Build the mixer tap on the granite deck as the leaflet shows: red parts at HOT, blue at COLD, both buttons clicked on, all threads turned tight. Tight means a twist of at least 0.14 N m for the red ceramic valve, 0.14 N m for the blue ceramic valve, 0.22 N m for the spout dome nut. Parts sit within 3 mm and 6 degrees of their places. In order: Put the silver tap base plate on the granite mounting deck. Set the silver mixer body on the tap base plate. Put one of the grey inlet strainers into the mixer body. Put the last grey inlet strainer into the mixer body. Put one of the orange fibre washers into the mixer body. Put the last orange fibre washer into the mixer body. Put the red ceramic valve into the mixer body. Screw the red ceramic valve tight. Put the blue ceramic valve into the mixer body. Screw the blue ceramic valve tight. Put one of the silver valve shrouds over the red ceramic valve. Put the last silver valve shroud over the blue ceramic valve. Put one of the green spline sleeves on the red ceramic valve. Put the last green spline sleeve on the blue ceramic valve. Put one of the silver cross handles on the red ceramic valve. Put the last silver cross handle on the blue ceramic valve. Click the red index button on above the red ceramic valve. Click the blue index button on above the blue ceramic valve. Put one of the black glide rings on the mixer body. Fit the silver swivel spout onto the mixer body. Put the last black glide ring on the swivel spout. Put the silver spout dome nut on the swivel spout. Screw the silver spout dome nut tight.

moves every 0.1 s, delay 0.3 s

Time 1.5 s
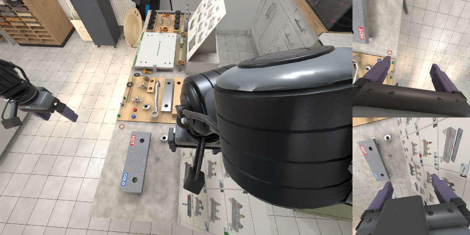C563 R514588273500600500600500494094e579491235 L396613308500600500400500506094e373524240

hold
R500497500 L500497500
R500490500e500491500 L500490500e500491500
R500482500e500482500 L500482500e500482500
R500477501e500478499 L500477501e500477500
R500476500e500478498 L500475500e501477499
R500477500e500479499 L500477500e500478499
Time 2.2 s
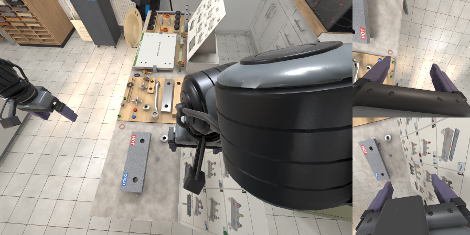C563 R514587273500600500600500494094e579491235 L396612308500600500400500506094e373523239

R500481500e500480501 L500481500e500480500
R500488500e499483504 L500489500e499485502
hold
hold
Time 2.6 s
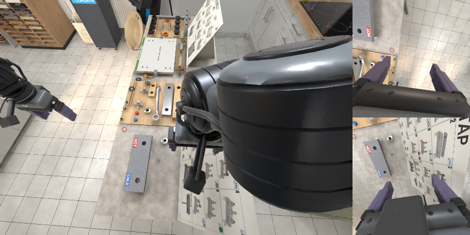C563 R514586273500600500600500494094e580491234 L396612308500600500400500506094e373523239

hold
hold
hold
B499501499
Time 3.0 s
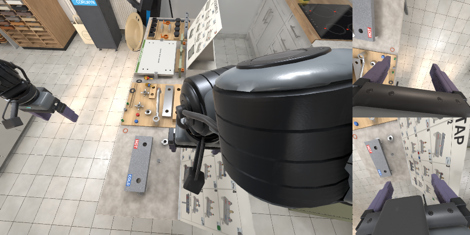C563 R514588273500600500600500494094e579491235 L396613308500600500400500506094e373524240

B498503494
B495507486
B492511479
B489515472
B486519464
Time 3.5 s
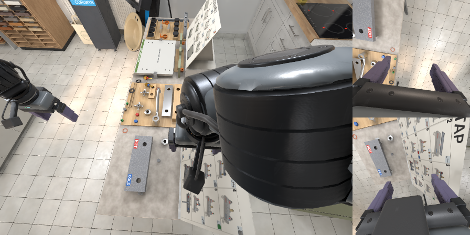C563 R514588273500600500600500494094e579491235 L396613308500600500400500506094e373524240

B484523457
B482526451
B480529446
B478532440
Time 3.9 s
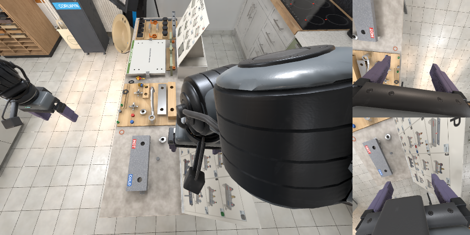C563 R514588273500600500600500494094e579491235 L396613308500600500400500506094e373524240

B477536435
B475538431
B474540427
B473542423
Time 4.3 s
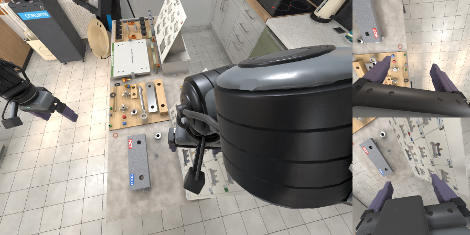C563 R514588273500600500600500494094e579491235 L396613308500600500400500506094e373524240

B472543420
B471544419
B471545418
B471545417
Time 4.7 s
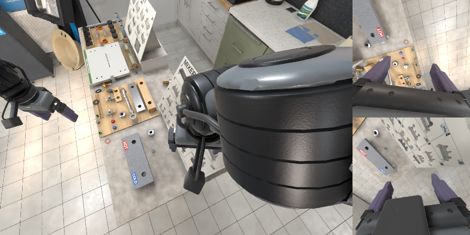C563 R514588273500600500600500494094e581491239 L396613308500600500400500506094e374524238

B471545418
B471544419
B472543420
R500500500 B473542422
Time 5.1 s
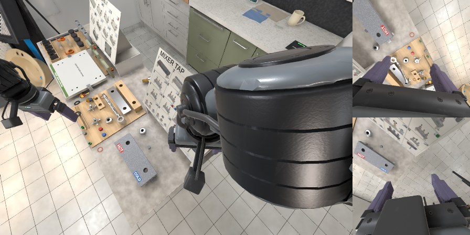C563 R514588273500600500600500494094e579491235 L396613308500600500400500506094e373524240

B474541426
B475539429
B476536433
B477533438
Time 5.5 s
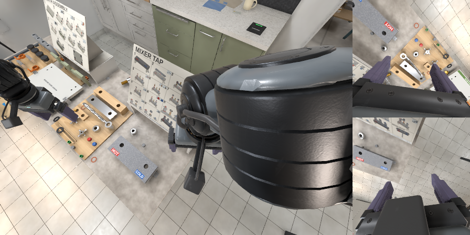C563 R514588273500600500600500494094e580491235 L396613308500600500400500506094e373524240

B479530444
B481527449
B484524455
B486520462
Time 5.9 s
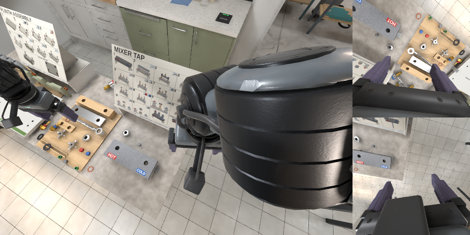C563 R514588273500600500600500494094e580491235 L396613308500600500400500506094e373524240

B488516469
B491513476
B494509484
B496505491
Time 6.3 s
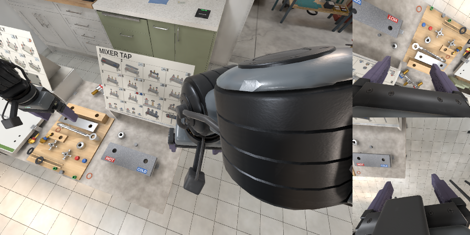C563 R514588273500600500600500494094e580491235 L396613308500600500400500506094e373524240

hold
hold
hold
hold
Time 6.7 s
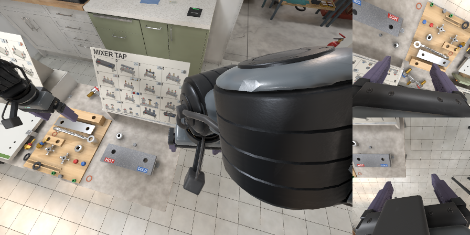C563 R514588273500600500600500494094e579491235 L396613308500600500400500506094e373524240

hold
L497504492500502500500e498499493
R501500501 L493509482500504500500e494499485
R502500501500501500500 L488514472500506500500e486507476
R502500502 L485519464500508500500e482510469
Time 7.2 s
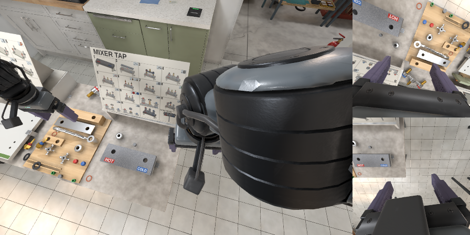C563 R514588273500600500600500494094e579491235 L396613307500600500400500506094e373523239

R503500501500501500500 L483523457500511500500e482512462
R504500502500502500500 L482524453500513500500e482515457
R505500503 L482525451500515500500e487513456
R505500503500502500500e505503504 L482525451500516500493e496500459
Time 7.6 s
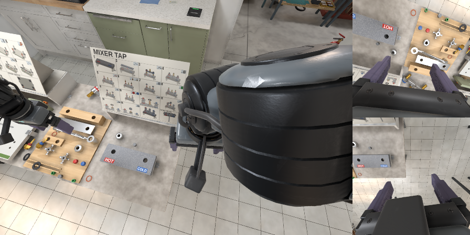C563 R515588274500600500600500493094e580491235 L390621294500600500401500517094e366527225

R505500503500502500500e506504505 L480526450499517501500e504488462
R506500504500502500500 L479527449499519501488e509483466
R507500504500503500500 L478527449500520500500
R507500504500503499500 L477527450500520500495
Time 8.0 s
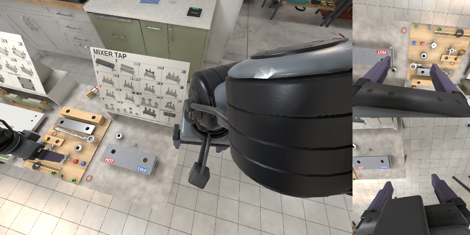C563 R517588275500600500599500490094e582492236 L382632273500600500408500540094e363528207

R507500504500503499500 L472530460500521500500
R507500504500503500500e507503503 L467532475500522500495
R508500505500503500500e509504504 L469523506500522500500
R508500505500503500500 L476512537500522501495
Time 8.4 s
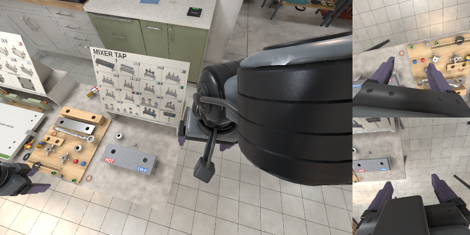C563 R520588277500600500599500486094e584492236 L372644251500600500425500566077e367523196

R508500505500503500500 L483503556500522501500
R509500504500503500500 L488498560500522500495
R508500504500503500500 L491496560500521500500
R508500503500502500500e507503502 L492496559500520501500
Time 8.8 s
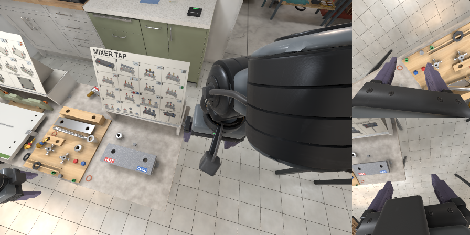C563 R523588279500600500598500481094e587494237 L360652258500600501451500587067e361532206

R506500502500502500500e506504503 L495497540500513501500e490545519
R502500501e502502502 L498499515500505500500e493533503
Re499500500 Le496520496
L499500500500500501500e498513497
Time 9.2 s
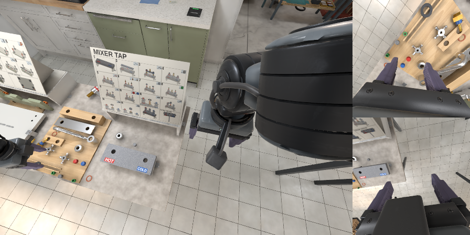C563 R527588280500600500597500478094e590495237 L356651283500600500480500598062e356550217

Le498512497
Le498511496
hold
Le499508499
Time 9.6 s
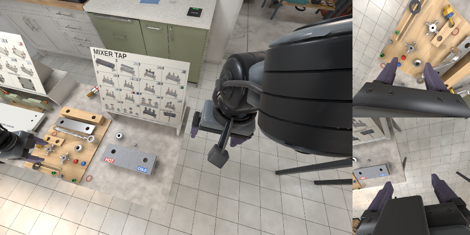C563 R527588280500600500597500477094e589495237 L356651285500600500482500598062e355557216

hold
Le499509500
hold
hold
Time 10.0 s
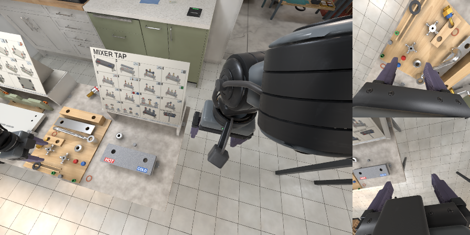C563 R527588280500600500597500477094e589495238 L355651285500600500482500598062e355560215

L500500500e499505500
Le499507499
hold
hold
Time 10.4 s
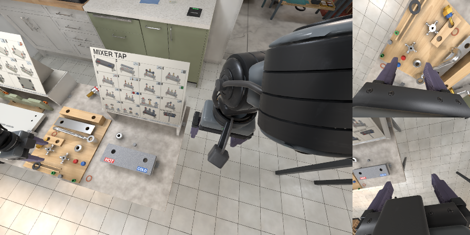C563 R527588280500600500597500477094e589495237 L356651285500600500482500598062e354563215

Re500499500 Le500505499
hold
hold
Re500499500 Le500505499
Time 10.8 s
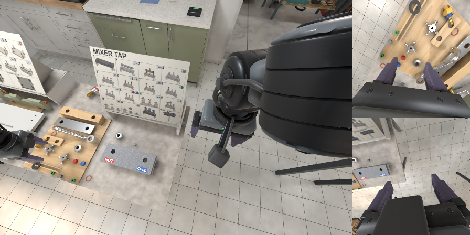C563 R527587280500600500597500477094e589495237 L356650285500600500482500598062e354564215

hold
hold
hold
Re500499500 Le500505499
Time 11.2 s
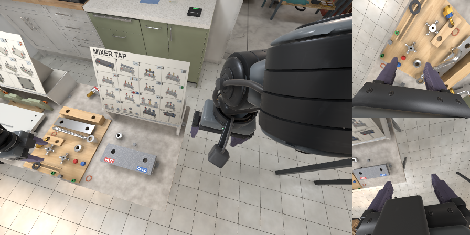C563 R527587280500600500597500477094e589495237 L356651285500600500482500598062e354565214

hold
L500499503500501500496
R503500501 L497499520500507500500
R506500503500502500500 L494497545500514500500
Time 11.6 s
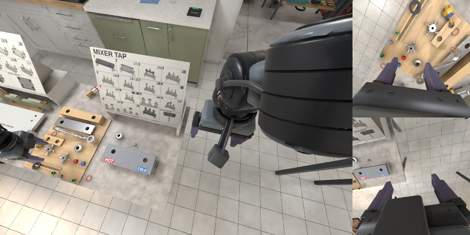C563 R527588280500600500597500477094e589495237 L356651285500600500482500598062e354567214

R507499504501503500500e507504503 L492495560500517500500e512493559
R507500503500503500500e508506505 L492496561500517500500e519488563
R507500502500502500500e507506505 L491496561501516500500e526484564
R506500503500502500500e507505504 L492501559500514501500e534488566
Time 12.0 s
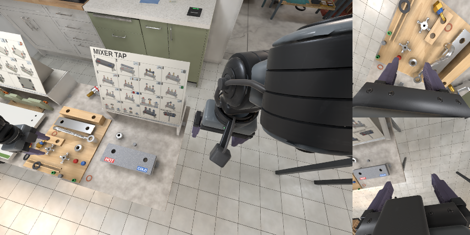C563 R529588281500600500597500475094e591496237 L354650298501600500496500600058e357567231

R505500502500502500500e505504503 L492510551501511501500
R504500502 L494524539501508501500
R504500501500501500500 L496535527500505500500
R504500501 L499541516500503500500
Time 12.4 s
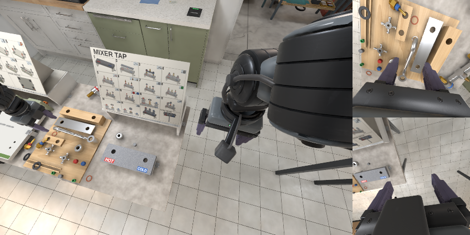C563 R531588282500600500596500472094e594498239 L350649324500600500518500598058e371563259

R503500501500501500500 L500541507
R501500500500501500500 L499534500
L499522500
R500500500 L499510500
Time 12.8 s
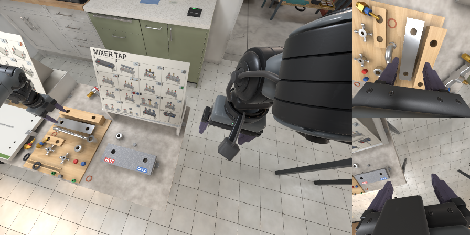C563 R533588283500600500596500470094e595498239 L349664334500600500525500597058e384574273

hold
R500500500 L500501499
hold
hold
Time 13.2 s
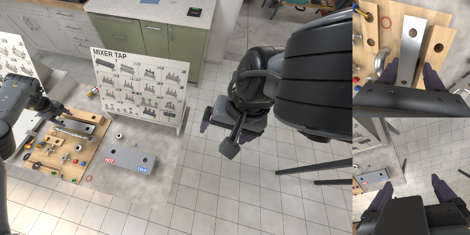C563 R533588283500600500595500470094e595498239 L349672334500600500525500597058e387578274

L502503495
L505506492
L503506493
L502506498
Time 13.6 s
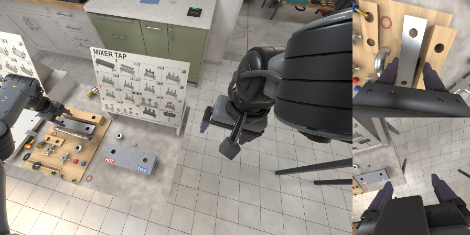C563 R533588283500600500595500470094e595498239 L349672334500600500525500597058e385578272

L501508500
L501510500
L500511500
L500512500
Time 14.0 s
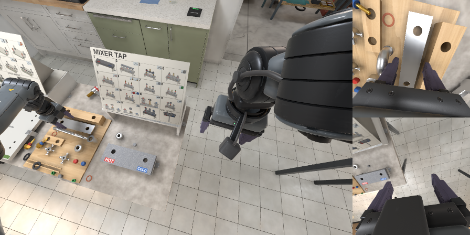C563 R533588283500600500595500470094e595498239 L350675332500600500525500597058e382578270

L500513500
L500512501
L499508500
L500505500500500500497
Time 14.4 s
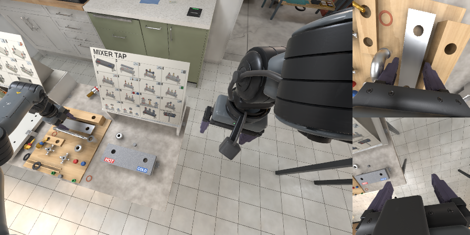C563 R533588283500600500595500470094e595498239 L350680332500600500525500597058e385582272

hold
L500500499
L499500497
L499500497
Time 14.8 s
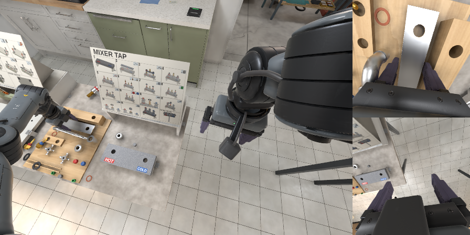C563 R533588283500600500595500470094e595498239 L350683332500600500525500597058e387584272

L500501498
hold
L500503500
L500504500
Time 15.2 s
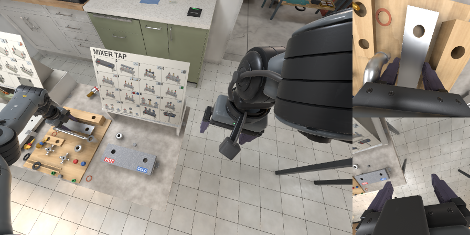C563 R533588283500600500595500470094e595498239 L350683331500600500525500597055e385584271

hold
hold
L499500500500500500460
L500500500500500500460
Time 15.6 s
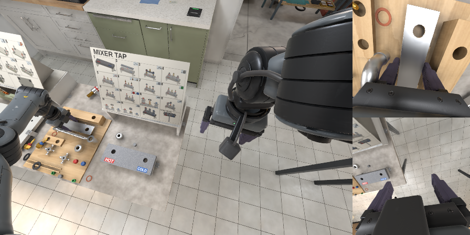C563 R533588283500600500595500470094e595498239 L350685331500600500525500597055e386585272

L500500500500500500460
hold
L500500500500500500460
L500500500500500500490
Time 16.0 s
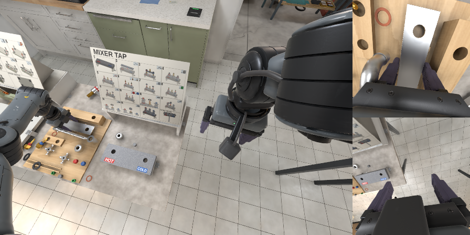C563 R533588283500600500595500470094e595498239 L350685331500600500525500597055e386585272

L500500500500500500490
L500500500500500500490
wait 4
L500495501
L501489502
L500482502
L500475501
L500464500
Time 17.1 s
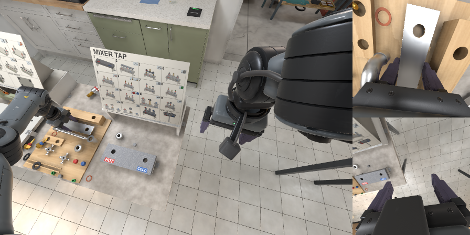C563 R533588283500600500595500470094e595498239 L350683331500600500525500597054e385583272

L500454499
L502449496
L507451491499499500500
L517469478499498500500
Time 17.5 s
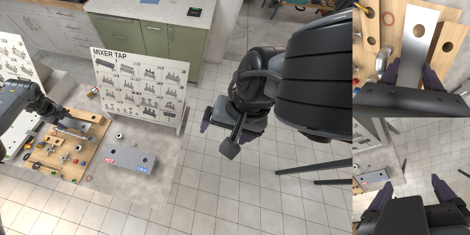C563 R533588283500600500595500470094e595498239 L350671331500600500525500597054e379573267

L527489466500497499500
L532500458500496499500
L534503457500496499500
L535504457499497499500
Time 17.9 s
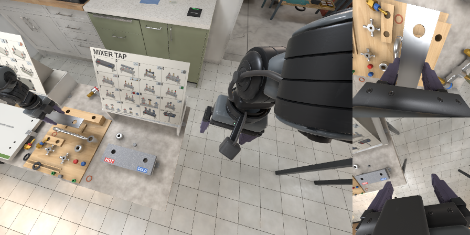C563 R533588283500600500595500470094e595498239 L355654325499600500523500597054e367565253

L535505455499497499500
L535506455500496499500
L534506455499496499500
L534507455499496499500
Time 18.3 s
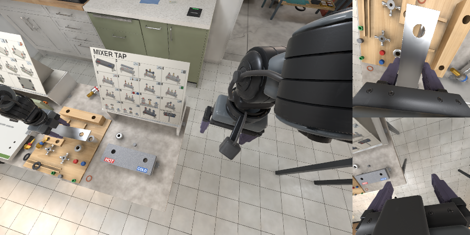C563 R533588283500600500595500470094e595498239 L370655306500600500518500598054e358567235

L533510456500495500500
L530514454499494500500
L528516454499493499500
L527518456500492499500
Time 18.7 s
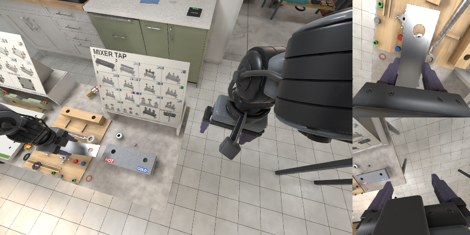C563 R533588283500600500595500470094e595498239 L385658286499600501511499599054e355568222

L525520457500492499500
L524525461500490499500
L523530465500488500500
L522533472499485500500
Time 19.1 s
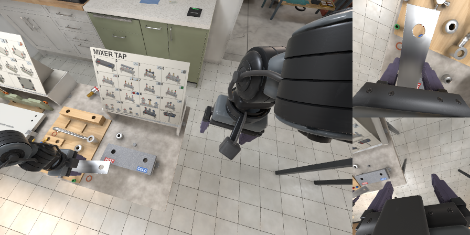C563 R533588283500600500595500470094e595498239 L397665267500600500500500600054e354569213

L520533480500481499500
L517526488500476499500
L513517493500471500500
L510509498500468500500
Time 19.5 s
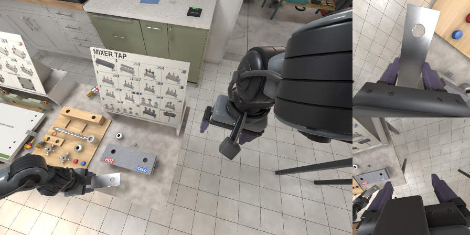C563 R533588283500600500595500470094e595498239 L407679253500600500479500598054e355572218

L508504499500467500500
L508503500500467500500
L508503501500467500500e502502513
L507502501500470499500e503500510
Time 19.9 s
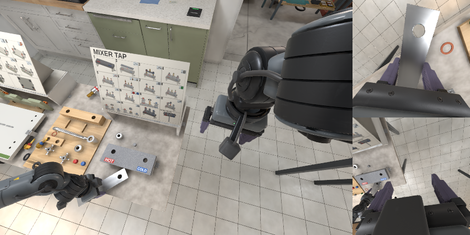C563 R533588283500600500595500470094e595498239 L412686250500600500438500579054e356574225

L506501501500475499500
L504502499500481500500
L503501500500486500500
L502500500500492500500
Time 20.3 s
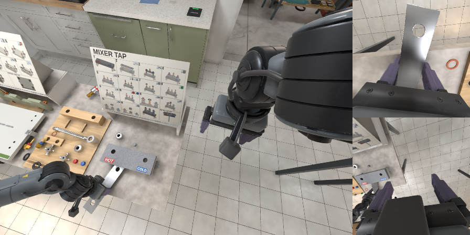C563 R533588283500600500595500470094e595498239 L416687250500600500409500542054e357575229

hold
hold
hold
L502500506
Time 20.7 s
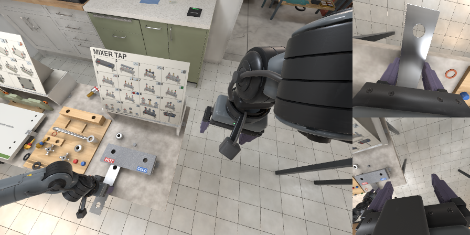C563 R533588283500600500595500470094e595498239 L417688250500600500403500525054e358576230

L504500512
L505500515
L505500513
L505500513
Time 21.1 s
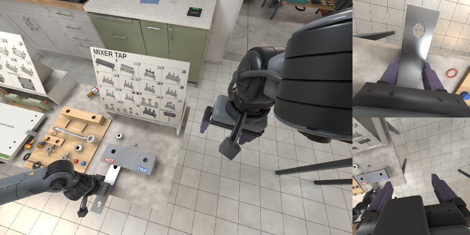C563 R533588283500600500595500470094e595498239 L418688252500600500403500525054e358576233

L506500514
L506500514
L506499513
L506499513
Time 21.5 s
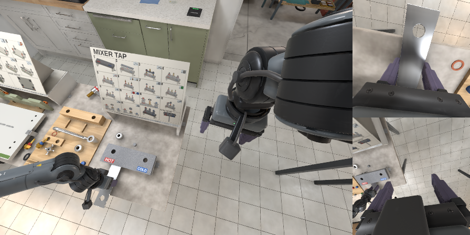C563 R533588283500600500595500470094e595498239 L420688258500600500403500525054e361577239

L505500514
L506500514
L506499513
L505499511
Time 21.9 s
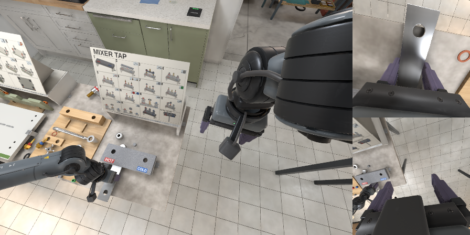C563 R533588283500600500595500470094e595498239 L423688264500600500403500525054e363578245

L503499508
L502500504
hold
hold
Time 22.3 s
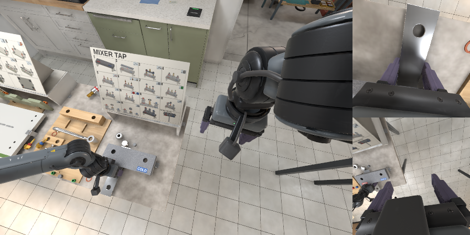C563 R533588283500600500595500470094e595498239 L425688269500600500403500525054e365579249

L499499500
L499499499
L497499492
L494498484500503500500
L493498484500511500500e493495488
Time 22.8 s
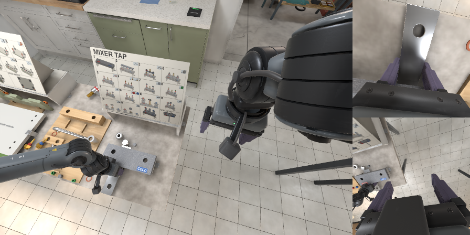C563 R533588283500600500595500470094e595498239 L425688269500600500403500525054e366579249

L494498489500520500500
L496498495500526500500
L496499496500528500500
L497499496500528500500
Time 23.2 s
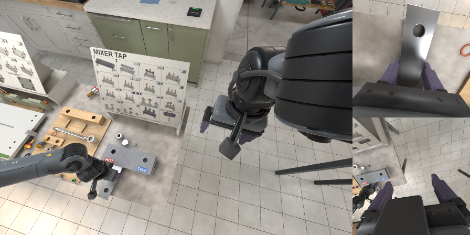C563 R533588283500600500595500470094e595498239 L423688264500600500407500537054e363577244

L497499496500528500500
L497498497500528500500
L497498497500528500500
L497498497500528500500e498496497
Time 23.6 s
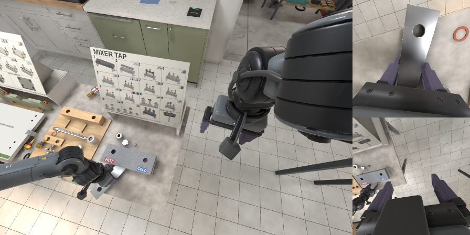C563 R533588283500600500595500470094e595498239 L421687262500600500430500572054e362577241

L497499497500528500500
L497496498501528500500
L496493499500527500500
L496489501500527500500
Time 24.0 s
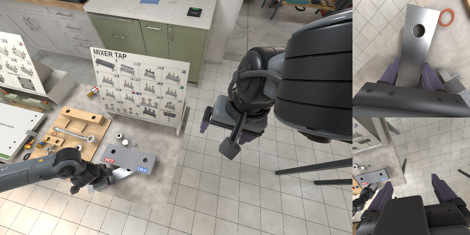C563 R533588283500600500595500470094e595498239 L420687260500600500467500594054e361576240

L496484503500525500500
L497473503500519500500
L499463505500513500500
L504460509500507501500
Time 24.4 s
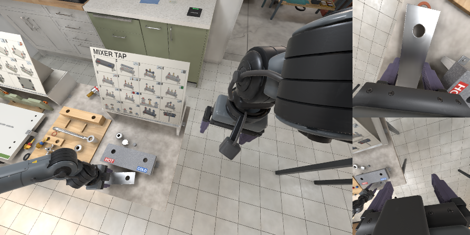C563 R533588283500600500595500470094e595498239 L418684260500600500503500600054e360575237

L512464514e504488516
Re499499500 L522478523e513490536
L530492530e521493551
L533499533e526496552
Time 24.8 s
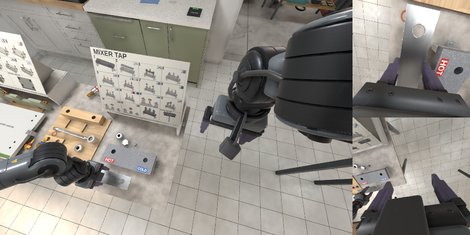C563 R533588283500600500595500470094e595498239 L419668263500600500525500597054e359570235

L534499533e527496547
L531501530e527498539
L525502525e523501529
L516506516e516503518
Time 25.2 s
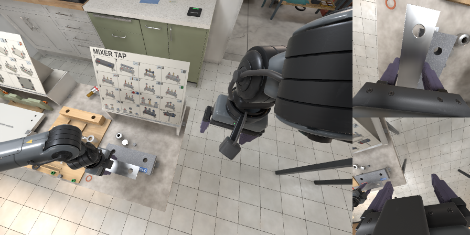C563 R533588283500600500595500470094e595498239 L432664276499600500525500597054e370567257

L508511508e509504510
L503508503
hold
hold
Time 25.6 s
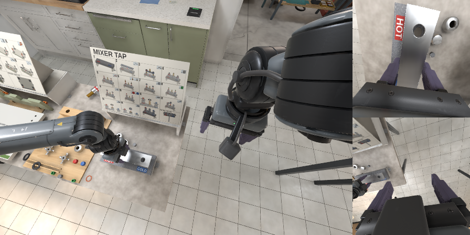C563 R533588283500600500595500470094e595498239 L441666285499600500525500597054e378568267

hold
L499502499501499499500
L499504499
L499505499
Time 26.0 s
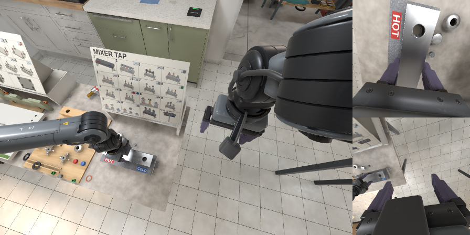C563 R533587283500600500595500470094e595498239 L442667286500600500525500597054e378568267

L500505501
L500506500
L500505500
L500503500
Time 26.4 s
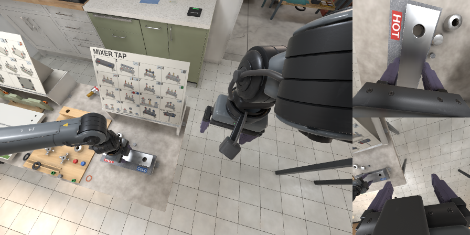C563 R533588283500600500595500470094e595498239 L441669286500600501524499597054e377569266

L500502500
hold
hold
L500500500
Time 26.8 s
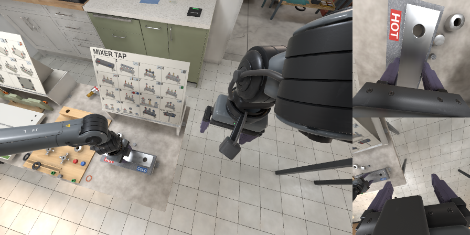C563 R533588283500600500595500470094e595498239 L441671286500600501524499597054e378571266

hold
hold
hold
L500500500500500500510
L500500500500500500509
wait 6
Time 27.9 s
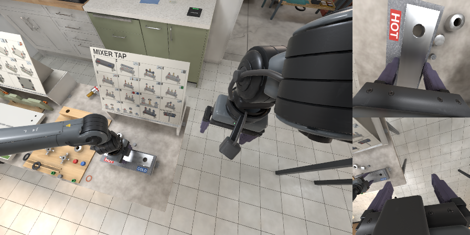C563 R533588283500600500595500470094e595498239 L441671286500600501524499597063e378570267

L500491500
L497482502500499500500
L485480510500495499500
L472484519500490497493
L461492527499484496500
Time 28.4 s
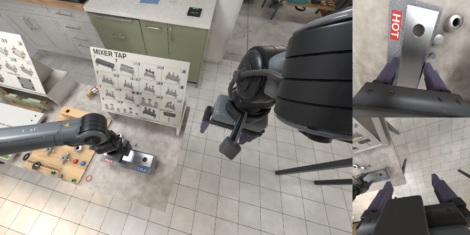C563 R533588283500600500595500470094e595498239 L441667286500600501524499597063e377569266

L454499531499479494488
L451502534500476493500
L451502534501473493494e486500477
L451502535502472492500e489500481
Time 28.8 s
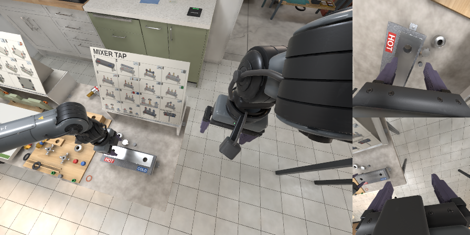C563 R533588283500600500595500470094e595498238 L425663297507600501501499600051e368567254

L451502536503471492495e492503483
L450502535504471493500e494504487
L451502536504472493500e497503494
L450501536505474494500e499502498
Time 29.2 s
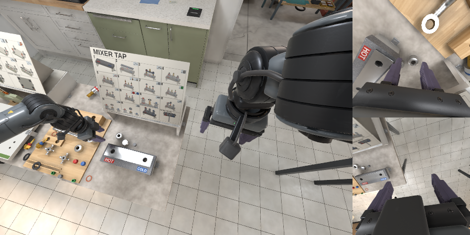C563 R533588283500600500595500470094e595498239 L403664312517598508459500591040e363568245

L451501536505476495500
L456502531504481496500
L463502526504486498500
L473501520503490499500
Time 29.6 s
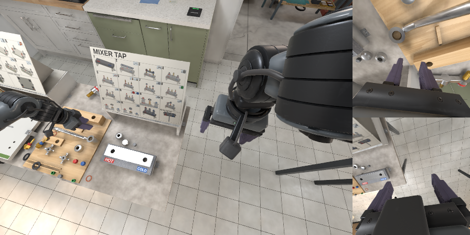C563 R533587283500600500595500470094e595498239 L381665328520595522427500568040e362569244

L482500513502494500500
L491500507
hold
L500501500500500500500
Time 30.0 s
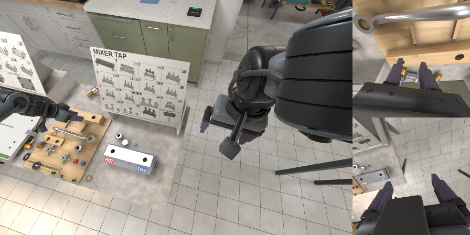C563 R533588283500600500595500470094e595498239 L368665337519594529417500555040e364571248

hold
B501500500
B508499499
B520497496
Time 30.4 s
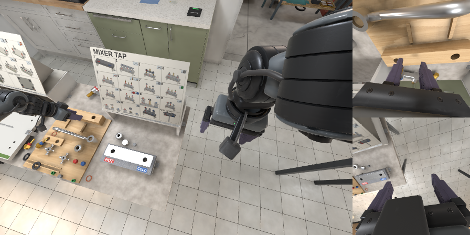C563 R533588283500600500595500470094e595498239 L368665337519594529417500555040e365571249

B534494493
B545492491
B553490490
B557490489
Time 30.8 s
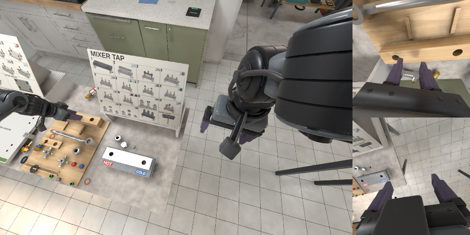C563 R533588283500600500595500470094e595498239 L368665337519594529417500555040e365571249

B558490489
B554491490
B546492491
B536494493
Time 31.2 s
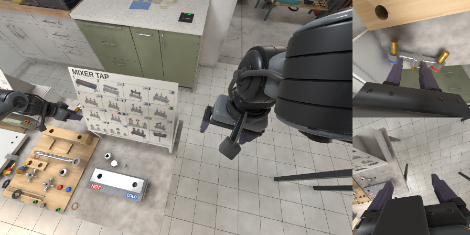C563 R533587283500600500595500470094e595498238 L368665338519594529417500555040e365571248

B523496496
hold
hold
hold
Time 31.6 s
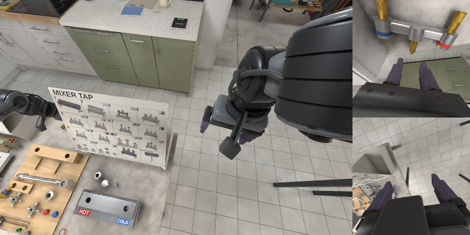C563 R533587283500600500595500470094e595498238 L368665338519594529417500555040e365571248

hold
hold
hold
hold
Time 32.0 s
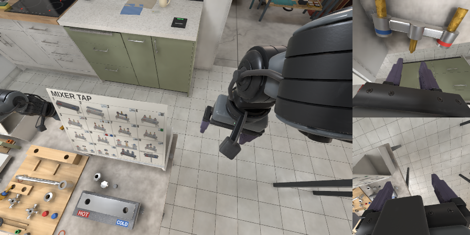C563 R533587283500600500595500470094e595498239 L368665337519594529417500555040e365571248

L500510500
L501521501
L502532501
L501537501500499500500
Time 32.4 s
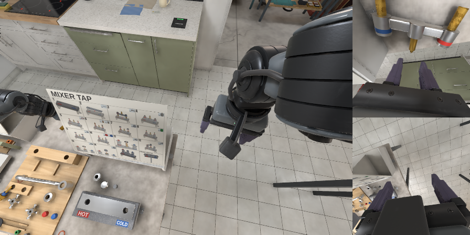C563 R533587283500600500595500470094e595498239 L368667337519594529417500555040e365572249

L500535500
L500528500
L500521500
L500514500
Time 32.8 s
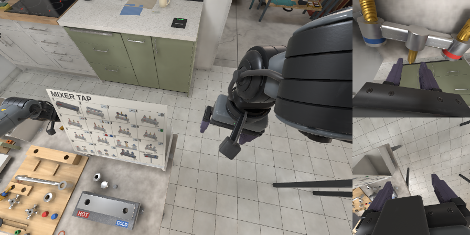C563 R533587283500600500595500470094e595498239 L368682338519594529416500555040e368579253

L500507500
hold
hold
L500499500500500500460
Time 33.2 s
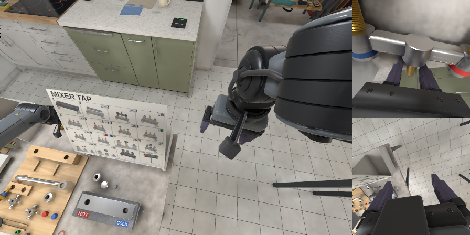C563 R533587283500600500595500470094e595498239 L368688338519594529416500555040e370582255

hold
hold
hold
hold
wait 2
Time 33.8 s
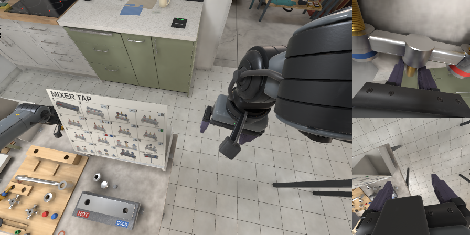C563 R533588283500600500595500470094e595498239 L368688338518594529416500555022e370582255

hold
L500498500499500501507
L500495500498500501500
L499492499497500502500
L497488499497500502500
L497485499496500503500
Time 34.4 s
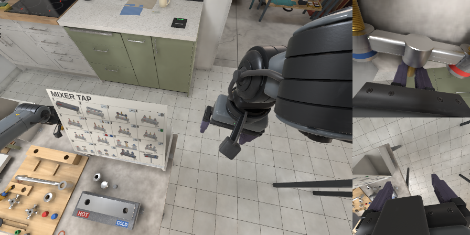C563 R533587283500600500595500470094e595498239 L368688338518594528416500555022e370582255

L497484497496500503500
L497482496496500502500
L495480493496500502500
L494480492496500503500e496487498
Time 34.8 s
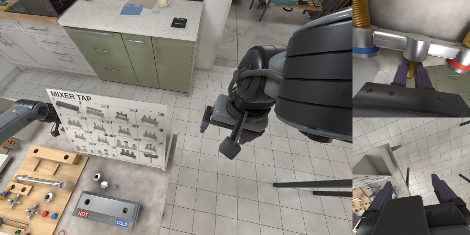C563 R533587283500600500595500470094e595498239 L367684337515596524416499555022e370579256

L493481490495500503500e497487499
L491482488495500503500e497487496
L491483487496500503500e495490494
L490485486496500503500
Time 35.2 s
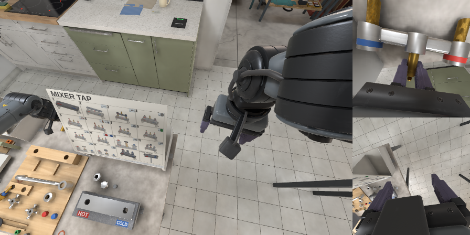C563 R533588283500600500595500470094e595498239 L366677334512597519416500555022e369575255

L489487485495500503500
L489489484495500504500
L489490484495500503500
L489492484496500503500
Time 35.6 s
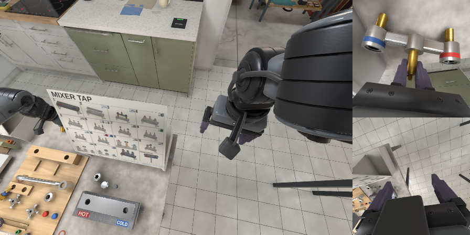C563 R533588283500600500595500470094e595498239 L362670327508599512416500555022e366571252

L489494484496500502500
L490496485496500502500
L491497486496500502500
L492499488496500502500
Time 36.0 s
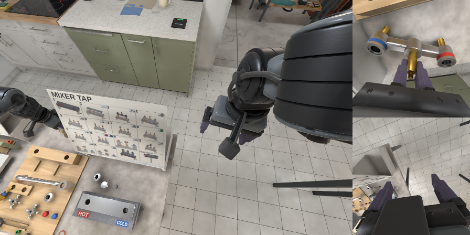C563 R533588283500600500595500470094e595498239 L357667321503600506416499555022e364569248

L493500490497500502500
L496501494
hold
hold
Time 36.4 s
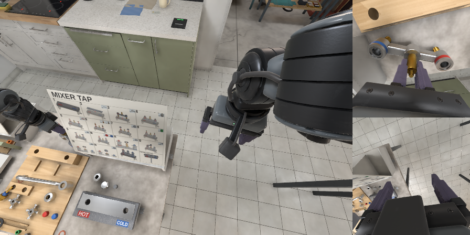C563 R533588283500600500595500470094e595498239 L353666315501600501416500555022e364569247

L500501500
L500501500500500500490
hold
L500500500
L500493500
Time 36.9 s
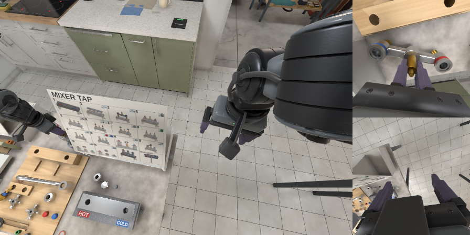C563 R533588283500600500595500470094e595498239 L353666314500600501416500554022e363569246

L500484501
L498471503502500499500
L494459504504500498500
L491455504505500497500
L490458504505500497500
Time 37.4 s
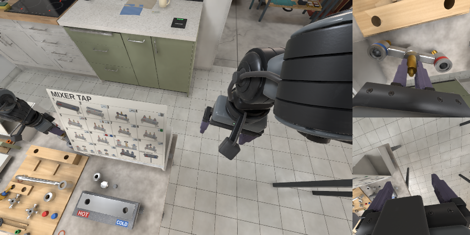C563 R533588283500600500595500470094e595498239 L353662314500600501416500554022e362567245

L491467504504500498500
L493476503502500499500
L496486502501500499500
hold
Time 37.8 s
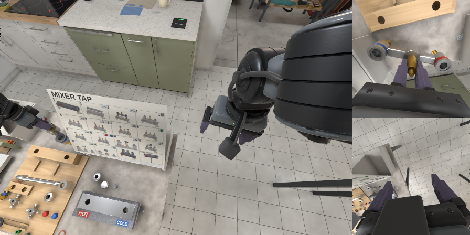C563 R533588283500600500595500470094e595498239 L349645315505600508416500554022e360564240

hold
B499500500
B492501502
B479503504
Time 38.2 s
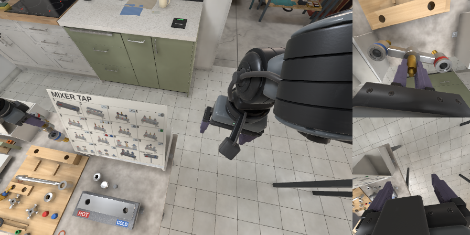C563 R533588283500600500595500470094e595498239 L348641315506599509416500555022e360563240

B465506507
B454507509
B446508510
B442509511
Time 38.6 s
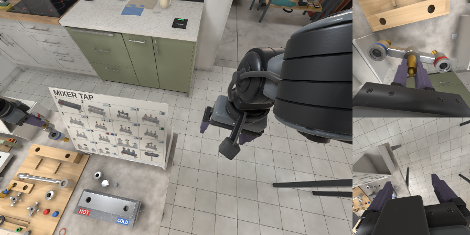C563 R533588283500600500595500470094e594498237 L348641316506599509416500555022e359563237

B442509511
B447508511
B455507509
B466505507
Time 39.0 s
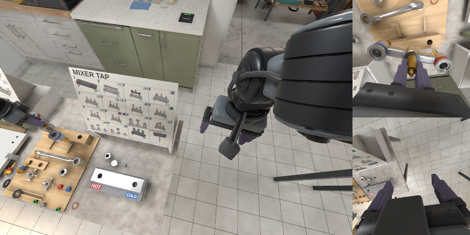C563 R533588283500600500595500470094e594498236 L348641315506599509416500554022e359563236

B479503504
hold
hold
L500487502 B500500500
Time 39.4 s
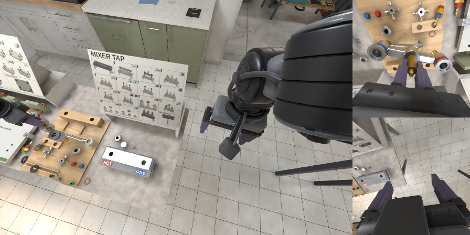C563 R533588283500600500595500470094e595498239 L348641315506599509416500554022e360563239

L501478499501500500500e499492495
L510472496505499499500e494492481
L524472496509498497500
L540482492513497496500
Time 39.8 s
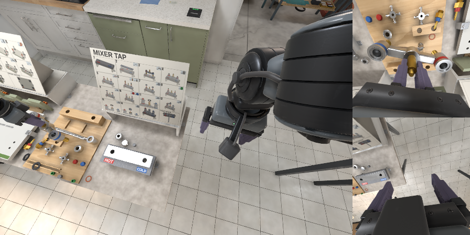C563 R533588283500600500595500470094e595498239 L348638315506599509416500555022e360562238

L551493488515496495500
L557497486512495495500
L557497486508494496500
L556497486503494497500
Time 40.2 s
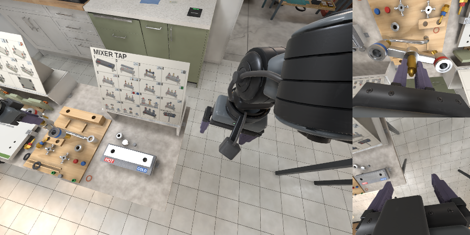C563 R533588283500600500595500470094e595498239 L361630313509596525414494551022e355566220

L556499484498495498500
L557499484496494499500
L556499483495494499500
L556500482493494499500
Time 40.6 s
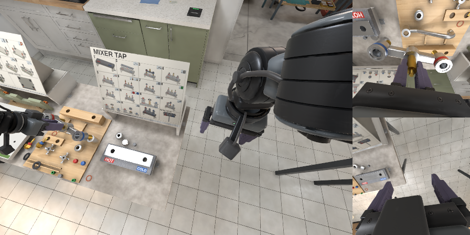C563 R533588283500600500595500470094e595498239 L386630306510593534409495542022e354568215

L556499482492494500500e511479544
L556499483491494501500e517472552
L555499483491495502500e524468556
L554501482492496502500e531463554
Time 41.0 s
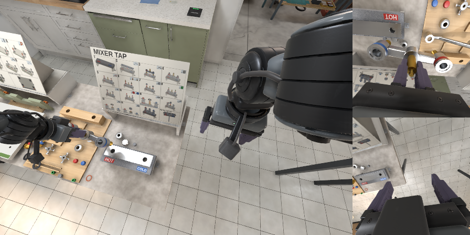C563 R533588283500600500595500470094e595498239 L411631298508596526405499532022e357562230

L551502483493496501500e536464549
L537510488494497501500e531480539
L523518493496498501500e523496529
L511519497e513504517
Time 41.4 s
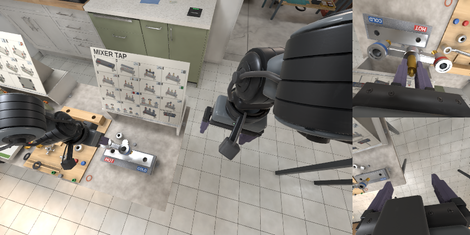C563 R533588283500600500595500470094e595498239 L435632290504599514403500525022e370547253

L504514499e505506508
L500507500e502503503
Le500500500
hold
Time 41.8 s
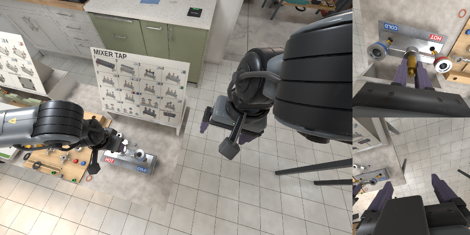C563 R533588283500600500595500470094e595498239 L444640287502599510402500522022e376548262

hold
hold
hold
L499501499
L499504498
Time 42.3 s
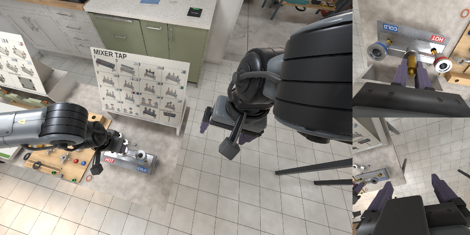C563 R533588283500600500595500470094e595498239 L444642287502600509402500522022e376548262

L500506499
L500505500
L500503501
L499500500
hold
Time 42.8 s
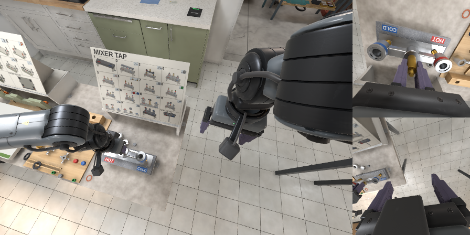C563 R533588283500600500595500470094e595498239 L444645286502600510402500522022e376550263

hold
L499498500
L500497500
hold
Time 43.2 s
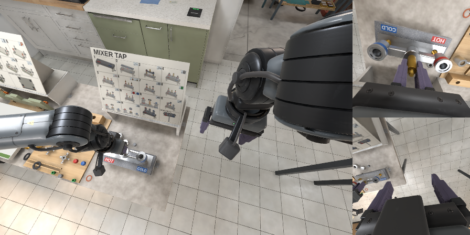C563 R533588283500600500595500470094e595498239 L444646286502599510402499522022e377550264

hold
L500498500
L500499500
L499500500
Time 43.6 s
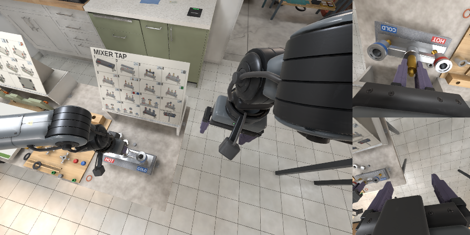C563 R533588283500600500595500470094e595498239 L444646286502600509402500522022e376550263

hold
hold
hold
L500503501
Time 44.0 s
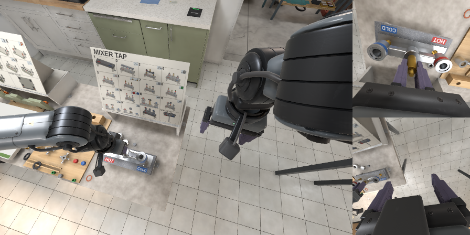C563 R533588283500600500595500470094e595498239 L444647286502600509402500522022e376551263

L500509500
L500512500e503504504
L500511500e503504504
L500510501e504505504
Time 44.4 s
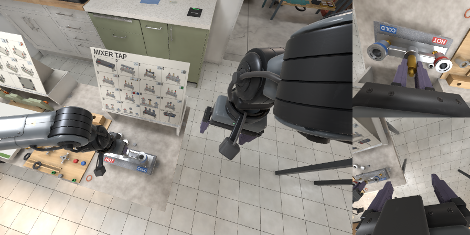C563 R533588283500600500595500470094e595498239 L444649286503600510402500522022e377552264

L500510500e502505503
L499507500e502504502
L500503500e501502501
Le500500500
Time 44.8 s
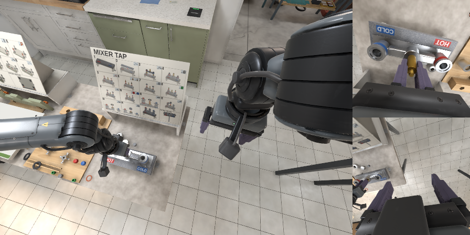C563 R533588283500600500595500470094e595498239 L444655286502600510402500522022e378555266

L500499500
hold
hold
L500497500
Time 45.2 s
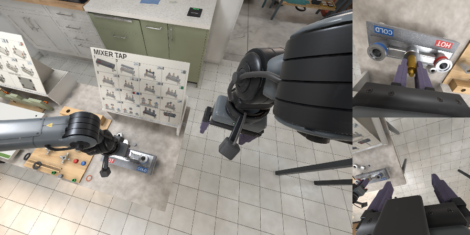C563 R533588283500600500595500470094e595498239 L444656286502600509402500522022e378556266

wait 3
L500500501500500500510
L500500501500500500509
hold
hold
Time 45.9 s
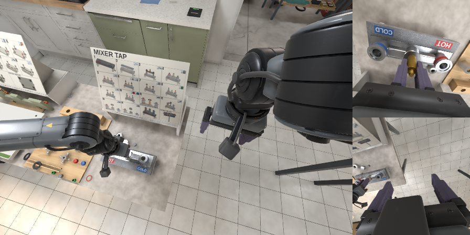C563 R533588283500600500595500470094e595498239 L444656286502600509402500522022e378556266

hold
hold
hold
hold
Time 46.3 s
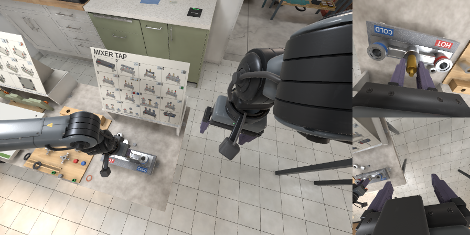C563 R533588283500600500595500470094e595498239 L444656286502600510402500522031e378556266

L500491499
L499479499
L494468499500499500500
L486464497499498500500
L468483491499497500500
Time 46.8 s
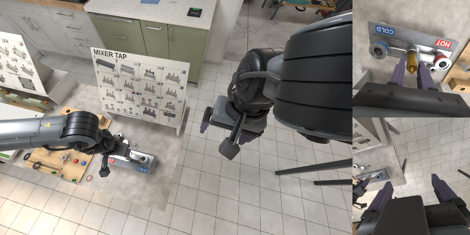C563 R533588283500600500595500470094e595498239 L444652286502600510402500522031e377554265

L450506487499495501500e464516451
L442519484498493501500e464525443
L441522484498493501500e470529440
L442523484498492500500e477532438
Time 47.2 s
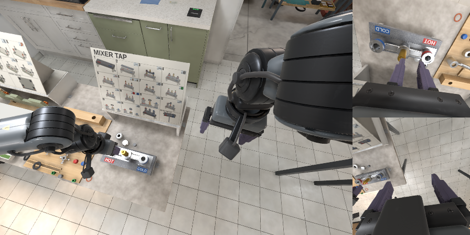C563 R533588283500600500595500470094e595498239 L431645283502600509401500517031e366554249

L443523484498492500500
L443522484498491501500
L442522485498491501500e495513454
L442522485498491501500e499506461
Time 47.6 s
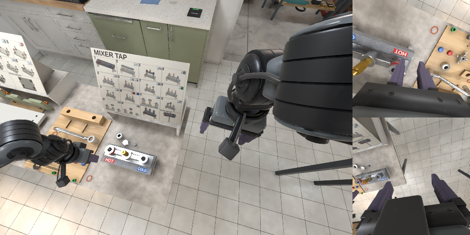C563 R533589283500600500595500470094e595498239 L408653277501600506400501507031e357565229

L441521484498492501500e500500467
L442521485498493500500
L444522485498493500500
L453524488499494501500
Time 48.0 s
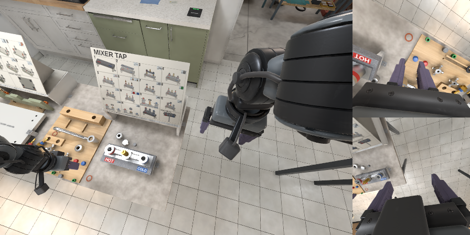C563 R533588283500600500595500470094e595498239 L380664269500600503400500492031e354571204

L464526491500496501500
L479524495500498500500
L491520498500499500500
L498511500
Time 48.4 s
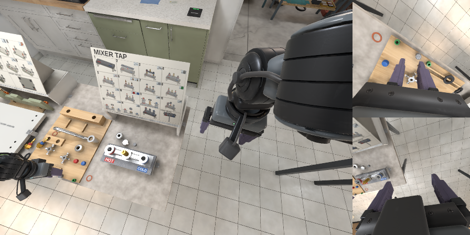C563 R533588283500600500595500470094e595498239 L360673264500600500401500484031e355571199

hold
hold
L501500501
hold
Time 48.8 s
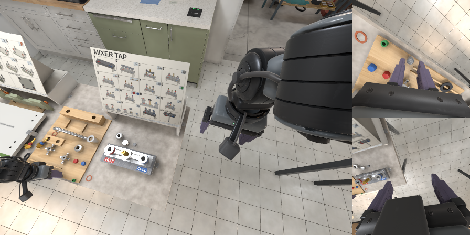C563 R533588283500600500595500470094e595498239 L356680263500600500401500483031e354571201

L501502500501500499500
L502505499503500498500
L502509498
L502512499501500499500e500503502
L501510501e500503504
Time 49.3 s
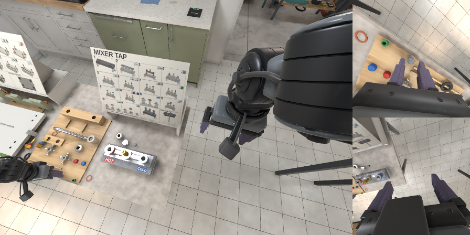C563 R533588283500600500595500470094e595498239 L357681263501600502401501483031e355571200

L500505500e500501502
hold
hold
L500500500500500500469
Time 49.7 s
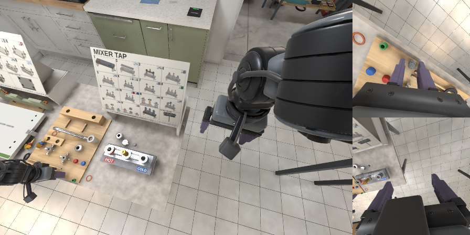C563 R533588283500600500595500470094e595498239 L357685263502600503402503483031e354571201

hold
hold
hold
hold
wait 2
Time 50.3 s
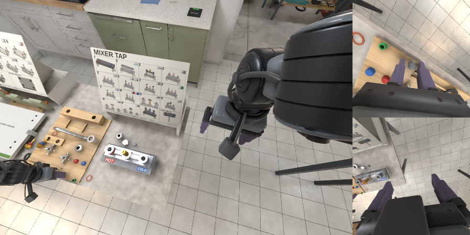C563 R533588283500600500595500470094e595498239 L357685263502600503402503483030e354571201

hold
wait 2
L501491500
L503481502500502500500
L512474506500506500500
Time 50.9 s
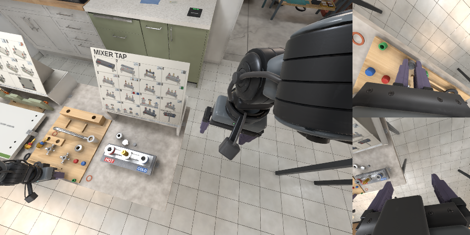C563 R533588283500600500595500470094e595498239 L357685263502600503402503483017e354571201

L524471510500511500500
L537473515499517501500
L547476519499522501500
L550477522499526500500
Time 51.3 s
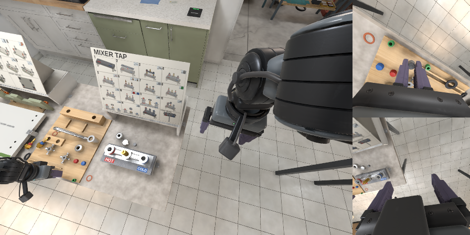C563 R533588283500600500595500470094e595498239 L363675265502600504400503492017e355571198

L551478521499529500500
L551478521499530501500
L551477521499529501500
L550477522499529501500
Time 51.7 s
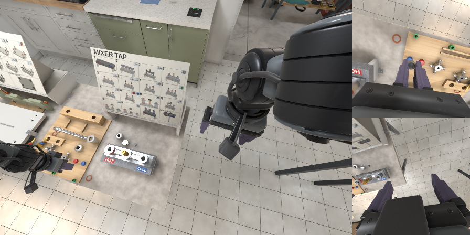C563 R533588283500600500595500470094e595498239 L381666273502600502403502524017e354570207

Re500500500 L550478521500528501500e512489552
L549478520500524500500
L545481520500520500500
L537495515499515500500e521487542
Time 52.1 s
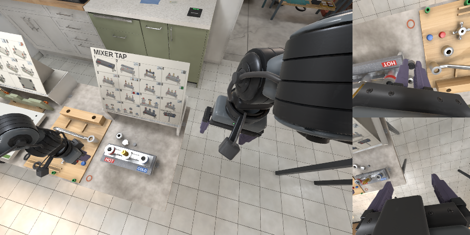C563 R533588283500600500595500470094e595498239 L406655283500600500427500568017e358567233

L527509511500510500500e517491531
L513515506500505500500
L503516501
L500510500
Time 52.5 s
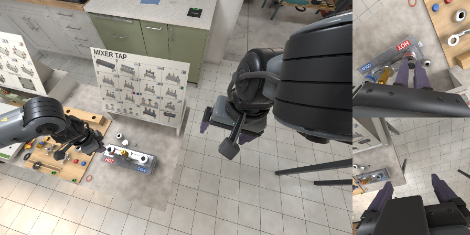C563 R533588283500600500595500470094e595498239 L423652290500600500445500584017e366561251

hold
hold
hold
L499501500
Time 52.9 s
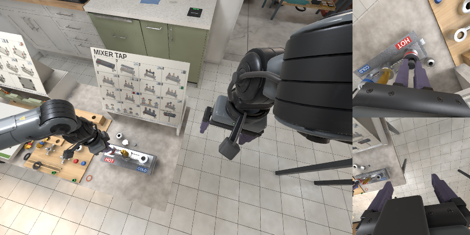C563 R533588283500600500595500470094e595498239 L424656290500600500446500584017e367563253

L499503500
L499505500
L500505500
L500505499
L500505499
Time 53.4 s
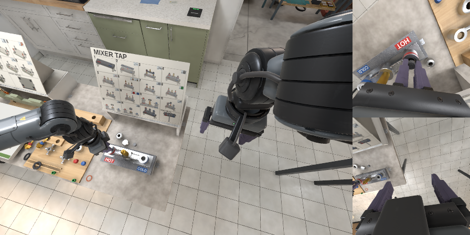C563 R533588283500600500595500470094e595498239 L423657291500600500446500584017e367563253

L500504500
hold
hold
hold
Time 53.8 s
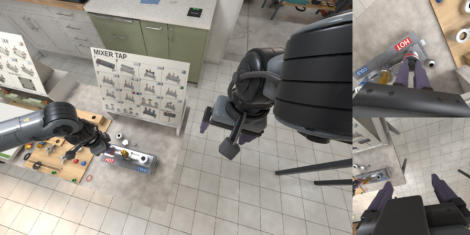C563 R533588283500600500595500470094e595498239 L423659290500600500446500584017e367564253

L500500500500500500510
L500500500500500500509
hold
hold
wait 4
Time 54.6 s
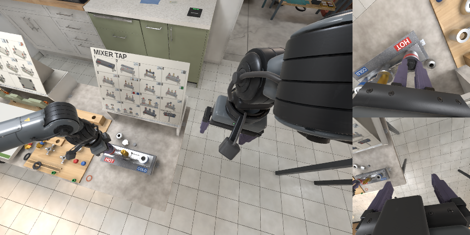C563 R533588283500600500595500470094e595498239 L423659290500600500446500584026e367564253

L501492501500501500500
L505485503500503500503
L515488510501509500500
L526497516500515500505
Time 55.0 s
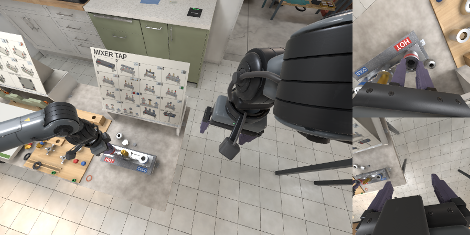C563 R533588283500600500595500470094e595498239 L423659290500600500446500584026e367564253

L534510521500523500500
L536522523500529500505e535504539
L530535519500529500500e531509533
Re499499500 L521543514500527500500e526516524
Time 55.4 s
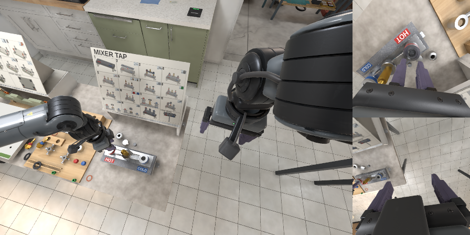C563 R533588283500600500595500470094e595498239 L431656296500600500462500592031e375562263

L511543507500519500500e518519515
L505537503501510500500e511519508
L501527501501504500500e506513504
L501518501
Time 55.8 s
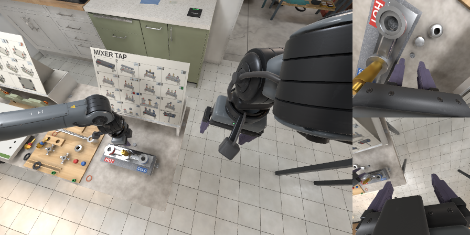C563 R533588283500600500595500470094e595498239 L443672303500600499503501600032e387568275

L500510500
hold
hold
hold
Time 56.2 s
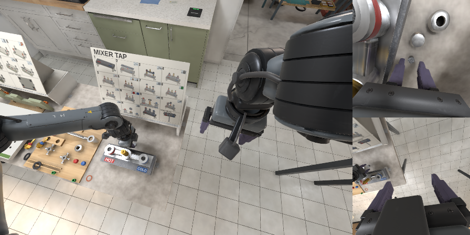C563 R533588283500600500595500470094e595498239 L444682304500600500509500600032e389573276

L500503501
L500507501
L500511500
L500514500
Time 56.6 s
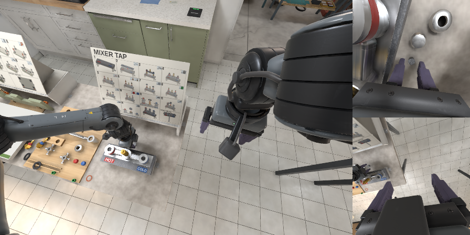C563 R533588283500600500595500470094e595498239 L444683304500600500508500600032e389573276

L500510500
hold
hold
L500500500500500500468
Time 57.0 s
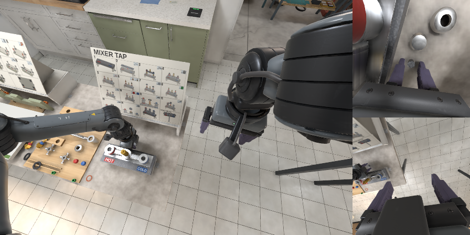C563 R533588283500600500595500470094e595498239 L444688304500600500508500600032e390576277

hold
hold
hold
hold
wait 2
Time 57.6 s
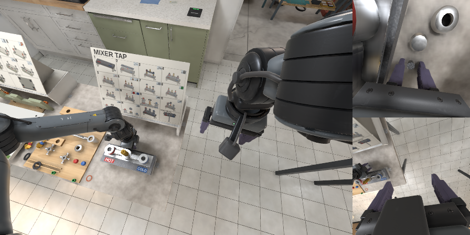C563 R533588283500600500595500470094e595498239 L444688304500600500508500600022e390576277

hold
L500491500
L500480499
L501469499
L502462497
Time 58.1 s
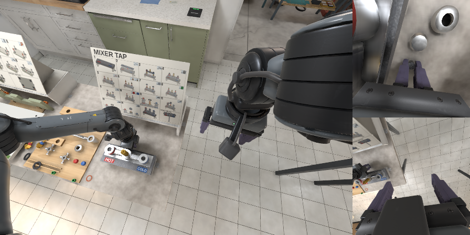C563 R533588283500600500595500470094e595498239 L444688304500600500508500600017e390575277

L506453493e493475496
Re500499502 L510449487e496472497
L518454480e501476500
L525462471e509476505
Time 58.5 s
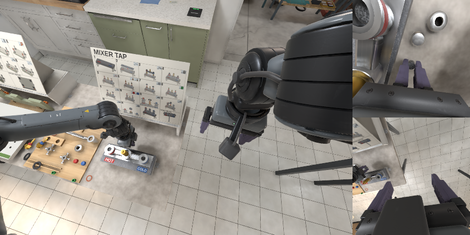C563 R533588283500600500595500470094e595498239 L445673303500600501508499600017e386567275

L530473464e517476510
L532485463e522483514
L527496467
L521502476
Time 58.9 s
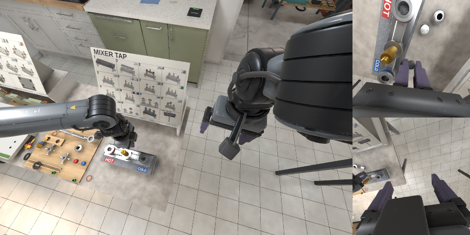C563 R533588283500600500595500470094e595498239 L454654293500600501508499600017e390556276

L512509487
L504513495
L500509499
L500503500500500499500
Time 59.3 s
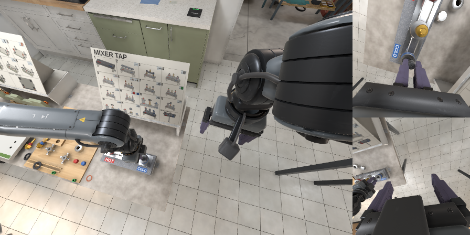C563 R533589283500600500595500470094e595498239 L463652281499600501508499600017e397555281

hold
hold
L500501500500500503500e512494505
L499503500501500506500e520490509
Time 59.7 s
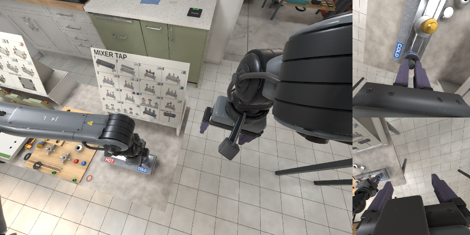C563 R533589283500600500595500470094e595498239 L464656280500600500508500600017e398558282

L500505501
L499506500500500502500e509496504
L499505500e504496502
L501504501
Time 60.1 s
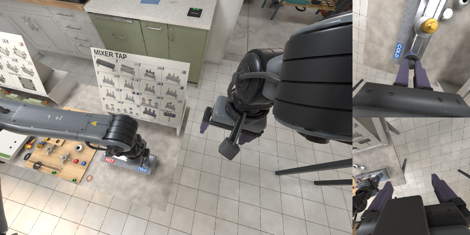C563 R533588283500600500595500470094e595498239 L464657280495600501508499600017e403555284

L500504499
hold
L500501500
hold
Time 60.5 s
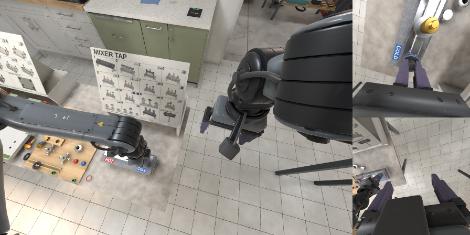C563 R533588283500600500595500470094e595498239 L464659280494600501508500600017e404555285

hold
hold
L500500500500500500510
L500500500500500500509
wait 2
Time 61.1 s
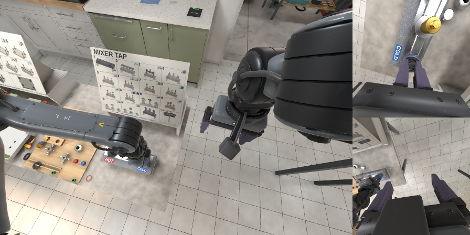C563 R533588283500600500595500470094e595498239 L464659280494600501508500600017e404555285

hold
hold
hold
hold
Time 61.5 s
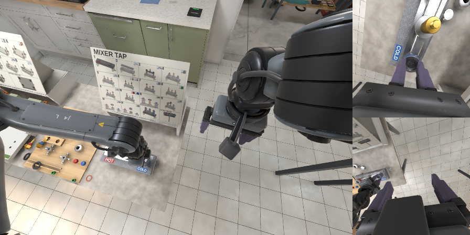C563 R533588283500600500595500470094e595498239 L464659280494600501508500600026e404555285

L498491499
L494484496499500499504
L482489488497500499500
L470499480496500499509
L461509473495500499500e458507475
L455515470495500499505e454512468
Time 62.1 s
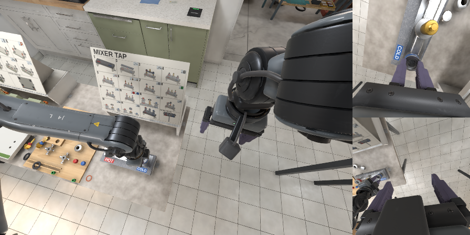C563 R533588283500600500595500470094e595498239 L462655278495600500508501600026e399553281

L452518472496500498500e451516458
L450519475497500498505e449518448
L448519480e450524438
L447519486501500499500e455524429
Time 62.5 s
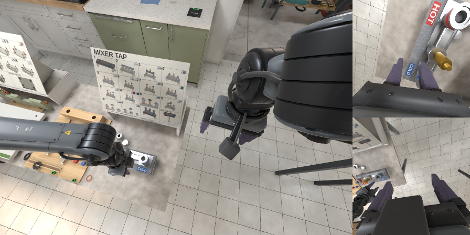C563 R533588283500600500595500470094e595498239 L444660267497600493509507599039e378558267

Re499500499 L445519493502500499500e464522424
L444518498503500500500
L444518501504500500500
L446519504505500500500
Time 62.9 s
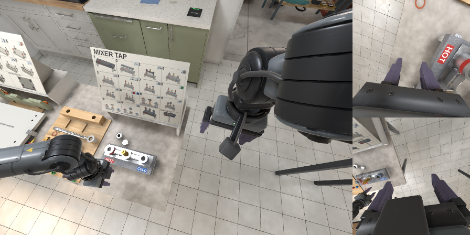C563 R533588283500600500595500470094e595498238 L422667259500600492509508599044e359568236

L455522503504500500500e496501465
L468524503503500501500e498497487
L482522503
L493517501501500500500
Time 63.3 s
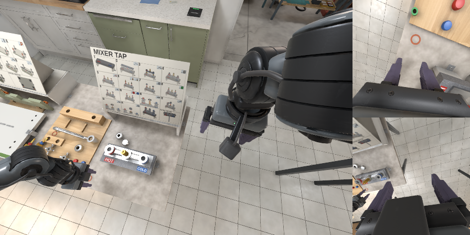C563 R533588283500600500595500470094e595498239 L398676259501600498508502600044e354571213

L499510501
L500503500501500500500
L500500500
hold
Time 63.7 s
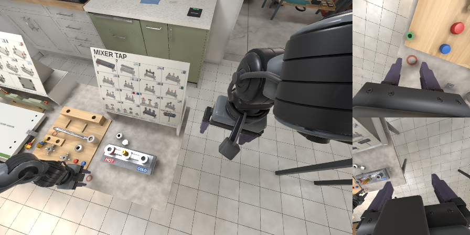C563 R533588283500600500595500470094e595498239 L391685260500600499509501600044e354571214

hold
L501503500
L501507501
L500512501
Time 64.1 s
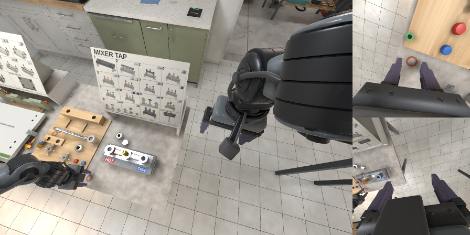C563 R533588283500600500595500470094e595498239 L391685260500600500509500600044e354571213

L500514501
L500509500
hold
hold
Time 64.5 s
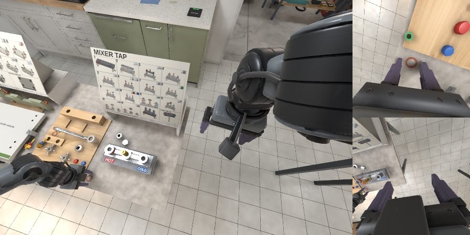C563 R533588283500600500595500470094e595498239 L391689260500600500509500600044e355572217

L500501500500500500460
L500501500500500500460
L500501500500500500460
hold
L500501500500500500460
hold
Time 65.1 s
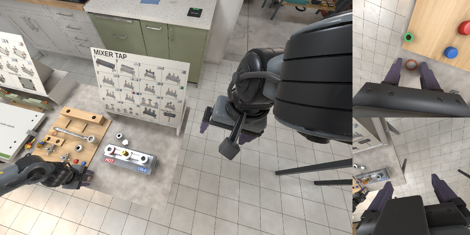C563 R533588283500600500595500470094e595498239 L391691260500600500509500600042e355572218

hold
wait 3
L501491499
L502479500
L504466505
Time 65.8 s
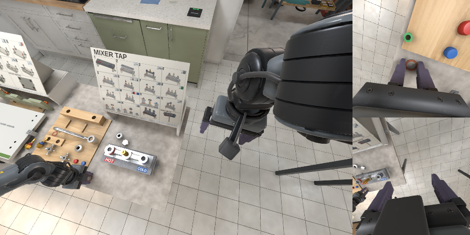C563 R533588283500600500595500470094e595498239 L391691261500600500509500600029e355572218

L510457510
L520454518
L529455526
L535461534
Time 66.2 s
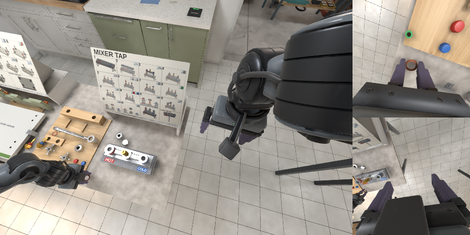C563 R533588283500600500595500470094e595498239 L393679262500600500509500600029e354570212

L539466537
L541469538
L540473536
L534487530e520487546
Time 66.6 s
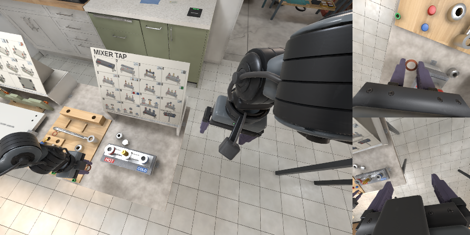C563 R533588283500600500595500470094e595498239 L405661274500600500509500600029e357568229

L525502523e518485536
L513512513
L504515504
L500511499
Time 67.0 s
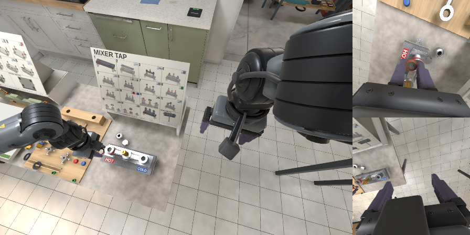C563 R533588283500600500595500470094e595498239 L421653288500600500509500600029e365563250

hold
hold
hold
L500501500
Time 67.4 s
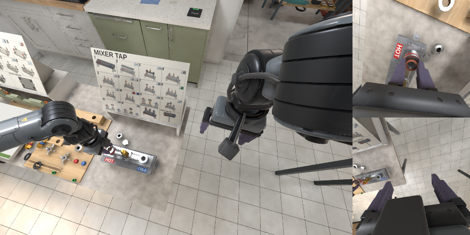C563 R533589283500600500595500470094e595498239 L423658290500600500509500600029e367565252

L500503501
L500504500
L500503500
L500502500
L500502500
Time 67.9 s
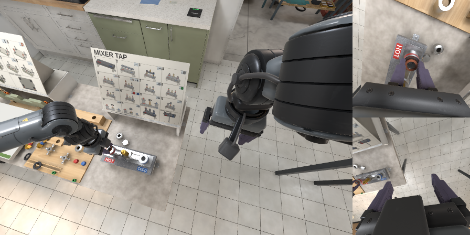C563 R533589283500600500595500470094e595498239 L423659290500600500509500600029e367565252

hold
hold
hold
L500500500500500500510
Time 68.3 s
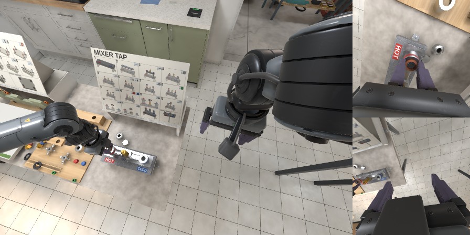C563 R533589283500600500595500470094e595498239 L423660290500600500509500600029e367565253

L500500500500500500509
hold
hold
hold
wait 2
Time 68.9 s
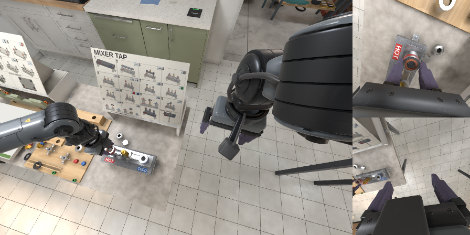C563 R533589283500600500595500470094e595498239 L423660290500600500509500600038e367565253

hold
L497490500500499500500
L492481502500497499500
L477480508500493499500
L461485512500489498503
L450489516500484497500
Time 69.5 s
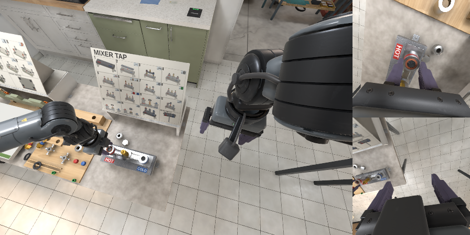C563 R533589283500600500595500470094e595498239 L422656291501600500507500600038e365564250

L443494517500480497500
L440495519501478497500
L439496519502476496500
L439496520502474496500
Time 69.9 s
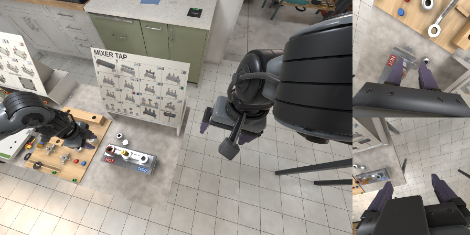C563 R533589283500600500595500470094e595498239 L404651296504600500488500599038e361564241

L440495520502473496503
L440495520503473497500
L439496520503473497500
Re500501500 L439500520503473497500e503497509
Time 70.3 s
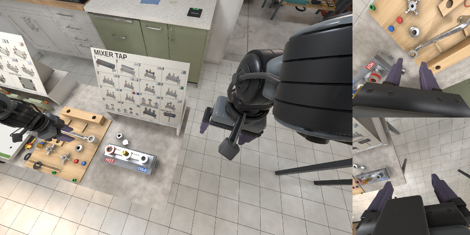C563 R533589283500600500595500470094e595498239 L374649306510599506447501585044e357566231

L441506521504474498500e505497514
L443516520504476499500
L447527518503478499500
L456540516503480499500
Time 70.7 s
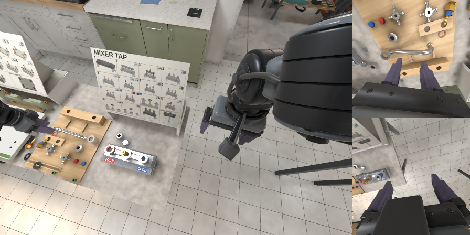C563 R533588283500600500595500470094e595498239 L348649314511598515418501557044e359565235

L467550513503483500500
L480553507503489500500
L490549504502494500500
L496538503
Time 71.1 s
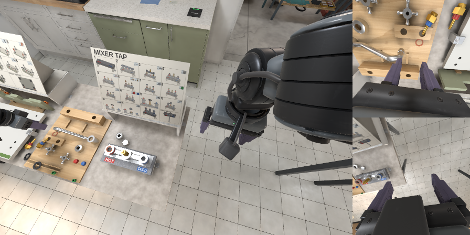C563 R533588283500600500595500470094e595498239 L328664321508597522405501530044e365572248

L500526502
L501513501
L500505500500500501500
L500501501
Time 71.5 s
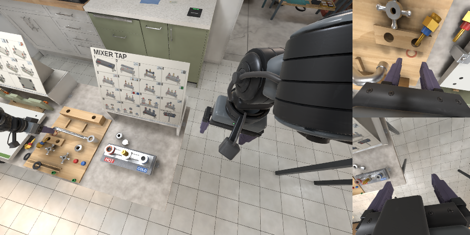C563 R533588283500600500595500470094e595498239 L325681322507597524403501525044e370583255

hold
hold
hold
L502504500
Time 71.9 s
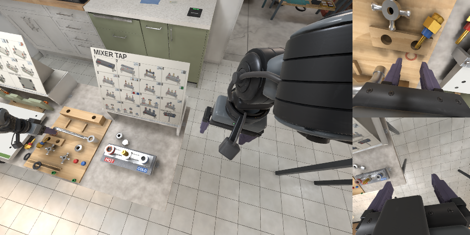C563 R533588283500600500595500470094e595498239 L325682322506597524403500525044e371584255

L503507500
L503510500
L501510500
L500509500
L499507500
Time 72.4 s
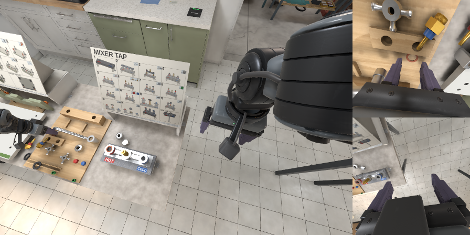C563 R533588283500600500595500470094e595498239 L325685322506597524403500525044e371585256

hold
hold
hold
L501501500500500500460
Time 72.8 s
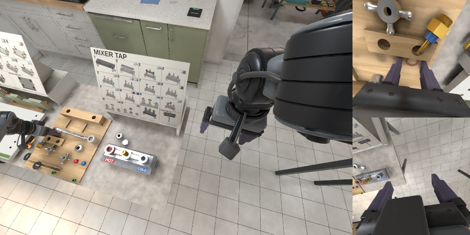C563 R533588283500600500595500470094e595498239 L325687322506597523403500525044e373588257

L501501500500500500460
L501501500500500500460
hold
hold
L500502501500500500469
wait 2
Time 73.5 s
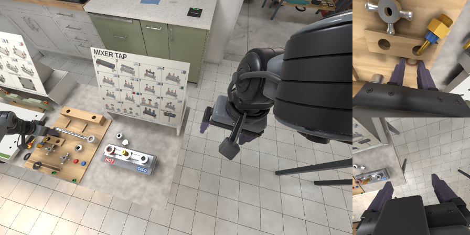C563 R533588283500600500595500470094e595498239 L325687322506597523403500525028e373587257

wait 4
L501497500
L501491501
L500483501
L502476501
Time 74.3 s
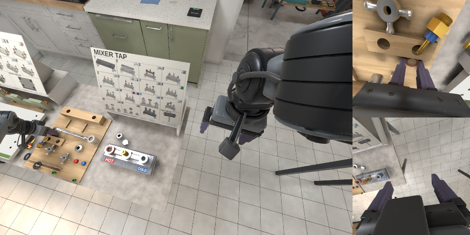C563 R533588283500600500595500470094e595498239 L325687322506597523403500525028e373587257

L506465498500502500500
L513457495500504500500e477465473
L525455492500507500500
L539459488499509499500
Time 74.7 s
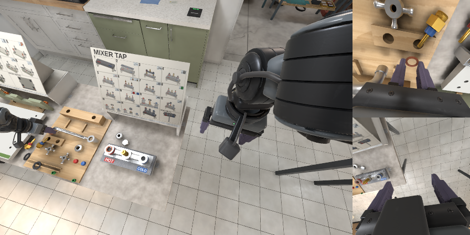C563 R533588283500600500595500470094e595498239 L326679323506597523403500525028e367579252

L550469484499511499500
L556478483500512499500
L559484483500513499500
L560487482499514499500
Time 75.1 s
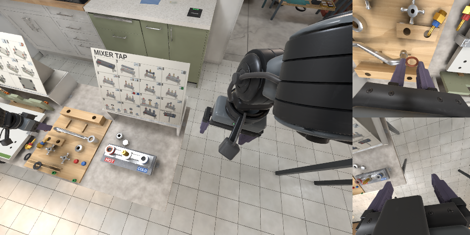C563 R533589283500600500595500470094e595498239 L339660319508597523407499536028e359568235

L561488482499515500500
L561489482500516500500
L560489482500516499500
L561489482499516499500
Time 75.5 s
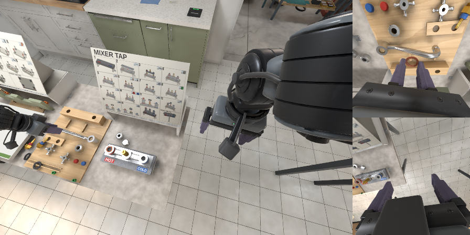C563 R533588283500600500595500470094e595498239 L365653311512597521416499554028e356568225

L561488482499516499500
L561488482499517499500
L561489481499516499500
L561489482499516499500e505495520
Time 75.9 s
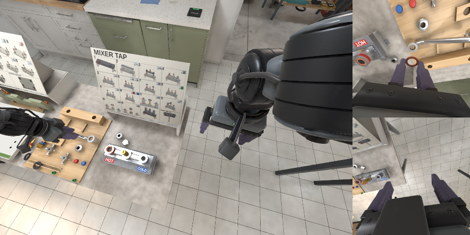C563 R533589283500600500595500470094e595498239 L391648303517597517431499572028e356567224

L561489482499516499500e508492526
L560488482500515500500e509491531
L560488481500515500500e513491536
L560489481499514499500e519488541
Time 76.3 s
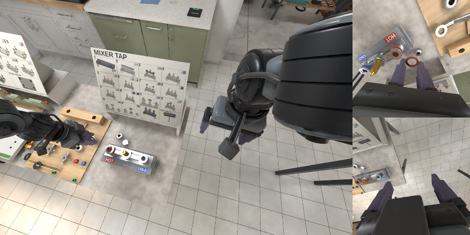C563 R533589283500600500595500470094e595498239 L417643295521597512450500587028e358565232

L560491482499513499500e523489545
L558497483499511500500e530492549
L553513484500510500500e532500547
L545529486500509499500e531509540
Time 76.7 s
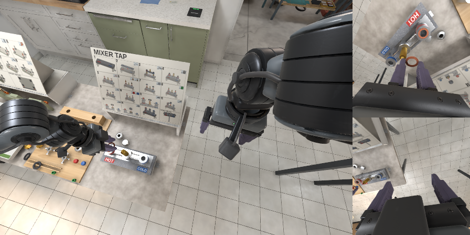C563 R533588283500600500595500470094e595498239 L444637287523597508470499595028e366560250

L529536491500506499500
L513537496500503499500
L504530499
L500521500
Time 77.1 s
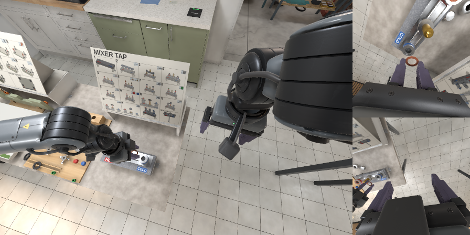C563 R533588283500600500595500470094e595498239 L465645280524597504484500599028e379563268

L499510501
L499503500
hold
L500500500
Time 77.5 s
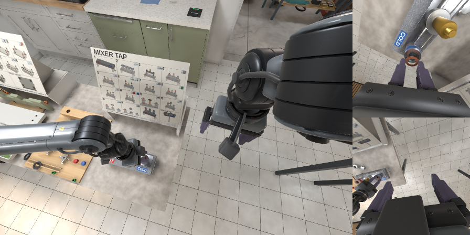C563 R533588283500600500595500470094e595498239 L467656280524597503486500599028e380569269

hold
L500502500500500498500
L499503500500500495500
L498504500
L499504500
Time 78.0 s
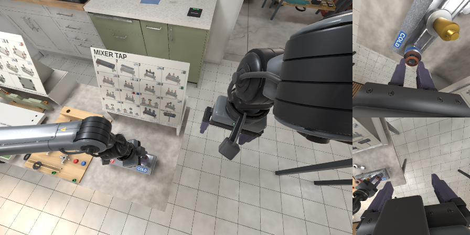C563 R533588283500600500595500470094e595498239 L467657280525597504486500599028e379570268

L501503501
L500503500
hold
hold
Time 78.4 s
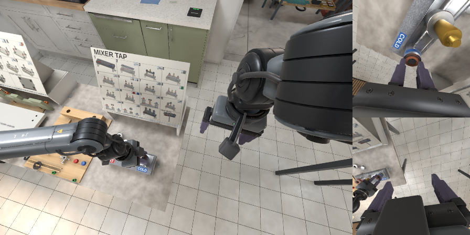C563 R533588283500600500595500470094e595498239 L467658280529596504486501599028e377571266

hold
L500501500500500500510
L500501500500500500509
hold
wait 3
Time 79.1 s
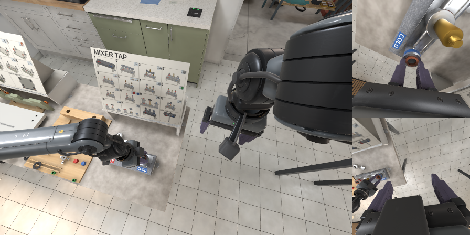C563 R533588283500600500595500470094e595498239 L467659280529596504486500599028e377571266

hold
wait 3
L499491499
L497479500500501500500
L491467502500504499500
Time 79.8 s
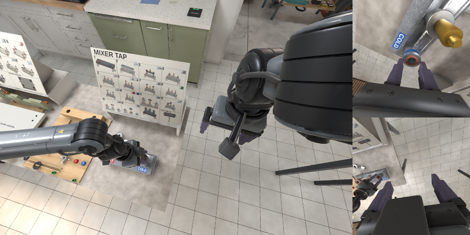C563 R533588283500600500595500470094e595498239 L467659280529596504486500599037e377571266

L482461503500507499497
L464468505500512500500e477483467
L449482507500516501500e473490459
L442497509500518501500e474500459
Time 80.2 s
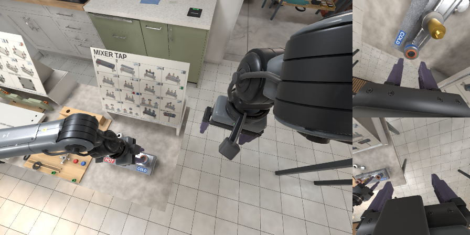C563 R533588283500600500595500470094e595498239 L462646281530595503491500600037e372565260

L440508509501520502500e481504465
L439513509501522503497e487504474
L438513509501523504495
L438514510502524505500
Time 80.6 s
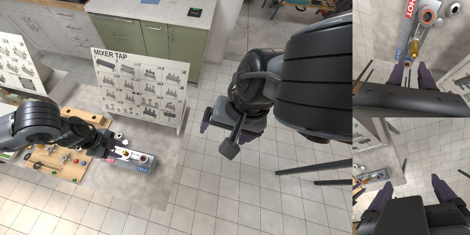C563 R533588283500600500595500470094e595498239 L438642284528596496518499598034e362563243

L438515510502526506500
L437514510502526508500
L437514510503526509497
L437514510503527510500
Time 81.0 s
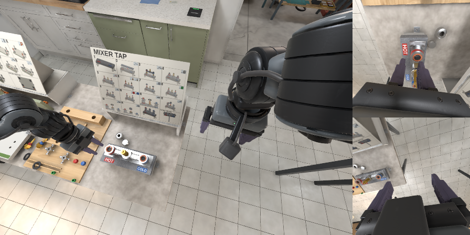C563 R533588283500600500595500470094e595498239 L411648288520597489553499585029e359565237

L436514511503527511500e500498499
L436514513503527512500
L436513513503527512500
L436514512503527513500
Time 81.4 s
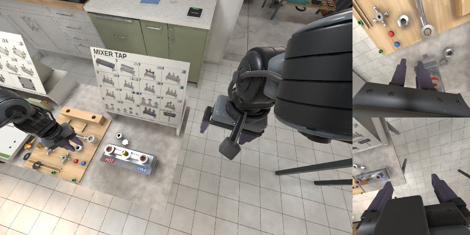C563 R533588283500600500595500470094e595498239 L383654292502599488581505558026e359566236

L436514513503526513500
L437513513502525512500
L436512513501524512500
L436512513501522511500
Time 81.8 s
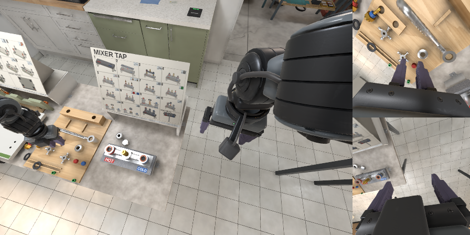C563 R533588283500600500595500470094e595498239 L355660298482598495596519523026e358567234

L437513514501521510500
L438513514501520509500e501501507
L441513514500519508500
L449515513501516507500
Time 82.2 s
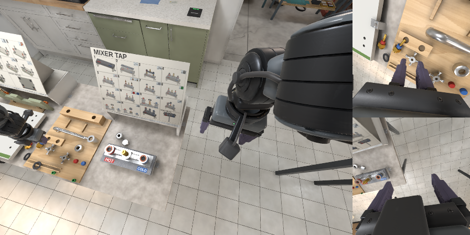C563 R533588283500600500595500470094e595498239 L328666303467594504594533490026e358569234

L460520510501512505500
L477522506501507503500
L492519505501503502500
L499512503
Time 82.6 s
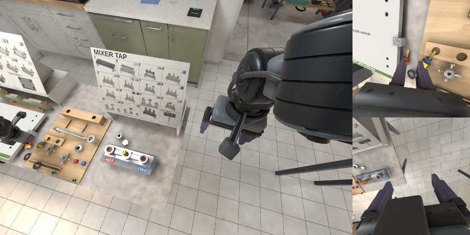C563 R533588283500600500595500470094e595498239 L305673307461591512586541469026e361572241

hold
L500500501500501500500
hold
hold
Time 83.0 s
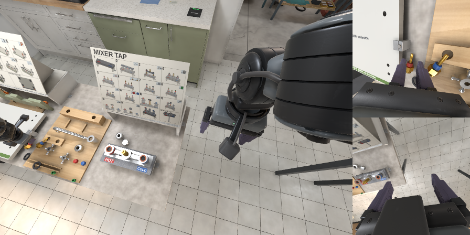C563 R533588283500600500595500470094e595498239 L303679308460591514584542467026e363575244

L500503501501501500489
L499506502
L497511502500501500500
L495515503
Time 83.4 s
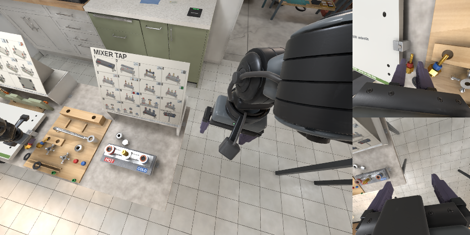C563 R533588283500600500595500470094e595498239 L303679308460591515584542466026e363575244

L493516502
L494514502
L495511503
L497508502
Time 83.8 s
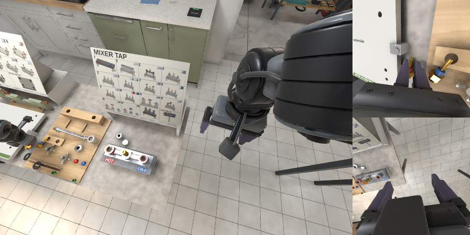C563 R533588283500600500595500470094e595498239 L301685309461591515584542465015e366580249

L498504501
L499501500
hold
L500500500500500500485
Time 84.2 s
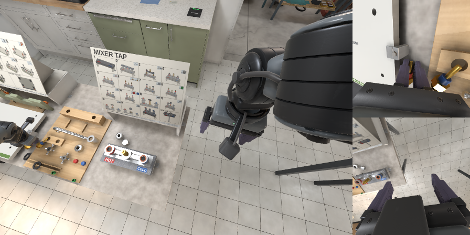C563 R533588283500600500595500470094e595498239 L299688310461591515584542465015e368584252

hold
hold
hold
hold
hold
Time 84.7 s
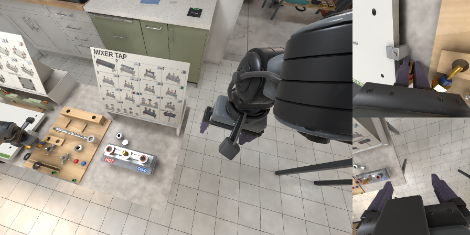C563 R533588283500600500595500470094e595498239 L299688310461591515584542465007e368584252

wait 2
L500499499500498500500
L501499499500496500500
L501499500500494500500
L501499500500493500500
L502500500500493500500
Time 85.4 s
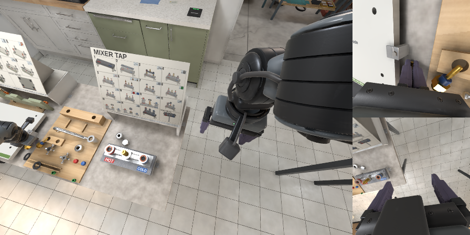C563 R533588283500600500595500470094e595498239 L299688309460591514585542468007e369584252

L501501500500494500516
hold
hold
hold
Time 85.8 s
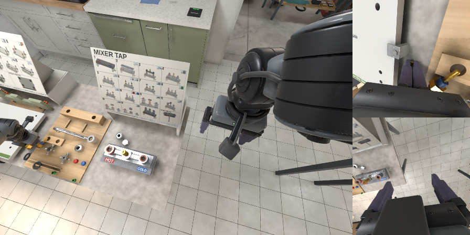C563 R533588283500600500595500470094e595498239 L300688309459591510588542477007e370585254

hold
hold
hold
hold
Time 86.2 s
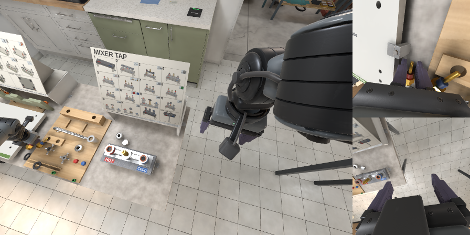C563 R533588283500600500595500470094e595498239 L300688309459591510588542477023e371586254

L502499499500500500511
L502497499
L501497499
L500499498
L498501491
L496501484
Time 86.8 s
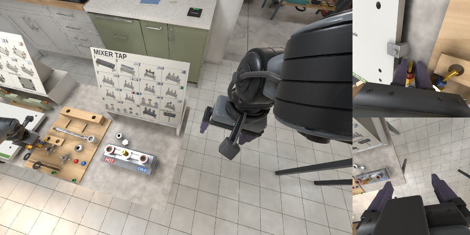C563 R533588283500600500595500470094e595498239 L300687309459591510588542477024e370584254

L494500482
L496500485
L498500492
hold
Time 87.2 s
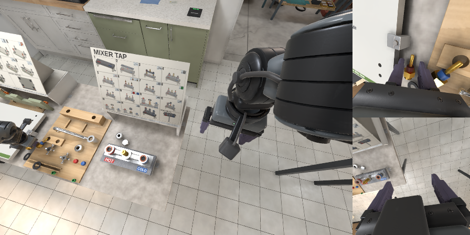C563 R533588283500600500595500470094e595498239 L299688303459591509588542477034e366582249

hold
L501500500500500500466
hold
hold
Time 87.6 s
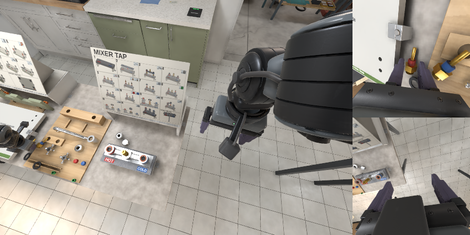C563 R533588283500600500595500470094e595498239 L298688301459591510588542477034e365581247

hold
L500500500
hold
hold
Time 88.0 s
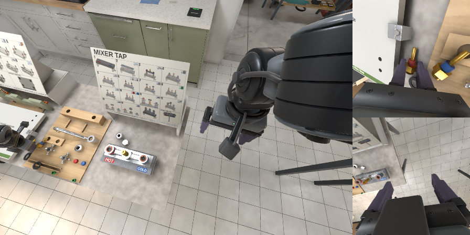C563 R533588283500600500595500470094e595498239 L298687301459591510588542477025e365581246

hold
L500492500
L501482500
L505472500503501499500
L515469499505504497500
L533474497509507495500
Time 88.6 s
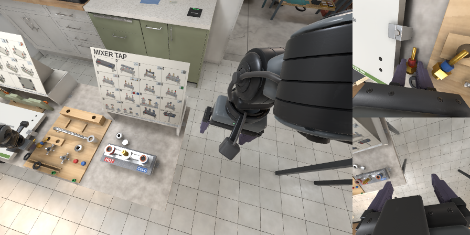C563 R533588283500600500595500470094e595498239 L299685301459591510588542477025e363578244

L551481498513510492500
L561485497516513490500
L563486498518515488500
L564486498520517485500
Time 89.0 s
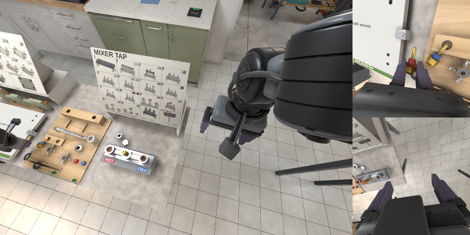C563 R533588283500600500595500470094e595498239 L309673301465591522588540475025e355571222

L566486498521518483500
L567485497520519481500e506501458
L567484496520519480500e506503467
L567483496520519479500e505505477
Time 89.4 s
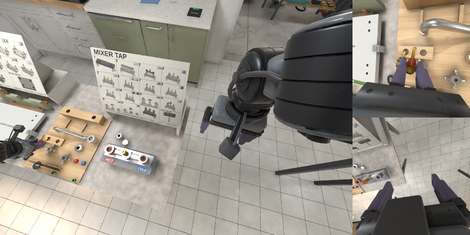C563 R533588283500600500595500470094e595498239 L337667300490585552588532464025e355569198

L567483494519520478500e504507485
L567482493518520477500e502511495
L566481492516519477500e500510503
L565482491514518478500e499511507
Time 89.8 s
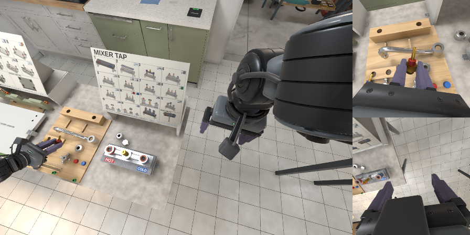C563 R533588283500600500595500470094e595498239 L366660298530563571583519448025e357572187

L563483490513517479500e498513515
L554485492510514483500e493497533
L544488493506511487500e491485550
L540490493505509488500e494489555
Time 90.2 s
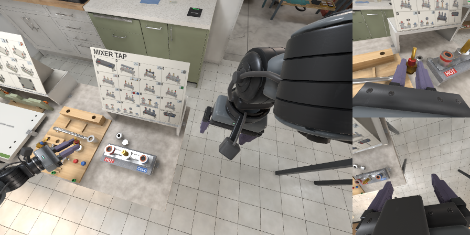C563 R533588283500600500595500470094e595498239 L395652295566530569571508430025e357577189

L540497493505508488500
L538505493504507490500
L526512496503505493500e508517548
L511515498e508519530
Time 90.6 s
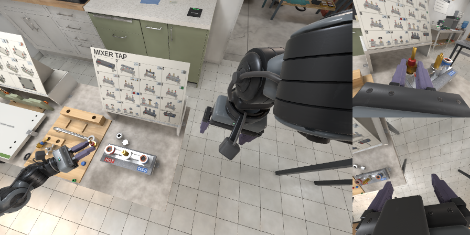C563 R533588283500600500595500470094e595498239 L414647292580509560560502420025e355573212

L502511499e505512515
L500504500e502505505
L500501500500500500500e500501500
L500500500
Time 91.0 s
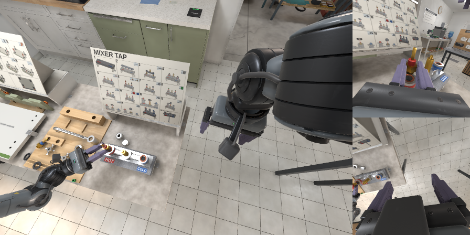C563 R533588283500600500595500470094e595498239 L423652290584500555555500416025e357580227

hold
L499501500
L499502500
L500503500
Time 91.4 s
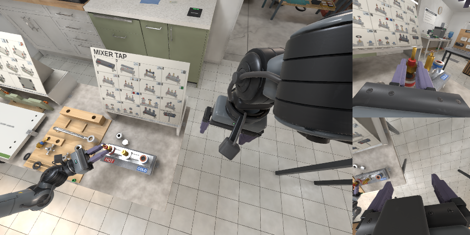C563 R533588283500600500595500470094e595498239 L423652290584500555555500416025e357580227

L500504501e501504500
L500504500e501505500
L500504500e501504501
L500504501e501504501
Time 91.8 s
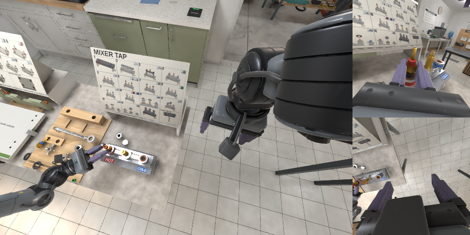C563 R533588283500600500595500470094e595498239 L423653290584500555555500416025e358581228

L500504500e501505500
Le500503498
hold
hold
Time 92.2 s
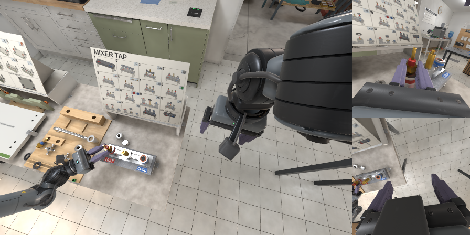C563 R533588283500600500595500470094e595498239 L423655290584500555555500416025e358582228

hold
L500500500500500500500
hold
hold
hold
L500500500500500500513
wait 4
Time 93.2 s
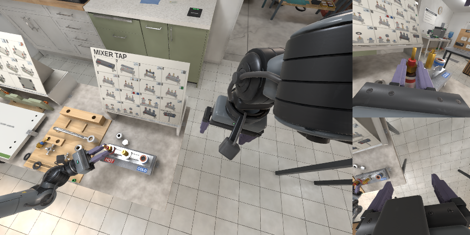C563 R533588283500600500595500470094e595498239 L423655290584500555555500416025e358583227

hold
L500500500499500503500
L500501501494500510500
L499501501489500516500
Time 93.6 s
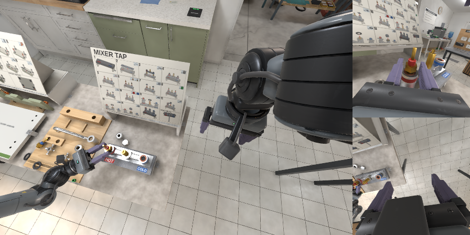C563 R533588283500600500595500470094e595498239 L423655290584500555555500416038e358583227

L499500499487500519500
Re500500500 L500500498486500520500e496475460
L501500498484500523500
L500501499482501527500
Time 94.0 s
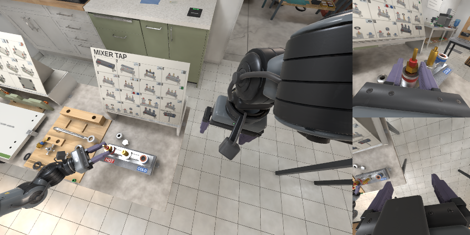C563 R533588283500600500595500470094e595498239 L423656291582520554555500417038e355575218

L500500499481501529500
L500502498479500530500
L500503498477494530500
L500503500477485528500
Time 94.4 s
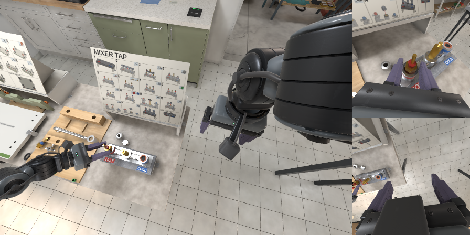C563 R533588283500600500595500470094e595498239 L424655291564564542555500416038e354565205

L500503500477476525500
L501503500477469522500
L501502501478464517500e525510576
L501502501480460511500e526499562
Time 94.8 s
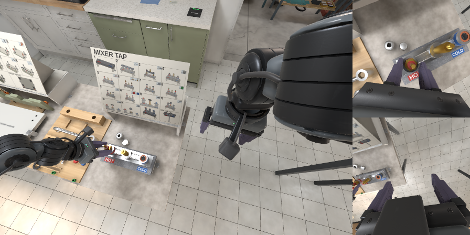C563 R533588283500600500595500470094e595498239 L423656290525594523571498430038e356570224

L500503500486457506500e519486541
L500502499493455502500e510482521
Re500500500 L500501499498453500500e504483508
L501501499500452500500
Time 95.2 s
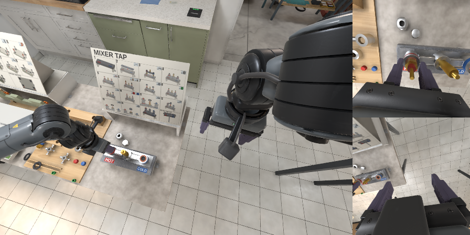C563 R533588283500600500595500470094e595498239 L423657290501600502598500481038e365570250

L501500499500451500500
L500500500500449500500
L500501500500449500500e500500500
Re500500500 L500500500500448499500e501493501
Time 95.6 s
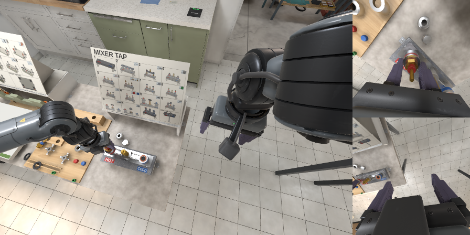C563 R533588283500600500595500470094e595498239 L423657290500600501586500551038e366566251

L500500500500448499500
L500500500500449500500
L500500500499449500500e501499501
L500500500500450500500
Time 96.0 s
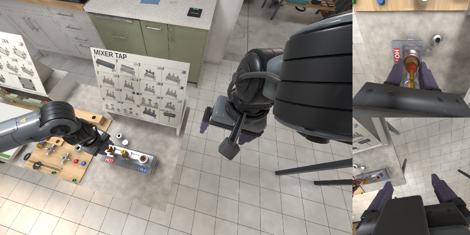C563 R533588283500600500595500470094e595498239 L423657290500600501524499597038e366565251

L500500500500451500500
L500501499500452500500
L500500500500455500500
L500500500500457500500e499498500
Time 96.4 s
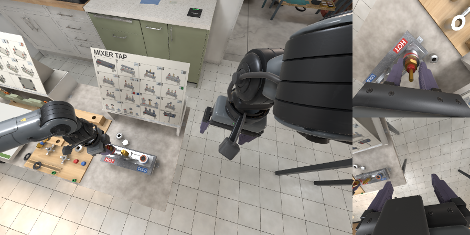C563 R533588283500600500595500470094e595498239 L423657290500600500451500587038e366566252

L500500500500459500500
L500499501500462500500
L500500500500465499500
L500500500500468499500
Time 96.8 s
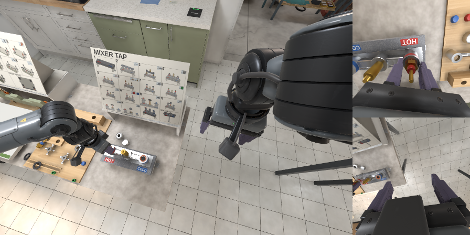C563 R533588283500600500595500470094e595498239 L423657290500600500411500545038e366566252

L500500500500478500500
L500500500500490500500
hold
L500500500
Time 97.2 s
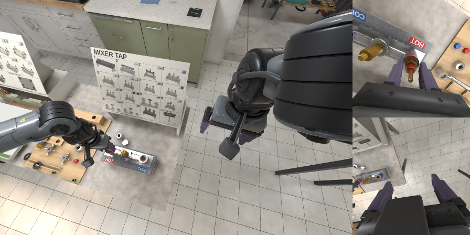C563 R533588283500600500595500470094e595498239 L423657290500600500400500493038e366567251

L500500500500501500462
hold
L500500500
hold
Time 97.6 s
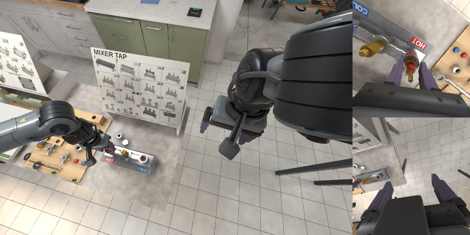C563 R533588283500600500595500470094e595498239 L423657290500600500400500491038e366567251

hold
hold
hold
L500500500500515500500
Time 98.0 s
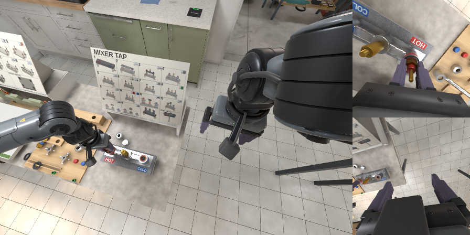C563 R533588283500600500595500470094e595498239 L423657290500600500400500492025e366567251

L500500500500538501500e500496502
L500500500500552501500
L500500500500555500500
L500500500500556500500
L500500500500556501500e502496503
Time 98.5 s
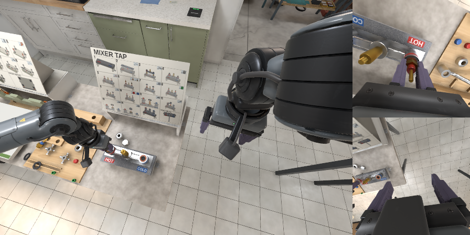C563 R533588283500600500595500470094e595498239 L423657290500600500404500529025e366566251

L500500500500556500500
L501500500500557500500
L500500500500557500500
L500500500500556500500e499495500
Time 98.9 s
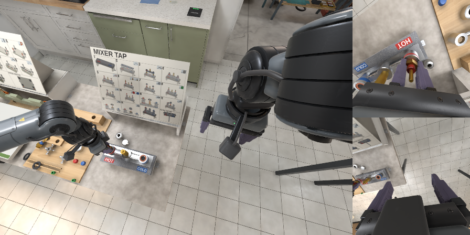C563 R533588283500600500595500470094e595498239 L423657290500600500458500591025e366565252

L500500499500556500500
L500500499500556500500
L500500499500556500500
L500500500500557500500
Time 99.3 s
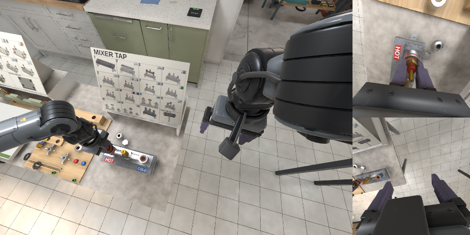C563 R533588283500600500595500470094e595498239 L423657290500600500541500591025e366564252

L500500500500557500500e501495501
L500500500500556500500
L500500500500556500500
L500500499500556500500
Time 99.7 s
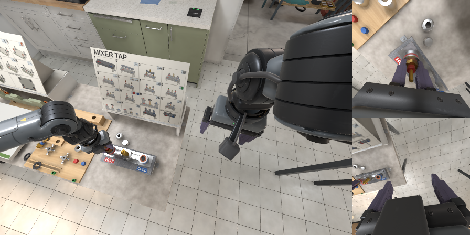C563 R533588283500600500595500470094e595498239 L423657290500600500596500528025e367564252

L500500499500556500500e500497500
L500500500500557500500
L500500500500557500500
L500500500500556500500
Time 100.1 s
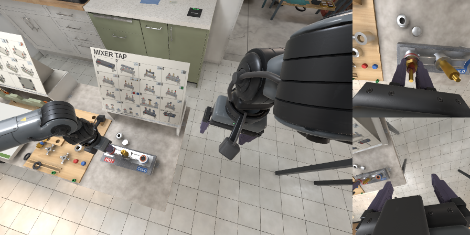C563 R533588283500600500595500470094e595498239 L423657290500600500584500446025e367563252

L500500500500556500500e501496501
L499500500500556500500
L499500500500556500500
L499500500500556500500
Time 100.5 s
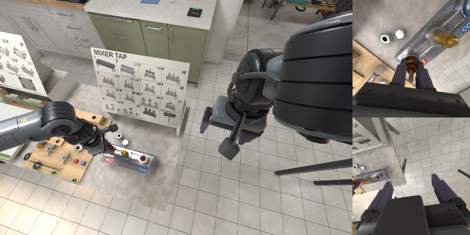C563 R533588283500600500595500470094e595498239 L423658290500600500525500403025e367563252

L500500500500542500500e501496501
L500500501500519500500
hold
hold
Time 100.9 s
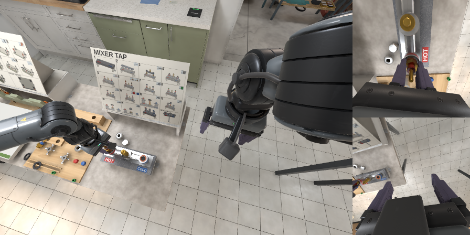C563 R533588283500600500595500470094e595498239 L423658290500600500437500422025e367561253

L500500501500500500511
hold
hold
hold
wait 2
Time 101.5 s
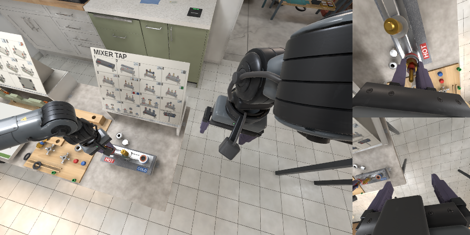C563 R533588283500600500595500470094e595498239 L423658290500600500430500428025e367561253

L500500499500494500500
L500500499500473500500
L500500500500453500500
L500500500500444500500
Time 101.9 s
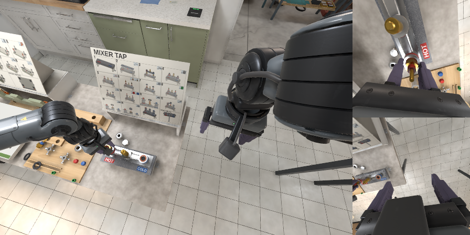C563 R533588283500600500595500470094e595498239 L423658290500600500433500426036e367561253

L499500500500443500500e499500499
L500500500500443500500
L500500500500443500500
L500500499500442500500
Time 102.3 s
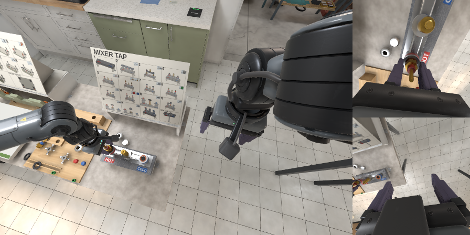C563 R533588283500600500595500470094e595498239 L423658290500600500505500400036e367562252

L500500500500442500500e499501499
L500500500500443500500
L500500500500443500500
L500500500500443500500e500500500
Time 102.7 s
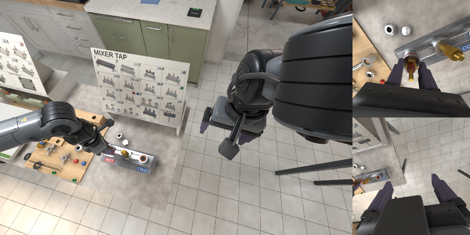C563 R533588283500600500595500470094e595498239 L423658290500600500580500440036e367563252

L500500500500443500500
L500500501500443500500
L500500500500442500500
L500500500500442500500e501500500
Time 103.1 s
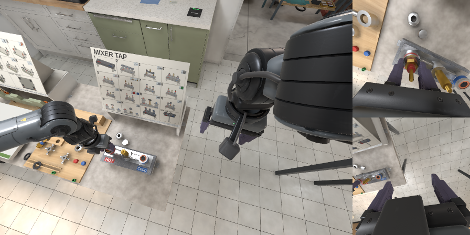C563 R533588283500600500595500470094e595498239 L423658290500600500598500522036e367564252

L500500500500443500500
L500500500500443500500
L500500500500443500500
L500500500500442500500
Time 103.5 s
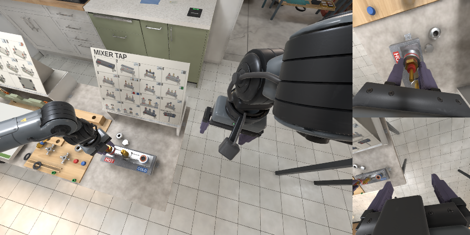C563 R533588283500600500595500470094e595498239 L423658290500600500546500589036e366565252

Re500500499 L500500500500442500500e500499501
L500500500500443500500
L500500500500443500500
L500500499500443500500
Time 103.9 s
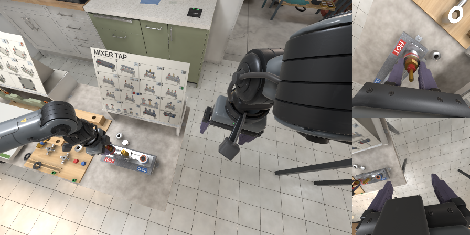C563 R533588283500600500595500470094e595498239 L423658290500600500461500592036e366566252

L500500500500448499464
Re500500500 L500500500500469499500e500498500
L500500500500490500500
L500499501500499500500
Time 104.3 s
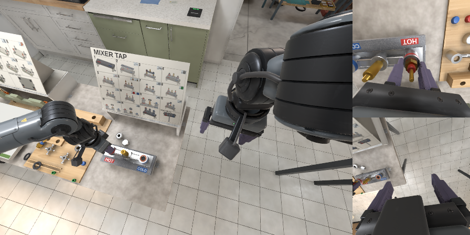C563 R533588283500600500595500470094e595498239 L423658290500600500406500533036e366567251

L500500500
hold
L500500500500506500500
L500500500500527500500
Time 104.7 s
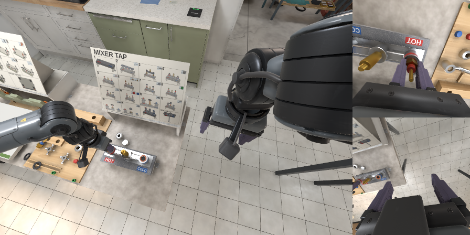C563 R533588283500600500595500470094e595498239 L423657290500600500403500524025e366566252

L500500500500547500500
L500500500500556500500
L500500500500557500500e501496501
L500500500500557501500
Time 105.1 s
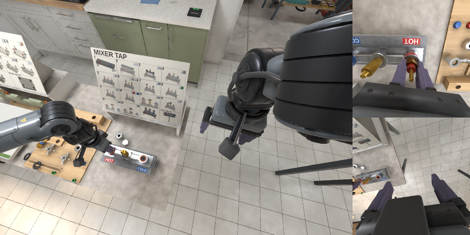C563 R533588283500600500595500470094e595498239 L423658290500600500419500559025e366566251

L500500500500558501500
L500500500500558500500
L500500500500558500500
L500500500500557501500e501496502
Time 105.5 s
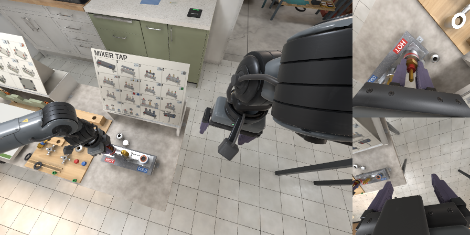C563 R533589283500600500595500470094e595498239 L423659290500600500493500600025e366566252

L500500500500557501500
L500500500500558500500
L500500500500558500500e501496501
L500500500500557500500
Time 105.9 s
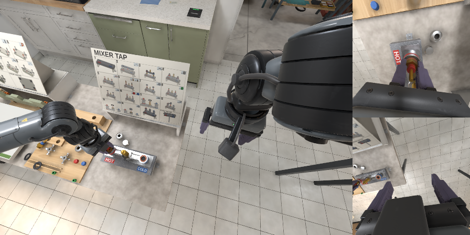C563 R533589283500600500595500470094e595498239 L423658290500600500572500570025e366565252

L500500500500557500500
L500500500500558500500
L500500500500558500500e501497501
L500500500500558500500
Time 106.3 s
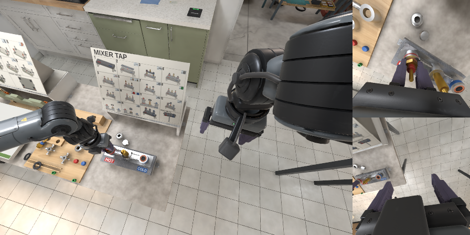C563 R533588283500600500595500470094e595498239 L423658290500600500600500490025e367564252

L500500500500558500500
L500500500500557500500e501497501
L500500500500557500500
L500500500500557500500
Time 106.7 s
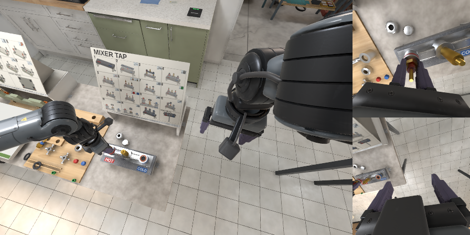C563 R533588283500600500595500470094e595498239 L423658290500600500556500417025e367563252

L500500500500558500500e501496501
L500500500500558500500
L500500500500552500500
L500500500500531500500
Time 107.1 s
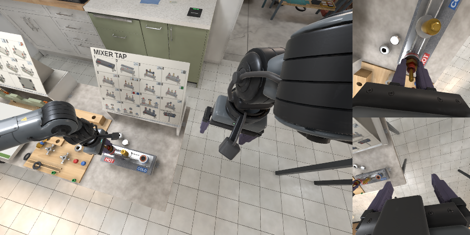C563 R533588283500600500595500470094e595498239 L423658290500600500472500404025e367561253

hold
hold
L500500500500500500511
hold
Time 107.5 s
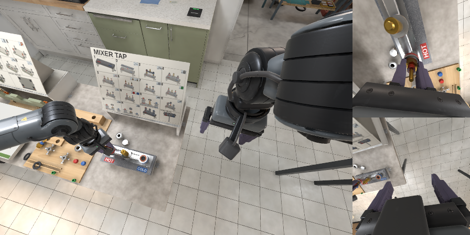C563 R533588283500600500595500470094e595498239 L423658290500600500430500429025e367561253

hold
hold
hold
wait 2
L500500500500485500500
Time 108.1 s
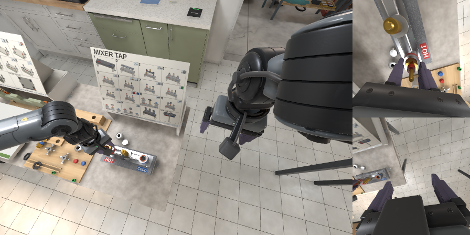C563 R533588283500600500595500470094e595498239 L423658290500600500430500429036e367561253

L500500500500462500500
L500500500500447500500e500500500
L500500500500443500500
L500499500501443500500
L500500500500442500500
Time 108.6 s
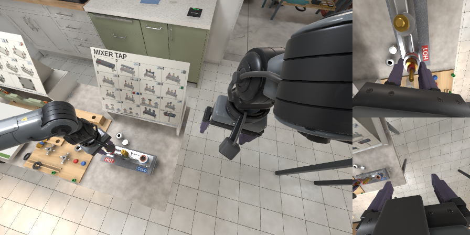C563 R533588283500600500595500470094e595498239 L423658290500600500461500408036e367562253

L500500500500442500500e500501500
L500500501500443500500
L500500500500443500500
L500500500500443500500e500500500
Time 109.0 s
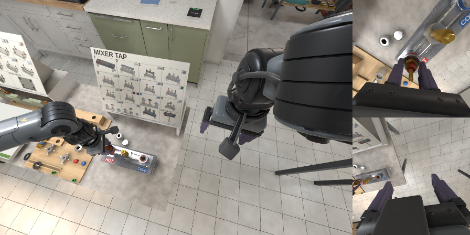C563 R533588283500600500595500470094e595498239 L423658290500600500546500411036e367563253

L500500500500443500500
L500500500501442500500
L500501499500442500500
L500500500500443500500e500500500
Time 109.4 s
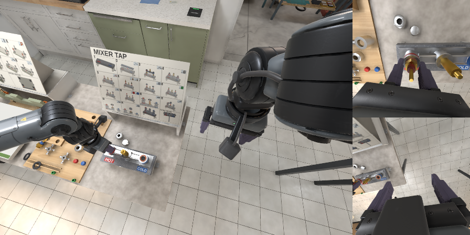C563 R533588283500600500595500470094e595498239 L423658290500600500597500478036e367564252

L500500501500443500500
L500500500500443500500
L500500499500442500500
Re500500499 L500500500500443500500e500500500
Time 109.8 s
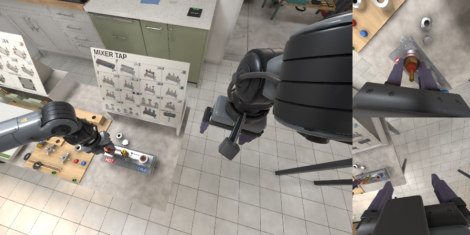C563 R533588283500600500595500470094e595498239 L423658290500600500580500560036e366565252

L500500500500443500500
L500499500500443500500
L500500500500443500500
L500500500500442500500e500501500
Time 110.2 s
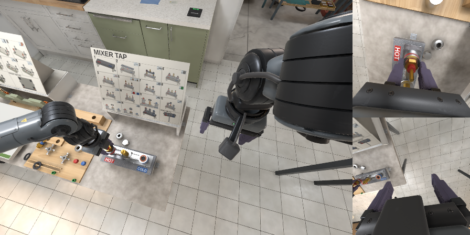C563 R533588283500600500595500470094e595498239 L423658290500600500505500600036e366565252

L500500500500442500500
L500500500500443500464
L500501500500458499500
L500500500500481499500
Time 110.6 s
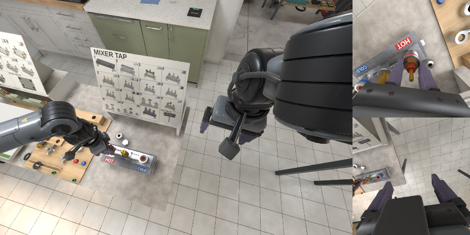C563 R533589283500600500595500470094e595498239 L423658290500600500434500575036e366567252

L500500500500496500500e500497502
hold
L500500500
hold
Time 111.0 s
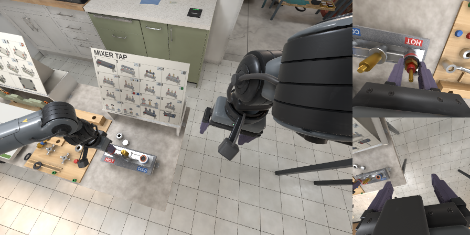C563 R533589283500600500595500470094e595498239 L423658290500600500403500525026e366567251

L500500500500515500500
L500500500500539500500
L500500500500553500500
L500500500500557500500e500496501
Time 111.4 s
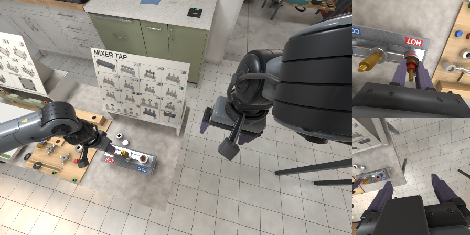C563 R533589283500600500595500470094e595498239 L423658290500600500404500528025e366567251

L500500500500557500500
L501500500500557500500
L501500500500557500500
L501500500500558500500e501497501
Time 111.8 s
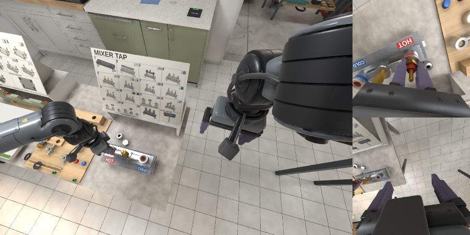C563 R533589283500600500595500470094e595498239 L423659290500600500452500588025e366566252

L500500500500558500500
L500500500500558500500
L501500500500557500500e500497501
L501500500500557500500
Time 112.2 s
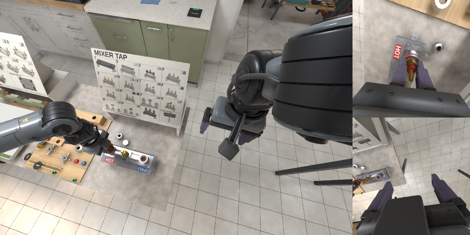C563 R533588283500600500595500470094e595498238 L423658290500600500536500593025e366565252

L500500500500558500500
L500500500500558500500e501496501
L500500500500557500500
L500500500500557500500
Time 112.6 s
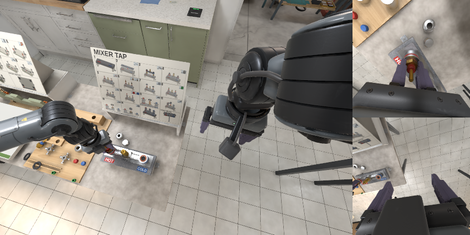C563 R533588283500600500595500470094e595498238 L423658290500600500595500532025e367564252

L500500500500557500500
L500500500500557500500e501496501
L500500500500558500500
L500500500500558500500
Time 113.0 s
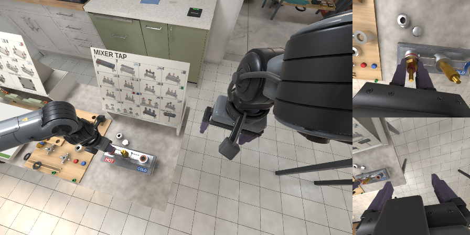C563 R533588283500600500595500470094e595498239 L423658290500600500585500448025e367564253

L500500500500557500500
L500500500500557500500e500497500
L500500500500557500500
L500500500500557500500
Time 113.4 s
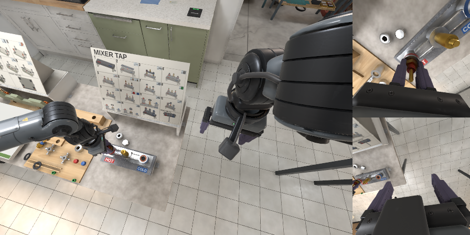C563 R533588283500600500595500470094e595498239 L423658290500600500515500401025e367563253

L500500500500543500500e501496501
L500500500500519500500
hold
hold
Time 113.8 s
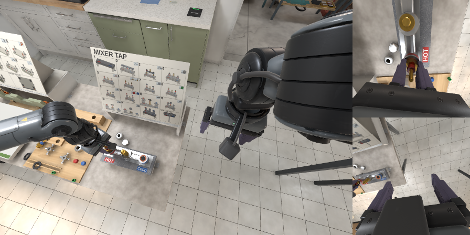C563 R533588283500600500595500470094e595498239 L423658290500600500436500423025e367561253

L500500500500500500511
hold
hold
hold
hold
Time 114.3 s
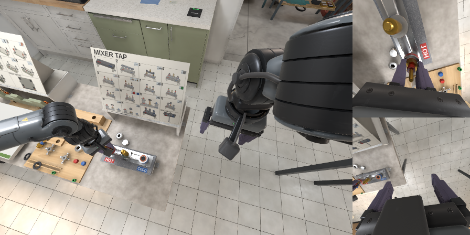C563 R533588283500600500595500470094e595498239 L423658290500600500430500429025e367561253

L500500500500485500500
L500500500500462500500
L500500500500447500500
L500500500500443500500
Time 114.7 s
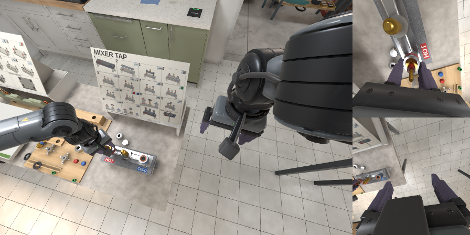C563 R533588283500600500595500470094e595498239 L423658290500600500432500427036e367561253

L500500500500443500500e500500500
L500500500500443500500
L500499501500443500500
L499500500500442500500
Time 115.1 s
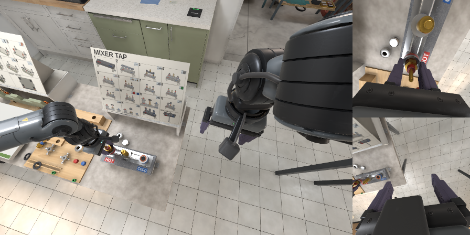C563 R533588283500600500595500470094e595498239 L423658290500600500504500400036e367563253

L500500500500442500500e499500499
L500500500500443500500
L500500501500443500500
L500500500500443500500
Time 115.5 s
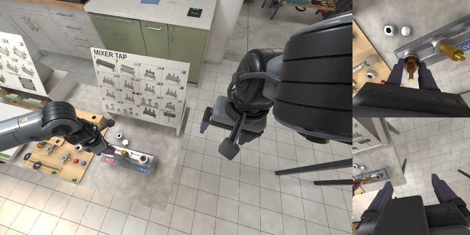C563 R533588283500600500595500470094e595498239 L423658290500600500579500439036e367564252

L500500500500443500500e501500500
L500500499500443500500
L500500500500442500500
L500500500500442500500
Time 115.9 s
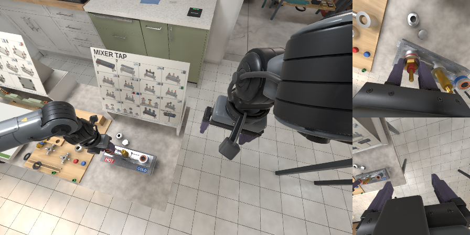C563 R533588283500600500595500470094e595498239 L423658290500600500599500510036e367564252

Re499500500 L500500500500443500500e501500501
L500500500500443500500
L500500500500443500500
L500500500500443500500
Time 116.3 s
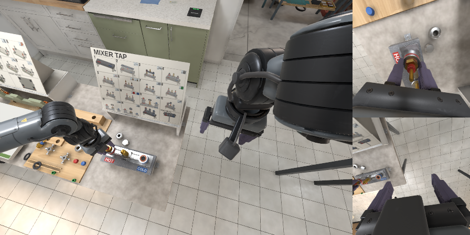C563 R533588283500600500595500470094e595498239 L423658290500600500547500588036e366565252

L500500500500443500500e500501500
L500500500500442500500
L500500500500442500500
L500500500500443500464e499501500
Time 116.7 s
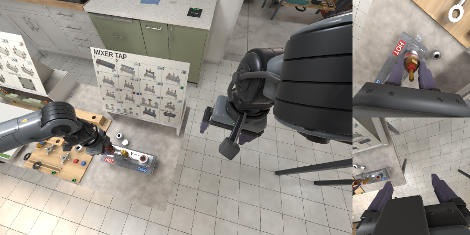C563 R533588283500600500595500470094e595498239 L423658290500600500463500593036e366566252

L500500500500458499500
L500500500500481499500
hold
hold
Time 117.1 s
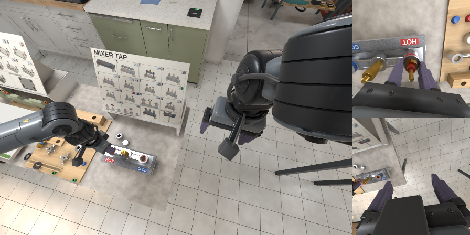C563 R533588283500600500595500470094e595498239 L423658290500600500406500534036e366567252

hold
hold
L500500500500516501500
L500500500500539501500
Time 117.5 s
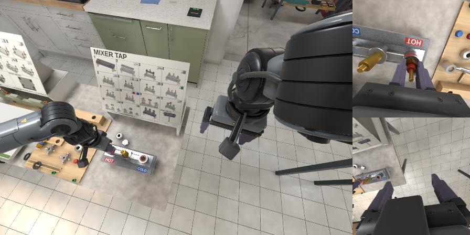C563 R533588283500600500595500470094e595498239 L423658290500600500403500525025e366567251

L500500500500553500500e501497500
L500500500500557500500
L500500500500557500500
L500500500500557500500
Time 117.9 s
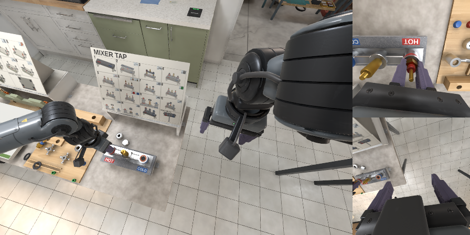C563 R533588283500600500595500470094e595498239 L423658290500600500420500559025e366566251

L500500500500557501500e500496502
L500500500500557501500
L500500500500558500500
L500500500500558500500e501496501
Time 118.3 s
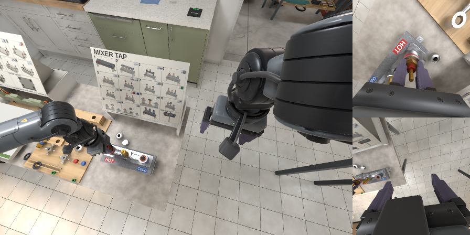C563 R533588283500600500595500470094e595498239 L423658290500600500494500600025e366566252

L500500500500557501500
L500500500500557500500
L500500500500558500500
L500500500500558500500
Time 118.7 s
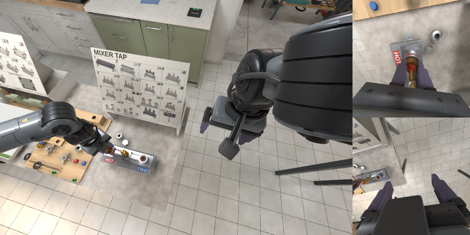C563 R533589283500600500595500470094e595498239 L423659290500600500572500569025e367565252

L500500500500557500500e501496501
L500500500500557500500
L500500500500557500500
L500500500500558500500e501497501
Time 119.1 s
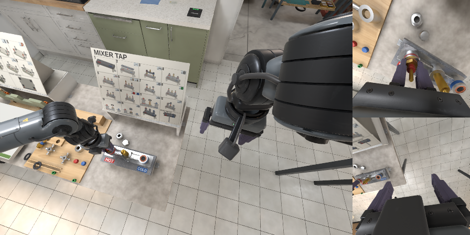C563 R533589283500600500595500470094e595498239 L423659290500600500599500489025e367564252

L500500500500558500500
L500500500500557500500
L500500500500557500500e501496501
L500500500500557500500
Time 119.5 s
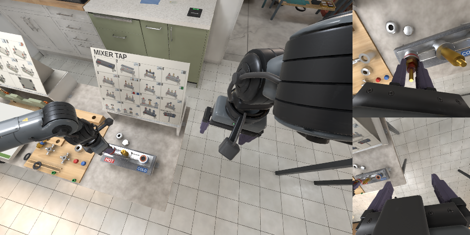C563 R533588283500600500595500470094e595498239 L423658290500600500555500417025e367563253

L500500500500558500500
L500500500500558500500
L500500500500542500500
L500500500500519500500
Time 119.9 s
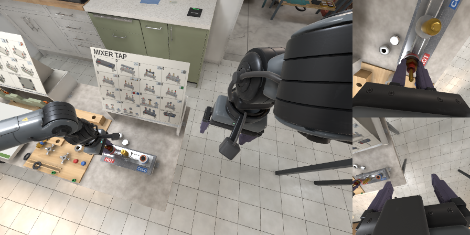C563 R533588283500600500595500470094e595498238 L423658290500600500472500404025e367562253

hold
hold
L500500500500499500511
hold
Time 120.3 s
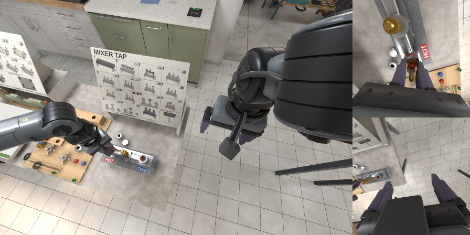C563 R533588283500600500595500470094e595498238 L423658290500600500429500429025e367562253

hold
hold
hold
L500500500500485500500e501497501
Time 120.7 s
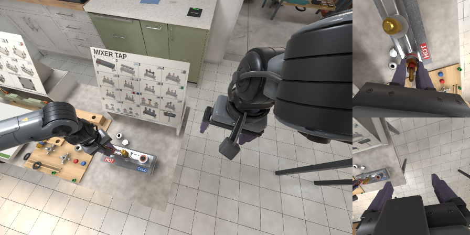C563 R533588283500600500595500470094e595498238 L423658290500600500430500429025e367562253

L500500500500462500500
L500499500501447500500
L500500500500443500500
L500500500500443500500e500502500
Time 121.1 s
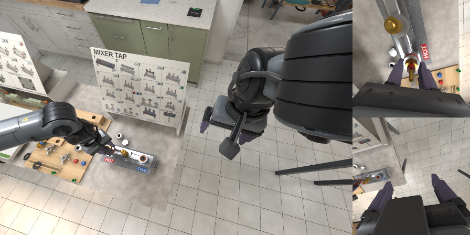C563 R533588283500600500595500470094e595498239 L423658290500600500443500418036e367561253

L500500500500443500500
L500500500500443500500
L500500500500442500500e500500500
L500500500500442500500
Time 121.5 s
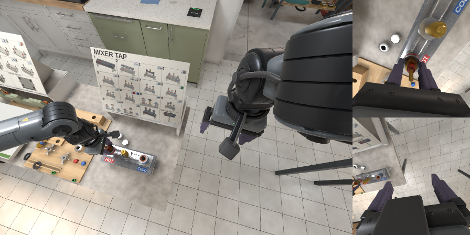C563 R533588283500600500595500470094e595498239 L423658290500600500525500403036e367563253

L500500500501443500500
L500500500500443500500
L500500500500443500500e500500500
L500500500500442500500
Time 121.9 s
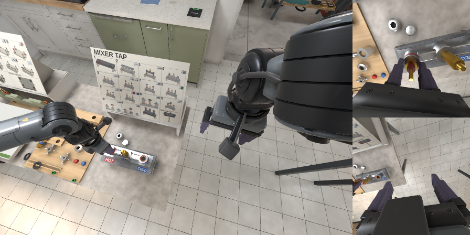C563 R533588283500600500595500470094e595498239 L423658290500600500590500457036e367564252

L500500500500443500500
L500500500500443500500
L500500501500443500500e501500500
L500500500500443500500
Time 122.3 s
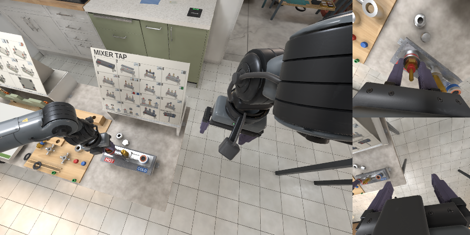C563 R533588283500600500595500470094e595498239 L423659290500600500591500542036e367565252

L500500500500443500500
L500501499500442500500
Re500501500 L500500500500442500500e500500500
L500500500500443500500
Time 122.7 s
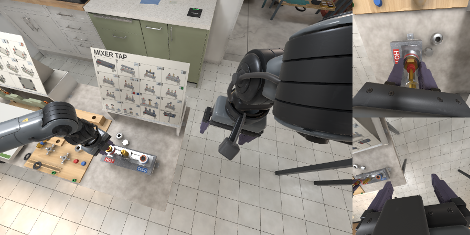C563 R533589283500600500595500470094e595498239 L423659290500600500527500596036e366566252

L500499500500443500500
L500500500500443500500
L500500500500443500464e499500499
L500500500500458500500
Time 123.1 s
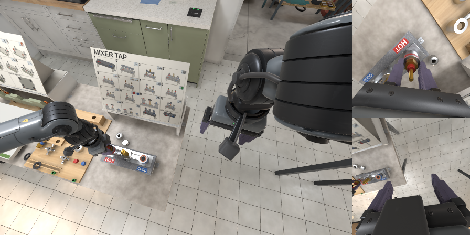C563 R533588283500600500595500470094e595498239 L423658290500600500443500582036e366567252

L500500500500481500500
hold
hold
hold
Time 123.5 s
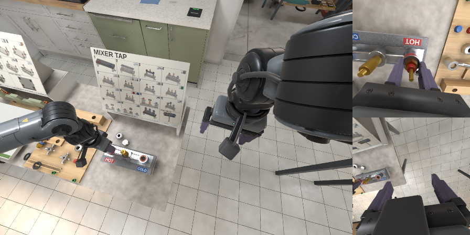C563 R533588283500600500595500470094e595498239 L423658290500600500404500527036e366567252

hold
L500500500500515500500
L500500500500538500500
L500500500500553500500e500497500
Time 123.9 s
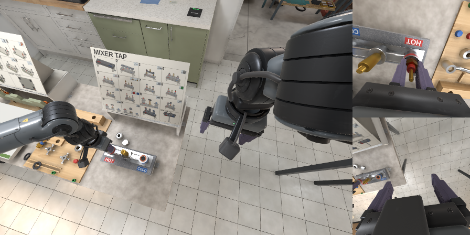C563 R533588283500600500595500470094e595498239 L423658290500600500403500525025e366567252

L500500500500556500500
L500500500500557500500
L500500500500557500500
L501500500500557500500e501496501
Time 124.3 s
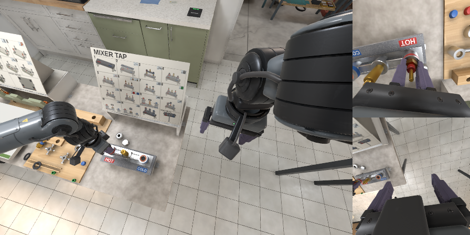C563 R533588283500600500595500470094e595498239 L423658290500600500434500575025e366566252

L501500500500557500500
L501500500500557500500
L500500500500557500500
L500500500500557500500e501495501
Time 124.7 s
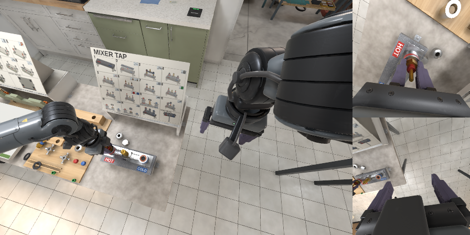C563 R533588283500600500595500470094e595498239 L423658290500600500515500599025e366565252

L500500500500557501500
L500500500500557501500
L500500500500557500500
L500500500500558500500
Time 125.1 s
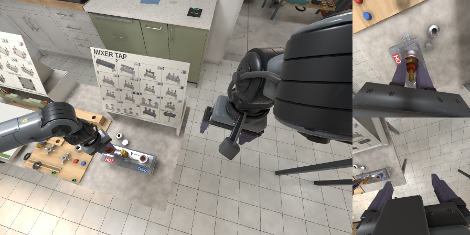C563 R533589283500600500595500470094e595498239 L423659290500600500585500553025e367565252

L500500500500558501500e501496502
L500500500500551501500
L500500500500541501500
L500500500500534501500
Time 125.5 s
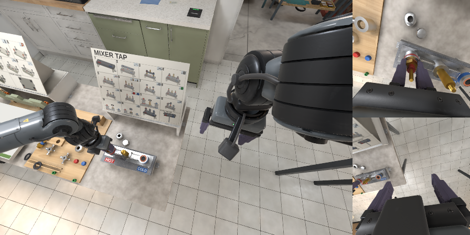C563 R533589283500600500595500470094e595498239 L423659290500600500595500469025e367564252

L500500500500533500500
L500500500500525500500
L500500500500512500500
hold
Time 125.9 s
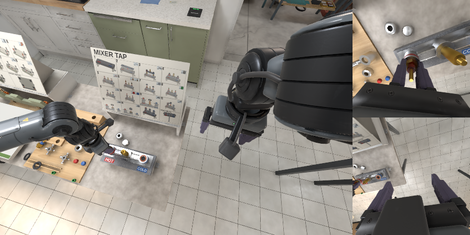C563 R533588283500600500595500470094e595498239 L423659290500600500561500420025e367564253

hold
L500500499500502500510
L500500499500502500509
hold
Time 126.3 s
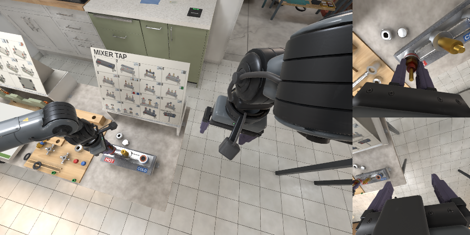C563 R533588283500600500595500470094e595498239 L423659290500600500548500412026e367564253

hold
hold
hold
hold
hold
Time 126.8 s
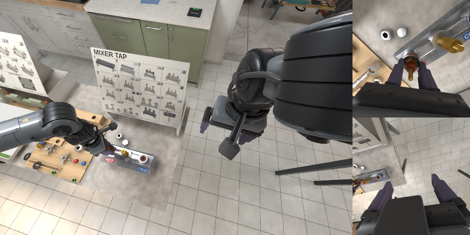C563 R533588283500600500595500470094e595498239 L423659290500600500547500412035e367564252

L500490500e500493499
L500480500
L500468501
L496463500500499500500e497482491
L479471502502498501500e490487479
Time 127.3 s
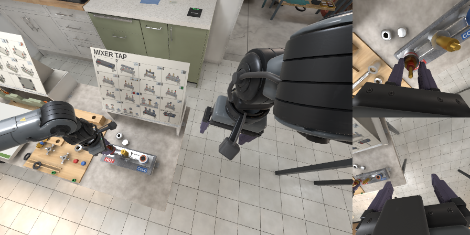C563 R533588283500600500595500470094e595498239 L423655290500600500546500411035e366561252

L460486504503496501500e482502466
L449502505504495501500
L445512506505494502500
L443518506506493503500
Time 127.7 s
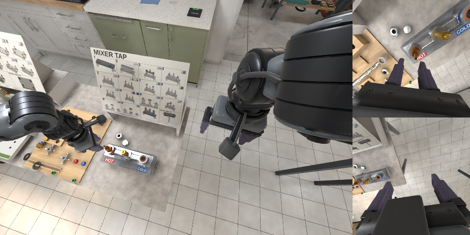C563 R533588283500600500595500470094e595498239 L414643291500600503549503413035e362558242

L442518506507493504500
L442518506507492504500
L443517506508492504500
L442517506508492504500
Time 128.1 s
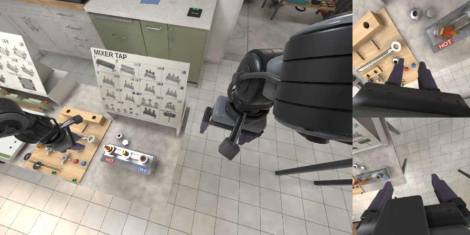C563 R533589283500600500595500470094e595498239 L390649294495599511557512419035e356566226

L441517506508491504500e499511476
L442517507508491505500e500510482
L442517507507492505500e500508487
L442517506507492505500e500502494
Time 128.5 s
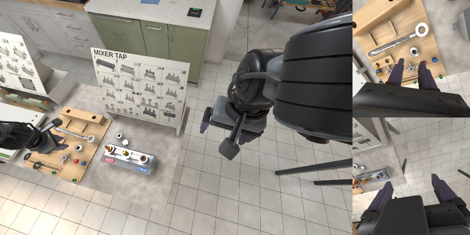C563 R533588283500600500595500470094e595498239 L364657296488597521566523429035e354570214

L442517506507493505500
L443517506506493505500
L445517507505494504500
L454520506504495503500
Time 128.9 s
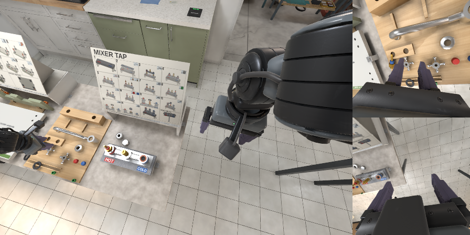C563 R533588283500600500595500470094e595498239 L339664299479594528572534440035e354572210

L467523504503497503500
L482523503502498502500
L493519502
L499510501501500501500
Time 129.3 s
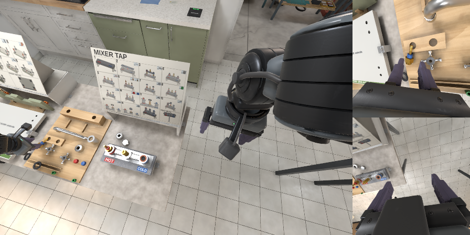C563 R533588283500600500595500470094e595498239 L319673300472591531575541447035e355571217

hold
hold
L500500501
hold
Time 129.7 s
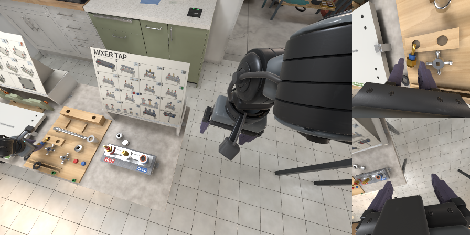C563 R533588283500600500595500470094e595498239 L317678301471590532574542448035e355571221

L500503502
L499507503500499500500
L497510505
L497513505
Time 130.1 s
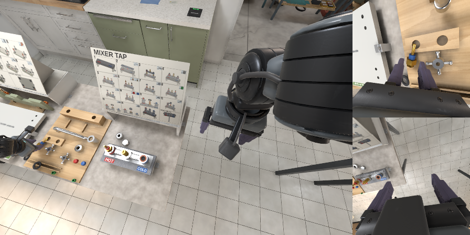C563 R533588283500600500595500470094e595498239 L317679301471590532574542448035e355571221

L497511504
L498508502e503506505
L498504501
hold
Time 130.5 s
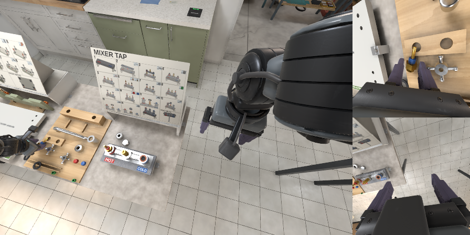C563 R533588283500600500595500470094e595498239 L316683303471590532575542449035e356572226

L500500501
L500500500500500499465
hold
L500500500
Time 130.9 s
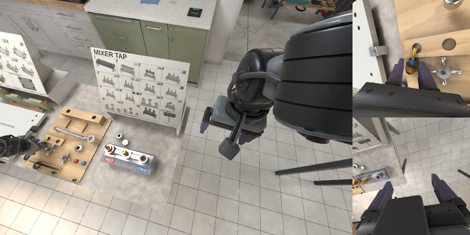C563 R533588283500600500595500470094e595498239 L315685303471590532575542449035e357573228

hold
hold
hold
hold
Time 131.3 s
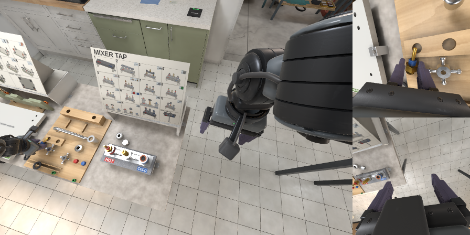C563 R533588283500600500595500470094e595498239 L315685303471590532575542449026e357573228

hold
L500491500
L501481500
L502470499501501500500
L507463498502501498500
L520460494504503495500
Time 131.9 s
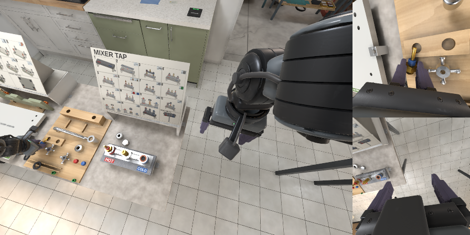C563 R533588283500600500595500470094e595498239 L315682303472590532575542449025e356572225

L535460490506505493500
L547470486508507491500
L555481484509508489500
L560488482510509487500
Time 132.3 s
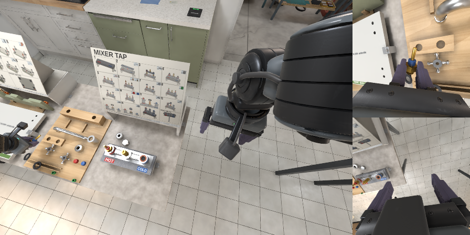C563 R533588283500600500595500470094e595498239 L322666301477590537575541448025e354570208

L561489482510509485500e509503455
L562489483510510484500e510505460
L563489484511511484500e512505462
L564489484511511483500e512505467
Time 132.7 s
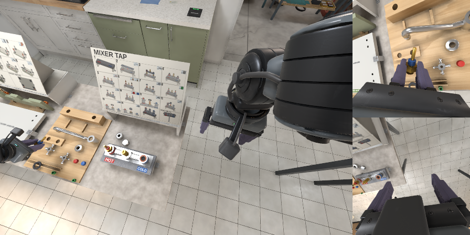C563 R533588283500600500595500470094e595498239 L346657294497586551575536445025e357570187

L565488486511511482500e512507472
L565487488511512481500e510507479
L565487489510512480500e509508483
L565487490509512481500e506510490
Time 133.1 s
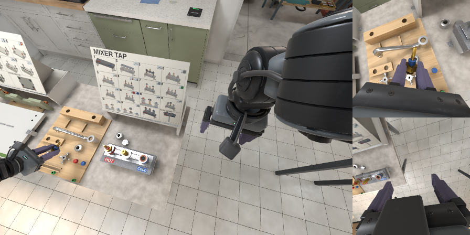C563 R533588283500600500595500470094e595498238 L370652288521577561574528439025e361571176

L565486492509511481500e504512495
L565486494509511481500e501514502
L564486495508511481500e499516507
L564486496507511482500e496516514
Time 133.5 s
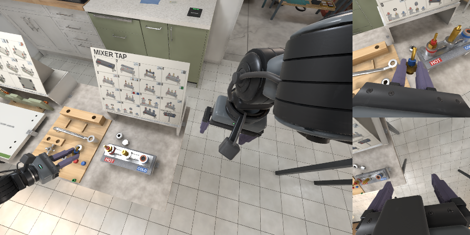C563 R533588283500600500595500470094e595498239 L402646283554554565568517429025e365576168

L561487497506510483500e494516519
L546490498504507488500e494511518
L528494499503504493500e484483534
L521496499502503494500e478468546
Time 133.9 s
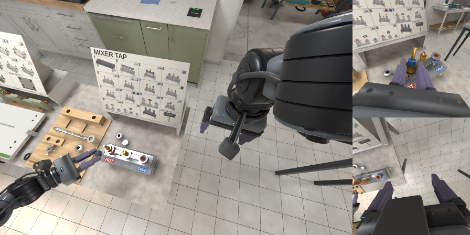C563 R533588283500600500595500470094e595498239 L429640281575529559560508420025e363584173

L521496499501503494500e483475547
L523495499501503494500e490486544
L524497499502503495500e492490546
L530503499502504494500e496496566
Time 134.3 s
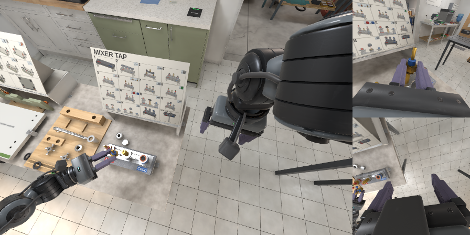C563 R533588283500600500595500470094e595498239 L441638280581519555556505417025e358577185

L537508499502504492500e503506580
L536514499502504492500e512520576
L526526499502503493500e517532559
L516532499502502495500e516535537
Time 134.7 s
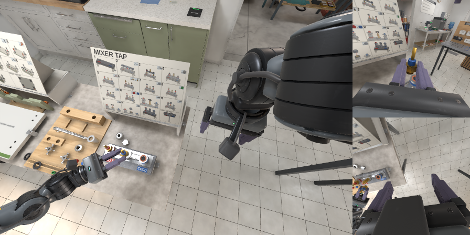C563 R533588283500600500595500470094e595498239 L455638280586509550551502414025e355574218

L507528500e511528516
L501519500e505515504
L499508500
L500502500
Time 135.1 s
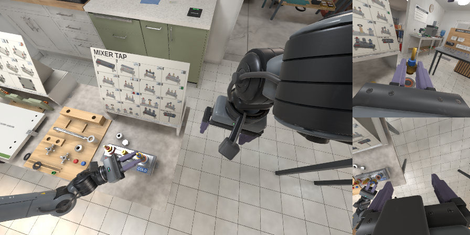C563 R533588283500600500595500470094e595498239 L464647280588500547547500412025e360585234

hold
hold
hold
L499502500
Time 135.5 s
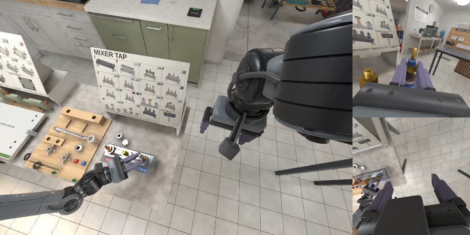C563 R533588283500600500595500470094e595498239 L465652280588500547547500412025e362589236

L499503500e500503497
L499504500e499503496
L499505500e500504497
L500504500e500503498
L500503500e500503497
L500504500e500503498
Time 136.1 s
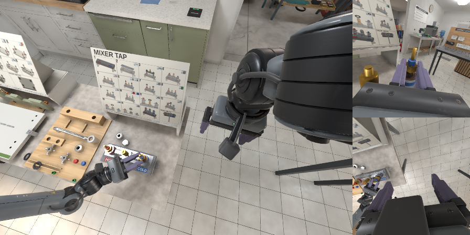C563 R533588283500600500595500470094e595498239 L464653280588500547547500412025e362590235

L500504500e501504499
hold
hold
L500500500500500500500
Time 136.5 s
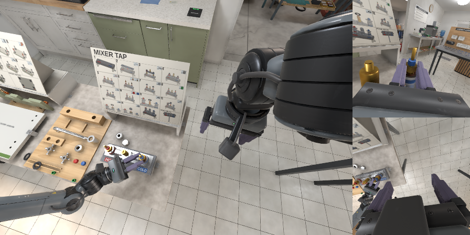C563 R533588283500600500595500470094e595498239 L464655280588500547547500412025e362592234

hold
hold
hold
L500500500500500500513
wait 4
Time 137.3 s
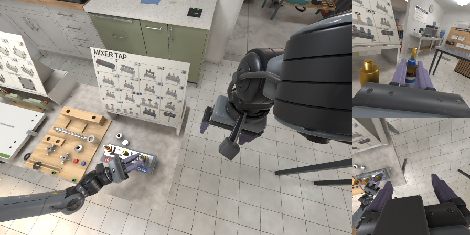C563 R533588283500600500595500470094e595498239 L464655280588500547547500412025e362592234

L500500500497500506500
L500501501492500514500
L499500501489500521500
L500500500487500525500
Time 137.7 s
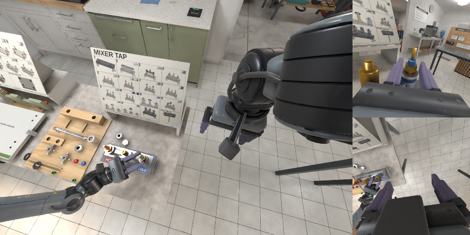C563 R533588283500600500595500470094e595498239 L464655280588501547547500412038e361590233

L501500499485501528500
L501500499484501530500
L500500499484501530500
L500501498484501530500
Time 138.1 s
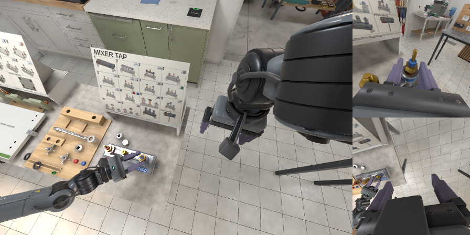C563 R533588283500600500595500470094e595498239 L465656280582537544548499412038e357577225

L499502499484497529500
L499502501484489526500e531493577
L500502501485484523500
L500503501485480520500
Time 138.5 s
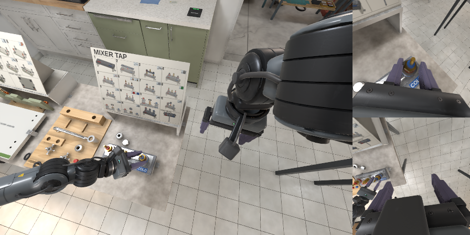C563 R533588283500600500595500470094e595498239 L465655279556577529547499412038e360575238

L500503501484474518500
L501503500482470516500e562475557
L501503499482464513500e554467541
L500502499484458509500e538476524
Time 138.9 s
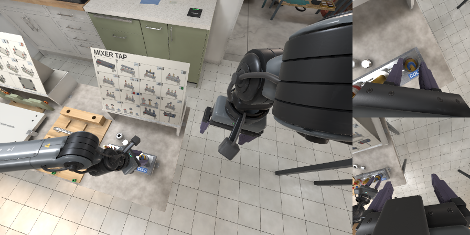C563 R533588283500600500595500470094e595498239 L464656280522595520569499427038e381570270

L500502498490454504500e520484511
L501501499496452501500e511489505
L500500499499450500500
L500501500500449500500
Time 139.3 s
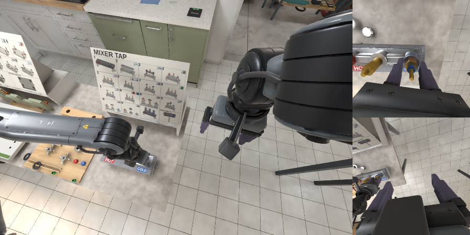C563 R533588283500600500595500470094e595498238 L464657280501600502597500477038e397559281

L500501499500449500500
L501500500500449500500e498504500
L500500500500450500500
L500500500500451500500e503491501
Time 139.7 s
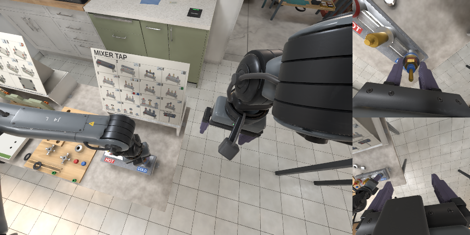C563 R533589283500600500595500470094e595498239 L464658280500600500587500550038e397560282

L500500500500453500500
L500499500500455500500e500498500
L500500499500457500500
L500500500500461500500
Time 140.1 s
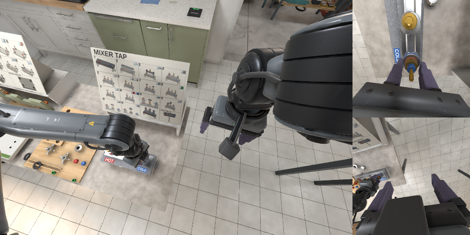C563 R533588283500600500595500470094e595498239 L465657280500600500537500593038e398559282

L500500501500465499500e500501499
L500500500500471500500
L500500500500484500500
L501501500500495500500
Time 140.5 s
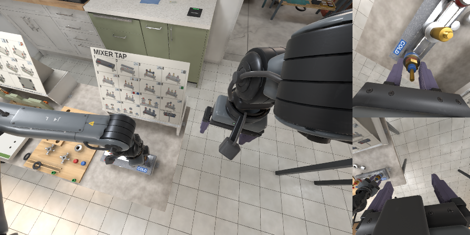C563 R533588283500600500595500470094e595498239 L465657280500600500468500595038e398559282

L500500500
hold
L500500499500500500462
hold
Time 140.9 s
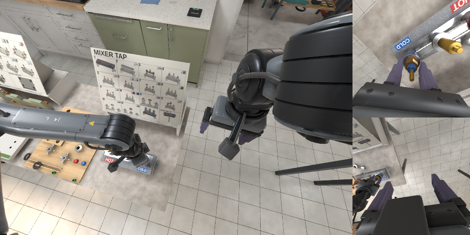C563 R533589283500600500595500470094e595498239 L465657280500600500448500586038e398560282

L500500500
hold
hold
hold
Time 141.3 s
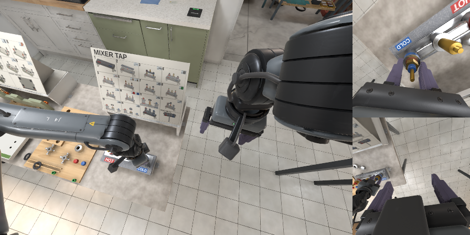C563 R533588283500600500595500470094e595498239 L465657279500600500448500586038e398560282

L500500499500506500500
L500500499500526500500
L500500499500546500500
L500500499500554500500e501494500
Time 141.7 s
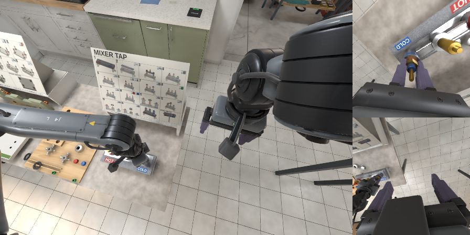C563 R533588283500600500595500470094e595498239 L465657280499600500451500587025e398560282

L500500500499555500500
L500500500499555500500
L500500500500555500500e501495500
L500500500500556500500
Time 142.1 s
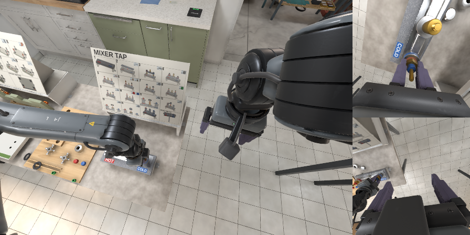C563 R533588283500600500595500470094e595498239 L465657280500600500525500597025e398558282

L500500500500556500500e502492500
L500500500500555500500
L500500500500555501500
L500500500500556501500e505493502
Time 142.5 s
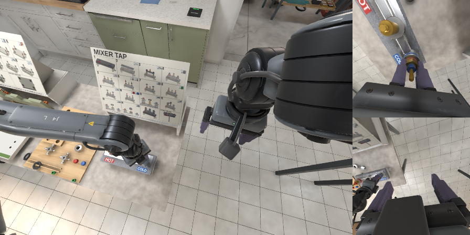C563 R533588283500600500595500470094e595498239 L464657280500600500589500546025e399555282

L500500500500556500500
L500500500500555501500
L500500500500555501500e505492501
L500500500500556500500
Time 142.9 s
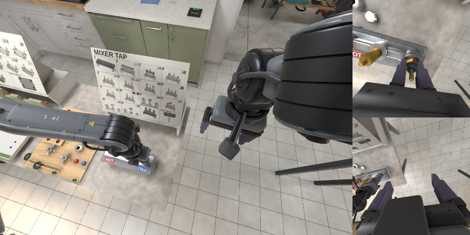C563 R533589283500600500595500470094e595498239 L464658279500600500593500464025e400554282

L501500500500556500500
L501500500500556501500e506492502
L501500500500555500500
L501500500500555500500
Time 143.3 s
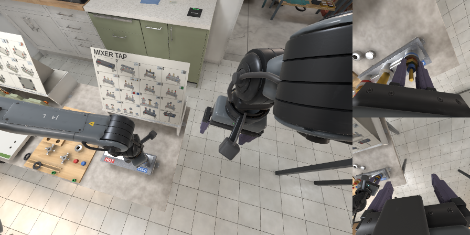C563 R533588283500600500595500470094e595498239 L464657280500600500535500406025e401551282

L500500499500556500500e505492500
L500500499500556500500e499501499
L500500499500555500500
L500500499500555500500
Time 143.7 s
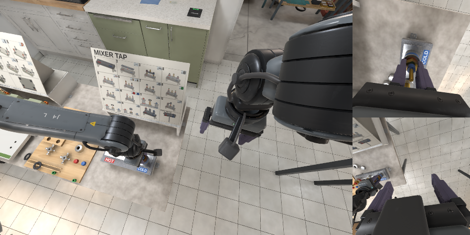C563 R533589283500600500595500470094e595498239 L464658280500600500453500412025e403548282

L500500499500550501500
L500500499500530501500
L500500499500510500500
hold
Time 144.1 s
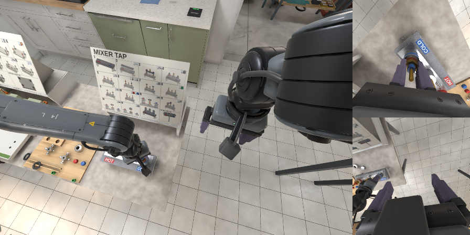C563 R533588283500600500595500470094e595498238 L464657280500600500404500473025e403547282

hold
L499500499500500500511
hold
hold
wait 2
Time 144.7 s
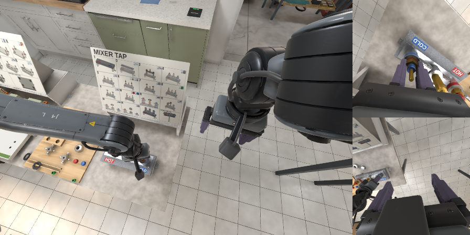C563 R533588283500600500595500470094e595498239 L464657280500600500402500482025e403547282

hold
L500500500500494500500
L500500500500473500500
L500500500500452500500
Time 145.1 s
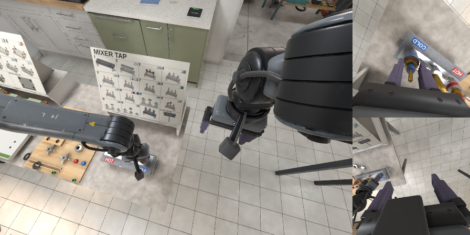C563 R533588283500600500595500470094e595498239 L464657279500600500402500482036e403547282

L500500500500444500500
L500500501500443500500e497505500
L501500500500443500500
L501500500500443500500
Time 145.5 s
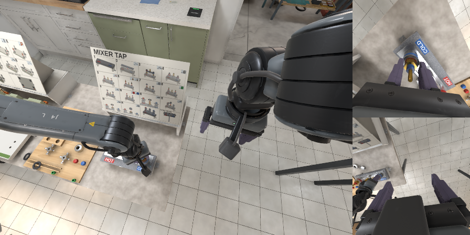C563 R533588283500600500595500470094e595498239 L464657279500600500422500437036e401550282

L500500500500442500500e497505500
L500500500500442500500
L500500500500443500500
L500500500500443500500e496506499
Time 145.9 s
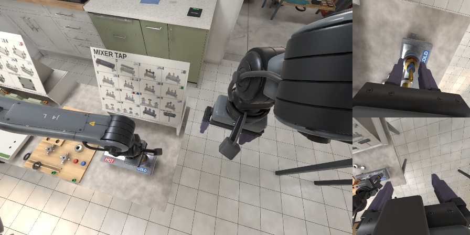C563 R533588283500600500595500470094e595498239 L464657279500600500498500400036e400552282

L500500500501443500500
L500500500501443500500
L501500500500443500500e499504501
L500500500500442500500
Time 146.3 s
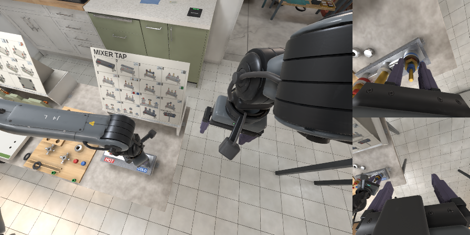C563 R533588283500600500595500470094e595498238 L464657280500600500575500434036e399555282

L500500500500442500500
L500501499500443500500e497506499
L500500500500443500500
L500499500500443500500e499503500
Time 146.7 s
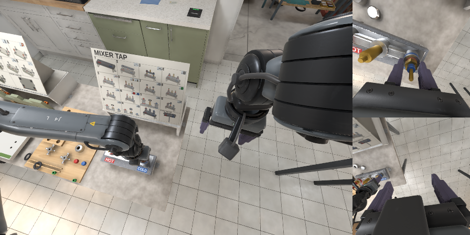C563 R533589283500600500595500470094e595498239 L464658280500600500599500515036e398559282

L500499500500443500500
L501501501500442500500e502496501
L500501499500442500500e504492501
L500499500500443500500
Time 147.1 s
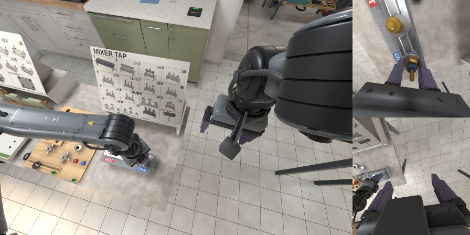C563 R533588283500600500595500470094e595498239 L464657279500600500561500579036e397560282

L500499500500443500500
L500501500500448500464e498504500
L500500500500469500500
L500500500500490500500
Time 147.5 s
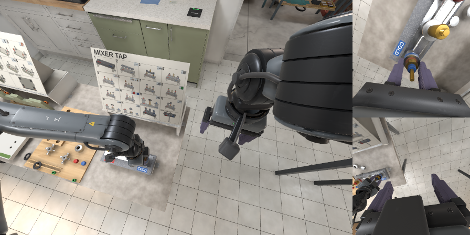C563 R533589283500600500595500470094e595498239 L465658280500600500468500595036e398560282

hold
hold
hold
L500500499500506500500
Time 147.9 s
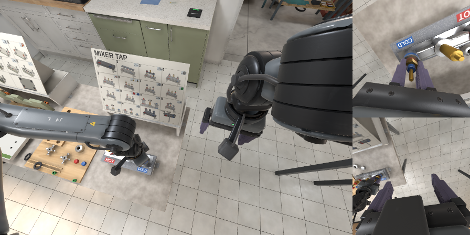C563 R533589283500600500595500470094e595498239 L464658280500600500435500576025e398561282

L500500499500527500500
L500501499500547500500
L500501499500556500500e501494500
L500501499500558500500
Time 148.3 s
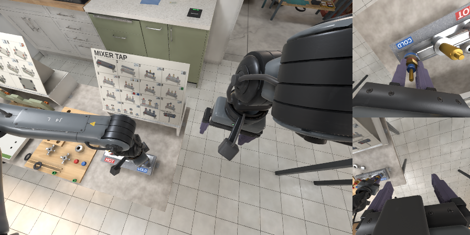C563 R533589283500600500595500470094e595498239 L464658280500600500449500586025e398561282

L500501499500558500500
L500501499500558500500e504492501
L500500499500558500500
L500501499500557500500
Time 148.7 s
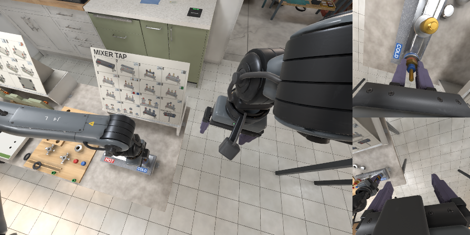C563 R533588283500600500595500470094e595498239 L465657280500600500532500595025e398558282

L500500499500557500500
L500500499500558501500e504493501
L500500499500558501500
L500500499500558500500
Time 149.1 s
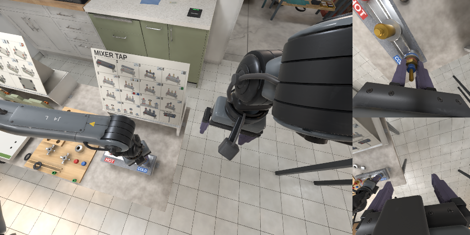C563 R533589283500600500595500470094e595498239 L464658280500600500593500536025e399556282

L500500499500558500500e504492500
L500500499500558501500
L500500499500557501500
L500500499500557501500e504492501
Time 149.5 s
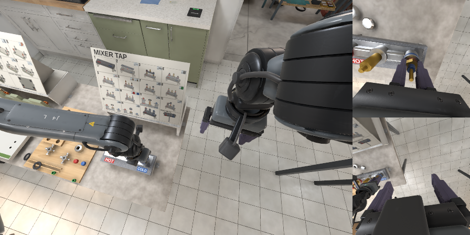C563 R533588283500600500595500470094e595498239 L464657280500600500587500451025e401552282

L500500499500558501500
L501500499500558501500e507491502
L501500499500558501500
L501500499500558500500e499503500
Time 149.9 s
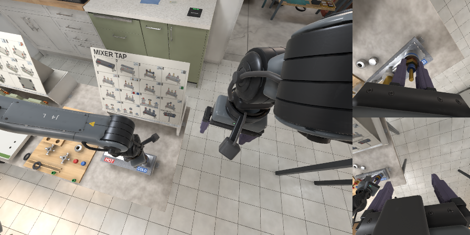C563 R533588283500600500595500470094e595498239 L464657280500600500519500402025e402549282

L501500499500558500500
L500500499500558500500
L501500499500557500500
L501500499500552501500
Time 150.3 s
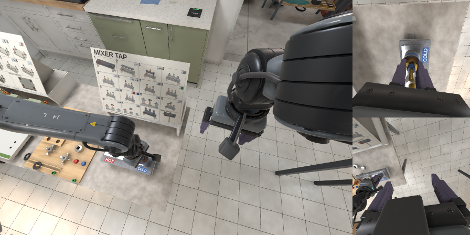C563 R533588283500600500595500470094e595498239 L464658280500600500445500416025e403548282

L501500499500531500500
L500500499500510500500
hold
hold
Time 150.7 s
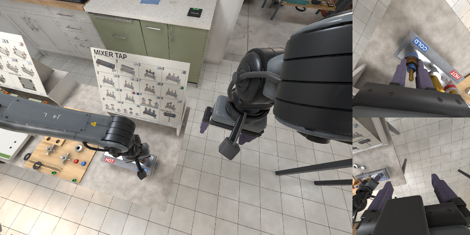C563 R533588283500600500595500470094e595498239 L464658280500600500402500482025e403547282

L500500499500500500511
hold
hold
hold
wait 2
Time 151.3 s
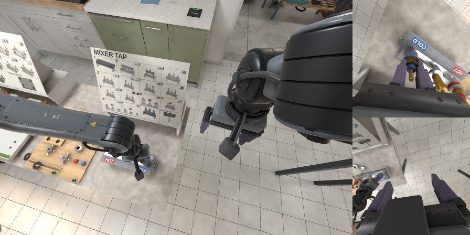C563 R533588283500600500595500470094e595498239 L464658280500600500401500484026e403547282

L501500501500494500500
L500500500500473500500
L500500500500453500500e498504500
L500500500500444500500
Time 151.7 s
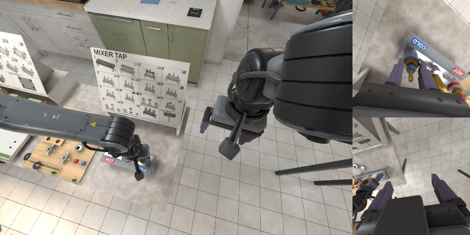C563 R533588283500600500595500470094e595498239 L465658279500600500402500480036e403547283

L500500501500443500500
L500500500500443500500e496506500
L500500500500442500500
L500500500500442500500
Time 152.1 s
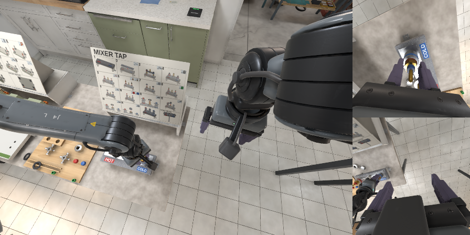C563 R533588283500600500595500470094e595498239 L465657279500600500444500417036e402550282

L500500500500443500500e497505500
L500500500500443500500
L500500501501443500500
L500501500501443500500e498506500
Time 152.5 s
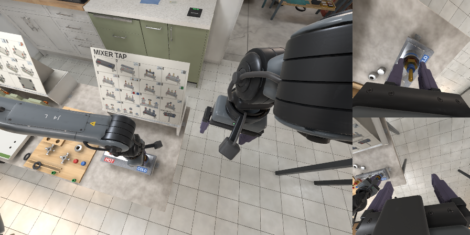C563 R533588283500600500595500470094e595498239 L465658279500600500528500404036e401553282

L500500500500442500500
L500500500500442500500
L500500500500443500500e499505500
L500500499500443500500
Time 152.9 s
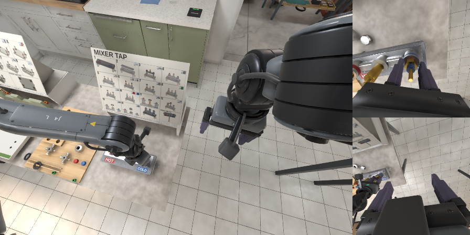C563 R533589283500600500595500470094e595498239 L465658280500600500592500460036e399556282

L500500500500443500500
L500500500500443500500e497506499
L500500500500443500500
L500500500500442500500e500502500
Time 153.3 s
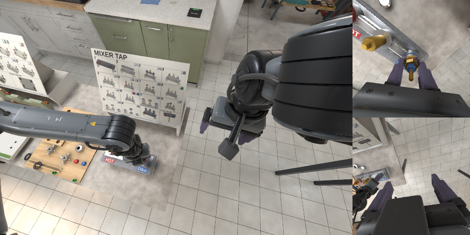C563 R533589283500600500595500470094e595498239 L465659279500600500590500544036e398559282

L500500500500442500500
L500500500500443500500e501501500
L500500499500443500500e502495500
L500500500500443500500
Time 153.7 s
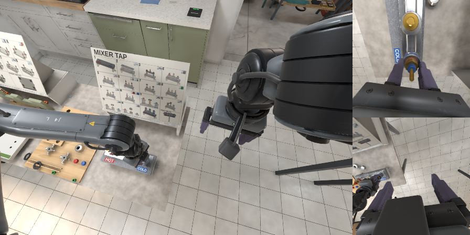C563 R533589283500600500595500470094e595498239 L465658280500600500524500597036e397561282

L500500500500448500464e499502500
L500500500500469500500
L500500501500490500500
L500500500
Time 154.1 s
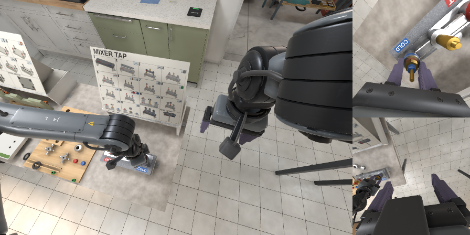C563 R533588283500600500595500470094e595498238 L464657279500600500451500587036e398559282

hold
hold
L500500499500505500500
L500500499500527500500
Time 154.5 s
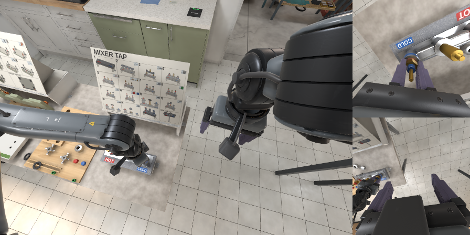C563 R533588283500600500595500470094e595498239 L464658280500600500436500577025e398560282

L500500499500548500500e503493501
L501500499500556500500
L501500499500557500500
L501500499500557500500e501495500
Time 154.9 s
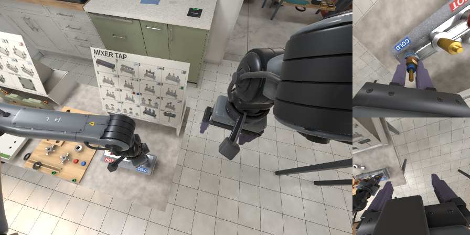C563 R533588283500600500595500470094e595498239 L464658280500600500460500592025e398560282

L500500499500558500500
L500500499500558500500e502492500
L500500499500558500500
L501500499500558500500
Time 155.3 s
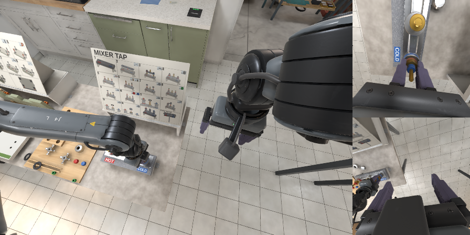C563 R533588283500600500595500470094e595498239 L464658280500600500553500585025e399556282

L500500499500557500500e503492500
L500500499500557500500
L500500499500558501500
L500500499500558500500e506492501
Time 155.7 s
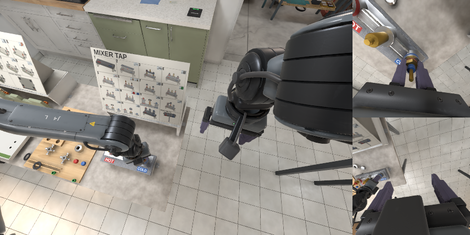C563 R533588283500600500595500470094e595498239 L465658280500600500599500514025e400553282

L500500499500557500500
L500500499500557501500
L500500499500558501500
L500500499500558500500e506492500
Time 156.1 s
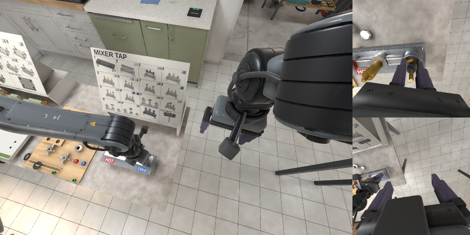C563 R533589283500600500595500470094e595498239 L465658280500600500574500433025e402551282

L500500499500557500500e504495500
L500500499500557501500e498504500
L500500499500557501500
L500500499500558500500
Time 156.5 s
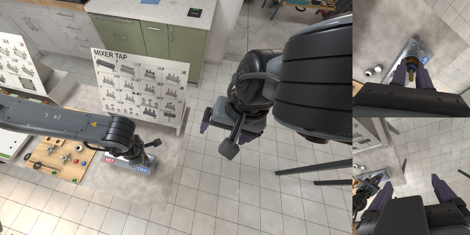C563 R533589283500600500595500470094e595498239 L465658280500600500496500400025e403548283

L500500500500558500500
L500500500500557501500e505491501
L500500500500552500500
L500500499500531500500
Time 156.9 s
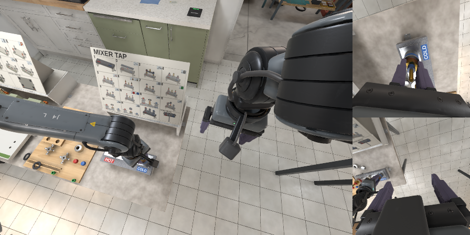C563 R533588283500600500595500470094e595498238 L465658279500600500421500439025e403548282

hold
L500500500500501500500
hold
hold
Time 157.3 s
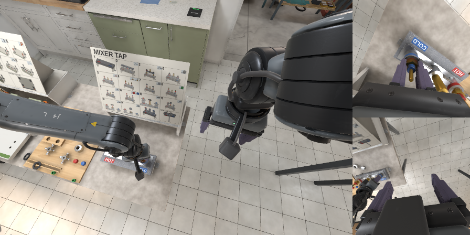C563 R533588283500600500595500470094e595498239 L465658279500600500401500484025e404546282

L500500499500500500511
hold
hold
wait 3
L500500501500494500500
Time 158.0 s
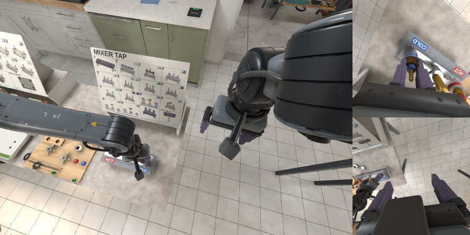C563 R533588283500600500595500470094e595498239 L465658279500600500401500484033e404546283

L500500501500473500500
L500500500500453500500e497504500
L500500500500444500500
L500500500500443500500
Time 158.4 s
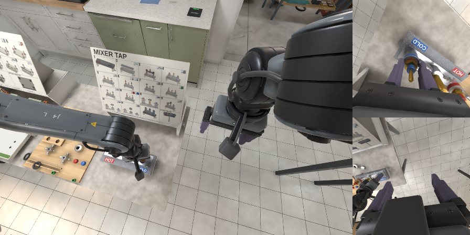C563 R533588283500600500595500470094e595498239 L464658279500600500403500475036e403547283

L500500500500443500500e497506500
L500500500500443500500
L500500500500442500500
L500500500500442500500e498506500
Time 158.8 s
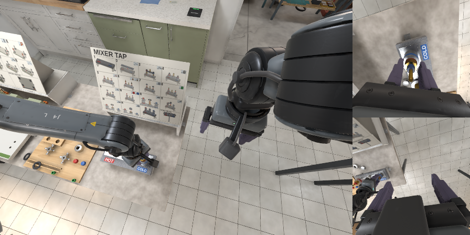C563 R533588283500600500595500470094e595498239 L465658279500600500453500412036e402549282

L500500500500443500500
L500500500500443500500
L500500500500443500500e499506500
L500500500500443500500
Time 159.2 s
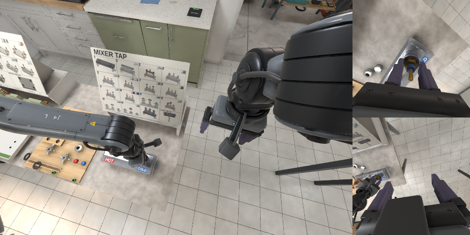C563 R533588283500600500595500470094e595498239 L464658279500600500538500407036e401553282

L501500500501442500500
L500500500500442500500e498506499
L500500500500443500500
L500500500500443500500
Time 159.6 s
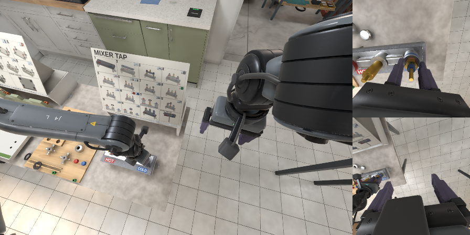C563 R533589283500600500595500470094e595498239 L465659280500600500595500469036e399557282

L500500500500443500500e499505500
L500500500500442500500
L500500500500442500500
L500500500500443500500e500504500
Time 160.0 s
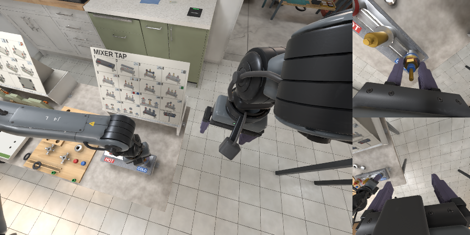C563 R533588283500600500595500470094e595498239 L465658279500600500585500553036e398558282

L500500500500443500500
L500500500500443500500e500503500
L500500499500443500500e502493501
L500500500500448500464
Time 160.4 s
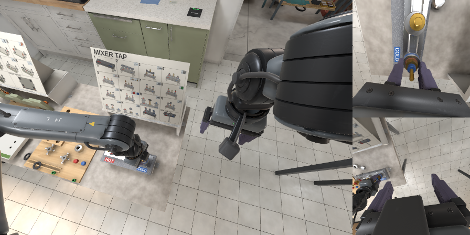C563 R533588283500600500595500470094e595498239 L465658280500600500514500599036e398561282

L500500500500469500500e499499500
L500500500500490500500
hold
L500500500500500500500
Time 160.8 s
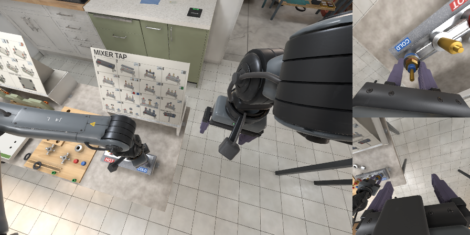C563 R533588283500600500595500470094e595498239 L465658279500600500440500580036e398560282

hold
L500500500500506500500
L501500500500527500500e502496501
L501500500500547500500
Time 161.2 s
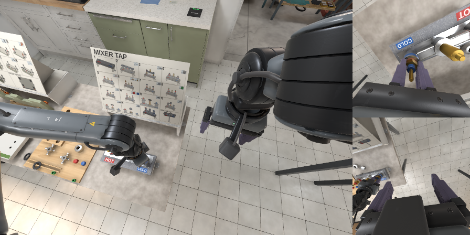C563 R533588283500600500595500470094e595498239 L464658279499600500437499577025e398559282

L501500499499556500500e503493501
L501500499500557500500
L501500499500557500500
L501500499499557500500e502493500
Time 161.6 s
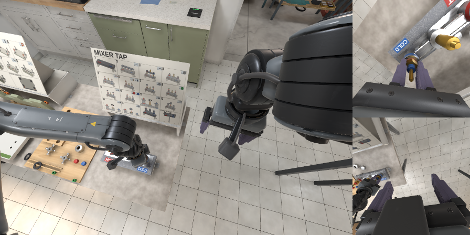C563 R533589283500600500595500470094e595498239 L464659280500600500481500598025e399558282

L501500499499558500500
L500500499500558500500
L500500499500558500500e506492501
L500500499500557501500
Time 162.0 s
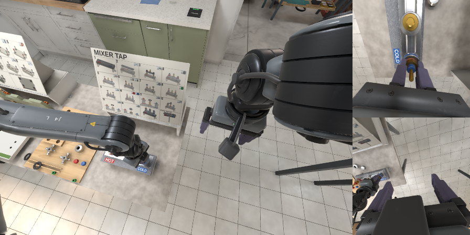C563 R533588283500600500595500470094e595498238 L464658280500600500562500578025e399555282

L500500499500557501500
L500500499500558501500e505493501
L500500499500558501500
L500500499500557501500
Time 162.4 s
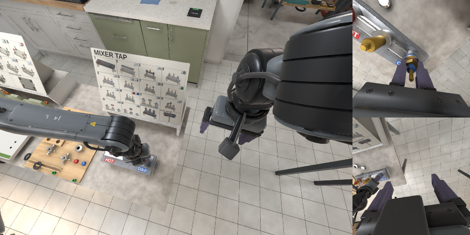C563 R533589283500600500595500470094e595498239 L465659280500600500600500502025e401553282

L500500499500557501500e505491501
L500500499500558501500
L500500499500558501500e503498501
L500500499500557501500e499504501
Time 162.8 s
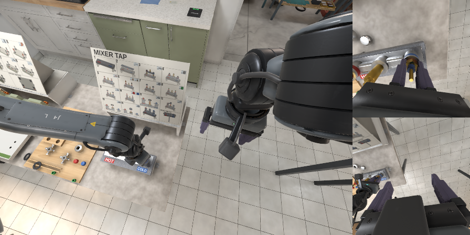C563 R533588283500600500595500470094e595498239 L465658280501600500566500425025e402549282

L500500499500557501500
L500500499500558500500
L500500500500558500500e505492500
L500500500500557501500
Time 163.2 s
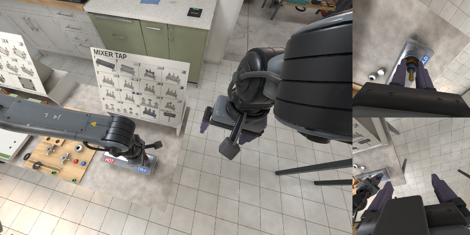C563 R533588283500600500595500470094e595498239 L465658280500600500485500401025e402549283

L500500500500557500500
L500500500500552500500
L500500500500531500500
L500500500500510500500
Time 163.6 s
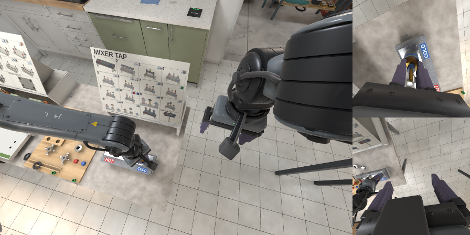C563 R533588283500600500595500470094e595498239 L465658279500600500414500448025e404546283

hold
hold
L500500500500500500511
hold
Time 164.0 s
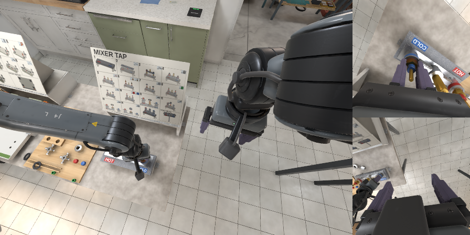C563 R533588283500600500595500470094e595498239 L465658279500600500401500484025e405546283

hold
hold
hold
hold
L500500500500494500500
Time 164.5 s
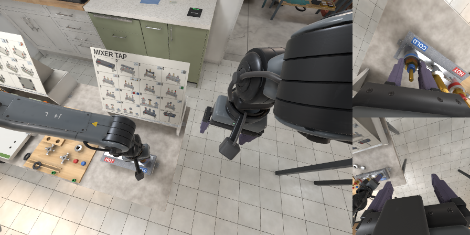C563 R533588283500600500595500470094e595498239 L465658279500600500401500484036e405546283

L500500500500473500500e500500500
L500500500500453500500
L500500500500445500500
L500500500500443500500
L500500500500442500500e497506500
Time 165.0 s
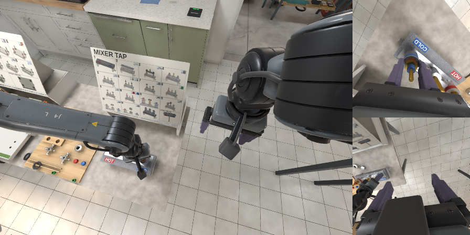C563 R533588283500600500595500470094e595498239 L465658279500600500409500458036e404546283

L500500500500442500500
L500500500501443500500
L500500499500443500500
L500500500500443500500e498505500
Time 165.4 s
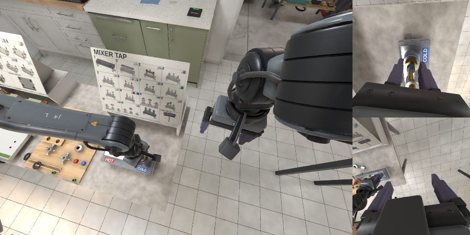C563 R533588283500600500595500470094e595498239 L465658279500600500474500404036e402550283

L500500500500443500500
L500500500500443500500
L500500500500442500500e499505500
L500500500500442500500
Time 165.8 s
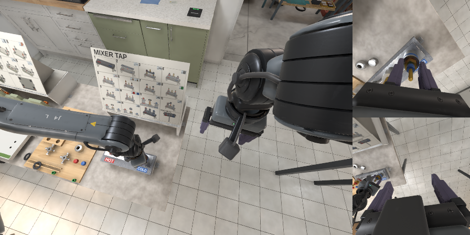C563 R533589283500600500595500470094e595498239 L464659279500600500557500418036e401553282

L500500500500443500500
L500500500500443500500
L500500500500443500500e500503500
L500500500500442500500
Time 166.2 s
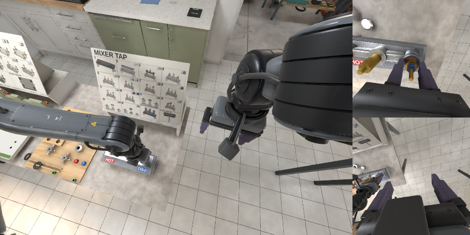C563 R533589283500600500595500470094e595498239 L465659279500600500598500480036e400555282

L500500500500442500500
L500500500500443500500
L500500500500443500500e498505499
L500500500500443500500
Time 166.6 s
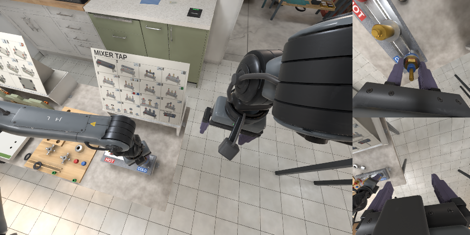C563 R533589283500600500595500470094e595498239 L465659279500600500578500562036e399558282

L500500499500443500500
L500500500500442500500e499504500
L500501500500448500464e505491502
L500500501500469500500
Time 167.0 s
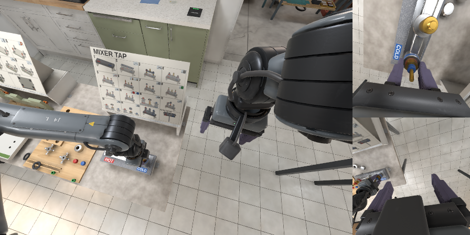C563 R533587283500600500595500470094e595498238 L465657279500600500492500600036e397561282

hold
L500500499
hold
hold
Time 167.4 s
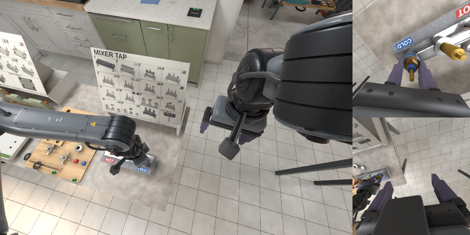C563 R533589283500600500595500470094e595498239 L465659280500600500437500578035e398560282

L500500499500505500500
L500500499500527500500e501495500
L500500499500548500500
L500500499500556500500
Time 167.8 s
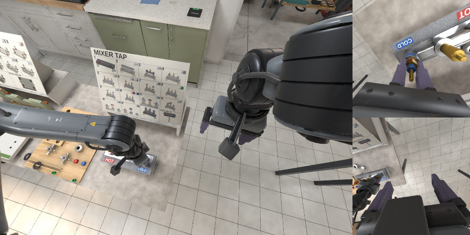C563 R533588283500600500595500470094e595498239 L464659280500600500438500578025e398559282

L500500499500557500500e505491501
L500500499500558500500
L500500499500558500500
L500500499500558501500
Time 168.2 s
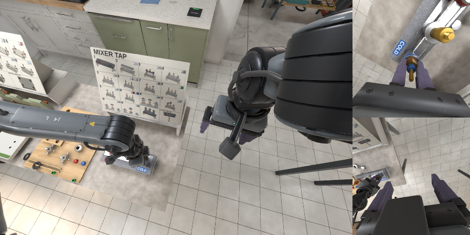C563 R533588283500600500595500470094e595498239 L464658280500600500503500600025e399556282

L500500499500558501500e504492501
L500500499500558500500
L500500499500558500500
L500500499500558501500e505492502
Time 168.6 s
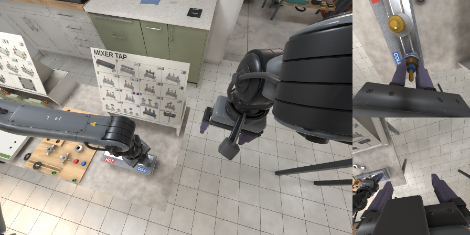C563 R533588283500600500595500470094e595498239 L464659280500600500579500562025e400554282

L500500499500557501500
L500500499500557500500e504491500
L500500499500558500500
L500500499500558501500
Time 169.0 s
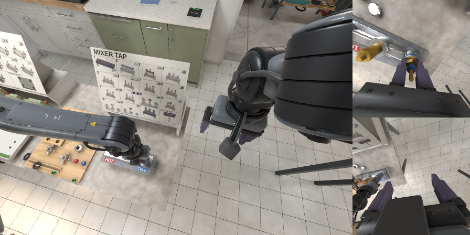C563 R533588283500600500595500470094e595498239 L465659280500600500598500479025e402551283

L500500499500558501500e500502501
L500500499500558500500
L500500499500555500500
L500500499500547501500
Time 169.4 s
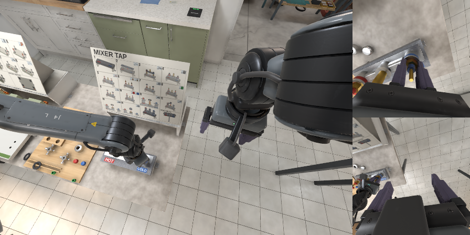C563 R533588283500600500595500470094e595498239 L465659280500600500546500411025e403549283

L500500499500538500500
L500500499500533500500
L500500499500530500500
L500500500500518500500e499502500
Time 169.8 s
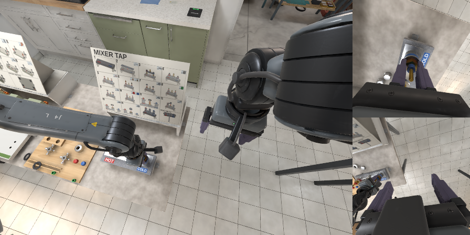C563 R533588283500600500595500470094e595498239 L465659279500600500479500402025e403549283

L500500499500508500500
hold
hold
L500500499500502500510
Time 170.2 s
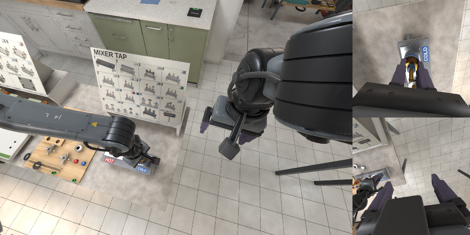C563 R533588283500600500595500470094e595498239 L465659280500600500443500418026e403549283

L500500499500502500509
hold
hold
hold
L500499501
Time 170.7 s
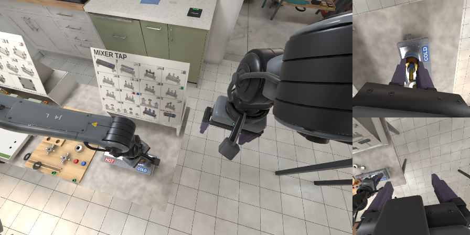C563 R533588283500600500595500470094e595498239 L465659279500600500442500419035e403549283

hold
hold
L500499500
L500491500
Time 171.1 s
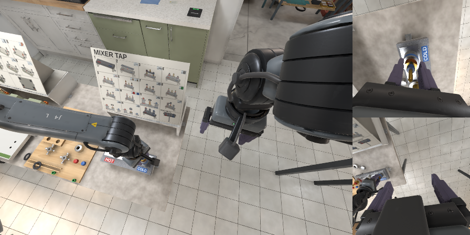C563 R533588283500600500595500470094e595498239 L465659279500600500441500419035e403549283

L500480500
L500466501
L497457501500499501504
L486454503499493501500
L472459505499487500508
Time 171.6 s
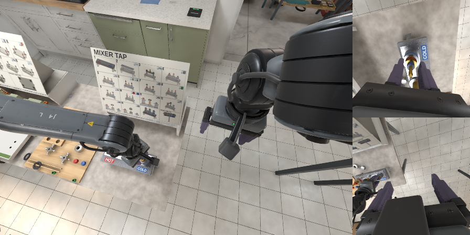C563 R533588283500600500595500470094e595498239 L465652279500600500441500419035e401543280

L456479508500481500500e456496464
L446501510500476500504e454512464
L443515510499472500500e456523465
L443519511500470500505e461526465
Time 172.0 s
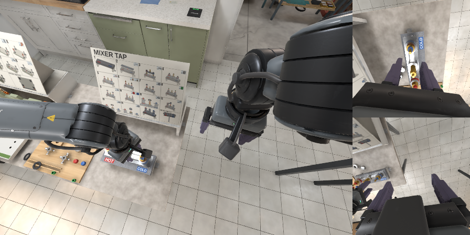C563 R533588283500600500595500470094e595498239 L456634281500600500452501412043e387536267

L443520511500468501500e466526465
L443521511500466501504e470527465
L442521511500465501500e475526466
L443520511500465501500e480522468
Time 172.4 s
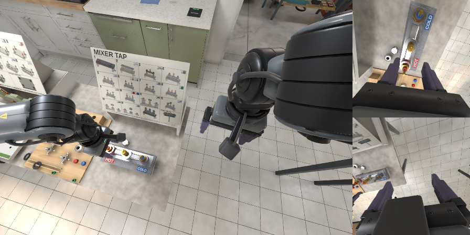C563 R533588283500600500595500470094e595498239 L431640286501600500494500400052e369547252

L443520511501465501500e484524470
L443520511501466501500e487525474
L443520511500468501500e491519481
L444522512500470501500
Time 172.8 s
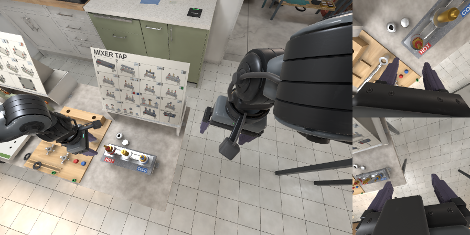C563 R533588283500600500595500470094e595498238 L406649291501600500545499411056e360558237

L448529511501473501500
L455536509501476500500
Re500500500 L469539507500481500500e502511508
L482539505501487501500e504513511
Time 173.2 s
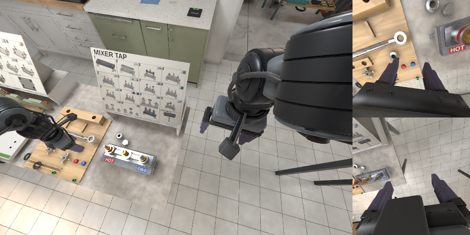C563 R533588283500600500595500470094e595498239 L382659295500600499581499442056e358565232

L492533503501494501500e504511508
L498522502
L501511502
hold
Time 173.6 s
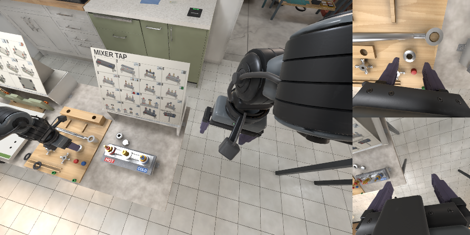C563 R533588283500600500595500470094e595498239 L370674297500600499593500463056e358568235

hold
hold
L500503501
L500508501
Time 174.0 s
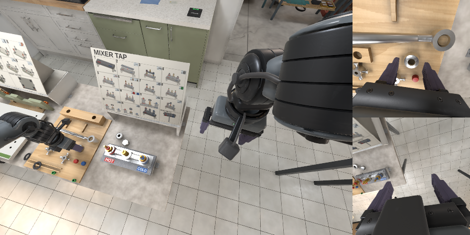C563 R533589283500600500595500470094e595498239 L369680298500600500593500464056e359570237

L501513500
L501515500
L500513500
L500510500
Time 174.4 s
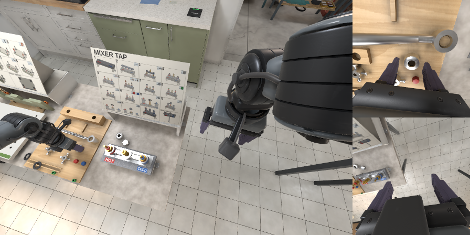C563 R533589283500600500595500470094e595498239 L369683298500600500593500464056e360571238

hold
hold
L500500500
L500500500500500500460
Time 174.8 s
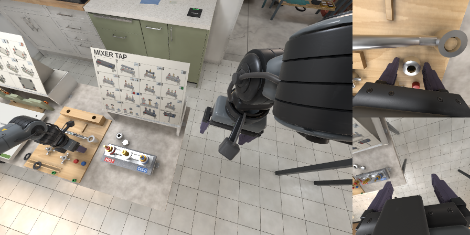C563 R533589283500600500595500470094e595498239 L369688298500600500593500464056e361572240

L500500500500500500460
L500500500500500500460
hold
L500500500
L500500500500500500460
L500500500500500500490
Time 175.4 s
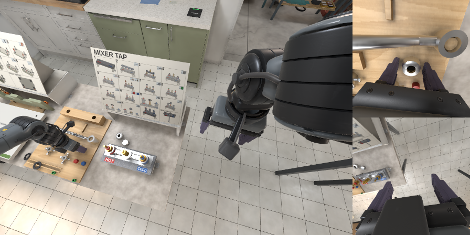C563 R533589283500600500595500470094e595498239 L369688298500600500593500464049e361572240

L500500500500500500490
L500500500500500500490
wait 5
L501490500
L502478500
L508467499
L516459498
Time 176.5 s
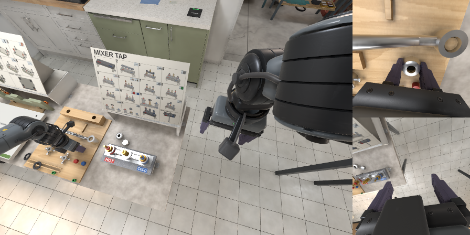C563 R533589283500600500595500470094e595498239 L369687298500600500593500464041e360572239

L530458496
L542459495
L548462494
L550464493
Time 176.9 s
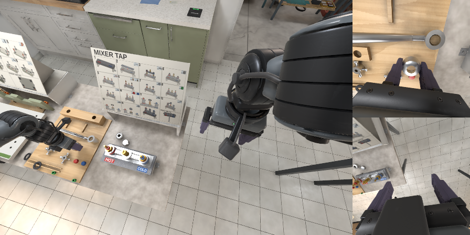C563 R533589283500600500595500470094e595498239 L375672297500600501593500464041e358569233

L551465493e506489515
L552465493e508485520
L552466494e511479525
L549469493e513475526
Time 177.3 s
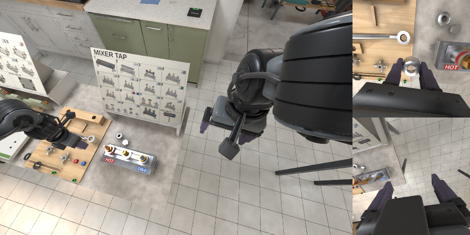C563 R533589283500600500595500470094e595498239 L396655294500600501593501464041e359565236

L541482494e515473525
L532498495e514481522
L519511497e509494515
L507519499e504504508
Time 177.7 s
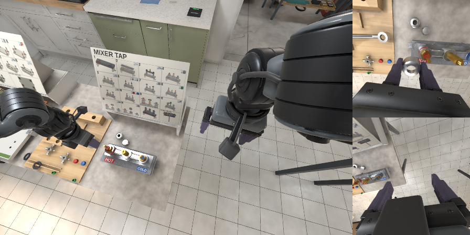C563 R533588283500600500595500470094e595498239 L417641292500600501593501464041e364555247

L500522500e501507504
L500522500
L500520500
L500517500
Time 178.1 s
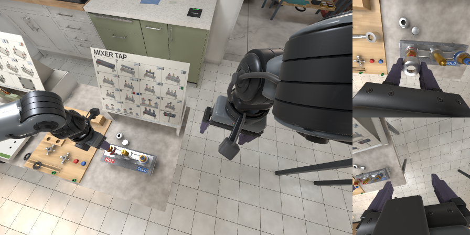C563 R533588283500600500595500470094e595498239 L424646291500600500593500464041e367555252

L500510500
hold
hold
hold
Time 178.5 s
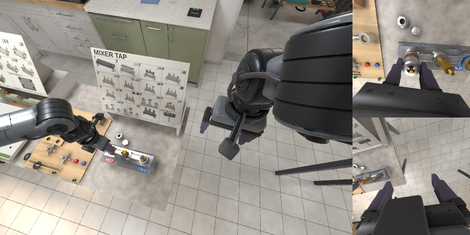C563 R533588283500600500595500470094e595498239 L423655290500600500593500464041e368557253

L500501500
L500502500
L500503500
L500504500
L500503500
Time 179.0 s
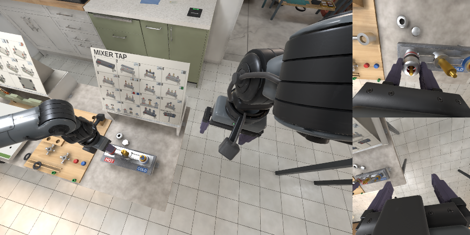C563 R533588283500600500595500470094e595498239 L424655291500600500593500464041e368558253

L500502500
hold
hold
hold
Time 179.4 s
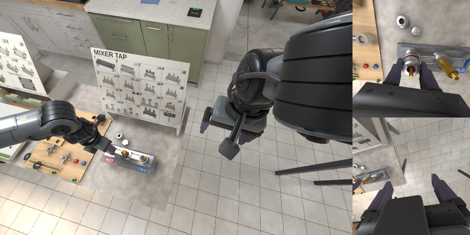C563 R533588283500600500595500470094e595498239 L424657291500600500593500464041e368558254

L500504500
L500507500
L500505500
hold
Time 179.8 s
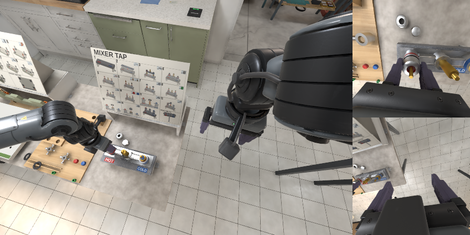C563 R533588283500600500595500470094e595498239 L424658291500600500593500464041e368559254

hold
L500500500500500500510
L500500500500500500509
hold
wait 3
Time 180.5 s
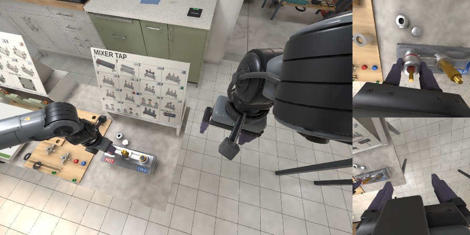C563 R533588283500600500595500470094e595498239 L424659291500600500593500464041e368559254

hold
hold
L500490500
L500481502500499500503
L498479514500493500500
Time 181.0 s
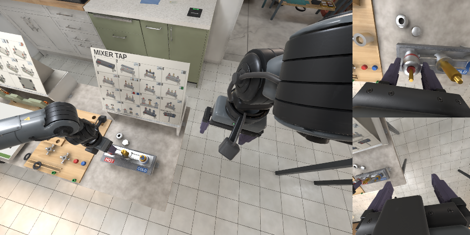C563 R533588283500600500595500470094e595498239 L424659291500600500593500464050e368559254

L497485527500486500505
L495504538500476500500
L494523544500467500506
L495539540500463500500
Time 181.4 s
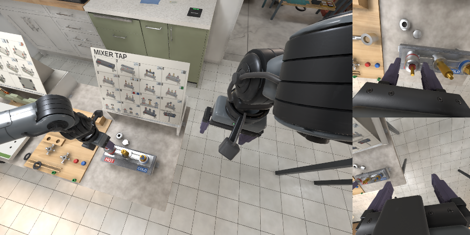C563 R533588283500600500595500470094e595498239 L423651297500600500597500474051e369556255

L496548531500465500500
L497549519501473500500
L499545510501483500500
L500534504501492500500e509514509
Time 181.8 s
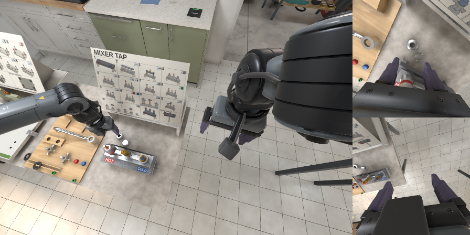C563 R533588283500600500595500470094e595498239 L420666313500600499597500526057e377563266

L500523501
L499511501
hold
hold
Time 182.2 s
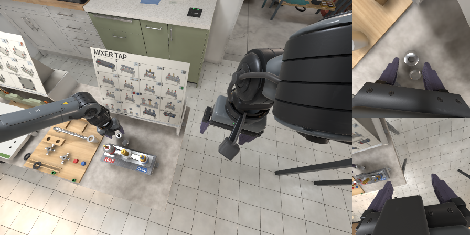C563 R533588283500600500595500470094e595498239 L420681316500600500591500541057e381570270

L501504500
L501508500
L500512500
L500515500
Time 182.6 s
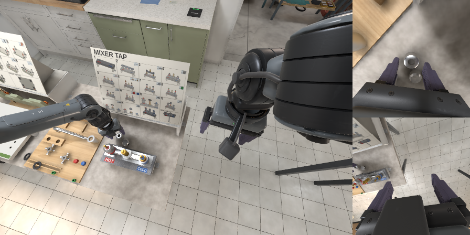C563 R533588283500600500595500470094e595498239 L420683316500600500591500541057e381571270

L500514500
L500510500
L500505500
hold
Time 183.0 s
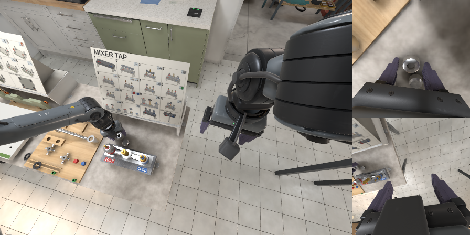C563 R533588283500600500595500470094e595498239 L420689316500600500591500540057e383574271

L500500500
L499500500500500500460
L500500500500500500460
L500500500500500500460
hold
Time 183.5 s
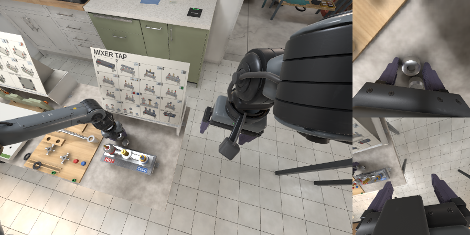C563 R533588283500600500595500470094e595498239 L420690316500600500591500540057e383575271

hold
L500500500500500500460
L500500500500500500490
L500500500500500500490
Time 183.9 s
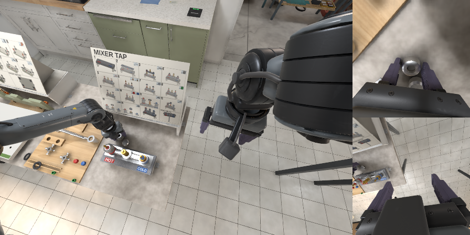C563 R533588283500600500595500470094e595498239 L420690316500600500591500540042e383575271

L500500500500500500490
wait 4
L501489500
L503477499
L509466498
L518460495
Re500500500 L533459491e505480505
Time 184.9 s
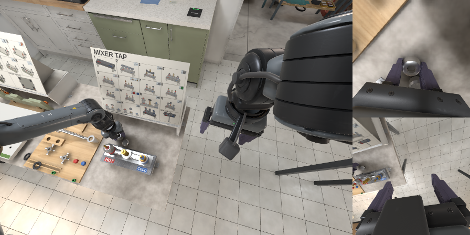C563 R533588283500600500595500470094e595498239 L421687316500600500591500540041e382572270

L545462487e512481511
L549465482e515483513
L548467476
L544467469
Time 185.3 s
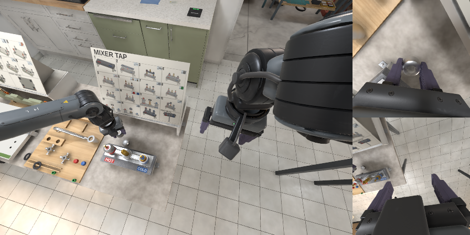C563 R533588283500600500595500470094e595498239 L431670313500600501591500541041e383564272

L539467463e516479509
L533467458e514471506
L527470456e516465504
L521476458e515469502
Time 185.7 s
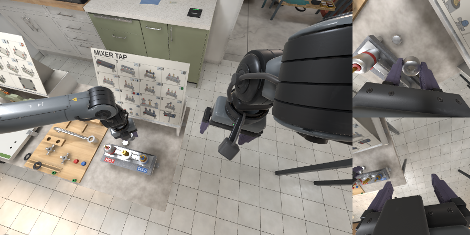C563 R533589283500600500595500470094e595498239 L452655301500600501591500541041e390557276

L517483465e513482503
L511500479
L505515492
L502522498
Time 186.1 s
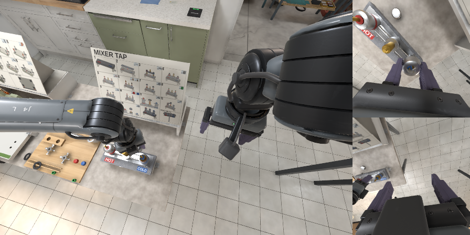C563 R533588283500600500595500470094e595498239 L463643283500600501591500540041e396545278

L500522499
L500521500
L500518500
L500510500
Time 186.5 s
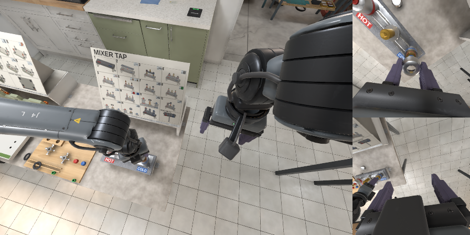C563 R533588283500600500595500470094e595498239 L465649279500600500591500540041e398550281

hold
hold
L500501500
L499503501
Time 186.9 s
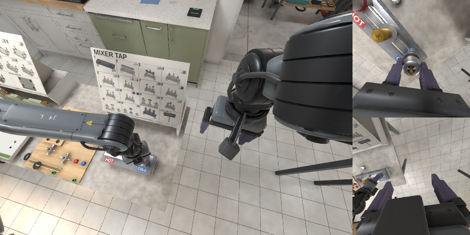C563 R533588283500600500595500470094e595498239 L465655279500600500591500541041e399554282

L499504501
L500504500
L500503500
L500502500
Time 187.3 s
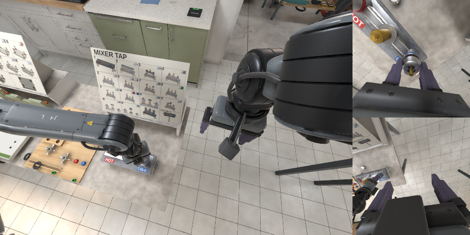C563 R533588283500600500595500470094e595498239 L464656280500600500591500540041e399554282

hold
hold
hold
L500503501
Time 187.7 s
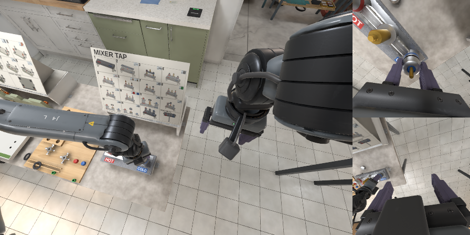C563 R533588283500600500595500470094e595498239 L465657279500600500591500540041e399555282

L500506501
L500505500
hold
hold
hold
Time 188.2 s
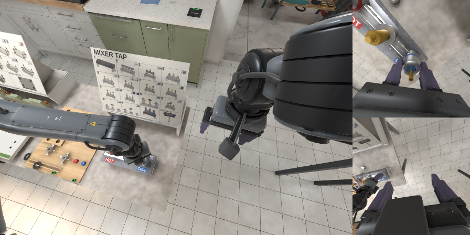C563 R533588283500600500595500470094e595498239 L465659280500600500591500541041e399556282

L500500500500500500510
L500500500500500500509
hold
hold
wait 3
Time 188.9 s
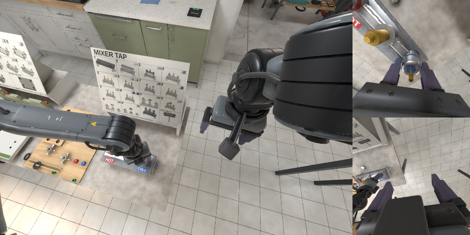C563 R533588283500600500595500470094e595498239 L465659280500600500591500541050e399556282

hold
L500491499
L499480499e498484496
L496469499498500500500
L490464497496500500494
L473472493495500499500
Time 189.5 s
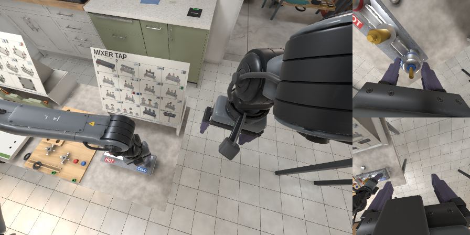C563 R533588283500600500595500470094e595498239 L464655279500600500591500541050e399553282

L457485488494500499490
L448503486495500500500
L448516486497500500485e456516459
L447522486e459519455
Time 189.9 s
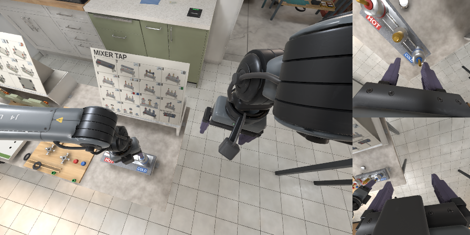C563 R533589283500600500595500470094e595498239 L456644277501600495591501540050e391548275

L447523487500500500495e463522451
L447523488
L447523488502500501500
L447523487503500501500
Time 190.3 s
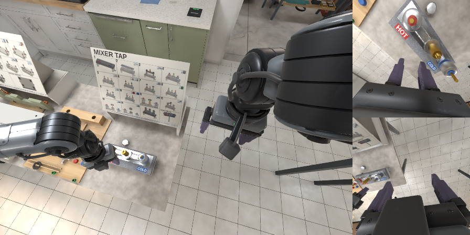C563 R533588283500600500595500470094e595498239 L430651270502600491591502540030e366556250

L447523487503500501500
L447522488503500501500
L447522489503500501500e494512445
L447522488503500501500e498501454
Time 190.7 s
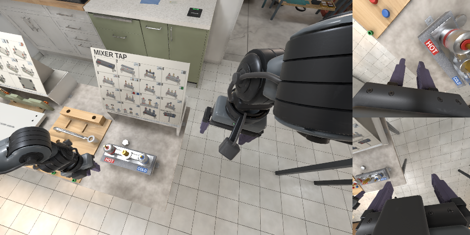C563 R533588283500600500595500470094e595498239 L407662265502600494591501540030e356568223

L448523488503500501500
L458524491503500501500
L471526495
L484524498
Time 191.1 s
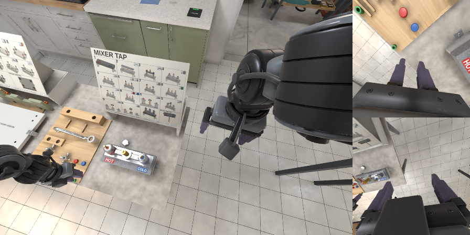C563 R533588283500600500595500470094e595498239 L384671259501600498591500541030e354570202

L494518499501500501500
L499510499
L500503500
hold
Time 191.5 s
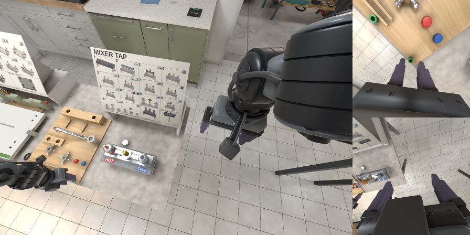C563 R533588283500600500595500470094e595498239 L375681258500600499591500541030e354570201

hold
L501503501500500499500
L500507501
L500511500
L500513500
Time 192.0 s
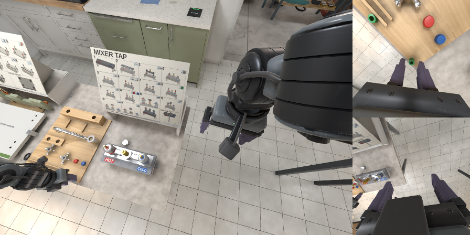C563 R533588283500600500595500470094e595498239 L375682258500600500591500541030e354570202

L501508500
L500502500
hold
L500500500501500500470
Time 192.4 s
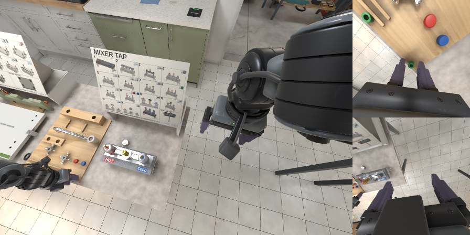C563 R533588283500600500595500470094e595498239 L375687258501600500591500540030e354570205

hold
hold
hold
hold
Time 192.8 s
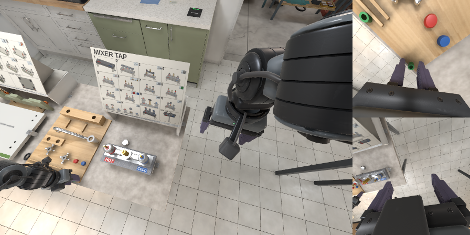C563 R533588283500600500595500470094e595498239 L375687258501600501591499541030e354570204

hold
hold
hold
hold
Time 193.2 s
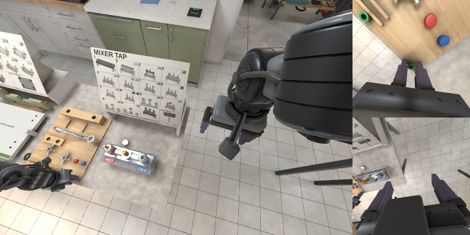C563 R533588283500600500595500470094e595498239 L375687258501600501591499540014e354570204

hold
L500490501
L502478502
L507468505
L515461510
L527460518
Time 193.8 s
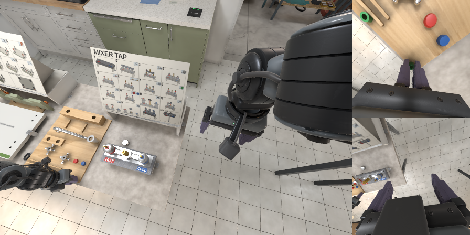C563 R533588283500600500595500470094e595498239 L375684258500600501591499541013e354570201

L537462525
L543465529499500500500
L545467530
L545468530
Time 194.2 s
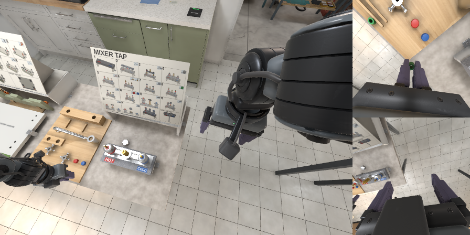C563 R533588283500600500595500470094e595498239 L384667264500600501591499541013e354569205

L545469530
Re500500501 L544469529e514484556
L542471528e518474552
L535476525e520471544
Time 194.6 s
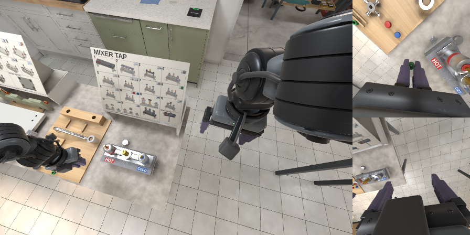C563 R533588283500600500595500470094e595498239 L403653277500600500591500541013e357567228

L529486519e519474534
L518499511e514483521
L507510505500500500500e508492511
L501510501e502497503
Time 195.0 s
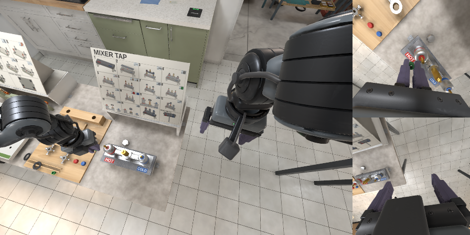C563 R533588283500600500595500470094e595498239 L420642288500600500591500541013e365556248

hold
hold
L500502500
L500503500
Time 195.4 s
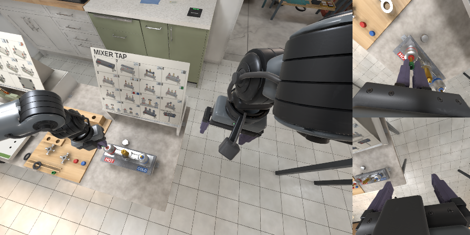C563 R533588283500600500595500470094e595498239 L424644291500600500591500541013e367554251

L500504500
L500504500
L500504499
hold
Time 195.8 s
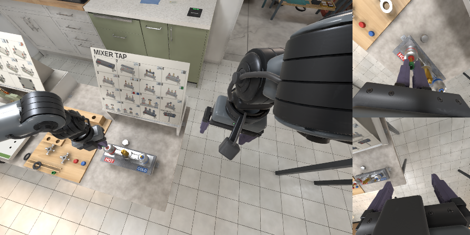C563 R533588283500600500595500470094e595498239 L424645291500600500591500541013e367554251

L500501500
hold
hold
hold
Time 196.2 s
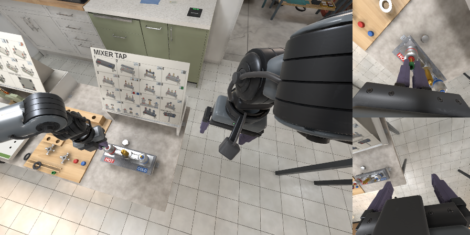C563 R533588283500600500595500470094e595498239 L424646290500600500591500541013e367554251

L500505500
L500511500
L500513500
L500512500
L500509500
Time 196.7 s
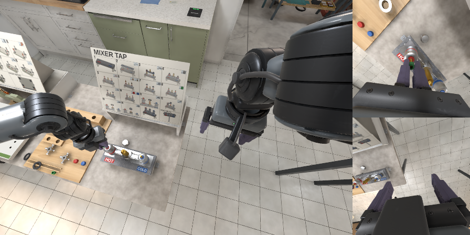C563 R533588283500600500595500470094e595498239 L424648290500600500591500541013e367555252

L500506500
hold
hold
L500500500
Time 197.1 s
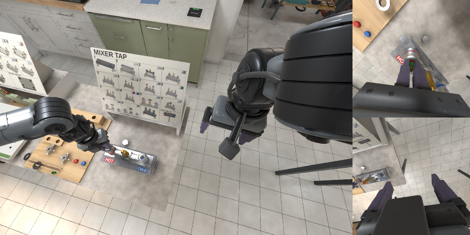C563 R533588283500600500595500470094e595498239 L424653290500600500591500541013e367557252

hold
hold
hold
L500500500500500500510
L500500500500500500509
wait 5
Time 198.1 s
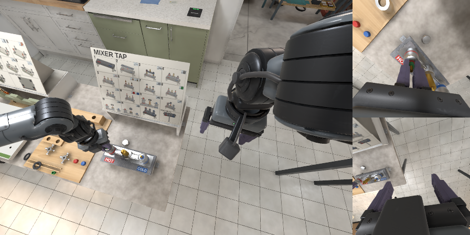C563 R533588283500600500595500470094e595498239 L424653290500600500591500541021e367557252

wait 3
L500492500
L498482499
L490475497501502498500
L480475494502504497503
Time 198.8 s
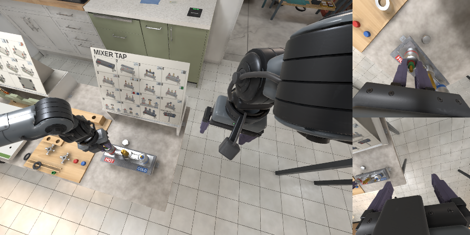C563 R533588283500600500595500470094e595498239 L424651290500600500591500541022e367556252

L465491489502507496500
L455510485503509496504
L450521482503511497500
L450524482502513498506
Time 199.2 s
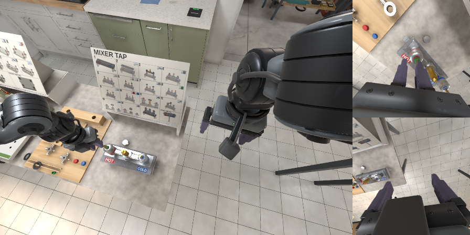C563 R533588283500600500595500470094e595498239 L415643288504600503594495535022e360559238

L450525483501514500500
L449525483501514501500e497511463
L449524483501514502500e499503469
L448523482500515503500e500499475
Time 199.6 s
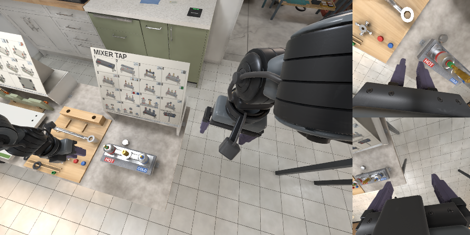C563 R533588283500600500595500470094e595498239 L393653280509600504598491517028e354570214

L448523483500514504500
L449524483499513504500
L450524483499513504500
L452524484499512504500
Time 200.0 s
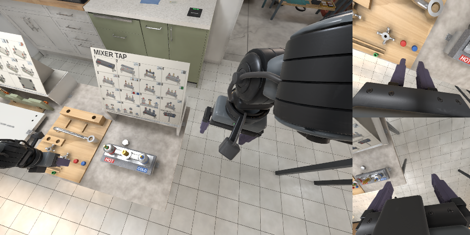C563 R533588283500600500595500470094e595498239 L370663272506600503600494495028e354571203

L460526486499509503500
L471527491499506502500e501503504
L485524495500503502500
L495518499
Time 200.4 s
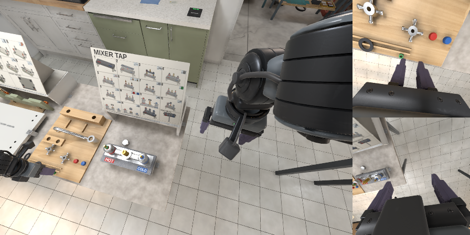C563 R533588283500600500595500470094e595498239 L350674265502600500598498479028e354570201

L498510499500501501500
hold
L500500501500500500500
L501500500
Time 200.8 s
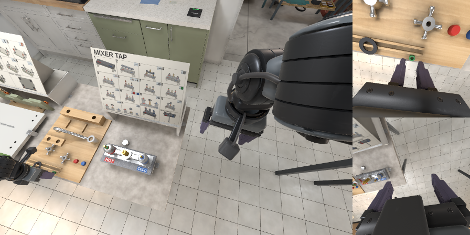C563 R533589283500600500595500470094e595498239 L345683264500600500597500475028e354571204

hold
hold
L501503500
L501507501
L501512500
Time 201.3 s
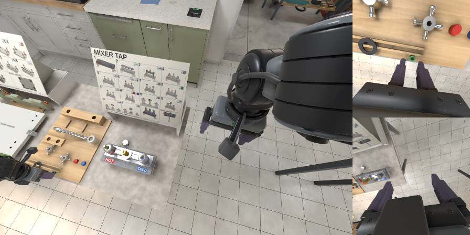C563 R533589283500600500595500470094e595498239 L345683264500600500597500475028e354571204

L500514500
L500509500
hold
hold
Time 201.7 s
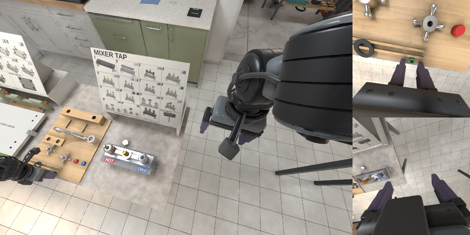C563 R533589283500600500595500470094e595498239 L346687264500600500597500475028e354571207

L500500500500500500472
L500500500
hold
hold
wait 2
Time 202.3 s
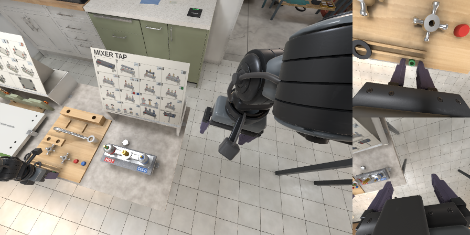C563 R533589283500600500595500470094e595498239 L346688264500600500597500475028e354571208

hold
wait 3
L501490500
L505479500
L517473502
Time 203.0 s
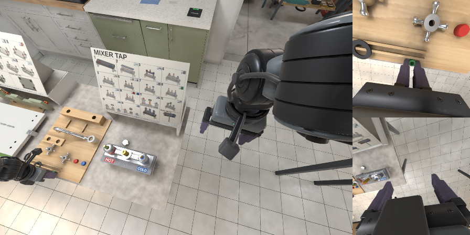C563 R533589283500600500595500470094e595498239 L346688264500600500597500475014e354571208

L532472503499500500500
L546474505498500500500
L555477506497500500500
L559478506497500500500
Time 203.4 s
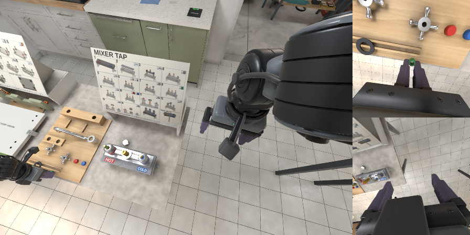C563 R533589283500600500595500470094e595498239 L351679265500600500597500475014e354571202

L559478506497500501500
L559479505497500500500
L559479506497500500500
L559478506497500500500
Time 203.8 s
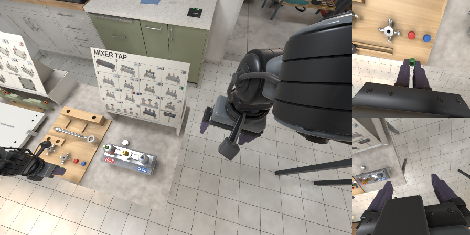C563 R533589283500600500595500470094e595498239 L375668267499600497597500475014e354570208

L559478506497500500500
Re500501500 L559479506e513491555
L560479506498500500500e518485559
L559478507e528475562
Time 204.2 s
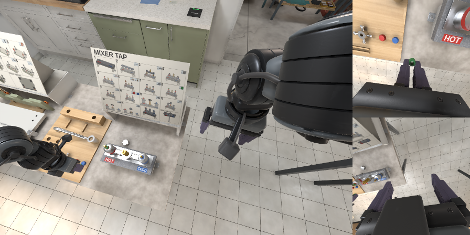C563 R533589283500600500595500470094e595498239 L401658270498600493597500475014e356568226

L559478506e535463560
L559478507e542454555
L558478507501500499500e546459547
L558478508504500498500e547470539
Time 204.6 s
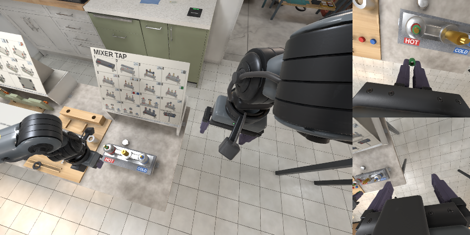C563 R533588283500600500595500470094e595498239 L427649272497600491597500475014e368557253

L557482507505500497500e544478532
L546495506505500498500
L533508505504500498500
L518515503
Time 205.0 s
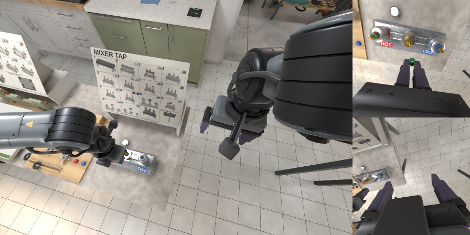C563 R533588283500600500595500470094e595498239 L452639276498600495597501475013e388542271

L506516501
L501510500
L500503500501500500500
hold
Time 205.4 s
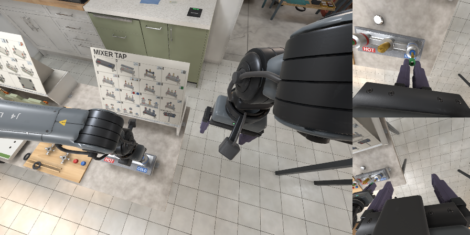C563 R533588283500600500595500470094e595498239 L464642277500600499597500475013e397545278

hold
L499501500
L499503500
L500504500
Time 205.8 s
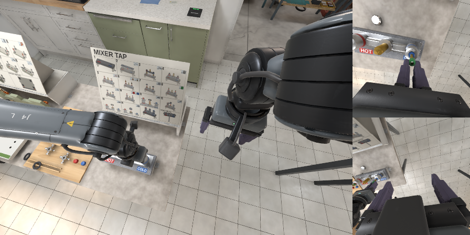C563 R533588283500600500595500470094e595498239 L464644277500600500597500475013e397545279

L500504501
L500503501
L500502500
hold
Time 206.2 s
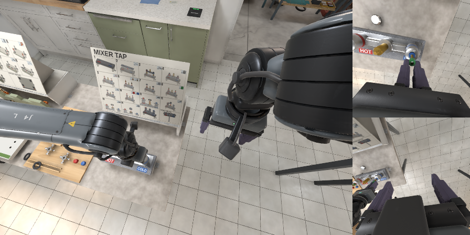C563 R533588283500600500595500470094e595498239 L464646277500600500597500475013e397546279

hold
hold
L500506500
L500511500
L500513500
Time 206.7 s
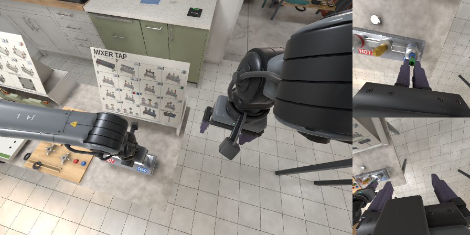C563 R533588283500600500595500470094e595498239 L464646277500600500597500475013e397547279

L500512500
L500510500
L500506500
L500503500
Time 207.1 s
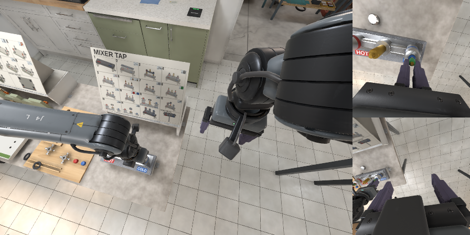C563 R533588283500600500595500470094e595498239 L464651277500600500597500475013e398550281

hold
hold
L500500500
hold
hold
hold
L500500500500500500510
L500500500500500500509
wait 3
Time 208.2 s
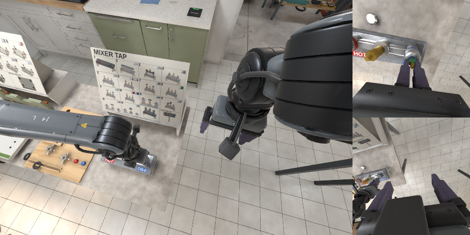C563 R533588283500600500595500470094e595498239 L464653277500600500597500475013e398551281

hold
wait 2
L500490500
L496481500500499500506
L482481498500497500500
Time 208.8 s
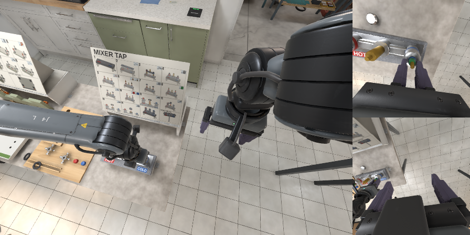C563 R533588283500600500595500470094e595498239 L464653277500600500597500475022e398551281

L465488494500495500513
L449500492500492501500
L429513490499489504514e447515454
L413520487497487508500e447520446
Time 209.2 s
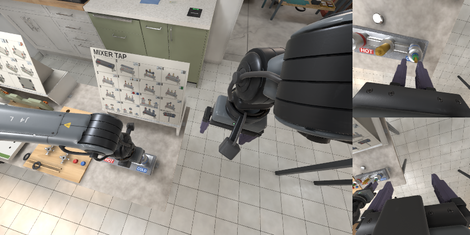C563 R534588283500600500595500470094e595498239 L459645276503600501598497479028e388548274

L534489507502505496507e522493521 B500500499
Le548482549
hold
hold
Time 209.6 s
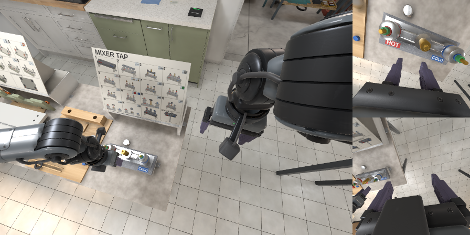C563 R533589282499600500595500470094e596498239 L444647275505600501599496487049e375552262

hold
hold
L495494504500500500474
L486488507500499500477
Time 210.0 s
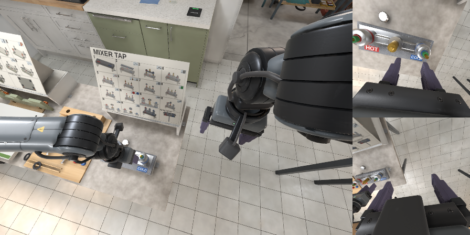C563 R533588283500600500595500470094e595498239 L455645276506600502598494481049e383549269

L470491506
L455500502500498500500
L445508498500494501500
L440513498500490501500
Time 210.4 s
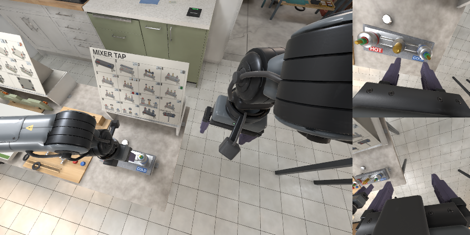C563 R533588283500600500595500470094e595498239 L448642278506600502598494482049e376549262

L438517498500487501515
L438519498499485502526
L439520501499483502500
L439520504499483502507
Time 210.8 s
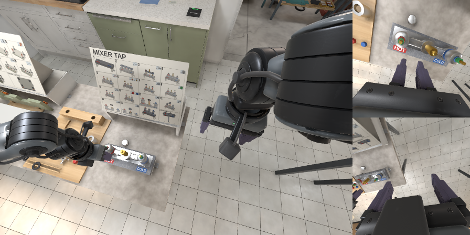C563 R533588283500600500595500470094e595498239 L423647278506600503600494496040e360560237

L439521505499483502500
L440521507499482502500
L440520508499483502500
L439520508500484502500
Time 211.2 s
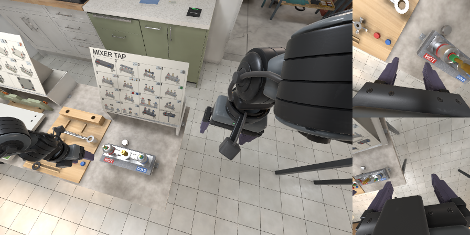C563 R533588283500600500595500470094e595498239 L396656278503600501598496521059e355569219

L439521508500485502500
L442522508499487502500
L454527508500490501500
L467531506500494501500
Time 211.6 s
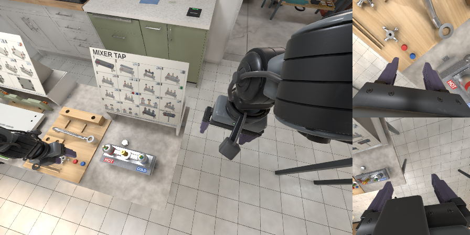C563 R533588283500600500595500470094e595498239 L369665281501600500589499545059e354570214

L482529503
L495522503
L500512502
hold
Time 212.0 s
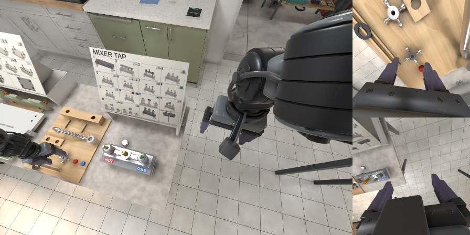C563 R533588283500600500595500470094e595498239 L354677283500600499584500554059e355570220

hold
hold
L502501503501503500500
L503503505501506500500
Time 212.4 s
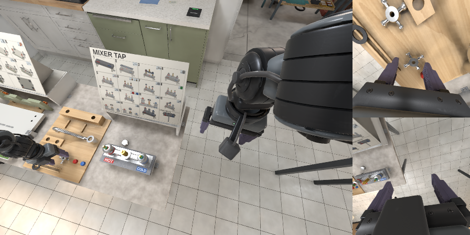C563 R533588283500600500595500470094e595498239 L354680283500600500585500553059e355570222

L503509503500505500500
L501515501
L500515499
L500511500
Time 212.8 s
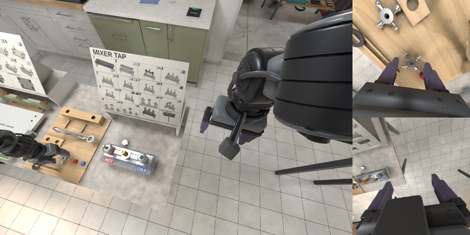C563 R533588283500600500595500470094e595498239 L355682285500600500588500548059e356570224

L500506500
hold
hold
L500500501500500500460
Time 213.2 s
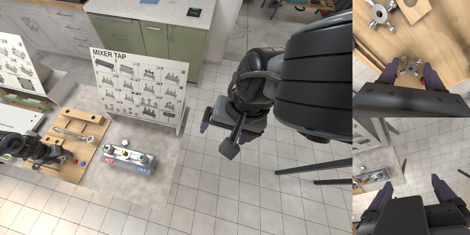C563 R533588283500600500595500470094e595498239 L355687284500600500588500548059e356571227

L500500501500500500460
L500500500500500500460
hold
L500500500500500500460
L500500500500500500490
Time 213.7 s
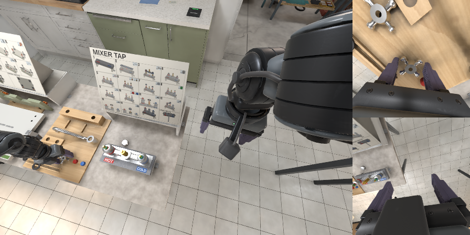C563 R533588283500600500595500470094e595498239 L355687285500600500588500548057e356571227

L500500500500500500490
L500500500500500500490
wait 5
L501490500
L504479500
L514470501
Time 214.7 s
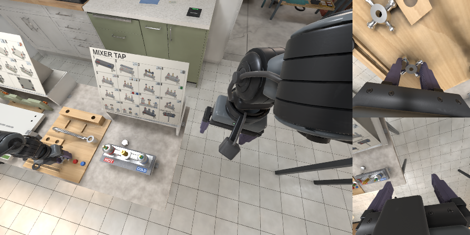C563 R533588283500600500595500470094e595498239 L355687284500600500588500548043e356571227

L527466502
L540465504
L549466505500499500500
L554466505
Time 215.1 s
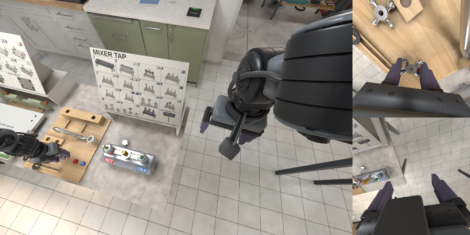C563 R533588283500600500595500470094e595498239 L361675285500600500588500548043e355570221

L554467504
L554467504499499499500
L554467505
L554467505499499500500
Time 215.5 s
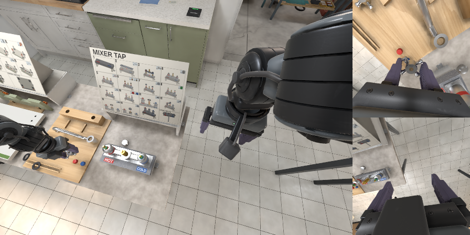C563 R533588283500600500595500470094e595498239 L383660287499600501587500549043e356568223

L554467505500499500500e512484535
L553469505e515478537
L548475504499499499500e516474535
L535493502e517481529
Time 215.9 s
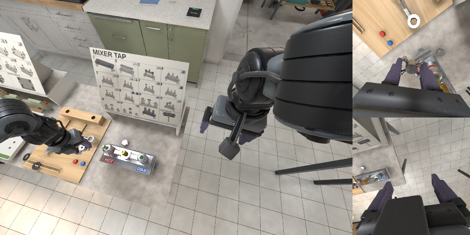C563 R533588283500600500595500470094e595498239 L407646289500600501586500550043e359563236

L521511501e513487520
L510519500e507494511
L503516501
L500510500500500500500
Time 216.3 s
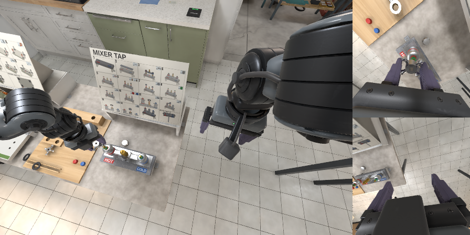C563 R533588283500600500595500470094e595498239 L422642290500600500586500551043e366555249

hold
hold
hold
L500501500500501500500
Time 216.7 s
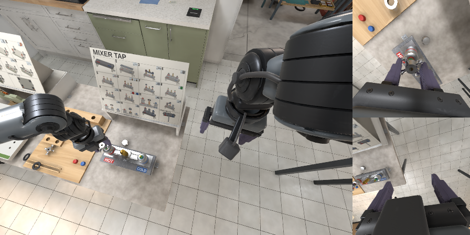C563 R533588283500600500595500470094e595498239 L423647290500600500586500551043e366555250

L500502500500502500500
L500503500500502500500
L500504500
L500504500
hold
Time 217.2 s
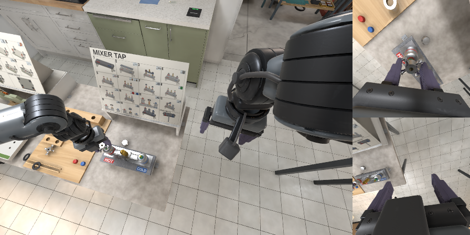C563 R533588283500600500595500470094e595498239 L423648290500600500587500549043e366556251

hold
L500500500
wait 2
L500505500
L500510500
L500509500
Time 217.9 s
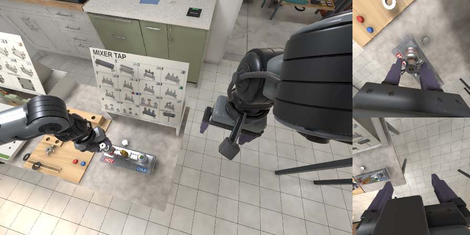C563 R533588283500600500595500470094e595498239 L423649290500600500587500549043e367556251

L500511500
hold
hold
hold
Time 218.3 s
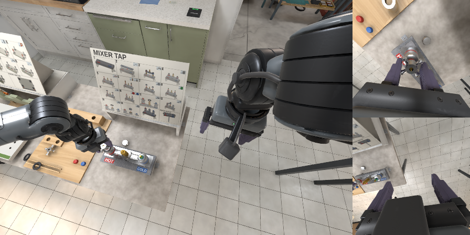C563 R533589283500600500595500470094e595498239 L423650290500600500587500549043e367557251

hold
hold
hold
hold
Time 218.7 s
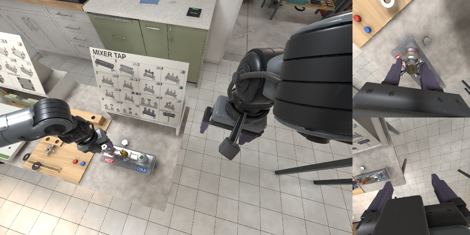C563 R533588283500600500595500470094e595498239 L423653290500600500587500549043e367557252

hold
hold
L500499501500500500510
L500499501500500500509
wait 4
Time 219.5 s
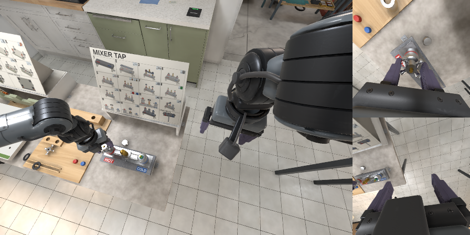C563 R533588283500600500595500470094e595498239 L423653290500600500587500549053e367557252

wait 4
L500501499
hold
hold
hold
L500490500
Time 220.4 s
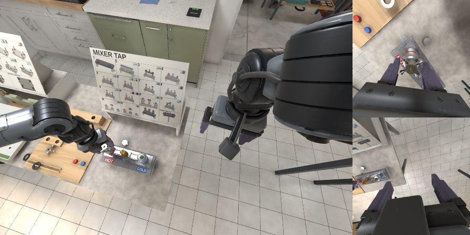C563 R533588283500600500595500470094e595498239 L423653290500600500587500549052e367557252

L498478500500500500503
L490471500500502500500
L478472501500504500507
L461490502500507500500
L447511504500510500505
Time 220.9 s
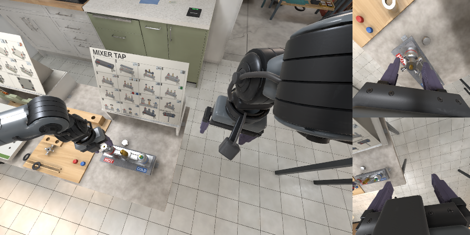C563 R533588283500600500595500470094e595498239 L422648290500600500587500549052e366556250

L441522503499512500500
L440523503500514501505
L440523503500515501500
L439524503500516501503
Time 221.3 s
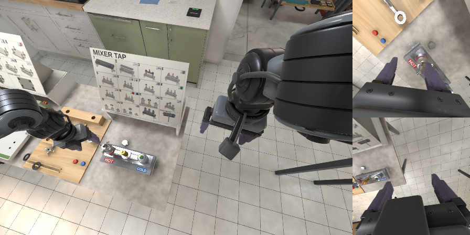C563 R533588283500600500595500470094e595498239 L407644291501600501592499540064e360559238

L439523504500516501500
L440523504501516500500
L440523504501516500500
L439523504500516501500
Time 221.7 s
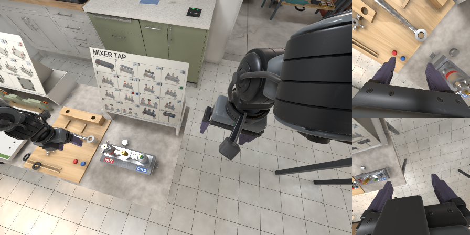C563 R533588283500600500595500470094e595498239 L377655293500600500599500516072e356566226

L440523505500515501500
L442523505501513501500
L450525503501510501500
L461527503501508501500
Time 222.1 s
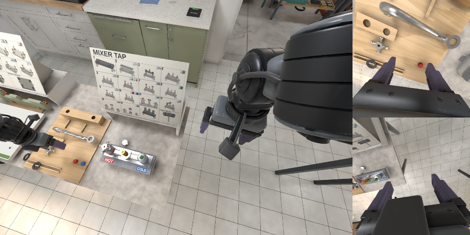C563 R533588283500600500595500470094e595498239 L351665294501600499600499492072e357568228

L477526503500505501500
L491521502500502501500e505512512
L498513501
hold
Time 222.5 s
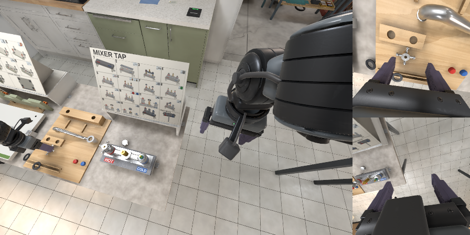C563 R533588283500600500595500470094e595498239 L331676295500600500597500478072e360570238

hold
hold
L501504501
L501507501
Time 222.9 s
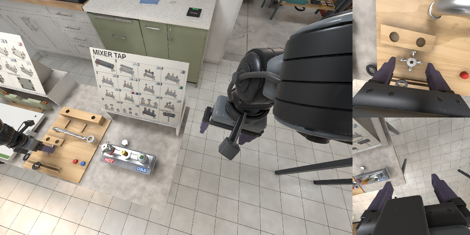C563 R533588283500600500595500470094e595498239 L330680295500600500597500477072e360573239

L501512501
L501514500
L501513500
L500509500
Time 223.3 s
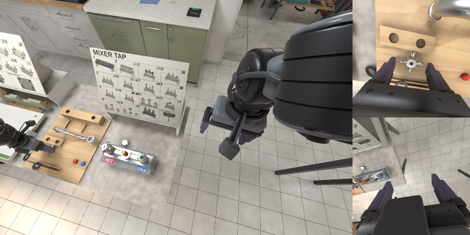C563 R533588283500600500595500470094e595498239 L330683296500600500597500477072e361574241

L500505500
hold
hold
L500500500500500500460
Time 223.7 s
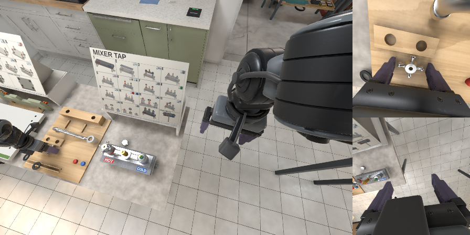C563 R533588283500600500595500470094e595498239 L330688296500600500597500477072e362576242

L500500500500500500460
L500500500500500500460
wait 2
L500500500500500500460
L500500500500500500490
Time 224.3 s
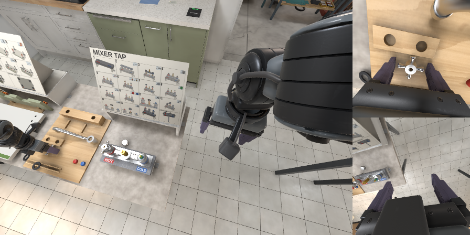C563 R533588283500600500595500470094e595498239 L330688296500600500597500477058e362576242

L500500500500500500490
L500500500500500500490
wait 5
L500490500
L501479500
L504467500501500499500
L510460499
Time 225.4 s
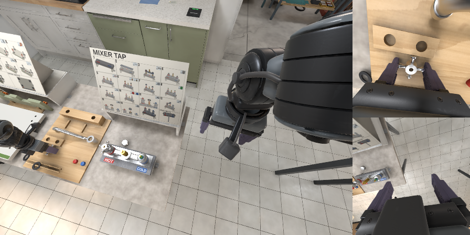C563 R533588283500600500595500470094e595498239 L330686296500600500597500477057e361575241

L522455498501500498500
L534456497502501498500
L545464495502501498500
L553473494502500498500
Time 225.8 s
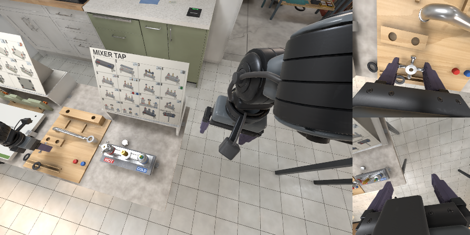C563 R533588283500600500595500470094e595498239 L335669295501600502597499477057e357569231

L557478494502500497500
L558482494502500497500
L559484494
L560484493501500498500
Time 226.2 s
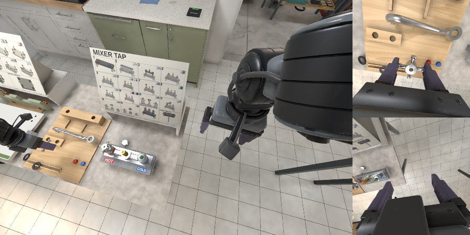C563 R533588283500600500595500470094e595498239 L357656293503600506597498476057e355568219

L560484493
L559485493
L559485493
L559484493
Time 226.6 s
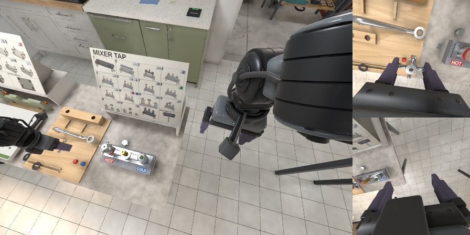C563 R533588283500600500595500470094e595498239 L383649290505600508597497476057e355568218

L559484493499500500500e508490533
Re500499501 L559484493e511485542
L559484493498501500500e518479547
L559484492497501501500e524467552
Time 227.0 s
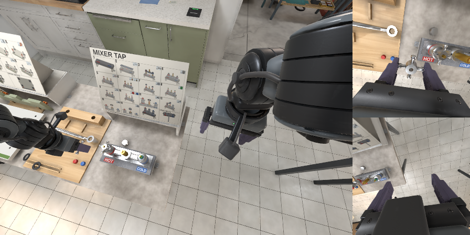C563 R533589283500600500595500470094e595498239 L408642287505600508597497476057e357565229

L559484492497500501500e534455553
L557484492497500501500e541452549
L557486492497500501500e548460547
L558491492497500501500e552473546
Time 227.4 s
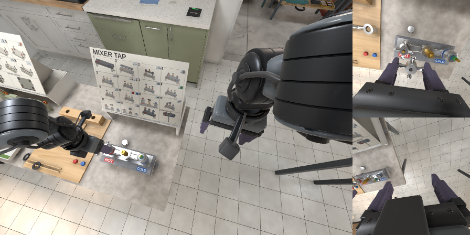C563 R533588283500600500595500470094e595498239 L434635284503600505597498476057e367551250

L551508493498500501500e550488542
L540524495498500501500
L524530497
L511529499
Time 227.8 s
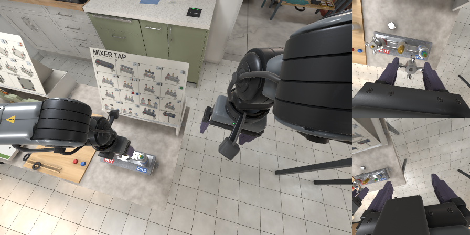C563 R533588283500600500595500470094e595498239 L457632281500600502597500476057e389538270

L502524500
L500518500
L500510500
hold
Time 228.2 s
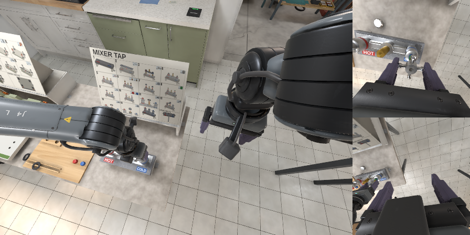C563 R533588283500600500595500470094e595498239 L464644280500600500597500476057e397545279

hold
hold
L500501501499498500500
L500502501499496500500
L500503500500497500500
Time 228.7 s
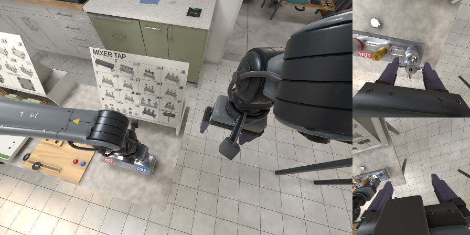C563 R533588283500600500595500470094e595498239 L464647280500600501597500476057e398547279

L500503500
L500503500
L500502500
L500501500
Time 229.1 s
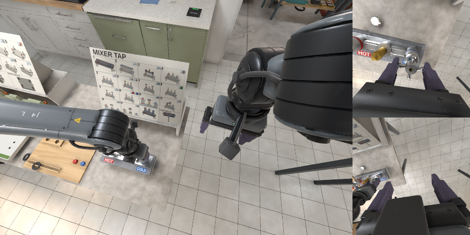C563 R533588283500600500595500470094e595498239 L464648280500600500598500480057e398548280

hold
hold
L500505500
L500509500
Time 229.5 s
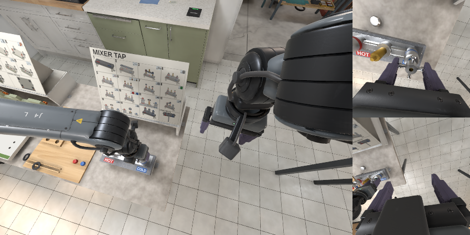C563 R533588283500600500595500470094e595498239 L464649280500600500598500479057e398548280

L500509500
L500510500
hold
hold
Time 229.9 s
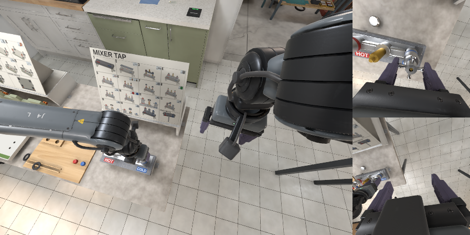C563 R533588283500600500595500470094e595498239 L464651280500600500598500479058e398549280

hold
L500506499
hold
L500503499500500501500
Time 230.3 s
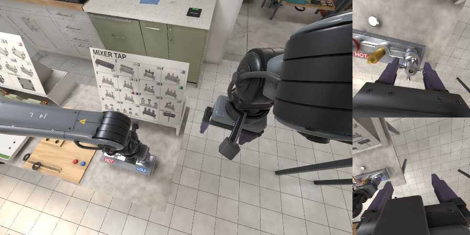C563 R533588283500600500595500470094e595498239 L464651280500600500598500479057e398550280

L500500500500500503500
L500499500501500504500
L500498500501500503500
L500498500501500502500
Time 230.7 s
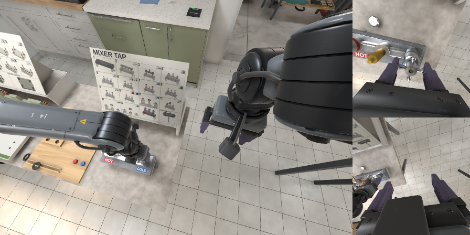C563 R533588283500600500595500470094e595498239 L464651280498600500598502479057e399549281

hold
hold
hold
hold
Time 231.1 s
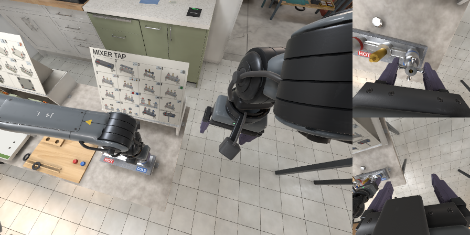C563 R533588283500600500595500470094e595498239 L464651280495600502598505480057e402548282

L499500501
L499501501
L500502500
L500503500
hold
L500503500
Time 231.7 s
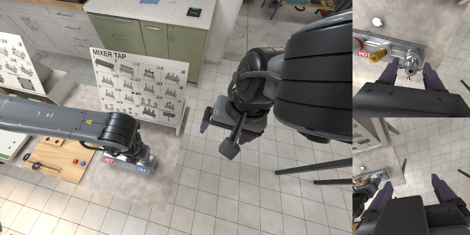C563 R533588283500600500595500470094e595498239 L464651280495600502598505480057e402549282

Le502498501
hold
hold
L499501500
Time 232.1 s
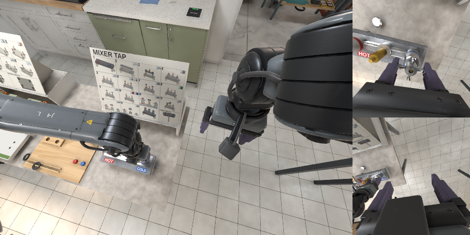C563 R533588283500600500595500470094e595498239 L464651280495600502598505480057e402548282

L499500500
hold
L499501499
L499502499
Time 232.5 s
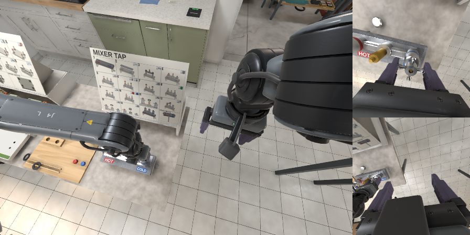C563 R533588283500600500595500470094e595498239 L464651280495600502598505480057e402548282

L500503500
hold
hold
hold
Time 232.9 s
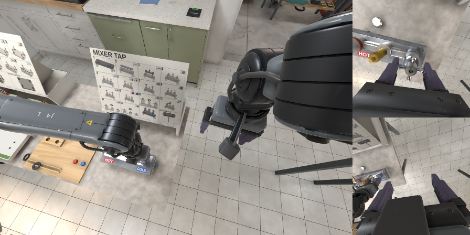C563 R533588283500600500595500470094e595498239 L464651280495600502598505480057e402548282

hold
L499503500500504500500
L499502500500512500500
L499503500500517501500
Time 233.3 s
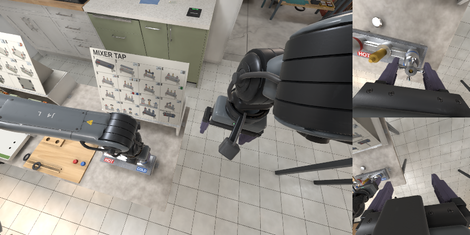C563 R533588283500600500595500470094e595498239 L464651280495600502598505480057e402548282

L500503500500518501500
hold
L500500500500495500500
L500501500500485500500
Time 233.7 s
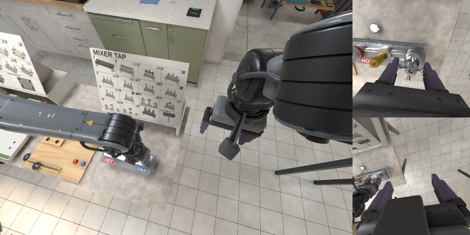C563 R533588283500600500595500470094e595498239 L464652280495600503591505459057e403548283

L500502500500482500500
L499503500500486500500
L499503500
L500502500500498500500
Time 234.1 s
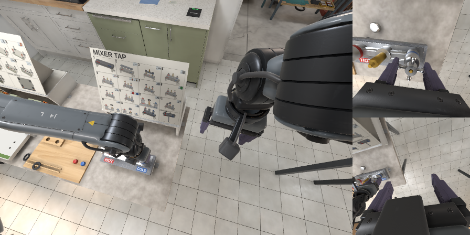C563 R533588283500600500595500470094e595498239 L464653280495600502596505474057e403550283

hold
hold
L500500500500501500510
L500500500500501500509
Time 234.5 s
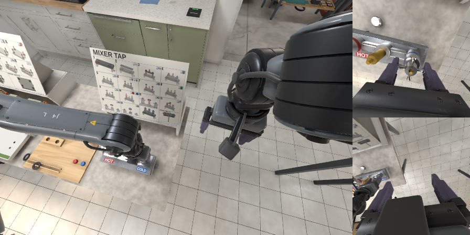C563 R533588283500600500595500470094e595498239 L464654280495600501598505480057e403550283

hold
hold
hold
hold
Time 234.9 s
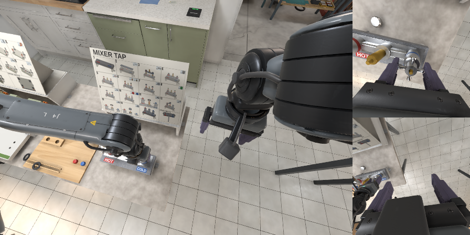C563 R533588283500600500595500470094e595498239 L464654280495600501598505479064e403551283

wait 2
L500491500
L498480500500499500497
L494469499499499499500
L486467496497500499500
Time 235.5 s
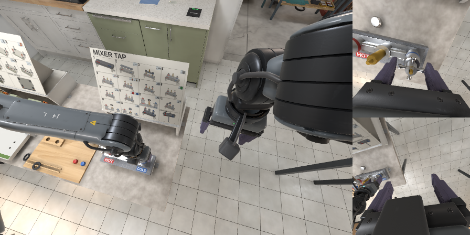C563 R533588283500600500595500470094e595498239 L464652280495600501598505479066e402550283

L469485491495501499500
L453507486493500499500e452510468
L446519484494500499488e449517462
L445521485496500499482
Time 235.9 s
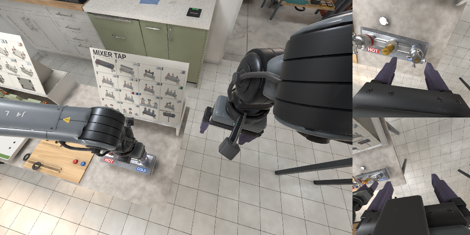C563 R533588283500600500595500470094e595498239 L456641278496600498598503479063e391544275

L445521488
L444522491500500500493
L444522495501500500500
L445522499
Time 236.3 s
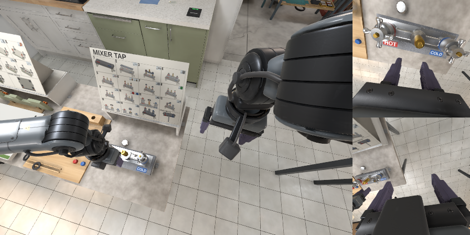C563 R533588283500600500595500470094e595498239 L436649273498600491598500479045e375551261

L445522503502500500500
L444522507503500499500
L444521510503500500500
L445521514503500500497
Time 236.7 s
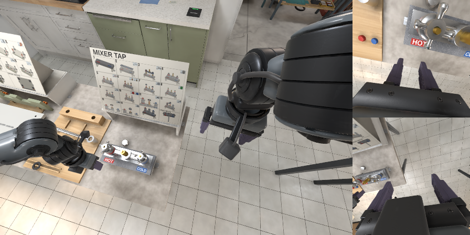C563 R533588283500600500595500470094e595498239 L408660271499600493598499479038e358565232

L446521517504500500500
L448521516
L456523513503500501500
L468525511
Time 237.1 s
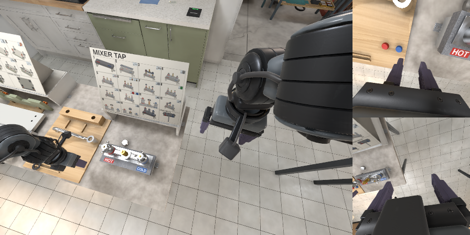C563 R533588283500600500595500470094e595498239 L384669276501600497598499479038e355570219

L483524506502500500500
L494519504
L499510502
L500503501
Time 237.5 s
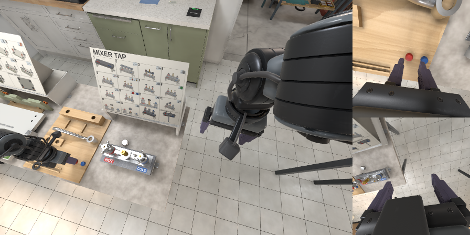C563 R533588283500600500595500470094e595498239 L369680280500600499598499479035e355570221

hold
hold
hold
hold
L501499501
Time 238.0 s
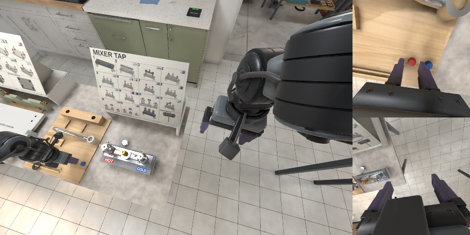C563 R533588283500600500595500470094e595498239 L369683281500600500598500479035e355570222

hold
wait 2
L501503499
L501507498
L500512498
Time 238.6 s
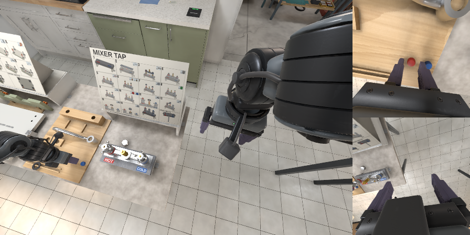C563 R533588283500600500595500470094e595498239 L369682281500600500598500479035e355570222

L500514500
L500509500
hold
hold
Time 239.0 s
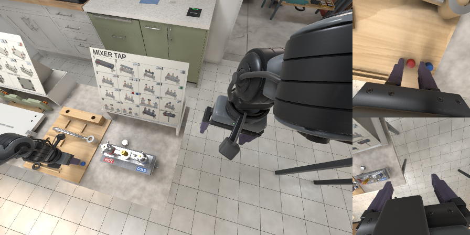C563 R533588283500600500595500470094e595498239 L369687280500600500598500479035e356571225

L500500500500500500465
hold
hold
hold
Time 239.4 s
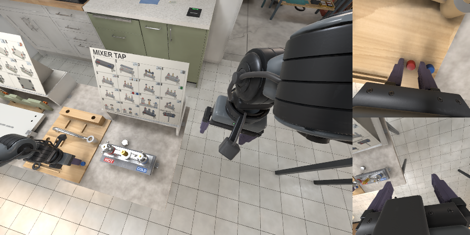C563 R533588283500600500595500470094e595498239 L369688280500600500598500479035e356571225

hold
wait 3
L501490501
L502478501
L507467502
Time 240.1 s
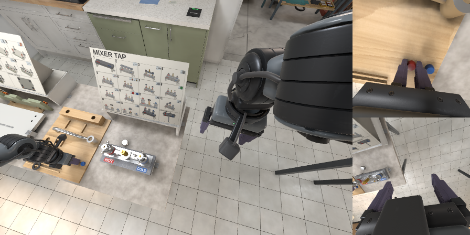C563 R533588283500600500595500470094e595498239 L369688280500600500598500479021e356571225

L516460502
L530457505
L542458508
L548461509
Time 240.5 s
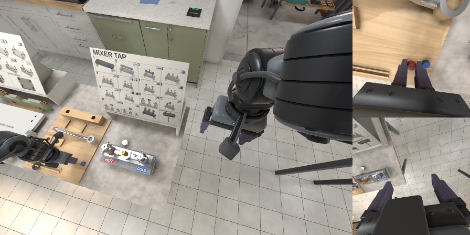C563 R533588283500600500595500470094e595498239 L372677281500600500598500480021e355570219

L550463509
L551463509
L551464509
L551464509
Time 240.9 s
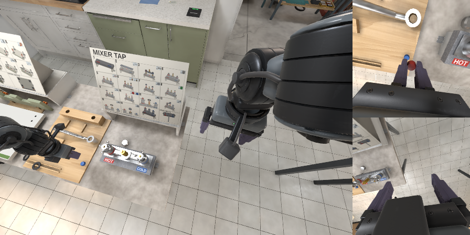C563 R533588283500600500595500470094e595498239 L390659284500600501598500480021e356567225

L549467509e516477539
L540482507e518473534
L530498505e517477527
L517509503e510490516
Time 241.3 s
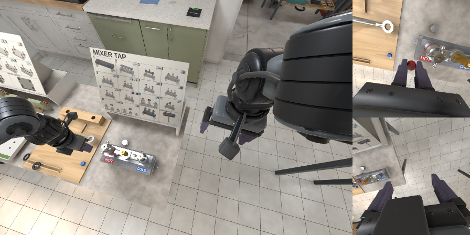C563 R533588283500600500595500470094e595498239 L412643288500600500598500479021e361559242

L506514501
L501511500
hold
hold
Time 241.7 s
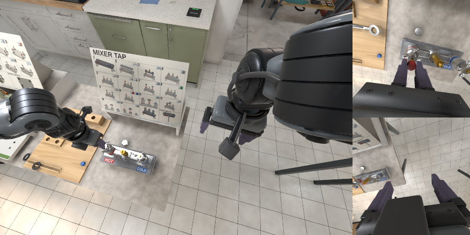C563 R533588283500600500595500470094e595498239 L423642290500600500598500479021e366554250

hold
L500501499
L500502499
L500504500
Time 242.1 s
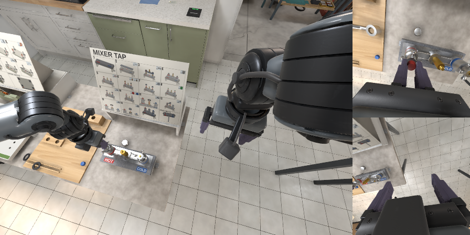C563 R533588283500600500595500470094e595498239 L423644290500600500598500479021e366554250

L500504500
L500503500
L499502500
hold
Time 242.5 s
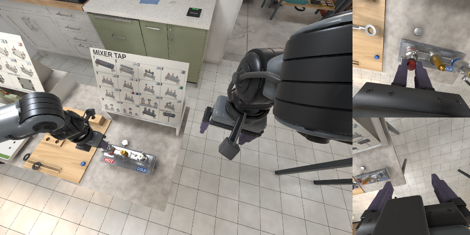C563 R533588283500600500595500470094e595498239 L423646290500600500598500479021e366555250

hold
hold
L500502500
L500503500
L500504500
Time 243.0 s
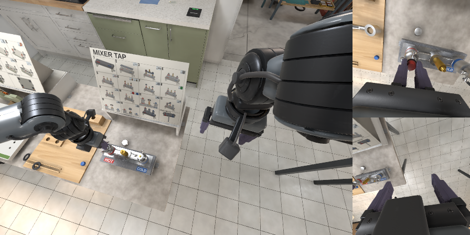C563 R533588283500600500595500470094e595498239 L423646290500600500598500479021e366555250

L500504500
L500504500
L500504500
hold
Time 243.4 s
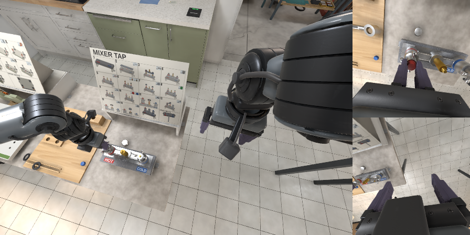C563 R533588283500600500595500470094e595498239 L423648290500600500598500479021e366556250

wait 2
L500502500
L500500500
L500499500
hold
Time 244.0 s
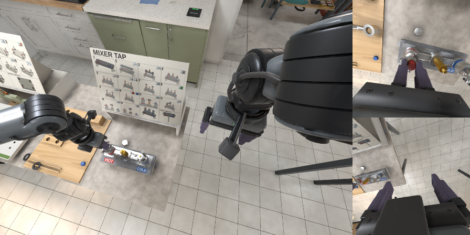C563 R533588283500600500595500470094e595498239 L423648290500600500598500479021e366556250

hold
L500499500500500500510
L500499500500500500509
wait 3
L500499500
hold
hold
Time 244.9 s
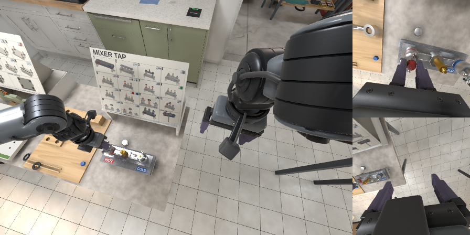C563 R533588283500600500595500470094e595498239 L423648290500600500598500479030e366556250

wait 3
L499490500
L497481499501500500500
L483484497503500498500
L467495492504500496504
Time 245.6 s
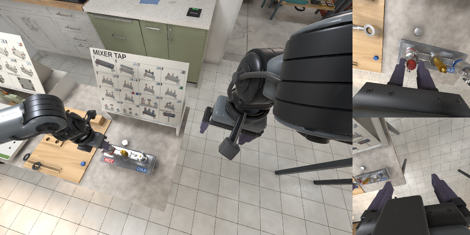C563 R533588283500600500595500470094e595498239 L423647290500600500598500479030e366556250

L455511487505500496500
L449524486504500498506
L447532485
L448536485499500501500
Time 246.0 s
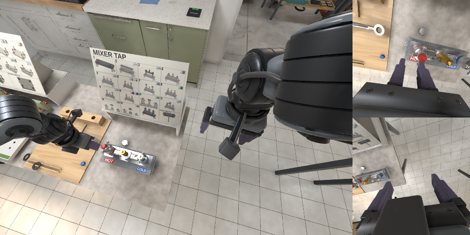C563 R533588283500600500595500470094e595498239 L410644287505600506598496479031e358562231

L454543486497500503500
L463548489496500503500
L475549492496500503500
L485546495497500503500
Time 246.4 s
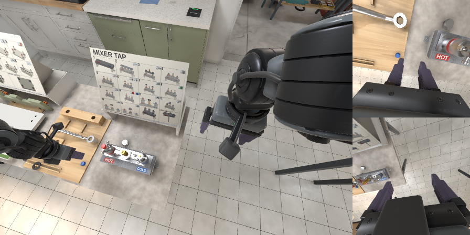C563 R533588283500600500595500470094e595498239 L390657281505600506598496479036e355570216

L493536498499500502500
L498524500500500501500
L500511500
L500503500
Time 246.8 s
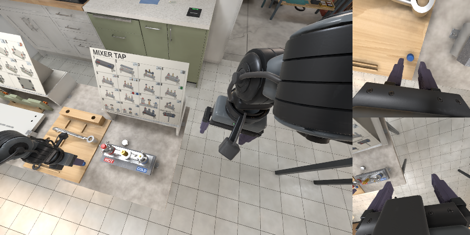C563 R533588283500600500595500470094e595498239 L380679278501600500598499479036e355570221

hold
hold
L501503500
L501507500
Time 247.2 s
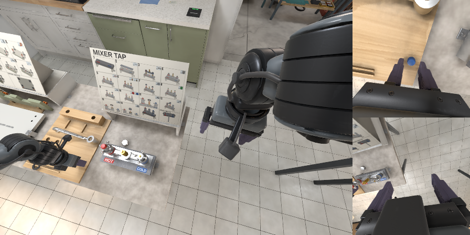C563 R533588283500600500595500470094e595498239 L380682278500600500598500479036e355570222

L500512500
L500514501
L500509500
L500503500
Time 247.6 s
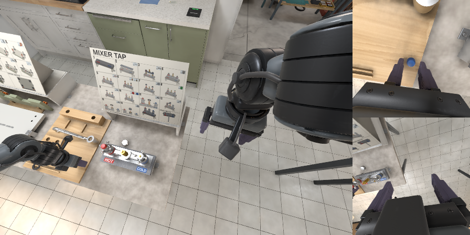C563 R533588283500600500595500470094e595498239 L380685278500600500598500479036e356571224

hold
L500500500500500500464
hold
hold
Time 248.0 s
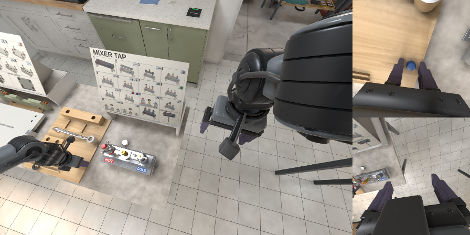C563 R533588283500600500595500470094e595498239 L380688278500600500598500479036e356571226

hold
hold
hold
hold
hold
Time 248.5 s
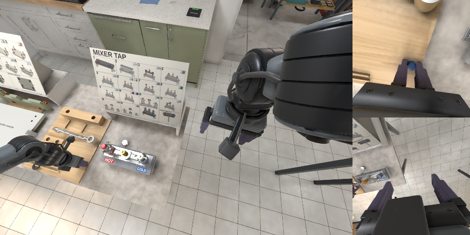C563 R533588283500600500595500470094e595498239 L380688278500600500598500479021e356571226

L501490500
L504479499
L514472495499500500500
L528469492497500500500
L541469489496500500500
L550471486496500500500
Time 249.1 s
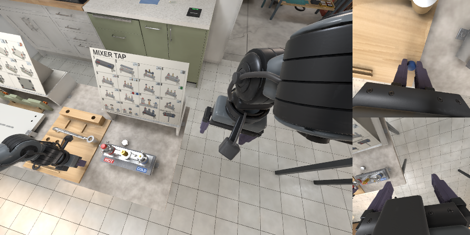C563 R533588283500600500595500470094e595498239 L383680277500600500598500479021e355570222

L554472486496500499500
L555473488496500499500
L555472491496500499500
L555472495497500499500
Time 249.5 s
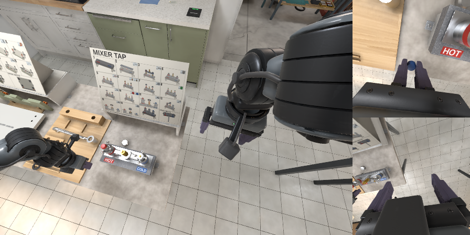C563 R533588283500600500595500470094e595498239 L403667272501600495598498479021e356568227

L556472500497500499500
L556471505e532475556
L555471510500500500500e540462555
L553472514502500500500e544461548
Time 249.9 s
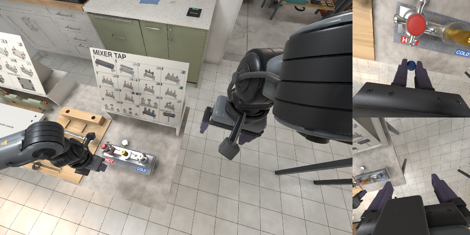C563 R533588283500600500595500470094e595498239 L427654269501600491598497480021e363564247

L552473516504500500500e548460540
L550476517505500501500e548468535
L540490514505500501500e540482527
L530504510504500500500
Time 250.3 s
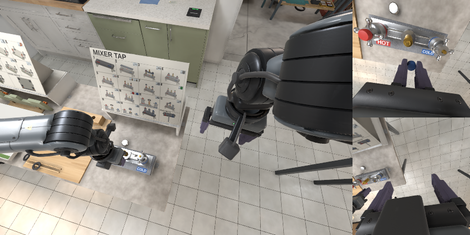C563 R533588283500600500595500470094e595498239 L451642275501600494598498479021e383547268

L516513505
L506515502
L501510501
hold
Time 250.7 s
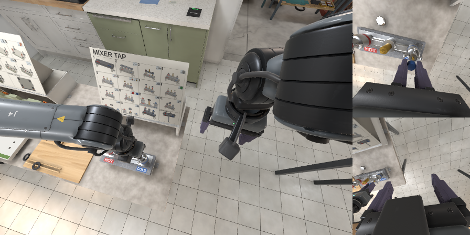C563 R533588283500600500595500470094e595498239 L464641280499600500598501479021e397543278

L499501500
hold
hold
L500501500
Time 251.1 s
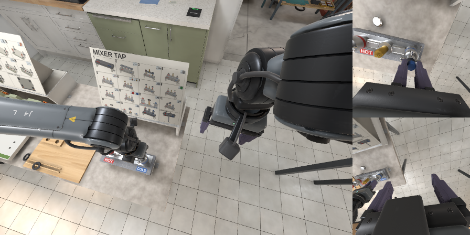C563 R533588283500600500595500470094e595498239 L464644280500600500598500479021e397545279

L500502500
L500503500
L500504500
L500504500
hold
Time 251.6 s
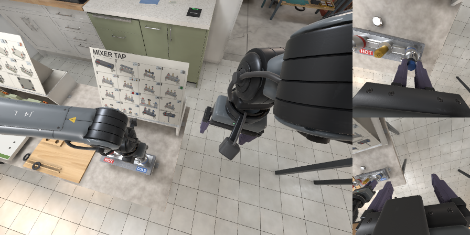C563 R533588283500600500595500470094e595498239 L464645280500600500598500479021e397546279

L499501500
hold
L500500500
hold
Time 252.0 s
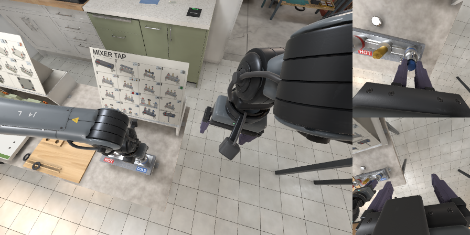C563 R533588283500600500595500470094e595498239 L464646280500600500598500479021e397546279

hold
L500501500
L500503500
L500504500
L500503500
L500503500
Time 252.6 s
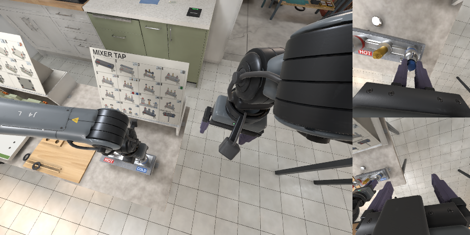C563 R533588283500600500595500470094e595498239 L464646280500600500598500479021e398547279

L500504500
hold
hold
hold
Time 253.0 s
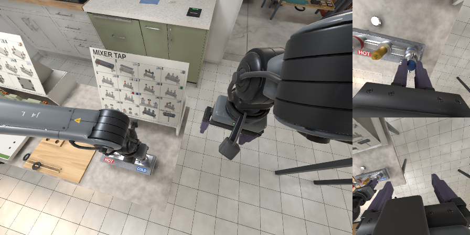C563 R533588283500600500595500470094e595498239 L464647280500600500598500479021e398547280

L500501500
L500500500
L500499500
hold
L500498500
hold
hold
L500500500
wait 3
L500500500500500500510
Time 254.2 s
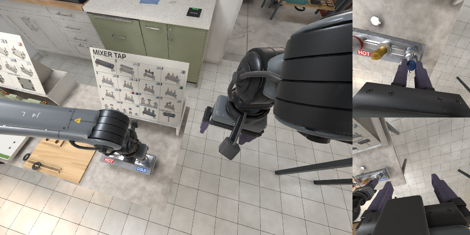C563 R533588283500600500595500470094e595498239 L464648280500600500598500479021e398548280

L500500500500500500509
hold
hold
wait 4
L500489500
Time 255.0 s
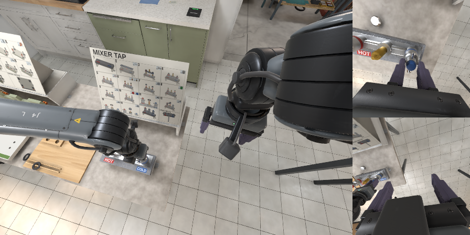C563 R533588283500600500595500470094e595498239 L464648280500600500598500479030e398548280

L498478500500500500503
L489470500501500499500
L478470500501500498506
L461485499501500498500
L447504499501500497509e446516453
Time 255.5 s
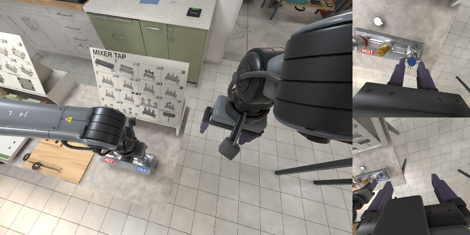C563 R533588283500600500595500470094e595498239 L462639280500600500598500479030e394543276

L442514498502500497500e445525445
L442516498502501497504e451531440
L442517498502501498500
L441518498501500498503
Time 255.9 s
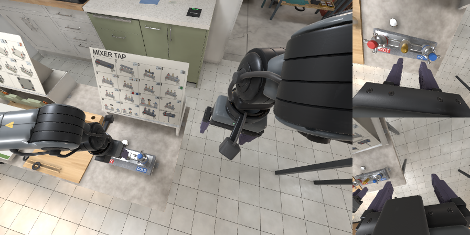C563 R533588283500600500595500470094e595498239 L441638279505600503598496479039e371548256

L441518498501500499500
L442518498501501500504
L442517498
L441517498500500501503
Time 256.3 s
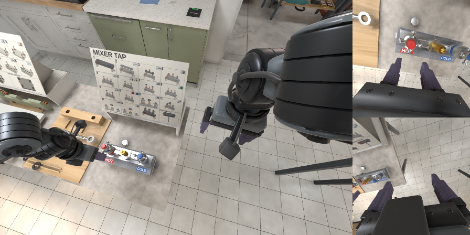C563 R533588283500600500595500470094e595498239 L416646278509599505597492478046e357564228

L440517498e498508470
L441517499500501502500e499501478
L440517499499501503500
L441517499
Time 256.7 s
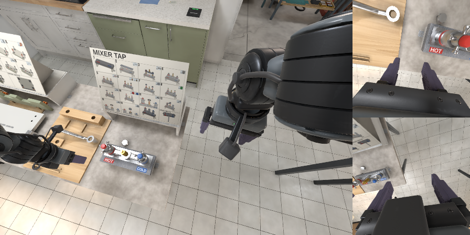C563 R533588283500600500595500470094e595498239 L390654277509599505597492478053e354572210

L441516499499500502500
L441517499499501503500
L441517500499501503500
L441517500499501503500
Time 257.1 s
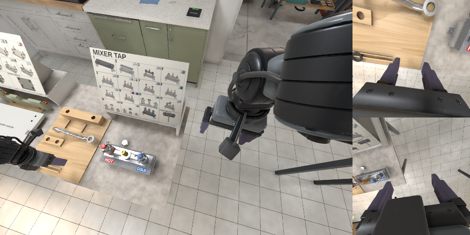C563 R533588283500600500595500470094e595498239 L364661276506600503597494477053e354571205

L441517500499500503500
L444517500500500503500
L453521500
L464524501500501502500
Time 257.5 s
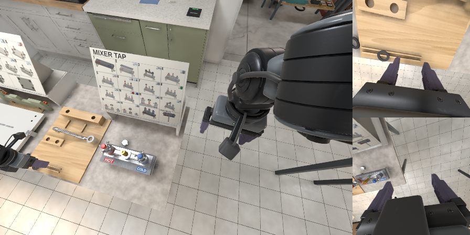C563 R533588283500600500595500470094e595498239 L337669275503600500597497476053e354570210

L480522502
L492518503
L499511502500500501500
L501504502
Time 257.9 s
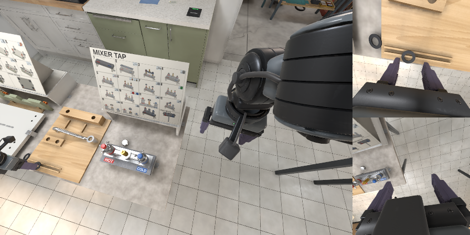C563 R533588283500600500595500470094e595498239 L321678274501600500597499475053e355571220

hold
L500500501
L500501500
L501504501
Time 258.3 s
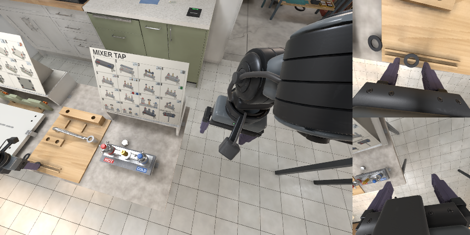C563 R533588283500600500595500470094e595498239 L321681275500600500597500475053e355571222

L501507501
L501509501
L500509500
L500508500
L500507500
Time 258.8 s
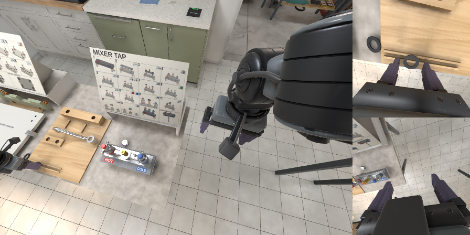C563 R533588283500600500595500470094e595498239 L321683275500600500597500475053e356572224

hold
hold
L500501500500500500460
L500501500500500500460
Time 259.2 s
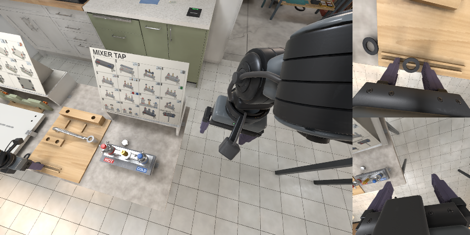C563 R533588283500600500595500470094e595498239 L321686275500600500597500475053e356573225

L500501500500500500460
hold
L500501499500500500460
L501501499500500500490
L501501499500500500490
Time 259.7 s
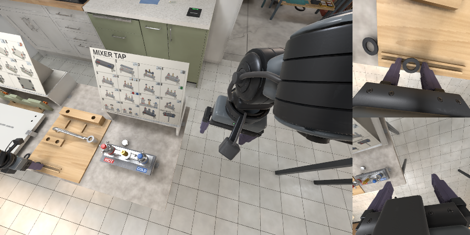C563 R533588283500600500595500470094e595498239 L321686275500600500597500475037e356573225

L500501500500500500490
L500501500
hold
hold
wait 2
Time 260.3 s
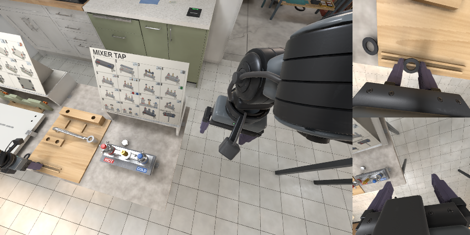C563 R533588283500600500595500470094e595498239 L321686275500600500597500475036e356573225

L501491500
L503480500
L511469501500500499500
L522463502501500498500
L538466503501500498500
L551473504501500497500
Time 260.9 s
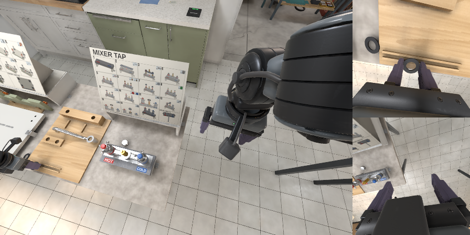C563 R533588283500600500595500470094e595498239 L322680275500600500597500475036e355571220

L559478506501500497500
L561479506501500497500
L561480505501500497500e501503492
L561481505501500497500e500504497
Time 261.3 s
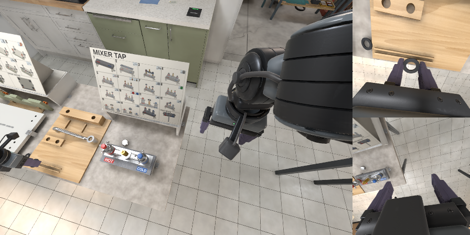C563 R533588283500600500595500470094e595498239 L340666277503600503597498475036e354569209

L562481506501500497500
L561481505500500497500
L561481505
L561481505500500498500
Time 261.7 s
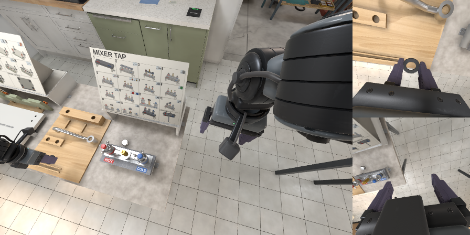C563 R533588283500600500595500470094e595498239 L367657279506600505597495475036e354570207

L561481505500500499500
L560480504499500500500
L560480504499500501500
L560481505498500502500e515485556
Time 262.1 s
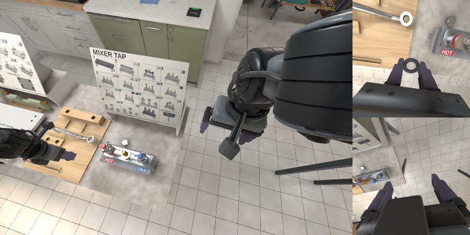C563 R533588283500600500595500470094e595498239 L393649281508600505597493475036e355568217

L560481505497500503500e521475564
L558482505498500503500e531464563
L555492503498500503500e537461558
L548503503498500502500e542463550
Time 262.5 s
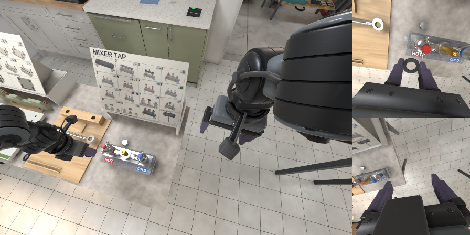C563 R533588283500600500595500470094e595498239 L419640283505600503597496476036e361561241

L532516502498500501500e533478535
L514525501e519498520
L504525500500500500500
L501518500
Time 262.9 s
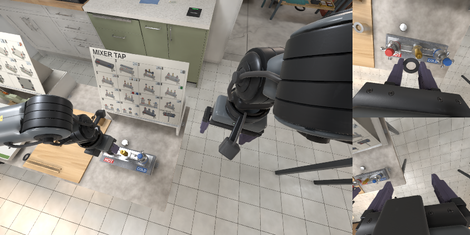C563 R533588283500600500595500470094e595498239 L441638285500600501597500475036e377546263

L500510500
hold
hold
hold
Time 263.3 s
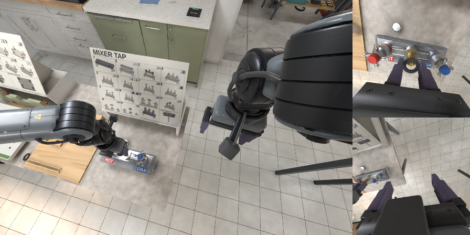C563 R533588283500600500595500470094e595498239 L444648285500600500597500475036e379550266

L500501501
L500503502
L500504502
L500503501
L500503500
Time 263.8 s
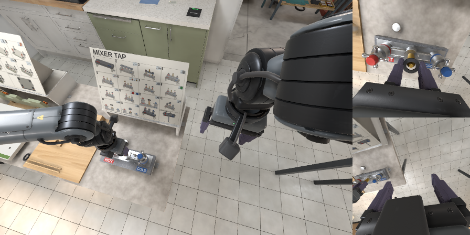C563 R533588283500600500595500470094e595498239 L443649285500600500597500475036e379550266

hold
L500501499
hold
hold
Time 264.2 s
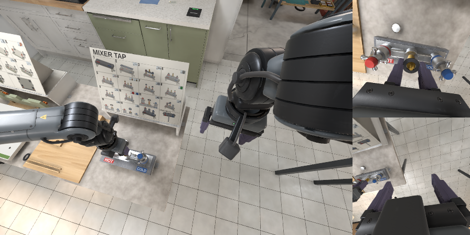C563 R533588283500600500595500470094e595498239 L443650286500600500597500475036e380551266

L500508499
L500515499
L500518500
L500516501
L500515501
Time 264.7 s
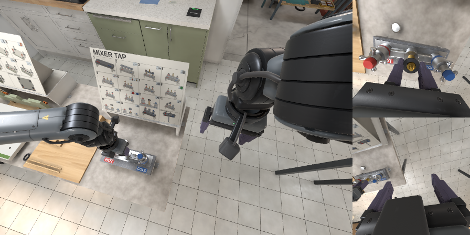C563 R533588283500600500595500470094e595498239 L443653285500600500597500475036e380552267

L500515500
L500512500
L500508500
hold
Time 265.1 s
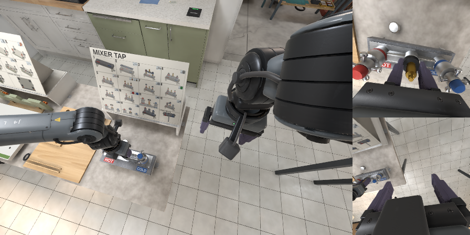C563 R533588283500600500595500470094e595498239 L443660285500600500597500475036e381556269

L500501500
hold
hold
L500500500
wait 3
L500500500500500500510
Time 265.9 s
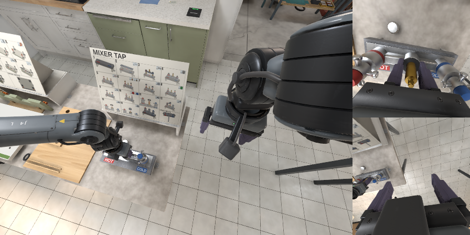C563 R533588283500600500595500470094e595498239 L443662285500600500597500475036e381557269

L500500500500500500509
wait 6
L500490500
L500478500
L500464501
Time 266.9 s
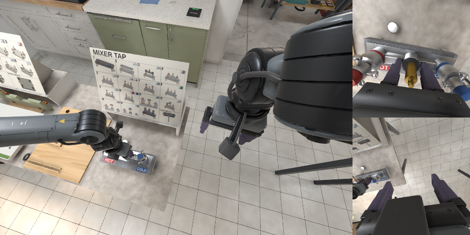C563 R533588283500600500595500470094e595498239 L443662285500600500597500475045e381557269

L496455502500500500503
L481460508
L463471514499500500504e475492468
L450487520499499499500e472503464
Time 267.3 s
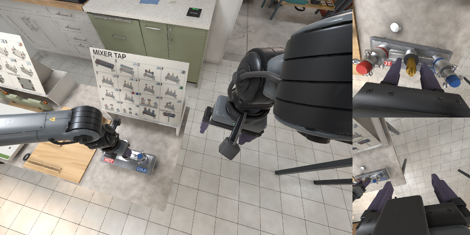C563 R533588283500600500595500470094e595498239 L443650286500600500597500475045e378551265

L444500523499499498506e475511466
L441507523e480513471
L441510523500500499500e485514477
L443516523500500499500e490511484
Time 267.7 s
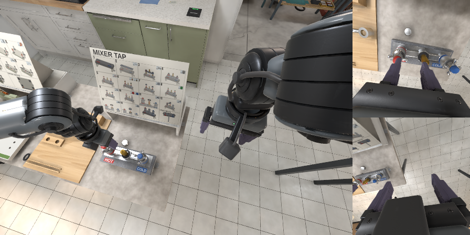C563 R533588283500600500595500470094e595498239 L426640293502600500597498476051e367551250

L446525522500500499500
L453537519500500499500
L463546515
L475550511e502520510
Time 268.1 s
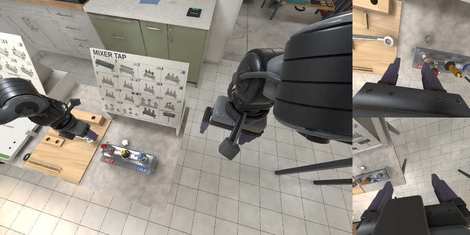C563 R533588283500600500595500470094e595498239 L401646303505600499597495476051e362556243

L486547507501500500500e504522510
L494538502e505515508
L499526501e502509507
L500513501e502504503
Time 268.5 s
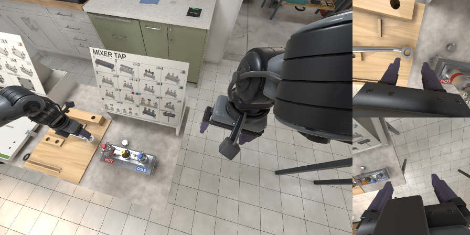C563 R533588283500600500595500470094e595498239 L387666308506600498597494476051e364565247

Le500502500
hold
hold
L501504500
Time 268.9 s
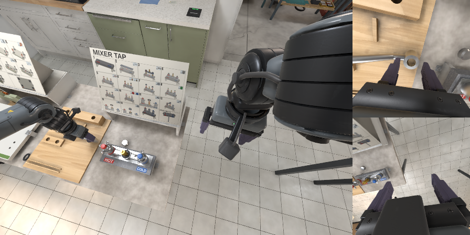C563 R533588283500600500595500470094e595498239 L386674309506600499597494476051e365566249

L502508500
L502512499
L501513500
L500509500
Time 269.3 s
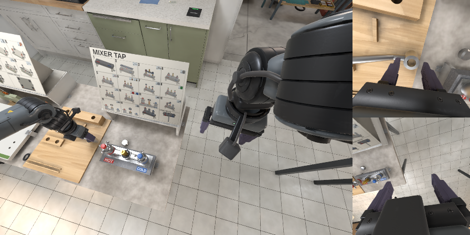C563 R533588283500600500595500470094e595498239 L386675309506600499597494476051e365567249

hold
L500500500
L500500500500500500460
L500500500500500500460
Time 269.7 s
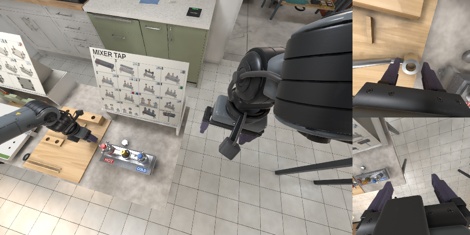C563 R533588283500600500595500470094e595498239 L386680309506600499597494476051e366568251

L500500500500500500460
L500500500500500500460
L500500500500500500490
L500500500500500500490
L500500500500500500490
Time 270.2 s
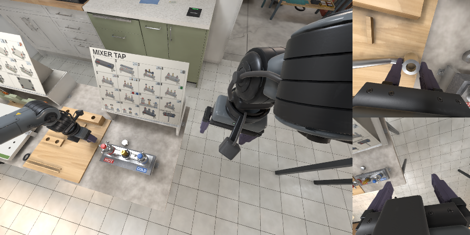C563 R533588283500600500595500470094e595498239 L386680309506600499597494476040e366568251

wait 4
L501498500500500503500
L501494500501500506500
Re500499500 L501488500501500505500e497500495
L500482500
L500477500500500501500
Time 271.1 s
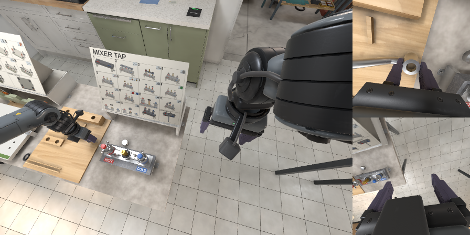C563 R533588283500600500595500470094e595498239 L386679309503600499597497476040e366568251

L500473500
L501467499
L503462499500498501500
L509457497500490501500e496486491
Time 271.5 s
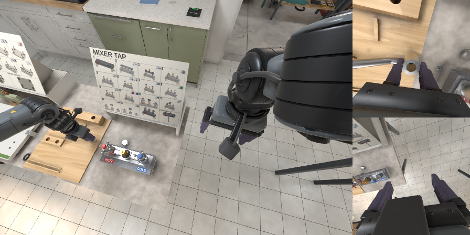C563 R533588283500600500595500470094e595498239 L386671308500600500597500476040e364567247

L515453494500482500500e497485492
L520455492500476500500e498488494
L525462490499473500500e502485501
L530469488499473500500e503483503
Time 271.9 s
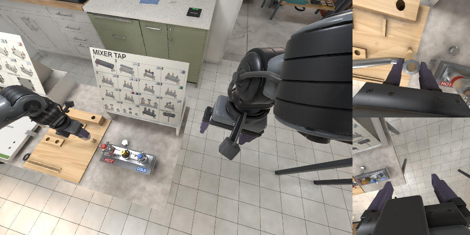C563 R533588283500600500595500470094e595498239 L389653307500600501599500487040e362561243

L531475488500473500500e505482505
L532481487500473501500e506484507
L534485486499473500500e508482509
L535488485499473500500e509484511
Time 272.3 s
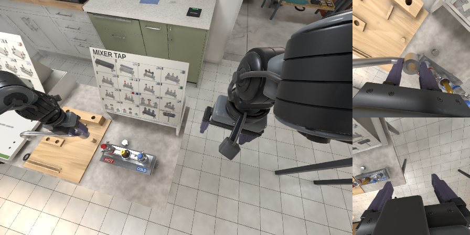C563 R533588283500600500595500470094e595498239 L401638303500600500596500527040e362555243

L535489486499472500500e510482512
L536490485500472500500e514480514
L537490484499473500500e514481515
L540490483499474500500
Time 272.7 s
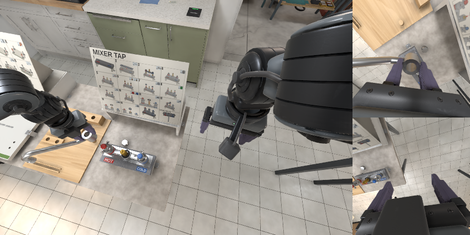C563 R533588283500600500595500470094e595498239 L415632296500600500577500564040e366548247

L541493483499475500500
L537505485499478500500
L531517487499483500500
L519523492499490500500
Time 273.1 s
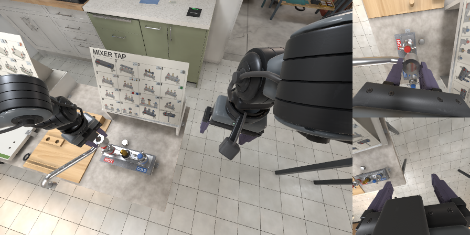C563 R533588283500600500595500470094e595498239 L432627290500600501544499590040e372541254

L508523496499496500500e507506512
L503520498e504506508
L501515499e503506506
L500508500e501504503
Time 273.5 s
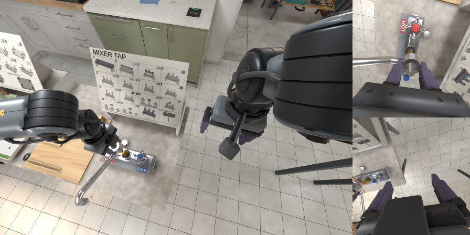C563 R533588283500600500595500470094e595498239 L443635285499600501524499597040e378542262

Le500501501
L500500500499499500500
hold
L500499500499500500500
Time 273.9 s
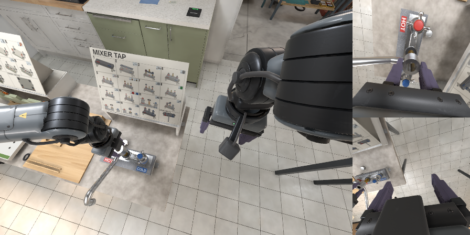C563 R533588283500600500595500470094e595498239 L443640285500600501523499597040e379544264

hold
hold
L499501499499499502500
L499502499499498504500
L500503499499498503500
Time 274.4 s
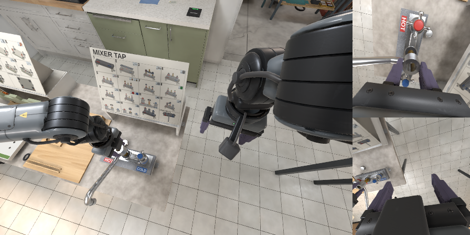C563 R533588283500600500595500470094e595498239 L443640285500600500523500597040e379544264

L500503500
hold
L500501500
hold
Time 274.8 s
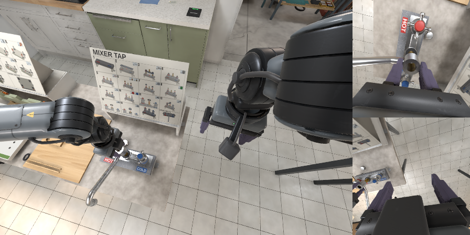C563 R533588283500600500595500470094e595498239 L443642285496600500520501598040e381544266

hold
hold
L500506499
L500512499
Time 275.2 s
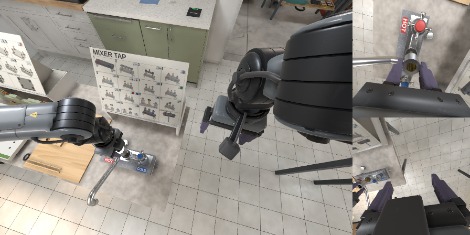C563 R533588283500600500595500470094e595498239 L443642285496600500520501598040e381544266

L500514500
L500513500
L500514500e504504505
L500513500499500500500
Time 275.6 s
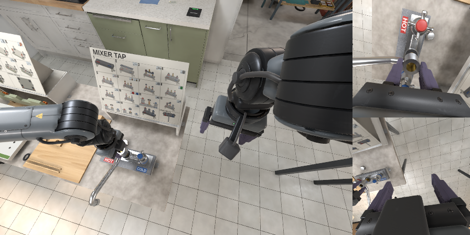C563 R533588283500600500595500470094e595498239 L443647285496600500520501598040e382547267

L500510500
L499506499
L500502500
L500500500
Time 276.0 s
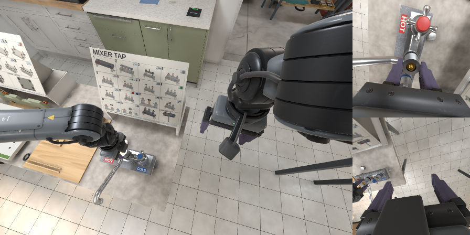C563 R533588283500600500595500470094e595498239 L443652285496600500520501598040e383549269

hold
hold
L500501500500500500510
L500501500500500500509
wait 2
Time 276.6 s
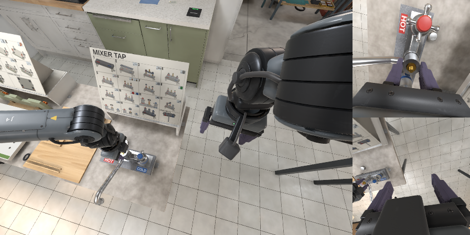C563 R533588283500600500595500470094e595498239 L443653285496600500520501598040e383550269

hold
hold
hold
hold
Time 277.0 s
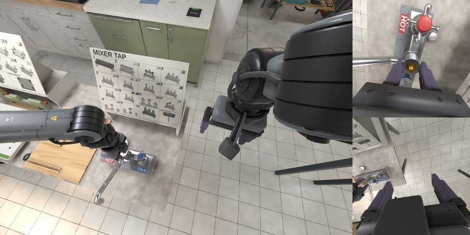C563 R533588283500600500595500470094e595498239 L443653285496600500520501598049e383550269

L500489500
L498477500
L492465501501500499500
L483461501502500499500
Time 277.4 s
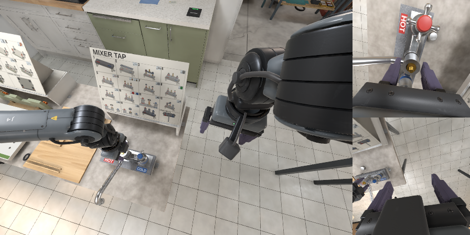C563 R533588283500600500595500470094e595498239 L443652285496600500520501598049e383549269

L464475501504501498500e465499456
L447495502505500497503
L438507501505500497500
L438512502505500497500
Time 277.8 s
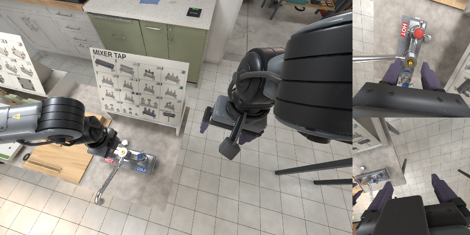C563 R533588283500600500595500470094e595498239 L435638285499600504521497598049e372545256

L439515503505501498500
L438515502505501499500
Re499500500 L437515501504500500500e492529449
L436514501e496515460
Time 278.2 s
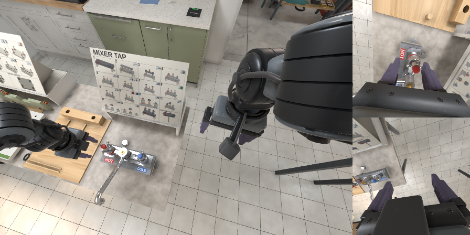C563 R533588283500600500595500470094e595498239 L408642286504599511521489597052e356563227

L434514501501500502500
L435514502501500502503
L436514502500500503500
L436514502499500504500
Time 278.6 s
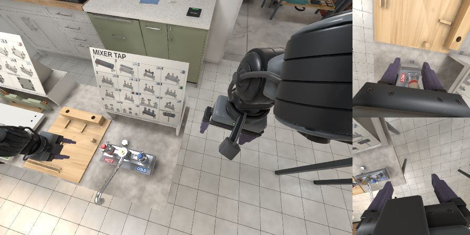C563 R533588283500600500595500470094e595498239 L380648287504599514521485597052e354571209

L436514502498501504500
L436514501498501504500
L436514501498500505500
L436514501497500505500
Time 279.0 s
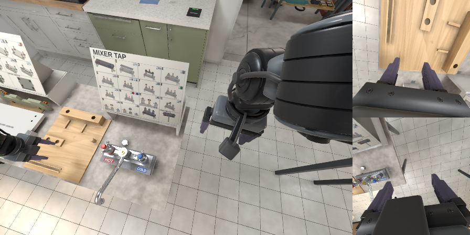C563 R533588283500600500595500470094e595498239 L353655287501599513523488597055e354571207

L436514501496500505500
L436515502497500505500
L439522502497500504500
L445529501497500504500e513506555
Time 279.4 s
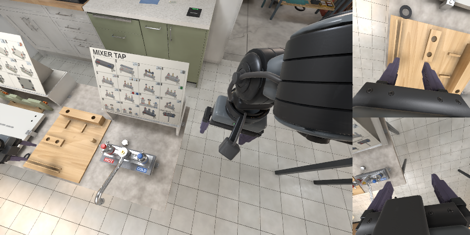C563 R533588283500600500595500470094e595498239 L325661287495600508523493597055e355569217

L460536502498501504500
L474538503499501504500
L488535501
L496525502
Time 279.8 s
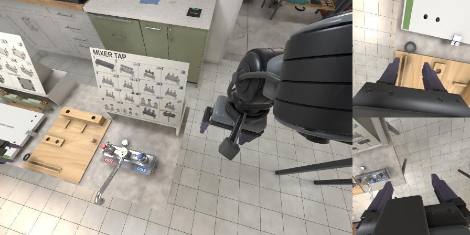C563 R533588283500600500595500470094e595498239 L302673287491599504524498597055e360572238

L498513502500500501500
L500505501
hold
hold
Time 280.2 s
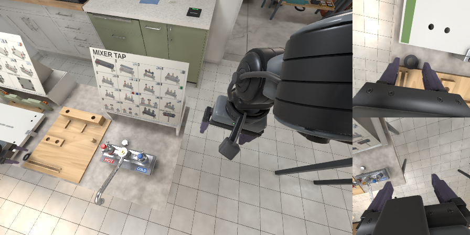C563 R533588283500600500595500470094e595498239 L298684287489599503524500597055e364582246

L500503501
L499507501
L499510501
L499510501
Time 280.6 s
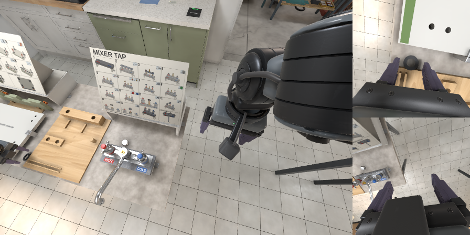C563 R533588283500600500595500470094e595498239 L298684287488599503524500597055e365582246

L499508500
L499506500
L500504500
hold
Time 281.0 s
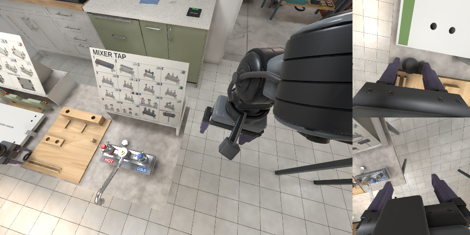C563 R533588283500600500595500470094e595498239 L298688287489599503524500597055e367587248

hold
L499499500500501500460
L500500500500501500460
L500500500500500500460
hold
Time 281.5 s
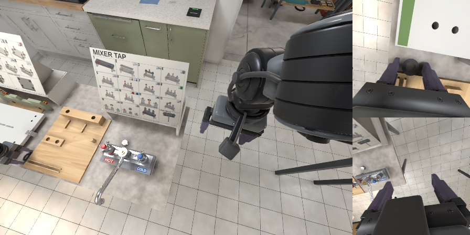C563 R533588283500600500595500470094e595498239 L298689287489599503524500597055e367588248

L500500500500500500460
L500500500500500500461
hold
hold
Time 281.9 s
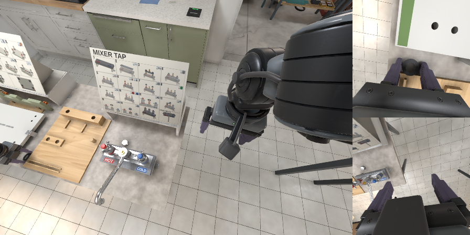C563 R533588283500600500595500470094e595498239 L298689287489599503525500597039e367588248

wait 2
L500490501
L502479501
L513470502
L528468504501500499500
L544472506502501498500
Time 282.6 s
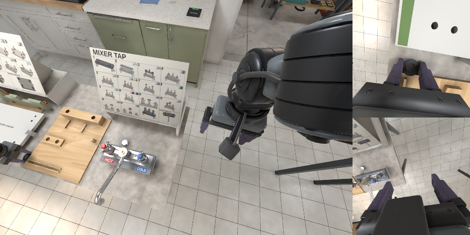C563 R533588283500600500595500470094e595498239 L298686287488599503525500597039e365583246

L555477508503502497500
L560479510504502496500
L560480510504501496500
L560480509504501497500
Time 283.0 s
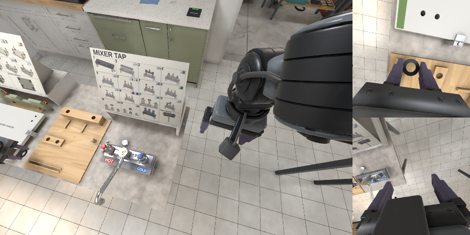C563 R533588283500600500595500470094e595498239 L312674290489599506525497597039e357570229

L561480509504501497500
L560480508504501497500
L560480507504501497500
L560480504504501498500
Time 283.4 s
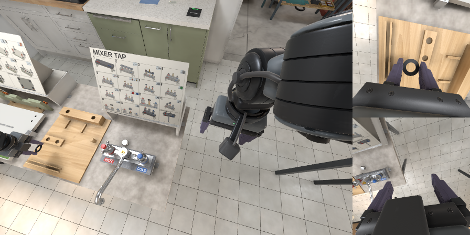C563 R533588283500600500595500470094e595498239 L338664294493599513527489596039e355569217

L560480502503502498500
L560480500503502499500
L559480499503501500500
L559481496502501501500
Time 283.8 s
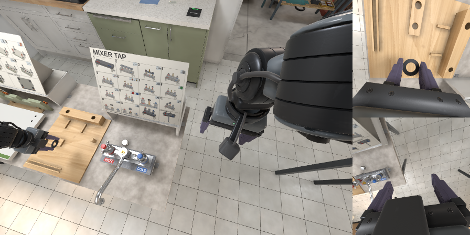C563 R533588283500600500595500470094e595498239 L364655296496598519529483594039e354569214

L558481495501501502500
L553482494501501504500
Re500500500 L548483493500501504500e509489540
Re499500500 L542486493499501504500e512479543
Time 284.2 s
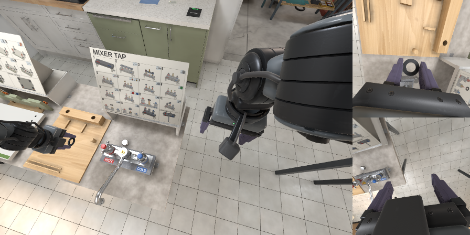C563 R533588283500600500595500470094e595498239 L390646295495597524531479593039e355567221

L531488495498501505500e514471540
L525491495498500505500e517469537
L523491495498500505500e520469535
L525491494498500505500e525468536
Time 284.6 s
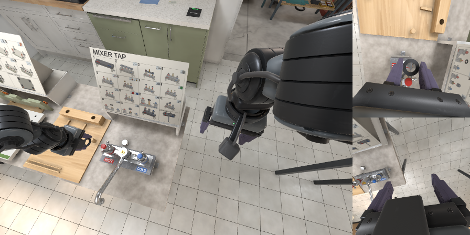C563 R533588283500600500595500470094e595498239 L410639293489596524534481592039e360559238

L533489493497501506500e539462545
L542487491496501509500e557456555
L545495491495501510500e573458556
L543513490495501509500e583466549
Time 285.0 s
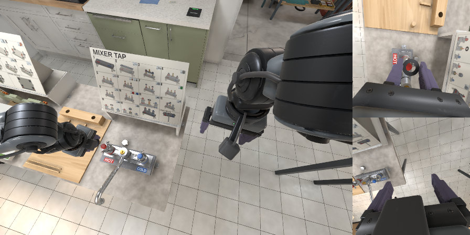C563 R533588283500600500595500470094e595498239 L421635290482596521535486593039e372544255

L532526492496501507500e577480537
L517529495498500505500e554494524
L506527498499500502500e528506515
L501522500
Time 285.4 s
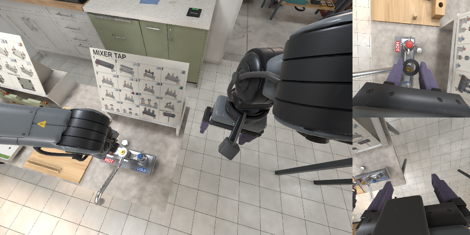C563 R533588283500600500595500470094e595498239 L439637286468593516538497593039e406529277

L500514500
L500506500
hold
hold
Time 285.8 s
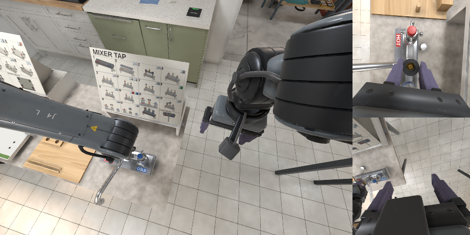C563 R533588283500600500595500470094e595498239 L442647285465592514538500593039e414533282

L500501501
L500503501
L500504500
L500503500
L500502500
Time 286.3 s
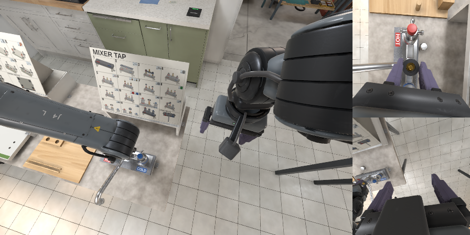C563 R533588283500600500595500470094e595498239 L442648286465593515538500593039e414534282

hold
L500502500
hold
L500501500500500500500
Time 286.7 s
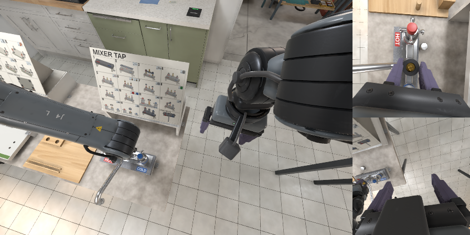C563 R533588283500600500595500470094e595498239 L442650285465593514538500593039e414535283

hold
L500501500500500500510
L500501500500500500509
hold
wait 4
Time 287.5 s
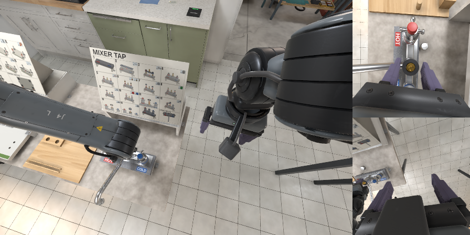C563 R533588283500600500595500470094e595498239 L442650285465593514538500593048e415535283

hold
L500490500
L499480502500501500500
L495474510499508497500
L491474518497516494500
L486484526494524492500e447494468
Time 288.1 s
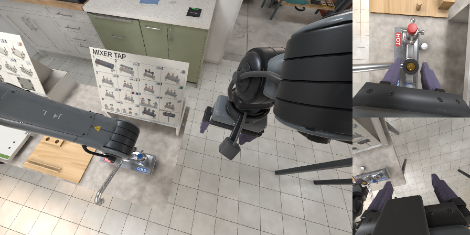C563 R533588283500600500595500470094e595498239 L442645286465593514538500592048e413532281

L483498531492530490500e443510468
L483507532490534489500e444532473
L484514529489535491500e454546482
L486527523488534493500e474544495
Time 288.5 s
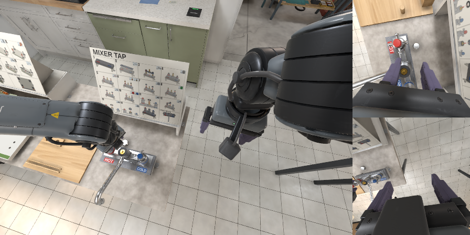C563 R533588283500600500595500470094e595498239 L436639296482597515567501574048e391530268

L489540517489531494500e490539505
L494548510493520496500e498538510
L497551503497508499500e501537510
L500546501500502500500e501534507
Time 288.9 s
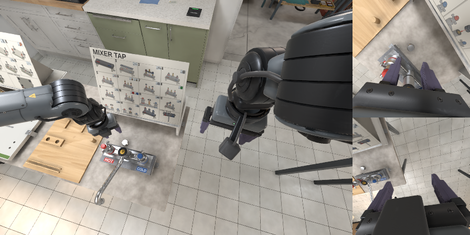C563 R533588283500600500595500470094e595498239 L430650307499600502594500533048e379549265

L501538500e502528505
L501533500e503520505
L500531500e506515506
L500526500
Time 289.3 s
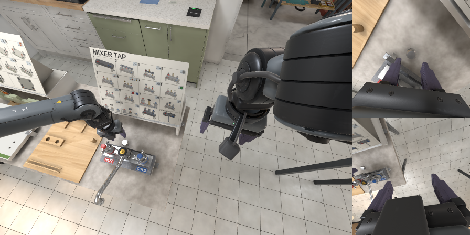C563 R533588283500600500595500470094e595498239 L429670308500600499597500526048e380563269

L500519500
L501510500
hold
L500500500
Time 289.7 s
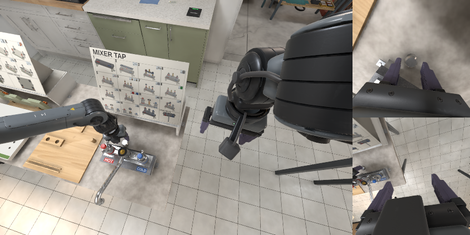C563 R533588283500600500595500470094e595498239 L429681308500600500597500526048e382569271

hold
L500501500
L501509498
L501516496499500500500
L501517496
L501514499
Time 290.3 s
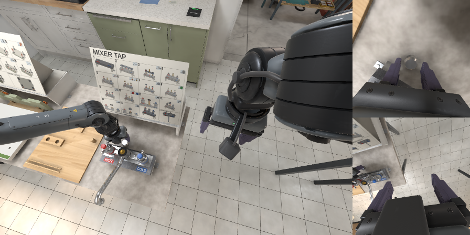C563 R533588283500600500595500470094e595498239 L430683308500600500597500526048e383570271

L500508500
hold
hold
L500500500500500500460
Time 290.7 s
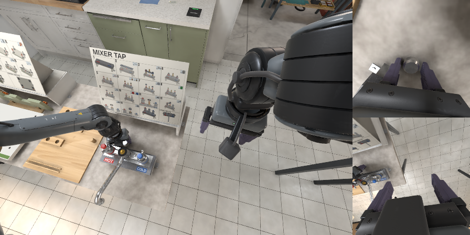C563 R533588283500600500595500470094e595498239 L430690306500600499597500526048e384574273

L500500500500500500460
L500500500500500500460
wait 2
L500500500500500500462
hold
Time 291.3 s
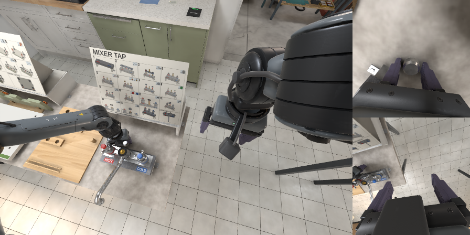C563 R533588283500600500595500470094e595498239 L430690306500600499597500526044e384574272

hold
L500490502
L499479504
L498467506
L499457504e492476493
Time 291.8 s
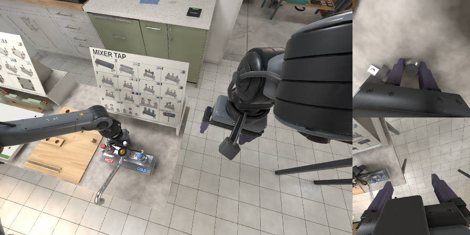C563 R533588283500600500595500470094e595498239 L430689306500600499597500526037e384573272

L500447502499499500500e492473492
L500443501499495500500e491473490
L499446500500482500500e492478489
L500450500500469500500
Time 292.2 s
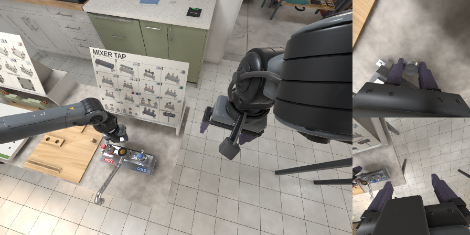C563 R533589283500600500595500470094e595498239 L430674308500600499596500526037e380564269

L501458498499464500500e497483493
L503464496500463500500e499479494
L506470490500462500500e501476494
L509476483500462500500e501480494
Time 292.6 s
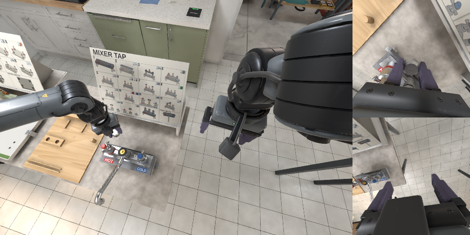C563 R533588283500600500595500470094e595498239 L430650308501600500583499556037e377554264

L513485477499463500500
L516492473499463500500e502490498
L518497470500463500500e503489499
L518500469500465500500
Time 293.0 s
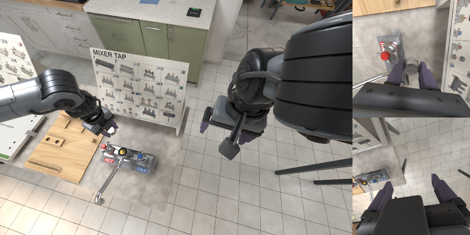C563 R533588283500600500595500470094e595498239 L432639304501600500546499589037e376547262

L516507471499471500500
L513514477499480500500
L507517488500489500500
L502516496
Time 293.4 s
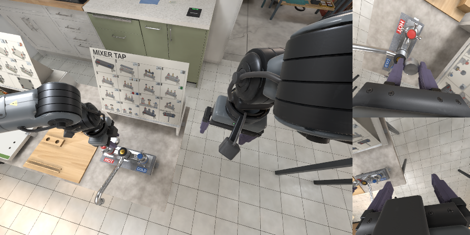C563 R533588283500600500595500470094e595498239 L440638290500600500487500599037e377545262

L500509499
L500503500
hold
hold
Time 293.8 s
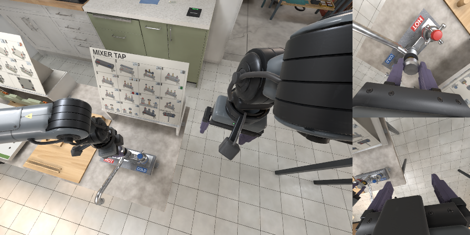C563 R533588283500600500595500470094e595498239 L443644285500600500473500596037e378548264

hold
L500501500
L500502500
L500503500
L500504500
L500504500
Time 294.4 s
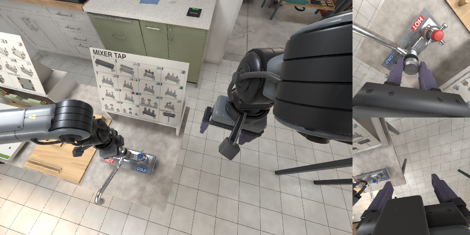C563 R533588283500600500595500470094e595498239 L443645285500600500473500596037e378549265

L500503500
L500503500
L500504500
hold
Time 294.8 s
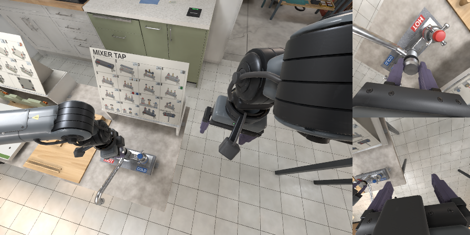C563 R533588283500600500595500470094e595498239 L443647285500600500473500596037e379550265

hold
L500501500500523500500e500498500
L500501500500546500500
L500501500500554500500e503496501
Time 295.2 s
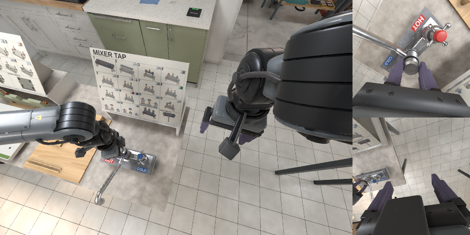C563 R533588283500600500595500470094e595498239 L443648285500600500473500596037e379550265

L500501500500554500500
L500501500500554500500
L500501500500554500500e503496501
L500501499500555500500
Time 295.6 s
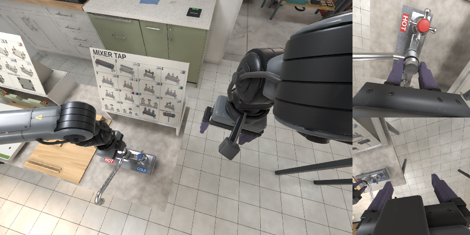C563 R533588283500600500595500470094e595498239 L443648285500600500537500593037e379548266

L500501499500555500500
L500501499500554500500e502494500
L500501499500554500500
L500501499500554500500
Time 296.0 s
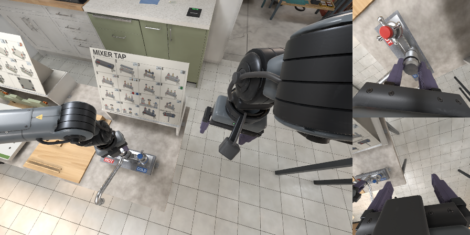C563 R533588283500600500595500470094e595498239 L443648285500600500593500536037e380547266

L500501499500554500500
L499501499500554500500e497506499
L499501499500554500500
L499501500500555501500
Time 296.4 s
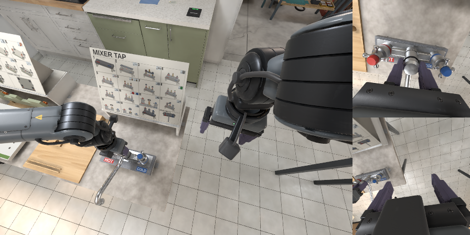C563 R533588283500600500595500470094e595498239 L443648285500600500590500456037e381545266

L499501500500555501500
L499501500500554500500e502497500
L499501500500554500500
L499501500500554501500
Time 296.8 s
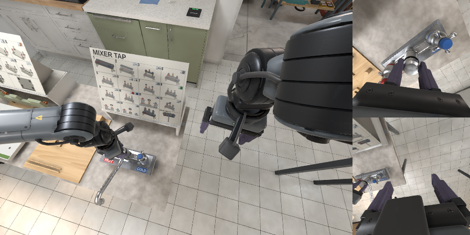C563 R533588283500600500595500470094e595498239 L443648285500600500528500404037e380547266

L499501500500554501500e499505501
L499501501500554500500
L499501501500551500500
L499501501500532500500
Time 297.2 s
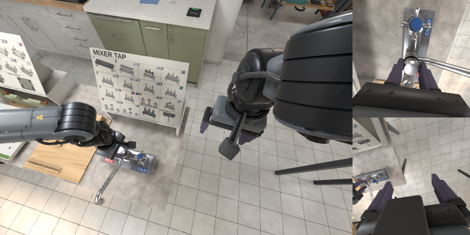C563 R533588283500600500595500470094e595498239 L444648285500600500449500414037e380546266

hold
hold
hold
L500500500500500500500
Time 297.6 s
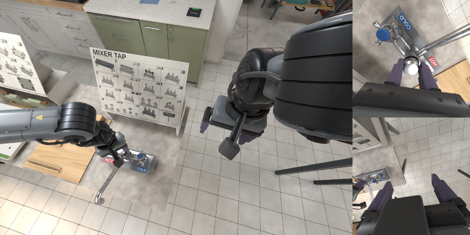C563 R533588283500600500595500470094e595498239 L443648285500600500410500457037e380547266

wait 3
L500500500500500500510
L500500500500500500509
hold
hold
L500500500500490500500
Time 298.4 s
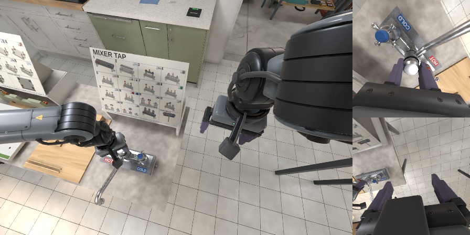C563 R533588283500600500595500470094e595498239 L443648285500600500409500458038e380547266

L500501501500468500500
L500501501500450500500
L500500501500444500500e500501500
L500500500500443500500
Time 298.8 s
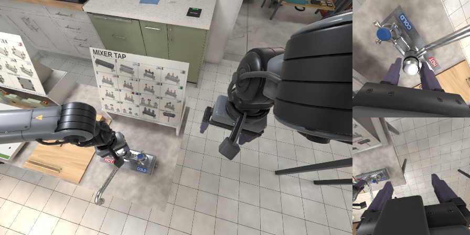C563 R533588283500600500595500470094e595498239 L443648285500600500421500439046e380548266

L500500500500443500500
L500500500500442500500
L500500500500443500500e500501500
L500500500500443500500
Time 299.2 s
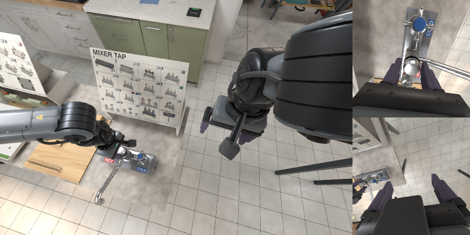C563 R533588283500600500595500470094e595498239 L443648285500600500495500400046e379549266

L500500500500442500500
L500500500500443500500
L500500500500443500500e499502500
L500500500500443500500
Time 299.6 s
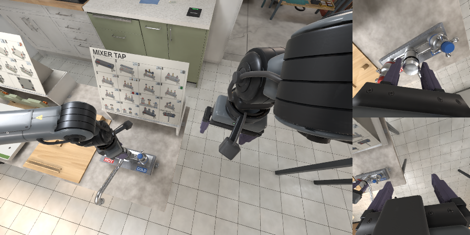C563 R533588283500600500595500470094e595498239 L443648285500600500573500432046e379551265

L500500500500443500500
L500500500500442500500e500502500
L500500500500442500500
L500500500500443500500
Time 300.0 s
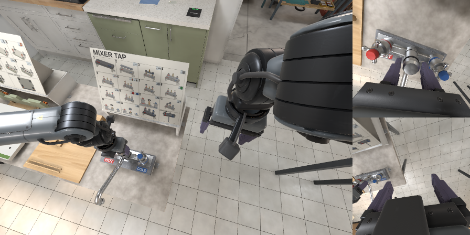C563 R533588283500600500595500470094e595498239 L443648285500600500599500512046e378553265

L500501500500443500500e501502501
L500500500500443500500
L500500500500443500500
L500500500499443500500e501502501
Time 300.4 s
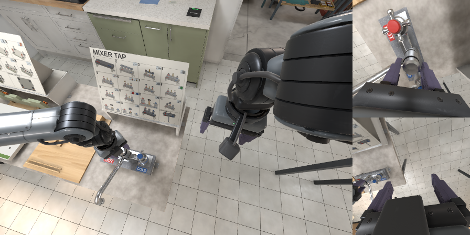C563 R533588283500600500595500470094e595498239 L443648285500600500554500584046e378554265

L500500500500443500500
L500500500500442500500e501496500
L500500499500442500500e503492501
L500499501500452500460
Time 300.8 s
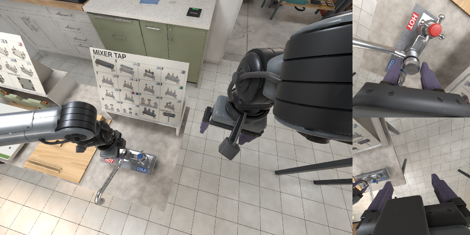C563 R533588283500600500595500470094e595498239 L443648285500600500471500596046e378555265

L500500500500474500460
L500501500500492500460
L500500500
L500500500500501500460
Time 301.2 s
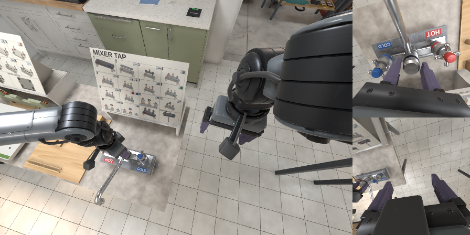C563 R533588283500600500595500470094e595498239 L443648285500600500418500557046e378553266

L500500500500501500490
L500500500500509500490
L500500500500531500490e501496500
L500500500500550500500
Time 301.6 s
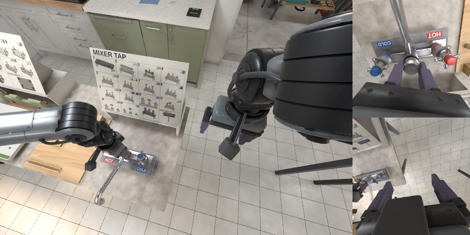C563 R533588283500600500595500470094e595498239 L443648285500600500418500557036e378553266

L500500500500557500500
L500500500500557500500e501496500
L500500500500557500500
L500500500500557500500
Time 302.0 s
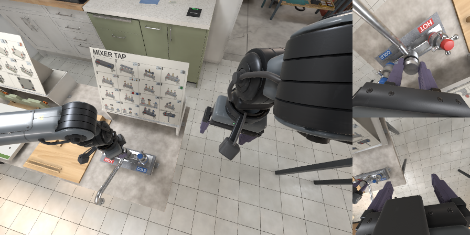C563 R533588283500600500595500470094e595498239 L443648285500600500468500595036e378552266

L500500500500558500500e502496500
L500500500500558500500
L500500500500557500500
L500500500500557501500e503495502
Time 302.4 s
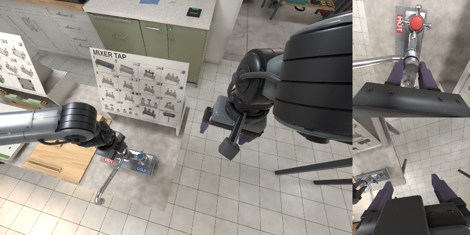C563 R533588283500600500595500470094e595498239 L443648285500600500552500585036e379551266

L500500500500558501500
L500500500500558500500
L500500500500557500500e504496501
L500500501500557501500
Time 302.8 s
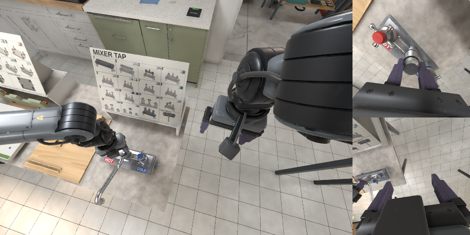C563 R533588283500600500595500470094e595498239 L443649285500600500599500515036e379549266

L500500501500558501500
L500500500500558500500e504495501
L500500500500557500500
L500500500500557500500
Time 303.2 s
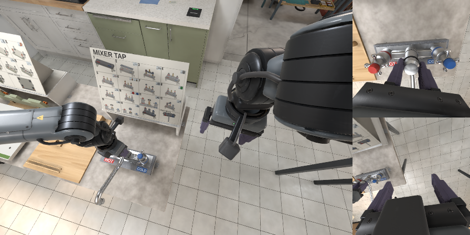C563 R533588283500600500595500470094e595498239 L443649285500600500582500442036e380548266

L501500500500558500500e503495501
L501500500500558500500e500502501
L501500500500557500500
L501500500500557500500
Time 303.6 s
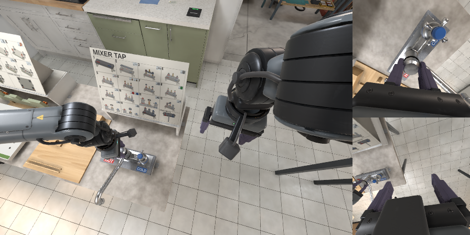C563 R533588283500600500595500470094e595498239 L443648285500600500497500400036e381546266

L500500500500557500500
L500500500500549500500
L500500500500526500500
hold
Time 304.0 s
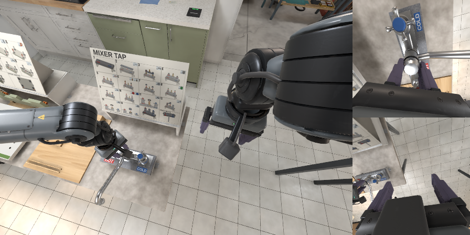C563 R533588283500600500595500470094e595498239 L443649285500600500422500438036e380547266

L500499500500501500500
hold
hold
hold
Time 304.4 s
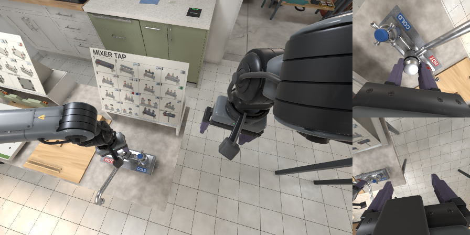C563 R533588283500600500595500470094e595498239 L443649285500600500409500457036e380547266

hold
hold
L500499499
hold
hold
L500499500500500500510
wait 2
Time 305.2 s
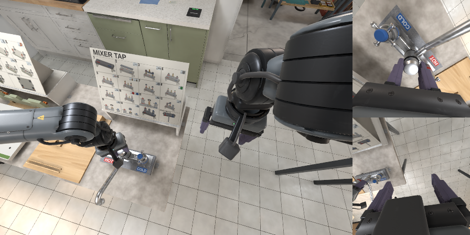C563 R533588283500600500595500470094e595498239 L443649285500600500409500458036e380547266

hold
L500500500500498500500
L500500500500480500500
L500500500500457500500e500500500
L500500500500445500500
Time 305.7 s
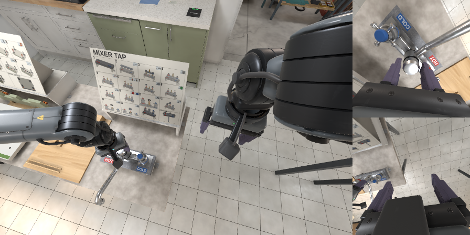C563 R533588283500600500595500470094e595498239 L443648285500600500410500457046e380547266

L500500500500442500500
L500500500500441500500e498505500
L500500500500442500500
L500500500500442500500e500502500
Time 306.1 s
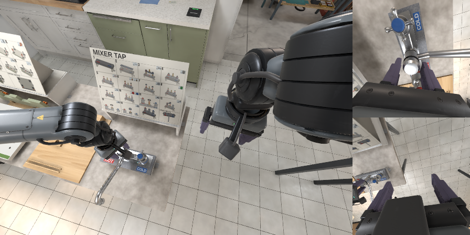C563 R533588283500600500595500470094e595498239 L443648285500600500454500411046e380548266

L500500500500442500500
L500500500500442500500
L500500500500442500500e500502500
L500500500501441500500
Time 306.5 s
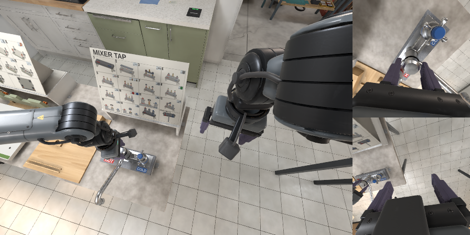C563 R533588283500600500595500470094e595498239 L443648285500600500539500408046e379550266

L500500500501441500500
L500500499500442500500e499503500
L500500500500442500500
L500500501500442500500
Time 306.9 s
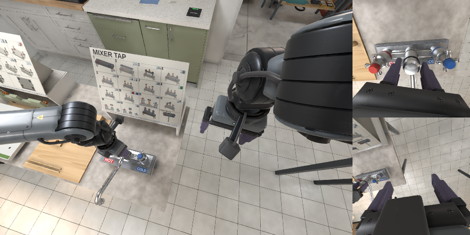C563 R533588283500600500595500470094e595498239 L443648285500600500596500473046e378551265

L500500500500442500500e500502500
L500500500500442500500
L500500500500442500500
L500500500500442500500e499502500
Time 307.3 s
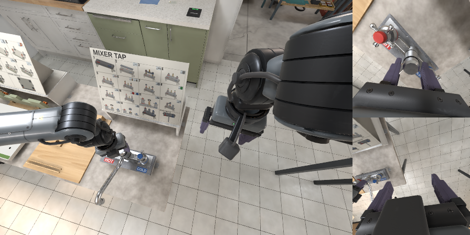C563 R533588283500600500595500470094e595498239 L443649285500600500582500557046e378553265

L500500500500442500500
L500500500500442500500
L500500499500441500500e500502500
L500500500500441500500
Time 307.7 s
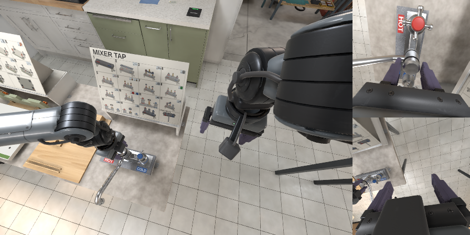C563 R533588283500600500595500470094e595498239 L443648285500600500508500600046e378554265

L500500500500442500500
L500500500500442500500e499501500
L500500500500443500460
L500500500500461500460
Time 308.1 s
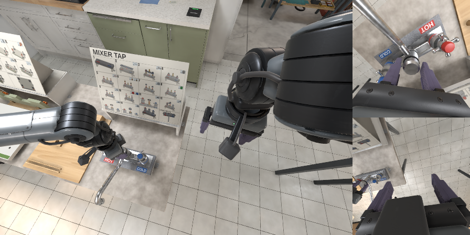C563 R533588283500600500595500470094e595498239 L443648285500600500428500569046e377556265

L500500500500485500460
L500500500
L500500500500500500461
hold
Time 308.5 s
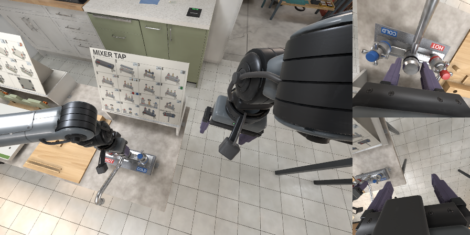C563 R533588283500600500595500470094e595498239 L443648285500600500400500509046e377556265

L500500500500502500500
L500500500500520500500
L500500500500543500500e501496500
L500500500500555500500
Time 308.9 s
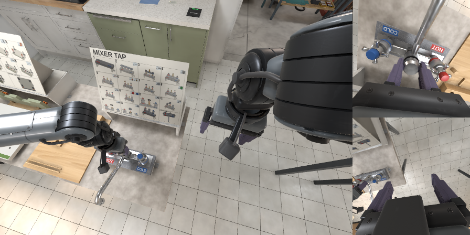C563 R533588283500600500595500470094e595498239 L443648285500600500400500509037e377556265

L500500500500558500500
L500500500500559500500e501496500
L500500500500558500500
L500500500500558500500
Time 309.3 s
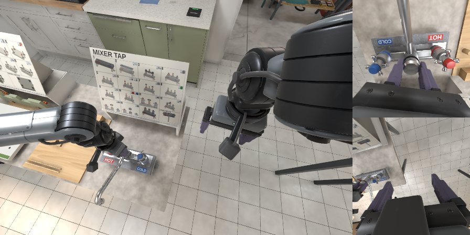C563 R533588283500600500595500470094e595498239 L443648285500600500426500567037e377555265

L500500500500558500500e501496500
L500500500500559500500
L500500500500559500500
L500500499500558500500e501496500
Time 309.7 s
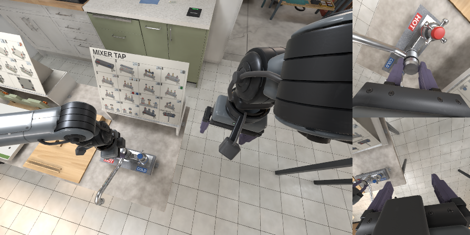C563 R533588283500600500595500470094e595498239 L443648285500600500505500600037e378554265

L500500499500558501500
L500500499500558501500
L500500499499558500500e501496500
L500500499499558500500
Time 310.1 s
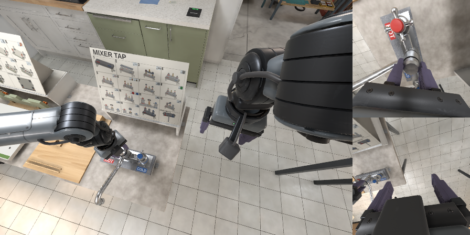C563 R533588283500600500595500470094e595498239 L443649285500600500581499559037e378553265

L500500500500559501500
L500500500500559501500e503495502
L500500500500558500500
L500500500500558500500
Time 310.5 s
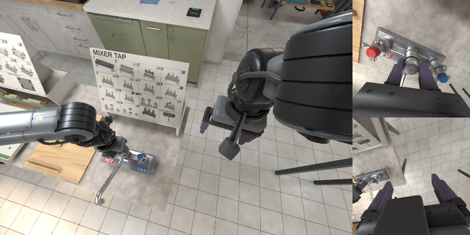C563 R533588283500600500595500470094e595498239 L443648285500600500597500475037e379551266

L500500500500558500500e503495501
L500500500500558500500
L499500500500558500500
L499500500500559500500e501496500
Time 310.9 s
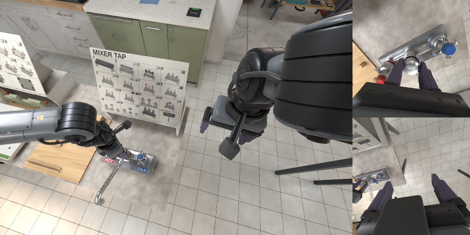C563 R533588283500600500595500470094e595498239 L443648285500600500542500409037e379549266

L499500500500558500500
L499500500500558500500
L500500500500557500500e502495500
L500500500500539500500
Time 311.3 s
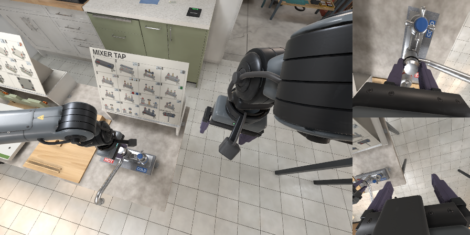C563 R533588283500600500595500470094e595498239 L443649285500600500456500410037e380548266

L500500500500515500500
hold
hold
hold
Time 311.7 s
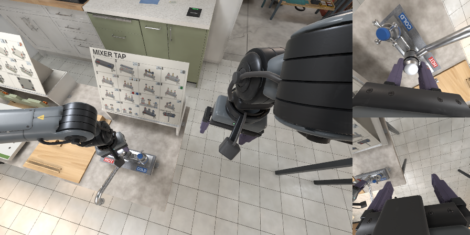C563 R533588283500600500595500470094e595498239 L443648285500600500410500457037e381546266

hold
L500501500
hold
hold
L500501500500500500510
L500501500500500500509
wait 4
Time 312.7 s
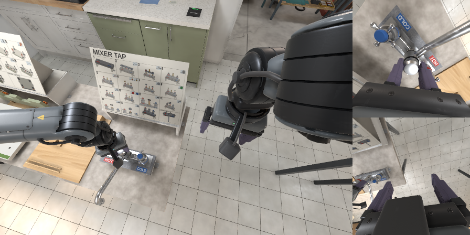C563 R533588283500600500595500470094e595498239 L443649285500600500410500457047e381546266

L500500500500491500500
L500500500500469500500
L500500500500450500500e499502500
L500500500500444500500
L500500500501443500500
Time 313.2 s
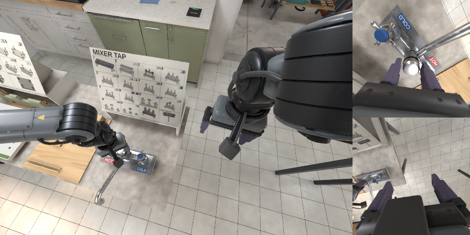C563 R533588283500600500595500470094e595498239 L443649285500600500415500447046e380547266

L500500500500442500500e498504499
L500500500500442500500
L500500500500443500500
L500500500500443500500e499502500
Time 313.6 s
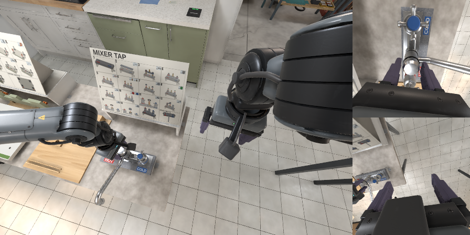C563 R533588283500600500595500470094e595498239 L443649285500600500484500401046e380549266

L500500500500443500500
L500500500501443500500
L500500500500443500500e500504500
L500500500500442500500
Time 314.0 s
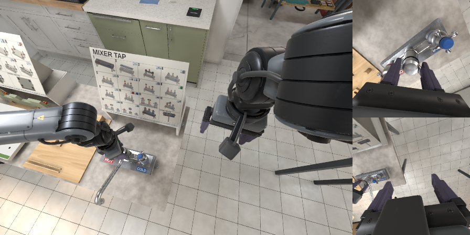C563 R533588283500600500595500470094e595498239 L443649285500600500565500424046e379551266

L500500501500442500500e500501500
L500500500500443500500
L500500500500443500500
L500500500500443500500e499504500
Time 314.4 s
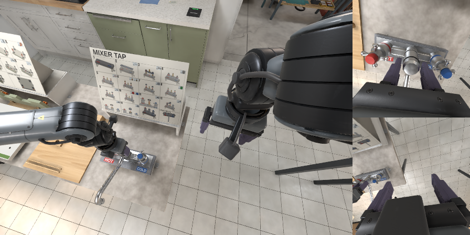C563 R533588283500600500595500470094e595498239 L443649285500600500600500491046e379552266

L500500499500443500500
L500500500500443500500e500501500
L500500500500443500500
L500500500500442500500
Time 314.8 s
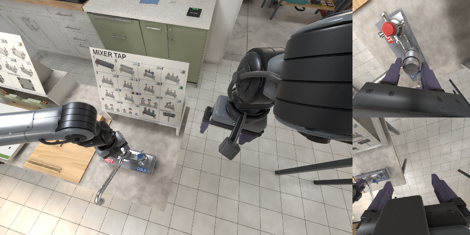C563 R533588283500600500595500470094e595498239 L443649285500600500563500577046e378554266

L500500500500442500500e499502500
L500500500500443500500
L500500500500443500500
L500500500500452500460e500502500
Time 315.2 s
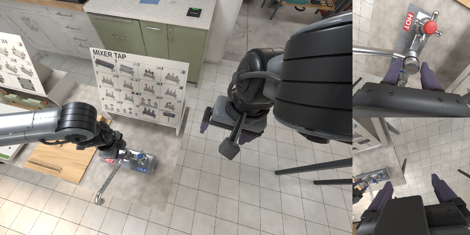C563 R533588283500600500595500470094e595498239 L443649285500600500481500598046e378555265

L500500500500474500460
L500500500500492500460
hold
L500500500500500500490
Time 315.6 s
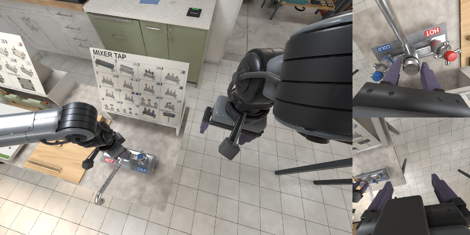C563 R533588283500600500595500470094e595498239 L443649285500600500419500559046e378555266

L500500500500500500490
L500500500500510500490
L500500500500532500500
L500500500500550500500e501496500
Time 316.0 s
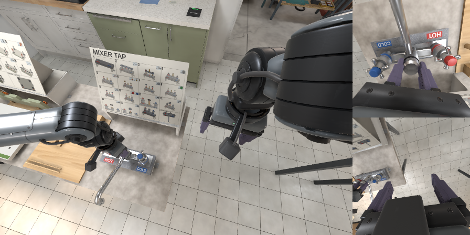C563 R533588283500600500595500470094e595498239 L443649285500600500418500557036e378556266

L500500500500556500500
L500500500500557500500
L500500500500558500500e501496500
L500500500500558500500
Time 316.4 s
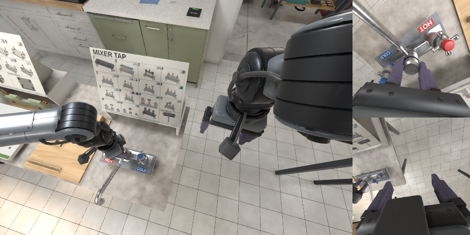C563 R533588283500600500595500470094e595498239 L443649285500600500468500595036e378555265

L500500500500557500500
L500500500500557501500e503496502
L500500500500557501500
L500500499500558500500
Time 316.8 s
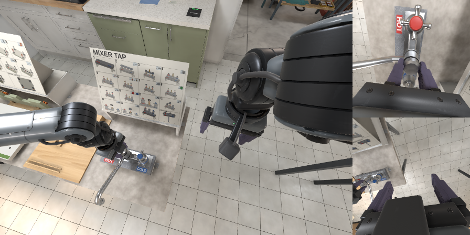C563 R533588283500600500595500470094e595498239 L443649285500600500553500585036e378554265

L500500499500558500500e502496500
L500500500500558501500
L500500500499557501500
L500500499500557501500e501496501
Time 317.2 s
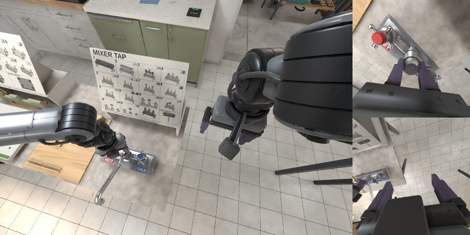C563 R533588283500600500595500470094e595498239 L443649285500600500599500514036e378552265

L500500499500558501500
L500500500500557501500e503494502
L500500500500557501500
L500500500500558501500
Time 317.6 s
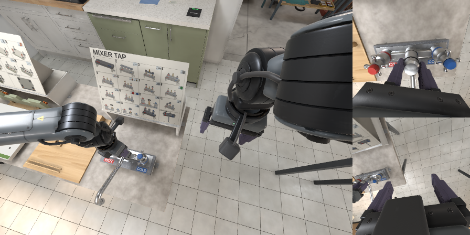C563 R533588283500600500595500470094e595498239 L443649285500600500574500433036e379551266

L500500500500558501500e504495502
L500500500500557500500
L500500500500557500500
L500500500500558500500e501495500
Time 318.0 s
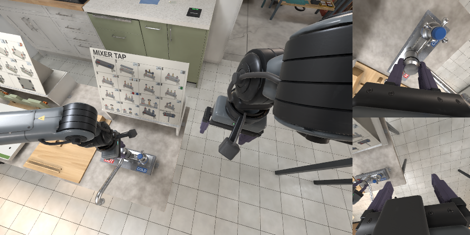C563 R533588283500600500595500470094e595498239 L443649285500600500497500400036e380549266

L500500500500558500500
L500500500500548500500
L500500500500526500500
hold
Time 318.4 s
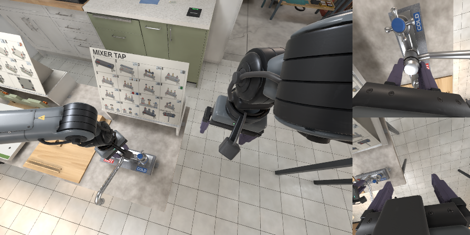C563 R533588283500600500595500470094e595498239 L443649285500600500421500439036e380547266

hold
L500500500500500500510
hold
hold
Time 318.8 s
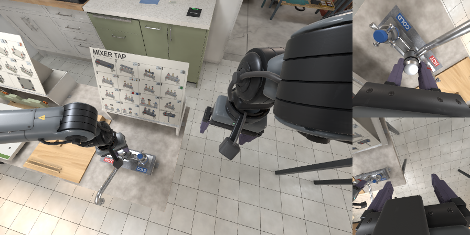C563 R533588283500600500595500470094e595498239 L443649285500600500409500458036e380547266

hold
L500500500500498500500
L500500500500480500500e500499500
L500500500500458500500
L500500500500446500500
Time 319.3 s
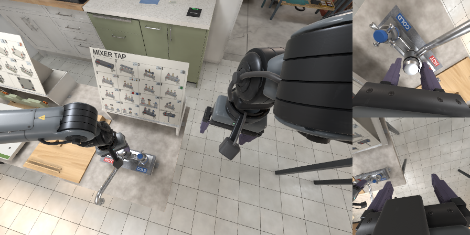C563 R533588283500600500595500470094e595498239 L443649285500600500410500457046e380547266

L500500500500443500500e497503499
L500500500501442500500
L500500500500443500500e500502500
L500500500500443500500
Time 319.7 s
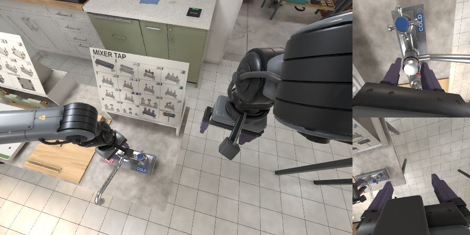C563 R533588283500600500595500470094e595498239 L443649285500600500462500407046e380549266

L500500501500443500500
L500500500500442500500e499504500
L500500500500443500500
L500500500500443500500e498502499
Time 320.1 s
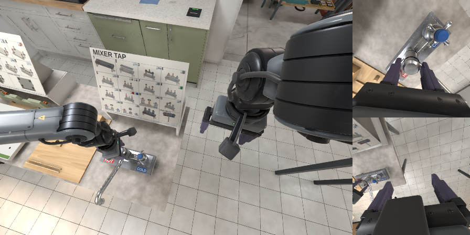C563 R533588283500600500595500470094e595498239 L443649285500600500547500412046e379550266

L500500499500442500500
L500500500500443500500
L500500500500443500500e500502500
L500500500500442500500
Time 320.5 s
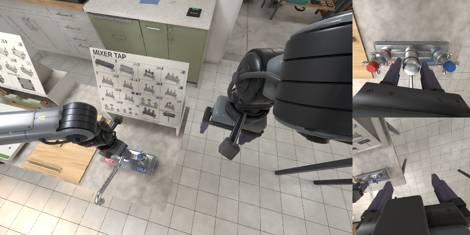C563 R533588283500600500595500470094e595498239 L443649285500600500598500479046e379552266

L500500500500443500500
L500500500500443500500e500502500
L500500500500443501500
L500500500500442500500
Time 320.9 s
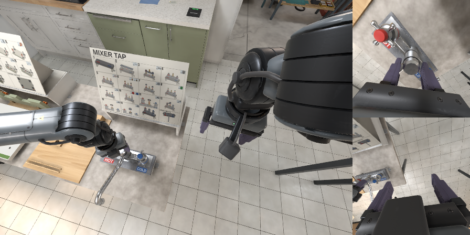C563 R533588283500600500595500470094e595498239 L443649285501600500579500561046e378554265

L500500500500442500500e499503500
L500500500500443500500
L500500500500443500500
L500500500500443500500e500502500
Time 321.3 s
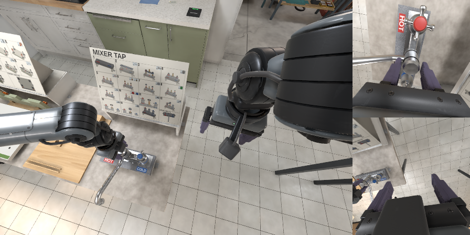C563 R533588283500600500595500470094e595498239 L443649285500600500503500600046e378555266

L500500500500444500460
L500500500500462500460
L500500499500485500460
L500500500
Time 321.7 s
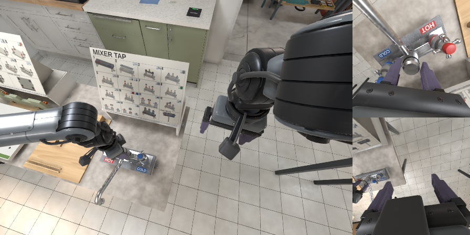C563 R533588283500600500595500470094e595498239 L443649285500600500427500568046e378556266

hold
L500500500500500500490
L500500500500502500490
L500500500500519500490e500497500
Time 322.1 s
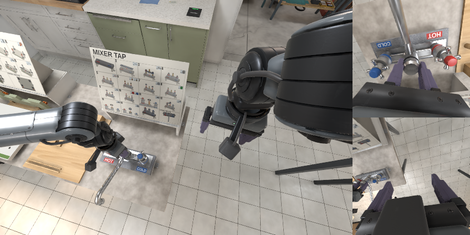C563 R533588283500600500595500470094e595498239 L443649285500600500418500557036e378556266

L500500500500540500500
L500500500500551500500e501496500
L500500500500554500500
L501500500499554500500
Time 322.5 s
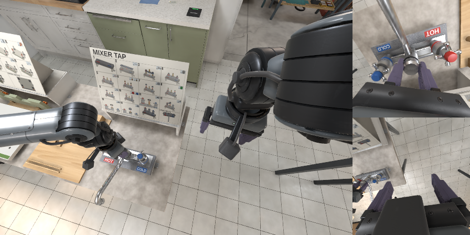C563 R533588283500600500595500470094e595498239 L443649285500600500439500579036e378556266

L501500500499554500500e501496501
L501500500500555500500
L500500500499555500500
L500500499499554500500e503496501
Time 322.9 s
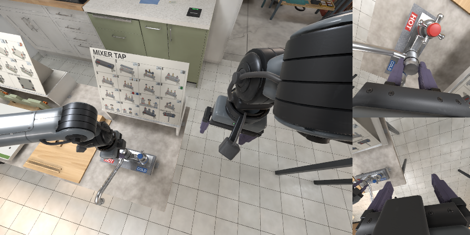C563 R533588283500600500595500470094e595498239 L443649285500600500516500599036e378554266

L500500499500554500500
L500500499500554501500
L500500499500554501500e503496502
L500501499500554501500
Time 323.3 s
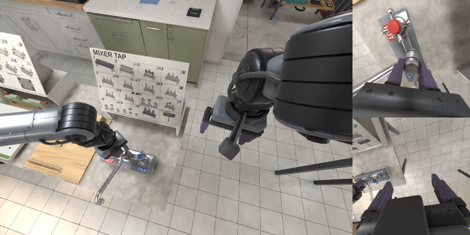C563 R533588283500600500595500470094e595498239 L443649285501600500583499555036e378553265

L500501499500554501500
L500501499500554501500e504494502
L500501499500554501500
L500501499500554501500
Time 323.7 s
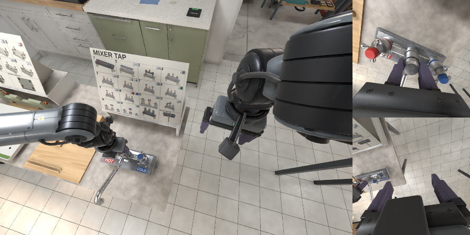C563 R533588283500600500595500470094e595498239 L443649285501600500597499477036e378552265

L499501500500555501500
L499501500500555501500e503495502
L499501500500554501500
L499501500500547501500
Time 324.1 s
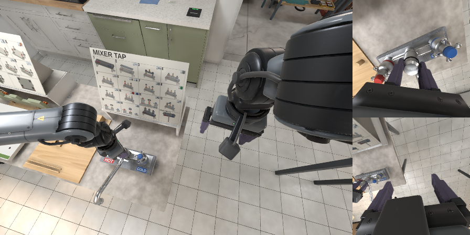C563 R533588283500600500595500470094e595498239 L443649285501600500549500413036e379551266

L499500500500538500500
L499500500501534500500
L499500500500532500500e502496500
L499500500500522500500
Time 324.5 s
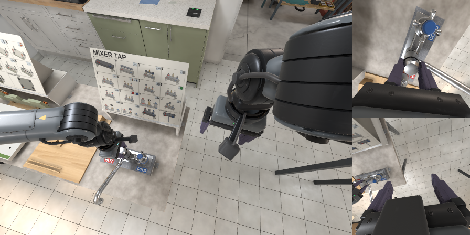C563 R533588283500600500595500470094e595498239 L443650285500600500481500402036e380549266

hold
hold
L499500500500502500510
L499500500500502500509
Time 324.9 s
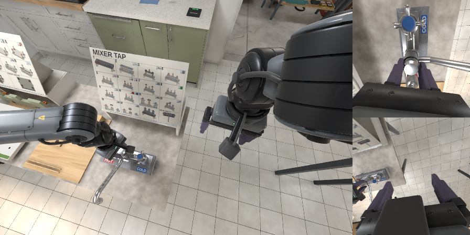C563 R533588283500600500595500470094e595498239 L443649285500600500452500412036e380548266

hold
L500500500
hold
hold
hold
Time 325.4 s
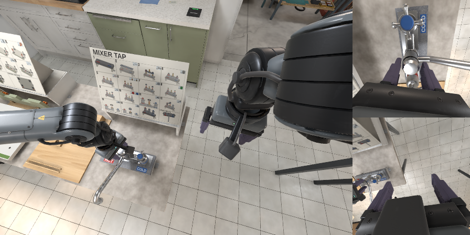C563 R533588283500600500595500470094e595498239 L443649285500600500451500413045e380548266

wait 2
L500491500
L500480500500500500507
L498469501
L493462502500500501520
L477465506
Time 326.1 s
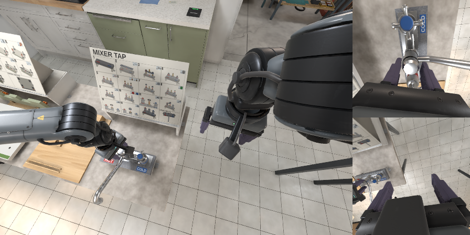C563 R533588283500600500595500470094e595498239 L443647285500600500450500413045e379546265

L461473510500500500518e475498466
L456484510e475505466
L459492509
L469497508
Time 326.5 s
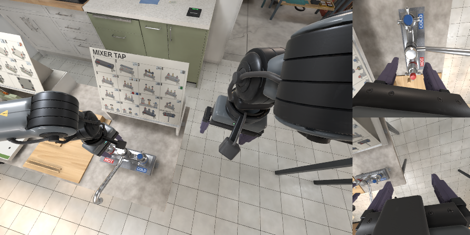C563 R533588283500600500595500470094e595498239 L436632287500600500450500413070e372543254

L479499506
L489500503
hold
hold
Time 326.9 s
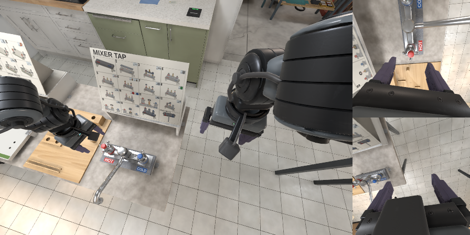C563 R533588283500600500595500470094e595498239 L421628290501600500450500413070e365547244

hold
hold
hold
hold
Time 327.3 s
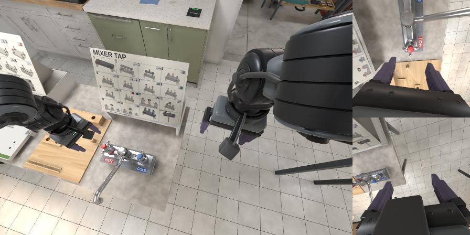C563 R533588283500600500595500470094e595498239 L419628291500600500450500413070e365547244

hold
hold
hold
hold
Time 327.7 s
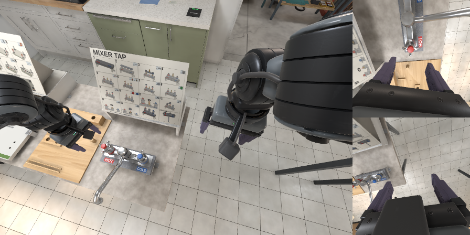C563 R533588283500600500595500470094e595498239 L419628291500600500450500413070e365547244

hold
hold
hold
hold
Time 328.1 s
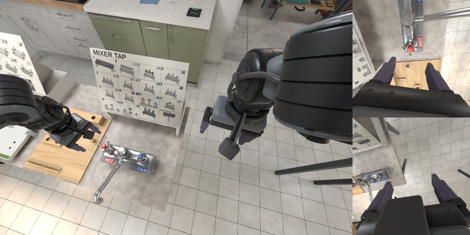C563 R533588283500600500595500470094e595498239 L419628291500600500450500413070e365547244

done
